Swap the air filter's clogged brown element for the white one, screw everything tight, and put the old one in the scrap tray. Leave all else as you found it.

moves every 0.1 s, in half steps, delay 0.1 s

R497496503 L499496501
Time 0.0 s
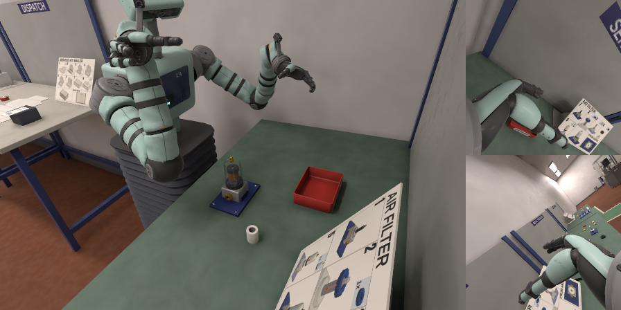C532 R468514357584499445445500416081t513490603i518589604m503590605e448587387 L542559441475510404409464520081t513510603i518411604m503411605e519605532

R497496503 B500496501
B498486503
B497474507
B496462510
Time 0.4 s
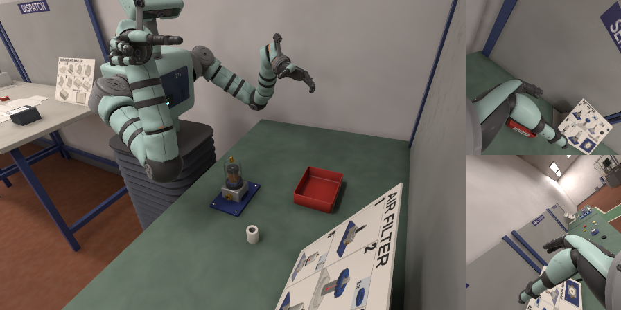C532 R467514353584499446446499416081t513490603i518589604m503590605e446587382 L539559437476510403409464519081t513510603i518411604m503411605e515605528

B494452512
B493445513
B493440515
B493440515
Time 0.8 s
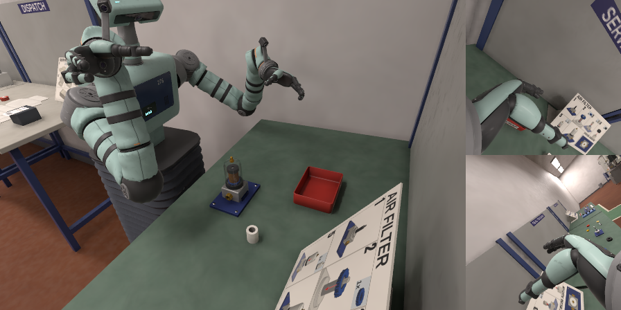C532 R458514336586499450450500414081t513490603i518589604m503590605e436587364 L527559423480510403408464515081t513510603i518411604m503411605e500605513

B494442514
B494447513
B495455512
B496466509
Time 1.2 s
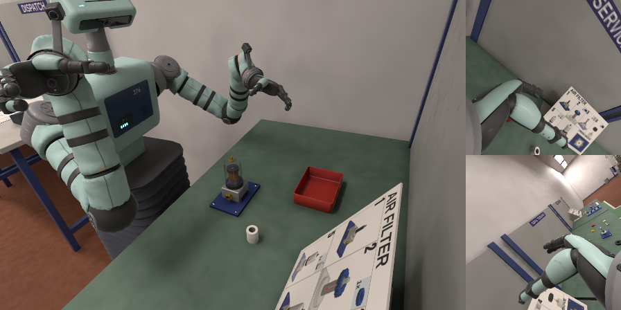C532 R451515317588500453453500412081t513490603i518589604m503590605e429587346 L516559407484511402407464511081t513510603i518411604m503411605e486605498

L502498511 B497478505
hold
L502498511
hold
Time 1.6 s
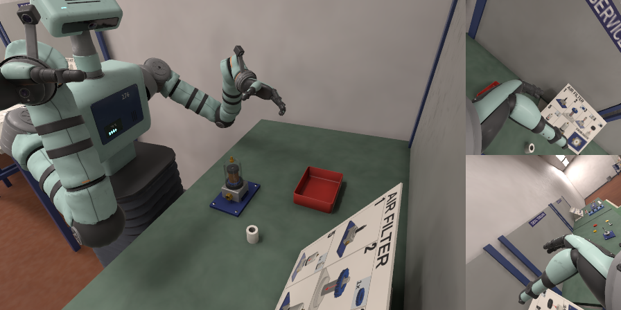C532 R450514314589499454454500411081t513490603i518589604m503590605e427587342 L514559405485510402407464511081t513510603i518411604m503411605e482605494

hold
hold
hold
hold
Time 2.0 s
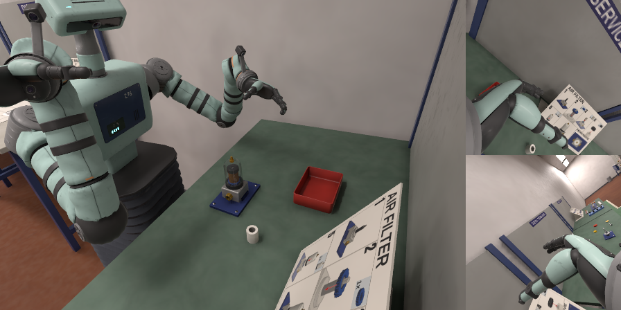C532 R449514314589499454454500411081t513490603i518589604m503590605e426587342 L514559405485510402407464511081t513510603i518411604m503411605e482605494

hold
hold
R505490514496500496500 L501502513506504492500
R512482527490502490500 L502510523513508479500
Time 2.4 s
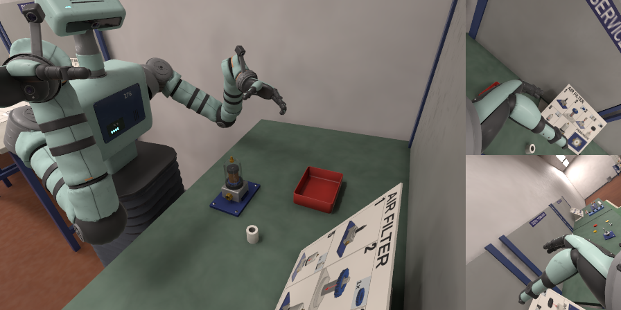C532 R450514315589498454454500411081t513490603i518589604m503590605e427587342 L515560406484512402406466511081t513510603i518411604m503411605e482605495

R522474545482502484500 L507516534522510468500
R532466561475502476500 L510522546528514460500
R538460574471502469500 L512526551531516454500
R539460584464500465500 L511526553533518453500
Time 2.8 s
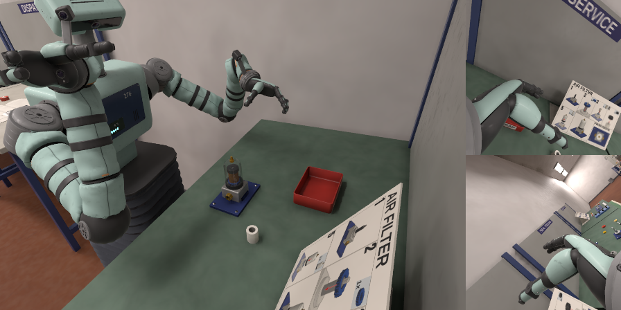C532 R458505330584470455450491414081t513490603i518589604m503590605e428589344 L517567416482541410402496518081t513510603i518411604m503411605e483603507

R536466589459496462500 L509528551533518453500
R532476590456490459500 L508526550533518453500e493494548
R525486591451484456500e463508466 L508528550533516453500
R519496591446480457500e458502457 L507528548533516453500
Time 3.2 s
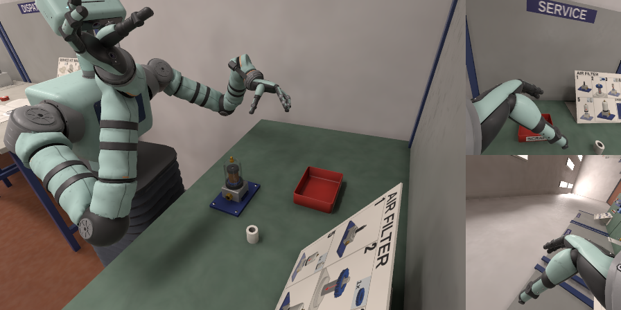C532 R465500351571433478452477415081t513490603i518589604m503590605e424592341 L520575428491566426409525533081t513510603i518411604m503411605e481601519

R509506589445474461500e456494456 L508528547536518453500
R502516591443470465500e455486454 L507530548536518453500
R495522586443468471500 L507530548533518453500
R488526584441464475500 L507530548533518453500
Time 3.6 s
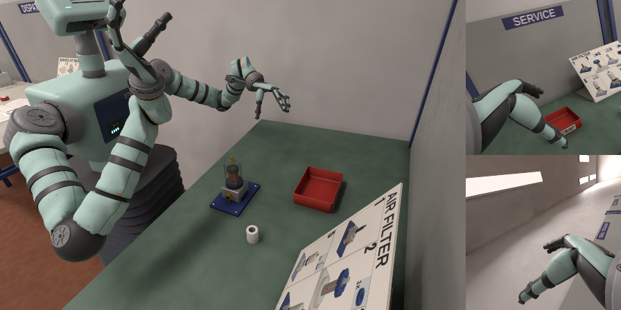C532 R466503370555418518461456419081t513490603i518589604m503590605e415589333 L523582438507582443425543551081t513510603i518411604m503411605e477600529

R484534580439464478500 L507532548534516452500
R482540577438464481500 L507532548534516452500
R480548573438466486500 L505530547533516456500
R476554568435468489500 L504528543530516459500e469506531
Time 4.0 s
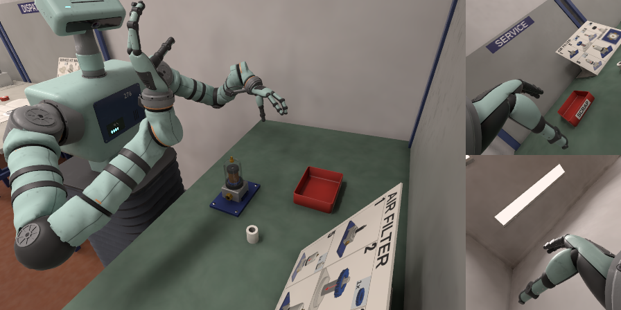C532 R462513389533432566473427438081t513490603i518589604m503590605e408581325 L525590450533587462450550571081t513510603i518411604m503411605e471600539

R475560561435468492500 L503522533522512468500
R475564559434470493500 L501514521516508479500
R478568550432474495500e488430481 L500506511509504489500
R479574542431478496500e489428485
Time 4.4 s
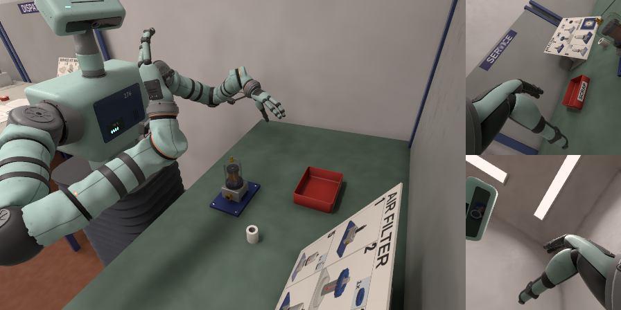C532 R456532405510478597480404480081t513490603i518589604m503590605e405568320 L527594455546584470465548580081t513510603i518411604m503411605e466601543

R482578533428482496500
R486580524428486496500
R491582514428492496500
R496582507427496495500
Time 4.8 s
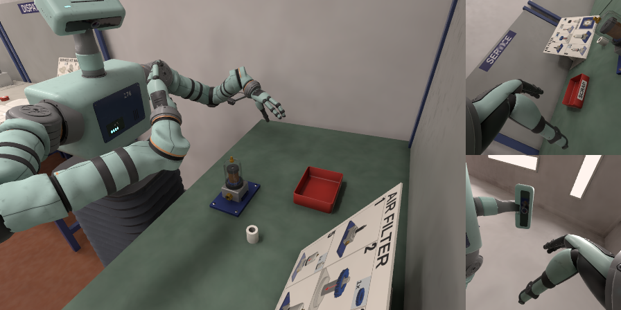C532 R454553410502531595478407531081t513490603i518589604m503590605e403555319 L527594455546584470464548580081t513510603i518411604m503411605e466601543

R504576496427500492500
R515570486428504487500
R522562477430508483500
R532554467431510479500
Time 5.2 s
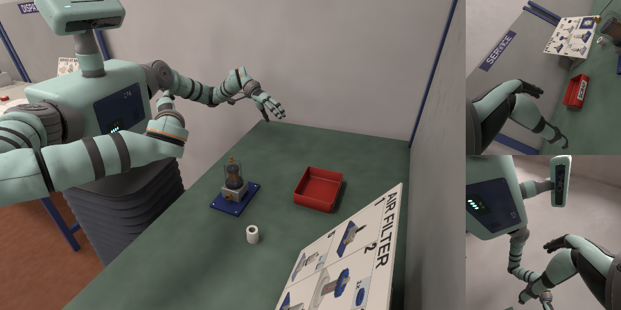C532 R459570405511575566473439574081t513490603i518589604m503590605e403542320 L527594455546584470464548580081t513510603i518411604m503411605e466601543

R541544459434514474500
R547536454436516469500
R547530454442516470500e503444521
R542526461450514473500e503448521
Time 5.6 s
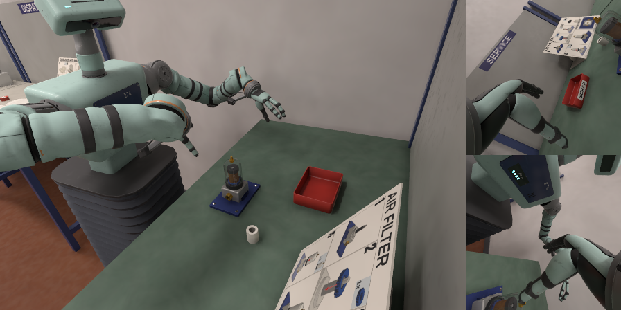C532 R469579395531590529474479594081t513490603i518589604m503590605e403530323 L527594455546584470464548580081t513510603i518411604m503411605e467601543

R531518471461510479500e505464517
R518510481474508486500
R506504492488504492500
hold
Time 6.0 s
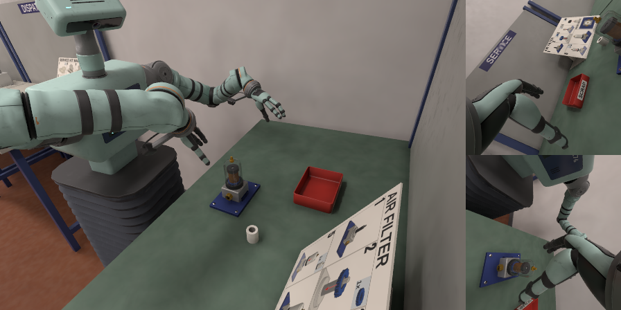C532 R475582389543590508479501598081t513490603i518589604m503590605e403524326 L527594455546584470464548580081t513510603i518411604m503411605e467601543

R497498500
hold
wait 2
R496496501 L496494501
R494496500
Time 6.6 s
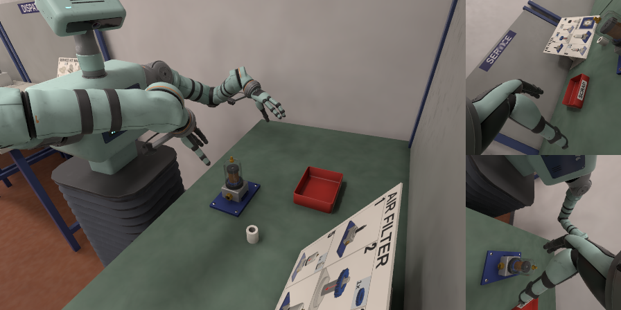C532 R474582389543590508479501598081t513490603i518589604m503590605e403524326 L527593455546584470464548580081t513510603i518411604m503411605e467601543

hold
L497496500
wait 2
R505500509500510506500
R514504517501520513500
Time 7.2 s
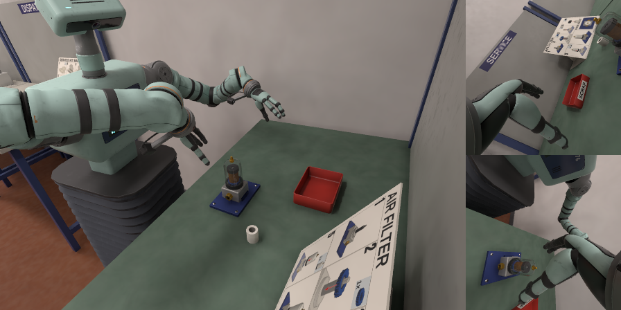C532 R474582389542590508480501598081t513490603i518589604m503590605e404524327 L526593455546584470464548580081t513510603i518411604m503411605e467601544

R524508529503530521500
R531512537505540526500
R535514541505546528500
R537514542505548531500
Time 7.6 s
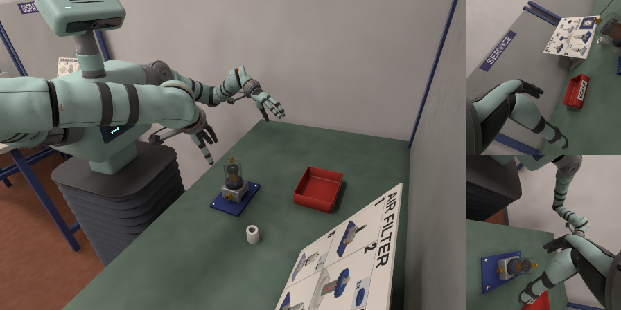C532 R480585396527596501506497600081t513490603i518589604m503590605e414520334 L526593455546584470464548580081t513510603i518411604m503411605e467601544

R537512540505548528500
R534512537505544526500
R525508526503534521500
R515504516502522514500
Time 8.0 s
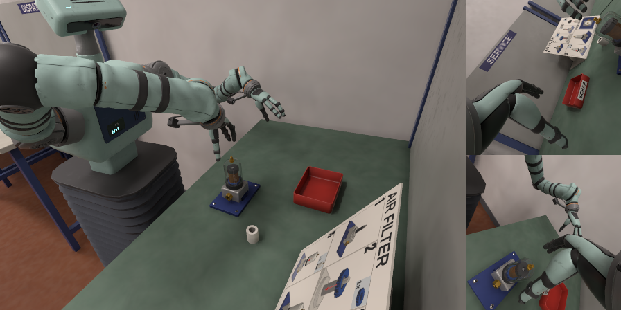C532 R488589404504600499539499592081t513490603i518589604m503590605e424516345 L527593455546584470464548580081t513510603i518411604m503411605e467601544

R507502507501512504500
R500498503500504500500
hold
hold
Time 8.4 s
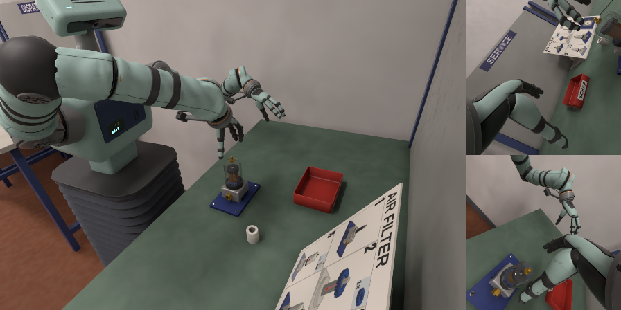C532 R490589406500600499546501589081t513490603i518589604m503590605e425516347 L526593455546584470464548580081t513510603i518411604m503411605e467601544

hold
hold
R497498497
hold
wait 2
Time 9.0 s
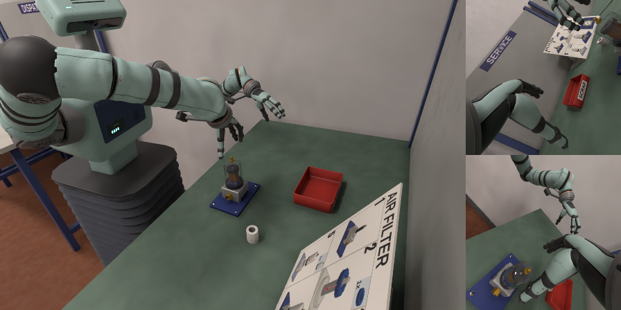C532 R490589405500600500546500589081t513490603i518589604m503590605e425516347 L526593455546584470464548580081t513510603i518411604m503411605e467601544

R496510498t500505501i500495501m500494500
R496524498t500511501i500489501m500489500
R496536498i500488501m500488500
R499546499t500512500i500488500m500488500
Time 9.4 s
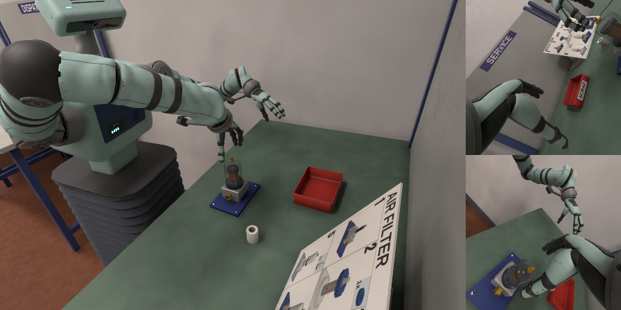C532 R489595405500600500546500589069t513498605i518579606m503580605e427518347 L526593455546584470464548580081t513510603i518411604m503411605e467601544

R497550500t500512500i500489500m500488500
R497546500t500513500i500489500m500488500
R496536498t500513500i500489500m500488500
R496526498t500504500i500498500 L496496498
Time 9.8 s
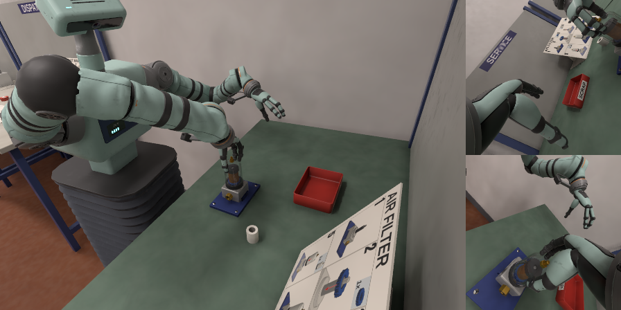C532 R490605405500600500546500589047t513509605i518568606m503568605e430524347 L527593455546584470464548580081t513510603i518411604m503411605e467601544

R496514498t501512499i500493499m500498499
Rt502526495i499486497m500494498
R497504497500498500500t503535490i499479495m501491497
Rt503534491m501490498
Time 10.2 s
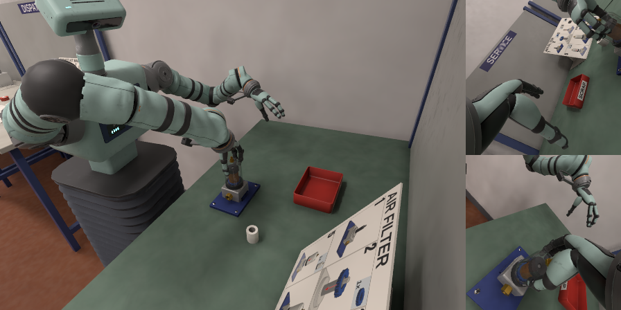C532 R490607405500600500546500589044t513511604i518567605m503568605e431525347 L526593455546584470464548580081t513510603i518411604m503411605e467601543

Rt503535490i499477495m501488498
R497502500500498500500
hold
R497502500501492501500
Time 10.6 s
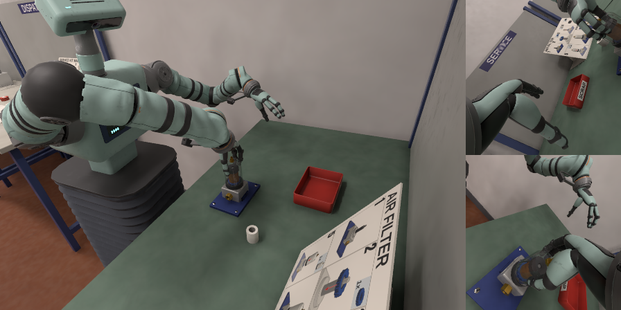C532 R490606405500600500545500589044t512511605i518567605m503567605e431525346 L526593455546584470464548580081t513510603i518411604m503411605e467601543

R497502500500454500500
R497504500500414500500
R496504498501396501500
R494504500501390501500
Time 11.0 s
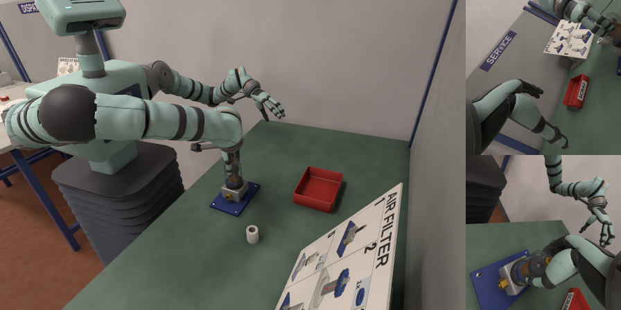C532 R490606405500600500492500600043t517511605i516568605m502566605e436537347 L526593455546584470464548580081t513510603i518411604m503411605e467601544

R494502500500388500500t496534490
R494504500500388500500
R496504501499390501500
R496504501499392501500
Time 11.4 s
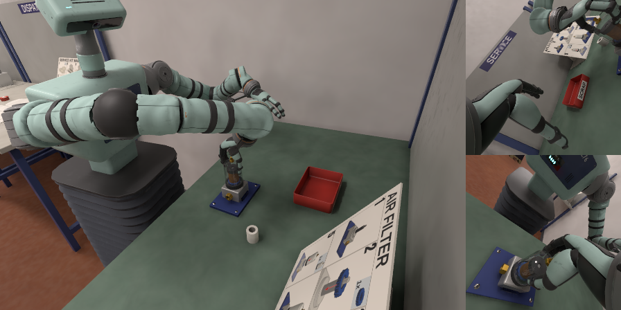C532 R490606405501600500415500552044t512511604i517567605m503567605e447541365 L526593455546584470464548580081t513510603i518411604m503411605e467601544

R496504501499392501500
R494502503497390500500
R494502503497390500500
R494502503499390501500
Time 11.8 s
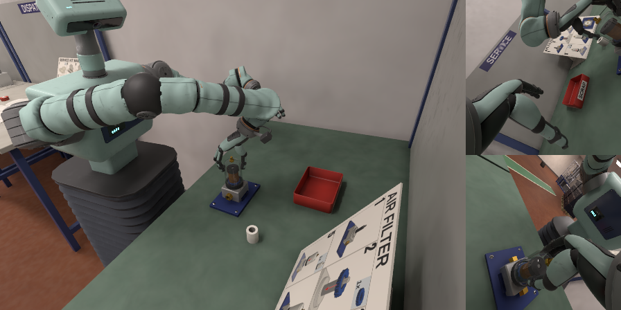C532 R490606405500600500402500482044t512511604i517567605m503567605e450538384 L526593455546584470464548580081t513510603i518411604m503411605e467601543

R494502503500390500500
R493502501500390500500
R494502500499390501500
R494502500499390501500
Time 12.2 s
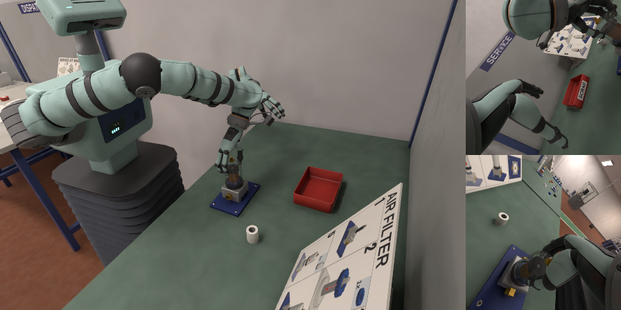C532 R490606405500600500457500410044t513511604i518567605m503567605e448529389 L526593455546584470464548580081t513510603i518411604m503411605e467601543

R494502500500392500500
R494502500500392500500
R493502498500390500500
R493502498500390500500
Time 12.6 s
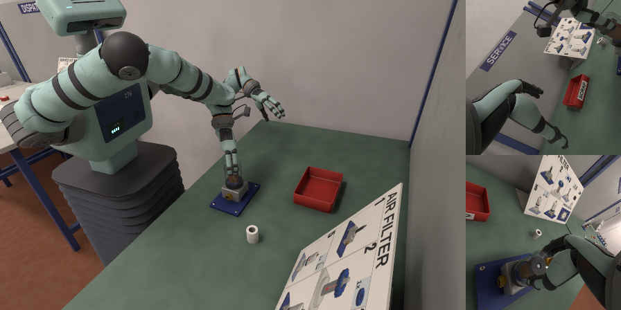C532 R490606405500600500528500404044t513511604i518567605m503567605e443519383 L526593455546584470464548580081t513510603i518411604m503411605e467601543

R494502500500390500500
R493504498499392501500
R494502497500392503500
R494502497501392501500
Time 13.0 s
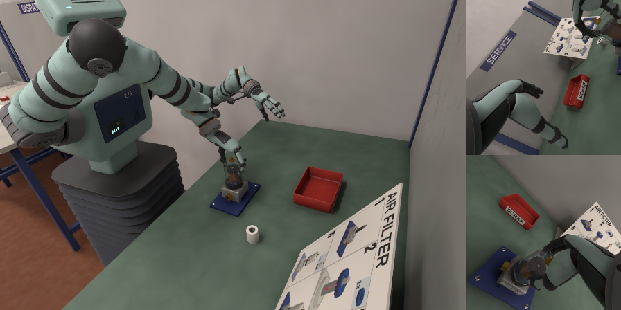C532 R490606406500600499590500456044t512511604i517567605m503567605e437513369 L526593455546584470465548580081t513510603i518411604m503411605e467601543

R494504497500392500500e472508423
R494504497500400500500
R494502497503440500500
R496502496503480500500
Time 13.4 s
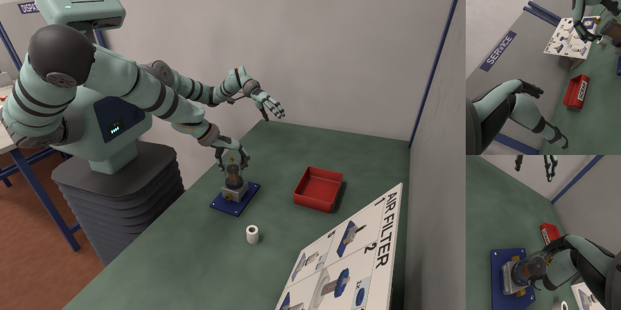C532 R490606406500600500598500521044t511511604i517567605m503568605e431514356 L526593455546584470464548580081t513510603i518411604m503411605e467601543

R497504497500496500500
hold
R497498497
hold
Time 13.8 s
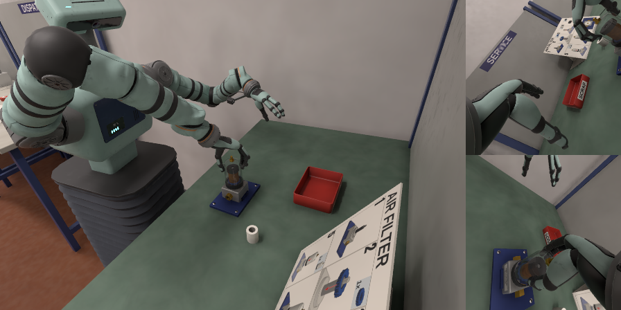C532 R490606406500600500597500523044t511511604i518567605m503568605e431514356 L526593455546584470464548580081t513510603i518411604m503411605e467601543

hold
hold
R496498498t503534490
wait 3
Rt503533491i500478495
R497500497t501516498i500489499m500494499
R497504497t500499500i499500500m500500501
R497504497500502500500i499501500m500501500
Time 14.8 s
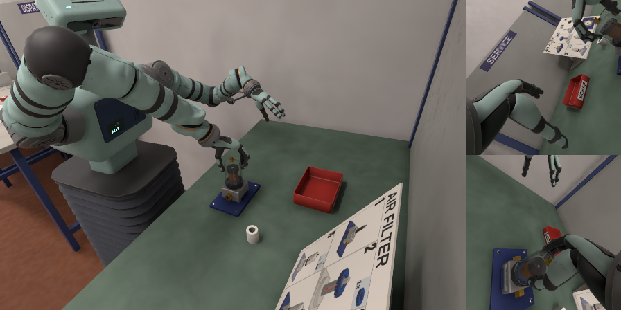C532 R490606406500600500597500523045t512510604i518568605m503568605e431514356 L526593455546584470464548580081t513510603i518411604m503411605e467601543

Rt500499500i499502500m500502500
R497502497500502500500t500498500i500502500m500502500
R496500498500510500500t500497500i500503500m500503500
R497498500500546500500t501494500i500506500m500505500
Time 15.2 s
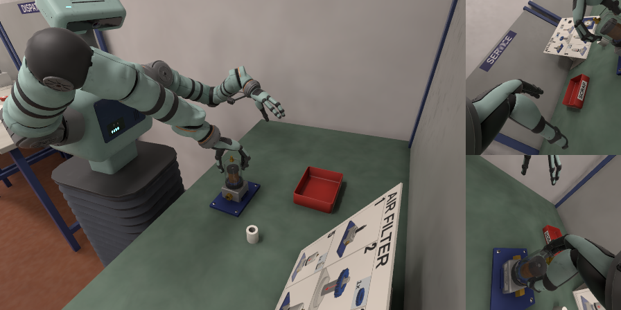C532 R490607405500600500598500521050t511508604i518571605m503570606e431515356 L526593455546584470464548580081t513510603i518411604m503411605e467601543

R497496500500584500500t501496500i500505500m500503500
R499496501500604500500t501498500i500502500m500501500e533494579
R499496501499608499500t501501500i500498500
R499496501499610499500
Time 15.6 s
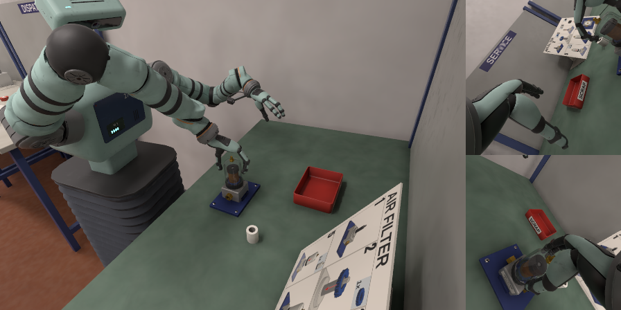C532 R490607405499600501591501458058t512504604i518575605m503574606e437514370 L526593455546584470464548580081t513510603i518411604m503411605e467601543

R497496500499610499500
R496498498497610500500
R496498498499608501500
R497496500500608500500
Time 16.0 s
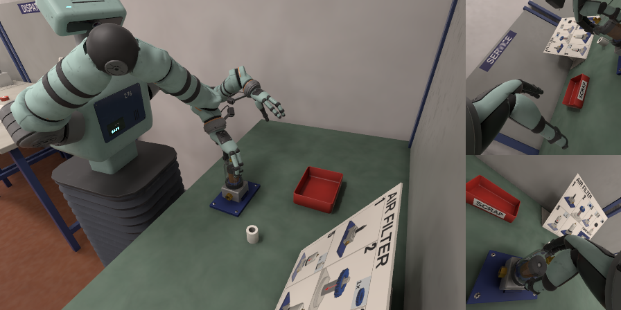C532 R490607405500600500529500404056t513505604i518573605m503573606e443520384 L526593455546584470464548580081t513510603i518411604m503411605e467601543

R497496500500608500500
R497498500500608500500
R497498500500608500500
R497498500500606500500
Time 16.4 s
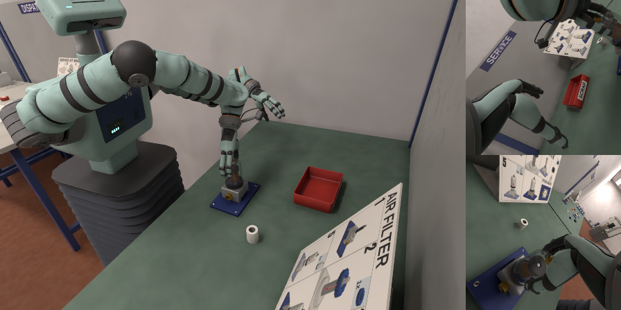C532 R490607405500600500439500421056t513505604i518573605m503573606e448530390 L526593455546584470464548580081t513510603i518411604m503411605e467601543

R496498498500606500500
R497498497499606499500
R497498497500606500500
R496498498500606500500
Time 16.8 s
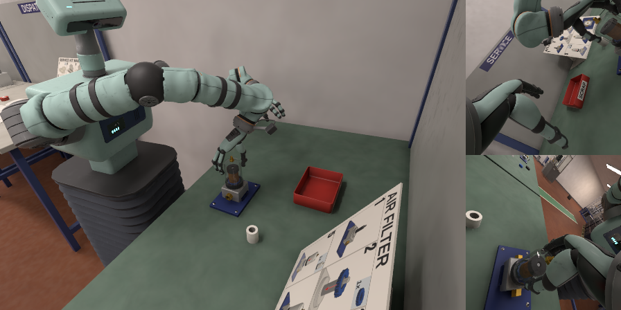C532 R490607406500600499402500481056t513505604i518573605m503573606e450539384 L526593455546584470464548580081t513510603i518411604m503411605e467601543

R494498497500606500500
R494498497501608499500
R494498497501608499500
R496496498501606499500
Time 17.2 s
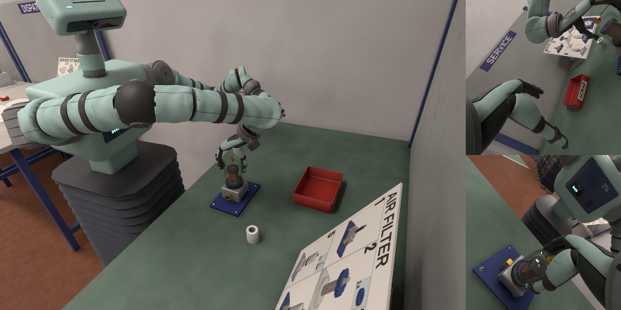C532 R490607405499600499420500560056t513505604i518573605m503573606e446541364 L526593455546584470464548580081t513510603i518411604m503411605e467601543

R497496500503608497500
R497496500502608496500
R497494500502608496500
R497494500502606496500
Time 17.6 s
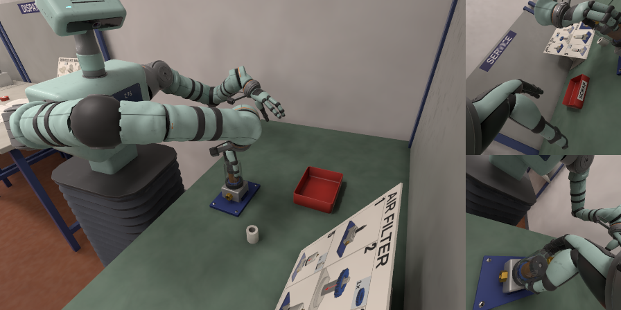C532 R490607405499600499501501600056t513505604i518573605m503573606e435537346 L526593455546584470464548580081t513510603i518411604m503411605e467601544

R496496501503598497500
R496494501503560497500
hold
hold
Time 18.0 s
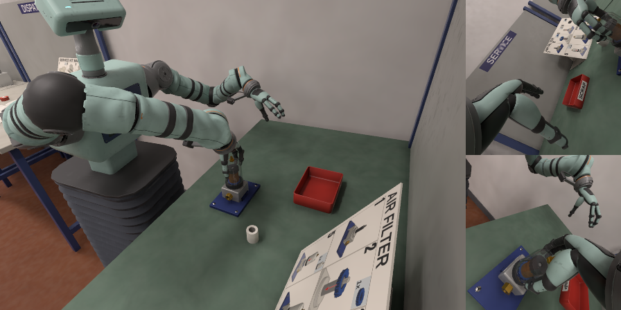C532 R490607405499600500547500588056t513505604i518573605m503573606e431527345 L526593455546584470464548580081t513510603i518411604m503411605e467601543

R497498500
Rt500503500i500498500m500497500
Rt500509500i500492500m500491500
Rt500512500i500489500m500488500
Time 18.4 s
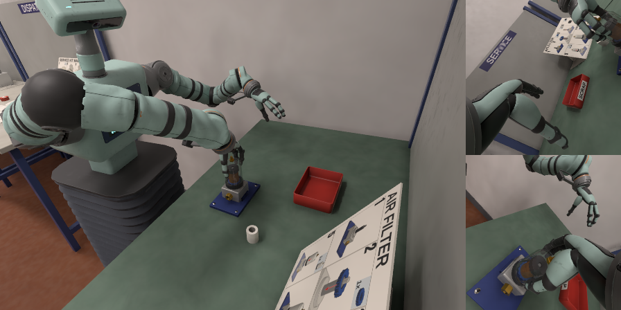C532 R490607405500600500546500589053t513506604i518572605m503572606e430527345 L526593455546584470464548580081t513510603i518411604m503411605e467601543

Rt500503500i500498500m500499499
R497498500500492500500t501512499i500494500m501498499
R496498498500454500500t501523496i500488498m501495498
R497498497500412500500t502528494i500484497m501492498
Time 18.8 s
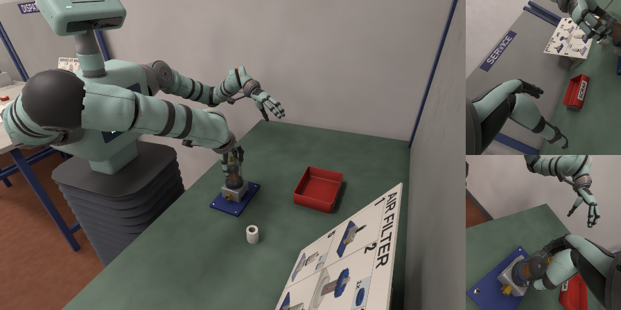C532 R490607405500600499532501595045t513511605i518568606m503569605e432532343 L526593455546584470464548580081t513510603i518411604m503411605e467601543

R499498499500394500500t501528493i499482496m500489497
R499498501500392500500i499481496m500488497
R497498503500392500500
R497498503500392500500m501489498
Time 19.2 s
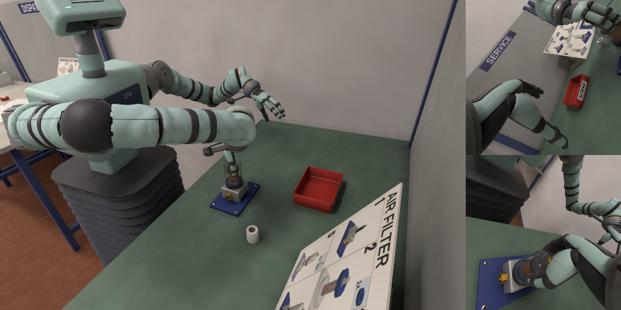C532 R490607405500600500462500592044t514512605i518568605m503568605e442542354 L526593455546584470464548580081t513510603i518411604m503411605e467601543

R497498503500390500500
R497496503499390501500
R496498501497392500500
R494498503499392499500
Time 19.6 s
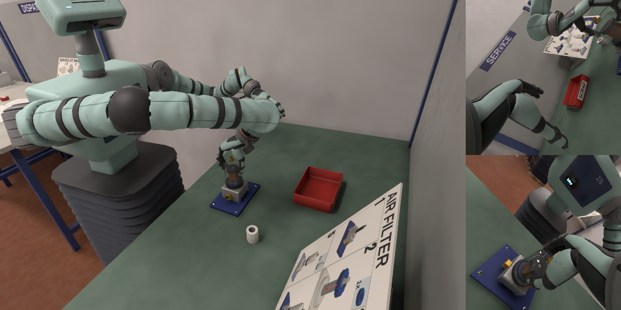C532 R490607405500600501403500524044t514511604i518567605m503567605e449542375 L527593455546584470464548580081t513510603i518411604m503411605e467601544

R494496503497390500500
R496496501497390500500
R496496501497390500500t498529493i499483497
R494496500497390500500
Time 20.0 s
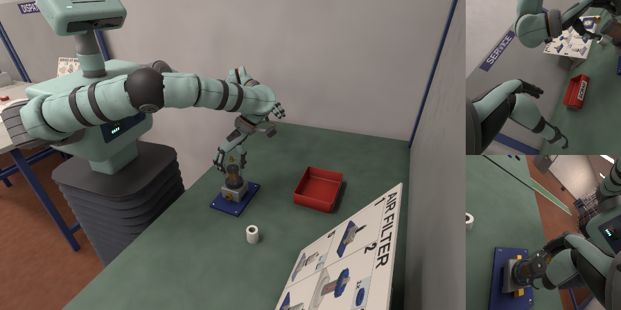C532 R490607405500600501412501453044t515511604i518567605m503567605e449535388 L526593455546584470464548580081t513510603i518411604m503411605e467601544

R494496500497390500500
R494496500500390500500
R494496500500390500500
R494498500499390499500
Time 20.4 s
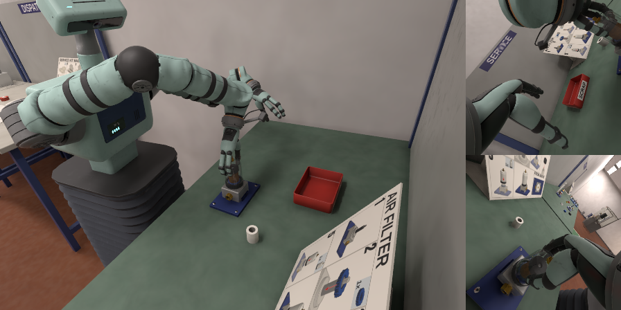C532 R490607405500600500486500401044t515511605i518567605m503567605e446524387 L526593455546584470464548580081t513510603i518411604m503411605e467601543

R494496500499390499500
R494496500499392501500
R496498498499392501500
R494498497500390500500
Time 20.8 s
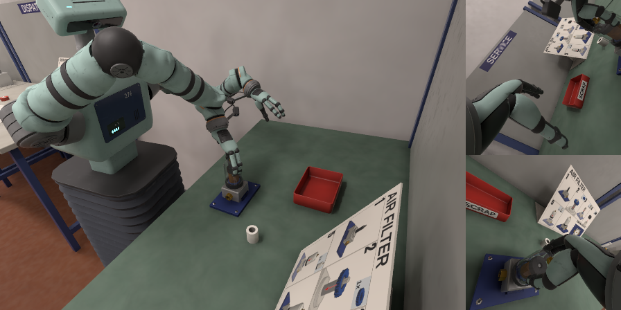C532 R490607405500600499556500417044t514512605i518568605m503568605e440516377 L526593455546584470464548580081t513510603i518411604m503411605e467601543

R494496497501390499500
R494498497501390501500
R494498497500392500500
R494498497501400499500
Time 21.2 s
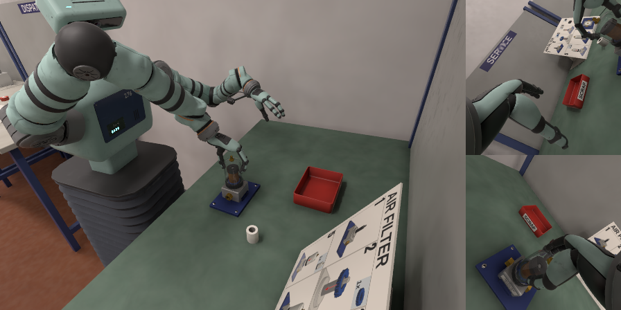C532 R490607406500600499599500486044t513512604i518568605m503568605e433515359 L526593455546584470465548580081t513510603i518411604m503411605e467601543

R496498496501438499500
R497496497
hold
hold
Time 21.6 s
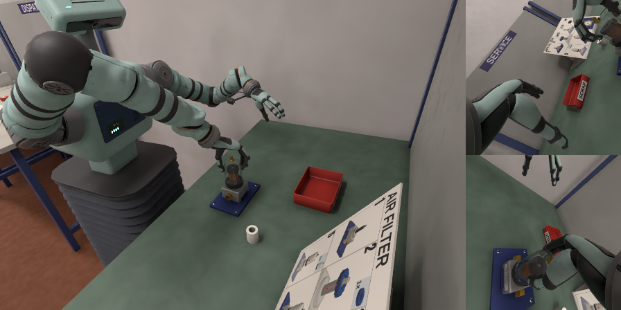C532 R490607406500600500597500523044t513512604i518568605m503568605e431516355 L526593455546584470464548580081t513510603i518411604m503411605e467601543

R497498497t499521495i499487498m501492498
Rt499507500i500495500m500497500
R497498497500502500500t500499500i500501500m500501500
Rt500499500i500501500m500501500
Rt500499500i500502500m500502500
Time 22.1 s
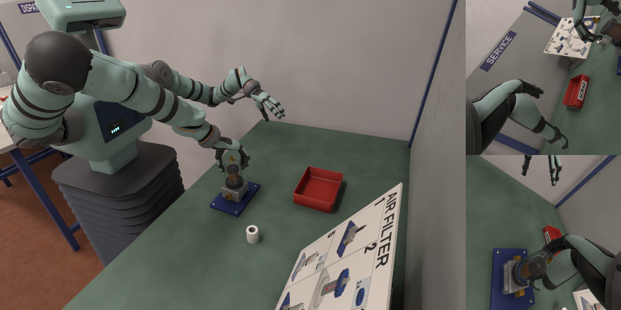C532 R490607405500600500598500522047t514510605i519569605m503569605e431516355 L526593455546584470464548580081t513510603i518411604m503411605e467601543

R496498498500508500500t500498500i500502500m500502500
R496498498500546500500t500493500i500505500m500506500e513496526
R497496500500586500500t499495500i499506500m500505500
R499496501500604500500t499497500i499504500m500503500
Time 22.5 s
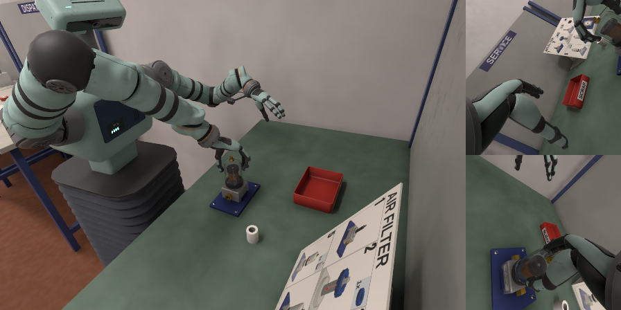C532 R490607405500600500600500498055t514506605i519573605m503573605e434515360 L526593455546584470464548580081t513510603i518411604m503411605e467601543

R497498503499608499500t499500500i499500500m500499500
R497498500499610499500t500501500i500497500
R496496498499610499500t500501500
R496496498500608500500
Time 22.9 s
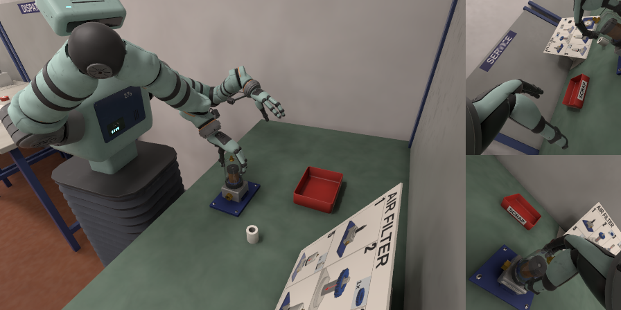C532 R490607405500600500566500425057t513505605i518574605m504574605e441517377 L526593455546584470464548580081t513510603i518411604m503411605e467601543

R497498500500610500500
R497498500499610501500
R496498501499608501500
R496498501499606499500
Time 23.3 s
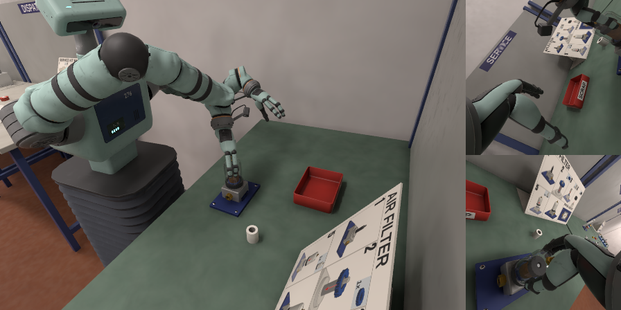C532 R490607405500600500477500403056t513505605i518573605m504573606e446525388 L526593455546584470464548580081t513510603i518411604m503411605e467601543

R496498498500606500500
R496498498500606500500
R497498497500606500500
R497498497501608499500
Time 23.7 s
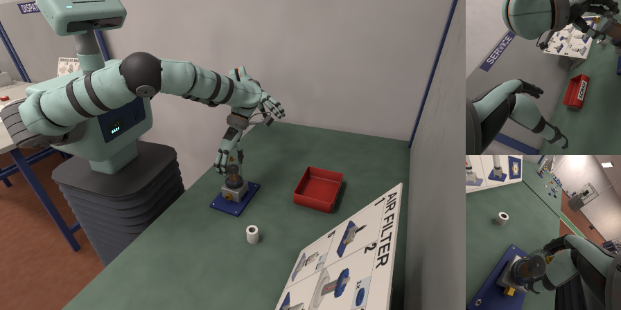C532 R490606405500600500412500452056t513505605i518573605m504573606e450535388 L526593455546584470464548580081t513510603i518411604m503411605e467601543

R496498498501606499500
R496498498500606500500
R497498497500606500500
R494498497501606499500
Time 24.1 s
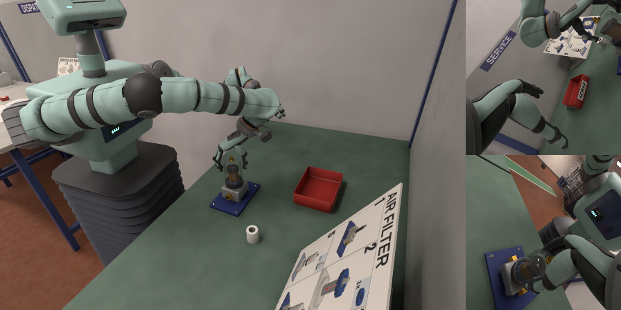C532 R490607406500600499402500522056t513505605i518573605m504573606e449541375 L526593455546584470464548580081t513510603i518411604m503411605e467601543

R494498497501608499500
R496498498501608499500
R497496500503608497500
R497494500502608496500e449484416
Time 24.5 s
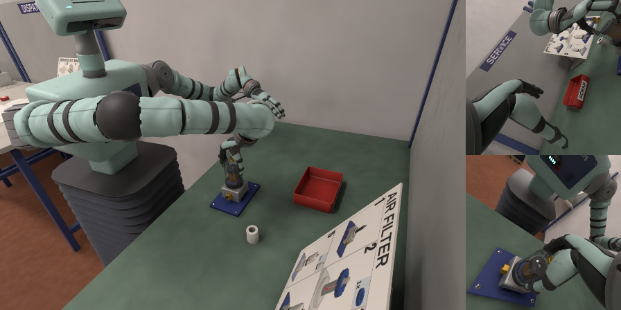C532 R490607405499600499460501592056t513505605i518573605m504573606e441542352 L526593455546584470464548580081t513510603i518411604m503411605e467601544

R497496500502608496500
R496496501503606497500
R496494501503598497500e465430489 Le502500496
R496492501503560497500
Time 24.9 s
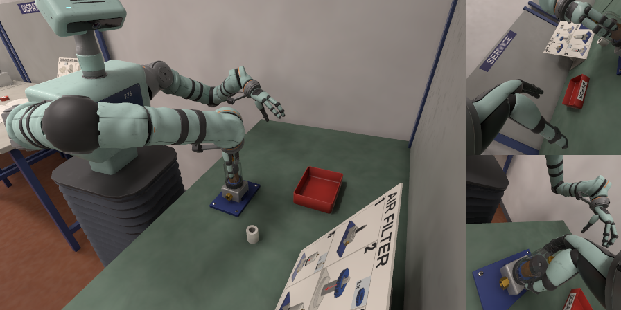C532 R490607405499600499531502595056t513505605i518573605m504573606e431531344 L526593455546584470464548580081t513510603i518411604m503411605e467601544

hold
hold
R497498500
Rt500502500i500497500m500497500
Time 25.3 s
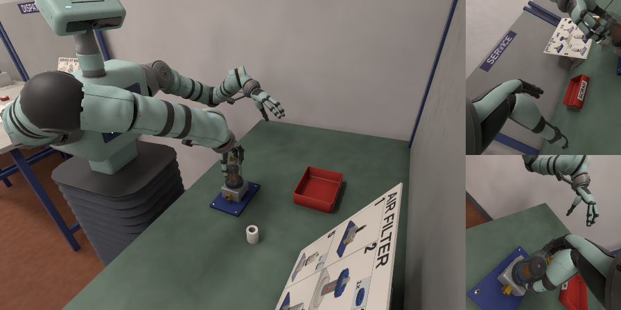C532 R490607405499600500547500589056t513505605i518573605m504573606e430528344 L526593455546584470464548580081t513510603i518411604m503411605e467601543

Rt500508500i500492500m500491500
Rt500511500i500489500m500488500
Rt500511500i499500500m500495500
R496498498499490499500t500505500i500496500m500499499
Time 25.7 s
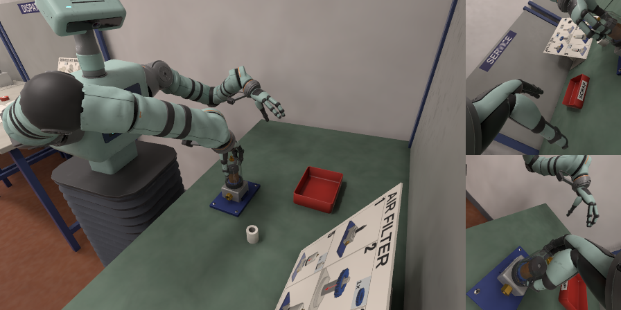C532 R490607406500600500546500589046t513509605i518568606m503568606e430528344 L526593455546584470464548580081t513510603i518411604m503411605e467601543

R496498498499452499500t501516498i499490499m500496498
R497498497500414500500t501525495i500482497m500491497
R499498499501396501500t501526495
R497498500500392500500t502527494i500479496m501488498
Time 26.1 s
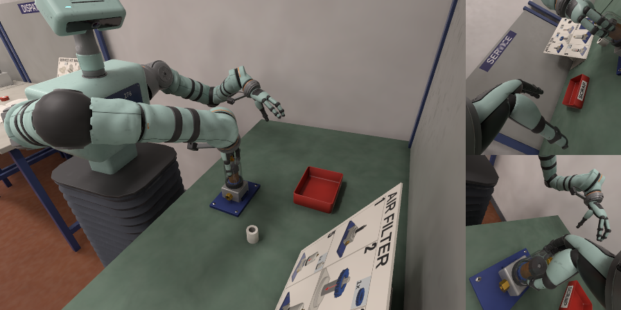C532 R490607405500600500492500600044t513511605i518568606m503568605e436539346 L526593455546584470464548580081t513510603i518411604m503411605e467601543

R497498500500392500500
R497498500500392500500
R496498501499390499500t502527493i499480496
R496498501499392499500
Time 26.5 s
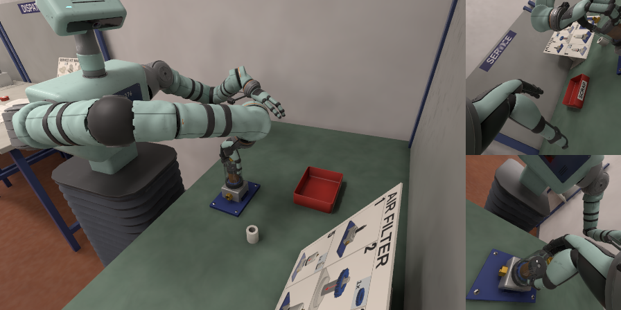C532 R490607405501600501421500561044t513511605i518567606m503567605e446542364 L526593455546584470464548580081t513510603i518411604m503411605e467601543

R497498500497392500500
R497498500496390498500
R496498501496390498500
R496498501497392500500
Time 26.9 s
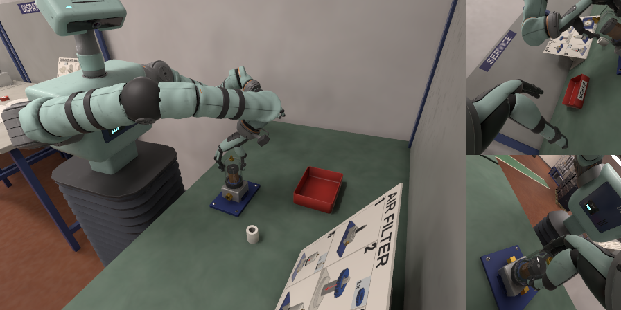C532 R490607405500600501402500482044t515510605i518567605m503566605e450539383 L526593455546584470464548580081t513510603i518411604m503411605e467601543

R497498500497392500500
R497496500497390497500t498528493i499481496
R497496500499390499500
R497498500499390499500
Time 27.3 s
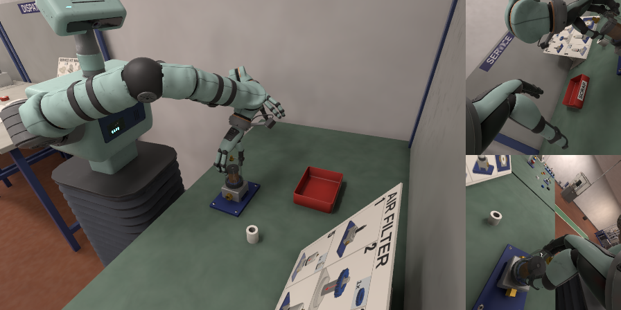C532 R490606405500600500438500422044t515511604i518567605m503567605e448530388 L526593455546584470464548580081t513510603i518411604m503411605e467601543

R497498500499390499500
R496496501499390499500
R496496501500390500500
R494498500500390500500
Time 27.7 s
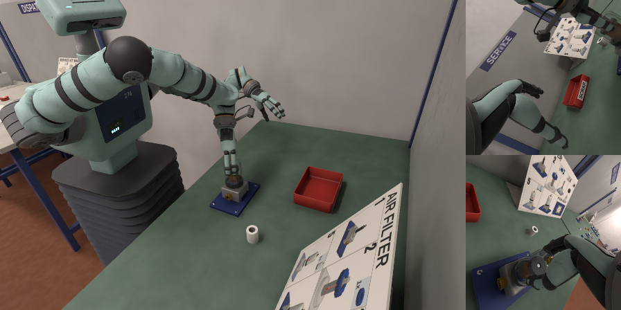C532 R490606405500600499517500401044t514511604i518568605m503567606e443519383 L526593455546584470464548580081t513510603i518411604m503411605e467601543

R494498500501390499500
R494496500500390500500
R494498500500390500500
R494498500501390501500
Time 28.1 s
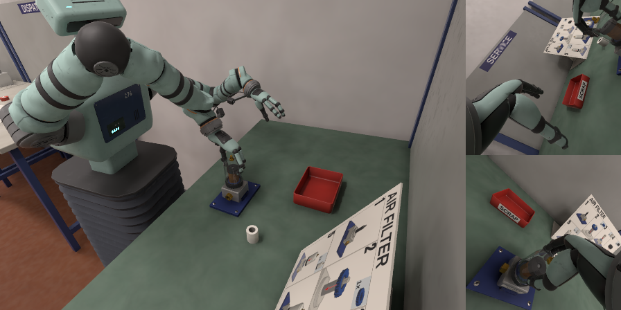C532 R490606405500600499590499456044t513511604i518567605m503567606e437514368 L526593455546584470464548580081t513510603i518411604m503411605e467601543

R494498500501390501500
R494496497503400500500
R494494497503438500500
R496490498503478500500
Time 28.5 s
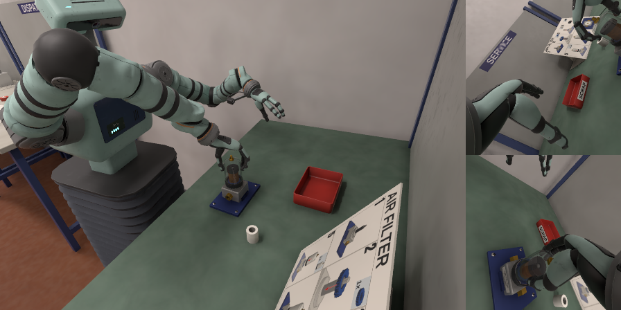C532 R490606405500600499598500519044t512511604i518567605m503567606e431516355 L526593455546584470464548580081t513510603i518411604m503411605e467601543

hold
hold
R494498500500500500500
R496498498
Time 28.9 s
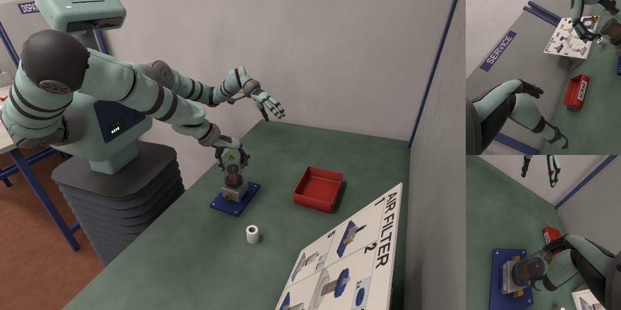C532 R490605405500600500597500523044t511511604i518567605m503567606e430515354 L526593455546584470464548580081t513510603i518411604m503411605e467601543

R497494500
R497482500t503528494
R497470500
R496454498
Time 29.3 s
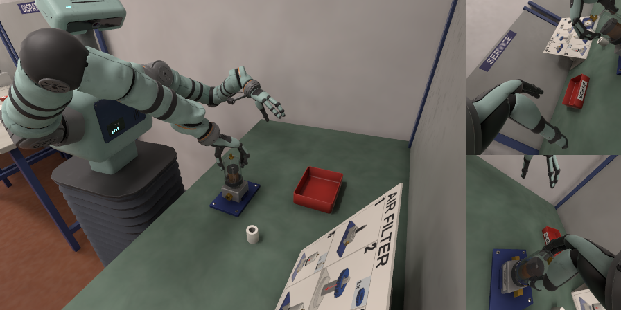C532 R490603405500600500597500523044t511511604i518567605m503567606e429513355 L526593455546584470464548580081t513510603i518411604m503411605e467601543

R496442498500502500500
R497438500500512500500e474456519
R494440497500526500500e476458525
R484450485500548500500t504528493e476462525
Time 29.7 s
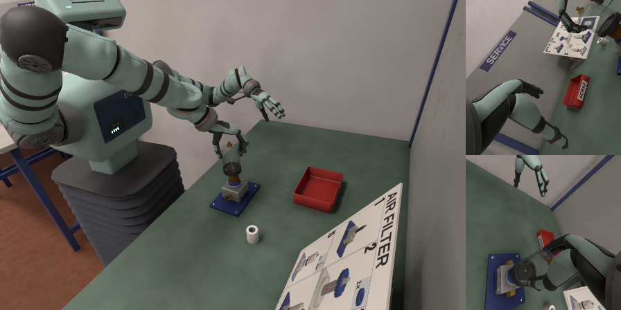C532 R489590405500600500599500513044t511511604i518567605m503567606e423503358 L526593455546584470464548580081t513510603i518411604m503411605e467601543

R470464471500568500500e476462527
R454480450500584500500e476466527
R440492436500592500500e479470528
R436498431500594500500e485478525
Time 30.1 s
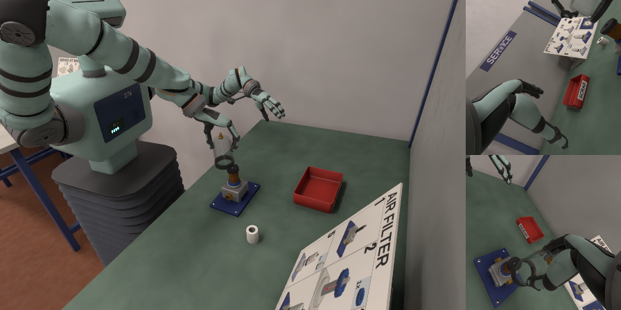C532 R480585395500600501589500454044t513511604i518567605m503567606e417495363 L526593455546584470464548580081t513510603i518411604m503411605e467601543

R436500431499596501500e496494504
R439506434497598503500e509508497
R444514440499598501500e517510503
R454530450499596501500e532520511
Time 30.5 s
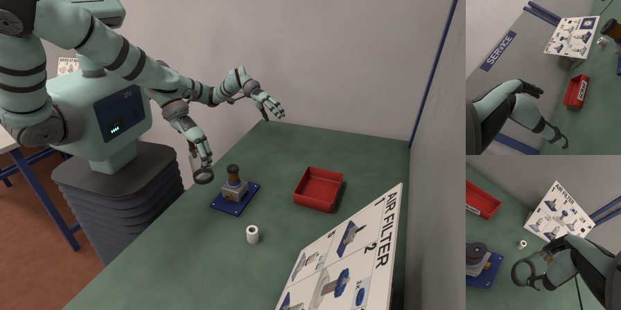C532 R469586383501600501543501410044t513511604i518567605m503567606e417495363 L526593455546584470464548580081t513510603i518411604m503411605e467601543

R465546462499596501500e549536509
R477566475499596501500
R486580485499594501500
R493582493499586501500
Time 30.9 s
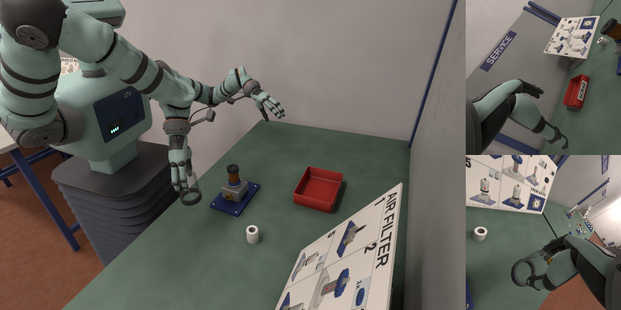C532 R462598376501600500471501404044t513511604i518567605m503567606e429507364 L526593455546584470464548580081t513510603i518411604m503411605e467601543

R494576497500576500500
R496560498501560499500
R496544498500542500500
R496530498500524500500
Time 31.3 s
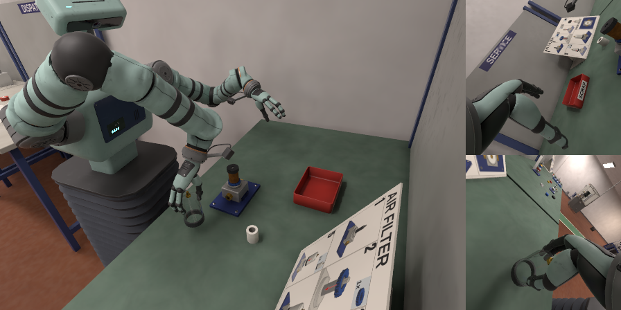C532 R462615375500600500424499435044t513511604i518567605m503567606e438521361 L526593455546584470464548580081t513510603i518411604m503411605e467601543

R497522500501510499500
R497516500501504499500
R497514500
hold
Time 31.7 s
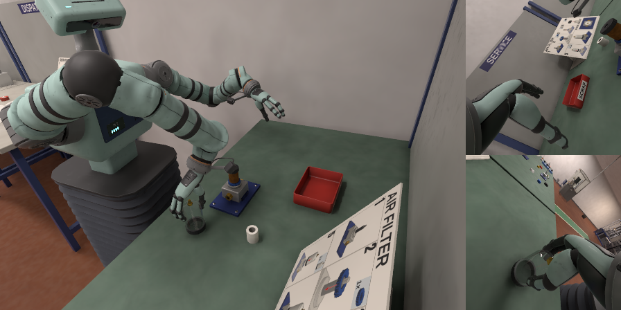C532 R462620375500600500421500439044t513511604i518567605m503567606e439525360 L526593455546584470464548580081t513510603i518411604m503411605e467601543

hold
Rt503521496i499485497m501492498
Rt501507500i499495500m500497500
Rt500499500i500501500m500501500
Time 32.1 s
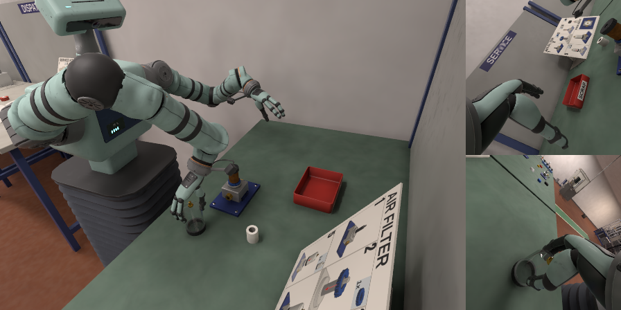C532 R462620375500600500421500439045t513510604i518567605m504567606e439525360 L526593455546584470464548580081t513510603i518411604m503411605e467601543

Ri500502500m500502500
Rt500499500i500502500m500502500
Rt500499500i500502500m500503500
Rt500494500i500505500m500506500
Rt500492500i500508500m500508500
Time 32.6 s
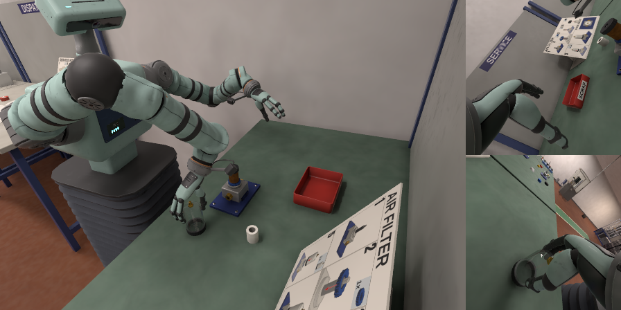C532 R462620375500600500421500439055t513505604i518572605m503573606e439525360 L526593455546584470464548580081t513510603i518411604m503411605e467601543

Rt500495500i500505500m500505500
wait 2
Ri499500500
Rt500501500
hold
R496494498
R496482498
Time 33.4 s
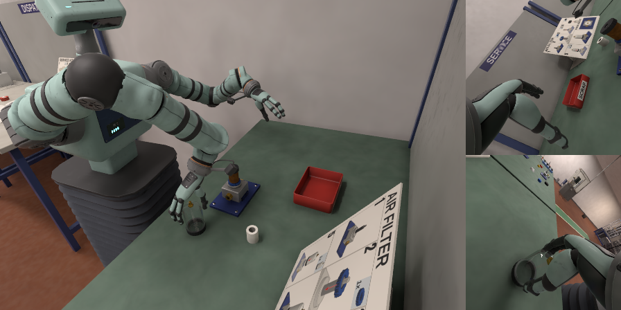C532 R462620375500600500421500439061t513502604i517576605m503576606e439525360 L526593455546584470464548580081t513510603i518411604m503411605e467601543

R499470499
R499458499499504499500
R497450500500512500500
R497446500500530500500
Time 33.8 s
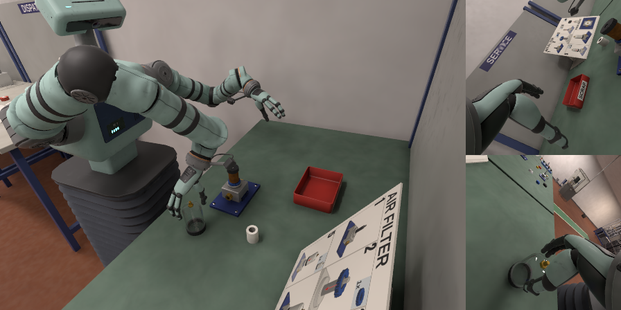C532 R462613375501600500420500441061t513502604i517576605m503576606e436519359 L526593455546584470464548580081t513510603i518411604m503411605e467601543

R499446499500550500500
R503442503500570500500
R507440510500584500500
R519454523501590501500
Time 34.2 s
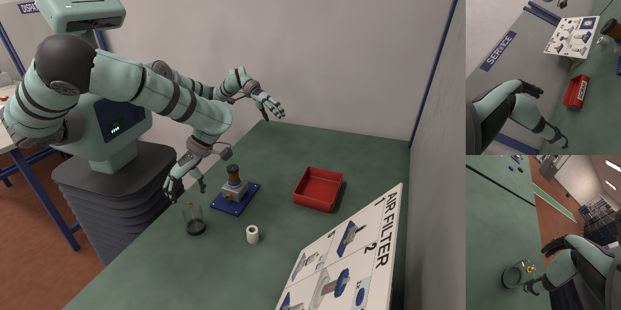C532 R463599377501600499401501489061t513502604i517576605m503576606e431516354 L526593455546584470464548580081t513510603i518411604m503411605e467601543

R531470537503594500500e501516486
R539484545501596499500
R545494551500596500500
R548498554503598500500
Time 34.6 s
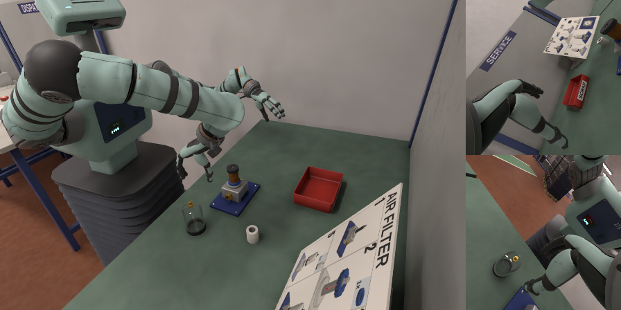C532 R471595385500600499414501550061t513502604i517576605m503576606e432520351 L526593455546584470464548580081t513510603i518411604m503411605e467601543

R548498554501596499500
R548498554501596499500e496498496
R546498555503598497500
R542500551502594496500
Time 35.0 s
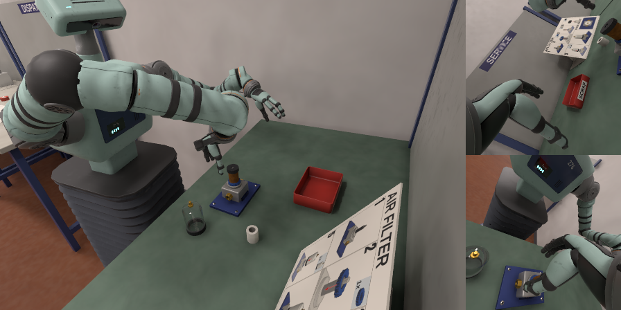C532 R483595398499600499479501598061t513502604i517576605m503576606e431520350 L526593455546584470464548580081t513510603i518411604m503411605e466601543

R537506542500586497500
R524516529501574499500
R511524515503560497500
R501524504502542496500
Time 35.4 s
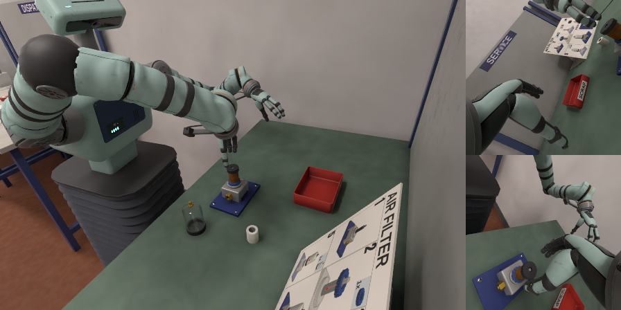C532 R489598405499600500530501595061t513503604i517576605m503576606e430515353 L526593455546584470464548580081t513510603i518411604m503411605e466601543

R497518500500526497500
hold
hold
R497498500500502500500
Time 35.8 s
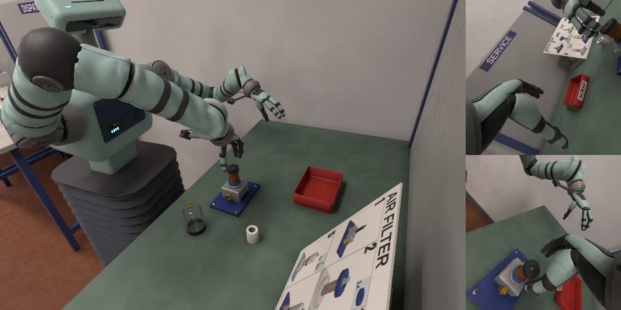C532 R490601405500600500546500589061t513503604i517576605m503576606e430514354 L526593455546584470464548580081t513510603i518411604m503411605e467601543

hold
hold
R499510499t500503500i500498500m500498500
R499522499t500509500i500492500m500492500
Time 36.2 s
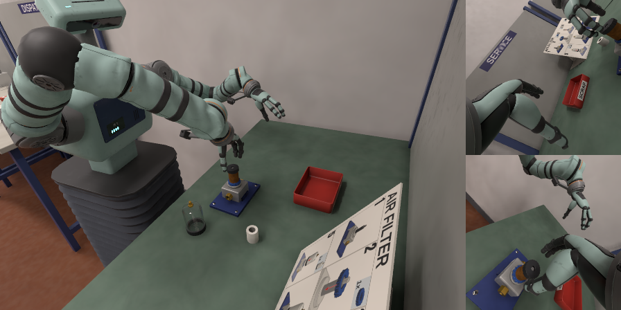C532 R490602405500600500547500588061t513503604i517576605m503576606e430515354 L526593455546584470464548580081t513510603i518411604m503411605e466601543

R496524498t500512500i500489500m500488500
R496520498t499512500i500489500m500488500
R497512500499498499500t499511500i500489500m500487500
Rt500510500i500488500m500487500
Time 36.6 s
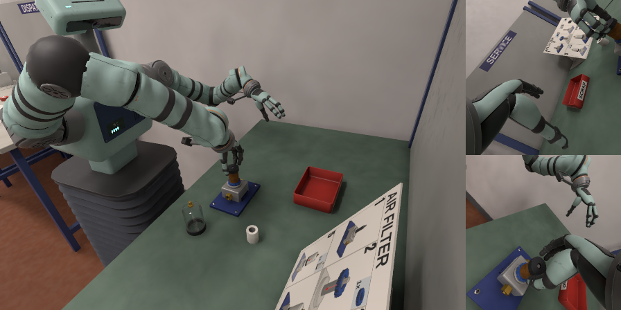C532 R490607405500600500546500589035t513516605i517563606m503563606e432518354 L526593455546584470464548580081t513510603i518411604m503411605e466601543

Rt500506500m500494499
R499496499501498499500t501504499i500496499
R497498497t502518495i500489496m501494496
R497498497500498500500t503530489i500482493m501490495
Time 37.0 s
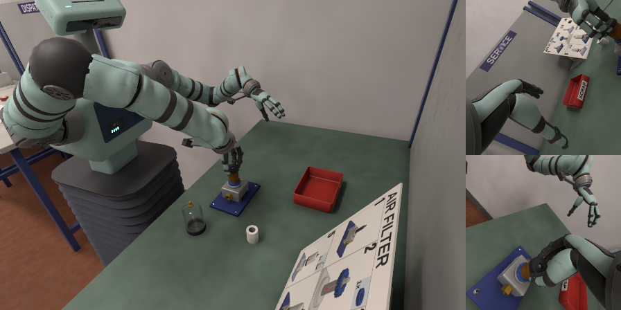C532 R490607406501600500545500589031t513516605i518560606m503559606e432518353 L526593455546584470464548580081t513510603i518411604m503411605e466601543

Rt503532488i499479493m501488496
R497496500500494500500t503532487i499477492m500486495
R496496501500464500500t503532488
R497496500500432500500
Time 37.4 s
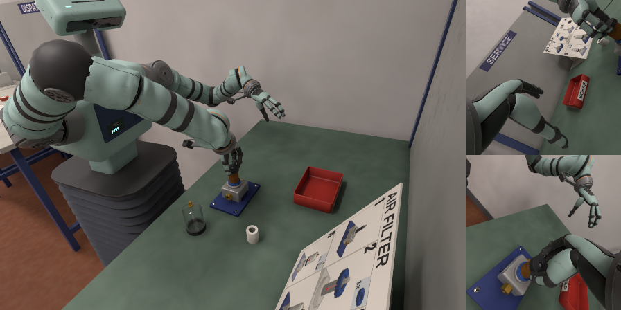C532 R490607405500600500534500594028t513518604i518559605m503558605e433521353 L526593455546584470464548580081t513510603i518411604m503411605e466601543

R496496498500410500500
R496496498500398500500
R497496500500392500500
R497496500500392500500
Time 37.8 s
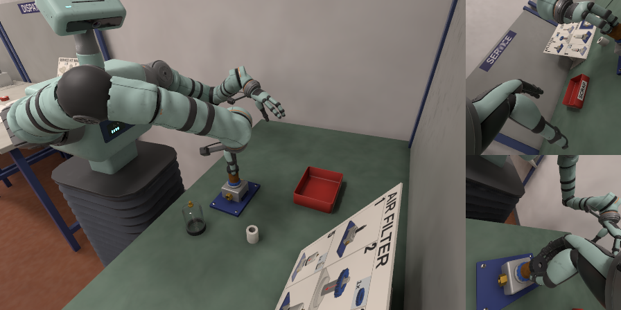C532 R490607405501600500459500591028t512518604i519559605m503558605e441533358 L526593455546584470464548580081t513510603i518411604m503411605e466601543

R496496498500392500500
R497496500499392501500e533524600
R497496500497392500500
R497496500499392499500
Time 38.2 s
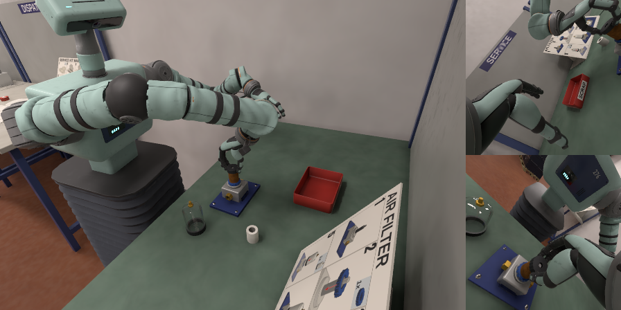C532 R490607405500600501405500531028t512518604i519559605m503558605e449538377 L526593455546584470464548580081t513510603i518411604m503411605e467601543

R496496501499392499500
R496496501497390500500
R497496500497390500500t503533487m501488496
R497496500499392499500
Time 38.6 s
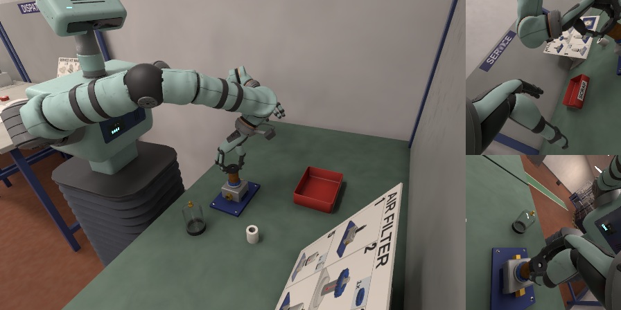C532 R490607405500600501413500451028t513518604i519559605m503558605e449534391 L526593455546584470464548580081t513510603i518411604m503411605e467601543

R496496498499392499500
R496496498499390499500
R497496500499390499500e481452485
R497496500499390499500
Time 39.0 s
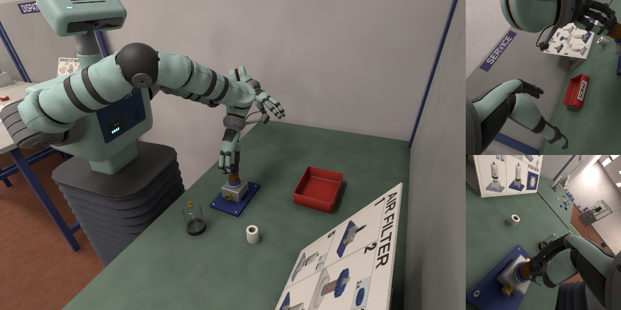C532 R490607405500600500478500402028t513518604i519559605m503558606e445523391 L526593455546584470464548580081t513510603i518411604m503411605e467601543

R497496500500392500500
R496496498500392500500
R497496500500392500500
R497496500500392500500
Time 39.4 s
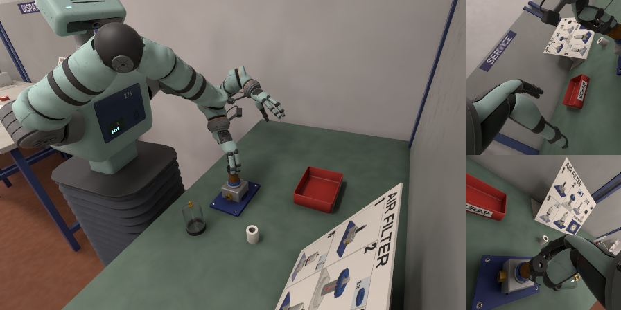C532 R490607405500600499549499413028t513518604i519559605m503558606e440514382 L526593455546584470464548580081t513510603i518411604m503411605e467601543

R496496498500392500500
R494496500501394501500
R494496500501404501500
R494496500501420499500
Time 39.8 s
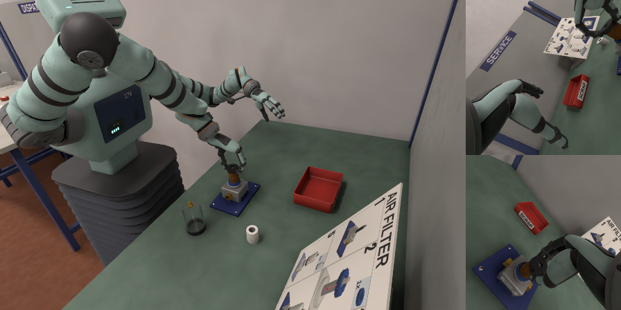C532 R490607405500600499597500477028t512519604i519559605m503558606e434511366 L527593455546584470464548580081t513510603i518411604m503411605e467601543

R496496498501454499500
R496496498
R496496498501500501500
hold
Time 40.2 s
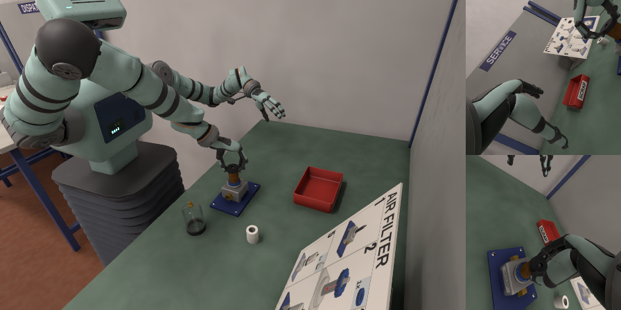C532 R490607405501600499600499506028t512519604i519559605m503559606e432512361 L527593455546584470464548580081t513510603i518411604m503411605e467601543

hold
Rt503525492i498483494m501490496
Rt501509498i499494499m500496499
Rt500499500i500501500m500501500
R496496498500504500500t500499500i501501500
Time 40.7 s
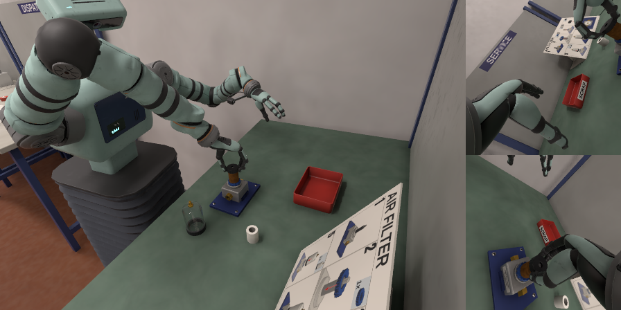C532 R490607405500600499600500506030t513518604i518561606m503560606e432512361 L526593455546584470464548580081t513510603i518411604m503411605e467601543

Rt500498500i501501500m500501500
R497498500503510500500t500498500i500501500m500501500
R497498500503538500500t500494500i500504500m500505500
R499496499500570500500t500493500i499509500m500508499
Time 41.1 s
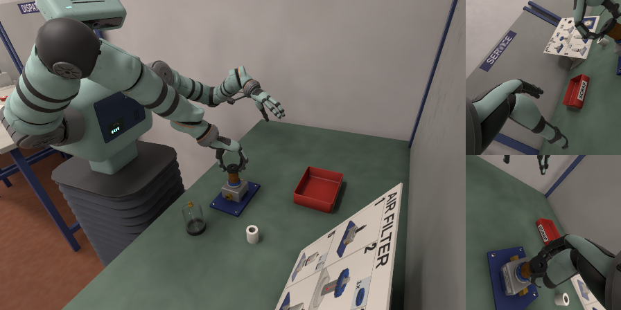C532 R490607405500600501600500492035t512515604i519563606m503563606e433512364 L526593455546584470464548580081t513510603i518411604m503411605e467601543

R499496499500592500500t500495500i499507500
R497498500500604500500t500498500i499502500m500503499
R497498500497608500500
R497496500497610500500m500499500
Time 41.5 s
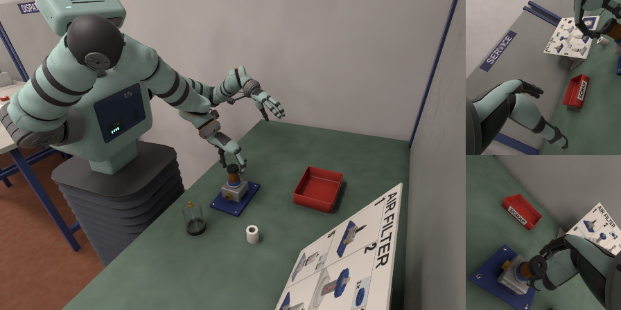C532 R490607405500600500567500426046t512510604i518569606m503569605e439513379 L526593455546584470464548580081t513510603i518411604m503411605e467601543

R496498498500610500500
R496498498500610500500
R497498500500610500500
R496498501500608500500
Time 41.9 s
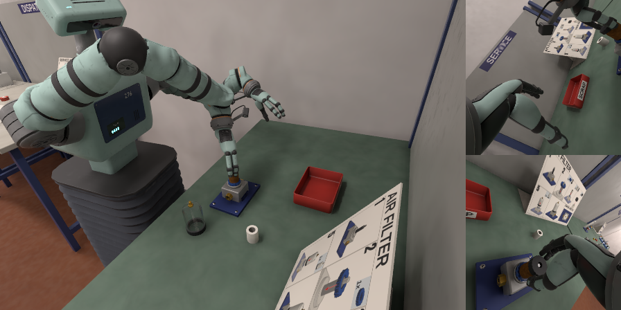C532 R490607405500600500479500402045t512510604i518568606m503568605e445522390 L526593455546584470464548580081t513510603i518411604m503411605e467601543

R496498498500606500500
R496498498500606500500
R497498500500606500500
R497498497500606500500
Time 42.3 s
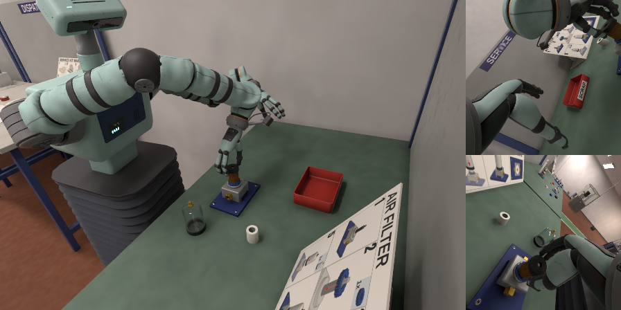C532 R490607406500600500413500450045t512510604i518568606m503568605e449533391 L526593455546584470464548580081t513510603i518411604m503411605e467601543

R497498497500608500500
R496498498501606499500
R494498497501606499500
R494498497501606499500
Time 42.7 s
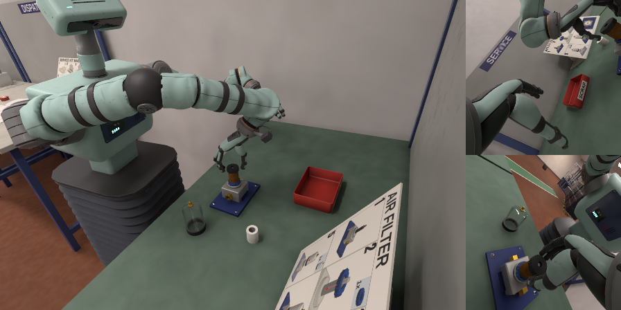C532 R490607405500600499402501521045t512510604i518568606m503568605e450539379 L526593455546584470464548580081t513510603i518411604m503411605e467601543

R497496497501606499500
R496496498501608499500e469486408
R496496498501608499500
R496496498503608497500
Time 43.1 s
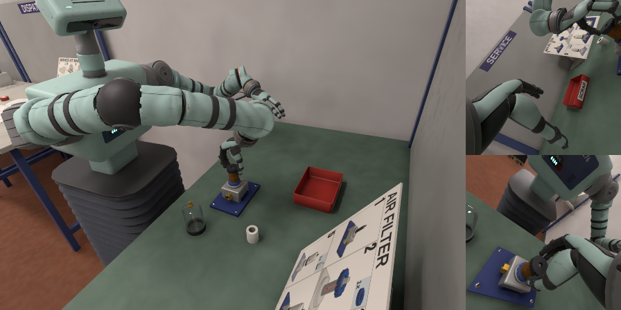C532 R490607405500600498449501586045t512510604i518568606m503568605e443536359 L526593455546584470464548580081t513510603i518411604m503411605e467601543

R497496500503608497500
R496496501503606497500
R496496501503596497500
R496494501502580496500
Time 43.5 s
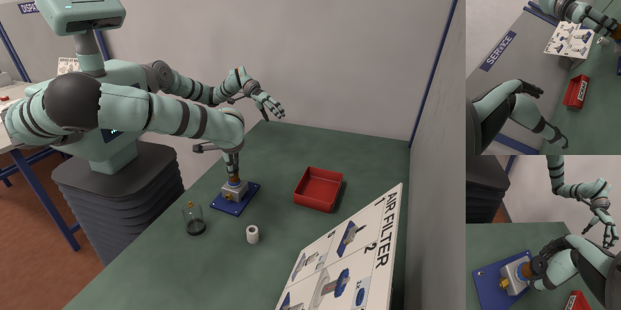C532 R490607405499600500534500594045t512510604i518568606m503568605e433527348 L526593455546584470464548580081t513510603i518411604m503411605e466601543

R496494501500546497500
R497496500501516499500
hold
hold
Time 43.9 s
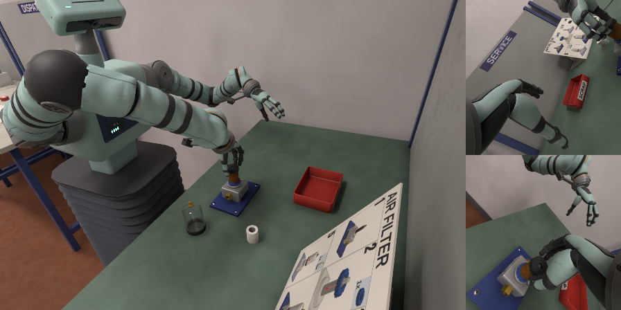C532 R490607405500600500547500588045t512510604i518568606m503568605e431522350 L526593455546584470464548580081t513510603i518411604m503411605e467601543

R496496498499498499500t500503500i500497500m500497500
Rt500508500i500492500m500491500
R496496501500498500500t500512500i500488500m500488500
R497498500500496500500t500503500i500498499m500497500
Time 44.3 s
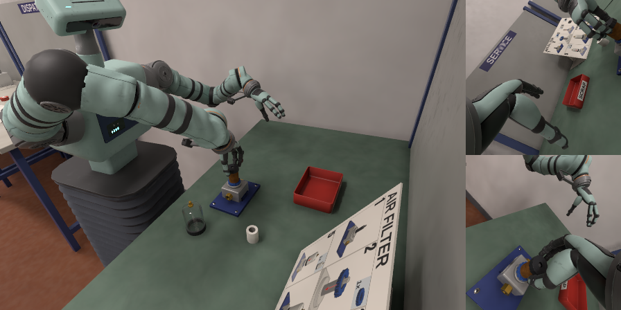C532 R490607405500600500546500589031t512517605i518560606m503560606e431521350 L526593455546584470464548580081t513510603i518411604m503411605e467601543

Rt501507499i499495499m500499499
R496498498500494500500t502517496i499489497m500496498
R497496500500464500500t502526492i499482495m500492497
R497496500500432500500t502525492
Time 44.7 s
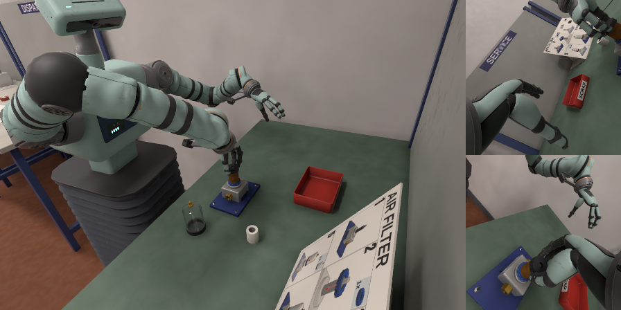C532 R490607405500600500534500594029t513518604i517560605m503560605e432525348 L526593455546584470464548580081t513510603i518411604m503411605e467601543

R497498500500410500500t502527491i500481494m501491497
R497498500500396500500e545548543
R497496500500392500500
R497496500500390500500
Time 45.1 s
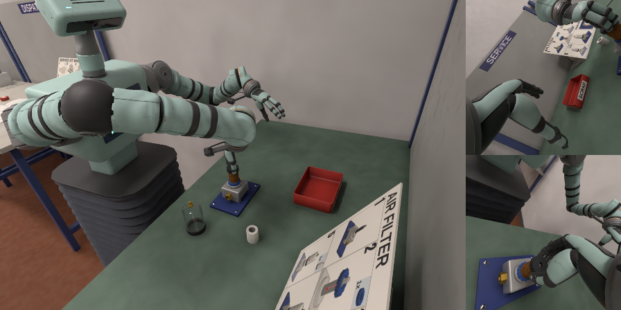C532 R490607405501600500450500587028t512519604i519560605m504560605e441535355 L527593455546584470464548580081t513510603i518411604m503411605e467601543

R496498501500392500500
R496498501497392500500
R496496501497392500500
R496496501497392500500
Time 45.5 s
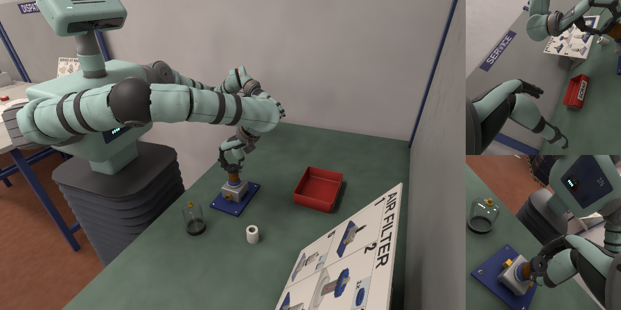C532 R490607405500600501405500532028t512519604i519559605m504560605e449539375 L527593455546584470464548580081t513510603i518411604m503411605e467601543

R496496501497390500500
R496496501497390500500
R494496500499392499500
R494496500499392499500
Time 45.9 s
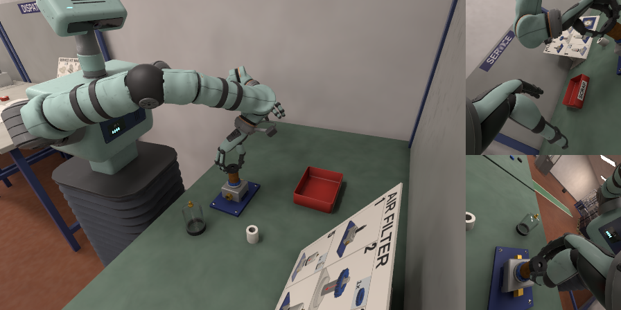C532 R490607405500600501418501443028t513519604i519559605m504559605e449535389 L526593455546584470464548580081t513510603i518411604m503411605e467601543

R494496500497390500500
R496496498497390500500e480446511
R496496498499390499500
R496496498499390499500
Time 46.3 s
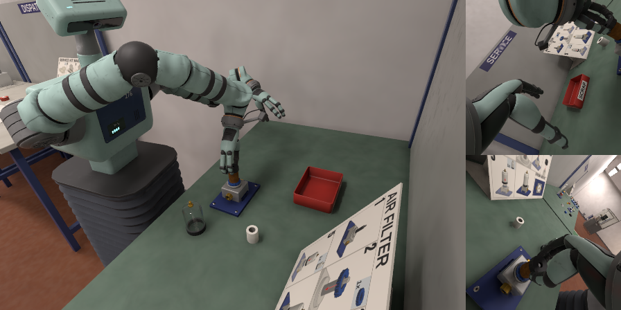C532 R490607405500600500478500402028t513519604i519560605m504559605e445523390 L526593455546584470464548580081t513510603i518411604m503411605e467601543

R496496498500392500500
R496496498500392500500
R496496498500390500500
R496496498500390500500
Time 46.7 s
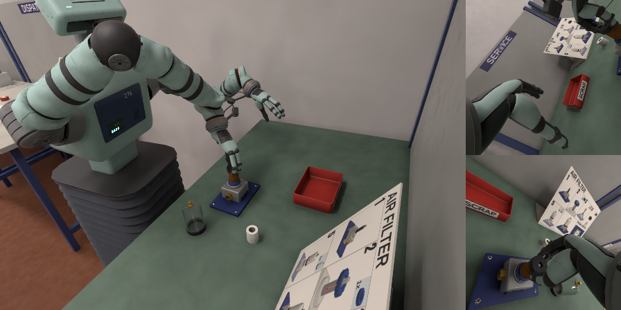C532 R490607405500600499557499418028t513519604i519559605m504559605e440514382 L526593455546584470464548580081t513510603i518411604m503411605e467601543

R496496498500392500500t503527491
R496496498501392501500
R496496498501402501500
R496496498501418499500
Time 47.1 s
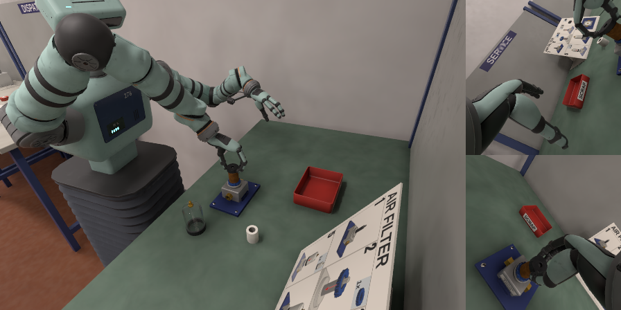C532 R490607405500600499599500484028t513519604i519559605m504559605e434512366 L526593455546584470464548580081t513510603i518411604m503411605e467601543

R494496500501450499500
hold
hold
hold
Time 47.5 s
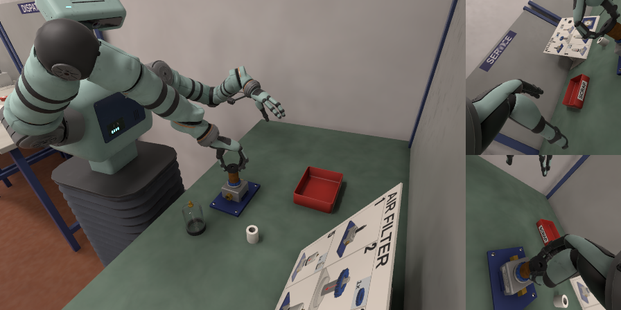C532 R490607405501600499600499505028t513519604i519560605m504559605e432512361 L527593455546584470464548580081t513510603i518411604m503411605e467601543

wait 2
Rt501514497i499490498m500496499
Rt499500500i500499500m500499500
R496496498500502500500t500499500i500501500m500501500
R497496500500508500500t500498500i500501500m500501500
R497498500500536500500t500498500i500501500m500502500
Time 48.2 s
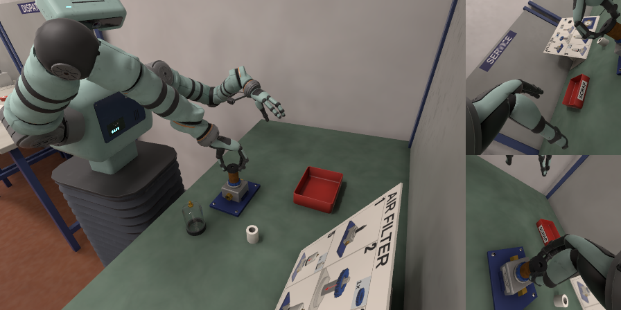C532 R490607405500600499600500502032t513517605i519562606m504561605e433512362 L526593455546584470464548580081t513510603i518411604m503411605e467601543

R497498500501568499500t500498500i500502500m500502500
R497498500501592499500t500493500i499508500m500508500
R497496500500604500500t500494500m500506500
R497496500500608500500t500496500i499504500m500504500
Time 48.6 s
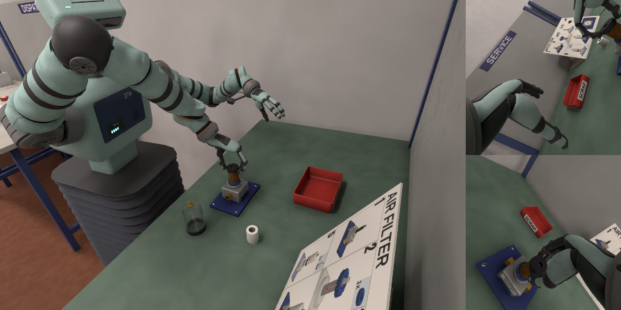C532 R490607405500600500581500442043t513512605i519568606m504567605e438512374 L526593455546584470464548580081t513510603i518411604m503411605e467601543

R497498500500608500500t500499500i499500500
R496498498499608501500
R496498498499610501500
R496498501500610500500
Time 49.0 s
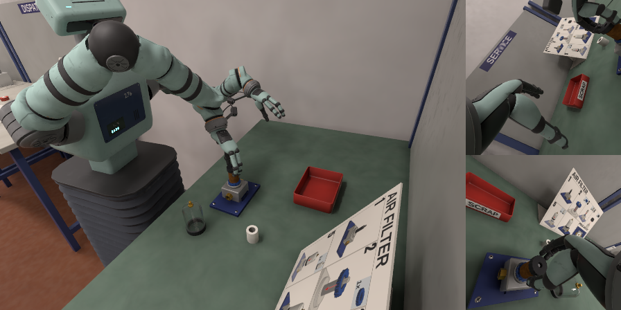C532 R490607405500600500511500401045t513510605i518568606m504568605e443519387 L526593455546584470464548580081t513510603i518411604m503411605e467601543

R496498501500608500500
R497496500500608500500
R497498500500606500500
R496498498500606500500
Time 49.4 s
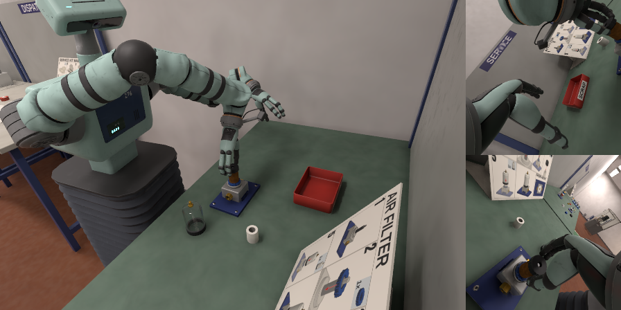C532 R490607406500600500433500426045t513510605i518568606m504568605e448530392 L526593455546584470464548580081t513510603i518411604m503411605e467601543

R497498497500606500500
R497498497500606500500
R496498498500606500500
R494498497501606499500
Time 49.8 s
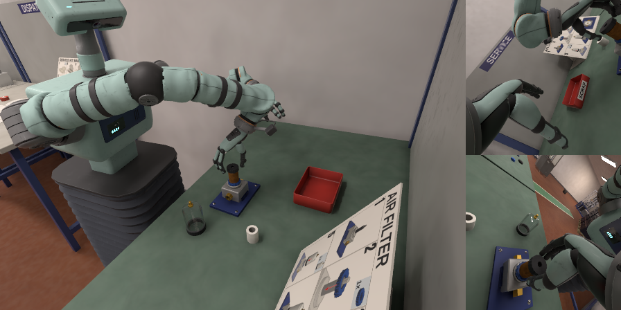C532 R490607406500600499401500490045t513510605i518568606m504568605e450538384 L526593455546584470464548580081t513510603i518411604m503411605e467601543

R496498496501606499500
R496498496501608499500
R496498498501608499500e469490405
R496496501501608499500
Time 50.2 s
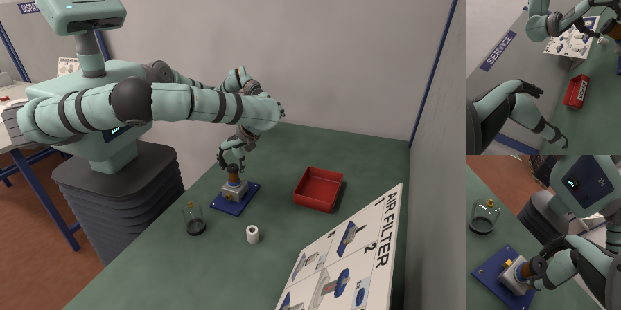C532 R490607405500600499432501574045t513510605i518568606m504568605e445538364 L526593455546584470464548580081t513510603i518411604m503411605e467601543

R496494501503608497500
R496494498502608496500
R496496498502606496500
R496496501503596497500
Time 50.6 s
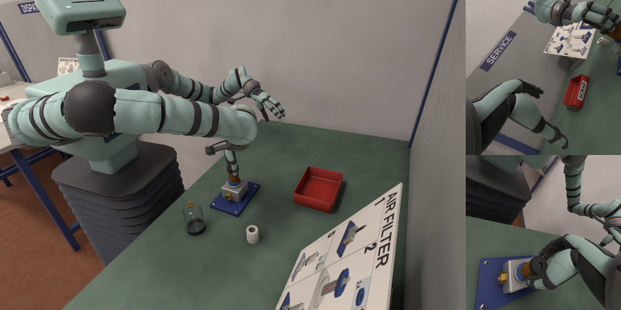C532 R490607405499600498499502600045t513510605i518568606m504568605e435530348 L526593455546584470465548580081t513510603i518411604m503411605e466601543

R496494501503580497500
R497494500502546496500
R497496500500514497500
R497498500500502500500
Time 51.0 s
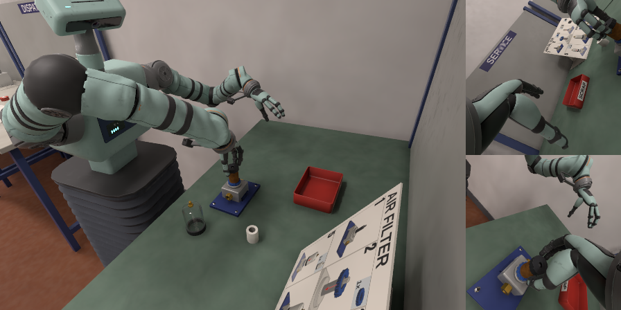C532 R490606405500600500546500589045t513510605i518568606m504568605e431522349 L526593455546584470464548580081t513510603i518411604m503411605e467601543

hold
Rt500503500i500497500m500497500
Rt500509500i500492500m500491500
Rt500512500i500488500m500488500
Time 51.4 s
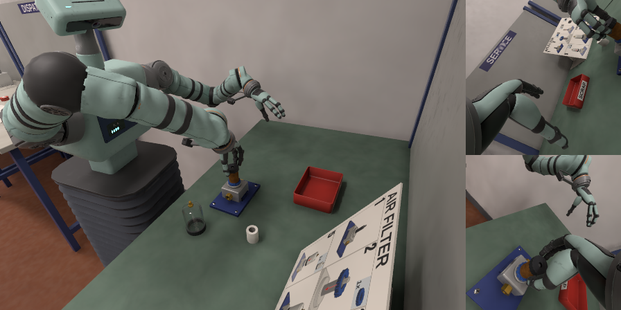C532 R490607405500600500546500589043t513512605i518567606m504567605e431522349 L526593455546584470464548580081t513510603i518411604m503411605e467601543

R497498500500498500500t500503499i500497499m500499499
Rt501512498i500492498m500497499
R496498498500498500500t502522494i499487496m500494498
R496496498499492499500t503528491i499483495m500491497
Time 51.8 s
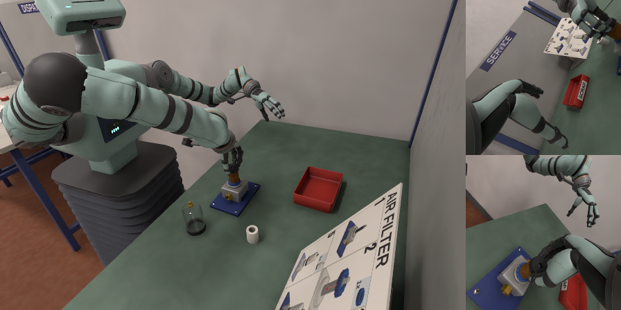C532 R490607405500600500546500589031t513518604i518560605m504561605e431522349 L526593455546584470464548580081t513510603i518411604m503411605e467601543

R497496500499464499500t503526491
R497496500500432500500t503526491i500481495m500491497e523556492
R497496500501410501500
R497496500500396500500t502526491
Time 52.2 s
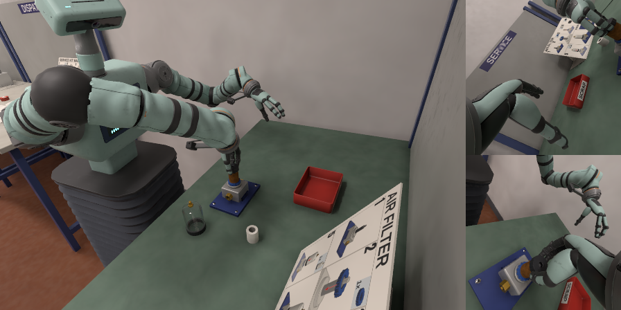C532 R490607405500600499500501600028t513519604i518560605m503560605e435532349 L526593455546584470464548580081t513510603i518411604m503411605e466601543

R496498501500392500500
R496498501500392500500
R496496501500392500500
R496496501497392500500
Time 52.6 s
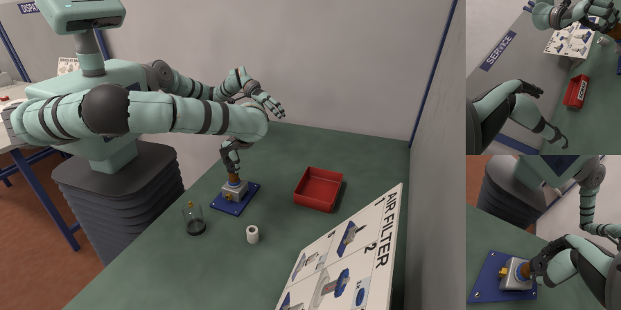C532 R490607405501600501426500568028t512519604i518560605m503560605e446539364 L527593455546584470464548580081t513510603i518411604m503411605e466601543

R496498501497392500500
R496496501497390500500
R496496501497390500500
R494496500499392499500
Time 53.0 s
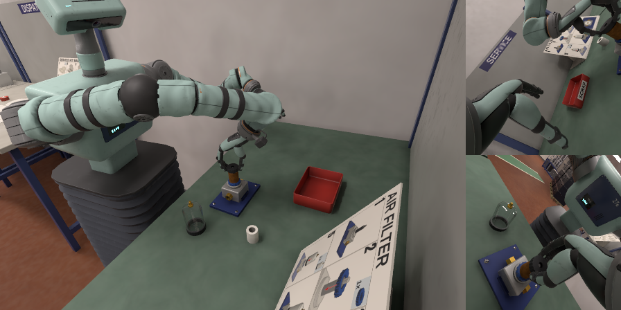C532 R490607405500600501400500501028t513519604i519560605m503559605e450539384 L526593455546584470464548580081t513510603i518411604m503411605e466601543

R494496500497392497500
R494496500496390498500
R496496498497390500500
R496496498499390499500
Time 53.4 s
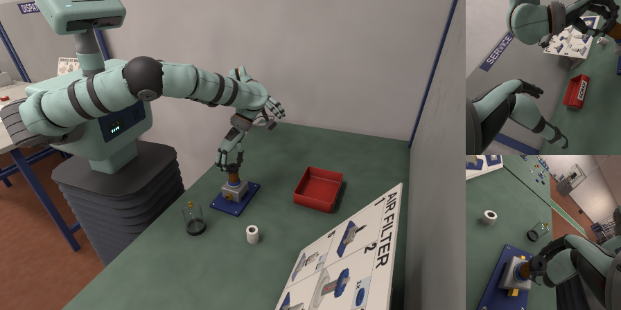C532 R490607405500600500440500420028t513519604i519560605m503559605e448530390 L526593455546584470464548580081t513510603i518411604m503411605e466601543

R496496498499390499500
R496496498500390500500
R496496498500390500500
R496496498500390500500
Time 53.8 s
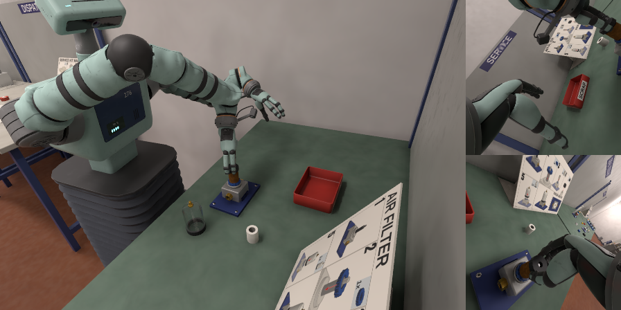C532 R490607405500600500519500402028t513519604i519560606m503559605e443519386 L526593455546584470464548580081t513510603i518411604m503411605e466601543

R496496498500392500500
R496496498501392499500
R496496498501390499500
R496496498501392501500
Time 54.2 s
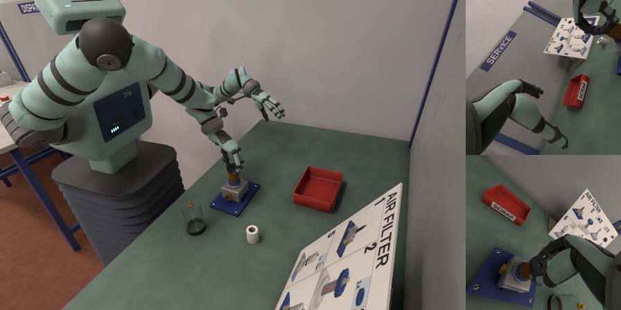C532 R490606405501600499585499448028t513519604i519560606m503559605e437513373 L526593455546584470465548580081t513510603i518411604m503411605e466601543

R496496498501402501500
R496496498501418499500e475504441
R496496498501450499500
hold
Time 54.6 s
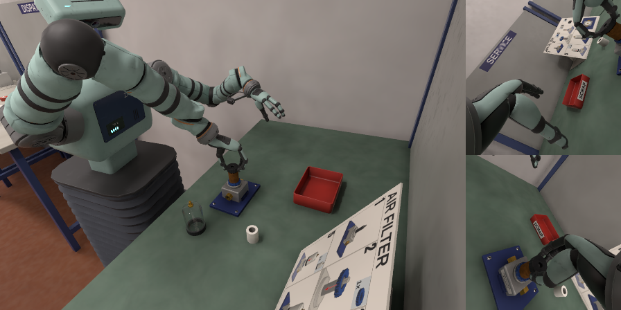C532 R490606405501600499600499502028t513519604i519560606m503559605e432513361 L526593455546584470464548580081t513510603i518411604m503411605e467601543

hold
hold
Rt501520494i498486496m501494498
Rt500507499i499495499m500498500
R497496500500502500500t500499500i500501500m500501500
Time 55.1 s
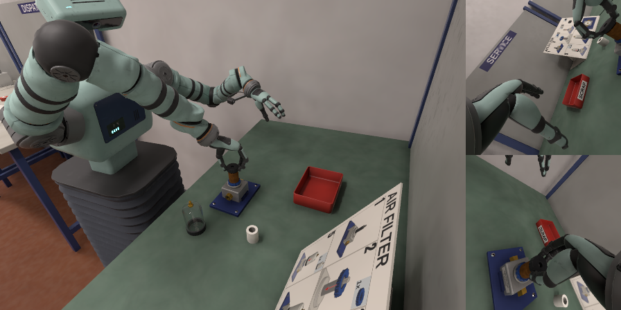C532 R490606405501600500600499505030t513518605i518561606m503560605e432513360 L526593455546584470464548580081t513510603i518411604m503411605e467601543

R497496500500508500500t500499500i501501500
R496496498500536500500t500499500i501502500m500502500
R496498498500568500500t500498500i500502500m500502500
R497498500500590500500t500494500i500505500m500506500
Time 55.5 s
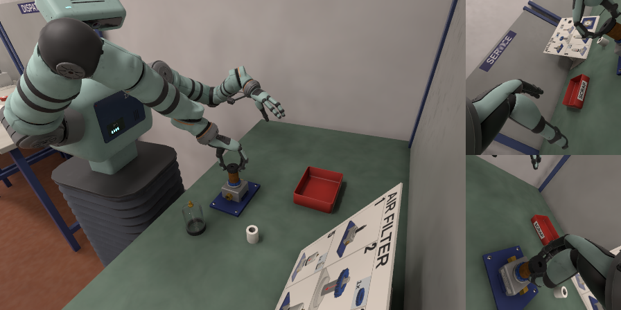C532 R490606405500600500595500469034t513516605i519563606m503562605e434512366 L526593455546584470464548580081t513510603i518411604m503411605e467601543

R499498501500604500500t500493500i499506500m500507500
R496498501500608500500t500495500i499504500m500505500
R494498500500610500500t500498500m500502500
R496498498499610499500
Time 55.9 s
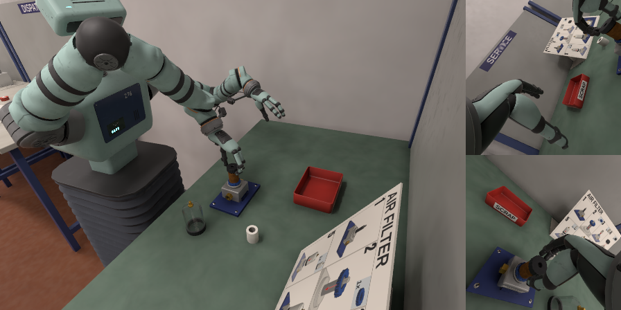C532 R490606405500600501550500414045t512510605i518568606m503568605e441515381 L526593455546584470464548580081t513510603i518411604m503411605e467601543

R496498498500608500500t500501500
R497498500500608500500
R497498500499608501500
R496498501500608500500
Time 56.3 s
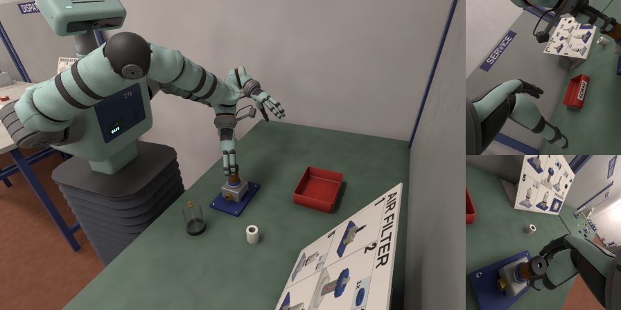C532 R490606405500600500469500405044t513511605i518568606m503568605e446524390 L526593455546584470464548580081t513510603i518411604m503411605e467601543

R496498498500608500500
R496498498500606500500
R496498498501606499500
R497498497501606499500
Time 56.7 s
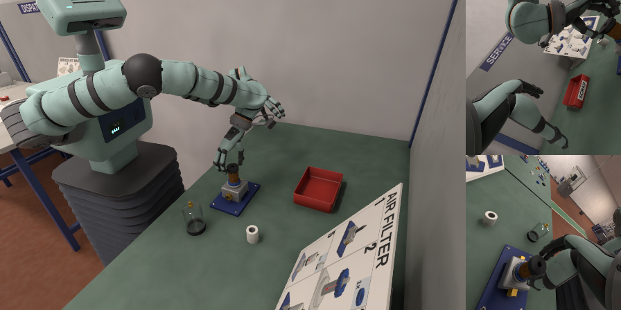C532 R490606406501600500408501460044t513511605i518568606m503568605e449535389 L526593455546584470464548580081t513510603i518411604m503411605e467601543

R497498497500606500500
R496498498500606500500
R494498497501606499500
R494498497501608499500
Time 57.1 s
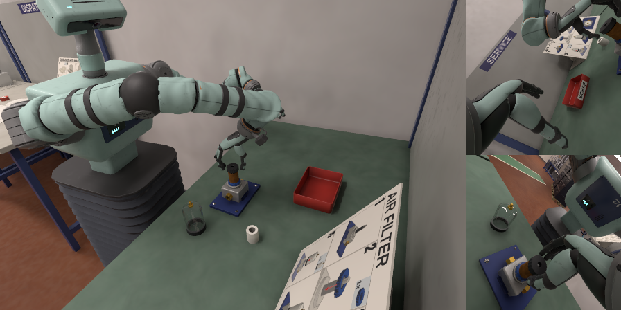C532 R490606405500600499408501540044t513511605i518568606m503568605e449539374 L526593455546584470464548580081t513510603i518411604m503411605e467601543

R496498498501608499500e469492405
R496496498503608497500
R497496500503608497500
R497496500503608497500
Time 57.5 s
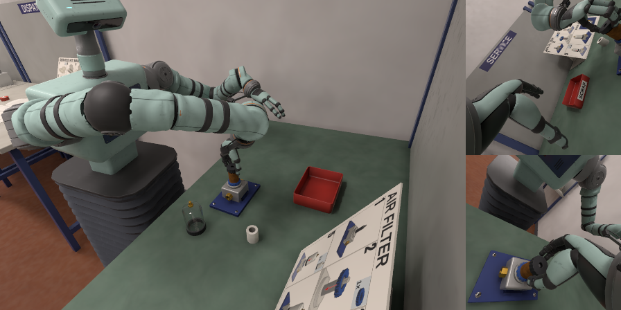C532 R490607405499600498468501595044t513511605i518568606m503568605e440536354 L526593455546584470464548580081t513510603i518411604m503411605e467601543

R496494501503606497500
R494494500502596496500
R496494501502580496500
R497494500503546497500
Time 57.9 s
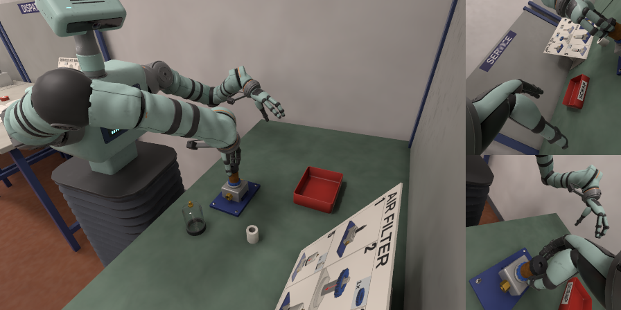C532 R490606405500600499540501592044t513511605i518568606m503568605e432524348 L526593455546584470464548580081t513510603i518411604m503411605e467601543

R497496500501516499500
hold
hold
Rt500503500i500497500m500497500
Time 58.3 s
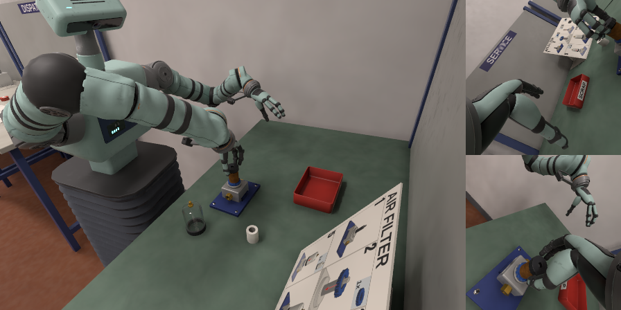C532 R490606405500600500547500588044t513511605i518568606m503568605e431522348 L527593455546584470464548580081t513510603i518411604m503411605e467601543

R496496501499498499500t500509500i500491500m500492500
R496496501499496499500t500512500i500488500m500488500
R497498500t500504500i500497500m500499500
Rt501512497i500493498m500498499
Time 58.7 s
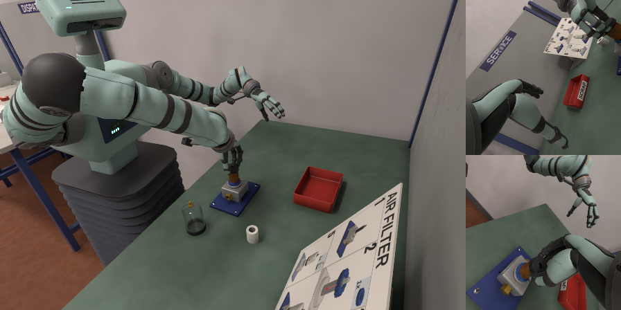C532 R490606405501600499545500589031t512517605i518561606m503560606e431522349 L526593455546584470464548580081t513510603i518411604m503411605e467601543

R496498498500494500500t502522493i499487496m500495498
R497498500500464500500t503527491i499483495m500492497
R497498500500432500500t502525492
R497496500500410500500t503527491i500482494m501492497
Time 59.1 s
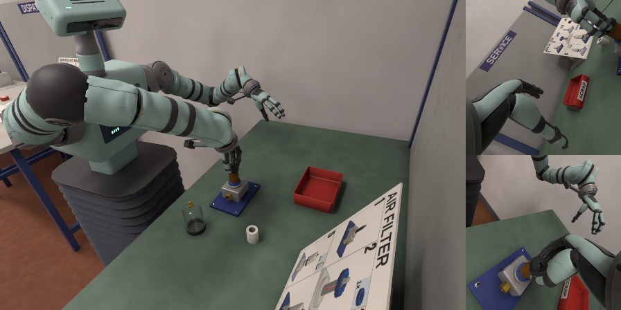C532 R490606405501600499511501599028t513519604i517561605m503560604e433529346 L526593455546584470464548580081t513510603i518411604m503411605e467601543

R499496501500396500500t502526491i500481494m501492498e548552543
R499498501500392500500
R496498501500392500500
R496496501499392501500
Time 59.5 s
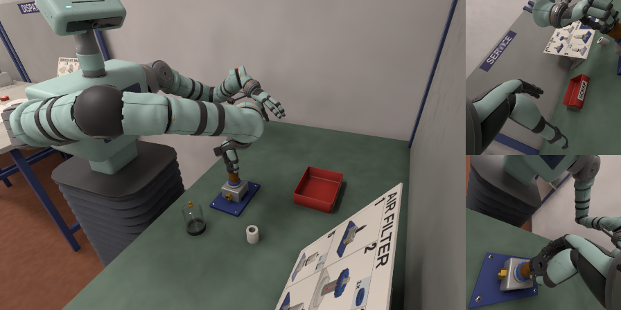C532 R490606405501600500442500582028t512519604i518560605m504560605e443538358 L526593455546584470464548580081t513510603i518411604m503411605e466601543

R496496501499392501500
R496496501497390500500
R496498501497390500500
R494496503497392500500
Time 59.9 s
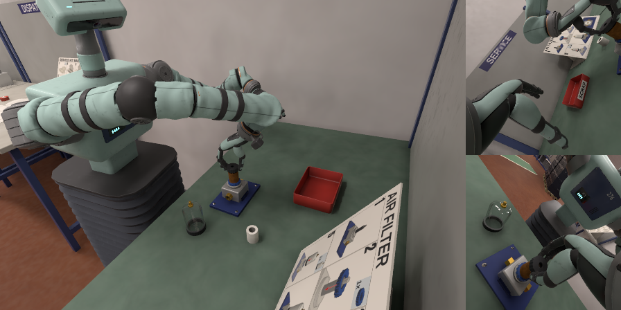C532 R490606405500600501401500512028t512519604i519560605m504560605e450539379 L527593455546584470464548580081t513510603i518411604m503411605e467601543

R494496503497392500500
R494496500497390500500
R494496500499390499500
R494496500499390499500
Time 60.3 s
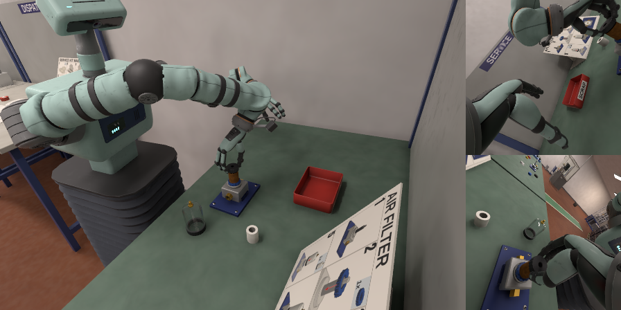C532 R490606405500600500424501435028t513519604i519560605m504559605e449532389 L527593455546584470464548580081t513510603i518411604m503411605e467601543

R496496498497390500500
R496496498497390500500
R496496498500390500500
R496496498500392500500
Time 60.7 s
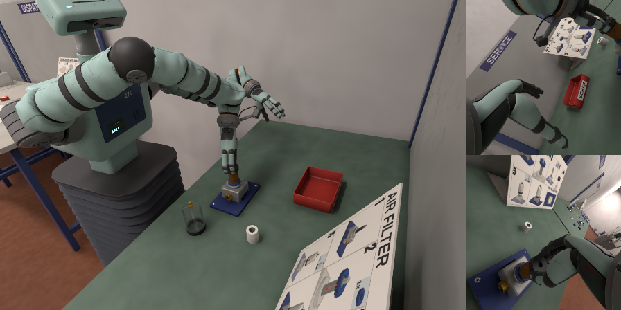C532 R490606405500600500498500400028t513519604i519560605m504559605e444521387 L526593455546584470464548580081t513510603i518411604m503411605e467601543

R496496498500392500500
R496496498500390500500
R496496498500390500500
R496496498500392500500
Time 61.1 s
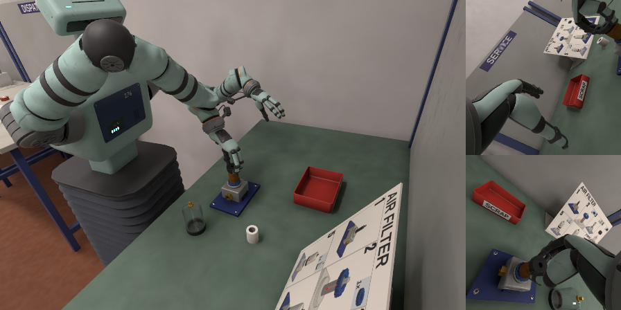C532 R490606405500600499573499432028t513519604i519560605m504559605e439513376 L526593455546584470465548580081t513510603i518411604m503411605e467601543

R496496498500394500500
R496496498501402501500
R496496498503418500500e475504438
R496496498501452499500
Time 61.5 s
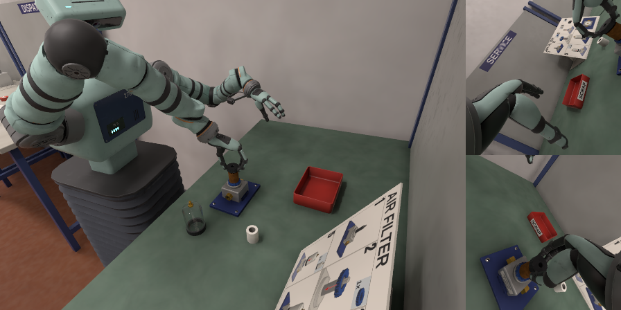C532 R490606405500600499600500502028t513519604i519560605m504559605e433513361 L526593455546584470464548580081t513510603i518411604m503411605e467601543

hold
hold
hold
Rt502520494i499486497m500494498
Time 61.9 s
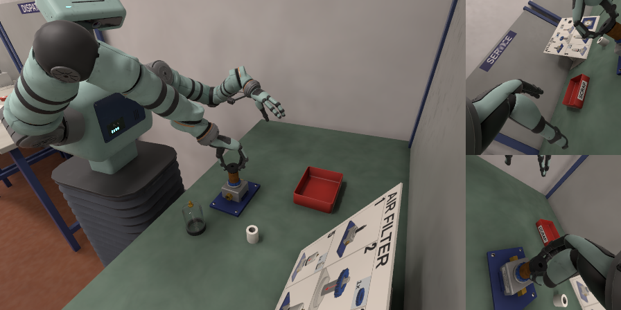C532 R490606405500600499600500504028t513519604i519560605m504560605e432513360 L526593455546584470464548580081t513510603i518411604m503411605e467601543

Rt501507498i499495499m500498499
R496496498500502500500t500499500i500501500m500501500
R496496498500508500500t500499500m500501500
R497496500501536499500t500498500i500501500m500501500
R497498500501568499500t500498500i500502500m500502500
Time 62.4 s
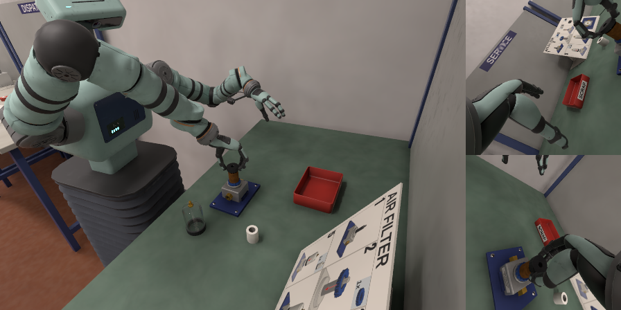C532 R490606405501600500600499492033t512517604i519562605m503562605e433513362 L526593455546584470464548580081t513510603i518411604m503411605e467601543

R497498500500590500500t500494500i500505500m500506500
R497496500500604500500t500493500i500508500m500507500
R497498500500608500500t500495500i499505500m500504500
R497498500500608500500i499501500
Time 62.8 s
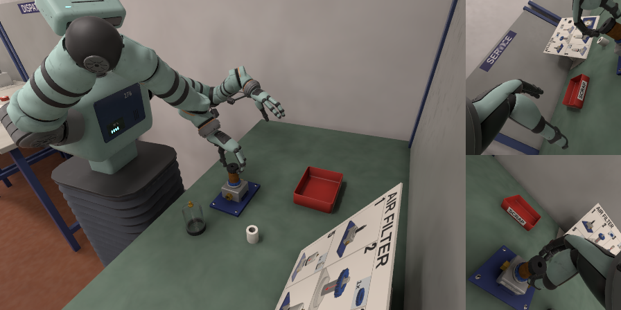C532 R490606405501600501559500419045t512511604i518569605m503568605e439514377 L526593455546584470464548580081t513510603i518411604m503411605e467601543

R496498498499608501500
R496498498499610501500
R496498501500610500500t500501500
R496498501500608500500
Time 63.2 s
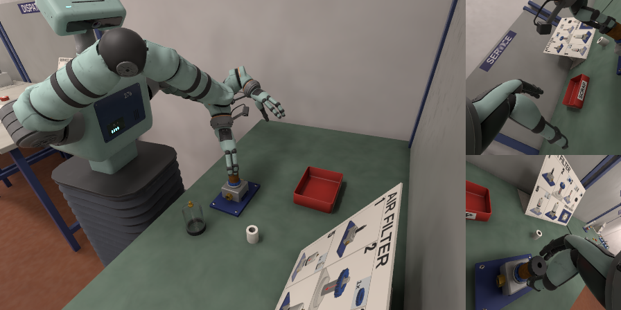C532 R490606405500600500479500402045t512511604i518568605m503568605e445522388 L526593455546584470464548580081t513510603i518411604m503411605e467601543

R497498500500606500500
R497498500500606500500
R496498498500606500500
R497498497500608500500
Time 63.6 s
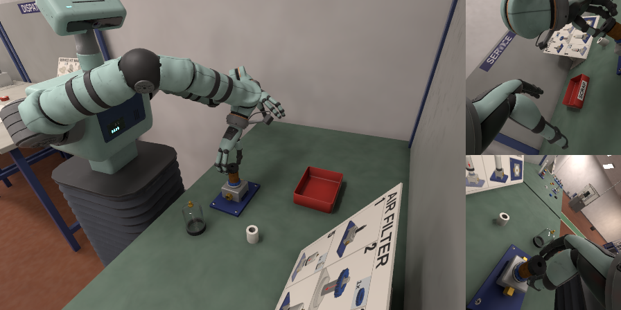C532 R490606405500600500419500441044t512511604i518568606m503568605e449532390 L526593455546584470464548580081t513510603i518411604m503411605e467601543

R497498497500608500500
R496498498501606499500
R496498498501606499500
R494498497500606500500
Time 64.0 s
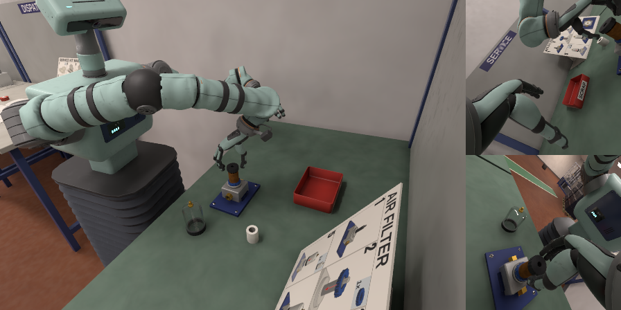C532 R490606406500600499402500521044t512511604i518568606m503568605e449539378 L526593455546584470464548580081t513510603i518411604m503411605e467601543

R496498496501606499500
R497498497501606499500e469494405
R496496498501608499500
R496494501503608497500
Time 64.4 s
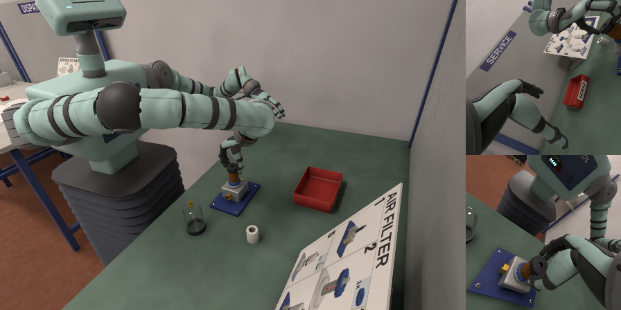C532 R490606405499600498450501586044t512511604i518568605m503568605e443538358 L526593455546584470464548580081t513510603i518411604m503411605e467601543

R496494501502608496500
R496496501502606496500
R496496501503596497500
R497494500503580497500
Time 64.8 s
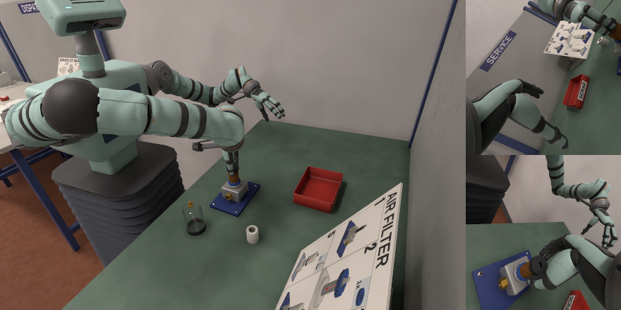C532 R490606405499600499534501594044t512511604i518568605m503568605e433529346 L526593455546584470464548580081t513510603i518411604m503411605e467601543

R497494500502546496500
hold
hold
R496498498500500500500
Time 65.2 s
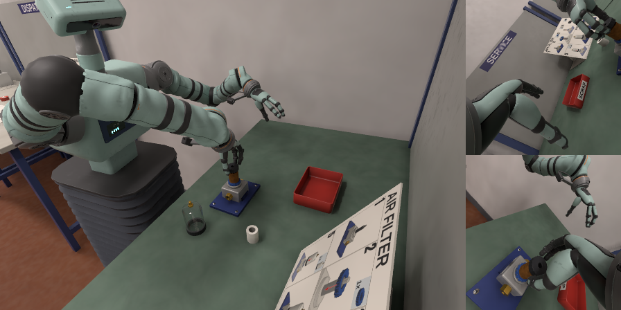C532 R490606405500600500546500589044t512511604i518568605m503568605e431523348 L526593455546584470464548580081t513510603i518411604m503411605e467601543

hold
hold
hold
hold
hold
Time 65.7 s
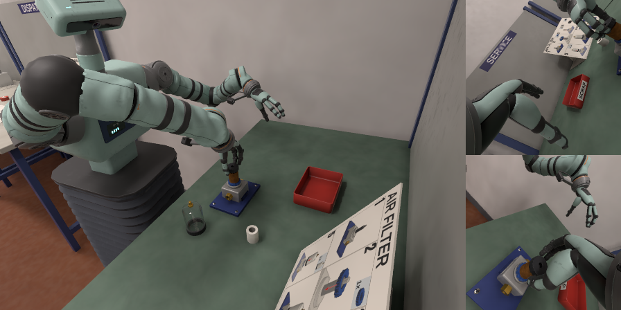C532 R490606405500600500546500589044t512511604i518568605m503568605e431523348 L526593455546584470464548580081t513510603i518411604m503411605e467601543

R497498500
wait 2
R497496500t500503500i500497500m500497500
R497496500500498500500t500508500i500492500m500492500
Rt500512500i500488500m500488500
Rt501506499i500496499m500498499
R497498500500498500500t501514497i500492498m500498499
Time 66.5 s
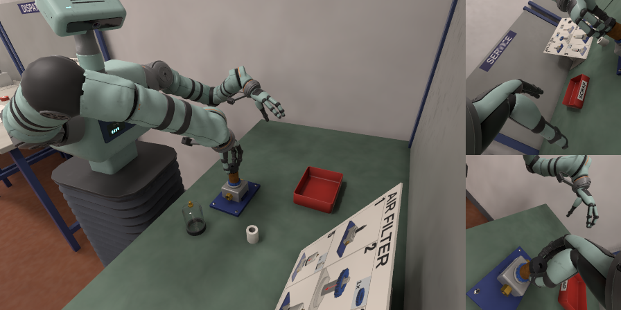C532 R490606405500600500546500589031t512517605i518561606m503560606e431523348 L526593455546584470464548580081t513510603i518411604m503411605e467601543

R497498500500492500500t502524493i499487496m500495498
R497496500499466499500t502525492i499485496m500493498
R499496501499434499500t503526492i499483495m500491498
R499496501500410500500i500482495
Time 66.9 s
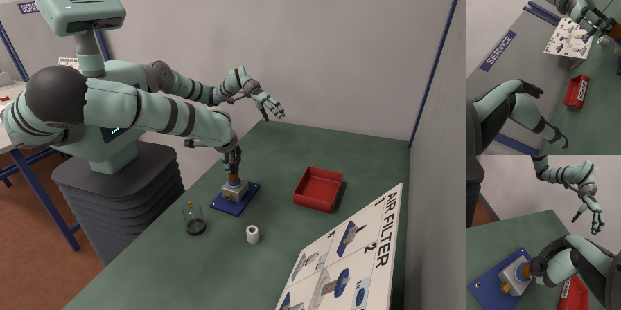C532 R490606405500600499520501598029t513519604i517560605m503560605e433530346 L526593455546584470464548580081t513510603i518411604m503411605e467601543

R499496501501396501500e549552544
R499498501501392501500t502526491
R497496503500390500500
R497496503500390500500
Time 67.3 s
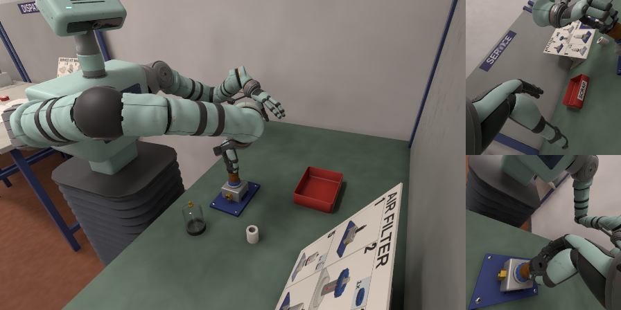C532 R490606405501600500434500575028t514519604i519560605m503559605e443538358 L526593455546584470464548580081t513510603i518411604m503411605e467601543

R497498503499392501500
R496496504497392500500
R496496504499390499500t500526491
R494496503499390499500
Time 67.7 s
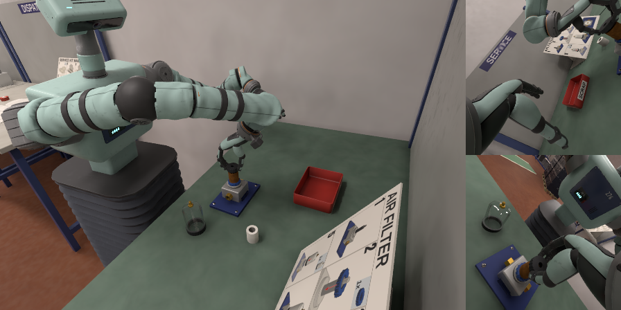C532 R490606405501600501401501513028t515519604i519560605m503559605e450539379 L527593455546584470464548580081t513510603i518411604m503411605e467601543

R494496503497390500500
R494496503497390500500
R494496503497390500500
R494496503497392500500t498526491
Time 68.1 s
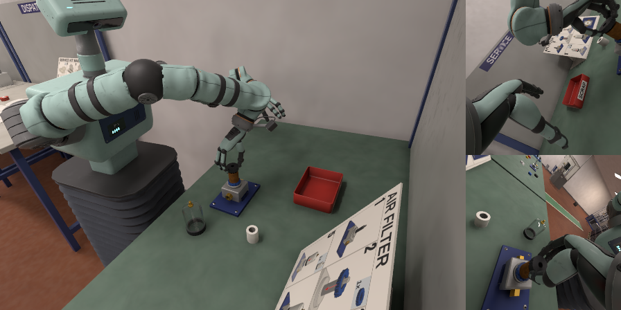C532 R490606405501600500431500427028t515519604i519560605m503559605e449532389 L526593455546584470464548580081t513510603i518411604m503411605e467601543

R493496501499392501500
R494496500500390500500
R494496500500390500500
R494496500500390500500
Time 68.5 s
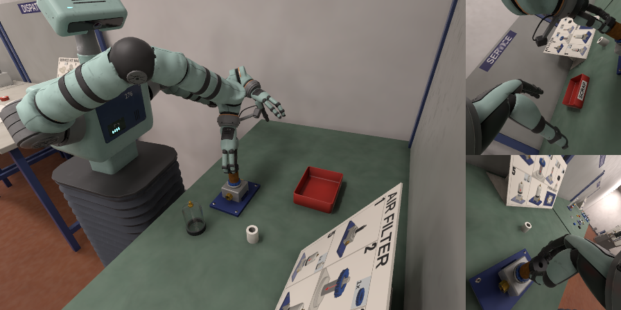C532 R490606405501600500497500400028t514520604i519560605m503560605e444521387 L527593455546584470464548580081t513510603i518411604m503411605e467601543

R494496500500390500500
R493496498500392500500
R493496498500392500500
R496496498500392500500
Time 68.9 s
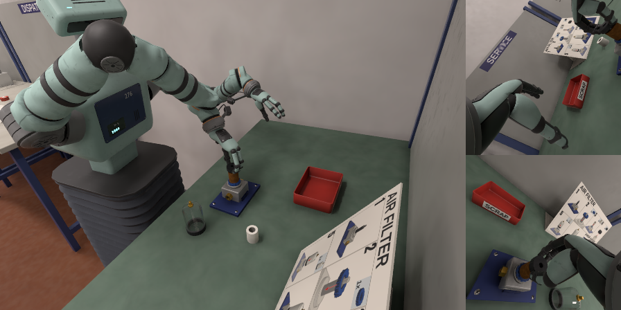C532 R490606406501600500572499431028t513520604i519560605m503560605e439514376 L526593455546584470464548580081t513510603i518411604m503411605e467601543

R494496497500392500500t500525492m502491497
R494496497500402500500
R496496498500420500500
R496494498500454500500
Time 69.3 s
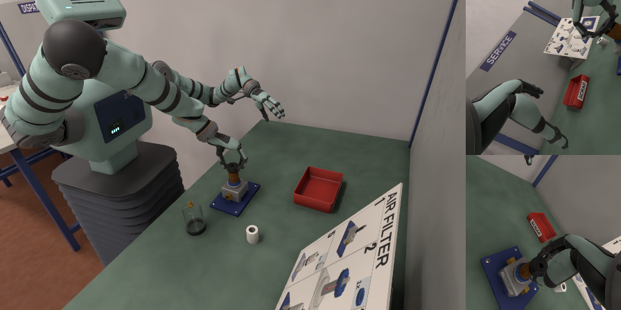C532 R490606406501600499600499496028t511519604i519560605m504560605e433513361 L526593455546584470464548580081t513510603i518411604m503411605e467601543

R497492497
R497492497
Rt503523493i498485496m500491497
Rt503518495i498489497m500493498
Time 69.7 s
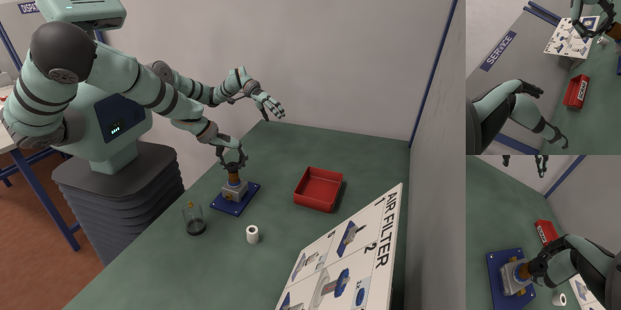C532 R490605405501600499600499503028t510519604i519559605m504560605e432513359 L526593455546584470464548580081t513510603i518411604m503411605e467601543

Rt504518495
R497494500 Lt500498501i500502501m500503500
R497482500e494486505 Lt500495501i500505501m500505500
R494468497 Lm500505500
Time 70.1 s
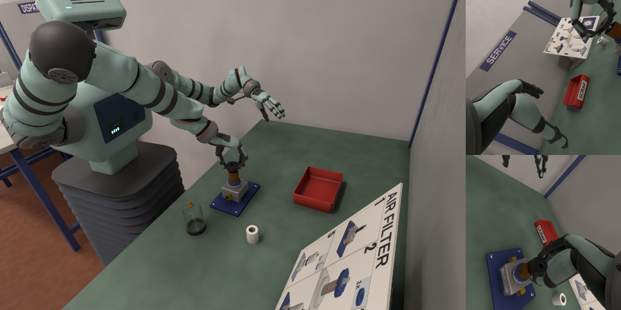C532 R490603405501600500600499503029t512519604i518560605m503560605e431512359 L526593455546584470464548580081t513508604i518413605m503413605e467601543

R486454483500502500500 Lt500494500i500505500m500505500
R476450462501508501500 Lt500498500i500502500m500501500
R461466438501514501500t503520495i498487497 Lt500490501i500506501m500503500
R449488416500518500500t503522493i498485496m501492497 L496496496t500499500i500502500
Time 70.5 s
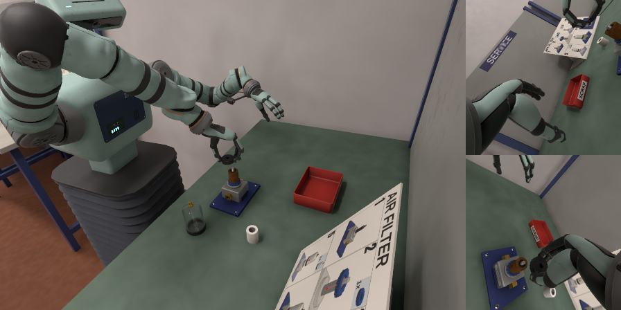C532 R485595398500600500600500497029t512519604i518560605m503560605e422505354 L526593455546584470464548580073t513503604i518418605m503417605e467601543

R444496407500522500500t503525492i499483495m501491497 L488498487503504497500t500491501i500505501m500503500
R444498407499522501500t503526492 L477500478507512493500t500503499i500499499
R445498409499522501500t503526491e432516435 L463500466512518492500
R445498409500522500500i499482495e422538422 L453502456513524491500
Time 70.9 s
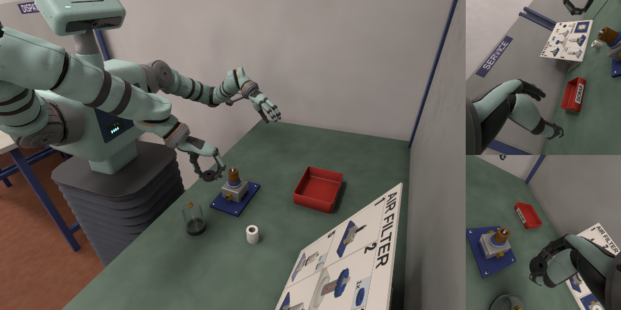C532 R472594375501600500598499479028t512519604i518560605m504560605e406506340 L521594449547583471475544586069t513501604i518420605m504419605e468600542

R444500407499522501500e414548422 L447504449515528489500t500502500
R444500405499522501500e409550434 L444502446517528489500
R444500407499522501500e403554443 L444502446517528489500
R445498409499520501500e403554457 L445504447516530488500
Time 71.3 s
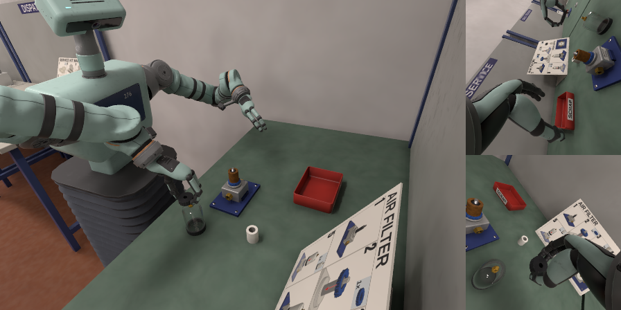C532 R460594355501600500593499464028t512519604i518560605m504560605e385518324 L509595437548583471499534594070t513502604i518420605m503419605e474599537

R451498418499518501500e413544474 L447504449516530488500
R459498432499516501500e427540483 L447504449517528489500
R469498449499514501500 L447504449517528489500
R480498467 L447504449515530489500
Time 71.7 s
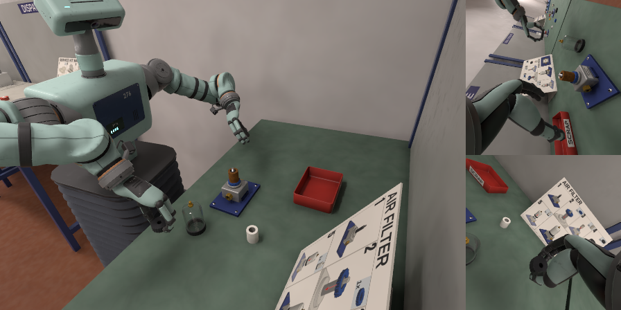C532 R452595341500600500589500454028t512519604i518560605m504560605e368526320 L497597425550582471523520595070t513502604i518420605m503419605e481597527

R489498485500504500500 L445504450515530489500
L447504451517528489500
L449502451516526491500e526490434
R500496503 L453502456513524491500e519492436
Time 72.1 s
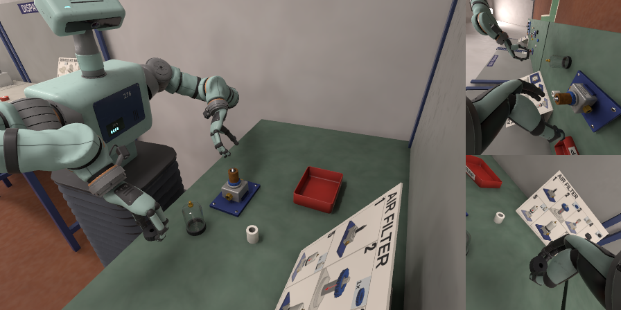C532 R451595340500600500588500453028t512519604i518560605m504560605e365528320 L487598415551581471541507591070t513502604i518420605m503419605e488594513

L463502466510520493500e515490451
L475500479507514496500e510492466
L486498491503506497500
hold
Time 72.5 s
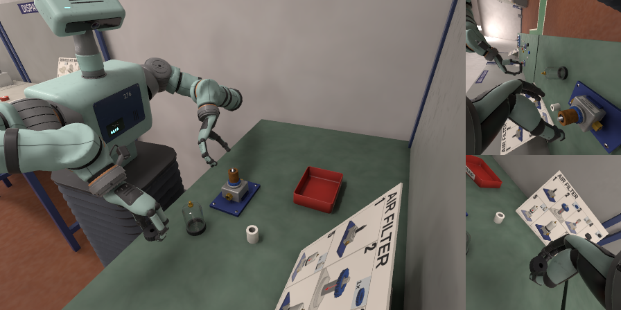C532 R451595340500600500588500453028t512519604i518560605m504560605e366528320 L481599409551581470550500586070t513502604i518420605m503419605e490592505

hold
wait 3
R500496503 L500496503
L500496506
L498498504
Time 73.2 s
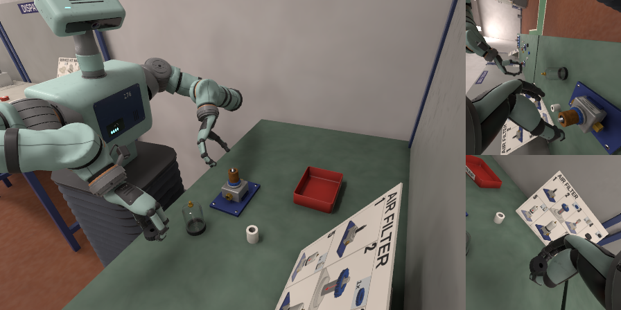C532 R451595340500600500588500453028t512519604i518560605m504560605e366528320 L481599410551581470551500586070t513502604i518420605m503419605e490592506

hold
hold
L504506499t500497500i500505500m500503500
L512516495t500491500i500510500m500508500
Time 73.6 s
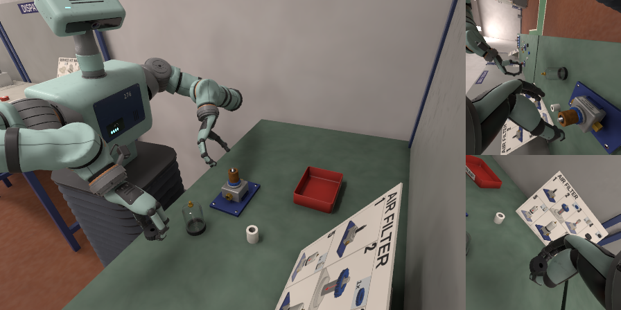C532 R451595340500600500588500453028t512519604i518560605m504560605e366528320 L482600410551581470550500586069t513502604i518420605m504420605e490593506

L519526491500502500500t500488500i500514500m500512500
L524534488t500488500i500513500m500512500
L524536488t500489500i500513500m500512500
L522534488t500489500i500512500m500512500
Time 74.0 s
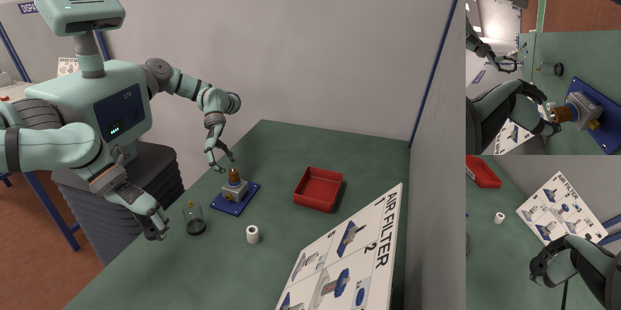C532 R451595340500600500588500453028t512519604i518560605m504560605e366528320 L487607407550581470551500586041t513488605i518436605m504434605e487597506

L514524492t500490500i500511500m500512500
L510516496t500490500i500504500m500511500
L504508499t500496500i500499500m500505500
Lt500499500i500502500m500500499
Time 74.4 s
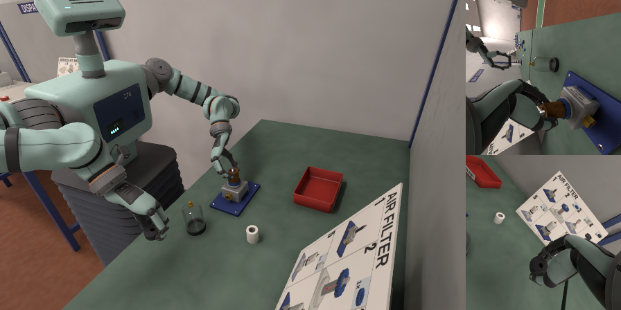C532 R451595340500600500588500453028t512519604i518560605m504560605e366528320 L489612405550581470551500586026t513482605i518443605m503445606e486599505

L501500501t501493498i500506499m500501499
Lt501486496i500510497m500504498
Lt502482495i499512496m500505498
Lt502484496
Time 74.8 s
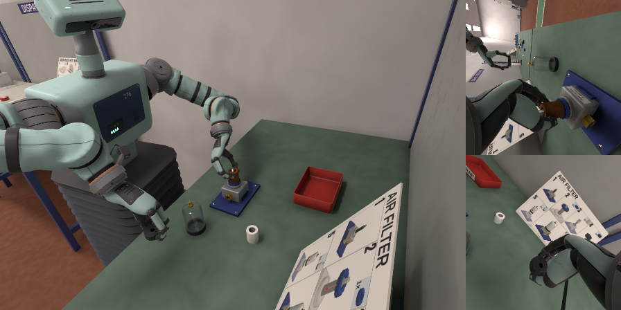C532 R451595340500600500588500453028t512519604i518560605m504560605e366528320 L490612405550581470551500586024t513481604i518444605m503445605e486600505

Lt502483496i499512497m500505499
hold
Rt504526492m500491497
hold
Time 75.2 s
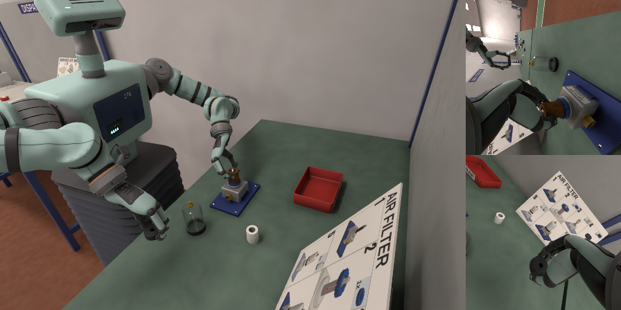C532 R451595340500600500588500453028t513519604i518560605m504560605e366528320 L490612405551581470551500586023t513481604i518444605m503445605e486600505

L500496500
Rt502519495i499487497m501493498 L500484500
Rt501518495 L500468503
L500452503e515476489
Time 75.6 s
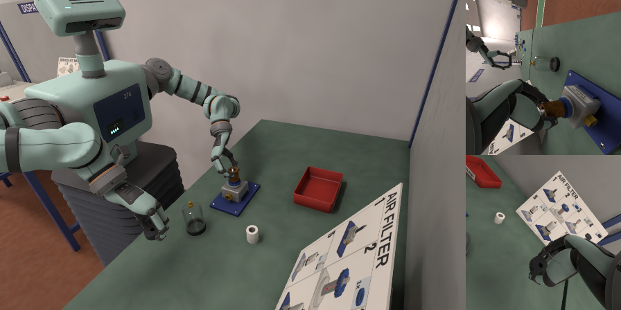C532 R451595340500600500588500453028t514519605i518560605m503560605e366528320 L490609405551581470551500586023t514481605i518444605m503446605e487597505

Rm501494498 L501440501e519466485
L511434500500498500500e523456487
L527438502500496500500e522456491
L558460504500492500500e513472496
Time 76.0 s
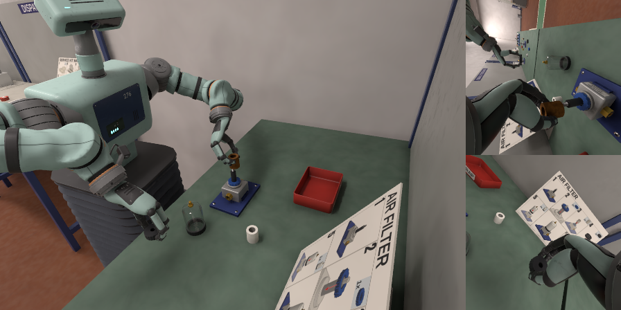C532 R451595340500600500588500453029t514519605i518560606m504560605e366527320 L495595405551581471549500587023t514480605i518444606m503446605e492589502

L585484503499488499500
L598498502499486499500t500484496
L600506505499484499500
L599512504499484499500
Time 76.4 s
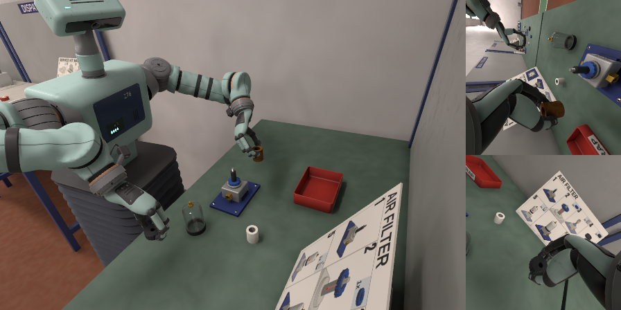C532 R451595340500600500588500453029t514519605i518560606m504560605e366527320 L514595405554581476541500591023t513480604i518444606m503446605e493586502

L598518502500486497500
L593526503500486497500
Rt500518495 L592534505499486496500
L590538503499486496500
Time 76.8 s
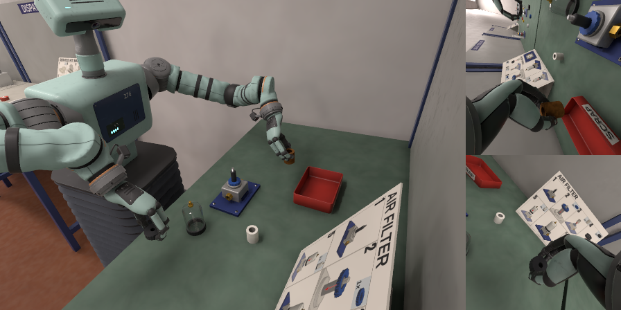C532 R451595340500600500588500453029t514519604i518560606m504560605e366527320 L538602405557580482530500595023t513480604i518444606m503446605e493587498

L586542502500486497500
L571546503500488497500
L552544503499492499500
L528536504499496499500
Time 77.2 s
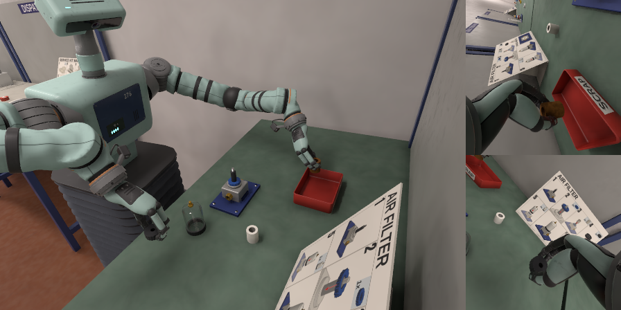C532 R451595340500600500588500453029t513519604i518560606m504560605e366528320 L552611405558580486523500597023t513480604i518444606m503446605e492588492

L507528502500498497500
L499516501
hold
hold
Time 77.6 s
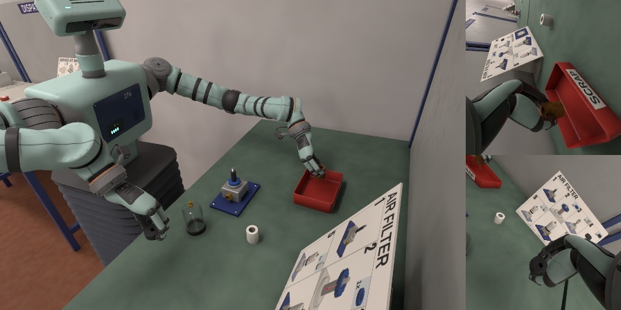C532 R451595340500600500588500453029t513519604i518560606m504560605e366528320 L553616405559580487523500597023t513480604i518444606m503446605e492589491

hold
L497506503
L497518503
L499530501
L499536501
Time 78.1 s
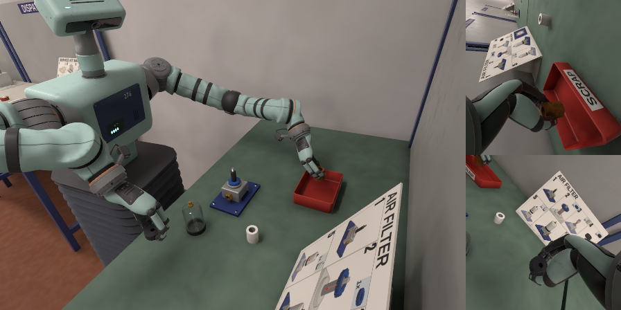C532 R451595340500600500588500453029t513519604i518560606m504560605e366528320 L553619405559580487522500597023t513480604i518444606m503446605e491591491

L497532503
L498526504
L497518503
L499510501
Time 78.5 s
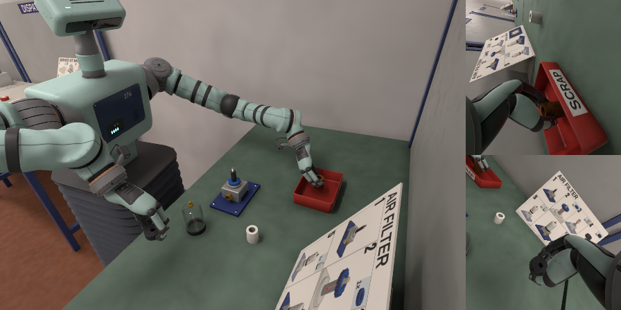C532 R451595340500600500588500453029t513519604i518560606m504560605e366528320 L553627405559580487523500597023t513480604i518444606m503446605e489594490

L499504501
Rt499518495
hold
hold
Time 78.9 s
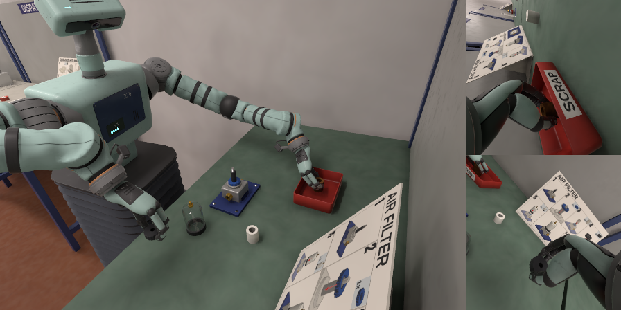C532 R451595340500600500588500453029t512519604i518560606m504560605e366527320 L553628405559580487522500597023t512480604i518444606m503445605e489594490

Lt500492498i500507498m500502499
Lt501500500i500501500m500501500
Rt503518495 Lt500501500i500499500m500499500
Lt500501500i500498500m500498500
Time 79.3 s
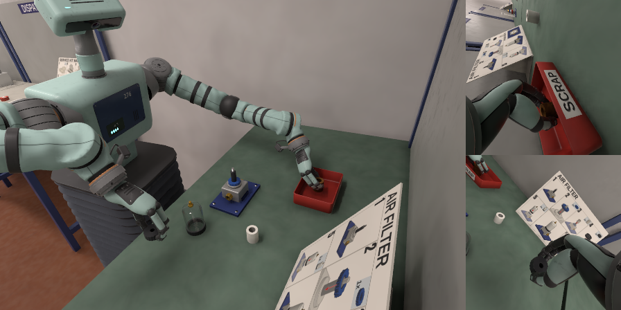C532 R451595340500600500588500453029t511519604i518560605m504561605e366528320 L553628405559580487522500597026t513483605i518443606m503445606e489594490

Lt500501500i500497500m500497500
Lt500502500i500497500m500497500
Lt500508500i500491500m500490500
Lt500512500i500487500m500485500
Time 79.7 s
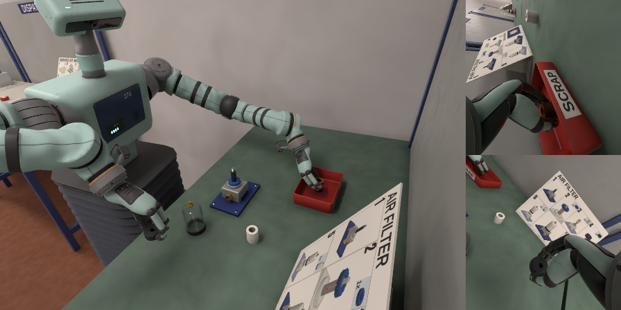C532 R451595340500600500588500453029t512519604i518560605m504560605e366528320 L553628405559580487522500597030t512484605i518440606m503442606e489594490

Lt500516500i500483500m500483500
Lt500514500i500485500m501484500
Lt500508500
hold
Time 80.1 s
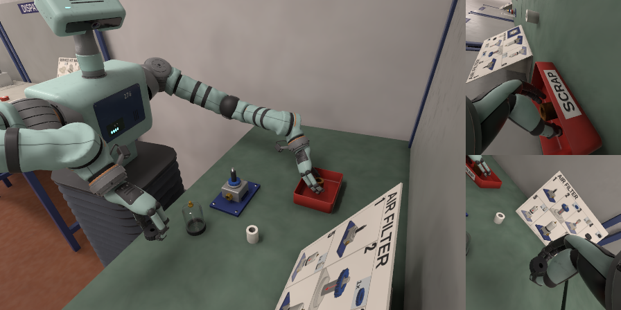C532 R451595340500600500588500453029t512519604i518560605m504560605e366528320 L553628405559580487522500597066t512500605i518422606m503423606e489594490

hold
hold
hold
Rt503519495 L497494503
hold
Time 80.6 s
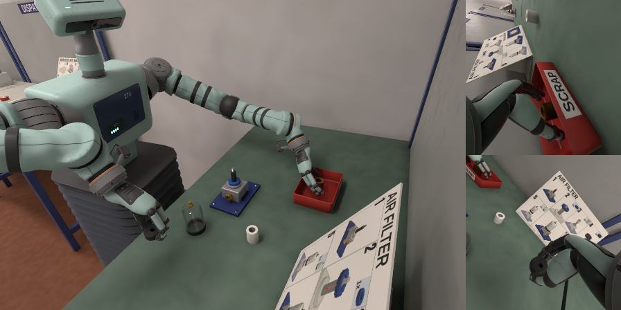C532 R451595340500600500588500453029t512519604i518560606m504560605e366528320 L553627405559580487523500597070t512502605i518420606m504419606e489594490

hold
L497490503
L496476504
L491458503
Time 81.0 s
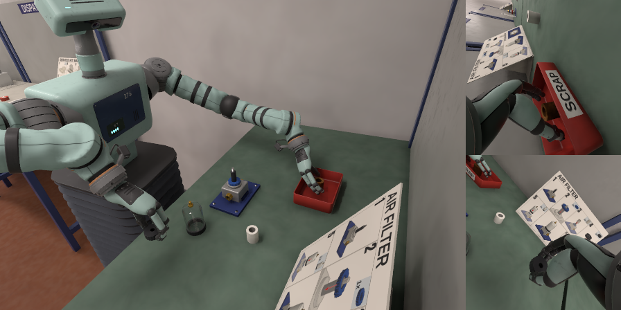C532 R451595340500600500588500453029t513519604i518560606m504560605e366528320 L553625405559580487522500597070t512502605i518420606m504419606e489594491

L487440504
L475432499500506500500
L457434489500514500500
L444448478501524501500
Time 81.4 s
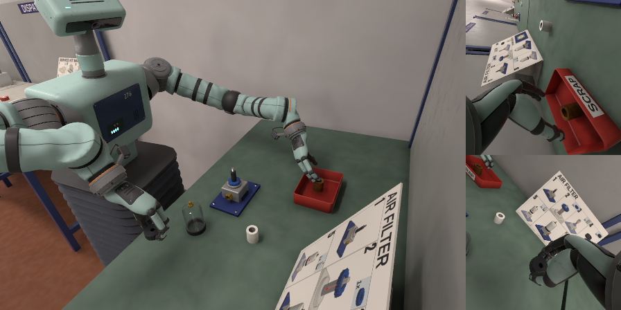C532 R451595340500600500588500453029t513519604i518560606m504560605e366528320 L545611403558579483530499596070t512502605i518420606m504419606e492589494

L437474468501530504500
L436492464501534504500
L435498462501534501500
L433498464501534501500
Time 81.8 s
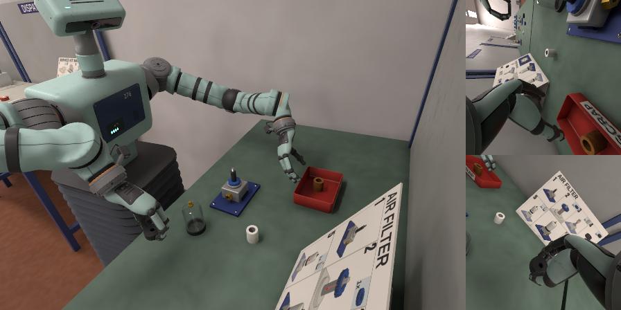C532 R451595340500600500588500453029t513519604i518560606m504560605e366528320 L533609396552581472550499587070t512502605i518420606m504419606e492589491

L435496465501534504500
L436496464501534504500
L436498464501534501500
L436498464501534501500
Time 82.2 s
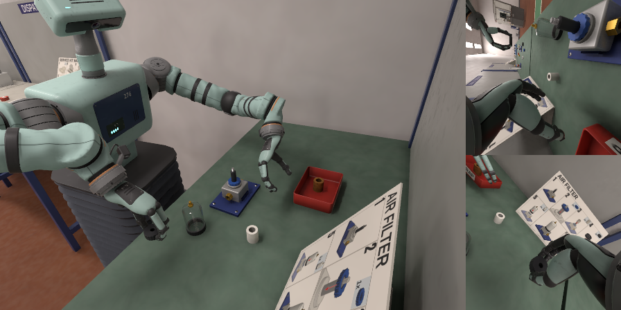C532 R451595340500600500588500453029t513519604i518560606m504560605e366527320 L518609387542582460570499571070t512502605i518420606m504419606e491589484

L436498464501534504500
L436498464501534504500
L436498464501534501500
L442504464501532501500
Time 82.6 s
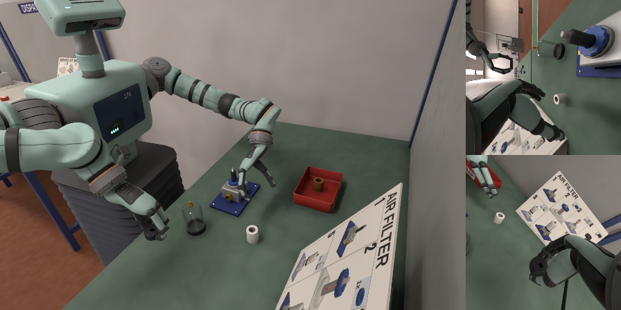C532 R451595340500600500588500453029t513519604i518560606m504560605e366527320 L504609378528583452587499550070t512502605i518420606m504419606e489588475

L452514466501528501500
L467520473501518501500
L486520485500508500500
L499514496
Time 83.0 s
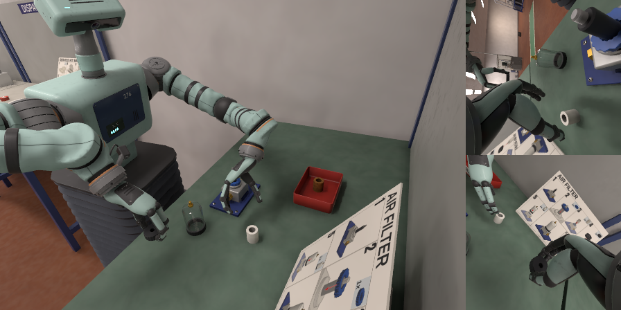C532 R451595340500600500588500453029t513519604i518560606m504560605e366527320 L496614371520584449593499537070t512502605i518420606m504419606e486588467

hold
L498498504
hold
hold
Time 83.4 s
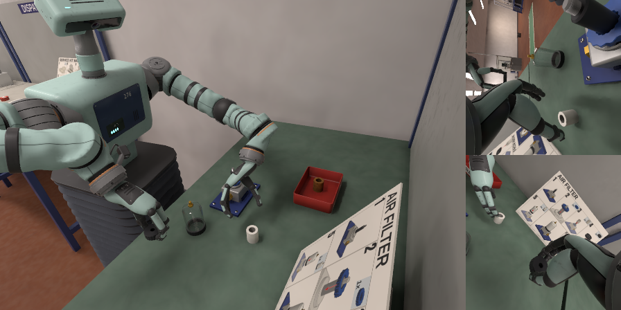C532 R451595340500600500588500453029t513519604i518560606m504560605e366527320 L496615371520584449593499537070t512502605i518420606m504419606e485588467

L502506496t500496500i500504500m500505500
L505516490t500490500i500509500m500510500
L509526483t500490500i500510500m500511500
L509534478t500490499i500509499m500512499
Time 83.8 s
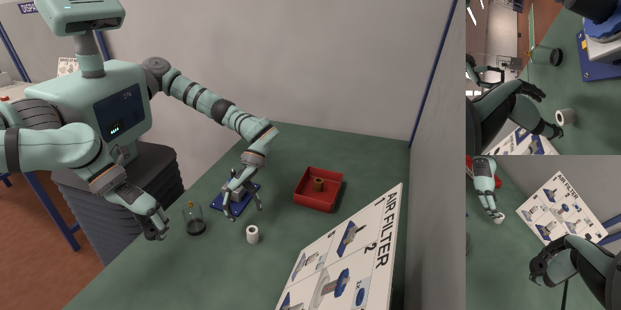C532 R451595340500600500588500453029t513519604i518560606m504560605e366527320 L498620368520584449593500537052t512493605i518429606m504429606e483588463

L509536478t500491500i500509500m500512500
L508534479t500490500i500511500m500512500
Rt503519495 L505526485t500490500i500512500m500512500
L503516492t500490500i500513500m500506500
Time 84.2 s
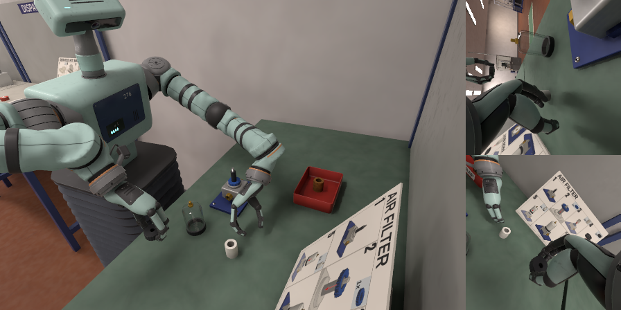C532 R451595340500600500588500453029t513519604i518560606m504560605e366527320 L500627363520584449593500536031t512484605i518439606m504442606e479587456

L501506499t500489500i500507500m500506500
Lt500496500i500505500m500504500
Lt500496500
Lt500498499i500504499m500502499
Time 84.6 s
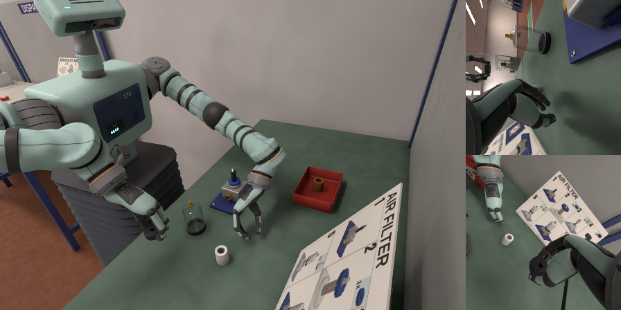C532 R451595340500600500588500453029t514519604i518560606m504560605e366527320 L500629363520584449593499537014t513475605i518448606m504448605e478587454

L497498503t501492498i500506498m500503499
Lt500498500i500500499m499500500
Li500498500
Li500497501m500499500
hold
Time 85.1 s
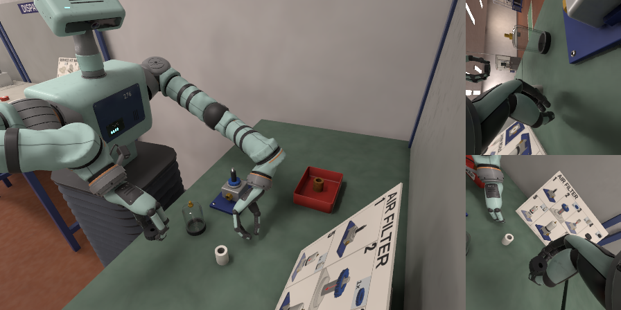C532 R451595340500600500588500453029t514519604i518560606m504560605e366527320 L500629363520584449593499537012t513473605i518448605m504449605e478587454

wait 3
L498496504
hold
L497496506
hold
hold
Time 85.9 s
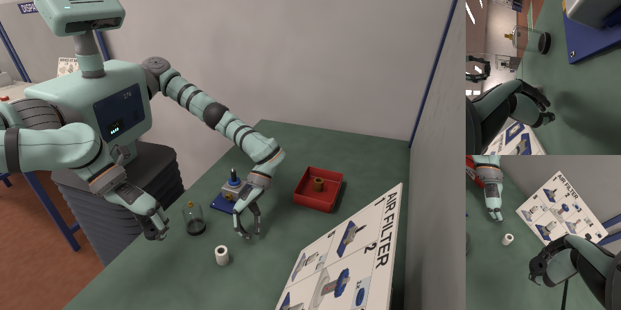C532 R451595340500600500588500453029t514519604i518560606m504560605e366527320 L500629363521584449593499537012t513473605i518449605m504449605e478587455

hold
Rt501519495m500495499 L497482503t500506500i500495500m500495500
L497466503t500511500i500489500m500489500
L494454503t500516500i500484500m500485500
L489446500t500518500i500482500m500484501
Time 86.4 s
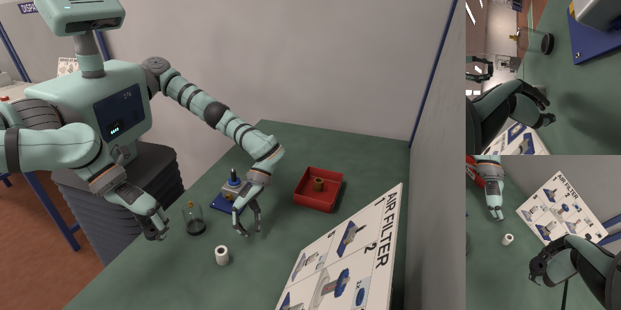C532 R451595340500600500588500453029t514519604i518560606m503560605e366527320 L500624363521584449593499537025t513479605i518442605m504442605e480586456

L471454492501498501500t500519500i500482500m500482500
L452470487503496503500t500515500i500486500m500485500
L444484484503496503500
L443490482503496503500
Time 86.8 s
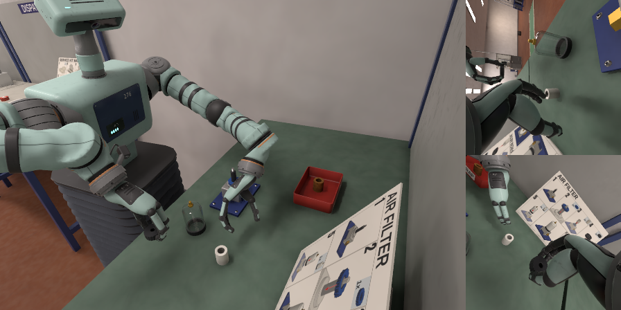C532 R451595340500600500588500453029t513519604i518560606m503560605e366527320 L491616360521585451592500539068t512501605i518421606m504421605e480586456

L443492482501494501500
L444494484501496501500
L457496489501498501500
Rt500519494m501494498 L472496493501498501500
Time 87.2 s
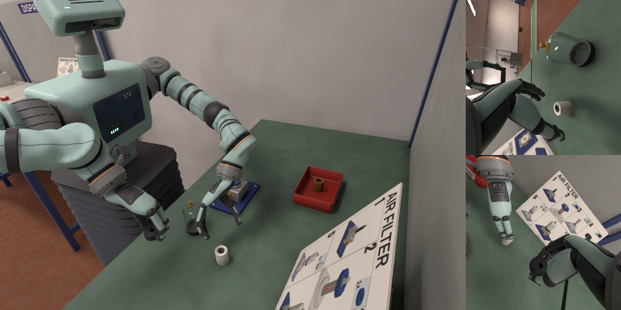C532 R451595340500600500588500453029t513519604i518560606m503560605e366527320 L480616356522586453591500542070t512502605i518420605m504420605e478587454

L485496498
hold
hold
hold
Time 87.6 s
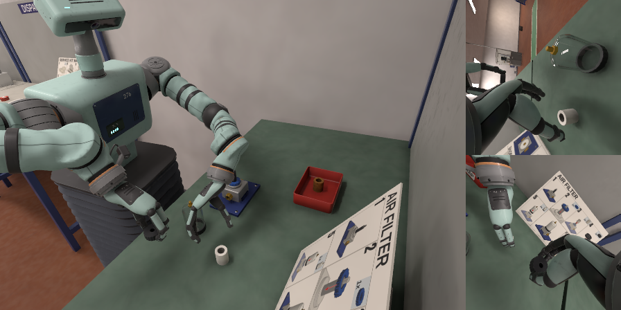C532 R451595340500600500588500453029t512519604i518560606m504561605e366527320 L477616355521586454590500543070t512502605i518420605m504420605e477587454

hold
hold
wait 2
L501506499t500496500i500505500m500506500
L503516494t500490500i500511500m500511500
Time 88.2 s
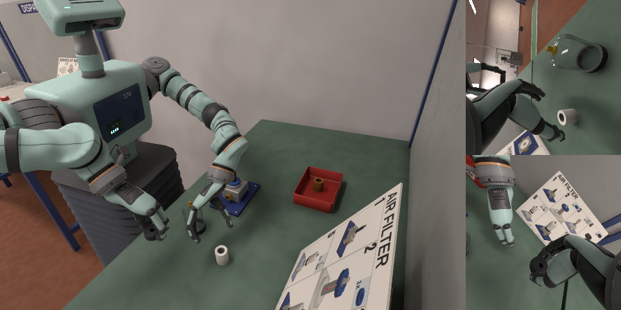C532 R451595340500600500588500453029t512519604i518560606m504561605e366527320 L478616355521586454590500543069t512501605i518421605m504420605e477587453

L506526489t500490500i500511500m500512500
Rt502518495i498487496 L508534485t500491500i500511500m500512500
L508534485t500491500i500511500m500512500
L508530485t500491500i500512500m500512500e484482474
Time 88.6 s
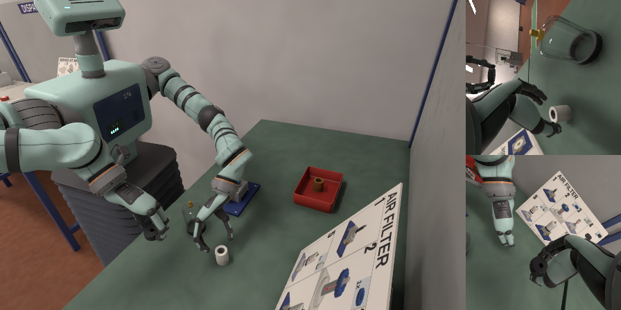C532 R451595340500600500588500453029t512519604i517560605m504560605e366527320 L480625351521586454591501542039t513489605i518436606m504437605e473587449

L505522487t500491500i500513500m500512500e490478477
L503514494t500490500i500506500m500505500e489486483
Rt503519495 L500506500t500489500i500506500m500505500e493492490
Lt501497499i500504499m500500499e499492496
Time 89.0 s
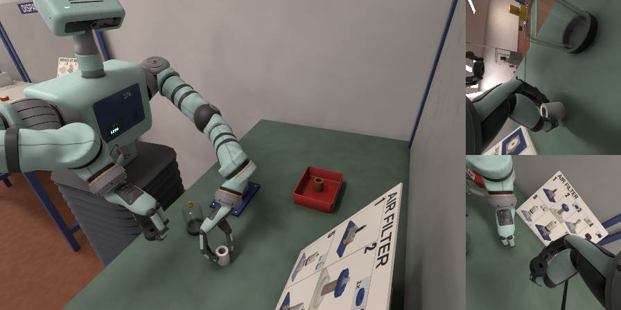C532 R451595340500600500588500453029t513519604i517560605m504560605e366527320 L481628349521586454590501543025t512482606i518443606m504445606e471584446

Rt502521494 Lt502492497i500509497m500503498
Ri500486496m501493498 L500498503t503486496i499512496m500505498
Lt502487497i499509497m500503499e502490496
Rt502522493i500485496 Lt502489498i499507498m500501500
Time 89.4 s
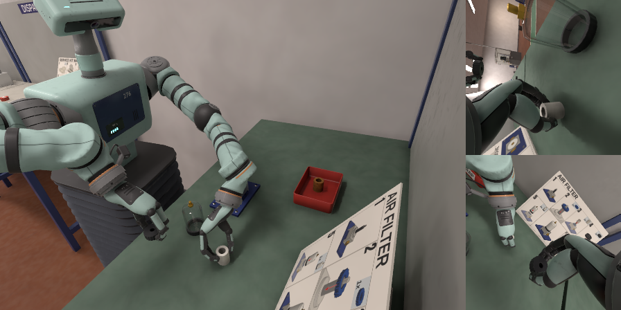C532 R451595340500600500588500453029t513519604i517560605m504560605e366527320 L481628349521586454590500543024t512482604i517445605m504447604e472583446

Rm500493498 L498498504i500507498
Rt502523493
Ri499484496
Rt502524493m500492498 Lt502488497i500509497m500502499
Rt502525492i499483495 L498496504t502485497i499510497m500503499
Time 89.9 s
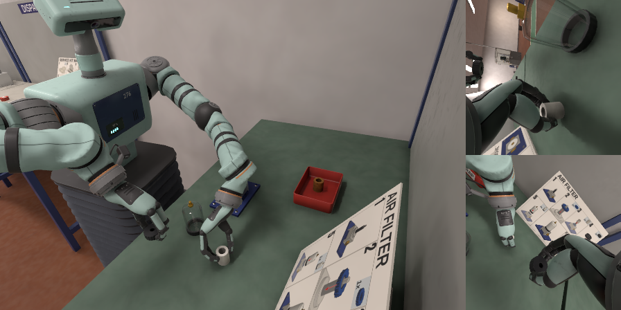C532 R451595340500600500588500453029t513519604i517560605m504560605e366527320 L481629349521586454590500543024t512482604i518445605m504446605e472583446

L498482504t502485496i499511497e507486499
Rt503526491 L500464503t502487497i499509497m500502499e514474501
Ri499482495m501491497 L497442503t502490498i500508498m500501500e518468502
L498422507
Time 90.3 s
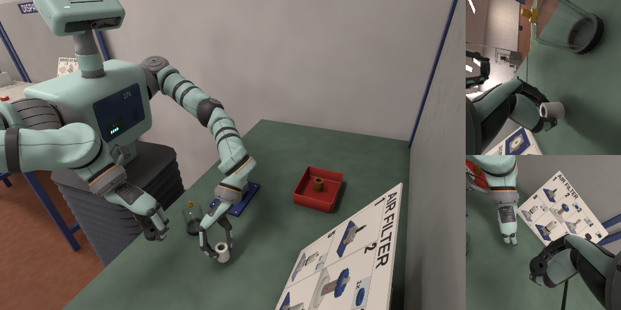C532 R451595340500600500588500453028t513519604i517560605m504560605e366527320 L481619349521586454590500543024t512482604i518445605m503446605e476578447

L501408518500496500500
L503406535500490500500t502489497i499509497m500502499
L506424562500482500500t502487497i499511497m500503499
L511446585500474500500t502485497
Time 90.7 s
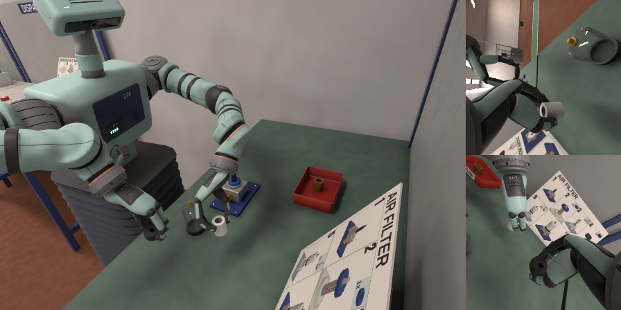C532 R451595340500600501588500453028t513519604i516560605m504560605e366527320 L482603356526586456587499550024t513482604i517445605m503446605e486571457

L512466598500472503500
L512476604500470503500t502484496i500513496m500505499e542494603
L512480604501470501500i500514496
L512482604501470501500
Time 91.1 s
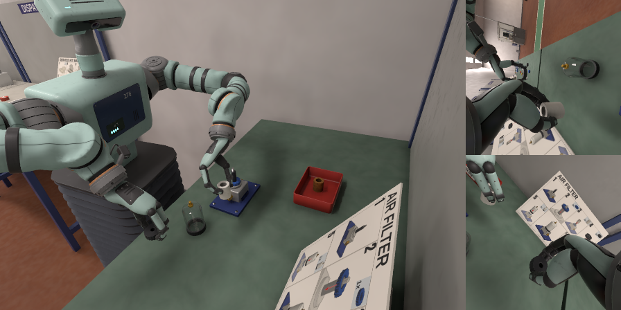C532 R451595340500600500588500453028t513519604i516560605m504560605e366528320 L486597381536586464571500571023t513481604i518445606m503447605e496568481

L512482604501470501500
Rt501526491i500482495 L513484602501470501500
L511494588501474501500
L509508571501478501500
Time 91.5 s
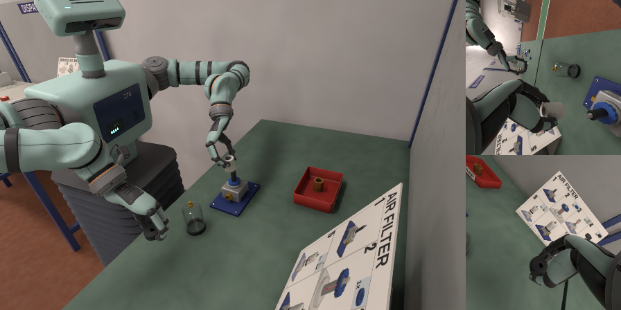C532 R451595340500600500588500453028t512519604i517560605m504560605e366528320 L489595400542586471556500583023t513482604i518445606m503448605e498564502

L506518541
L502524514503496500500
L500516503t501486497i499511497m501502499
L497504500500500500500t501488498i499510497
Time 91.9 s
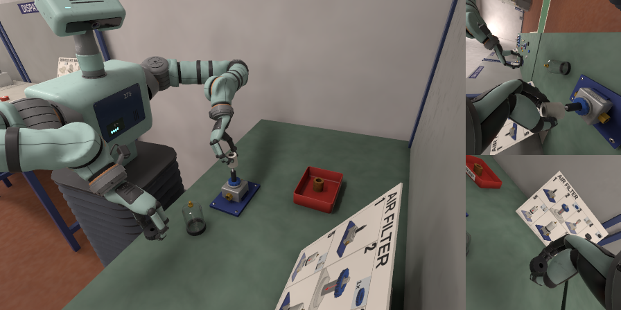C532 R451595340500600500588500453028t512519604i517560605m504560605e366528320 L490599405543586475551500586023t512482604i518445606m503448605e498566506

hold
Lt502488498
Lm500502499
L497506503
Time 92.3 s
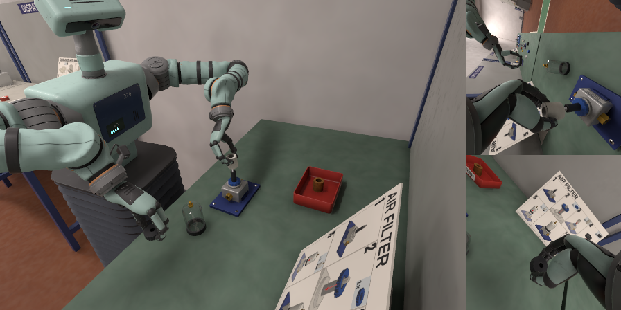C532 R451595340500600500588500453028t512519604i517560605m504560605e366528320 L489599405543586474551500586023t512482605i518446606m504447605e498566506

L497514503
L497516503
L497516503
L499516501
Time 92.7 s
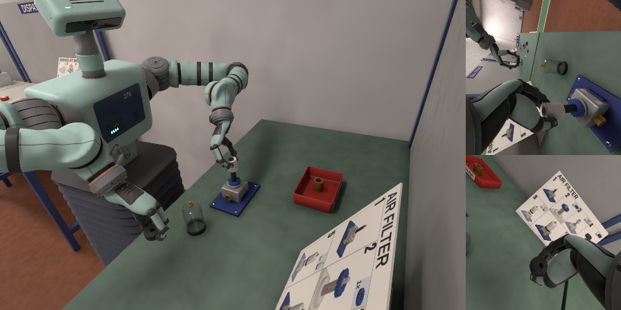C532 R451595340500600500588500453028t512519604i517560605m504560605e366528320 L489603405543586474551500586023t512482605i518446606m504447605e497569507

L499516501
L500522503
L500528503
L498528504
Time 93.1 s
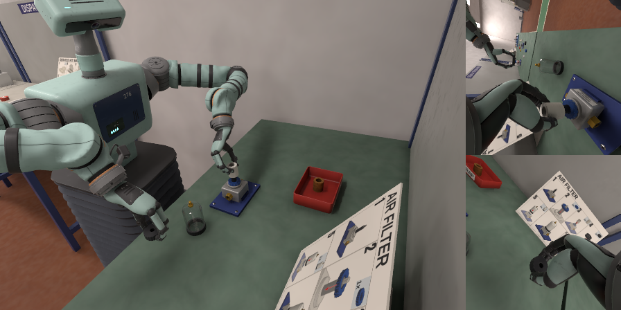C532 R451595340500600500588500453028t512519604i517560605m504560605e366528320 L489609405543586474551500586023t512482605i518445606m504447605e497572507

L498522504t503486497i499511497
L498512504t503484496i499512496m500503499
Lt503483496i499513496m500504499
Lt503483496
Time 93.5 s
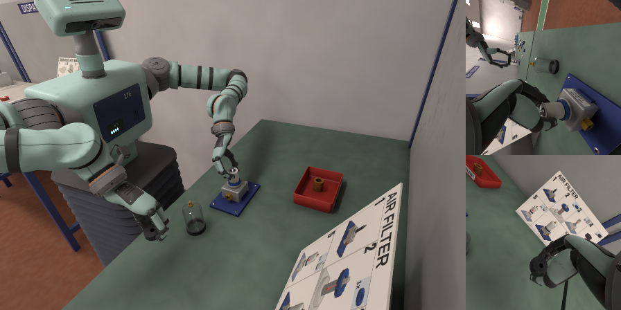C532 R451595340500600500588500453028t512519604i517560605m504560605e366528320 L489612405543586474551500586023t512482604i518445606m504447605e496575507

hold
Rt504526491i500482495m500491497 L500498503
hold
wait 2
Lt503486497i499511497
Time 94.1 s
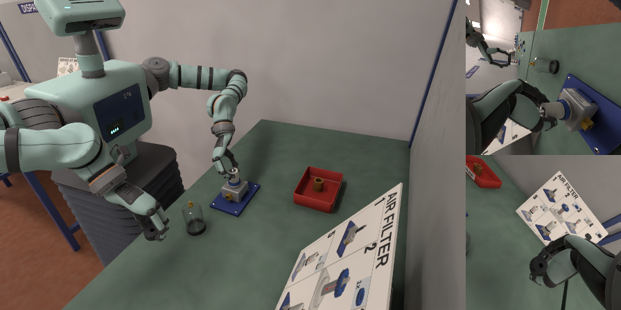C532 R451595340500600500588500453028t513520604i518560605m503560605e366528320 L489612405543586474551500586023t512482604i518445606m503447605e496575507

Rt501520494i499486496m501493498 L497498503t501494499i500505499m500501500
Rt501518495i499488497m501494498 Lt500501500i500499500m500499500
Lt500501500m500499500
Lt500502500i500498500m500498500
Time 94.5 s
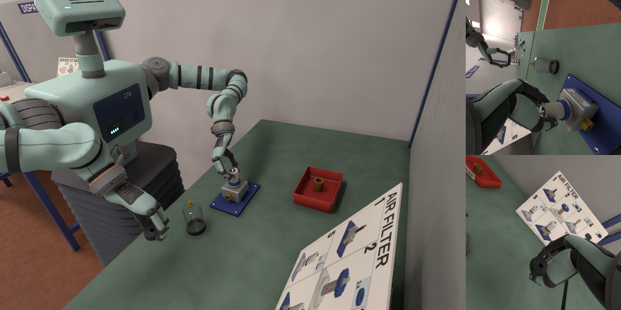C532 R451595340500600500588500453028t513519604i518560605m503560605e366528320 L489612405543586474551500586025t512483605i518444606m503446605e496575507

Lt500502500i500498500m500498500
Lt500504500i500495500m500495500
Lt501508500i500489500m500488500
Lt501513500i500485499m500484500
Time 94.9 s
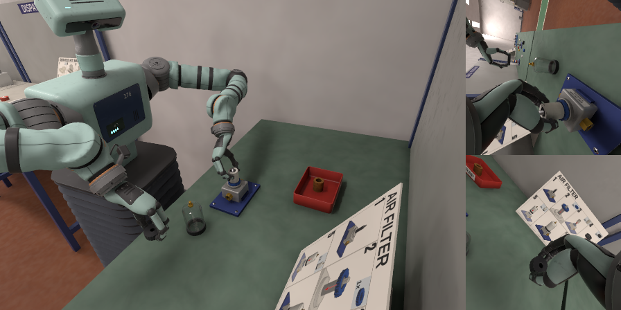C532 R451595340500600500588500453029t513519604i518560605m503560605e366528320 L489612405543586474551500586035t512487605i518439606m503441606e496575507

Lt501509500m500486500
Lt500504500
hold
hold
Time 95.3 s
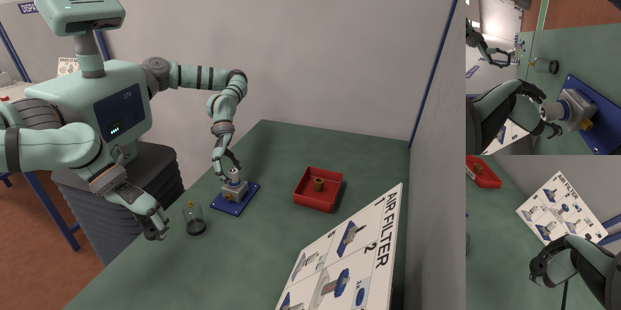C532 R451595340500600500588500453029t513519604i518560605m503560605e366528320 L489612405543586474551500586056t513495605i518427605m503427605e496575507

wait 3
L497496503
L494486505
L490472510
L482452516500498500500
L478436523499496501500
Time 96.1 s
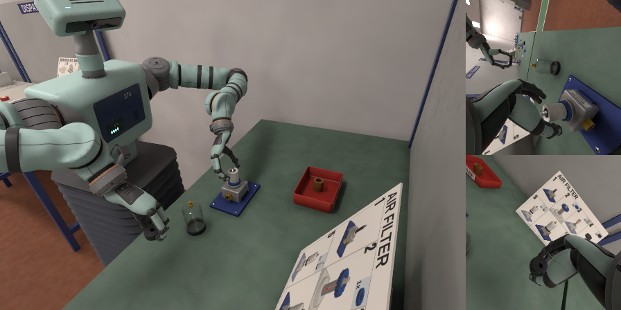C532 R451595340500600500588500453029t513519604i518560605m503560605e366528320 L487606407544586474550500586056t512495605i518427605m503427605e497571508

L496442537493488504500
L524460552487478507500
R505496514497496500500 L542478560483472508500
R513496529497492500500 L550488560481470509500
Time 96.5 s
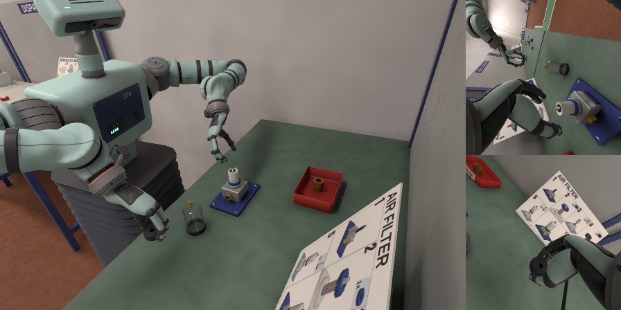C532 R452595341500600500589499454029t513519604i518560605m503560605e367527320 L491597417544586473537510592056t512495605i518427605m503427605e494567521

R525496545500488500500 L553494560481470509500
R535496561500482500500 L552496558483470508500
R540498575500476500500t501520495i499487497m501493498 L550494557483468508500
R545498584500472500500t501522493i499485496m501492497 L550494554483468508500
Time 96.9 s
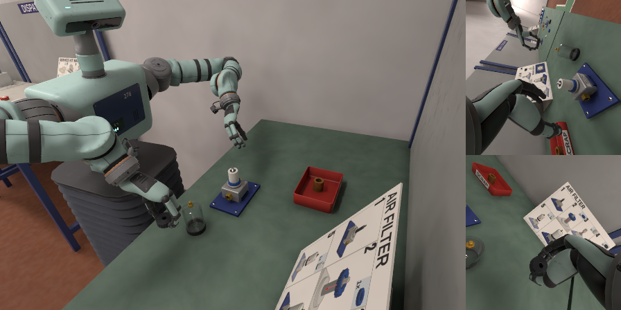C532 R458594351500600499593500464029t513519604i518560605m503560605e380523321 L501596428544585472516523596056t512495605i518427605m503427605e487567537

R549496588501472499500t502525492i499483495m501491497e592476526 L550494557483470508500
R549496591501472499500t502526491e591478533 L550494557483470508500
R549496591501470499500m500491497 L550494557483468508500
R549496591501470499500 L550494557483468508500
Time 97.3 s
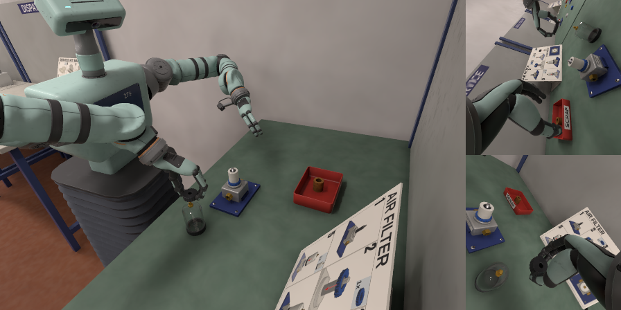C532 R469595371500600499599500485028t512519604i518560605m504560605e400518328 L513596440544585471491536593056t512495605i518427605m503427605e479567548

R549496591501472499500 L549494553484470507500
R551496590501472499500 L546496550484472507500
R549496588501470499500 L535494541487478507500
R548498587501470499500 L523494528493484504500
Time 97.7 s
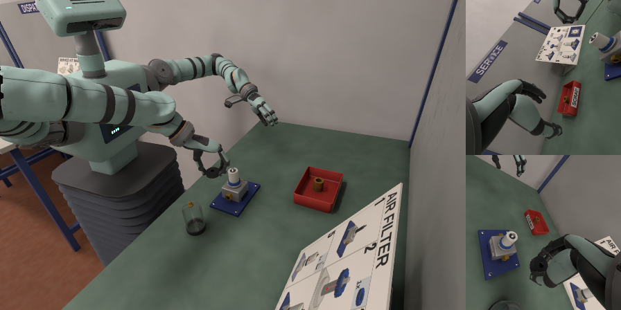C532 R481594391500600499600500507028t512520604i518560605m503560605e417518338 L524595452545584470469546583056t512495605i518427605m503427605e473566554

R540510572501476499500 L512496513496490501500
R531526553501482499500e550520536
R516532529501490499500
R504528507 L496496498
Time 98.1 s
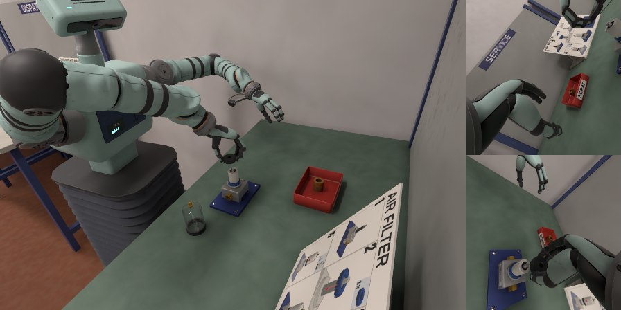C532 R490600406499600500597501523028t512520604i518560605m503560605e428521346 L527595454546584470464548580056t512495605i518427605m503427605e472567555

R497516497t503524492
Rt502518495i498488497m501493498
hold
hold
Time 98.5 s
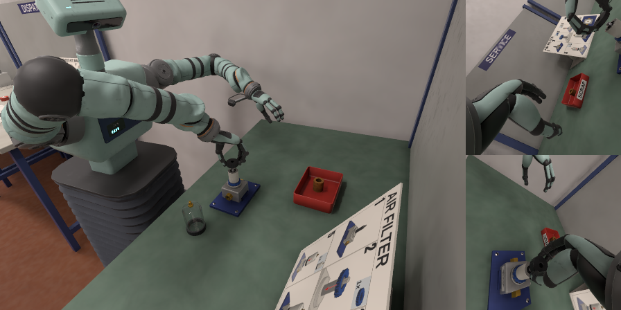C532 R490602406500600500597500523028t513519604i518560605m503560605e429523346 L527595454546584470464548580056t512495605i518427605m503427605e472567555

hold
hold
R497498497 L496496496
L495496494
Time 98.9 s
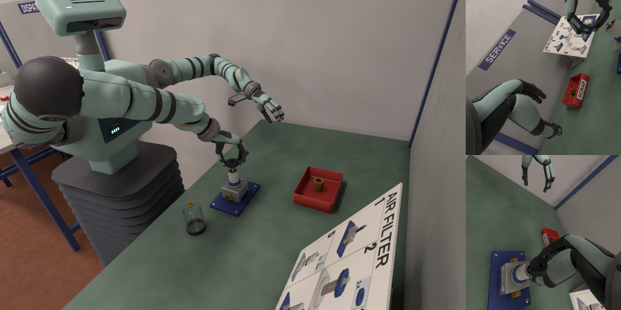C532 R490602406500600500597500523029t513519604i517560605m503560605e429523346 L527595454546584470464548580056t512495605i518427605m503427605e472567555

hold
hold
R496498498
R494506500
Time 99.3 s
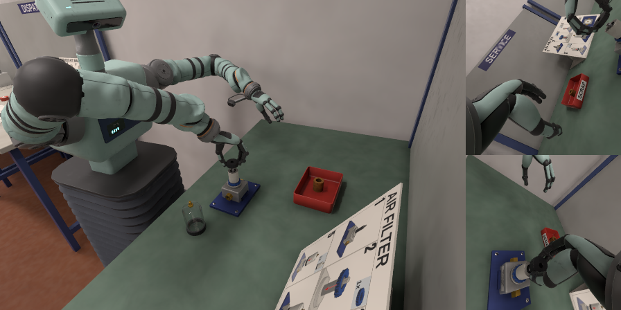C532 R490602405500600500597500523029t513519604i517560605m503560605e429523346 L527595454546584470464548580056t512495605i518427605m503427605e472567554

R494512500t502520494i500487497
R496514498t502521494i500486496
R497512500500508500500
R497506500500546500500
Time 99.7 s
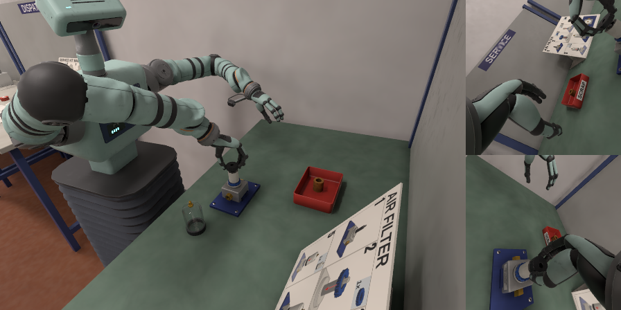C532 R490606405500600500599500516028t513520604i518561605m503560605e431525346 L527595454546584470464548580056t512495605i518427605m503427605e472567554

R496502498500586500500t501520495i499487497
R496498498499604499500t501521494i498484496m501492498
R496498498499610499500t501524492i498482495m501491497
R496498498499610499500t502525491i499481495
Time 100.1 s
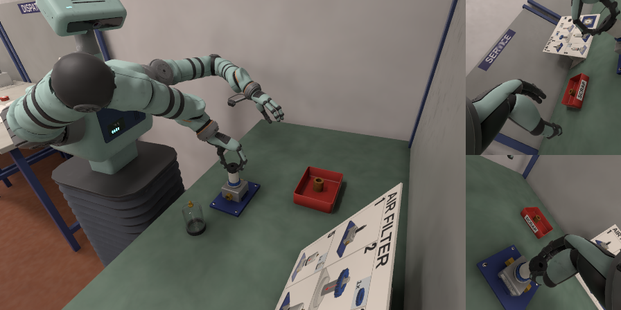C532 R490606406500600500587500450028t513520604i517561605m504560605e439524360 L527595454546584470464548580056t512495605i518427605m503427605e472567554

R496498498500610500500
R493498498500610500500m500491497
R493498498500608500500
R493498498500608500500
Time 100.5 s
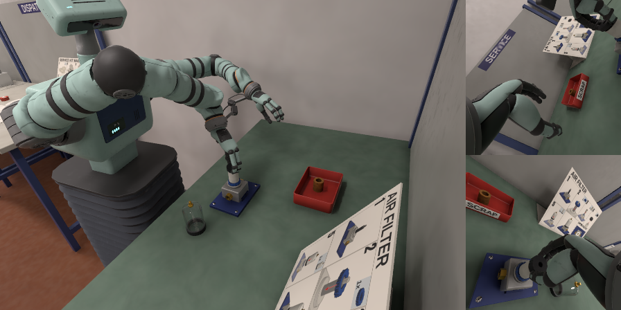C532 R490606405501600500510500401028t513519604i519560606m504560605e445527376 L527595454546584470464548580056t512495605i518427605m503427605e472567554

R493498498500610500500
R494498500500608500500
R494498500500606500500
R493498498500606500500e515552510
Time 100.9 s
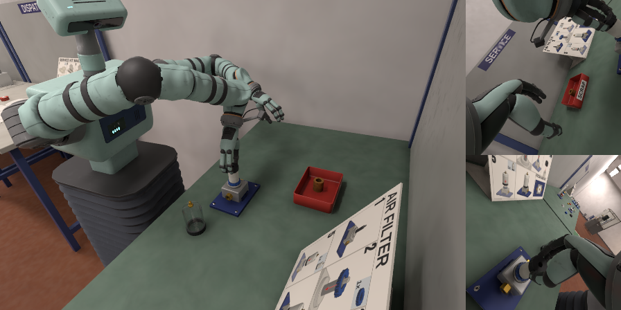C532 R490606405501600500433500426028t514519604i519560605m504559605e449535384 L527595454546584471464548580056t512495605i518427605m503427605e472567554

R492498500500608500500
R493498501501610499500
R493498501501608499500
R494498500503608500500
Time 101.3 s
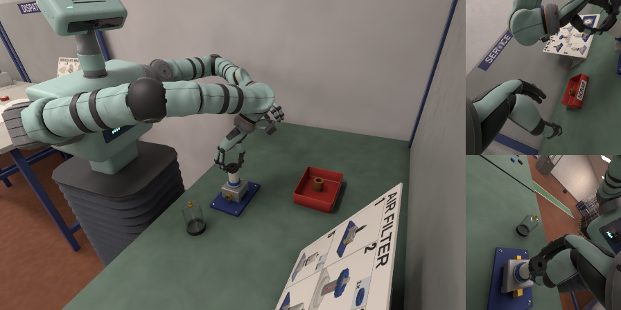C532 R490606405501600499400501500028t514518604i519559605m504558604e450545378 L527595454546584471464548580056t512495605i518427605m503427605e472567554

R494498500503608500500
R494498500501608499500
R494498500501610499500e467566403
R494498500503610500500t501528491i498484495m500494498
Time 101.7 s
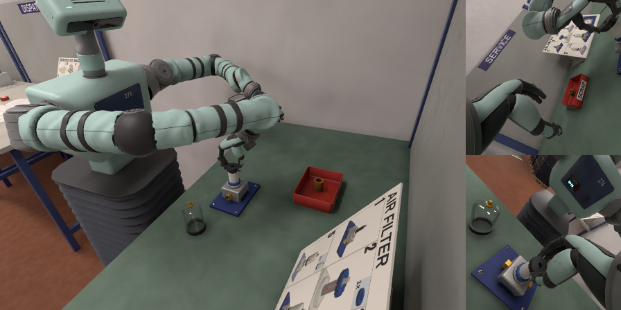C532 R490606405500600499433501574028t512518604i518559605m504558604e445556359 L527595454546584470464548580056t512495605i518427605m503427605e472567555

R494498500503610500500
R494498500501610499500
R497498500503610497500
R497498500503608497500
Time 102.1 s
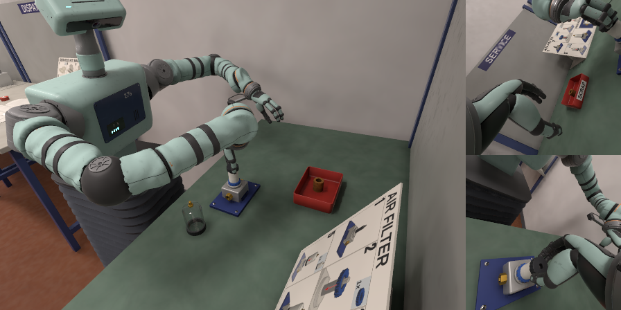C532 R489606405500600499500501600028t510518604i517559605m503559604e433568341 L527595454546584470464548580056t512495605i518427605m503427605e472567555

R497498500503600497500
R499498499503562497500t506527491
hold
hold
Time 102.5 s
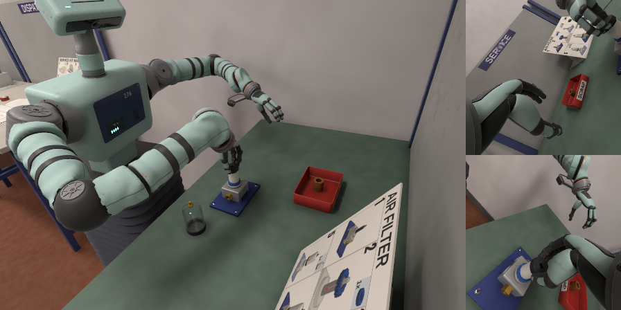C532 R489606405500600500546500589028t510519604i517559605m503560605e427572335 L527595454546584470464548580056t512495605i518427605m503427605e472567554

R497496500
Rt504521494i500487496m500494498
Rt501507499i500496499m500498500
R499496499t500499500i500501500m500501500
Rt500499500m500501500
R499496499500492500500t500498500i500502500m500502500
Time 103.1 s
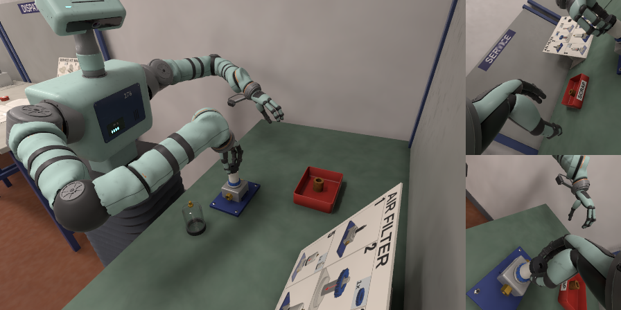C532 R490606405500600500546500589032t511517604i517561605m503561605e427572335 L527595454546584470464548580056t512495605i518427605m503427605e472567554

R500496497500454500500t500498500i500502500m500503500e519498518
R499498499500414500500t500494500i500505500m500506500
R497498500500396500500t501494500i500507500m500507500
R499496501499392499500i500504500m500504500
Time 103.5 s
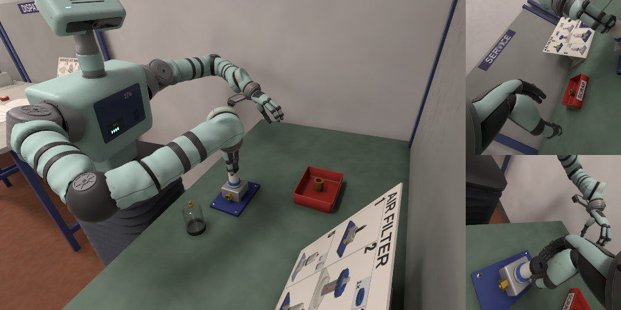C532 R490606405500600500492500600041t511512604i517566605m503566605e434568342 L527595454546584471464548580056t512495605i518427605m503427605e472567554

R499494501499390499500t502498500
R497494500499390501500t501500500
R497496500497392500500
R497496500499392499500
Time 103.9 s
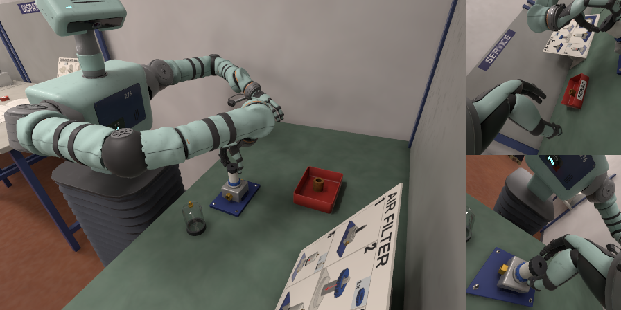C532 R490606405500600501415500552045t512511604i517568605m503568605e446555360 L527595454546584471464548580056t512495605i518427605m503427605e472567554

R496496498497392500500
R496496498496392498500
R496496498497390497500
R496496498497390500500
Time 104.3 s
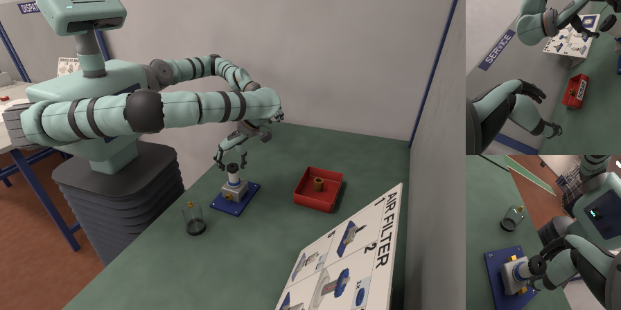C532 R490606406501600501402501482045t512511604i517568605m503568605e451544379 L527595454546584470464548580056t512495605i518427605m503427605e472567554

R496496496497392500500
R496496496496392498500
R497498497497390497500
R497498497499390499500e488464481
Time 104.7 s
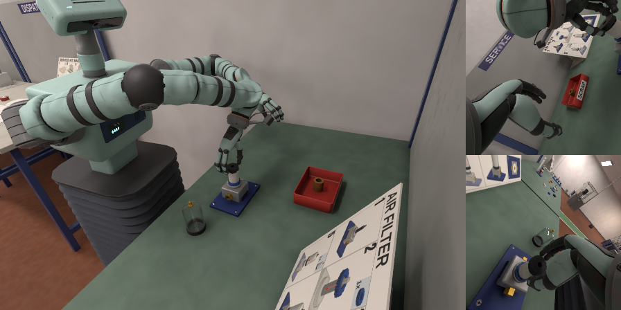C532 R490606405501600500448500415045t512511604i517568605m503568605e449534383 L527595454546584470464548580056t512495605i518427605m503427605e472567554

R496496498500392500500
R497496500500394500500
R497496500499394499500
R497496500499394499500
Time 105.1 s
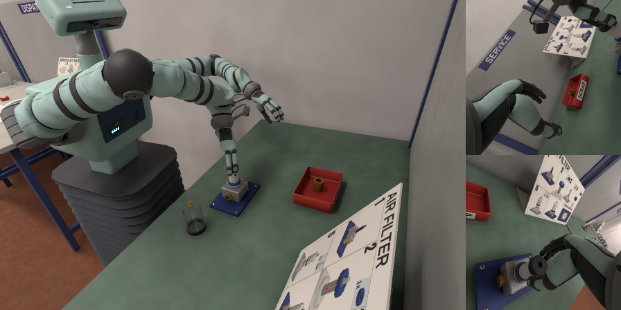C532 R490606405501600500529499404045t512511604i517568605m503568605e445526375 L527595454546584470464548580056t512495605i518427605m503427605e472567554

R496496498500394500500e474484431
R497496497501394501500
R497498497501394501500
R497498497500394500500
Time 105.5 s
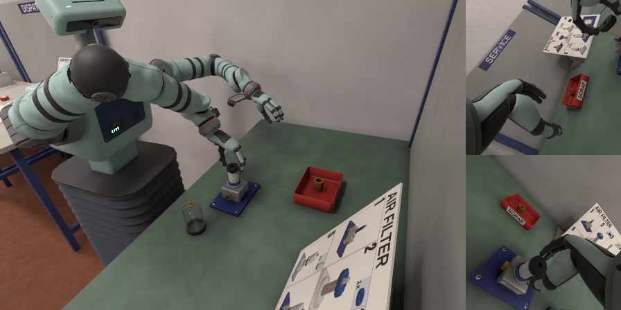C532 R490606406500600499595500468045t512511604i517568605m503568605e438523359 L527595454546584470464548580056t512495605i518427605m503427605e472567554

R499498496501396499500
R500498497503404500500
R500496497503442500500
R500496497503482500500
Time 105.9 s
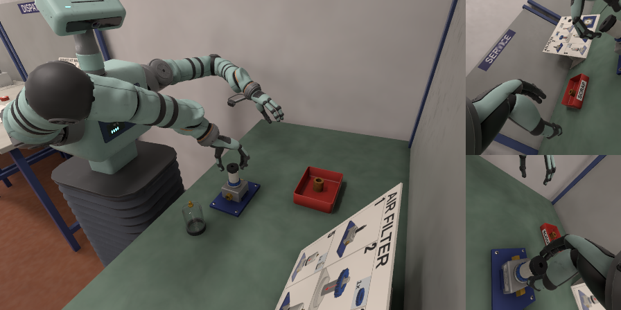C532 R490606405501600499597499524045t512511604i517568605m503568605e431525346 L527595454546584470464548580056t512495605i518427605m503427605e472567554

hold
hold
Rt500503500i501497500m500497500
R497498497500502500500t500509500i501492500m500492500
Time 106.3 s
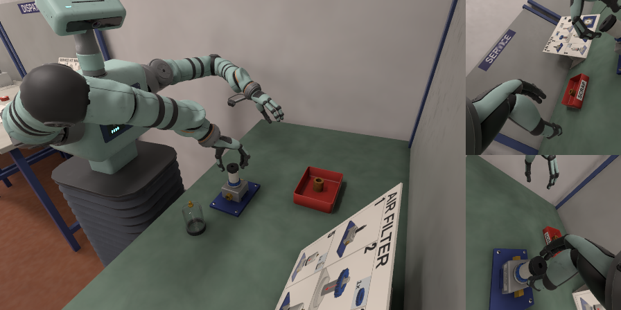C532 R490606406500600500597500524044t512511604i517567605m503568605e430526345 L527595454546584470464548580056t512495605i518427605m503427605e472567554

Rt500512500i500488500m500488500
R497498500500502500500t500503500i500498500m500499500
Rt501509498i499494498m500499499
R497498500500510500500t502519494i499488496m501496498
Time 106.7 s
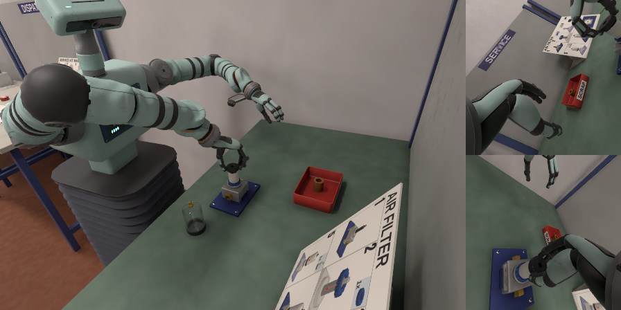C532 R490606405500600500597500523032t512517604i518562605m503562605e431526346 L527595454546584470464548580056t512495605i518427605m503427605e472567554

R496498498500546500500t503526492i499483496m501493498
R499496499500586500500t503524492i500484496
R500496500500604500500t503524492i499481495m500491498
R499496499499608499500i499482495
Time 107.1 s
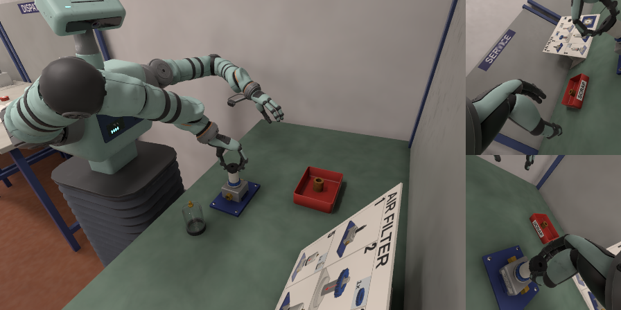C532 R490606405500600500595501468028t512520604i518561605m504560605e437524356 L527595454546584471464548580056t512495605i518427605m503427605e472567554

R499496499499610499500t503525492
R497498497499610499500
R497496497499610499500
R496496498500608500500
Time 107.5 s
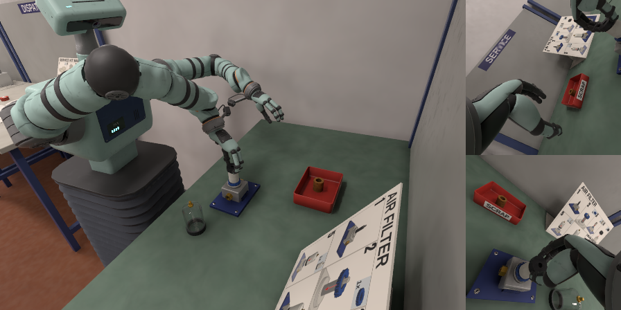C532 R490606405500600500530500405028t513519604i518560605m503559605e444525373 L527595454546584470464548580056t512495605i518427605m503427605e472567554

R496498498500608500500
R496498498500608500500
R496498498500608500500
R496498498500606500500e518552522
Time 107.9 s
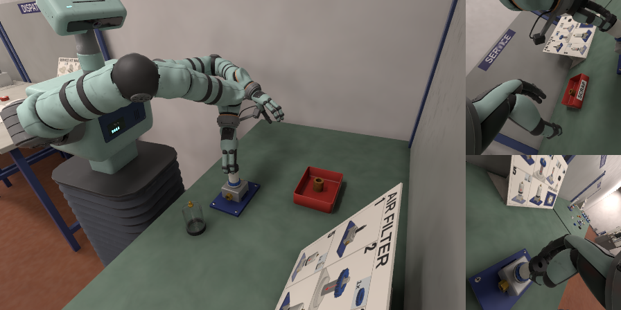C532 R490606405500600500448500415028t513519604i518560605m503559605e449533383 L527595454546584470464548580056t512495605i518427605m503427605e472567554

R496496498499606499500
R496496498500606500500
R494498500501606499500
R494498500501606499500
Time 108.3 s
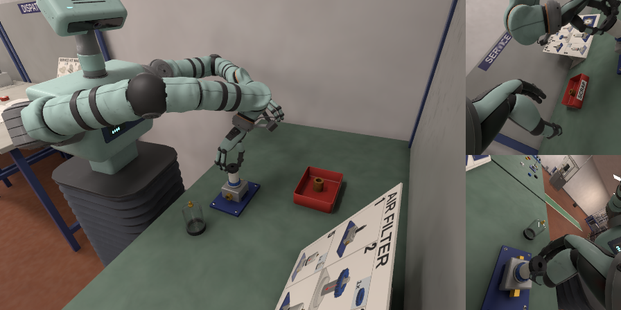C532 R490606405501600500402501481028t514519604i518560605m503559605e451543381 L527595454546584470464548580056t512495605i518427605m503427605e472567554

R496498498500606500500
R494498500500606500500
R494498500500608500500
R494498500500608500500t501526491e465564404
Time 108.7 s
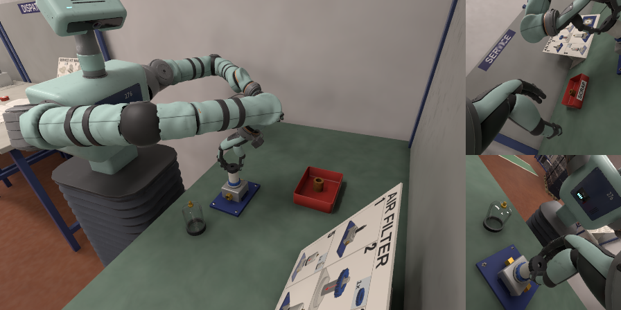C532 R490606405500600499414501551028t514519604i518560605m503559605e448553364 L527595454546584470464548580056t512495605i518427605m503427605e472567554

R494498500501608499500
R496498498501608499500
R497498500501608499500
R497498500501608499500
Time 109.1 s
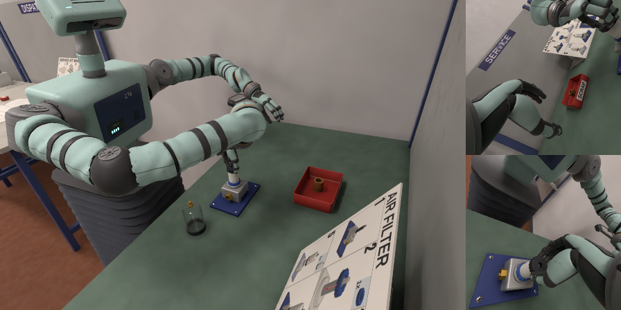C532 R490606405500600499490501599028t512519604i518560605m503560605e436566345 L527595454546584470464548580056t512495605i518427605m503427605e472567555

R497498500501608499500
R497498500501598499500
R499496501503560497500
hold
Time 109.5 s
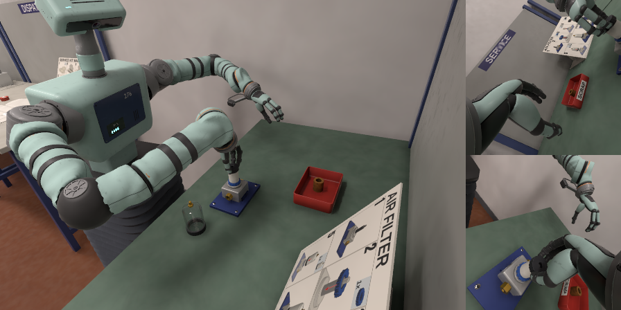C532 R490606405500600500546500589028t512519604i518560605m503560605e427572336 L527595454546584470464548580056t512495605i518427605m503427605e472567554

hold
R499496501500500500500
hold
hold
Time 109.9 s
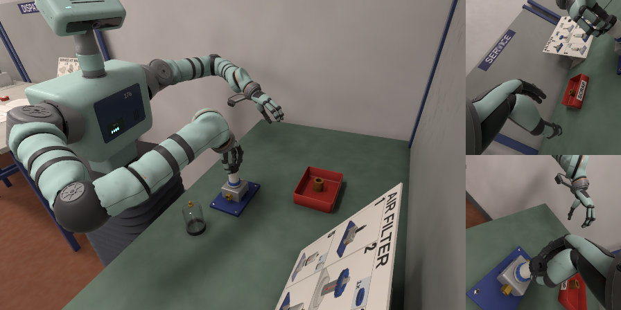C532 R490606405500600500547500589028t512519604i518560605m503560605e427572335 L527595454546584470464548580056t512495605i518427605m503427605e472567554

R497498500t502520494i499487497m501494498
R497498500499498499500t501507498i500496499m500498499
Rt500499500i500501500m500501500
R497498500500490500500t500499500i500501500m500501500
R497498500500452500500t500499500i500502500m500502500
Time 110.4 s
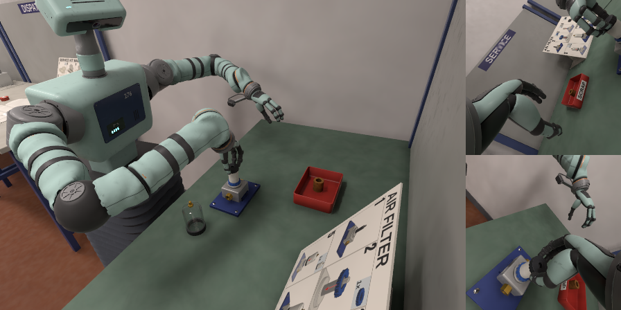C532 R490606405500600500543500590032t512517604i519562605m503561605e427572336 L527595454546584470464548580056t512495605i518427605m503427605e472567554

R499498499499414501500t500498500i500502500m500503500
R499496499499396501500t500494500i500505500m500506500
R499496501500392500500t500493500i499506500m500506500
R497496503500392500500t501495500m500504500
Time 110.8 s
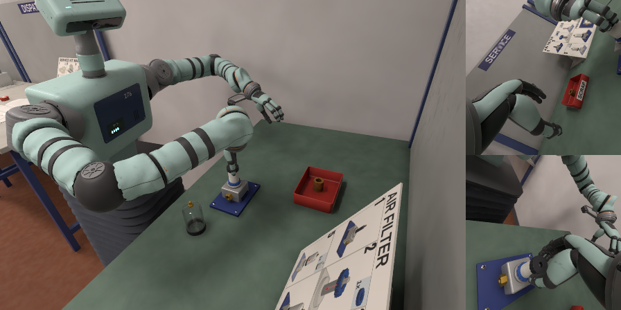C532 R490607405500600500471500596041t512513604i518566605m503566605e438565346 L527595454546584471464548580056t512495605i518427605m503427605e472567554

R496496501500392500500t501498500i499502500
R497494500499390499500
R497494500497392500500i500499500
R496496498497392500500
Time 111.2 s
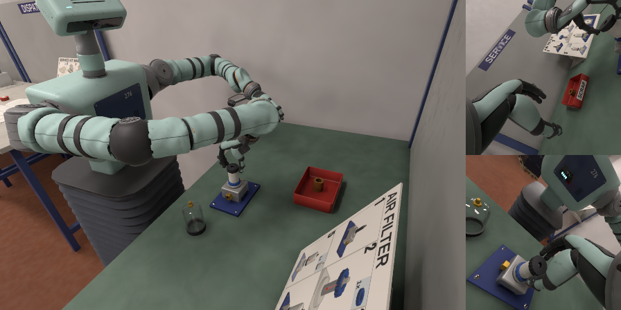C532 R490606405500600501410500543045t513511604i517568605m503568605e448552366 L527595454546584471464548580056t512495605i518427605m503427605e472567554

R496496498496392498500
R496496498496392498500
R496496498497390500500
R496496498497390500500
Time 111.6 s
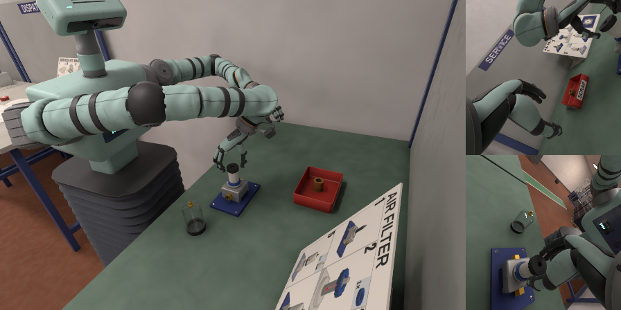C532 R490606406500600501408500462045t513511604i518567605m503568605e451542382 L527595454546584470464548580056t512495605i518427605m503427605e472567554

R496496496497392497500
R496496496499392499500e492462497
R497496497499392499500
R499496499499392499500
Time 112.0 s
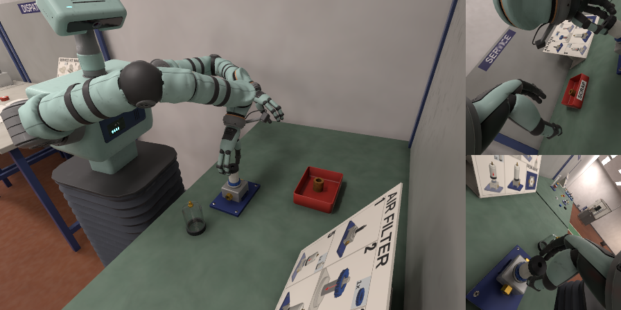C532 R490606405500600500477500403045t513511604i518567605m503568605e448532382 L527595454546584470464548580056t512495605i518427605m503427605e472567554

R497498500499392499500
R496498498500394500500
R496496498500394500500e478478441
R497496500500394500500
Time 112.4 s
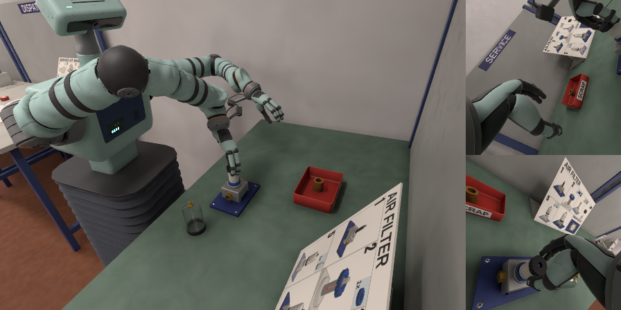C532 R490606405500600500557499418045t513511604i518567605m503568605e444525372 L527595454546584470464548580056t512495605i518427605m503427605e472567554

R499496499500394500500
R497496497500394500500
R497498497501394501500
R497498497503394500500
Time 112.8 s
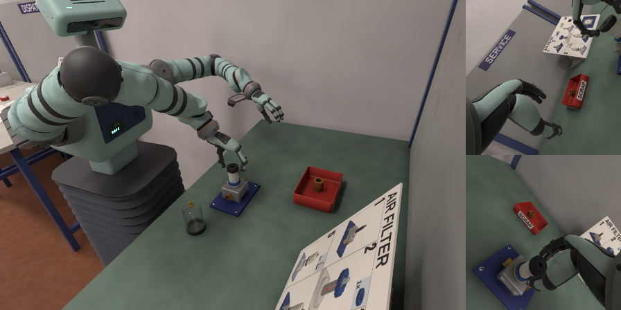C532 R490606406500600499597500477045t513511604i518567605m503568605e436523355 L527595454546584470464548580056t512495605i518427605m503427605e472567554

R497498497503404500500
R500496497501442499500
R501496499501480499500
hold
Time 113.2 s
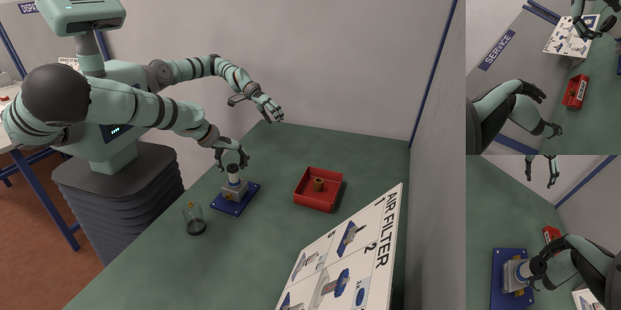C532 R490606405501600499597499524045t513511604i518567605m503568605e431526346 L527595454546584470464548580056t512495605i518427605m503427605e472567554

hold
Rt500503500i500497500m501497500
R497498497501504501500t500509500i500492500m501492500
Rt500512500i500488500m500488500
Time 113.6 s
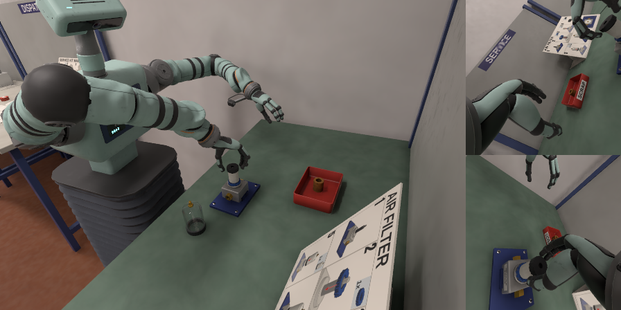C532 R490606405500600500597500523039t513513604i518565605m504565605e431526346 L527595454546584470464548580056t512495605i518427605m503427605e472567554

Rt500503500i500498500m500499500
Rt501509498i500494498m500499499
R496498498500510500500t502519495i500489497m500496498
R497498497500546500500t502525492i499484495m500493497
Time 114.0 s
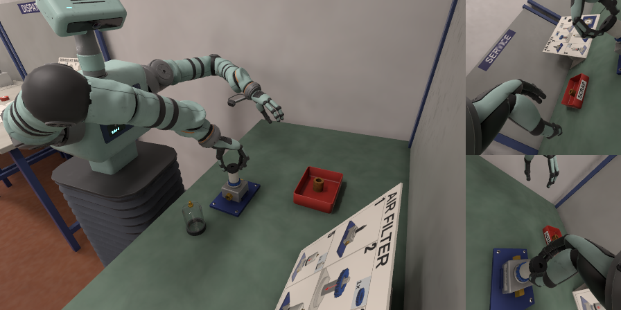C532 R490606405500600500599500514029t513519604i518561605m503561605e431526346 L527595454546584470464548580056t512495605i518427605m503427605e472567554

R499496499500586500500m500493498
R500496500500604500500t502525492i499481495m500491498
R499496499499608499500
R497496497499608499500i499482495
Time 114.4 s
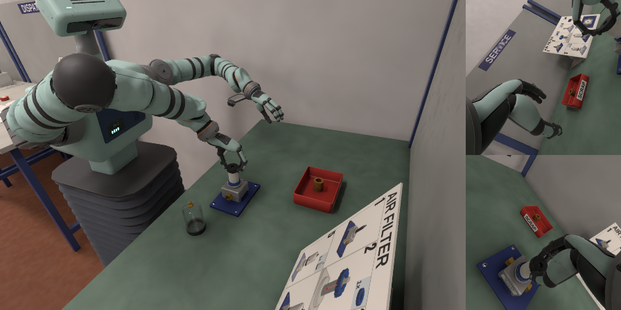C532 R490606405500600500586500449028t513519604i519560605m503560605e439524360 L527595454546584470464548580056t512495605i518427605m503427605e472567554

R497496497499608499500
R496496498500608500500
R496498498500608500500
R496498498499608501500
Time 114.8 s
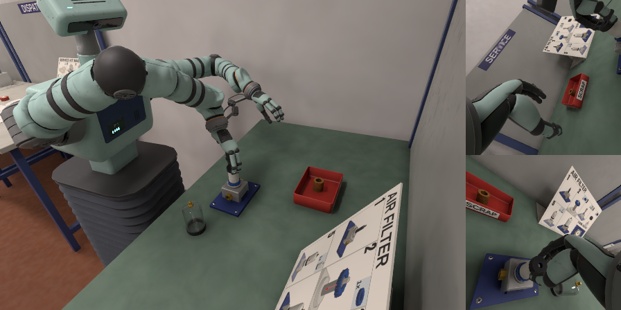C532 R490606405500600500509500400028t513519604i518559605m503560605e446527376 L527595454546584471464548580056t512495605i518427605m503427605e472567554

R496496498499608501500
R496496498499606499500e517544533
R494498500499606499500
R494498500500606500500
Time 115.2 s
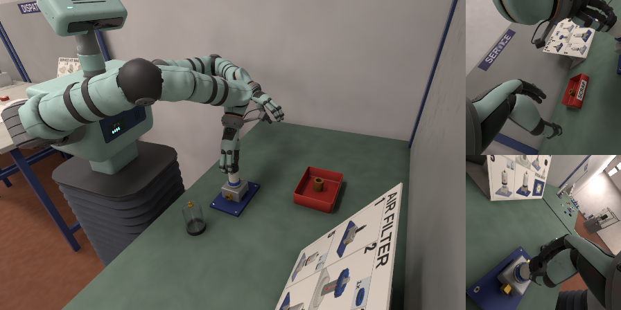C532 R490606405500600500432500427028t513519604i518560605m503560605e449536384 L527595454546584471464548580056t512495605i518427605m503427605e472567554

R494496500501606499500
R494498500501606499500
R494498500500606500500
R496498501500606500500e497554440
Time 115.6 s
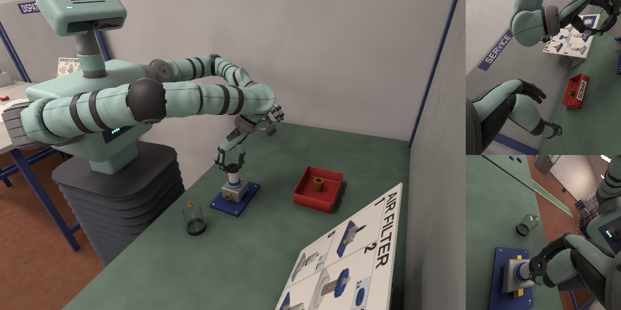C532 R490606405500600500400500491028t514519604i518560605m503559605e451545378 L527595454546584470464548580056t512495605i518427605m503427605e472567554

R496498501500608500500
R496498498501608499500
R496498498501608499500t500526491m501493498
R497498500500608500500
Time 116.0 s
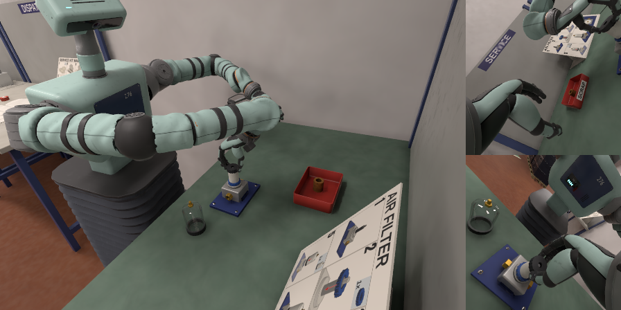C532 R490607405501600499433501575028t513519604i518560605m503559605e445558358 L527595454546584470464548580056t512495605i518427605m503427605e472567555

R497498500501608501500
R497498500503608500500
R497498500501608499500
R497498500501608499500
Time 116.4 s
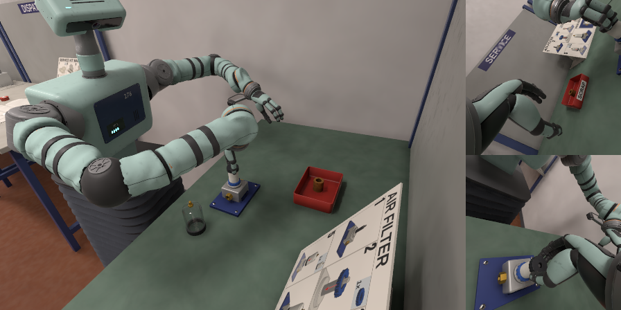C532 R490607405501600499500501600028t512519604i518560605m503560605e433569341 L527595454546584470464548580056t512495605i518427605m503427605e472567555

R497498500503600500500e456534462
R500496500503562500500
hold
hold
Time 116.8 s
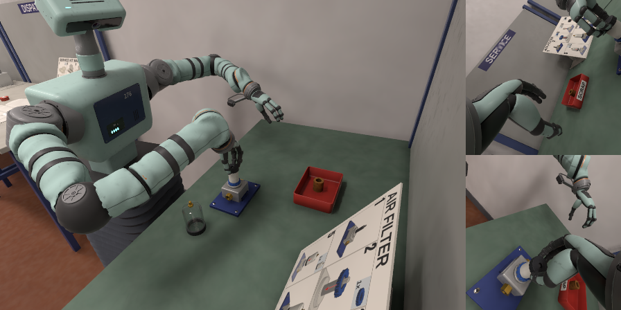C532 R490607405501600500546500589028t512519604i518560605m503560605e427573336 L527595454546584470464548580056t512495605i518427605m503427605e472567554

hold
R499498499500500500500
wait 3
Rt501516496i499490497m501495498
R499498499499498501500t500503500i500498500m500499500
Rt500499500i500501500m500501500
R499498499500490500500t500499500i500501500m500501500
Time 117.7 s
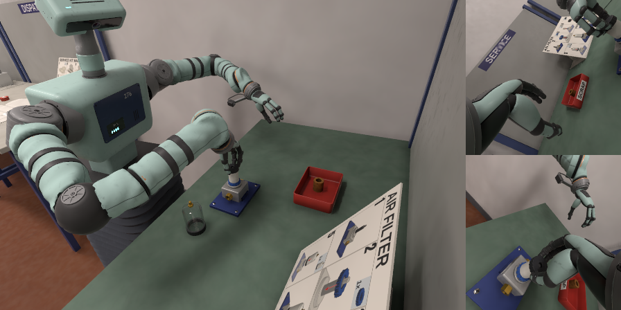C532 R490607405501600500546500589030t512518605i518561605m503561605e427573336 L527595454546584470464548580056t512495605i518427605m503427605e472567554

R497498500500452500500t500498500i500502500m500502500
R497498500499414501500t500498500i500502500m500503500
R499498499499396501500t500492500i500507500m500507500
R499496501500392500500t500494500i500507500m500505500
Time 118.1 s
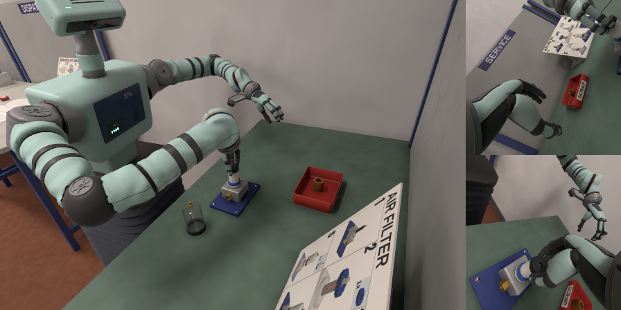C532 R490607405500600499503501600035t512516605i518563605m503564605e434568342 L527595454546584471464548580056t512495605i518427605m503427605e472567554

R499494501500390500500i500505500
R496494501499392501500t500499500i499500500
R494496500499392501500i500499500
R496496498497392500500
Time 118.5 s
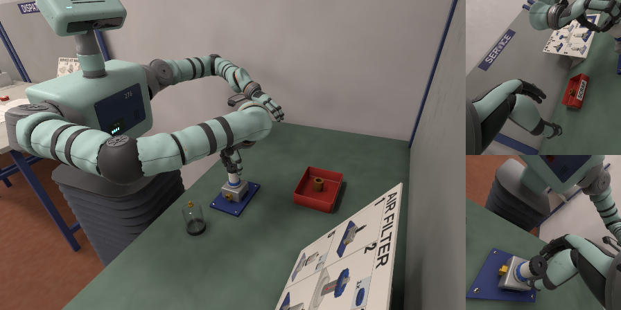C532 R490607405500600501421500561045t512510605i518568605m503568605e446556360 L527595454546584471464548580056t512495605i518427605m503427605e472567554

R497494500499392499500
R497496500497392500500t501501500
R496496498496392498500
R496496498496390498500
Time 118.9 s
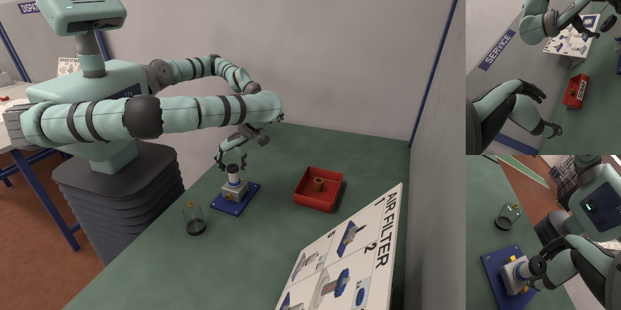C532 R490607405500600501402501483045t513511605i518568605m503568605e451545379 L527595454546584470464548580056t512495605i518427605m503427605e472567554

R494496497497390500500
R494496497497392500500
R496496498499392499500e490460498
R497496497499392499500
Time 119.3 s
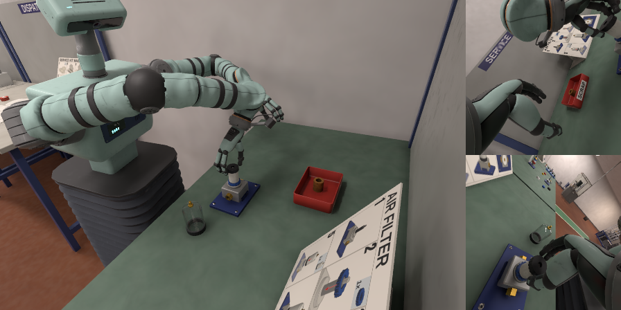C532 R490607405500600500439500421044t513511605i518568605m503568605e449535383 L527595454546584470464548580056t512495605i518427605m503427605e472567554

R497496497499392499500
R497496500500394500500
R497496500500394500500e482474451
R497496497500392500500
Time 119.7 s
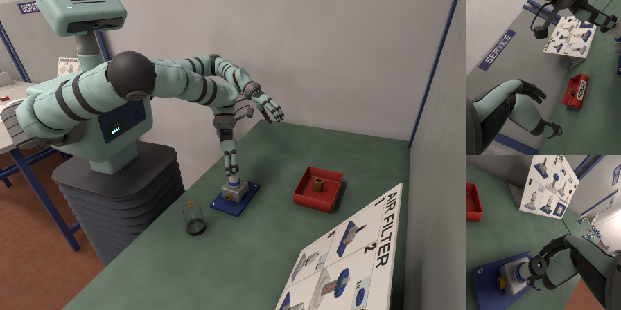C532 R490607405500600500518500402044t513511605i518568605m503568605e445527375 L527595454546584470464548580056t512495605i518427605m503427605e472567554

R497498497500394500500
R497498500501394499500
R497498500503394500500
R497498497501394501500
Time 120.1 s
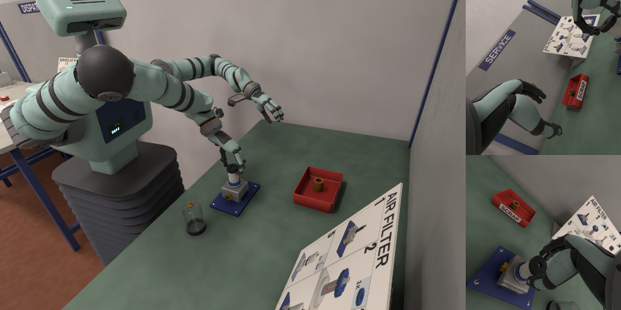C532 R490607406500600500586500448044t513511605i518568605m503568605e438524359 L527595454546584470464548580056t512495605i518427605m503427605e472567554

R499496496500396500500
R499496496501404499500
R500496497503442500500
R500496497503480500500
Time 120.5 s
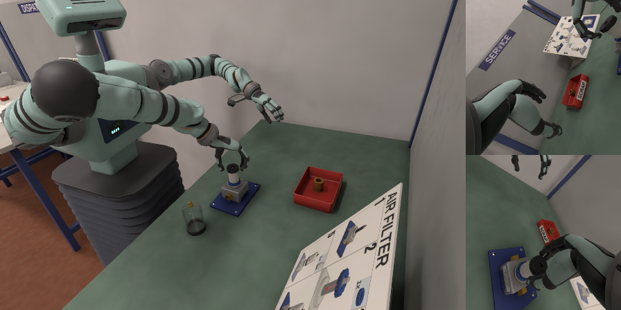C532 R489606405500600499598500520044t513511605i518568605m503568605e431526346 L527595454546584470464548580056t512495605i518427605m503427605e472567554

hold
hold
R499498499t500503500i500497500m500497500
Rt500508500i500492500m500491500
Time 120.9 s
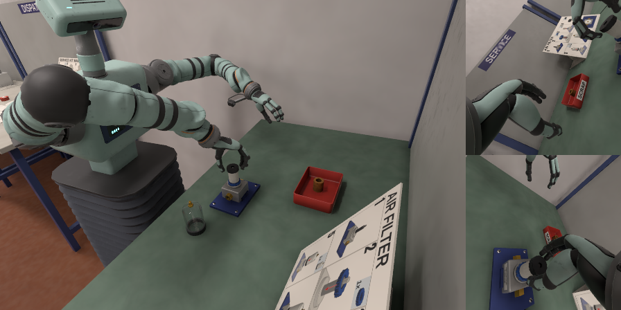C532 R490606405500600500597500524044t513511605i518568605m503568605e431526345 L527595454546584470464548580056t512495605i518427605m503427605e472567554

R499498499500504500500t500512500i500488500m500488500
R497498500t500504500i500498500m500499500
Rt501512497i499493498m500498498
R496498498500508500500t502522493i499487496m500495497
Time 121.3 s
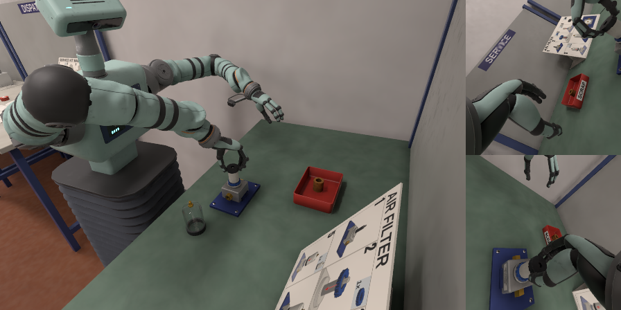C532 R490607405500600500597500522031t513517605i518562606m503561605e431526346 L527595454546584470464548580056t512495605i518427605m503427605e472567554

R497498500500546500500t503526491i499483495m500492497
R497496500500586500500
R500496500501604499500t503525492i499481495m501491498
R500496500499610499500
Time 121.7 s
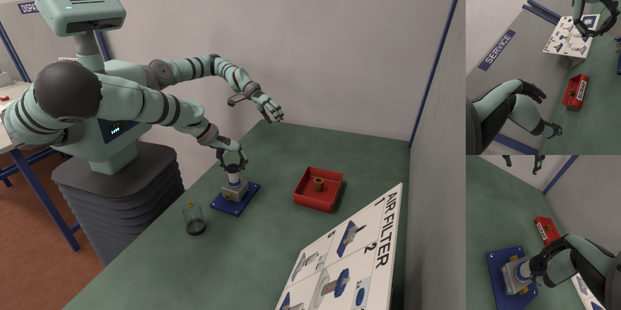C532 R490607405500600500598500478028t513520604i518561605m503560604e437525355 L527595454546584471464548580056t512495605i518427605m503427605e472567554

R499496499499610499500i500482495
R499498499500610500500
R499498499500610500500
R499496499497608500500
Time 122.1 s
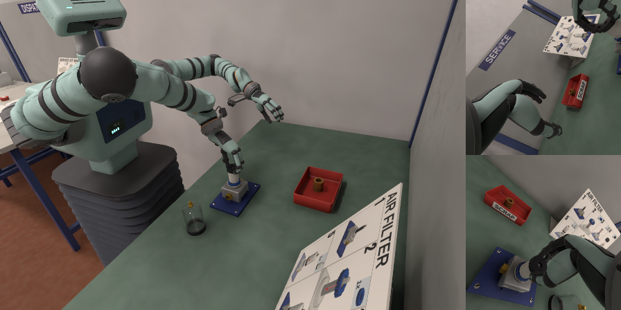C532 R490607405500600501539501408028t512519604i519560605m504559605e444526372 L527595454546584470464548580056t512495605i518427605m503427605e472567554

R499496499499608501500
R497498500500610500500
R496498498499610499500
R496498498500608500500e515548522
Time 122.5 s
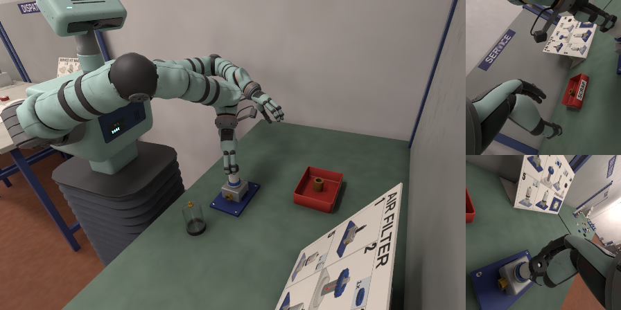C532 R490607405500600500458500409028t512519604i519560605m504559605e449533383 L527595454546584470464548580056t512495605i518427605m503427605e472568554

R496498498501608499500t504527491
R496498498501608499500
R496498498500608500500
R496498498500608500500
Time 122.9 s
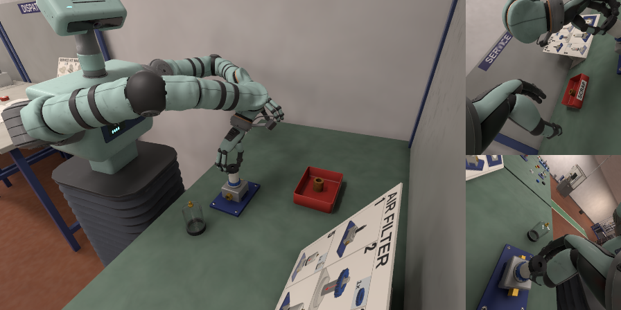C532 R490607405500600500404500471028t512519604i519560605m504559605e451543381 L527595454546584470464548580056t512495605i518427605m503427605e472567554

R496498498500606500500
R496498498500606500500e487556422
R496498498501608499500
R494498497501608499500
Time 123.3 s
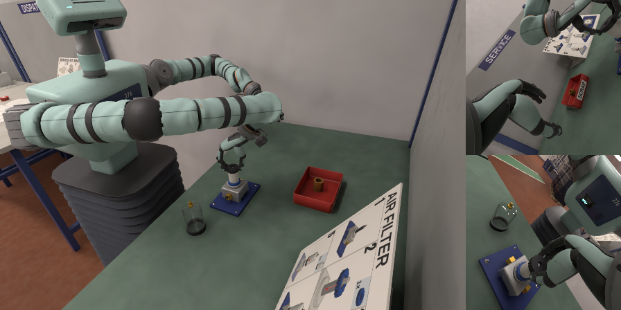C532 R490607405500600499409500541028t513519604i519560605m504559605e448555364 L527595454546584470464548580056t512495605i518427605m503427605e472567554

R494498497501608499500
R496498498501608499500
R496498498503608497500t506527491
R496498498503608497500
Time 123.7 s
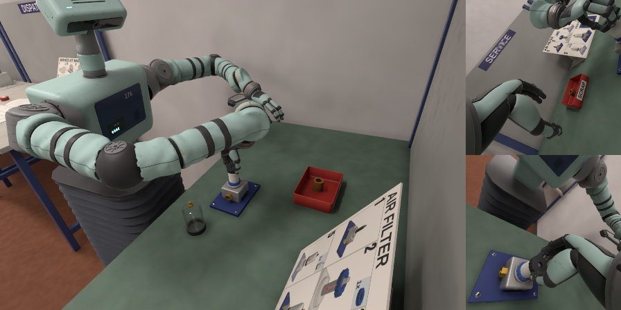C532 R490607405500600499480501598028t512519604i519560605m504559605e436567345 L527595454546584470464548580056t512495605i518427605m503427605e472567555

R496498498501608499500
R494498500503600497500e455534460
R496496501503560497500
R496496501
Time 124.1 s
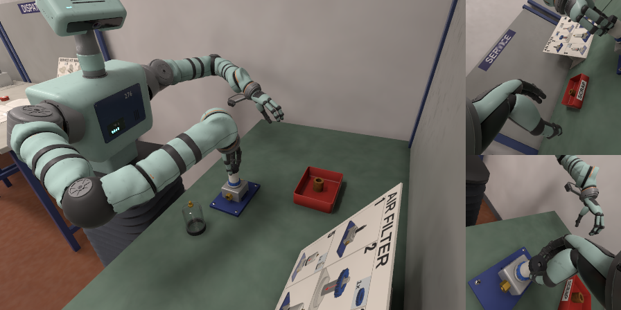C532 R490607405499600500546500589028t513519604i519560605m504559605e427573336 L527595454546584470464548580056t512495605i518427605m503427605e472567554

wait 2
Rt503520494i499487496m500494498
Rt501507498i499495499m500498499
Rt500499500i500501500m500501500
R496498501500490497500t500499500i500501500m500501500
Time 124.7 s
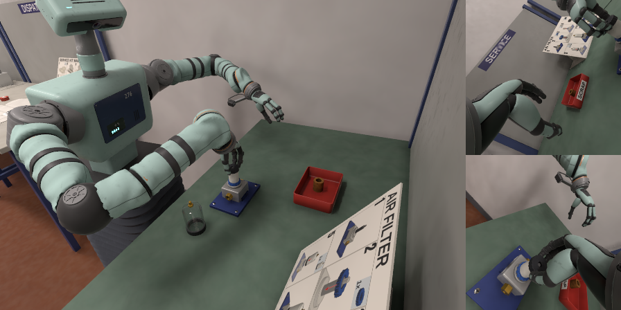C532 R490607405499600500547500588030t513518604i518561605m503560605e427574336 L527595454546584470464548580056t512495605i518427605m503427605e472567554

R496498501499452499500t500499500i500502500m500502500
R497498500499412499500t500498500i500502500m500502500
R499496499500394500500t500494500i500505500m500506500
R499496499500392500500t500493500i500506500m500507500
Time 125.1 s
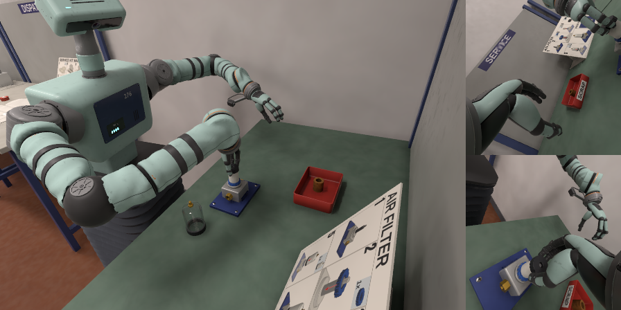C532 R490607405500600500502500600034t513516604i518563605m503562605e434568342 L527595454546584471464548580056t512495605i518427605m503427605e472567554

R499496501499392499500t500495500i500504500m500505500
R497496503499392499500t500498500m500502500
R497494500499392499500
R496494498499390499500
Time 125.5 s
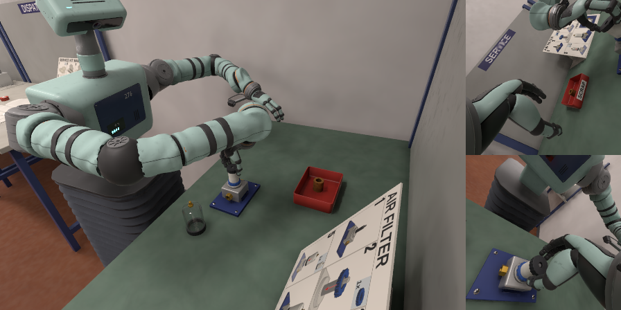C532 R490607405500600501428500569045t513510604i518568605m503568605e446556360 L527595454546584471464548580056t512495605i518427605m503427605e472567554

R496496498497390500500i499500500
R497496500496392498500
R497496500497392497500
R494496497496390498500
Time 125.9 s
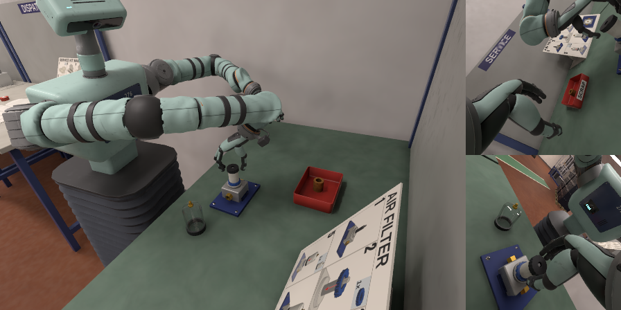C532 R490607406500600502402501483045t513510604i517568605m503568605e451545379 L527595454546584470464548580056t512495605i518427605m503427605e472567554

R496496496496390498500
R497498497497390500500
R496498498499390499500e490460498
R497496497499392499500
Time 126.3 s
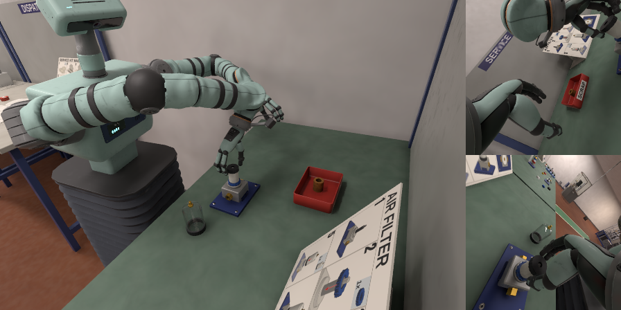C532 R490607405500600500439500421045t513510604i517568605m503568605e449535383 L527595454546584470464548580056t512495605i518427605m503427605e472567554

R497496497499392499500
R496496498499392499500e483464464
R497496500500394500500
R499496499500394500500
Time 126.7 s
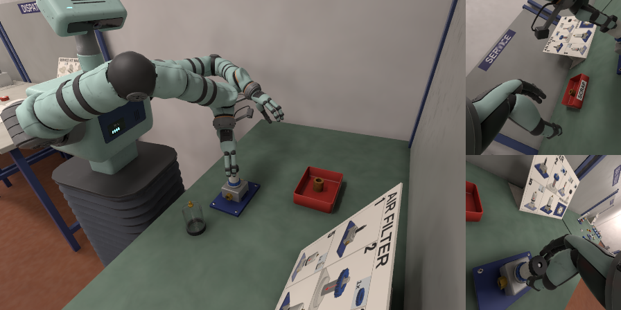C532 R490607405500600500529500404045t513510604i517568605m503568605e445527375 L527595454546584470464548580056t512495605i518427605m503427605e472567554

R497498497500394500500e474484431
R496498498500394500500
R497498500503394500500
R499496499503394500500
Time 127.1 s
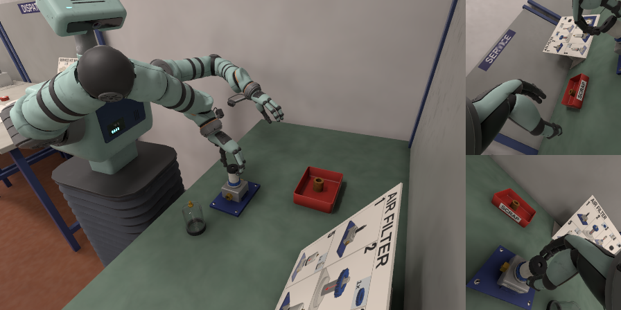C532 R490607406500600499590500457045t513510604i517568605m503568605e438524359 L527595454546584470464548580056t512495605i518427605m503427605e472567554

R499496496500394500500
R497498497501402499500
R499498496503442500500
R502496496503482500500
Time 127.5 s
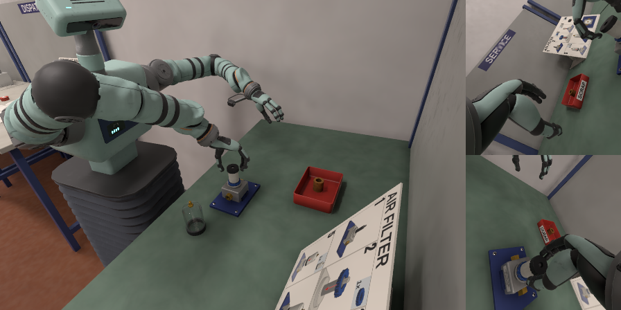C532 R489607405501600499597500523045t513510604i517568605m503568605e431526346 L527595454546584470464548580056t512495605i518427605m503427605e472567554

hold
hold
Rt500503500i500497500m500497500
R496498498500502500500t500509500i500492500m500492500
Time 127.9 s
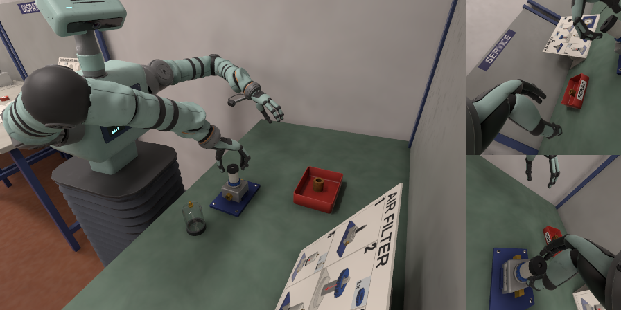C532 R490607405500600500597500524045t513510604i517568605m503568605e431526345 L527595454546584470464548580056t512495605i518427605m503427605e472567554

Rt500512500i500488500m500488500
R497498500500502500500t500511500i500488500m500488500
Rt500501500i500498500m501500500
R496498498500506500500t501513496i500491497m500498498
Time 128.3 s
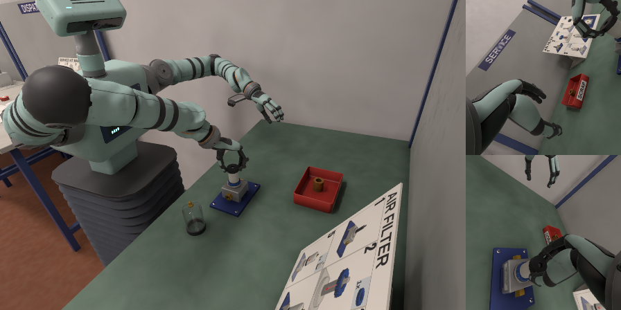C532 R490607405500600500597500523030t513517605i517561606m503559606e431526346 L527595454546584470464548580056t512495605i518427605m503427605e472567554

R496498498500526500500t503526491i500484494m501495496
R496498498500550500500t503531488i499479493m500491496
R497496500500578500500i499479493
R500496500500598500500t504531488i499477492m500489497
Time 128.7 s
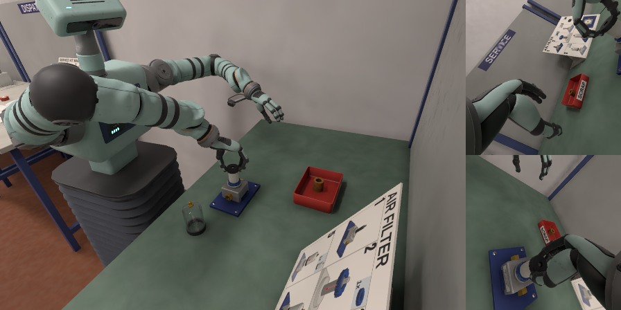C532 R490607405500600500599500485028t512520604i518561605m503560604e435525352 L527595454546584471464548580056t512495605i518427605m503427605e472567554

R499496499500608500500
R499496499499610499500
R499496499499608499500
R497496500500608500500
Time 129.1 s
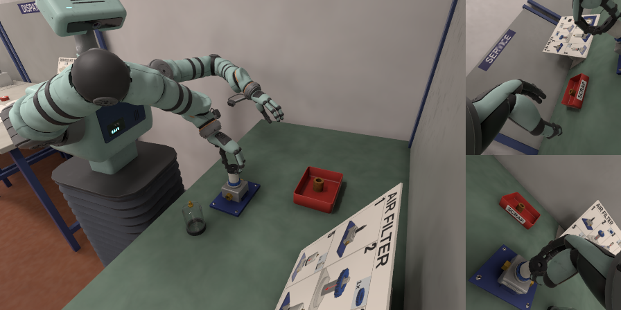C532 R490607405500600500556500417027t512519604i519560605m503559605e443525369 L527595454546584470464548580056t512495605i518427605m503427605e472567554

R496496498500610500500
R496496498500608500500
R497498500499608501500t506532487i498478493
R496498498500608500500
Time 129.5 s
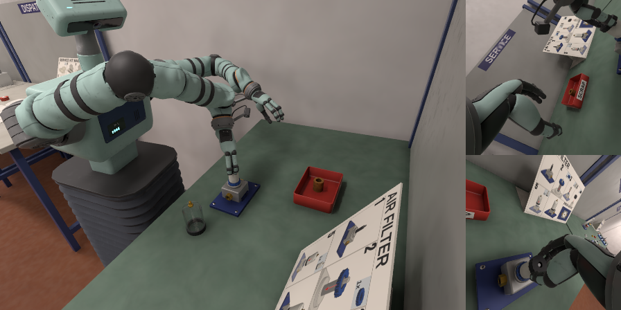C532 R490607405500600501486501401027t512519604i519560605m503559605e448532381 L527595454546584470464548580056t512495605i518427605m503427605e472567554

R496496498499606499500e515550519
R497498497500606500500
R497498497500606500500
R496498498500604500500
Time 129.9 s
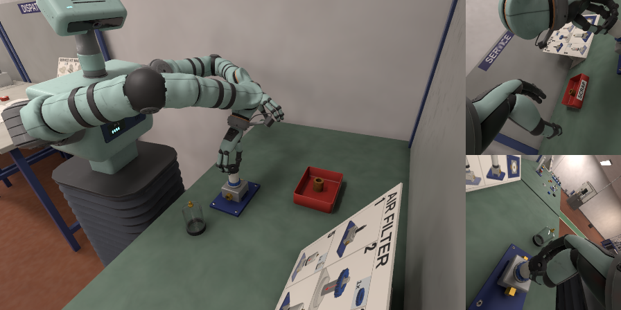C532 R490607405500600500417500444027t513519604i519560605m503558605e451542383 L527595454546584470464548580056t512495605i518427605m503427605e472567554

R496498498500584500500
R494498497500560500500
R494496497501534499500
hold
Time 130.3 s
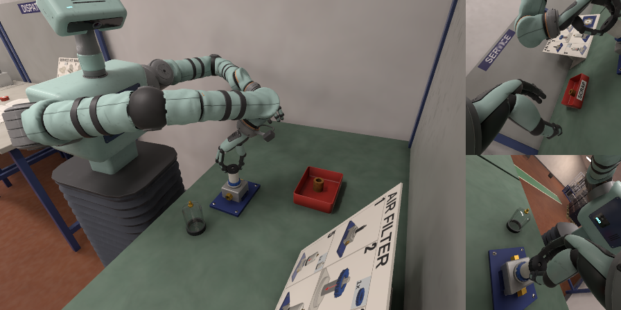C532 R490607405499600500400499499027t513519604i519560605m503558605e451547377 L527595454546584470464548580056t512495605i518427605m503427605e472567554

hold
hold
R496496498500512500500
R496496498499530499500
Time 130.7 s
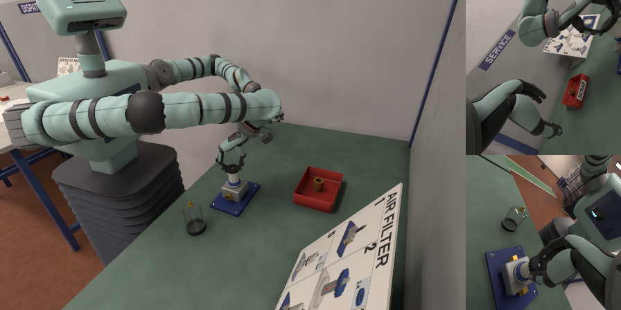C532 R490607405500600500400500506027t513519604i519560605m503558605e450548376 L527595454546584470464548580056t512495605i518427605m503427605e472567554

R496498498499544499500
R494498497500552500500
R494496497501556499500
R496496498501556499500
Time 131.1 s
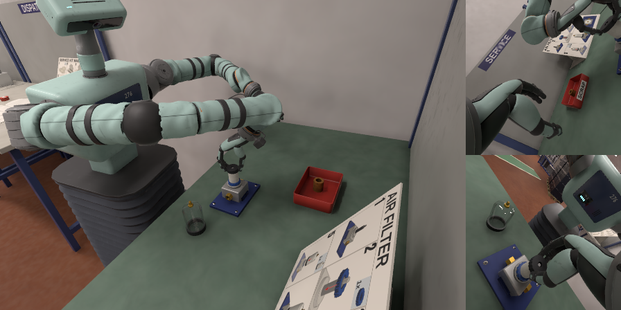C532 R490607405500600499407500537027t513519604i519560605m503558605e448553366 L527595454546584470464548580056t512495605i518427605m503427605e472567554

R496498498501556499500
R494498500501556499500e482540451
R494496500501556501500
R496496498501558501500t507532487
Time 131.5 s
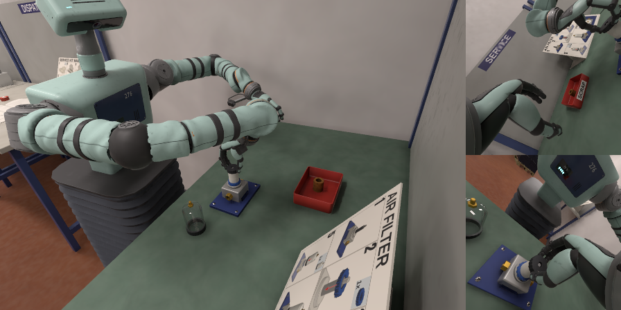C532 R490607405500600499431500573027t512519604i519560605m503558605e444560355 L527595454546584470464548580056t512495605i518427605m503427605e472567554

R496496498501558499500
R494496500500554497500
R494496500501540499500
R497496500501526499500
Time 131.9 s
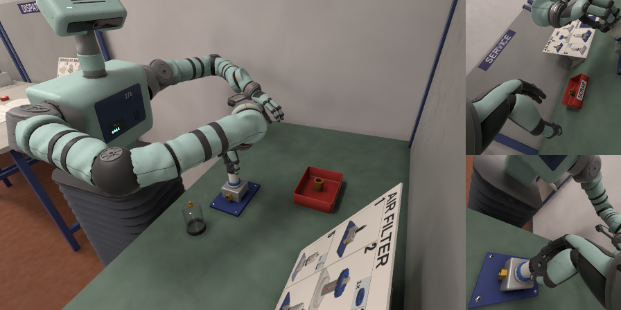C532 R490607405500600499466500594027t511519604i519559605m503559605e438566346 L527595454546584470464548580056t512495605i518427605m503427605e472567555

R497496500499490499500t510532487
hold
R497498500500494500500
hold
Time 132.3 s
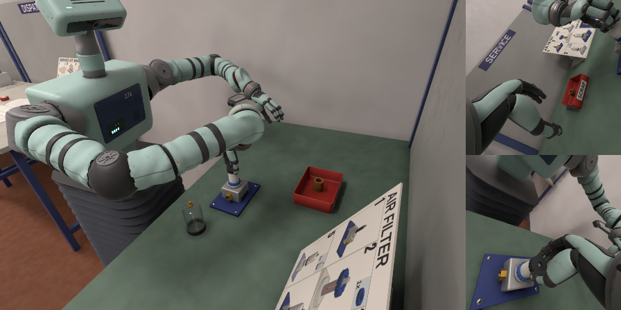C532 R490607405500600499465501594027t513519604i519560605m503558605e439565347 L527595454546584470464548580056t512495605i518427605m503427605e472567554

hold
R496496498500516500500
R496496498500532500500
R496496498500536500500t508533486i497477491m501491497
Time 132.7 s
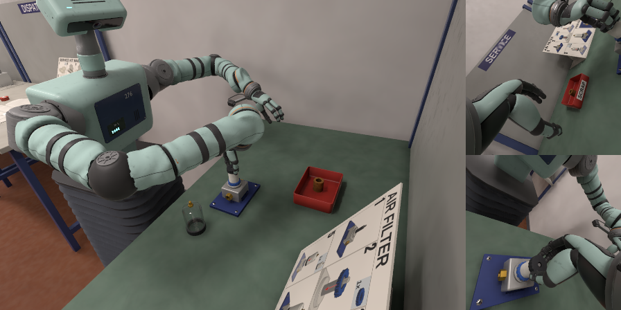C532 R490607405500600499476501597027t512519604i519559605m503558605e437567345 L527595454546584470464548580056t512495605i518427605m503427605e472567554

R496496498501536499500
R496496498500538497500
R496496498500536500500i501478493
R497496500500522500500
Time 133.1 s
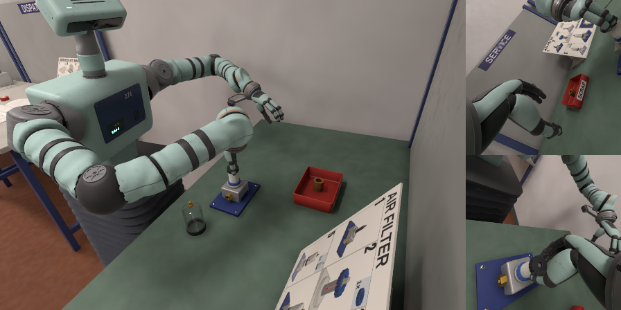C532 R490607405500600499499501600028t511519604i515560605m504559605e433570341 L527595454546584470464548580056t512495605i518427605m503427605e472567554

hold
hold
hold
R496496498500520500500t512533486i498478492
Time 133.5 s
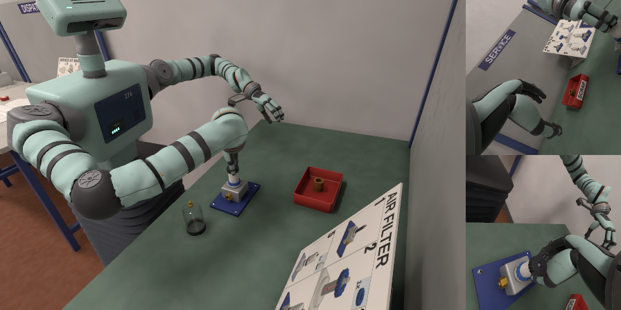C532 R490607405500600499507501600027t511519604i519559605m504559605e432570340 L527595454546584470464548580056t512495605i518427605m503427605e472567554

R496496498500538500500
R496496498500544500500
R496496498500546497500
R496496498500546497500
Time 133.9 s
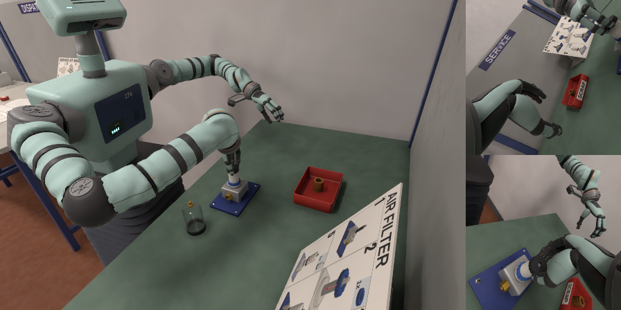C532 R490607405500600499535501594027t509520604i519559605m505560605e428572337 L527595454546584470464548580056t512495605i518427605m503427605e472567554

R497496500500542500500t516533486
R496496501500528500500
Rt519533485i497477491
R497496500500498500500
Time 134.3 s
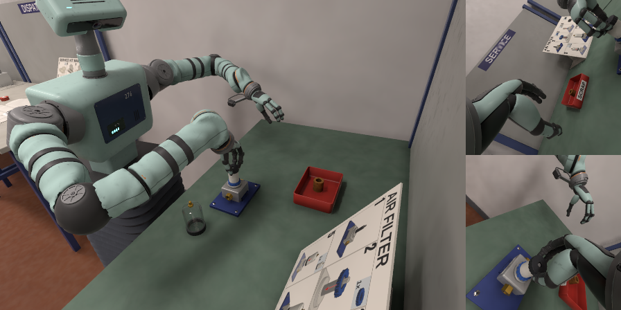C532 R490607405500600500552500585026t507520604i520559605m504559605e427573335 L527595454546584470464548580056t512495605i518427605m503427605e472567554

hold
Rt520533485m499490497
hold
hold
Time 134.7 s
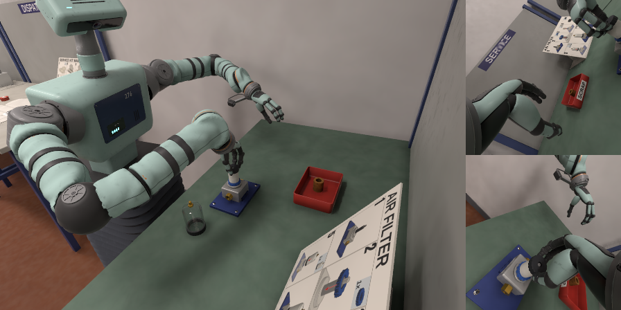C532 R490607405500600500550500587026t508520604i520559605m503558605e427573335 L527595454546584470464548580056t512495605i518427605m503427605e472567554

Rt514525492i497483495m501494498
Rt504507499i499495499m501499500
Rt500499500i500501500m501501500
Rt500499500i500501500m500502500
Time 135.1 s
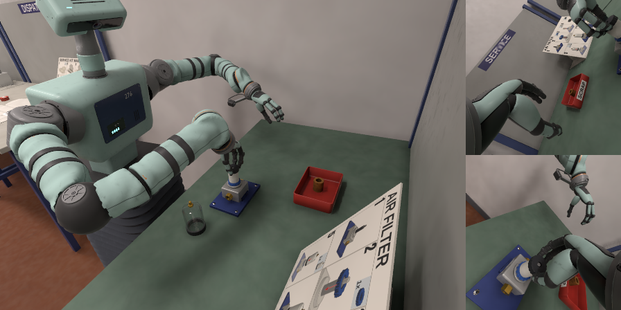C532 R490607405500600500550500587028t507519604i520560605m503559605e427573335 L527595454546584470464548580056t512495605i518427605m503427605e472567554

Rt501498500i500502500m500502500
Rt502498500i500502500m500503500
Rt503493500i500506500m500506500
Rt505488500i499511500m500512500
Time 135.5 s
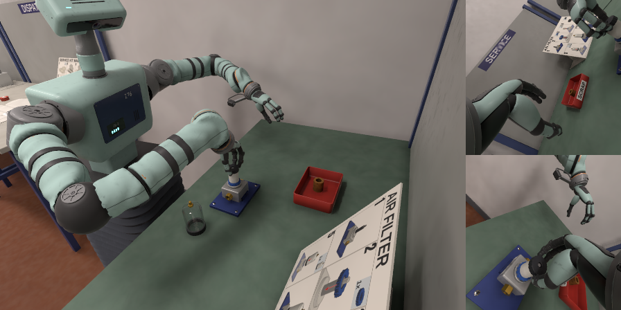C532 R490607405500600500551500586035t508515604i520563605m503563605e427573335 L527595454546584470464548580056t512495605i518427605m503427605e472567554

Rt504485500i498515500m500515500
Rt503484500i498517500m500517500
Rt501484500i499517499m500518500
Rt501488499i499511499
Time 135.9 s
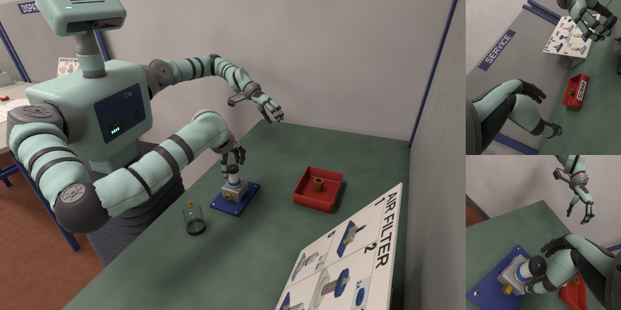C532 R490607405500600499551501586073t512497604i518583606m503582606e427573335 L527595454546584470464548580056t512495605i518427605m503427605e472567554

hold
hold
hold
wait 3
R496492498
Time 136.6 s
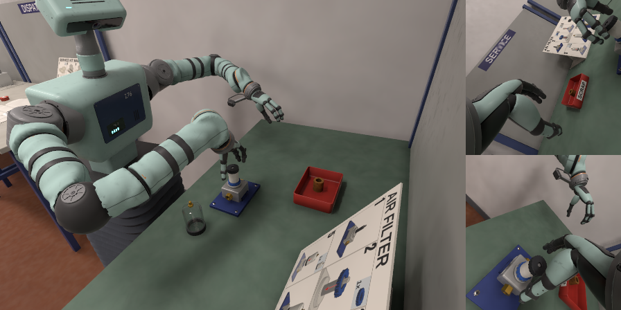C532 R490607405500600499551501586081t513490603i518587605m503589605e427573335 L527595454546584470464548580056t512495605i518427605m503427605e472567554

R494480500
R494468500500494500500
R496460501500478500500
R494456497500458500500
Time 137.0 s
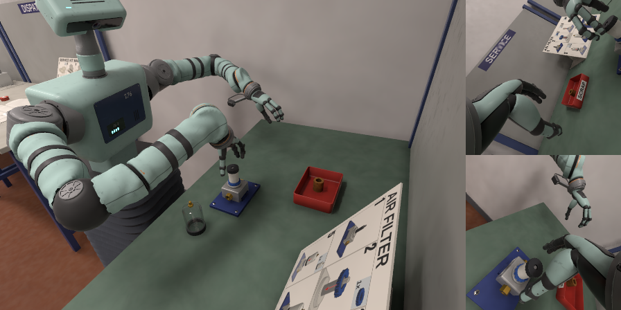C532 R490601405500600499544501590081t513490603i518587605m503589605e428569336 L527595454546584470464548580056t512495605i518427605m503427605e472567554

R486462488500436500500
R475470476500420500500
R463482463500408500500
R455492454500402503500
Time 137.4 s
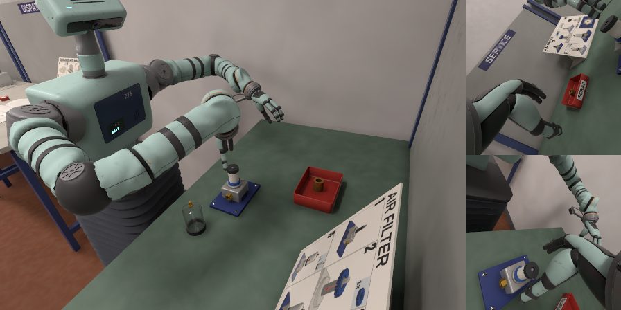C532 R485595400501600499487501599081t513490603i518587605m503589605e431562337 L527595454546584470464548580056t512495605i518427605m503427605e472567554

R451496450500400503500
R450496449499398501500
R450498449497400500500
R450498449499400501500
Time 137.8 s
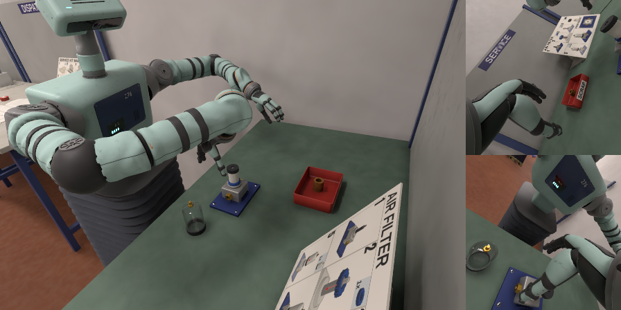C532 R474595390501600500421501562081t513490603i518587605m503589605e433550339 L527595454546584470464548580056t512495605i518427605m503427605e472567554

R448498447497398503500
R450498449496400501500
R455504454496402501500
R463514463497408500500
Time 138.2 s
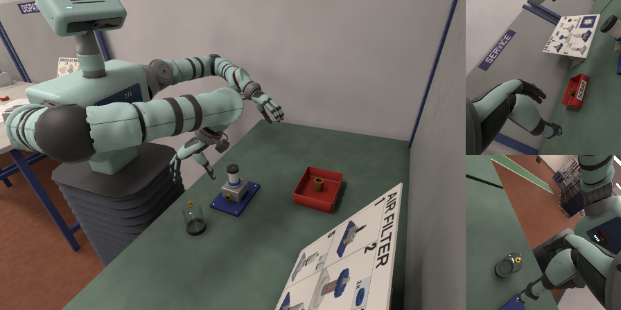C532 R464596379501600500400501490081t513490603i518587605m503589605e431536341 L527595454546584470464548580056t512495605i518427605m503427605e472567554

R477526475499424501500
R488532487497438503500
R495526494497456500500
R496516498499474499500
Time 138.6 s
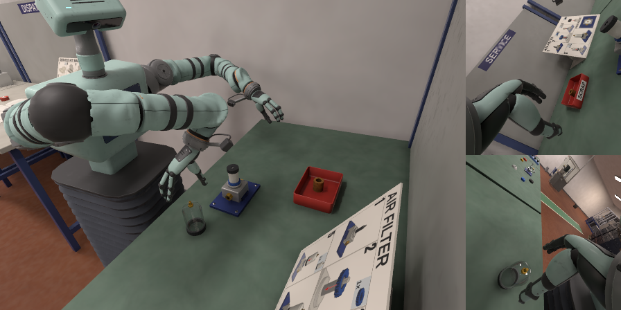C532 R461602376500600500418500443081t513490603i518587605m503589605e432532344 L527595454546584470464548580056t512495605i518427605m503427605e472567554

R496508498500488500500
hold
hold
R497498500t500502501i500499500
R499508499t500510501i500494500m500494500
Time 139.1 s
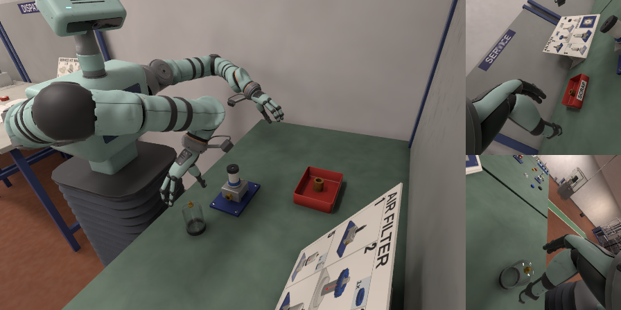C532 R461603376500600500420500441081t513490603i518587605m503589605e432532344 L527595454546584470464548580056t512495605i518427605m503427605e472567554

R499522499t500516501i500489500m500489500
R499534499t500511501m500488500
R499542499t500509500i500490499m500488500
R499544499i500488500m500488500
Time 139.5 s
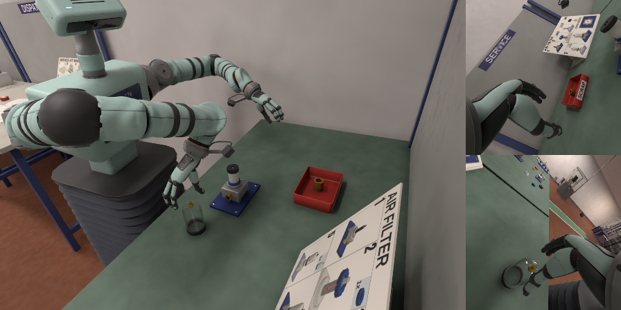C532 R462611376500600500419500441058t513505607i518575605m503577605e434537344 L527595454546584470464548580056t512495605i518427605m503427605e472567554

R497542500t500501498i500487500m500488500
R497534500t500505499i500495500m500489500
R497524500t500498500i500502500m500495500
R497512500t500505500i500496500m500499500
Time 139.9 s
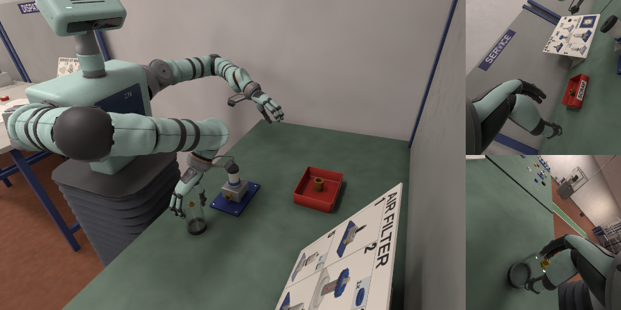C532 R462618376500600500419500441047t512506605i518566605m503565606e436543345 L527595454546584470464548580056t512495605i518427605m503427605e472567554

Rt501518498i500487498m500496498
Rt502532494i500479495m500492497
Rt503534492i499478494m500490497
R497498497t503535491i499476493m501488497
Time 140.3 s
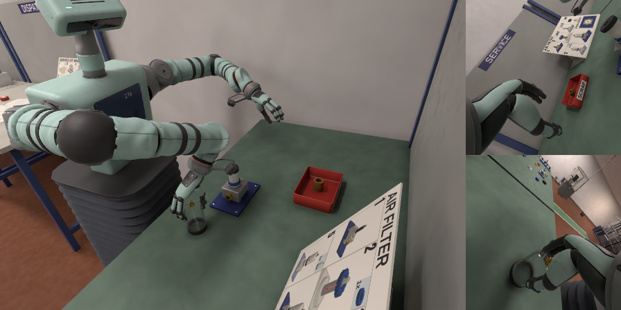C532 R462620376500600500419500441043t512508604i518565605m503564605e436543345 L527595454546584470464548580056t512495605i518427605m503427605e472567554

Rt504535491i499475493e499510496
R497498500m501488497
hold
hold
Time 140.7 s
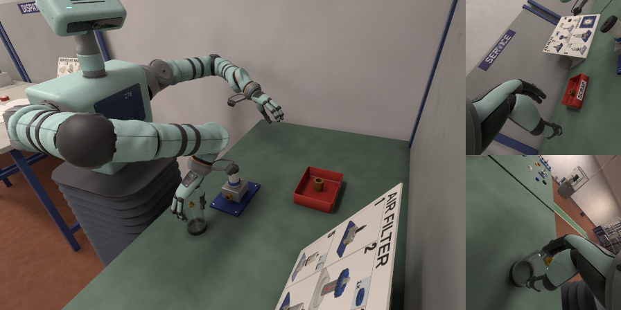C532 R462620376500600500419500441043t512509605i519565605m504563605e436544344 L527595454546584470464548580056t512495605i518427605m503427605e472567554

R497484500500496500500t504533492i498477494m500489497
R497470500500488500500
R496456498500470500500t504531492i498478494
R496442498500448500500t503530493m500490497
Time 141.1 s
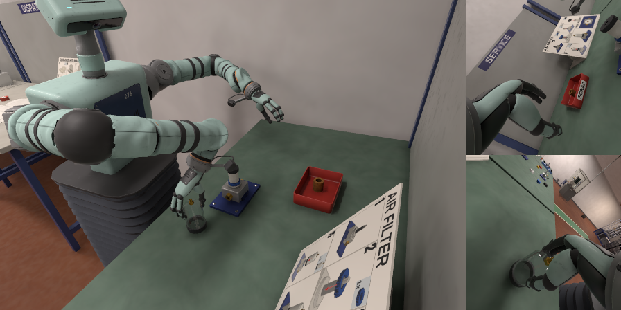C532 R462616376500600500424500435043t513509605i518565605m503563605e435539345 L527595454546584470464548580056t512495605i518427605m503427605e472567554

R497426500500428500500i499478495m501490498
R499414501500414500500
R503414506500406500500
R507422510500404500500t502529494i499479495
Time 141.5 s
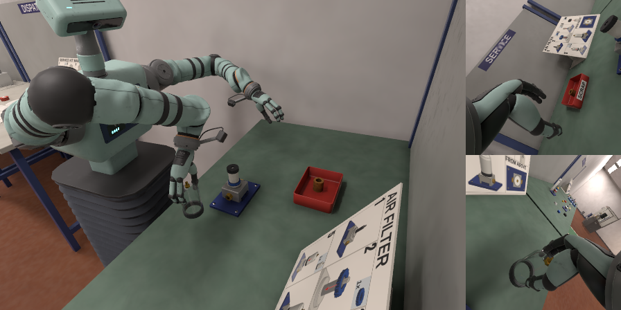C532 R462599376500600500473500404043t513508605i518565606m503563605e428519347 L527595454546584470464548580056t512495605i518427605m503427605e472567554

R518436519499404501500t502528494i499480495m500491497
R529452531500404500500t502527495i499481495
R539468542500402500500t501526495
R546482553500402500500m501492498
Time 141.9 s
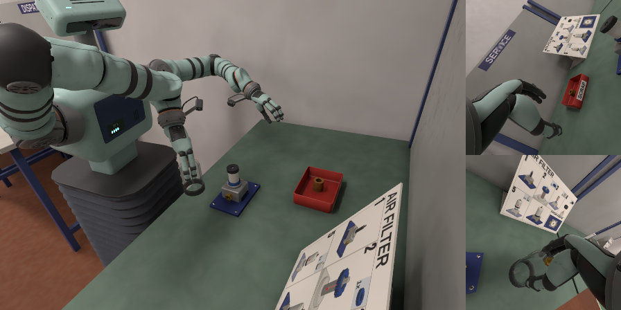C532 R467587382500600500546500411043t513508605i518565606m503563605e420510346 L527595454546584470464548580056t512495605i518427605m503427605e472567554

R552492558501402499500
R556496560501404499500t502529494i499481495
R556498560503406500500t502530494i499480495m500491498
R552500556503410500500t503532493i499479494m500490497
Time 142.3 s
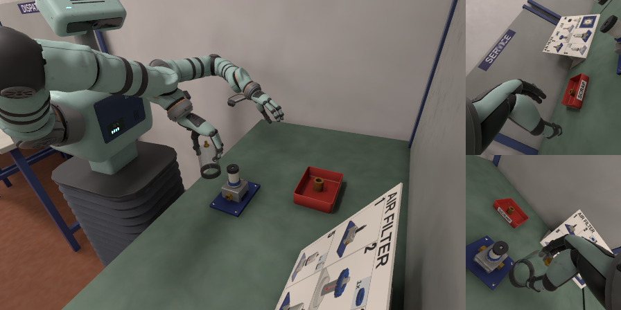C532 R480585395499600498595500467043t513508604i518564605m504563605e421515343 L527595454546584470464548580056t512495605i518427605m503427605e472567554

R544502547504426499500t503531493
R534504537504442499500
R519512521504464499500
R507520507503486500500
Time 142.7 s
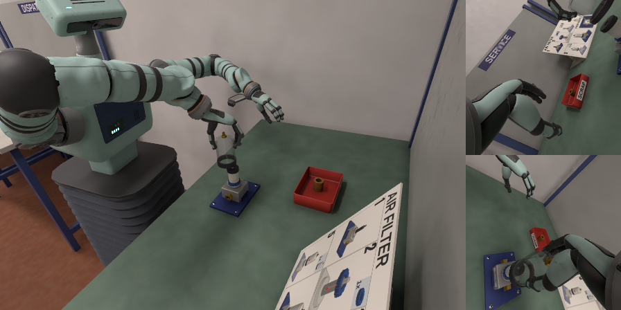C532 R489587405500600499598500519043t513508604i518564605m503563605e425521342 L527595454546584470464548580056t512495605i518427605m503427605e472567554

R500514503501496499500t503530494i499480495m501491498
hold
hold
hold
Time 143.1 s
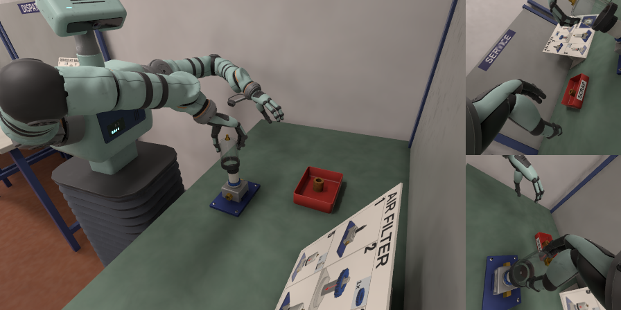C532 R490589405501600499597500523043t513508604i518564605m504563605e425523342 L527595454546584470464548580056t512495605i518427605m503427605e472567554

R502510496
R504524496
R503534497
R499540499
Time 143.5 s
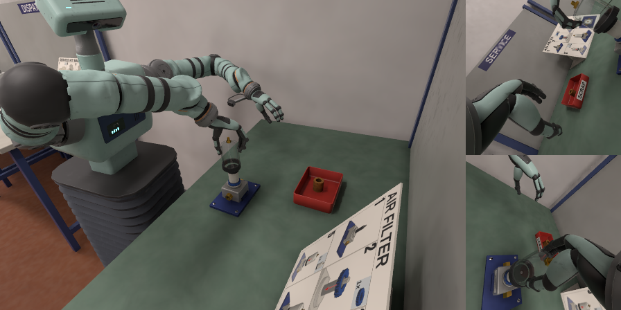C532 R491594405500600500597500523043t513508604i518564605m504563605e427526342 L527595454546584470464548580056t512495605i518427605m503427605e472567554

R496542498
R496538498
R496528498
R497518500
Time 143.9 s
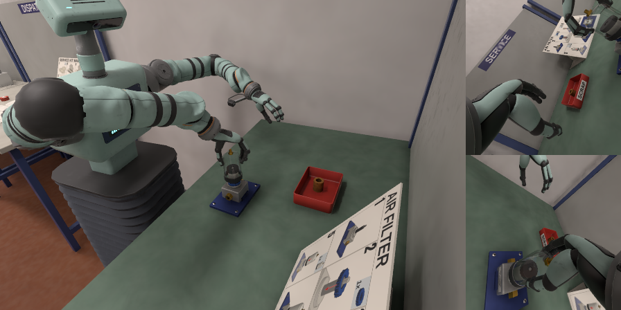C532 R491603405500600500597500523043t513508604i518564605m504563605e430531342 L527595454546584470464548580056t512495605i518427605m503427605e472567554

R497514500
R499512499500508500500
R497506497500546500500
R494500497500586500500
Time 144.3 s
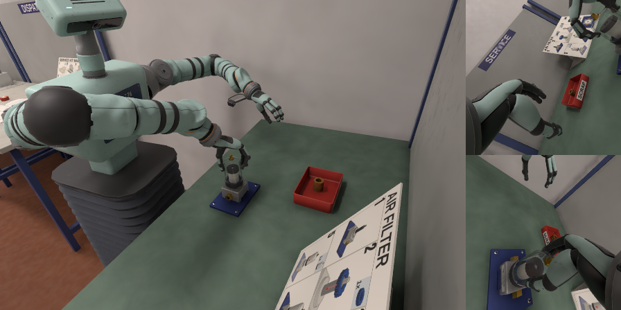C532 R491606405500600500599500515043t513508604i518564605m504563605e432532344 L527595454546584470464548580056t512495605i518427605m503427605e472567554

R494500500500604500500
R494500500500610500500
R493500498500610500500
R494500500500610500500
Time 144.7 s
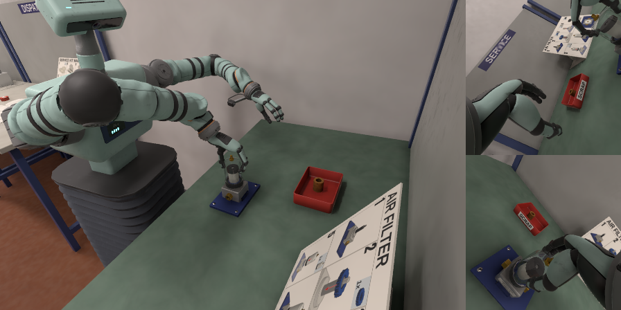C532 R490606404500600500581500441043t512508604i518564605m504563605e441530360 L527595454546584471464548580056t512495605i518427605m503427605e472567554

R494500500500610500500
R494500500500610500500e529526566
R496500501499610501500
R494500503500610500500
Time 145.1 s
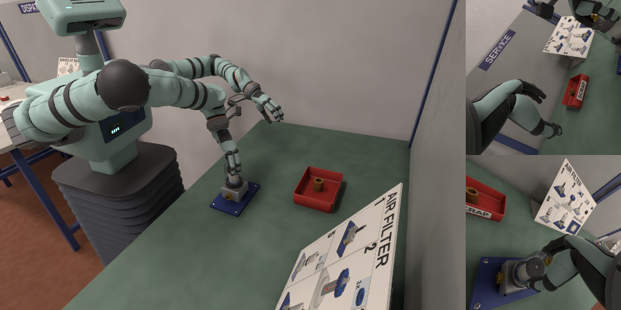C532 R490606404500600500499500400043t511508604i518564605m504563605e447534375 L527595454546584471464548580056t512495605i518427605m503427605e472567554

R494500503500608500500
R497500503500608500500e515548527
R497500503500610500500t505529494m500491497
R497500503501610499500
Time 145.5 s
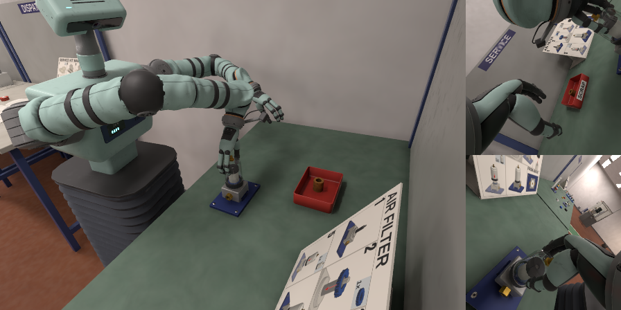C532 R489606405500600499433500426043t512508604i518564605m504563605e450542380 L527595454546584471464548580056t512495605i518427605m503427605e472567554

R500500503501608499500
R500500503501608499500
R499500501501610499500
R500500500503610500500
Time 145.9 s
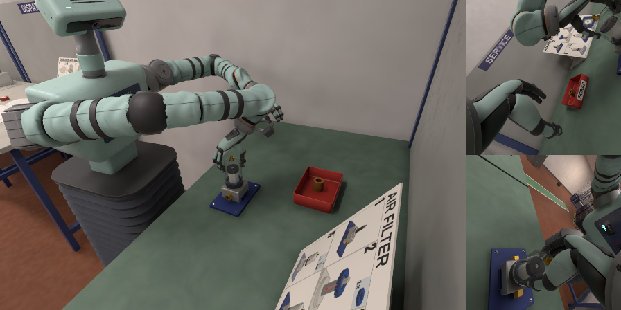C532 R489606406501600499401501510043t514508604i518565605m504563605e450553372 L527595454546584470464548580056t512495605i518427605m503427605e472567554

R501500499503610500500e477584426
R500500497501610499500
R500500497501610499500
R500500497503612500500e450600446
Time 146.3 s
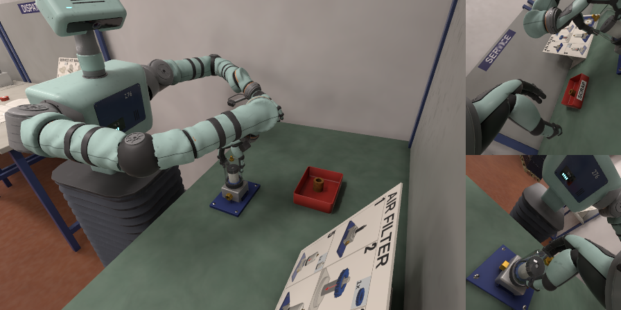C532 R490606406501600499433501574043t514508604i518565605m503563605e443572356 L527595454546584470464548580056t512495605i518427605m503427605e472567554

R500500497503610500500
R499500496501610499500
R499500496501610499500e448582483
R499498496503602500500
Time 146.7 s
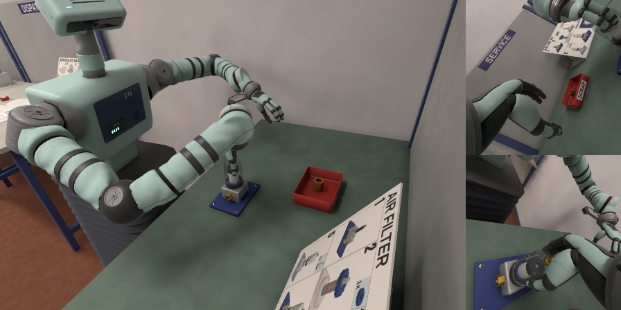C532 R491606406500600499520501598043t513508604i518565605m503563605e431591349 L527595454546584470464548580056t512495605i518427605m503427605e472567554

R497498497503564500500
R496498498501522499500
hold
hold
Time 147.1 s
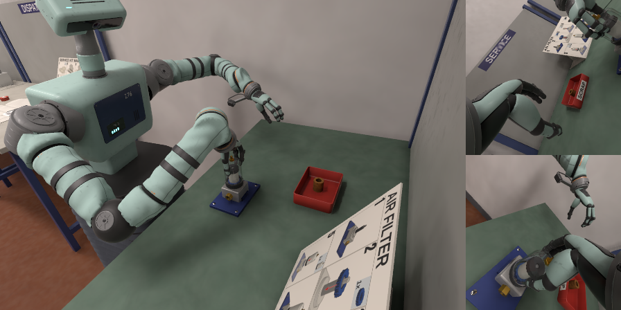C532 R491606406500600500547500588043t513508604i518565605m503564605e428596349 L527595454546584470464548580056t512495605i518427605m503427605e472567554

R494498497t502522497i499484497m500493499
Rt500508500i500495500m500498500
R492498497500498500500t500499500i500501500m500501500
R492498497500490500500t500499500
R492498497499454501500t501498500i500501500m500501500
R493498498499414501500t501497500i500501500m501501500
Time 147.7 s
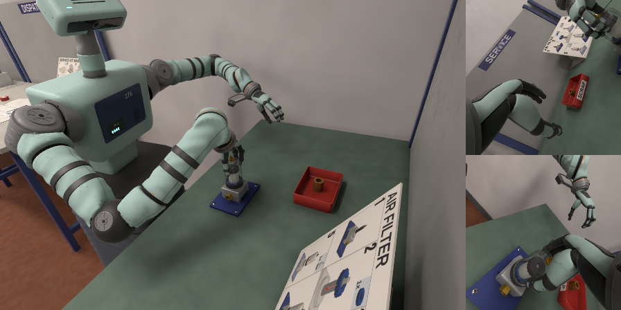C532 R490606406500600499532500595048t513507604i518568606m503567605e429593348 L527595454546584470464548580056t512495605i518427605m503427605e472567554

R496498498500394500500t501495500i500505500m501505500e550430516
R497496497500390500500t500497500i500506500m501507500
R499496499500392500500t500499500m501507500
R497494500500392500500t500501500i500502500m500503500
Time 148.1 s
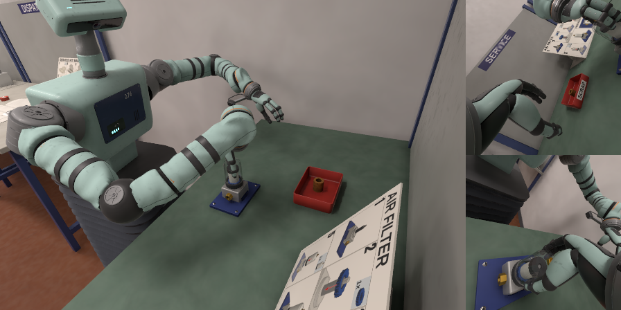C532 R490607405500600500452500588058t513503605i518574606m504573606e440575354 L527595454546584471464548580056t512495605i518427605m503427605e472567554

R497494500500392500500t500502500
R497496500500392500500i500499500
R497496500499392499500m500499500
R497496500499392499500
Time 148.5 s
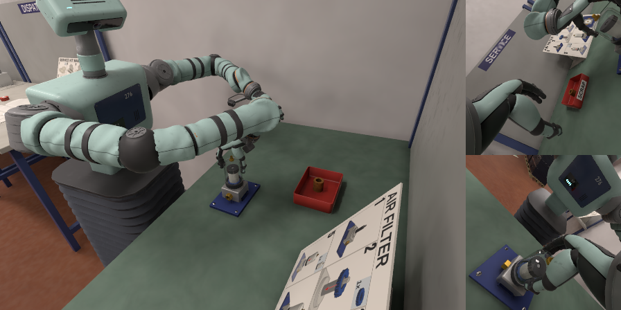C532 R490607405500600500406500534057t513505605i518574606m504574605e449555370 L527595454546584471464548580056t512495605i518427605m503427605e472567554

R496496498499392499500
R496496498499392499500
R496498498499390499500e500460533
R496498498499390499500
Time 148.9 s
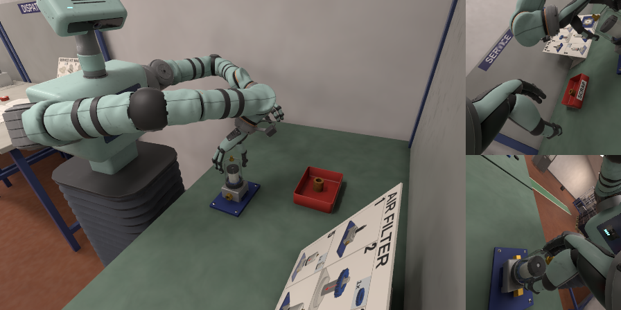C532 R490606405500600500417500445056t513505605i518573606m504573606e451544381 L527595454546584470464548580056t512495605i518427605m503427605e472567554

R496498498500390500500
R496498498499390501500
R497496500499392499500e488468473
R497496500500394500500
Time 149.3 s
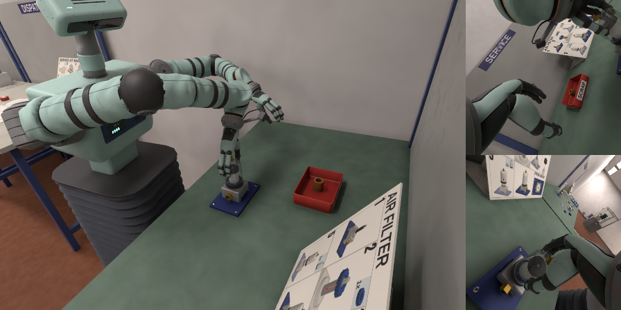C532 R490607405500600500477500403056t513505605i518573606m504573606e448535377 L527595454546584470464548580056t512495605i518427605m503427605e472567554

R496496498500394500500
R496498498500394500500e477480440
R497498500500394500500
R497496500501394501500
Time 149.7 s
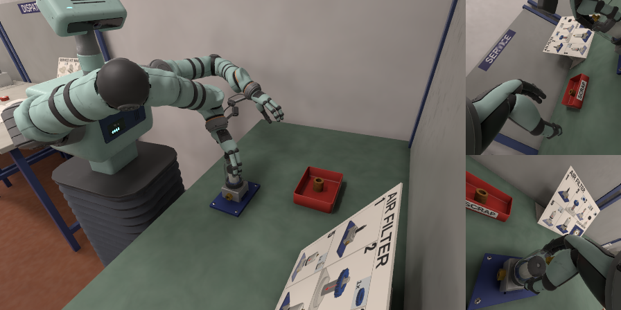C532 R490606405500600499557499418056t513505605i518573606m504573606e443529364 L527595454546584470464548580056t512495605i518427605m503427605e472567554

R496498498501394501500e465510412
R497498497503394500500
R500498497503394500500
R499498499503404500500
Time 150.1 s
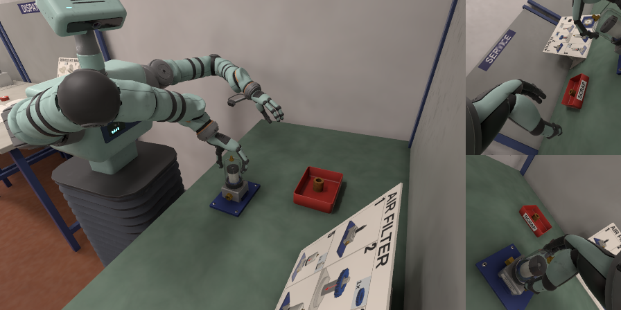C532 R489607406500600499600500497056t513505605i518573606m504573606e434532346 L527595454546584470464548580056t512495605i518427605m503427605e472567554

R500496497501442499500
R500496497501482499500
R499498499503498500500
R499498499
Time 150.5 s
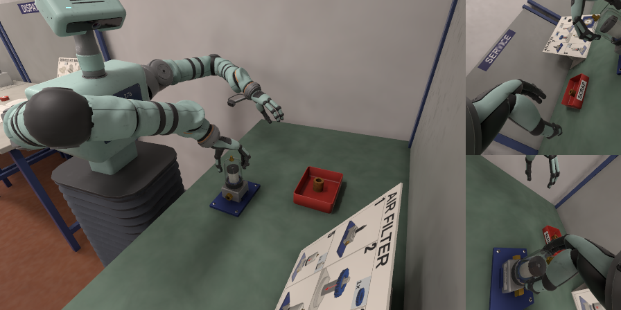C532 R490606405501600499597499523056t513505605i518573606m504573606e430533341 L527595454546584470464548580056t512495605i518427605m503427605e472567554

hold
Rt499503500i500499500m500497500
Rt499508500i500493500m500491500
R499498499500502500500t500512500i500490500m500488500
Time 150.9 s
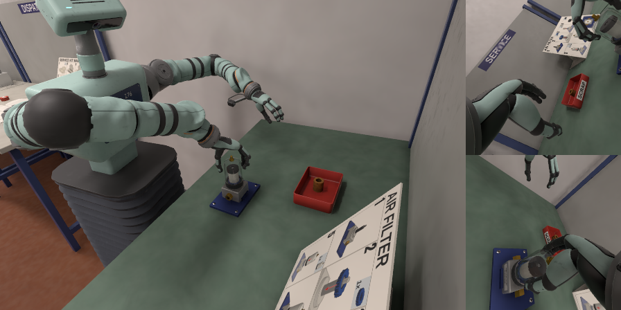C532 R490606405501600500597499523054t513506605i518573606m504572606e430533341 L527595454546584470464548580056t512495605i518427605m503427605e472567554

Rt500510500i500490500m500495500
R496498498500510500500t500504500i500499500m500499499
R496498498501548501500t501516498i499494499m500496498
R496498498501586501500t502525495i499486498m500491498
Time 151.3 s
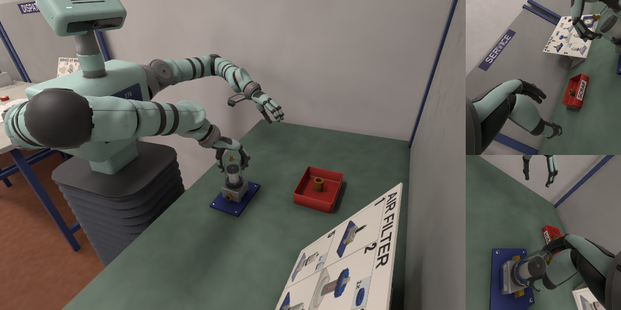C532 R490606405500600500599500514047t512510605i518569606m504569606e432533344 L527595454546584470464548580056t512495605i518427605m503427605e472567554

R497498500500604500500t502527494i499484497m500490498
R499498499497608500500t502527493i499481496m500487497
R499496499497610500500t502528493
R499496499499610499500
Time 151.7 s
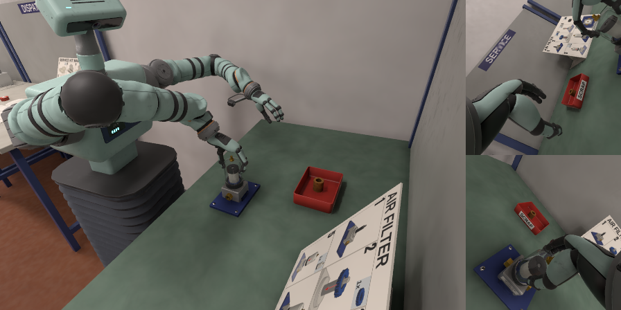C532 R490607405500600500573501432044t513511605i518568605m503567605e442530361 L527595454546584470464548580056t512495605i518427605m503427605e472567554

R496496498499608499500i499483497
R496496498499608499500
R496496498500610500500
R496496498500608500500e520536547
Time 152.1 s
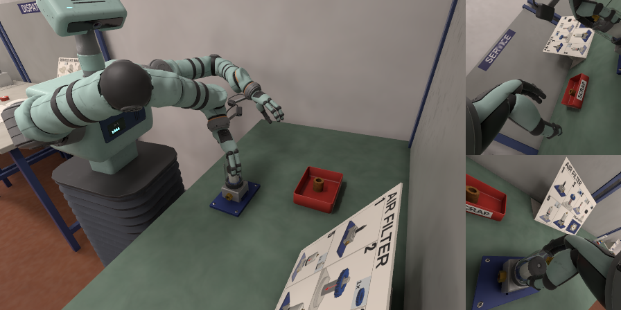C532 R490607405500600500508500400044t513511605i518567605m503567605e448534375 L527595454546584470464548580056t512495605i518427605m503427605e472567554

R496496498500606500500
R496496498500606500500
R496496498499606499500
R494496500499606499500
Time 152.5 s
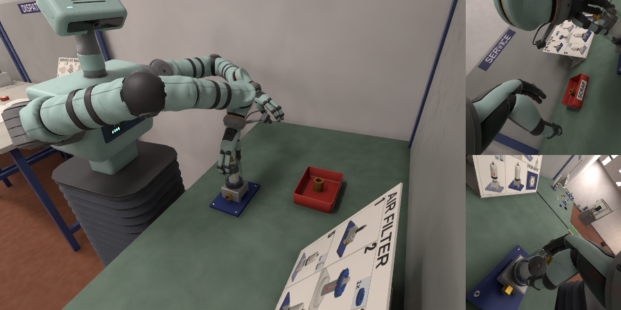C532 R490607405500600500431500427044t513511605i518567605m503567605e450542381 L527595454546584471464548580056t512495605i518427605m503427605e472567554

R496496501500606500500e505552485
R497496500500608500500
R496498498500608500500
R494498500500606500500
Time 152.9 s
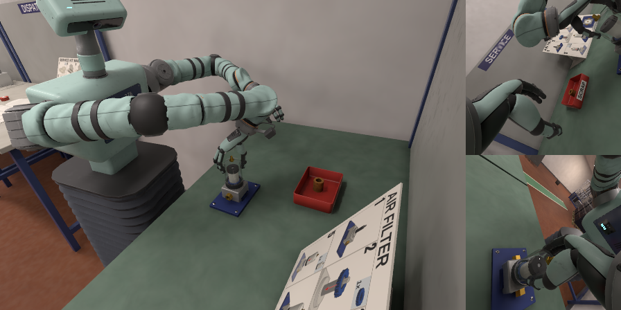C532 R490607405500600500401500512044t513511605i519568605m503567605e450554372 L527595454546584470464548580056t512495605i518427605m503427605e472567554

R494498500500606500500
R496498498500608500500e465590424
R496498498500608500500
R497498500501610499500
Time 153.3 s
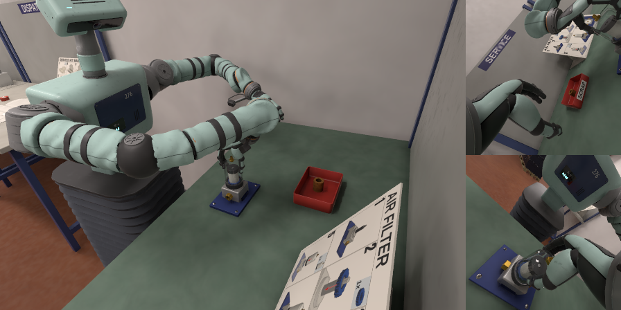C532 R490607405500600499433501575044t513511605i519568605m503567605e442572356 L527595454546584470464548580056t512495605i518427605m503427605e472567555

R497498500501610499500
R497498500503608500500e446590474
R497498500503608500500
R497496500500598500500
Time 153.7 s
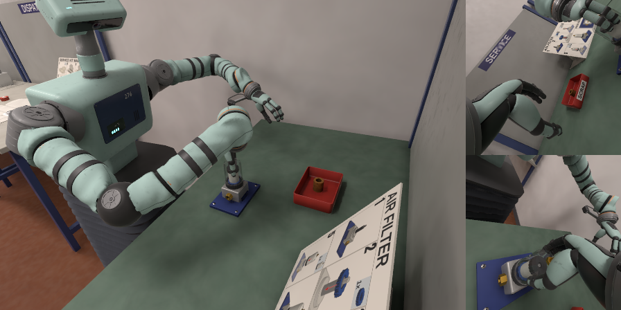C532 R490607405500600500522500598044t513511605i519568605m503567605e430592348 L527595454546584470464548580056t512495605i518427605m503427605e472567555

R497496500500560500500
R497496500503520500500
hold
hold
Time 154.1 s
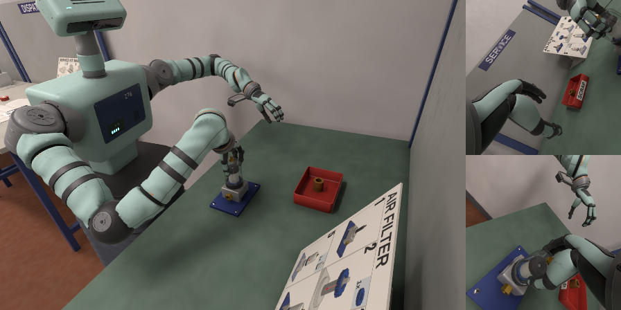C532 R490607405500600500547500588044t513511605i519568605m503567605e427596348 L527595454546584470464548580056t512495605i518427605m503427605e472567554

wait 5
Rt500515498i499491499m501494499
Rt500501500i500499500m500499500
R496496501500498500500t500499500i500501500m500501500
R496496501500490500500t500499500i500502500m500502500
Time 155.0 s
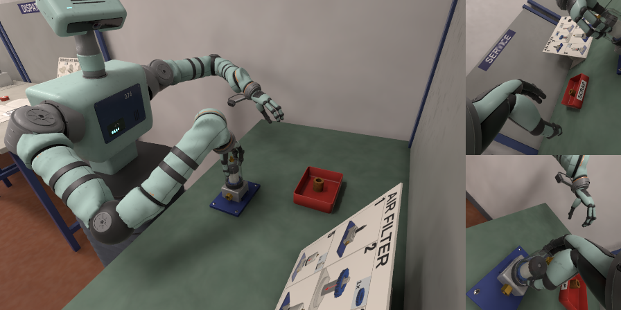C532 R490607406500600500545500589048t512508605i518569605m503568605e427595348 L527595454546584470464548580056t512495605i518427605m503427605e472567554

R496496498500454500500t500499500i500502500m500502500
R496496498500414500500t500498500i500503500m500503500e536450510
R499498499500396500500t500495500i500505500m500505500
R500498500500392500500t500496500i500503500m500505500
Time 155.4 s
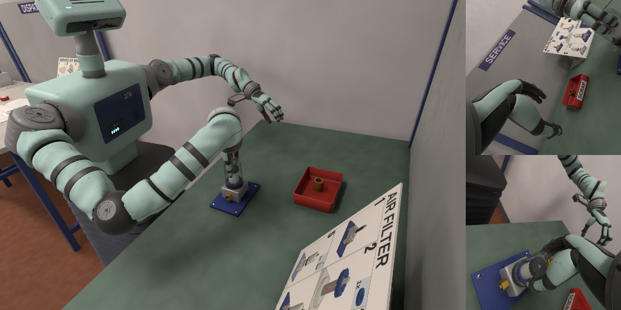C532 R489607405499600500492500600053t513506605i518572605m503572605e434585350 L527595454546584471464548580056t512495605i518427605m503427605e472567554

R497496500501392499500t500498500m500502500
R497494500501392499500
R497494500499392499500t500501500
R497496500499392499500
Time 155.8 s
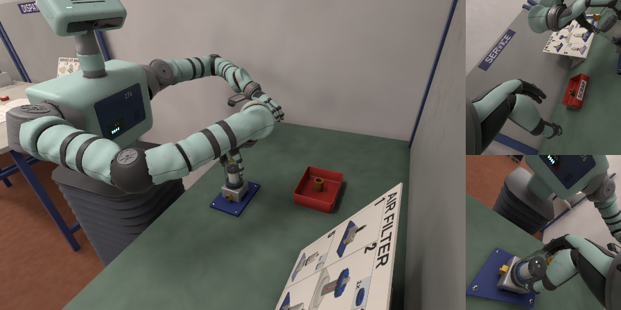C532 R490607406500600500421500561057t513504605i518574605m503574605e446564361 L527595454546584471464548580056t512495605i518427605m503427605e472567554

R497496500499392499500
R497496500499392499500i499500500
R496496498499390499500
R494496497499390499500
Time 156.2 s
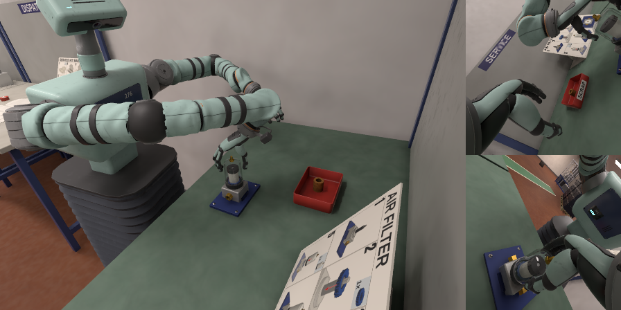C532 R490606406500600501401500483056t513505605i518574605m503574605e451548378 L527595454546584470464548580056t512495605i518427605m503427605e472567554

R494498497499390499500e502462531
R494500500497392500500
R497498500497392500500
R497498500500390500500
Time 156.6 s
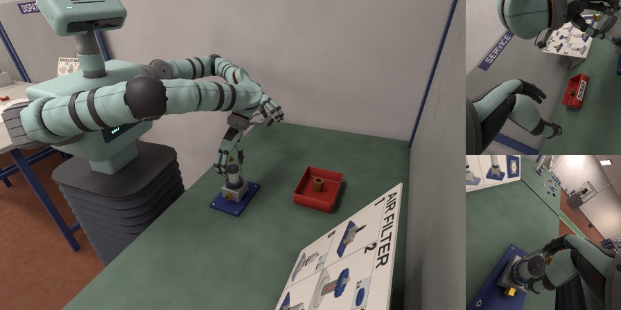C532 R490607405500600500447500415056t513505605i517574605m503574605e450539381 L527595454546584470464548580056t512495605i518427605m503427605e472567554

R496498498500392500500e486466467
R496496498500392500500
R497496500500394500500
R497498500500394500500e478482438
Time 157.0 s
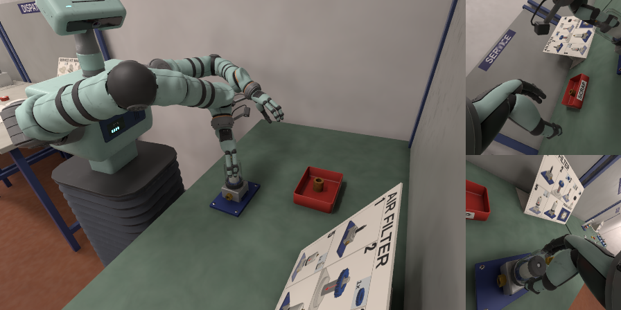C532 R490607405500600499538499407056t513505605i517574605m503574605e446531372 L527595454546584470464548580056t512495605i518427605m503427605e472567554

R496498498501394501500
R497498497503394500500
R499496499501394499500
R496496498501394499500
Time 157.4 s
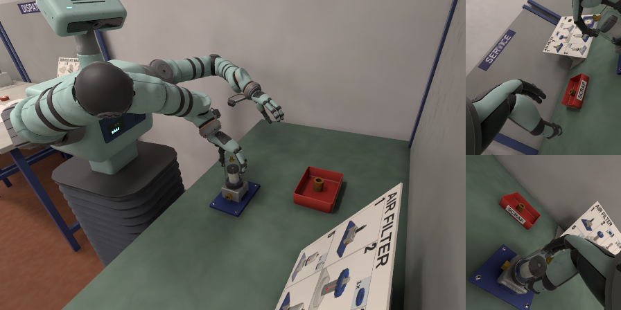C532 R490607406500600499590500457056t513505605i517574605m503574605e439529356 L527595454546584470464548580056t512495605i518427605m503427605e472567554

R496498498501394501500e454526412
R499498499501402501500
R502496496503442500500
R502496496504482499500
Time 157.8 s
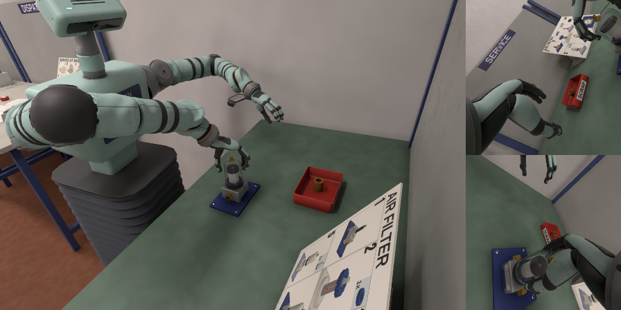C532 R490607405500600499597500523056t513505605i517574605m503574605e431533342 L527595454546584471464548580056t512495605i518427605m503427605e472567554

hold
hold
hold
hold
hold
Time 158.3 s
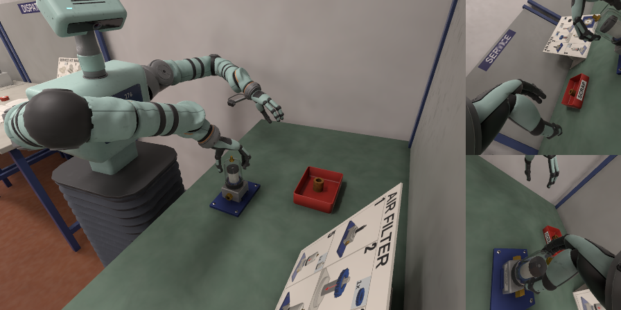C532 R490607405500600500597500523056t513505605i517574605m503574605e430534341 L527595454546584470464548580056t512495605i518427605m503427605e472567554

R497500497
hold
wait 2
Rt500505500i500495500m500494500
Rt500510500i500489500m500489500
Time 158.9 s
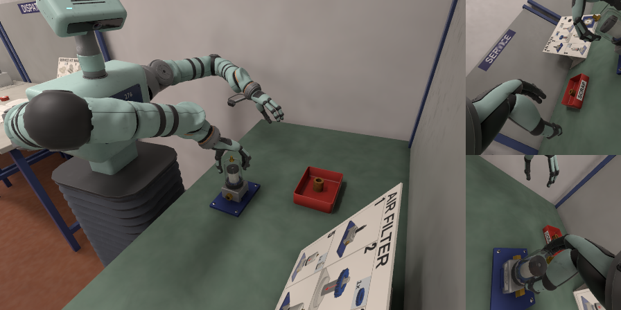C532 R490607405500600500597500522052t513507605i517571605m503571605e430534341 L527595454546584470464548580056t512495605i518427605m503427605e472567554

R497496500499502501500t500511500i500488500m500488500
R497496500499508501500t500506500i500501500m500495500
R496498498500532500500t501511499i500494499m500497499
R496498498500562500500t502525495i500485497m501493497
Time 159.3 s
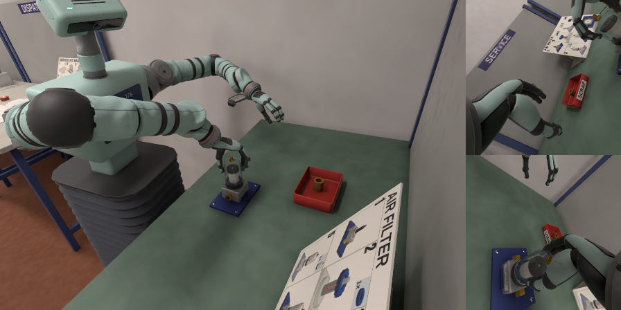C532 R490607405500600500599500511046t512510605i518569606m503568606e432533343 L527595454546584470464548580056t512495605i518427605m503427605e472567554

R497498500500588500500t503534490i499477495m501489496
R497498500499602499500t503532491m500488497
R497496500499608499500t504534490i499476495m500486497
R499496499499610499500
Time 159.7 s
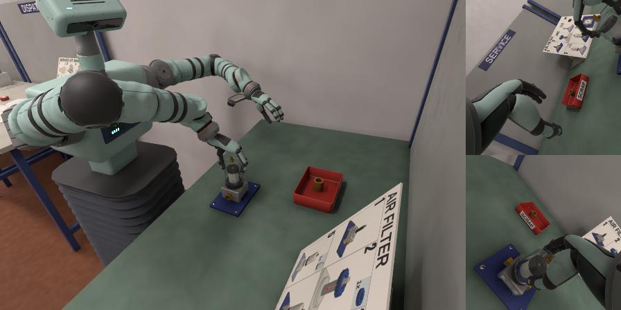C532 R490607405500600501575501433043t513511605i518568605m503567605e441530358 L527595454546584470464548580056t512495605i518427605m503427605e472567554

R499496499499610499500
R497496500500610500500
R497496500500608500500
R497496500497608500500e519532553
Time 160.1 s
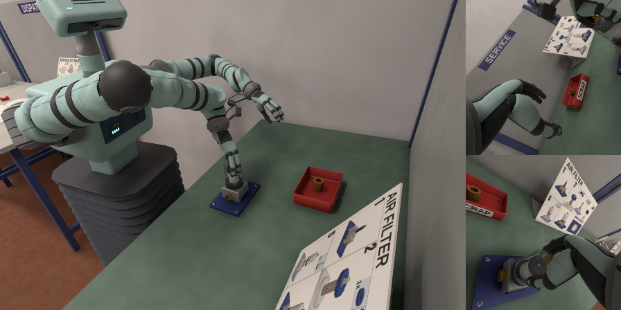C532 R490607405500600501511501401043t513511605i518567605m503566605e447533374 L527595454546584471464548580056t512495605i518427605m503427605e472568554

R497496500499610501500
R496498498500610500500
R496496498499608499500
R497496497499608499500
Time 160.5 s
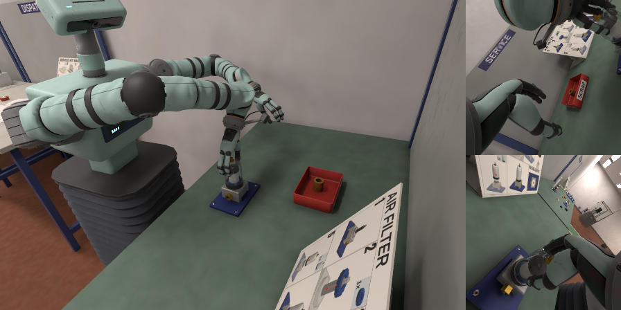C532 R490607405500600500433500426043t513511605i518567605m503566605e450541381 L527595454546584470464548580056t512495605i518427605m503427605e472567554

R497498497501608499500
R496498498501608499500e504554472
R496496498500606500500
R496498498500606500500
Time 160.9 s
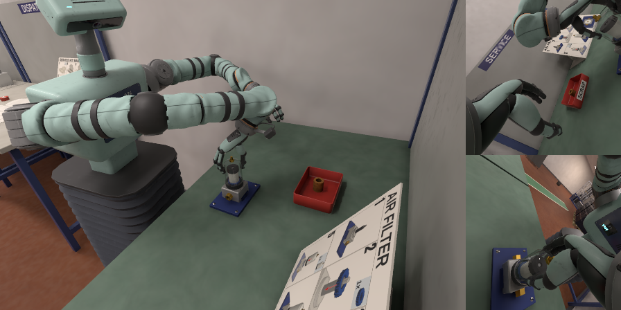C532 R490607405500600500400500500043t513511605i518567605m503566605e451552375 L527595454546584470464548580056t512495605i518427605m503427605e472567554

R496498498500608500500
R494498497501606499500e470584421
R494498497501594499500
R496496498503578500500
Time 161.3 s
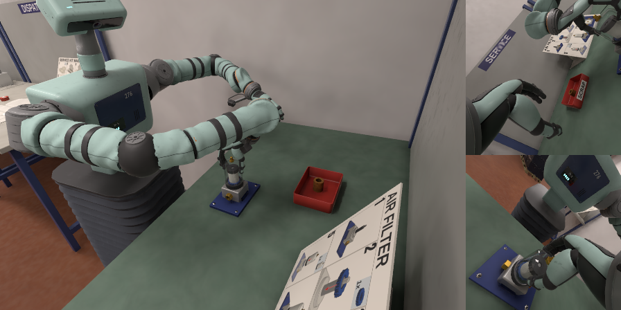C532 R490607405500600499434500575043t512511605i518567605m503566605e444568358 L527595454546584470464548580056t512495605i518427605m503427605e472567554

R496496498503544500500
R496496498501514499500t505535489
hold
hold
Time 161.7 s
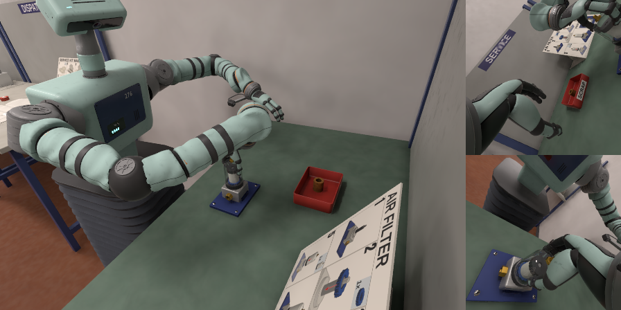C532 R490607405499600500445500584043t512511605i518567605m503566605e442573355 L527595454546584470464548580056t512495605i518427605m503427605e472567554

R496496498500512497500
R496496498500528497500
R496496498501542499500
R496496498500552500500e474548483
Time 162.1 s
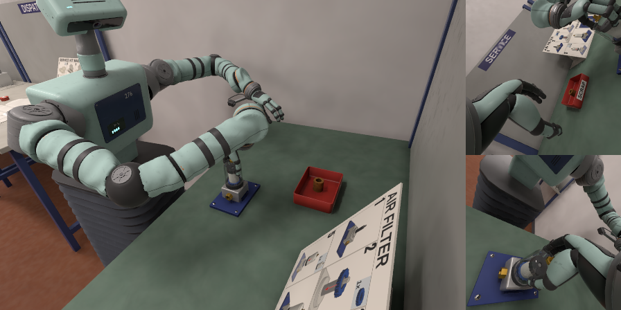C532 R490607405499600500463500593043t512511604i518567605m503566605e438578352 L527595454546584470464548580056t512495605i518427605m503427605e472567554

R496496498499554499500
R496496498500556497500t506535489
R496496498500558497500
R496496498500556497500
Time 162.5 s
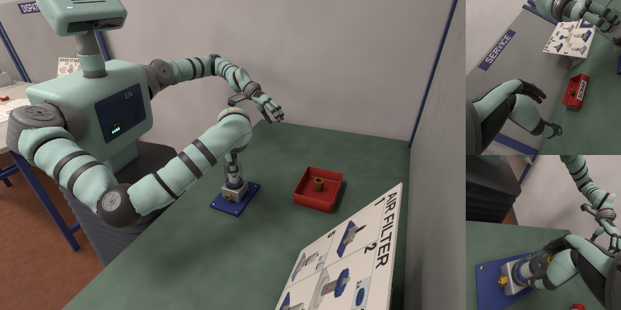C532 R490607405499600500511500599043t512511604i518567605m503567605e432588349 L527595454546584470464548580056t512495605i518427605m503427605e472567554

R496496498500556497500
R496496498500554497500
R496496498500546497500t509535489e483530502
R497496500499536499500
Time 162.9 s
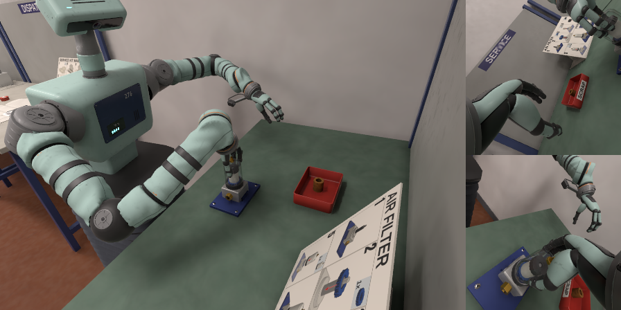C532 R490607405500600500544500590043t509511604i519567605m504567605e427596348 L527595454546584470464548580056t512495605i518427605m503427605e472567554

R499494499499520499500
hold
Rt512535489i497477494
hold
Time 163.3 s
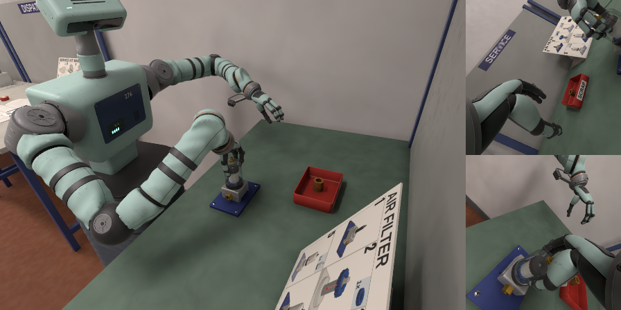C532 R490607405500600500551500586043t510511604i518567605m504567605e426597348 L527595454546584470464548580056t512495605i518427605m503427605e472567554

hold
hold
R496494498500504500500
R496492498
hold
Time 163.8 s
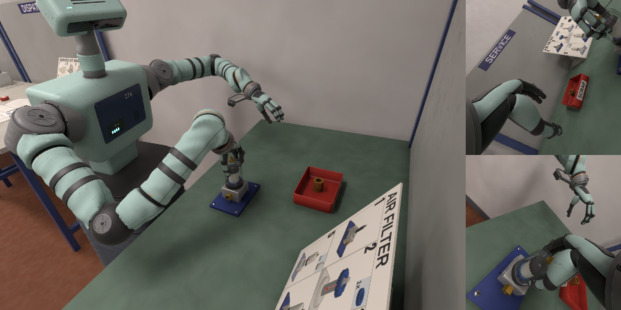C532 R490607405500600500551500586044t510511604i518567605m503567606e426597348 L527595454546584470464548580056t512495605i518427605m503427605e472567554

Rt512535489
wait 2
R497492500t513535489e502482487
Re501452463
Re502426449
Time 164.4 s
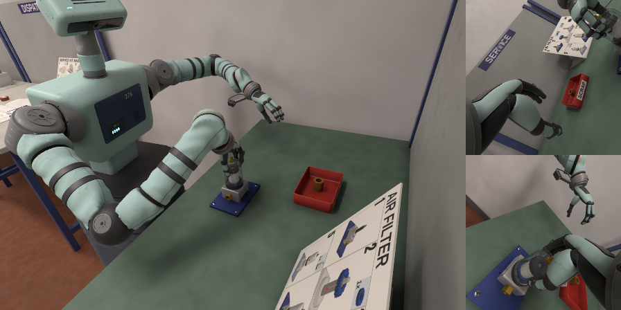C532 R490607405500600500550500586044t511511604i518567605m503567606e426592344 L527595454546584470464548580056t512495605i518427605m503427605e472567554

Re503414451
Rt514536488e503408459
Re503402468
Re504400477
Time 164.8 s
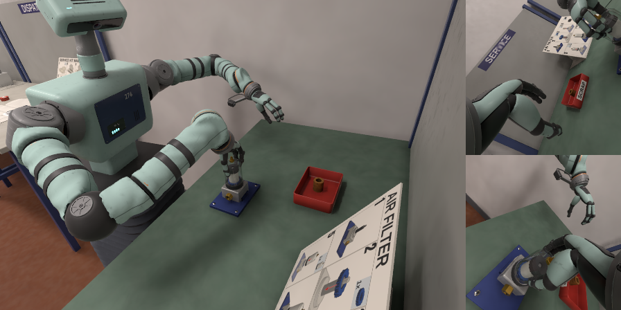C532 R490607405500600500550500586044t511511604i518567605m503567605e427572335 L527595454546584470464548580056t512495605i518427605m503427605e472567555

Re505400490
Re506400500
R496492501e507398510
Re508406517
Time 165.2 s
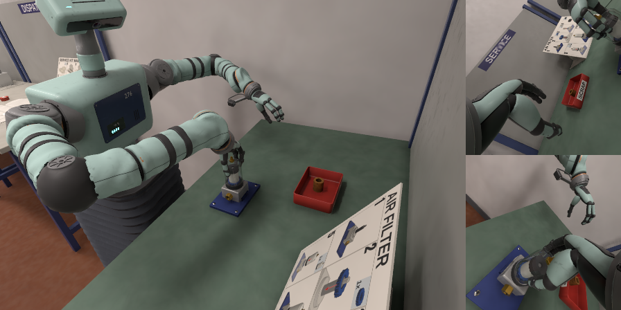C532 R490607405500600500550500586044t511511604i518567605m503567605e428550335 L527595454546584470464548580056t512495605i518427605m503427605e472567555

Re509412527
Re509412536
Rt515536488e508420541 Le503502497
R494492500e507434540
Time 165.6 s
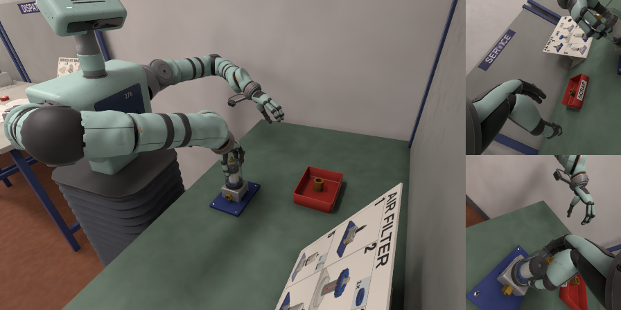C532 R490607405500600500550500586044t511511604i518567605m503567606e430532341 L527595454546584471464548580056t512495605i518427605m503427605e472567555

R494492500500506500500e508442544
R497494500500520500500e505440547
R494492500500536500500
R496492498499534499500
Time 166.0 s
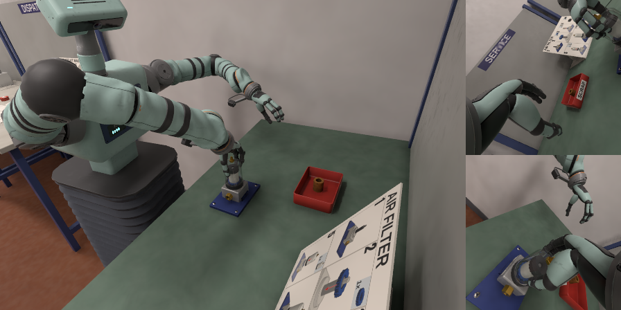C532 R489607406500600501561500579043t515512604i518567605m504568606e430519350 L527595454546584470464548580056t512495605i518427605m503427605e472567555

R500498497500484500500
hold
hold
Rt505534490
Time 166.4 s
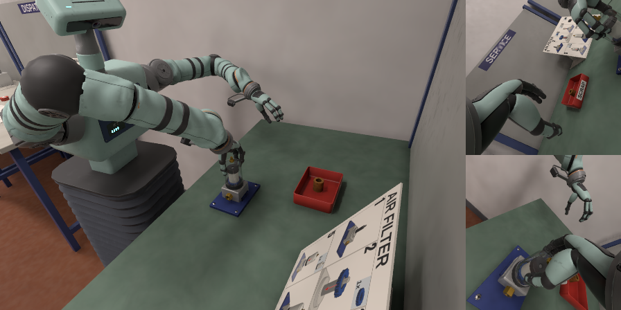C532 R490607405499600501554500584042t520512604i518567605m503567606e431523348 L527595454546584471464548580056t512495605i518427605m503427605e472567554

hold
R497496500500500500500t503534490
hold
hold
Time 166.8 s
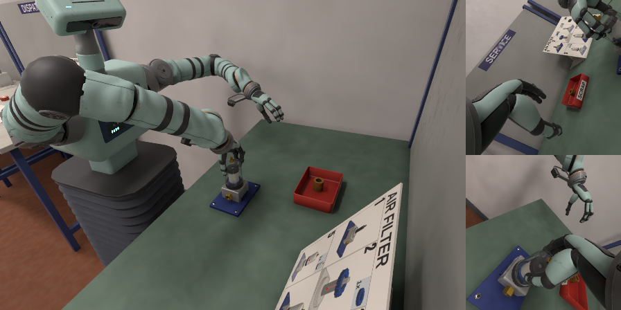C532 R490607406499600500553500585042t519512604i517566605m503567606e431523347 L527595454546584470464548580056t512495605i518427605m503427605e472567554

hold
R497496500500500500500t502534490
hold
hold
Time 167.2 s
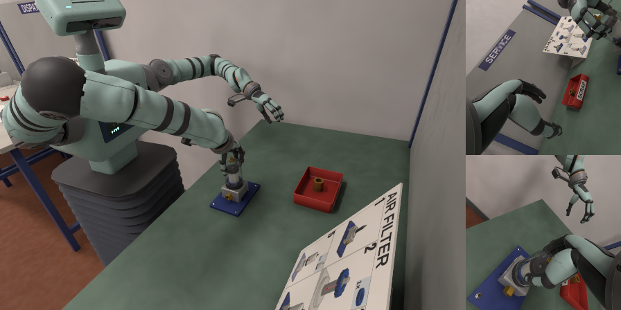C532 R490607406499600500552501585042t519512605i517566605m503567606e431524347 L527595454546584470464548580056t512495605i518427605m503427605e472567554

Rt501534490
Rt500525494i500484497m501490497
R497496497500504497500t500507499i500495499m500497499
R499496496500506497500t501499500i500501500m500501500
Rt501499500i499501500m500501500
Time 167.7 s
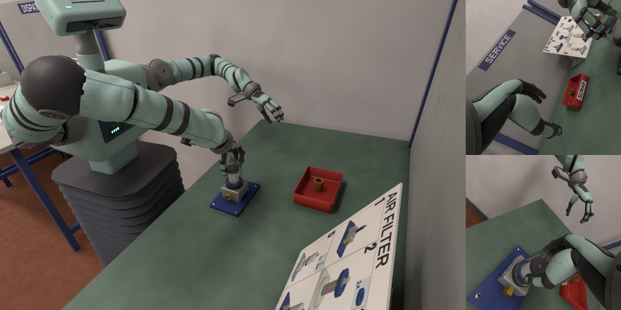C532 R490607406500600500554500584045t518511604i518568605m503568605e431523348 L527595454546584470464548580056t512495605i518427605m503427605e472567554

R499496496500490497500t501498500i499501500m500501500
R497498497499452499500t500498500i499502500m500502500
R497498497500416500500t498493500i500506500m500506500
R499498496501398501500t496493500i501508500m500507500
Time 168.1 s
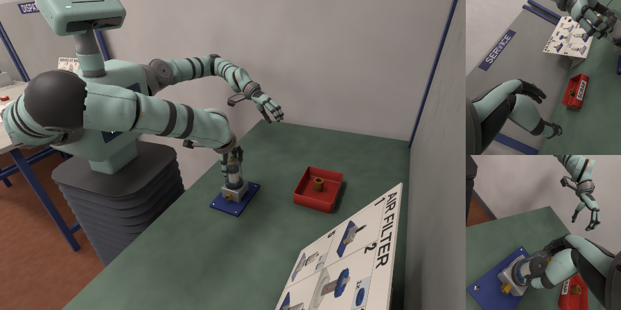C532 R490607405501600499522501597051t519507605i517571605m503571606e432533344 L527595454546584470464548580056t512495605i518427605m503427605e472567554

R499498499500392500500t495497500i501506500m501505500
R497496503500392500500i501502500m501500500
R496496504499392501500t497502500i500498500
R496498504497394500500i500496500
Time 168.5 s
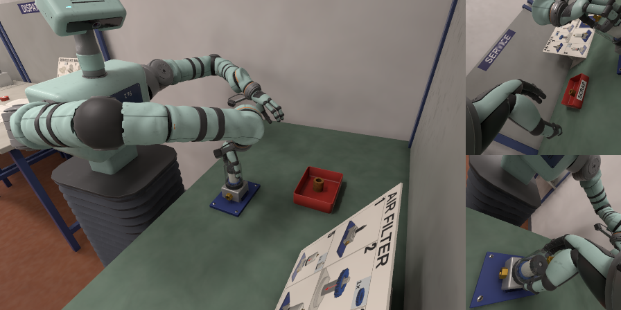C532 R490607405501600500435500576058t514504605i518575605m504574606e443542357 L527595454546584471464548580056t512495605i518427605m503427605e472567554

R496498501497406500500i500497500
R496496501499446501500
hold
hold
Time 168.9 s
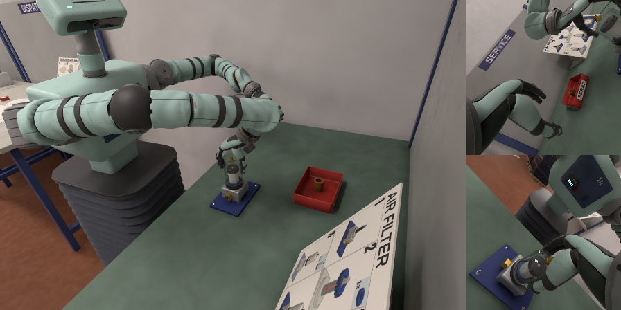C532 R490607405500600501413500550056t513505605i518573605m504574606e448542368 L527595454546584470464548580056t512495605i518427605m503427605e472567554

R497498497499500499500
Rt500503500i500496500m500496500
Rt500508500i500491500m500491500
Rt500511500i500488500m500488500
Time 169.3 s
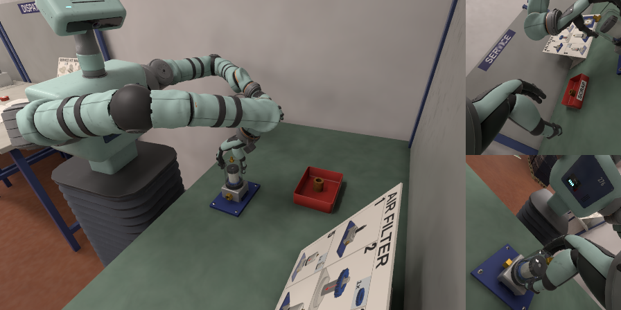C532 R490607405501600500413500550048t513508605i518569605m504568606e448542369 L527595454546584470464548580056t512495605i518427605m503427605e472567554

R496498498t500511500i500492500m500489500
R494498497500502500500t500507500i500496500m500499499
Rt501521497i499488498m500496498
R497498497500508500500t503534491i499480495m500492496
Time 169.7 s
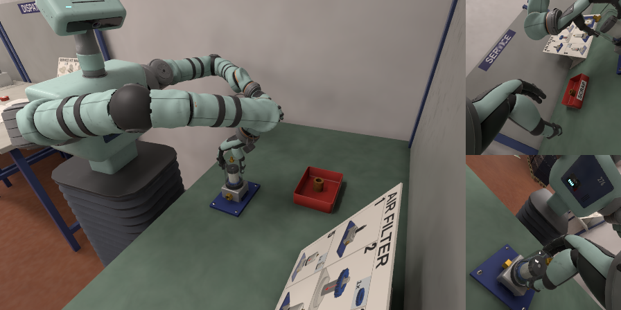C532 R490607405500600500414500551046t512509605i518567606m503567606e448542368 L527595454546584470464548580056t512495605i518427605m503427605e472567554

R496498498500526500500t503535491i499479495m500490497
R496498498499542499500t504535490i499476495m501487497
R497498500500550500500m500486497
R499498501501550499500t510535490
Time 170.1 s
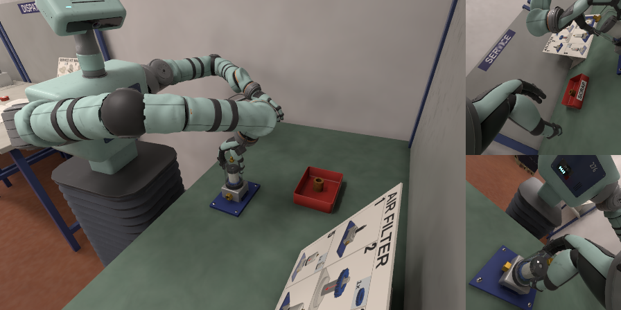C532 R489607405500600499434501575043t503511604i520565605m505568605e445542361 L526594454546584470464548580056t512495605i518427605m503427605e472567554

R500498503501538499500t514535490m499485496
R500498500500494500500t519535490i497479494
R501498501t522535490
hold
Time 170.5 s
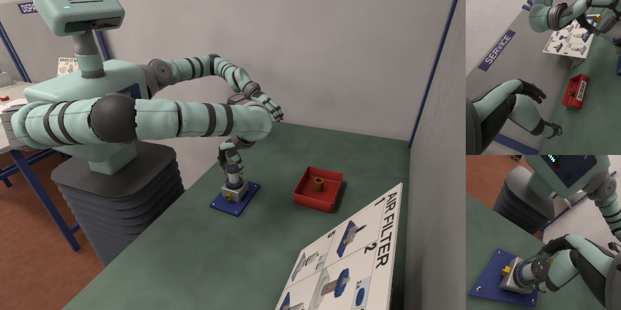C532 R489607405500600499434500575043t505511604i521565605m505568605e444542359 L527595454546584470464548580056t512495605i518427605m503427605e472567554

Rt519536489
hold
Rt515530494i497482496m499488498
Rt507512499i498493499m499495499
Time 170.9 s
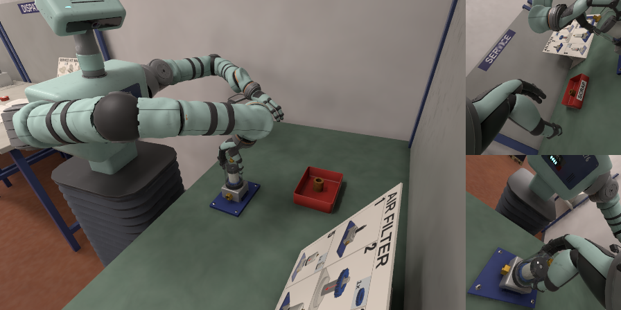C532 R489607405500600499434501575043t505510604i521565605m505568605e445542359 L527595454546584470464548580056t512495605i518427605m503427605e472567554

Rt500499500i500501500m500501500
Rt500499500
Rt500499500i500502500m500502500
Rt501499500i500502500m500502500
Rt502495500i499505500m500505500
Rt505491500i499511500m500510500
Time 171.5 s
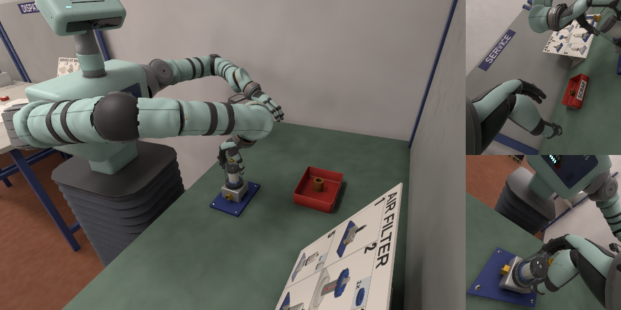C532 R489607405500600499435501576049t504508604i521568605m505571605e444542359 L527595454546584470464548580056t512495605i518427605m503427605e472567554

Rt506488500i497516499m499514500
Rt506488500i497513500m499515500
Ri498507500m499509500
Ri499503500m499502499
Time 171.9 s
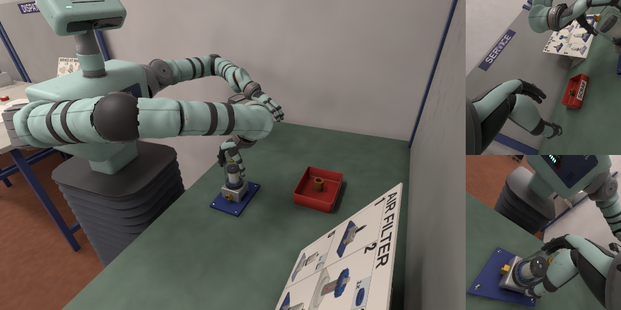C532 R489607405500600499435501576080t511493604i518585605m504587606e444542359 L527595454546584470464548580056t512495605i518427605m503427605e472567554

Rt501499500
R497496500m500498500
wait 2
R496494498
R497484500
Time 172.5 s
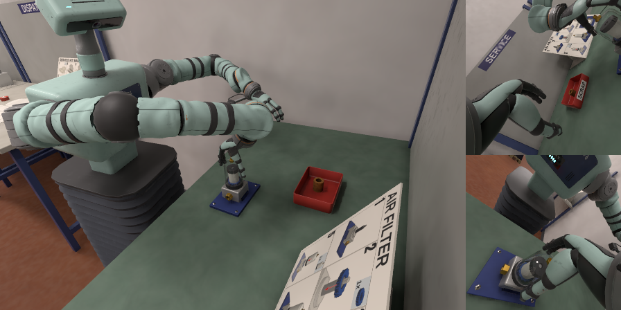C532 R489607405500600499435501576081t512492604i518586605m504586605e444542359 L527595454546584470464548580056t512495605i518427605m503427605e472567554

R497472500
R497454500
R499436501
R495422494500500497500
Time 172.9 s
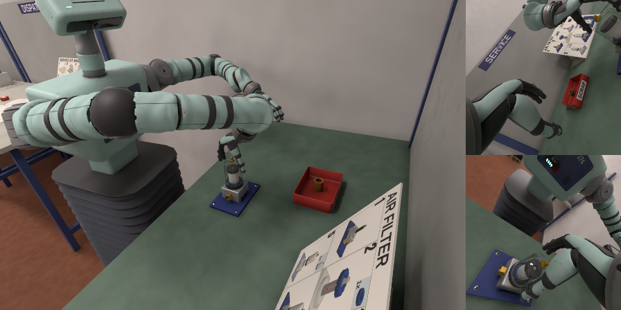C532 R490600405501600499435501576081t512492604i518586605m504585605e443537359 L527595454546584470464548580056t512495605i518427605m503427605e472567554

R485418481499500493500
R468440459493500484500
R450468437488500476500
R442484429487500471500
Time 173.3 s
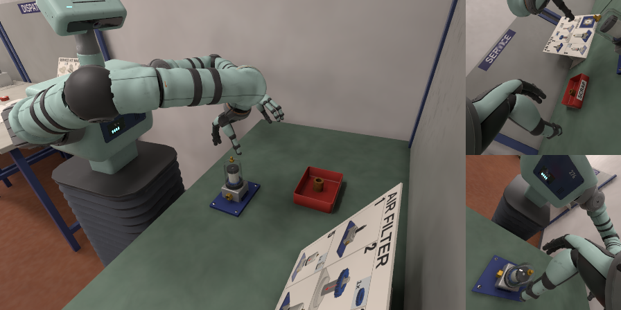C532 R484585397513599494436513576081t512492604i518586605m504585605e433525349 L527595454546584470464548580056t512495605i518427605m503427605e472567554

R440490427487500471500
R442492426487500471500
R445492429485500473500
R449492436487500474500e417480457
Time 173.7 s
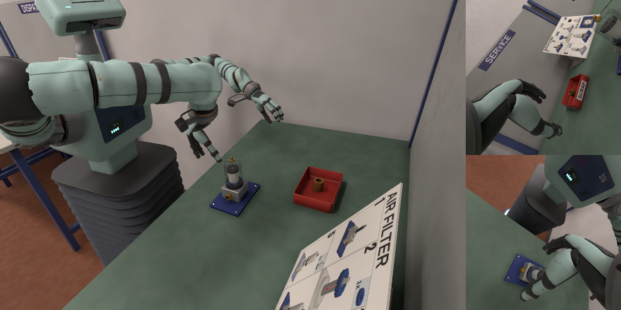C532 R474583382533593486441532574081t512492604i518586605m504585605e413519334 L527595454546584470464548580056t512495605i518427605m503427605e472567554

R457494445490500477500
R468494459492500486500
R477496472495500491500
R489498485496500496500
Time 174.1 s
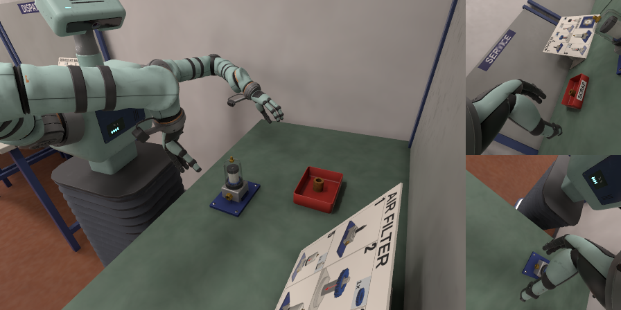C532 R466582372547586479447546571081t512492604i518586605m504585605e399518328 L527595454546584470464548580056t512495605i518427605m503427605e472567554

hold
hold
hold
hold
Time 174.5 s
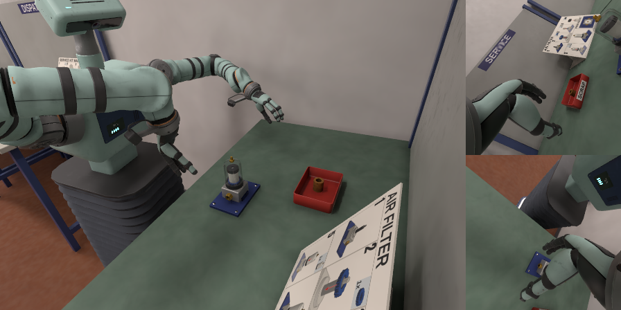C532 R466582370548585478448548571081t512492604i518586605m504585605e399518328 L527595454546584470464548580056t512495605i518427605m503427605e472567554

hold
R496498501
R496500501
hold
hold
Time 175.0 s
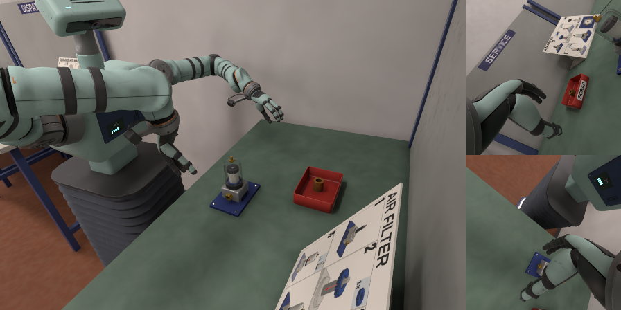C532 R465583371548585478448548571081t512492604i518586605m504585605e399518328 L527595454546584470464548580056t512495605i518427605m503427605e472567554

hold
hold
hold
hold
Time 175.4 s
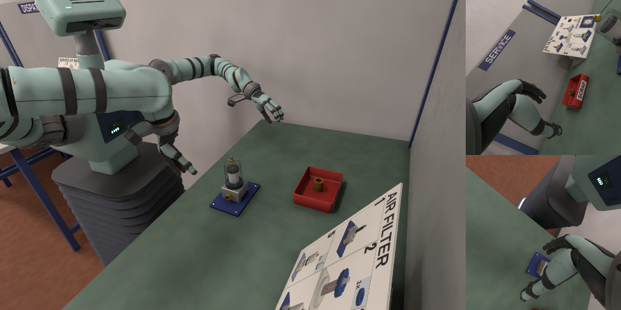C532 R465583371547585478448548571081t512492604i518586605m504585605e399518328 L527595454546584470464548580056t512495605i518427605m503427605e472567554

hold
hold
hold
hold
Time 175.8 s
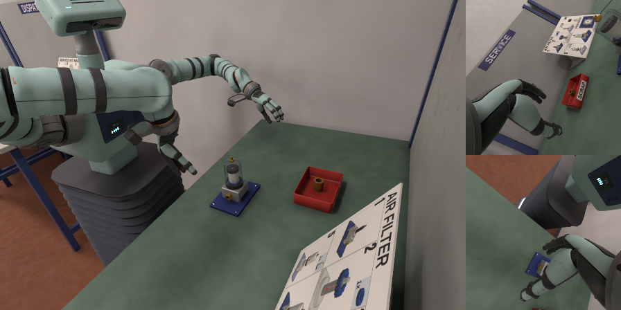C532 R465583371547585478448548571081t512492604i518586605m504585605e399518328 L527595454546584470464548580056t512495605i518427605m503427605e472567554

done
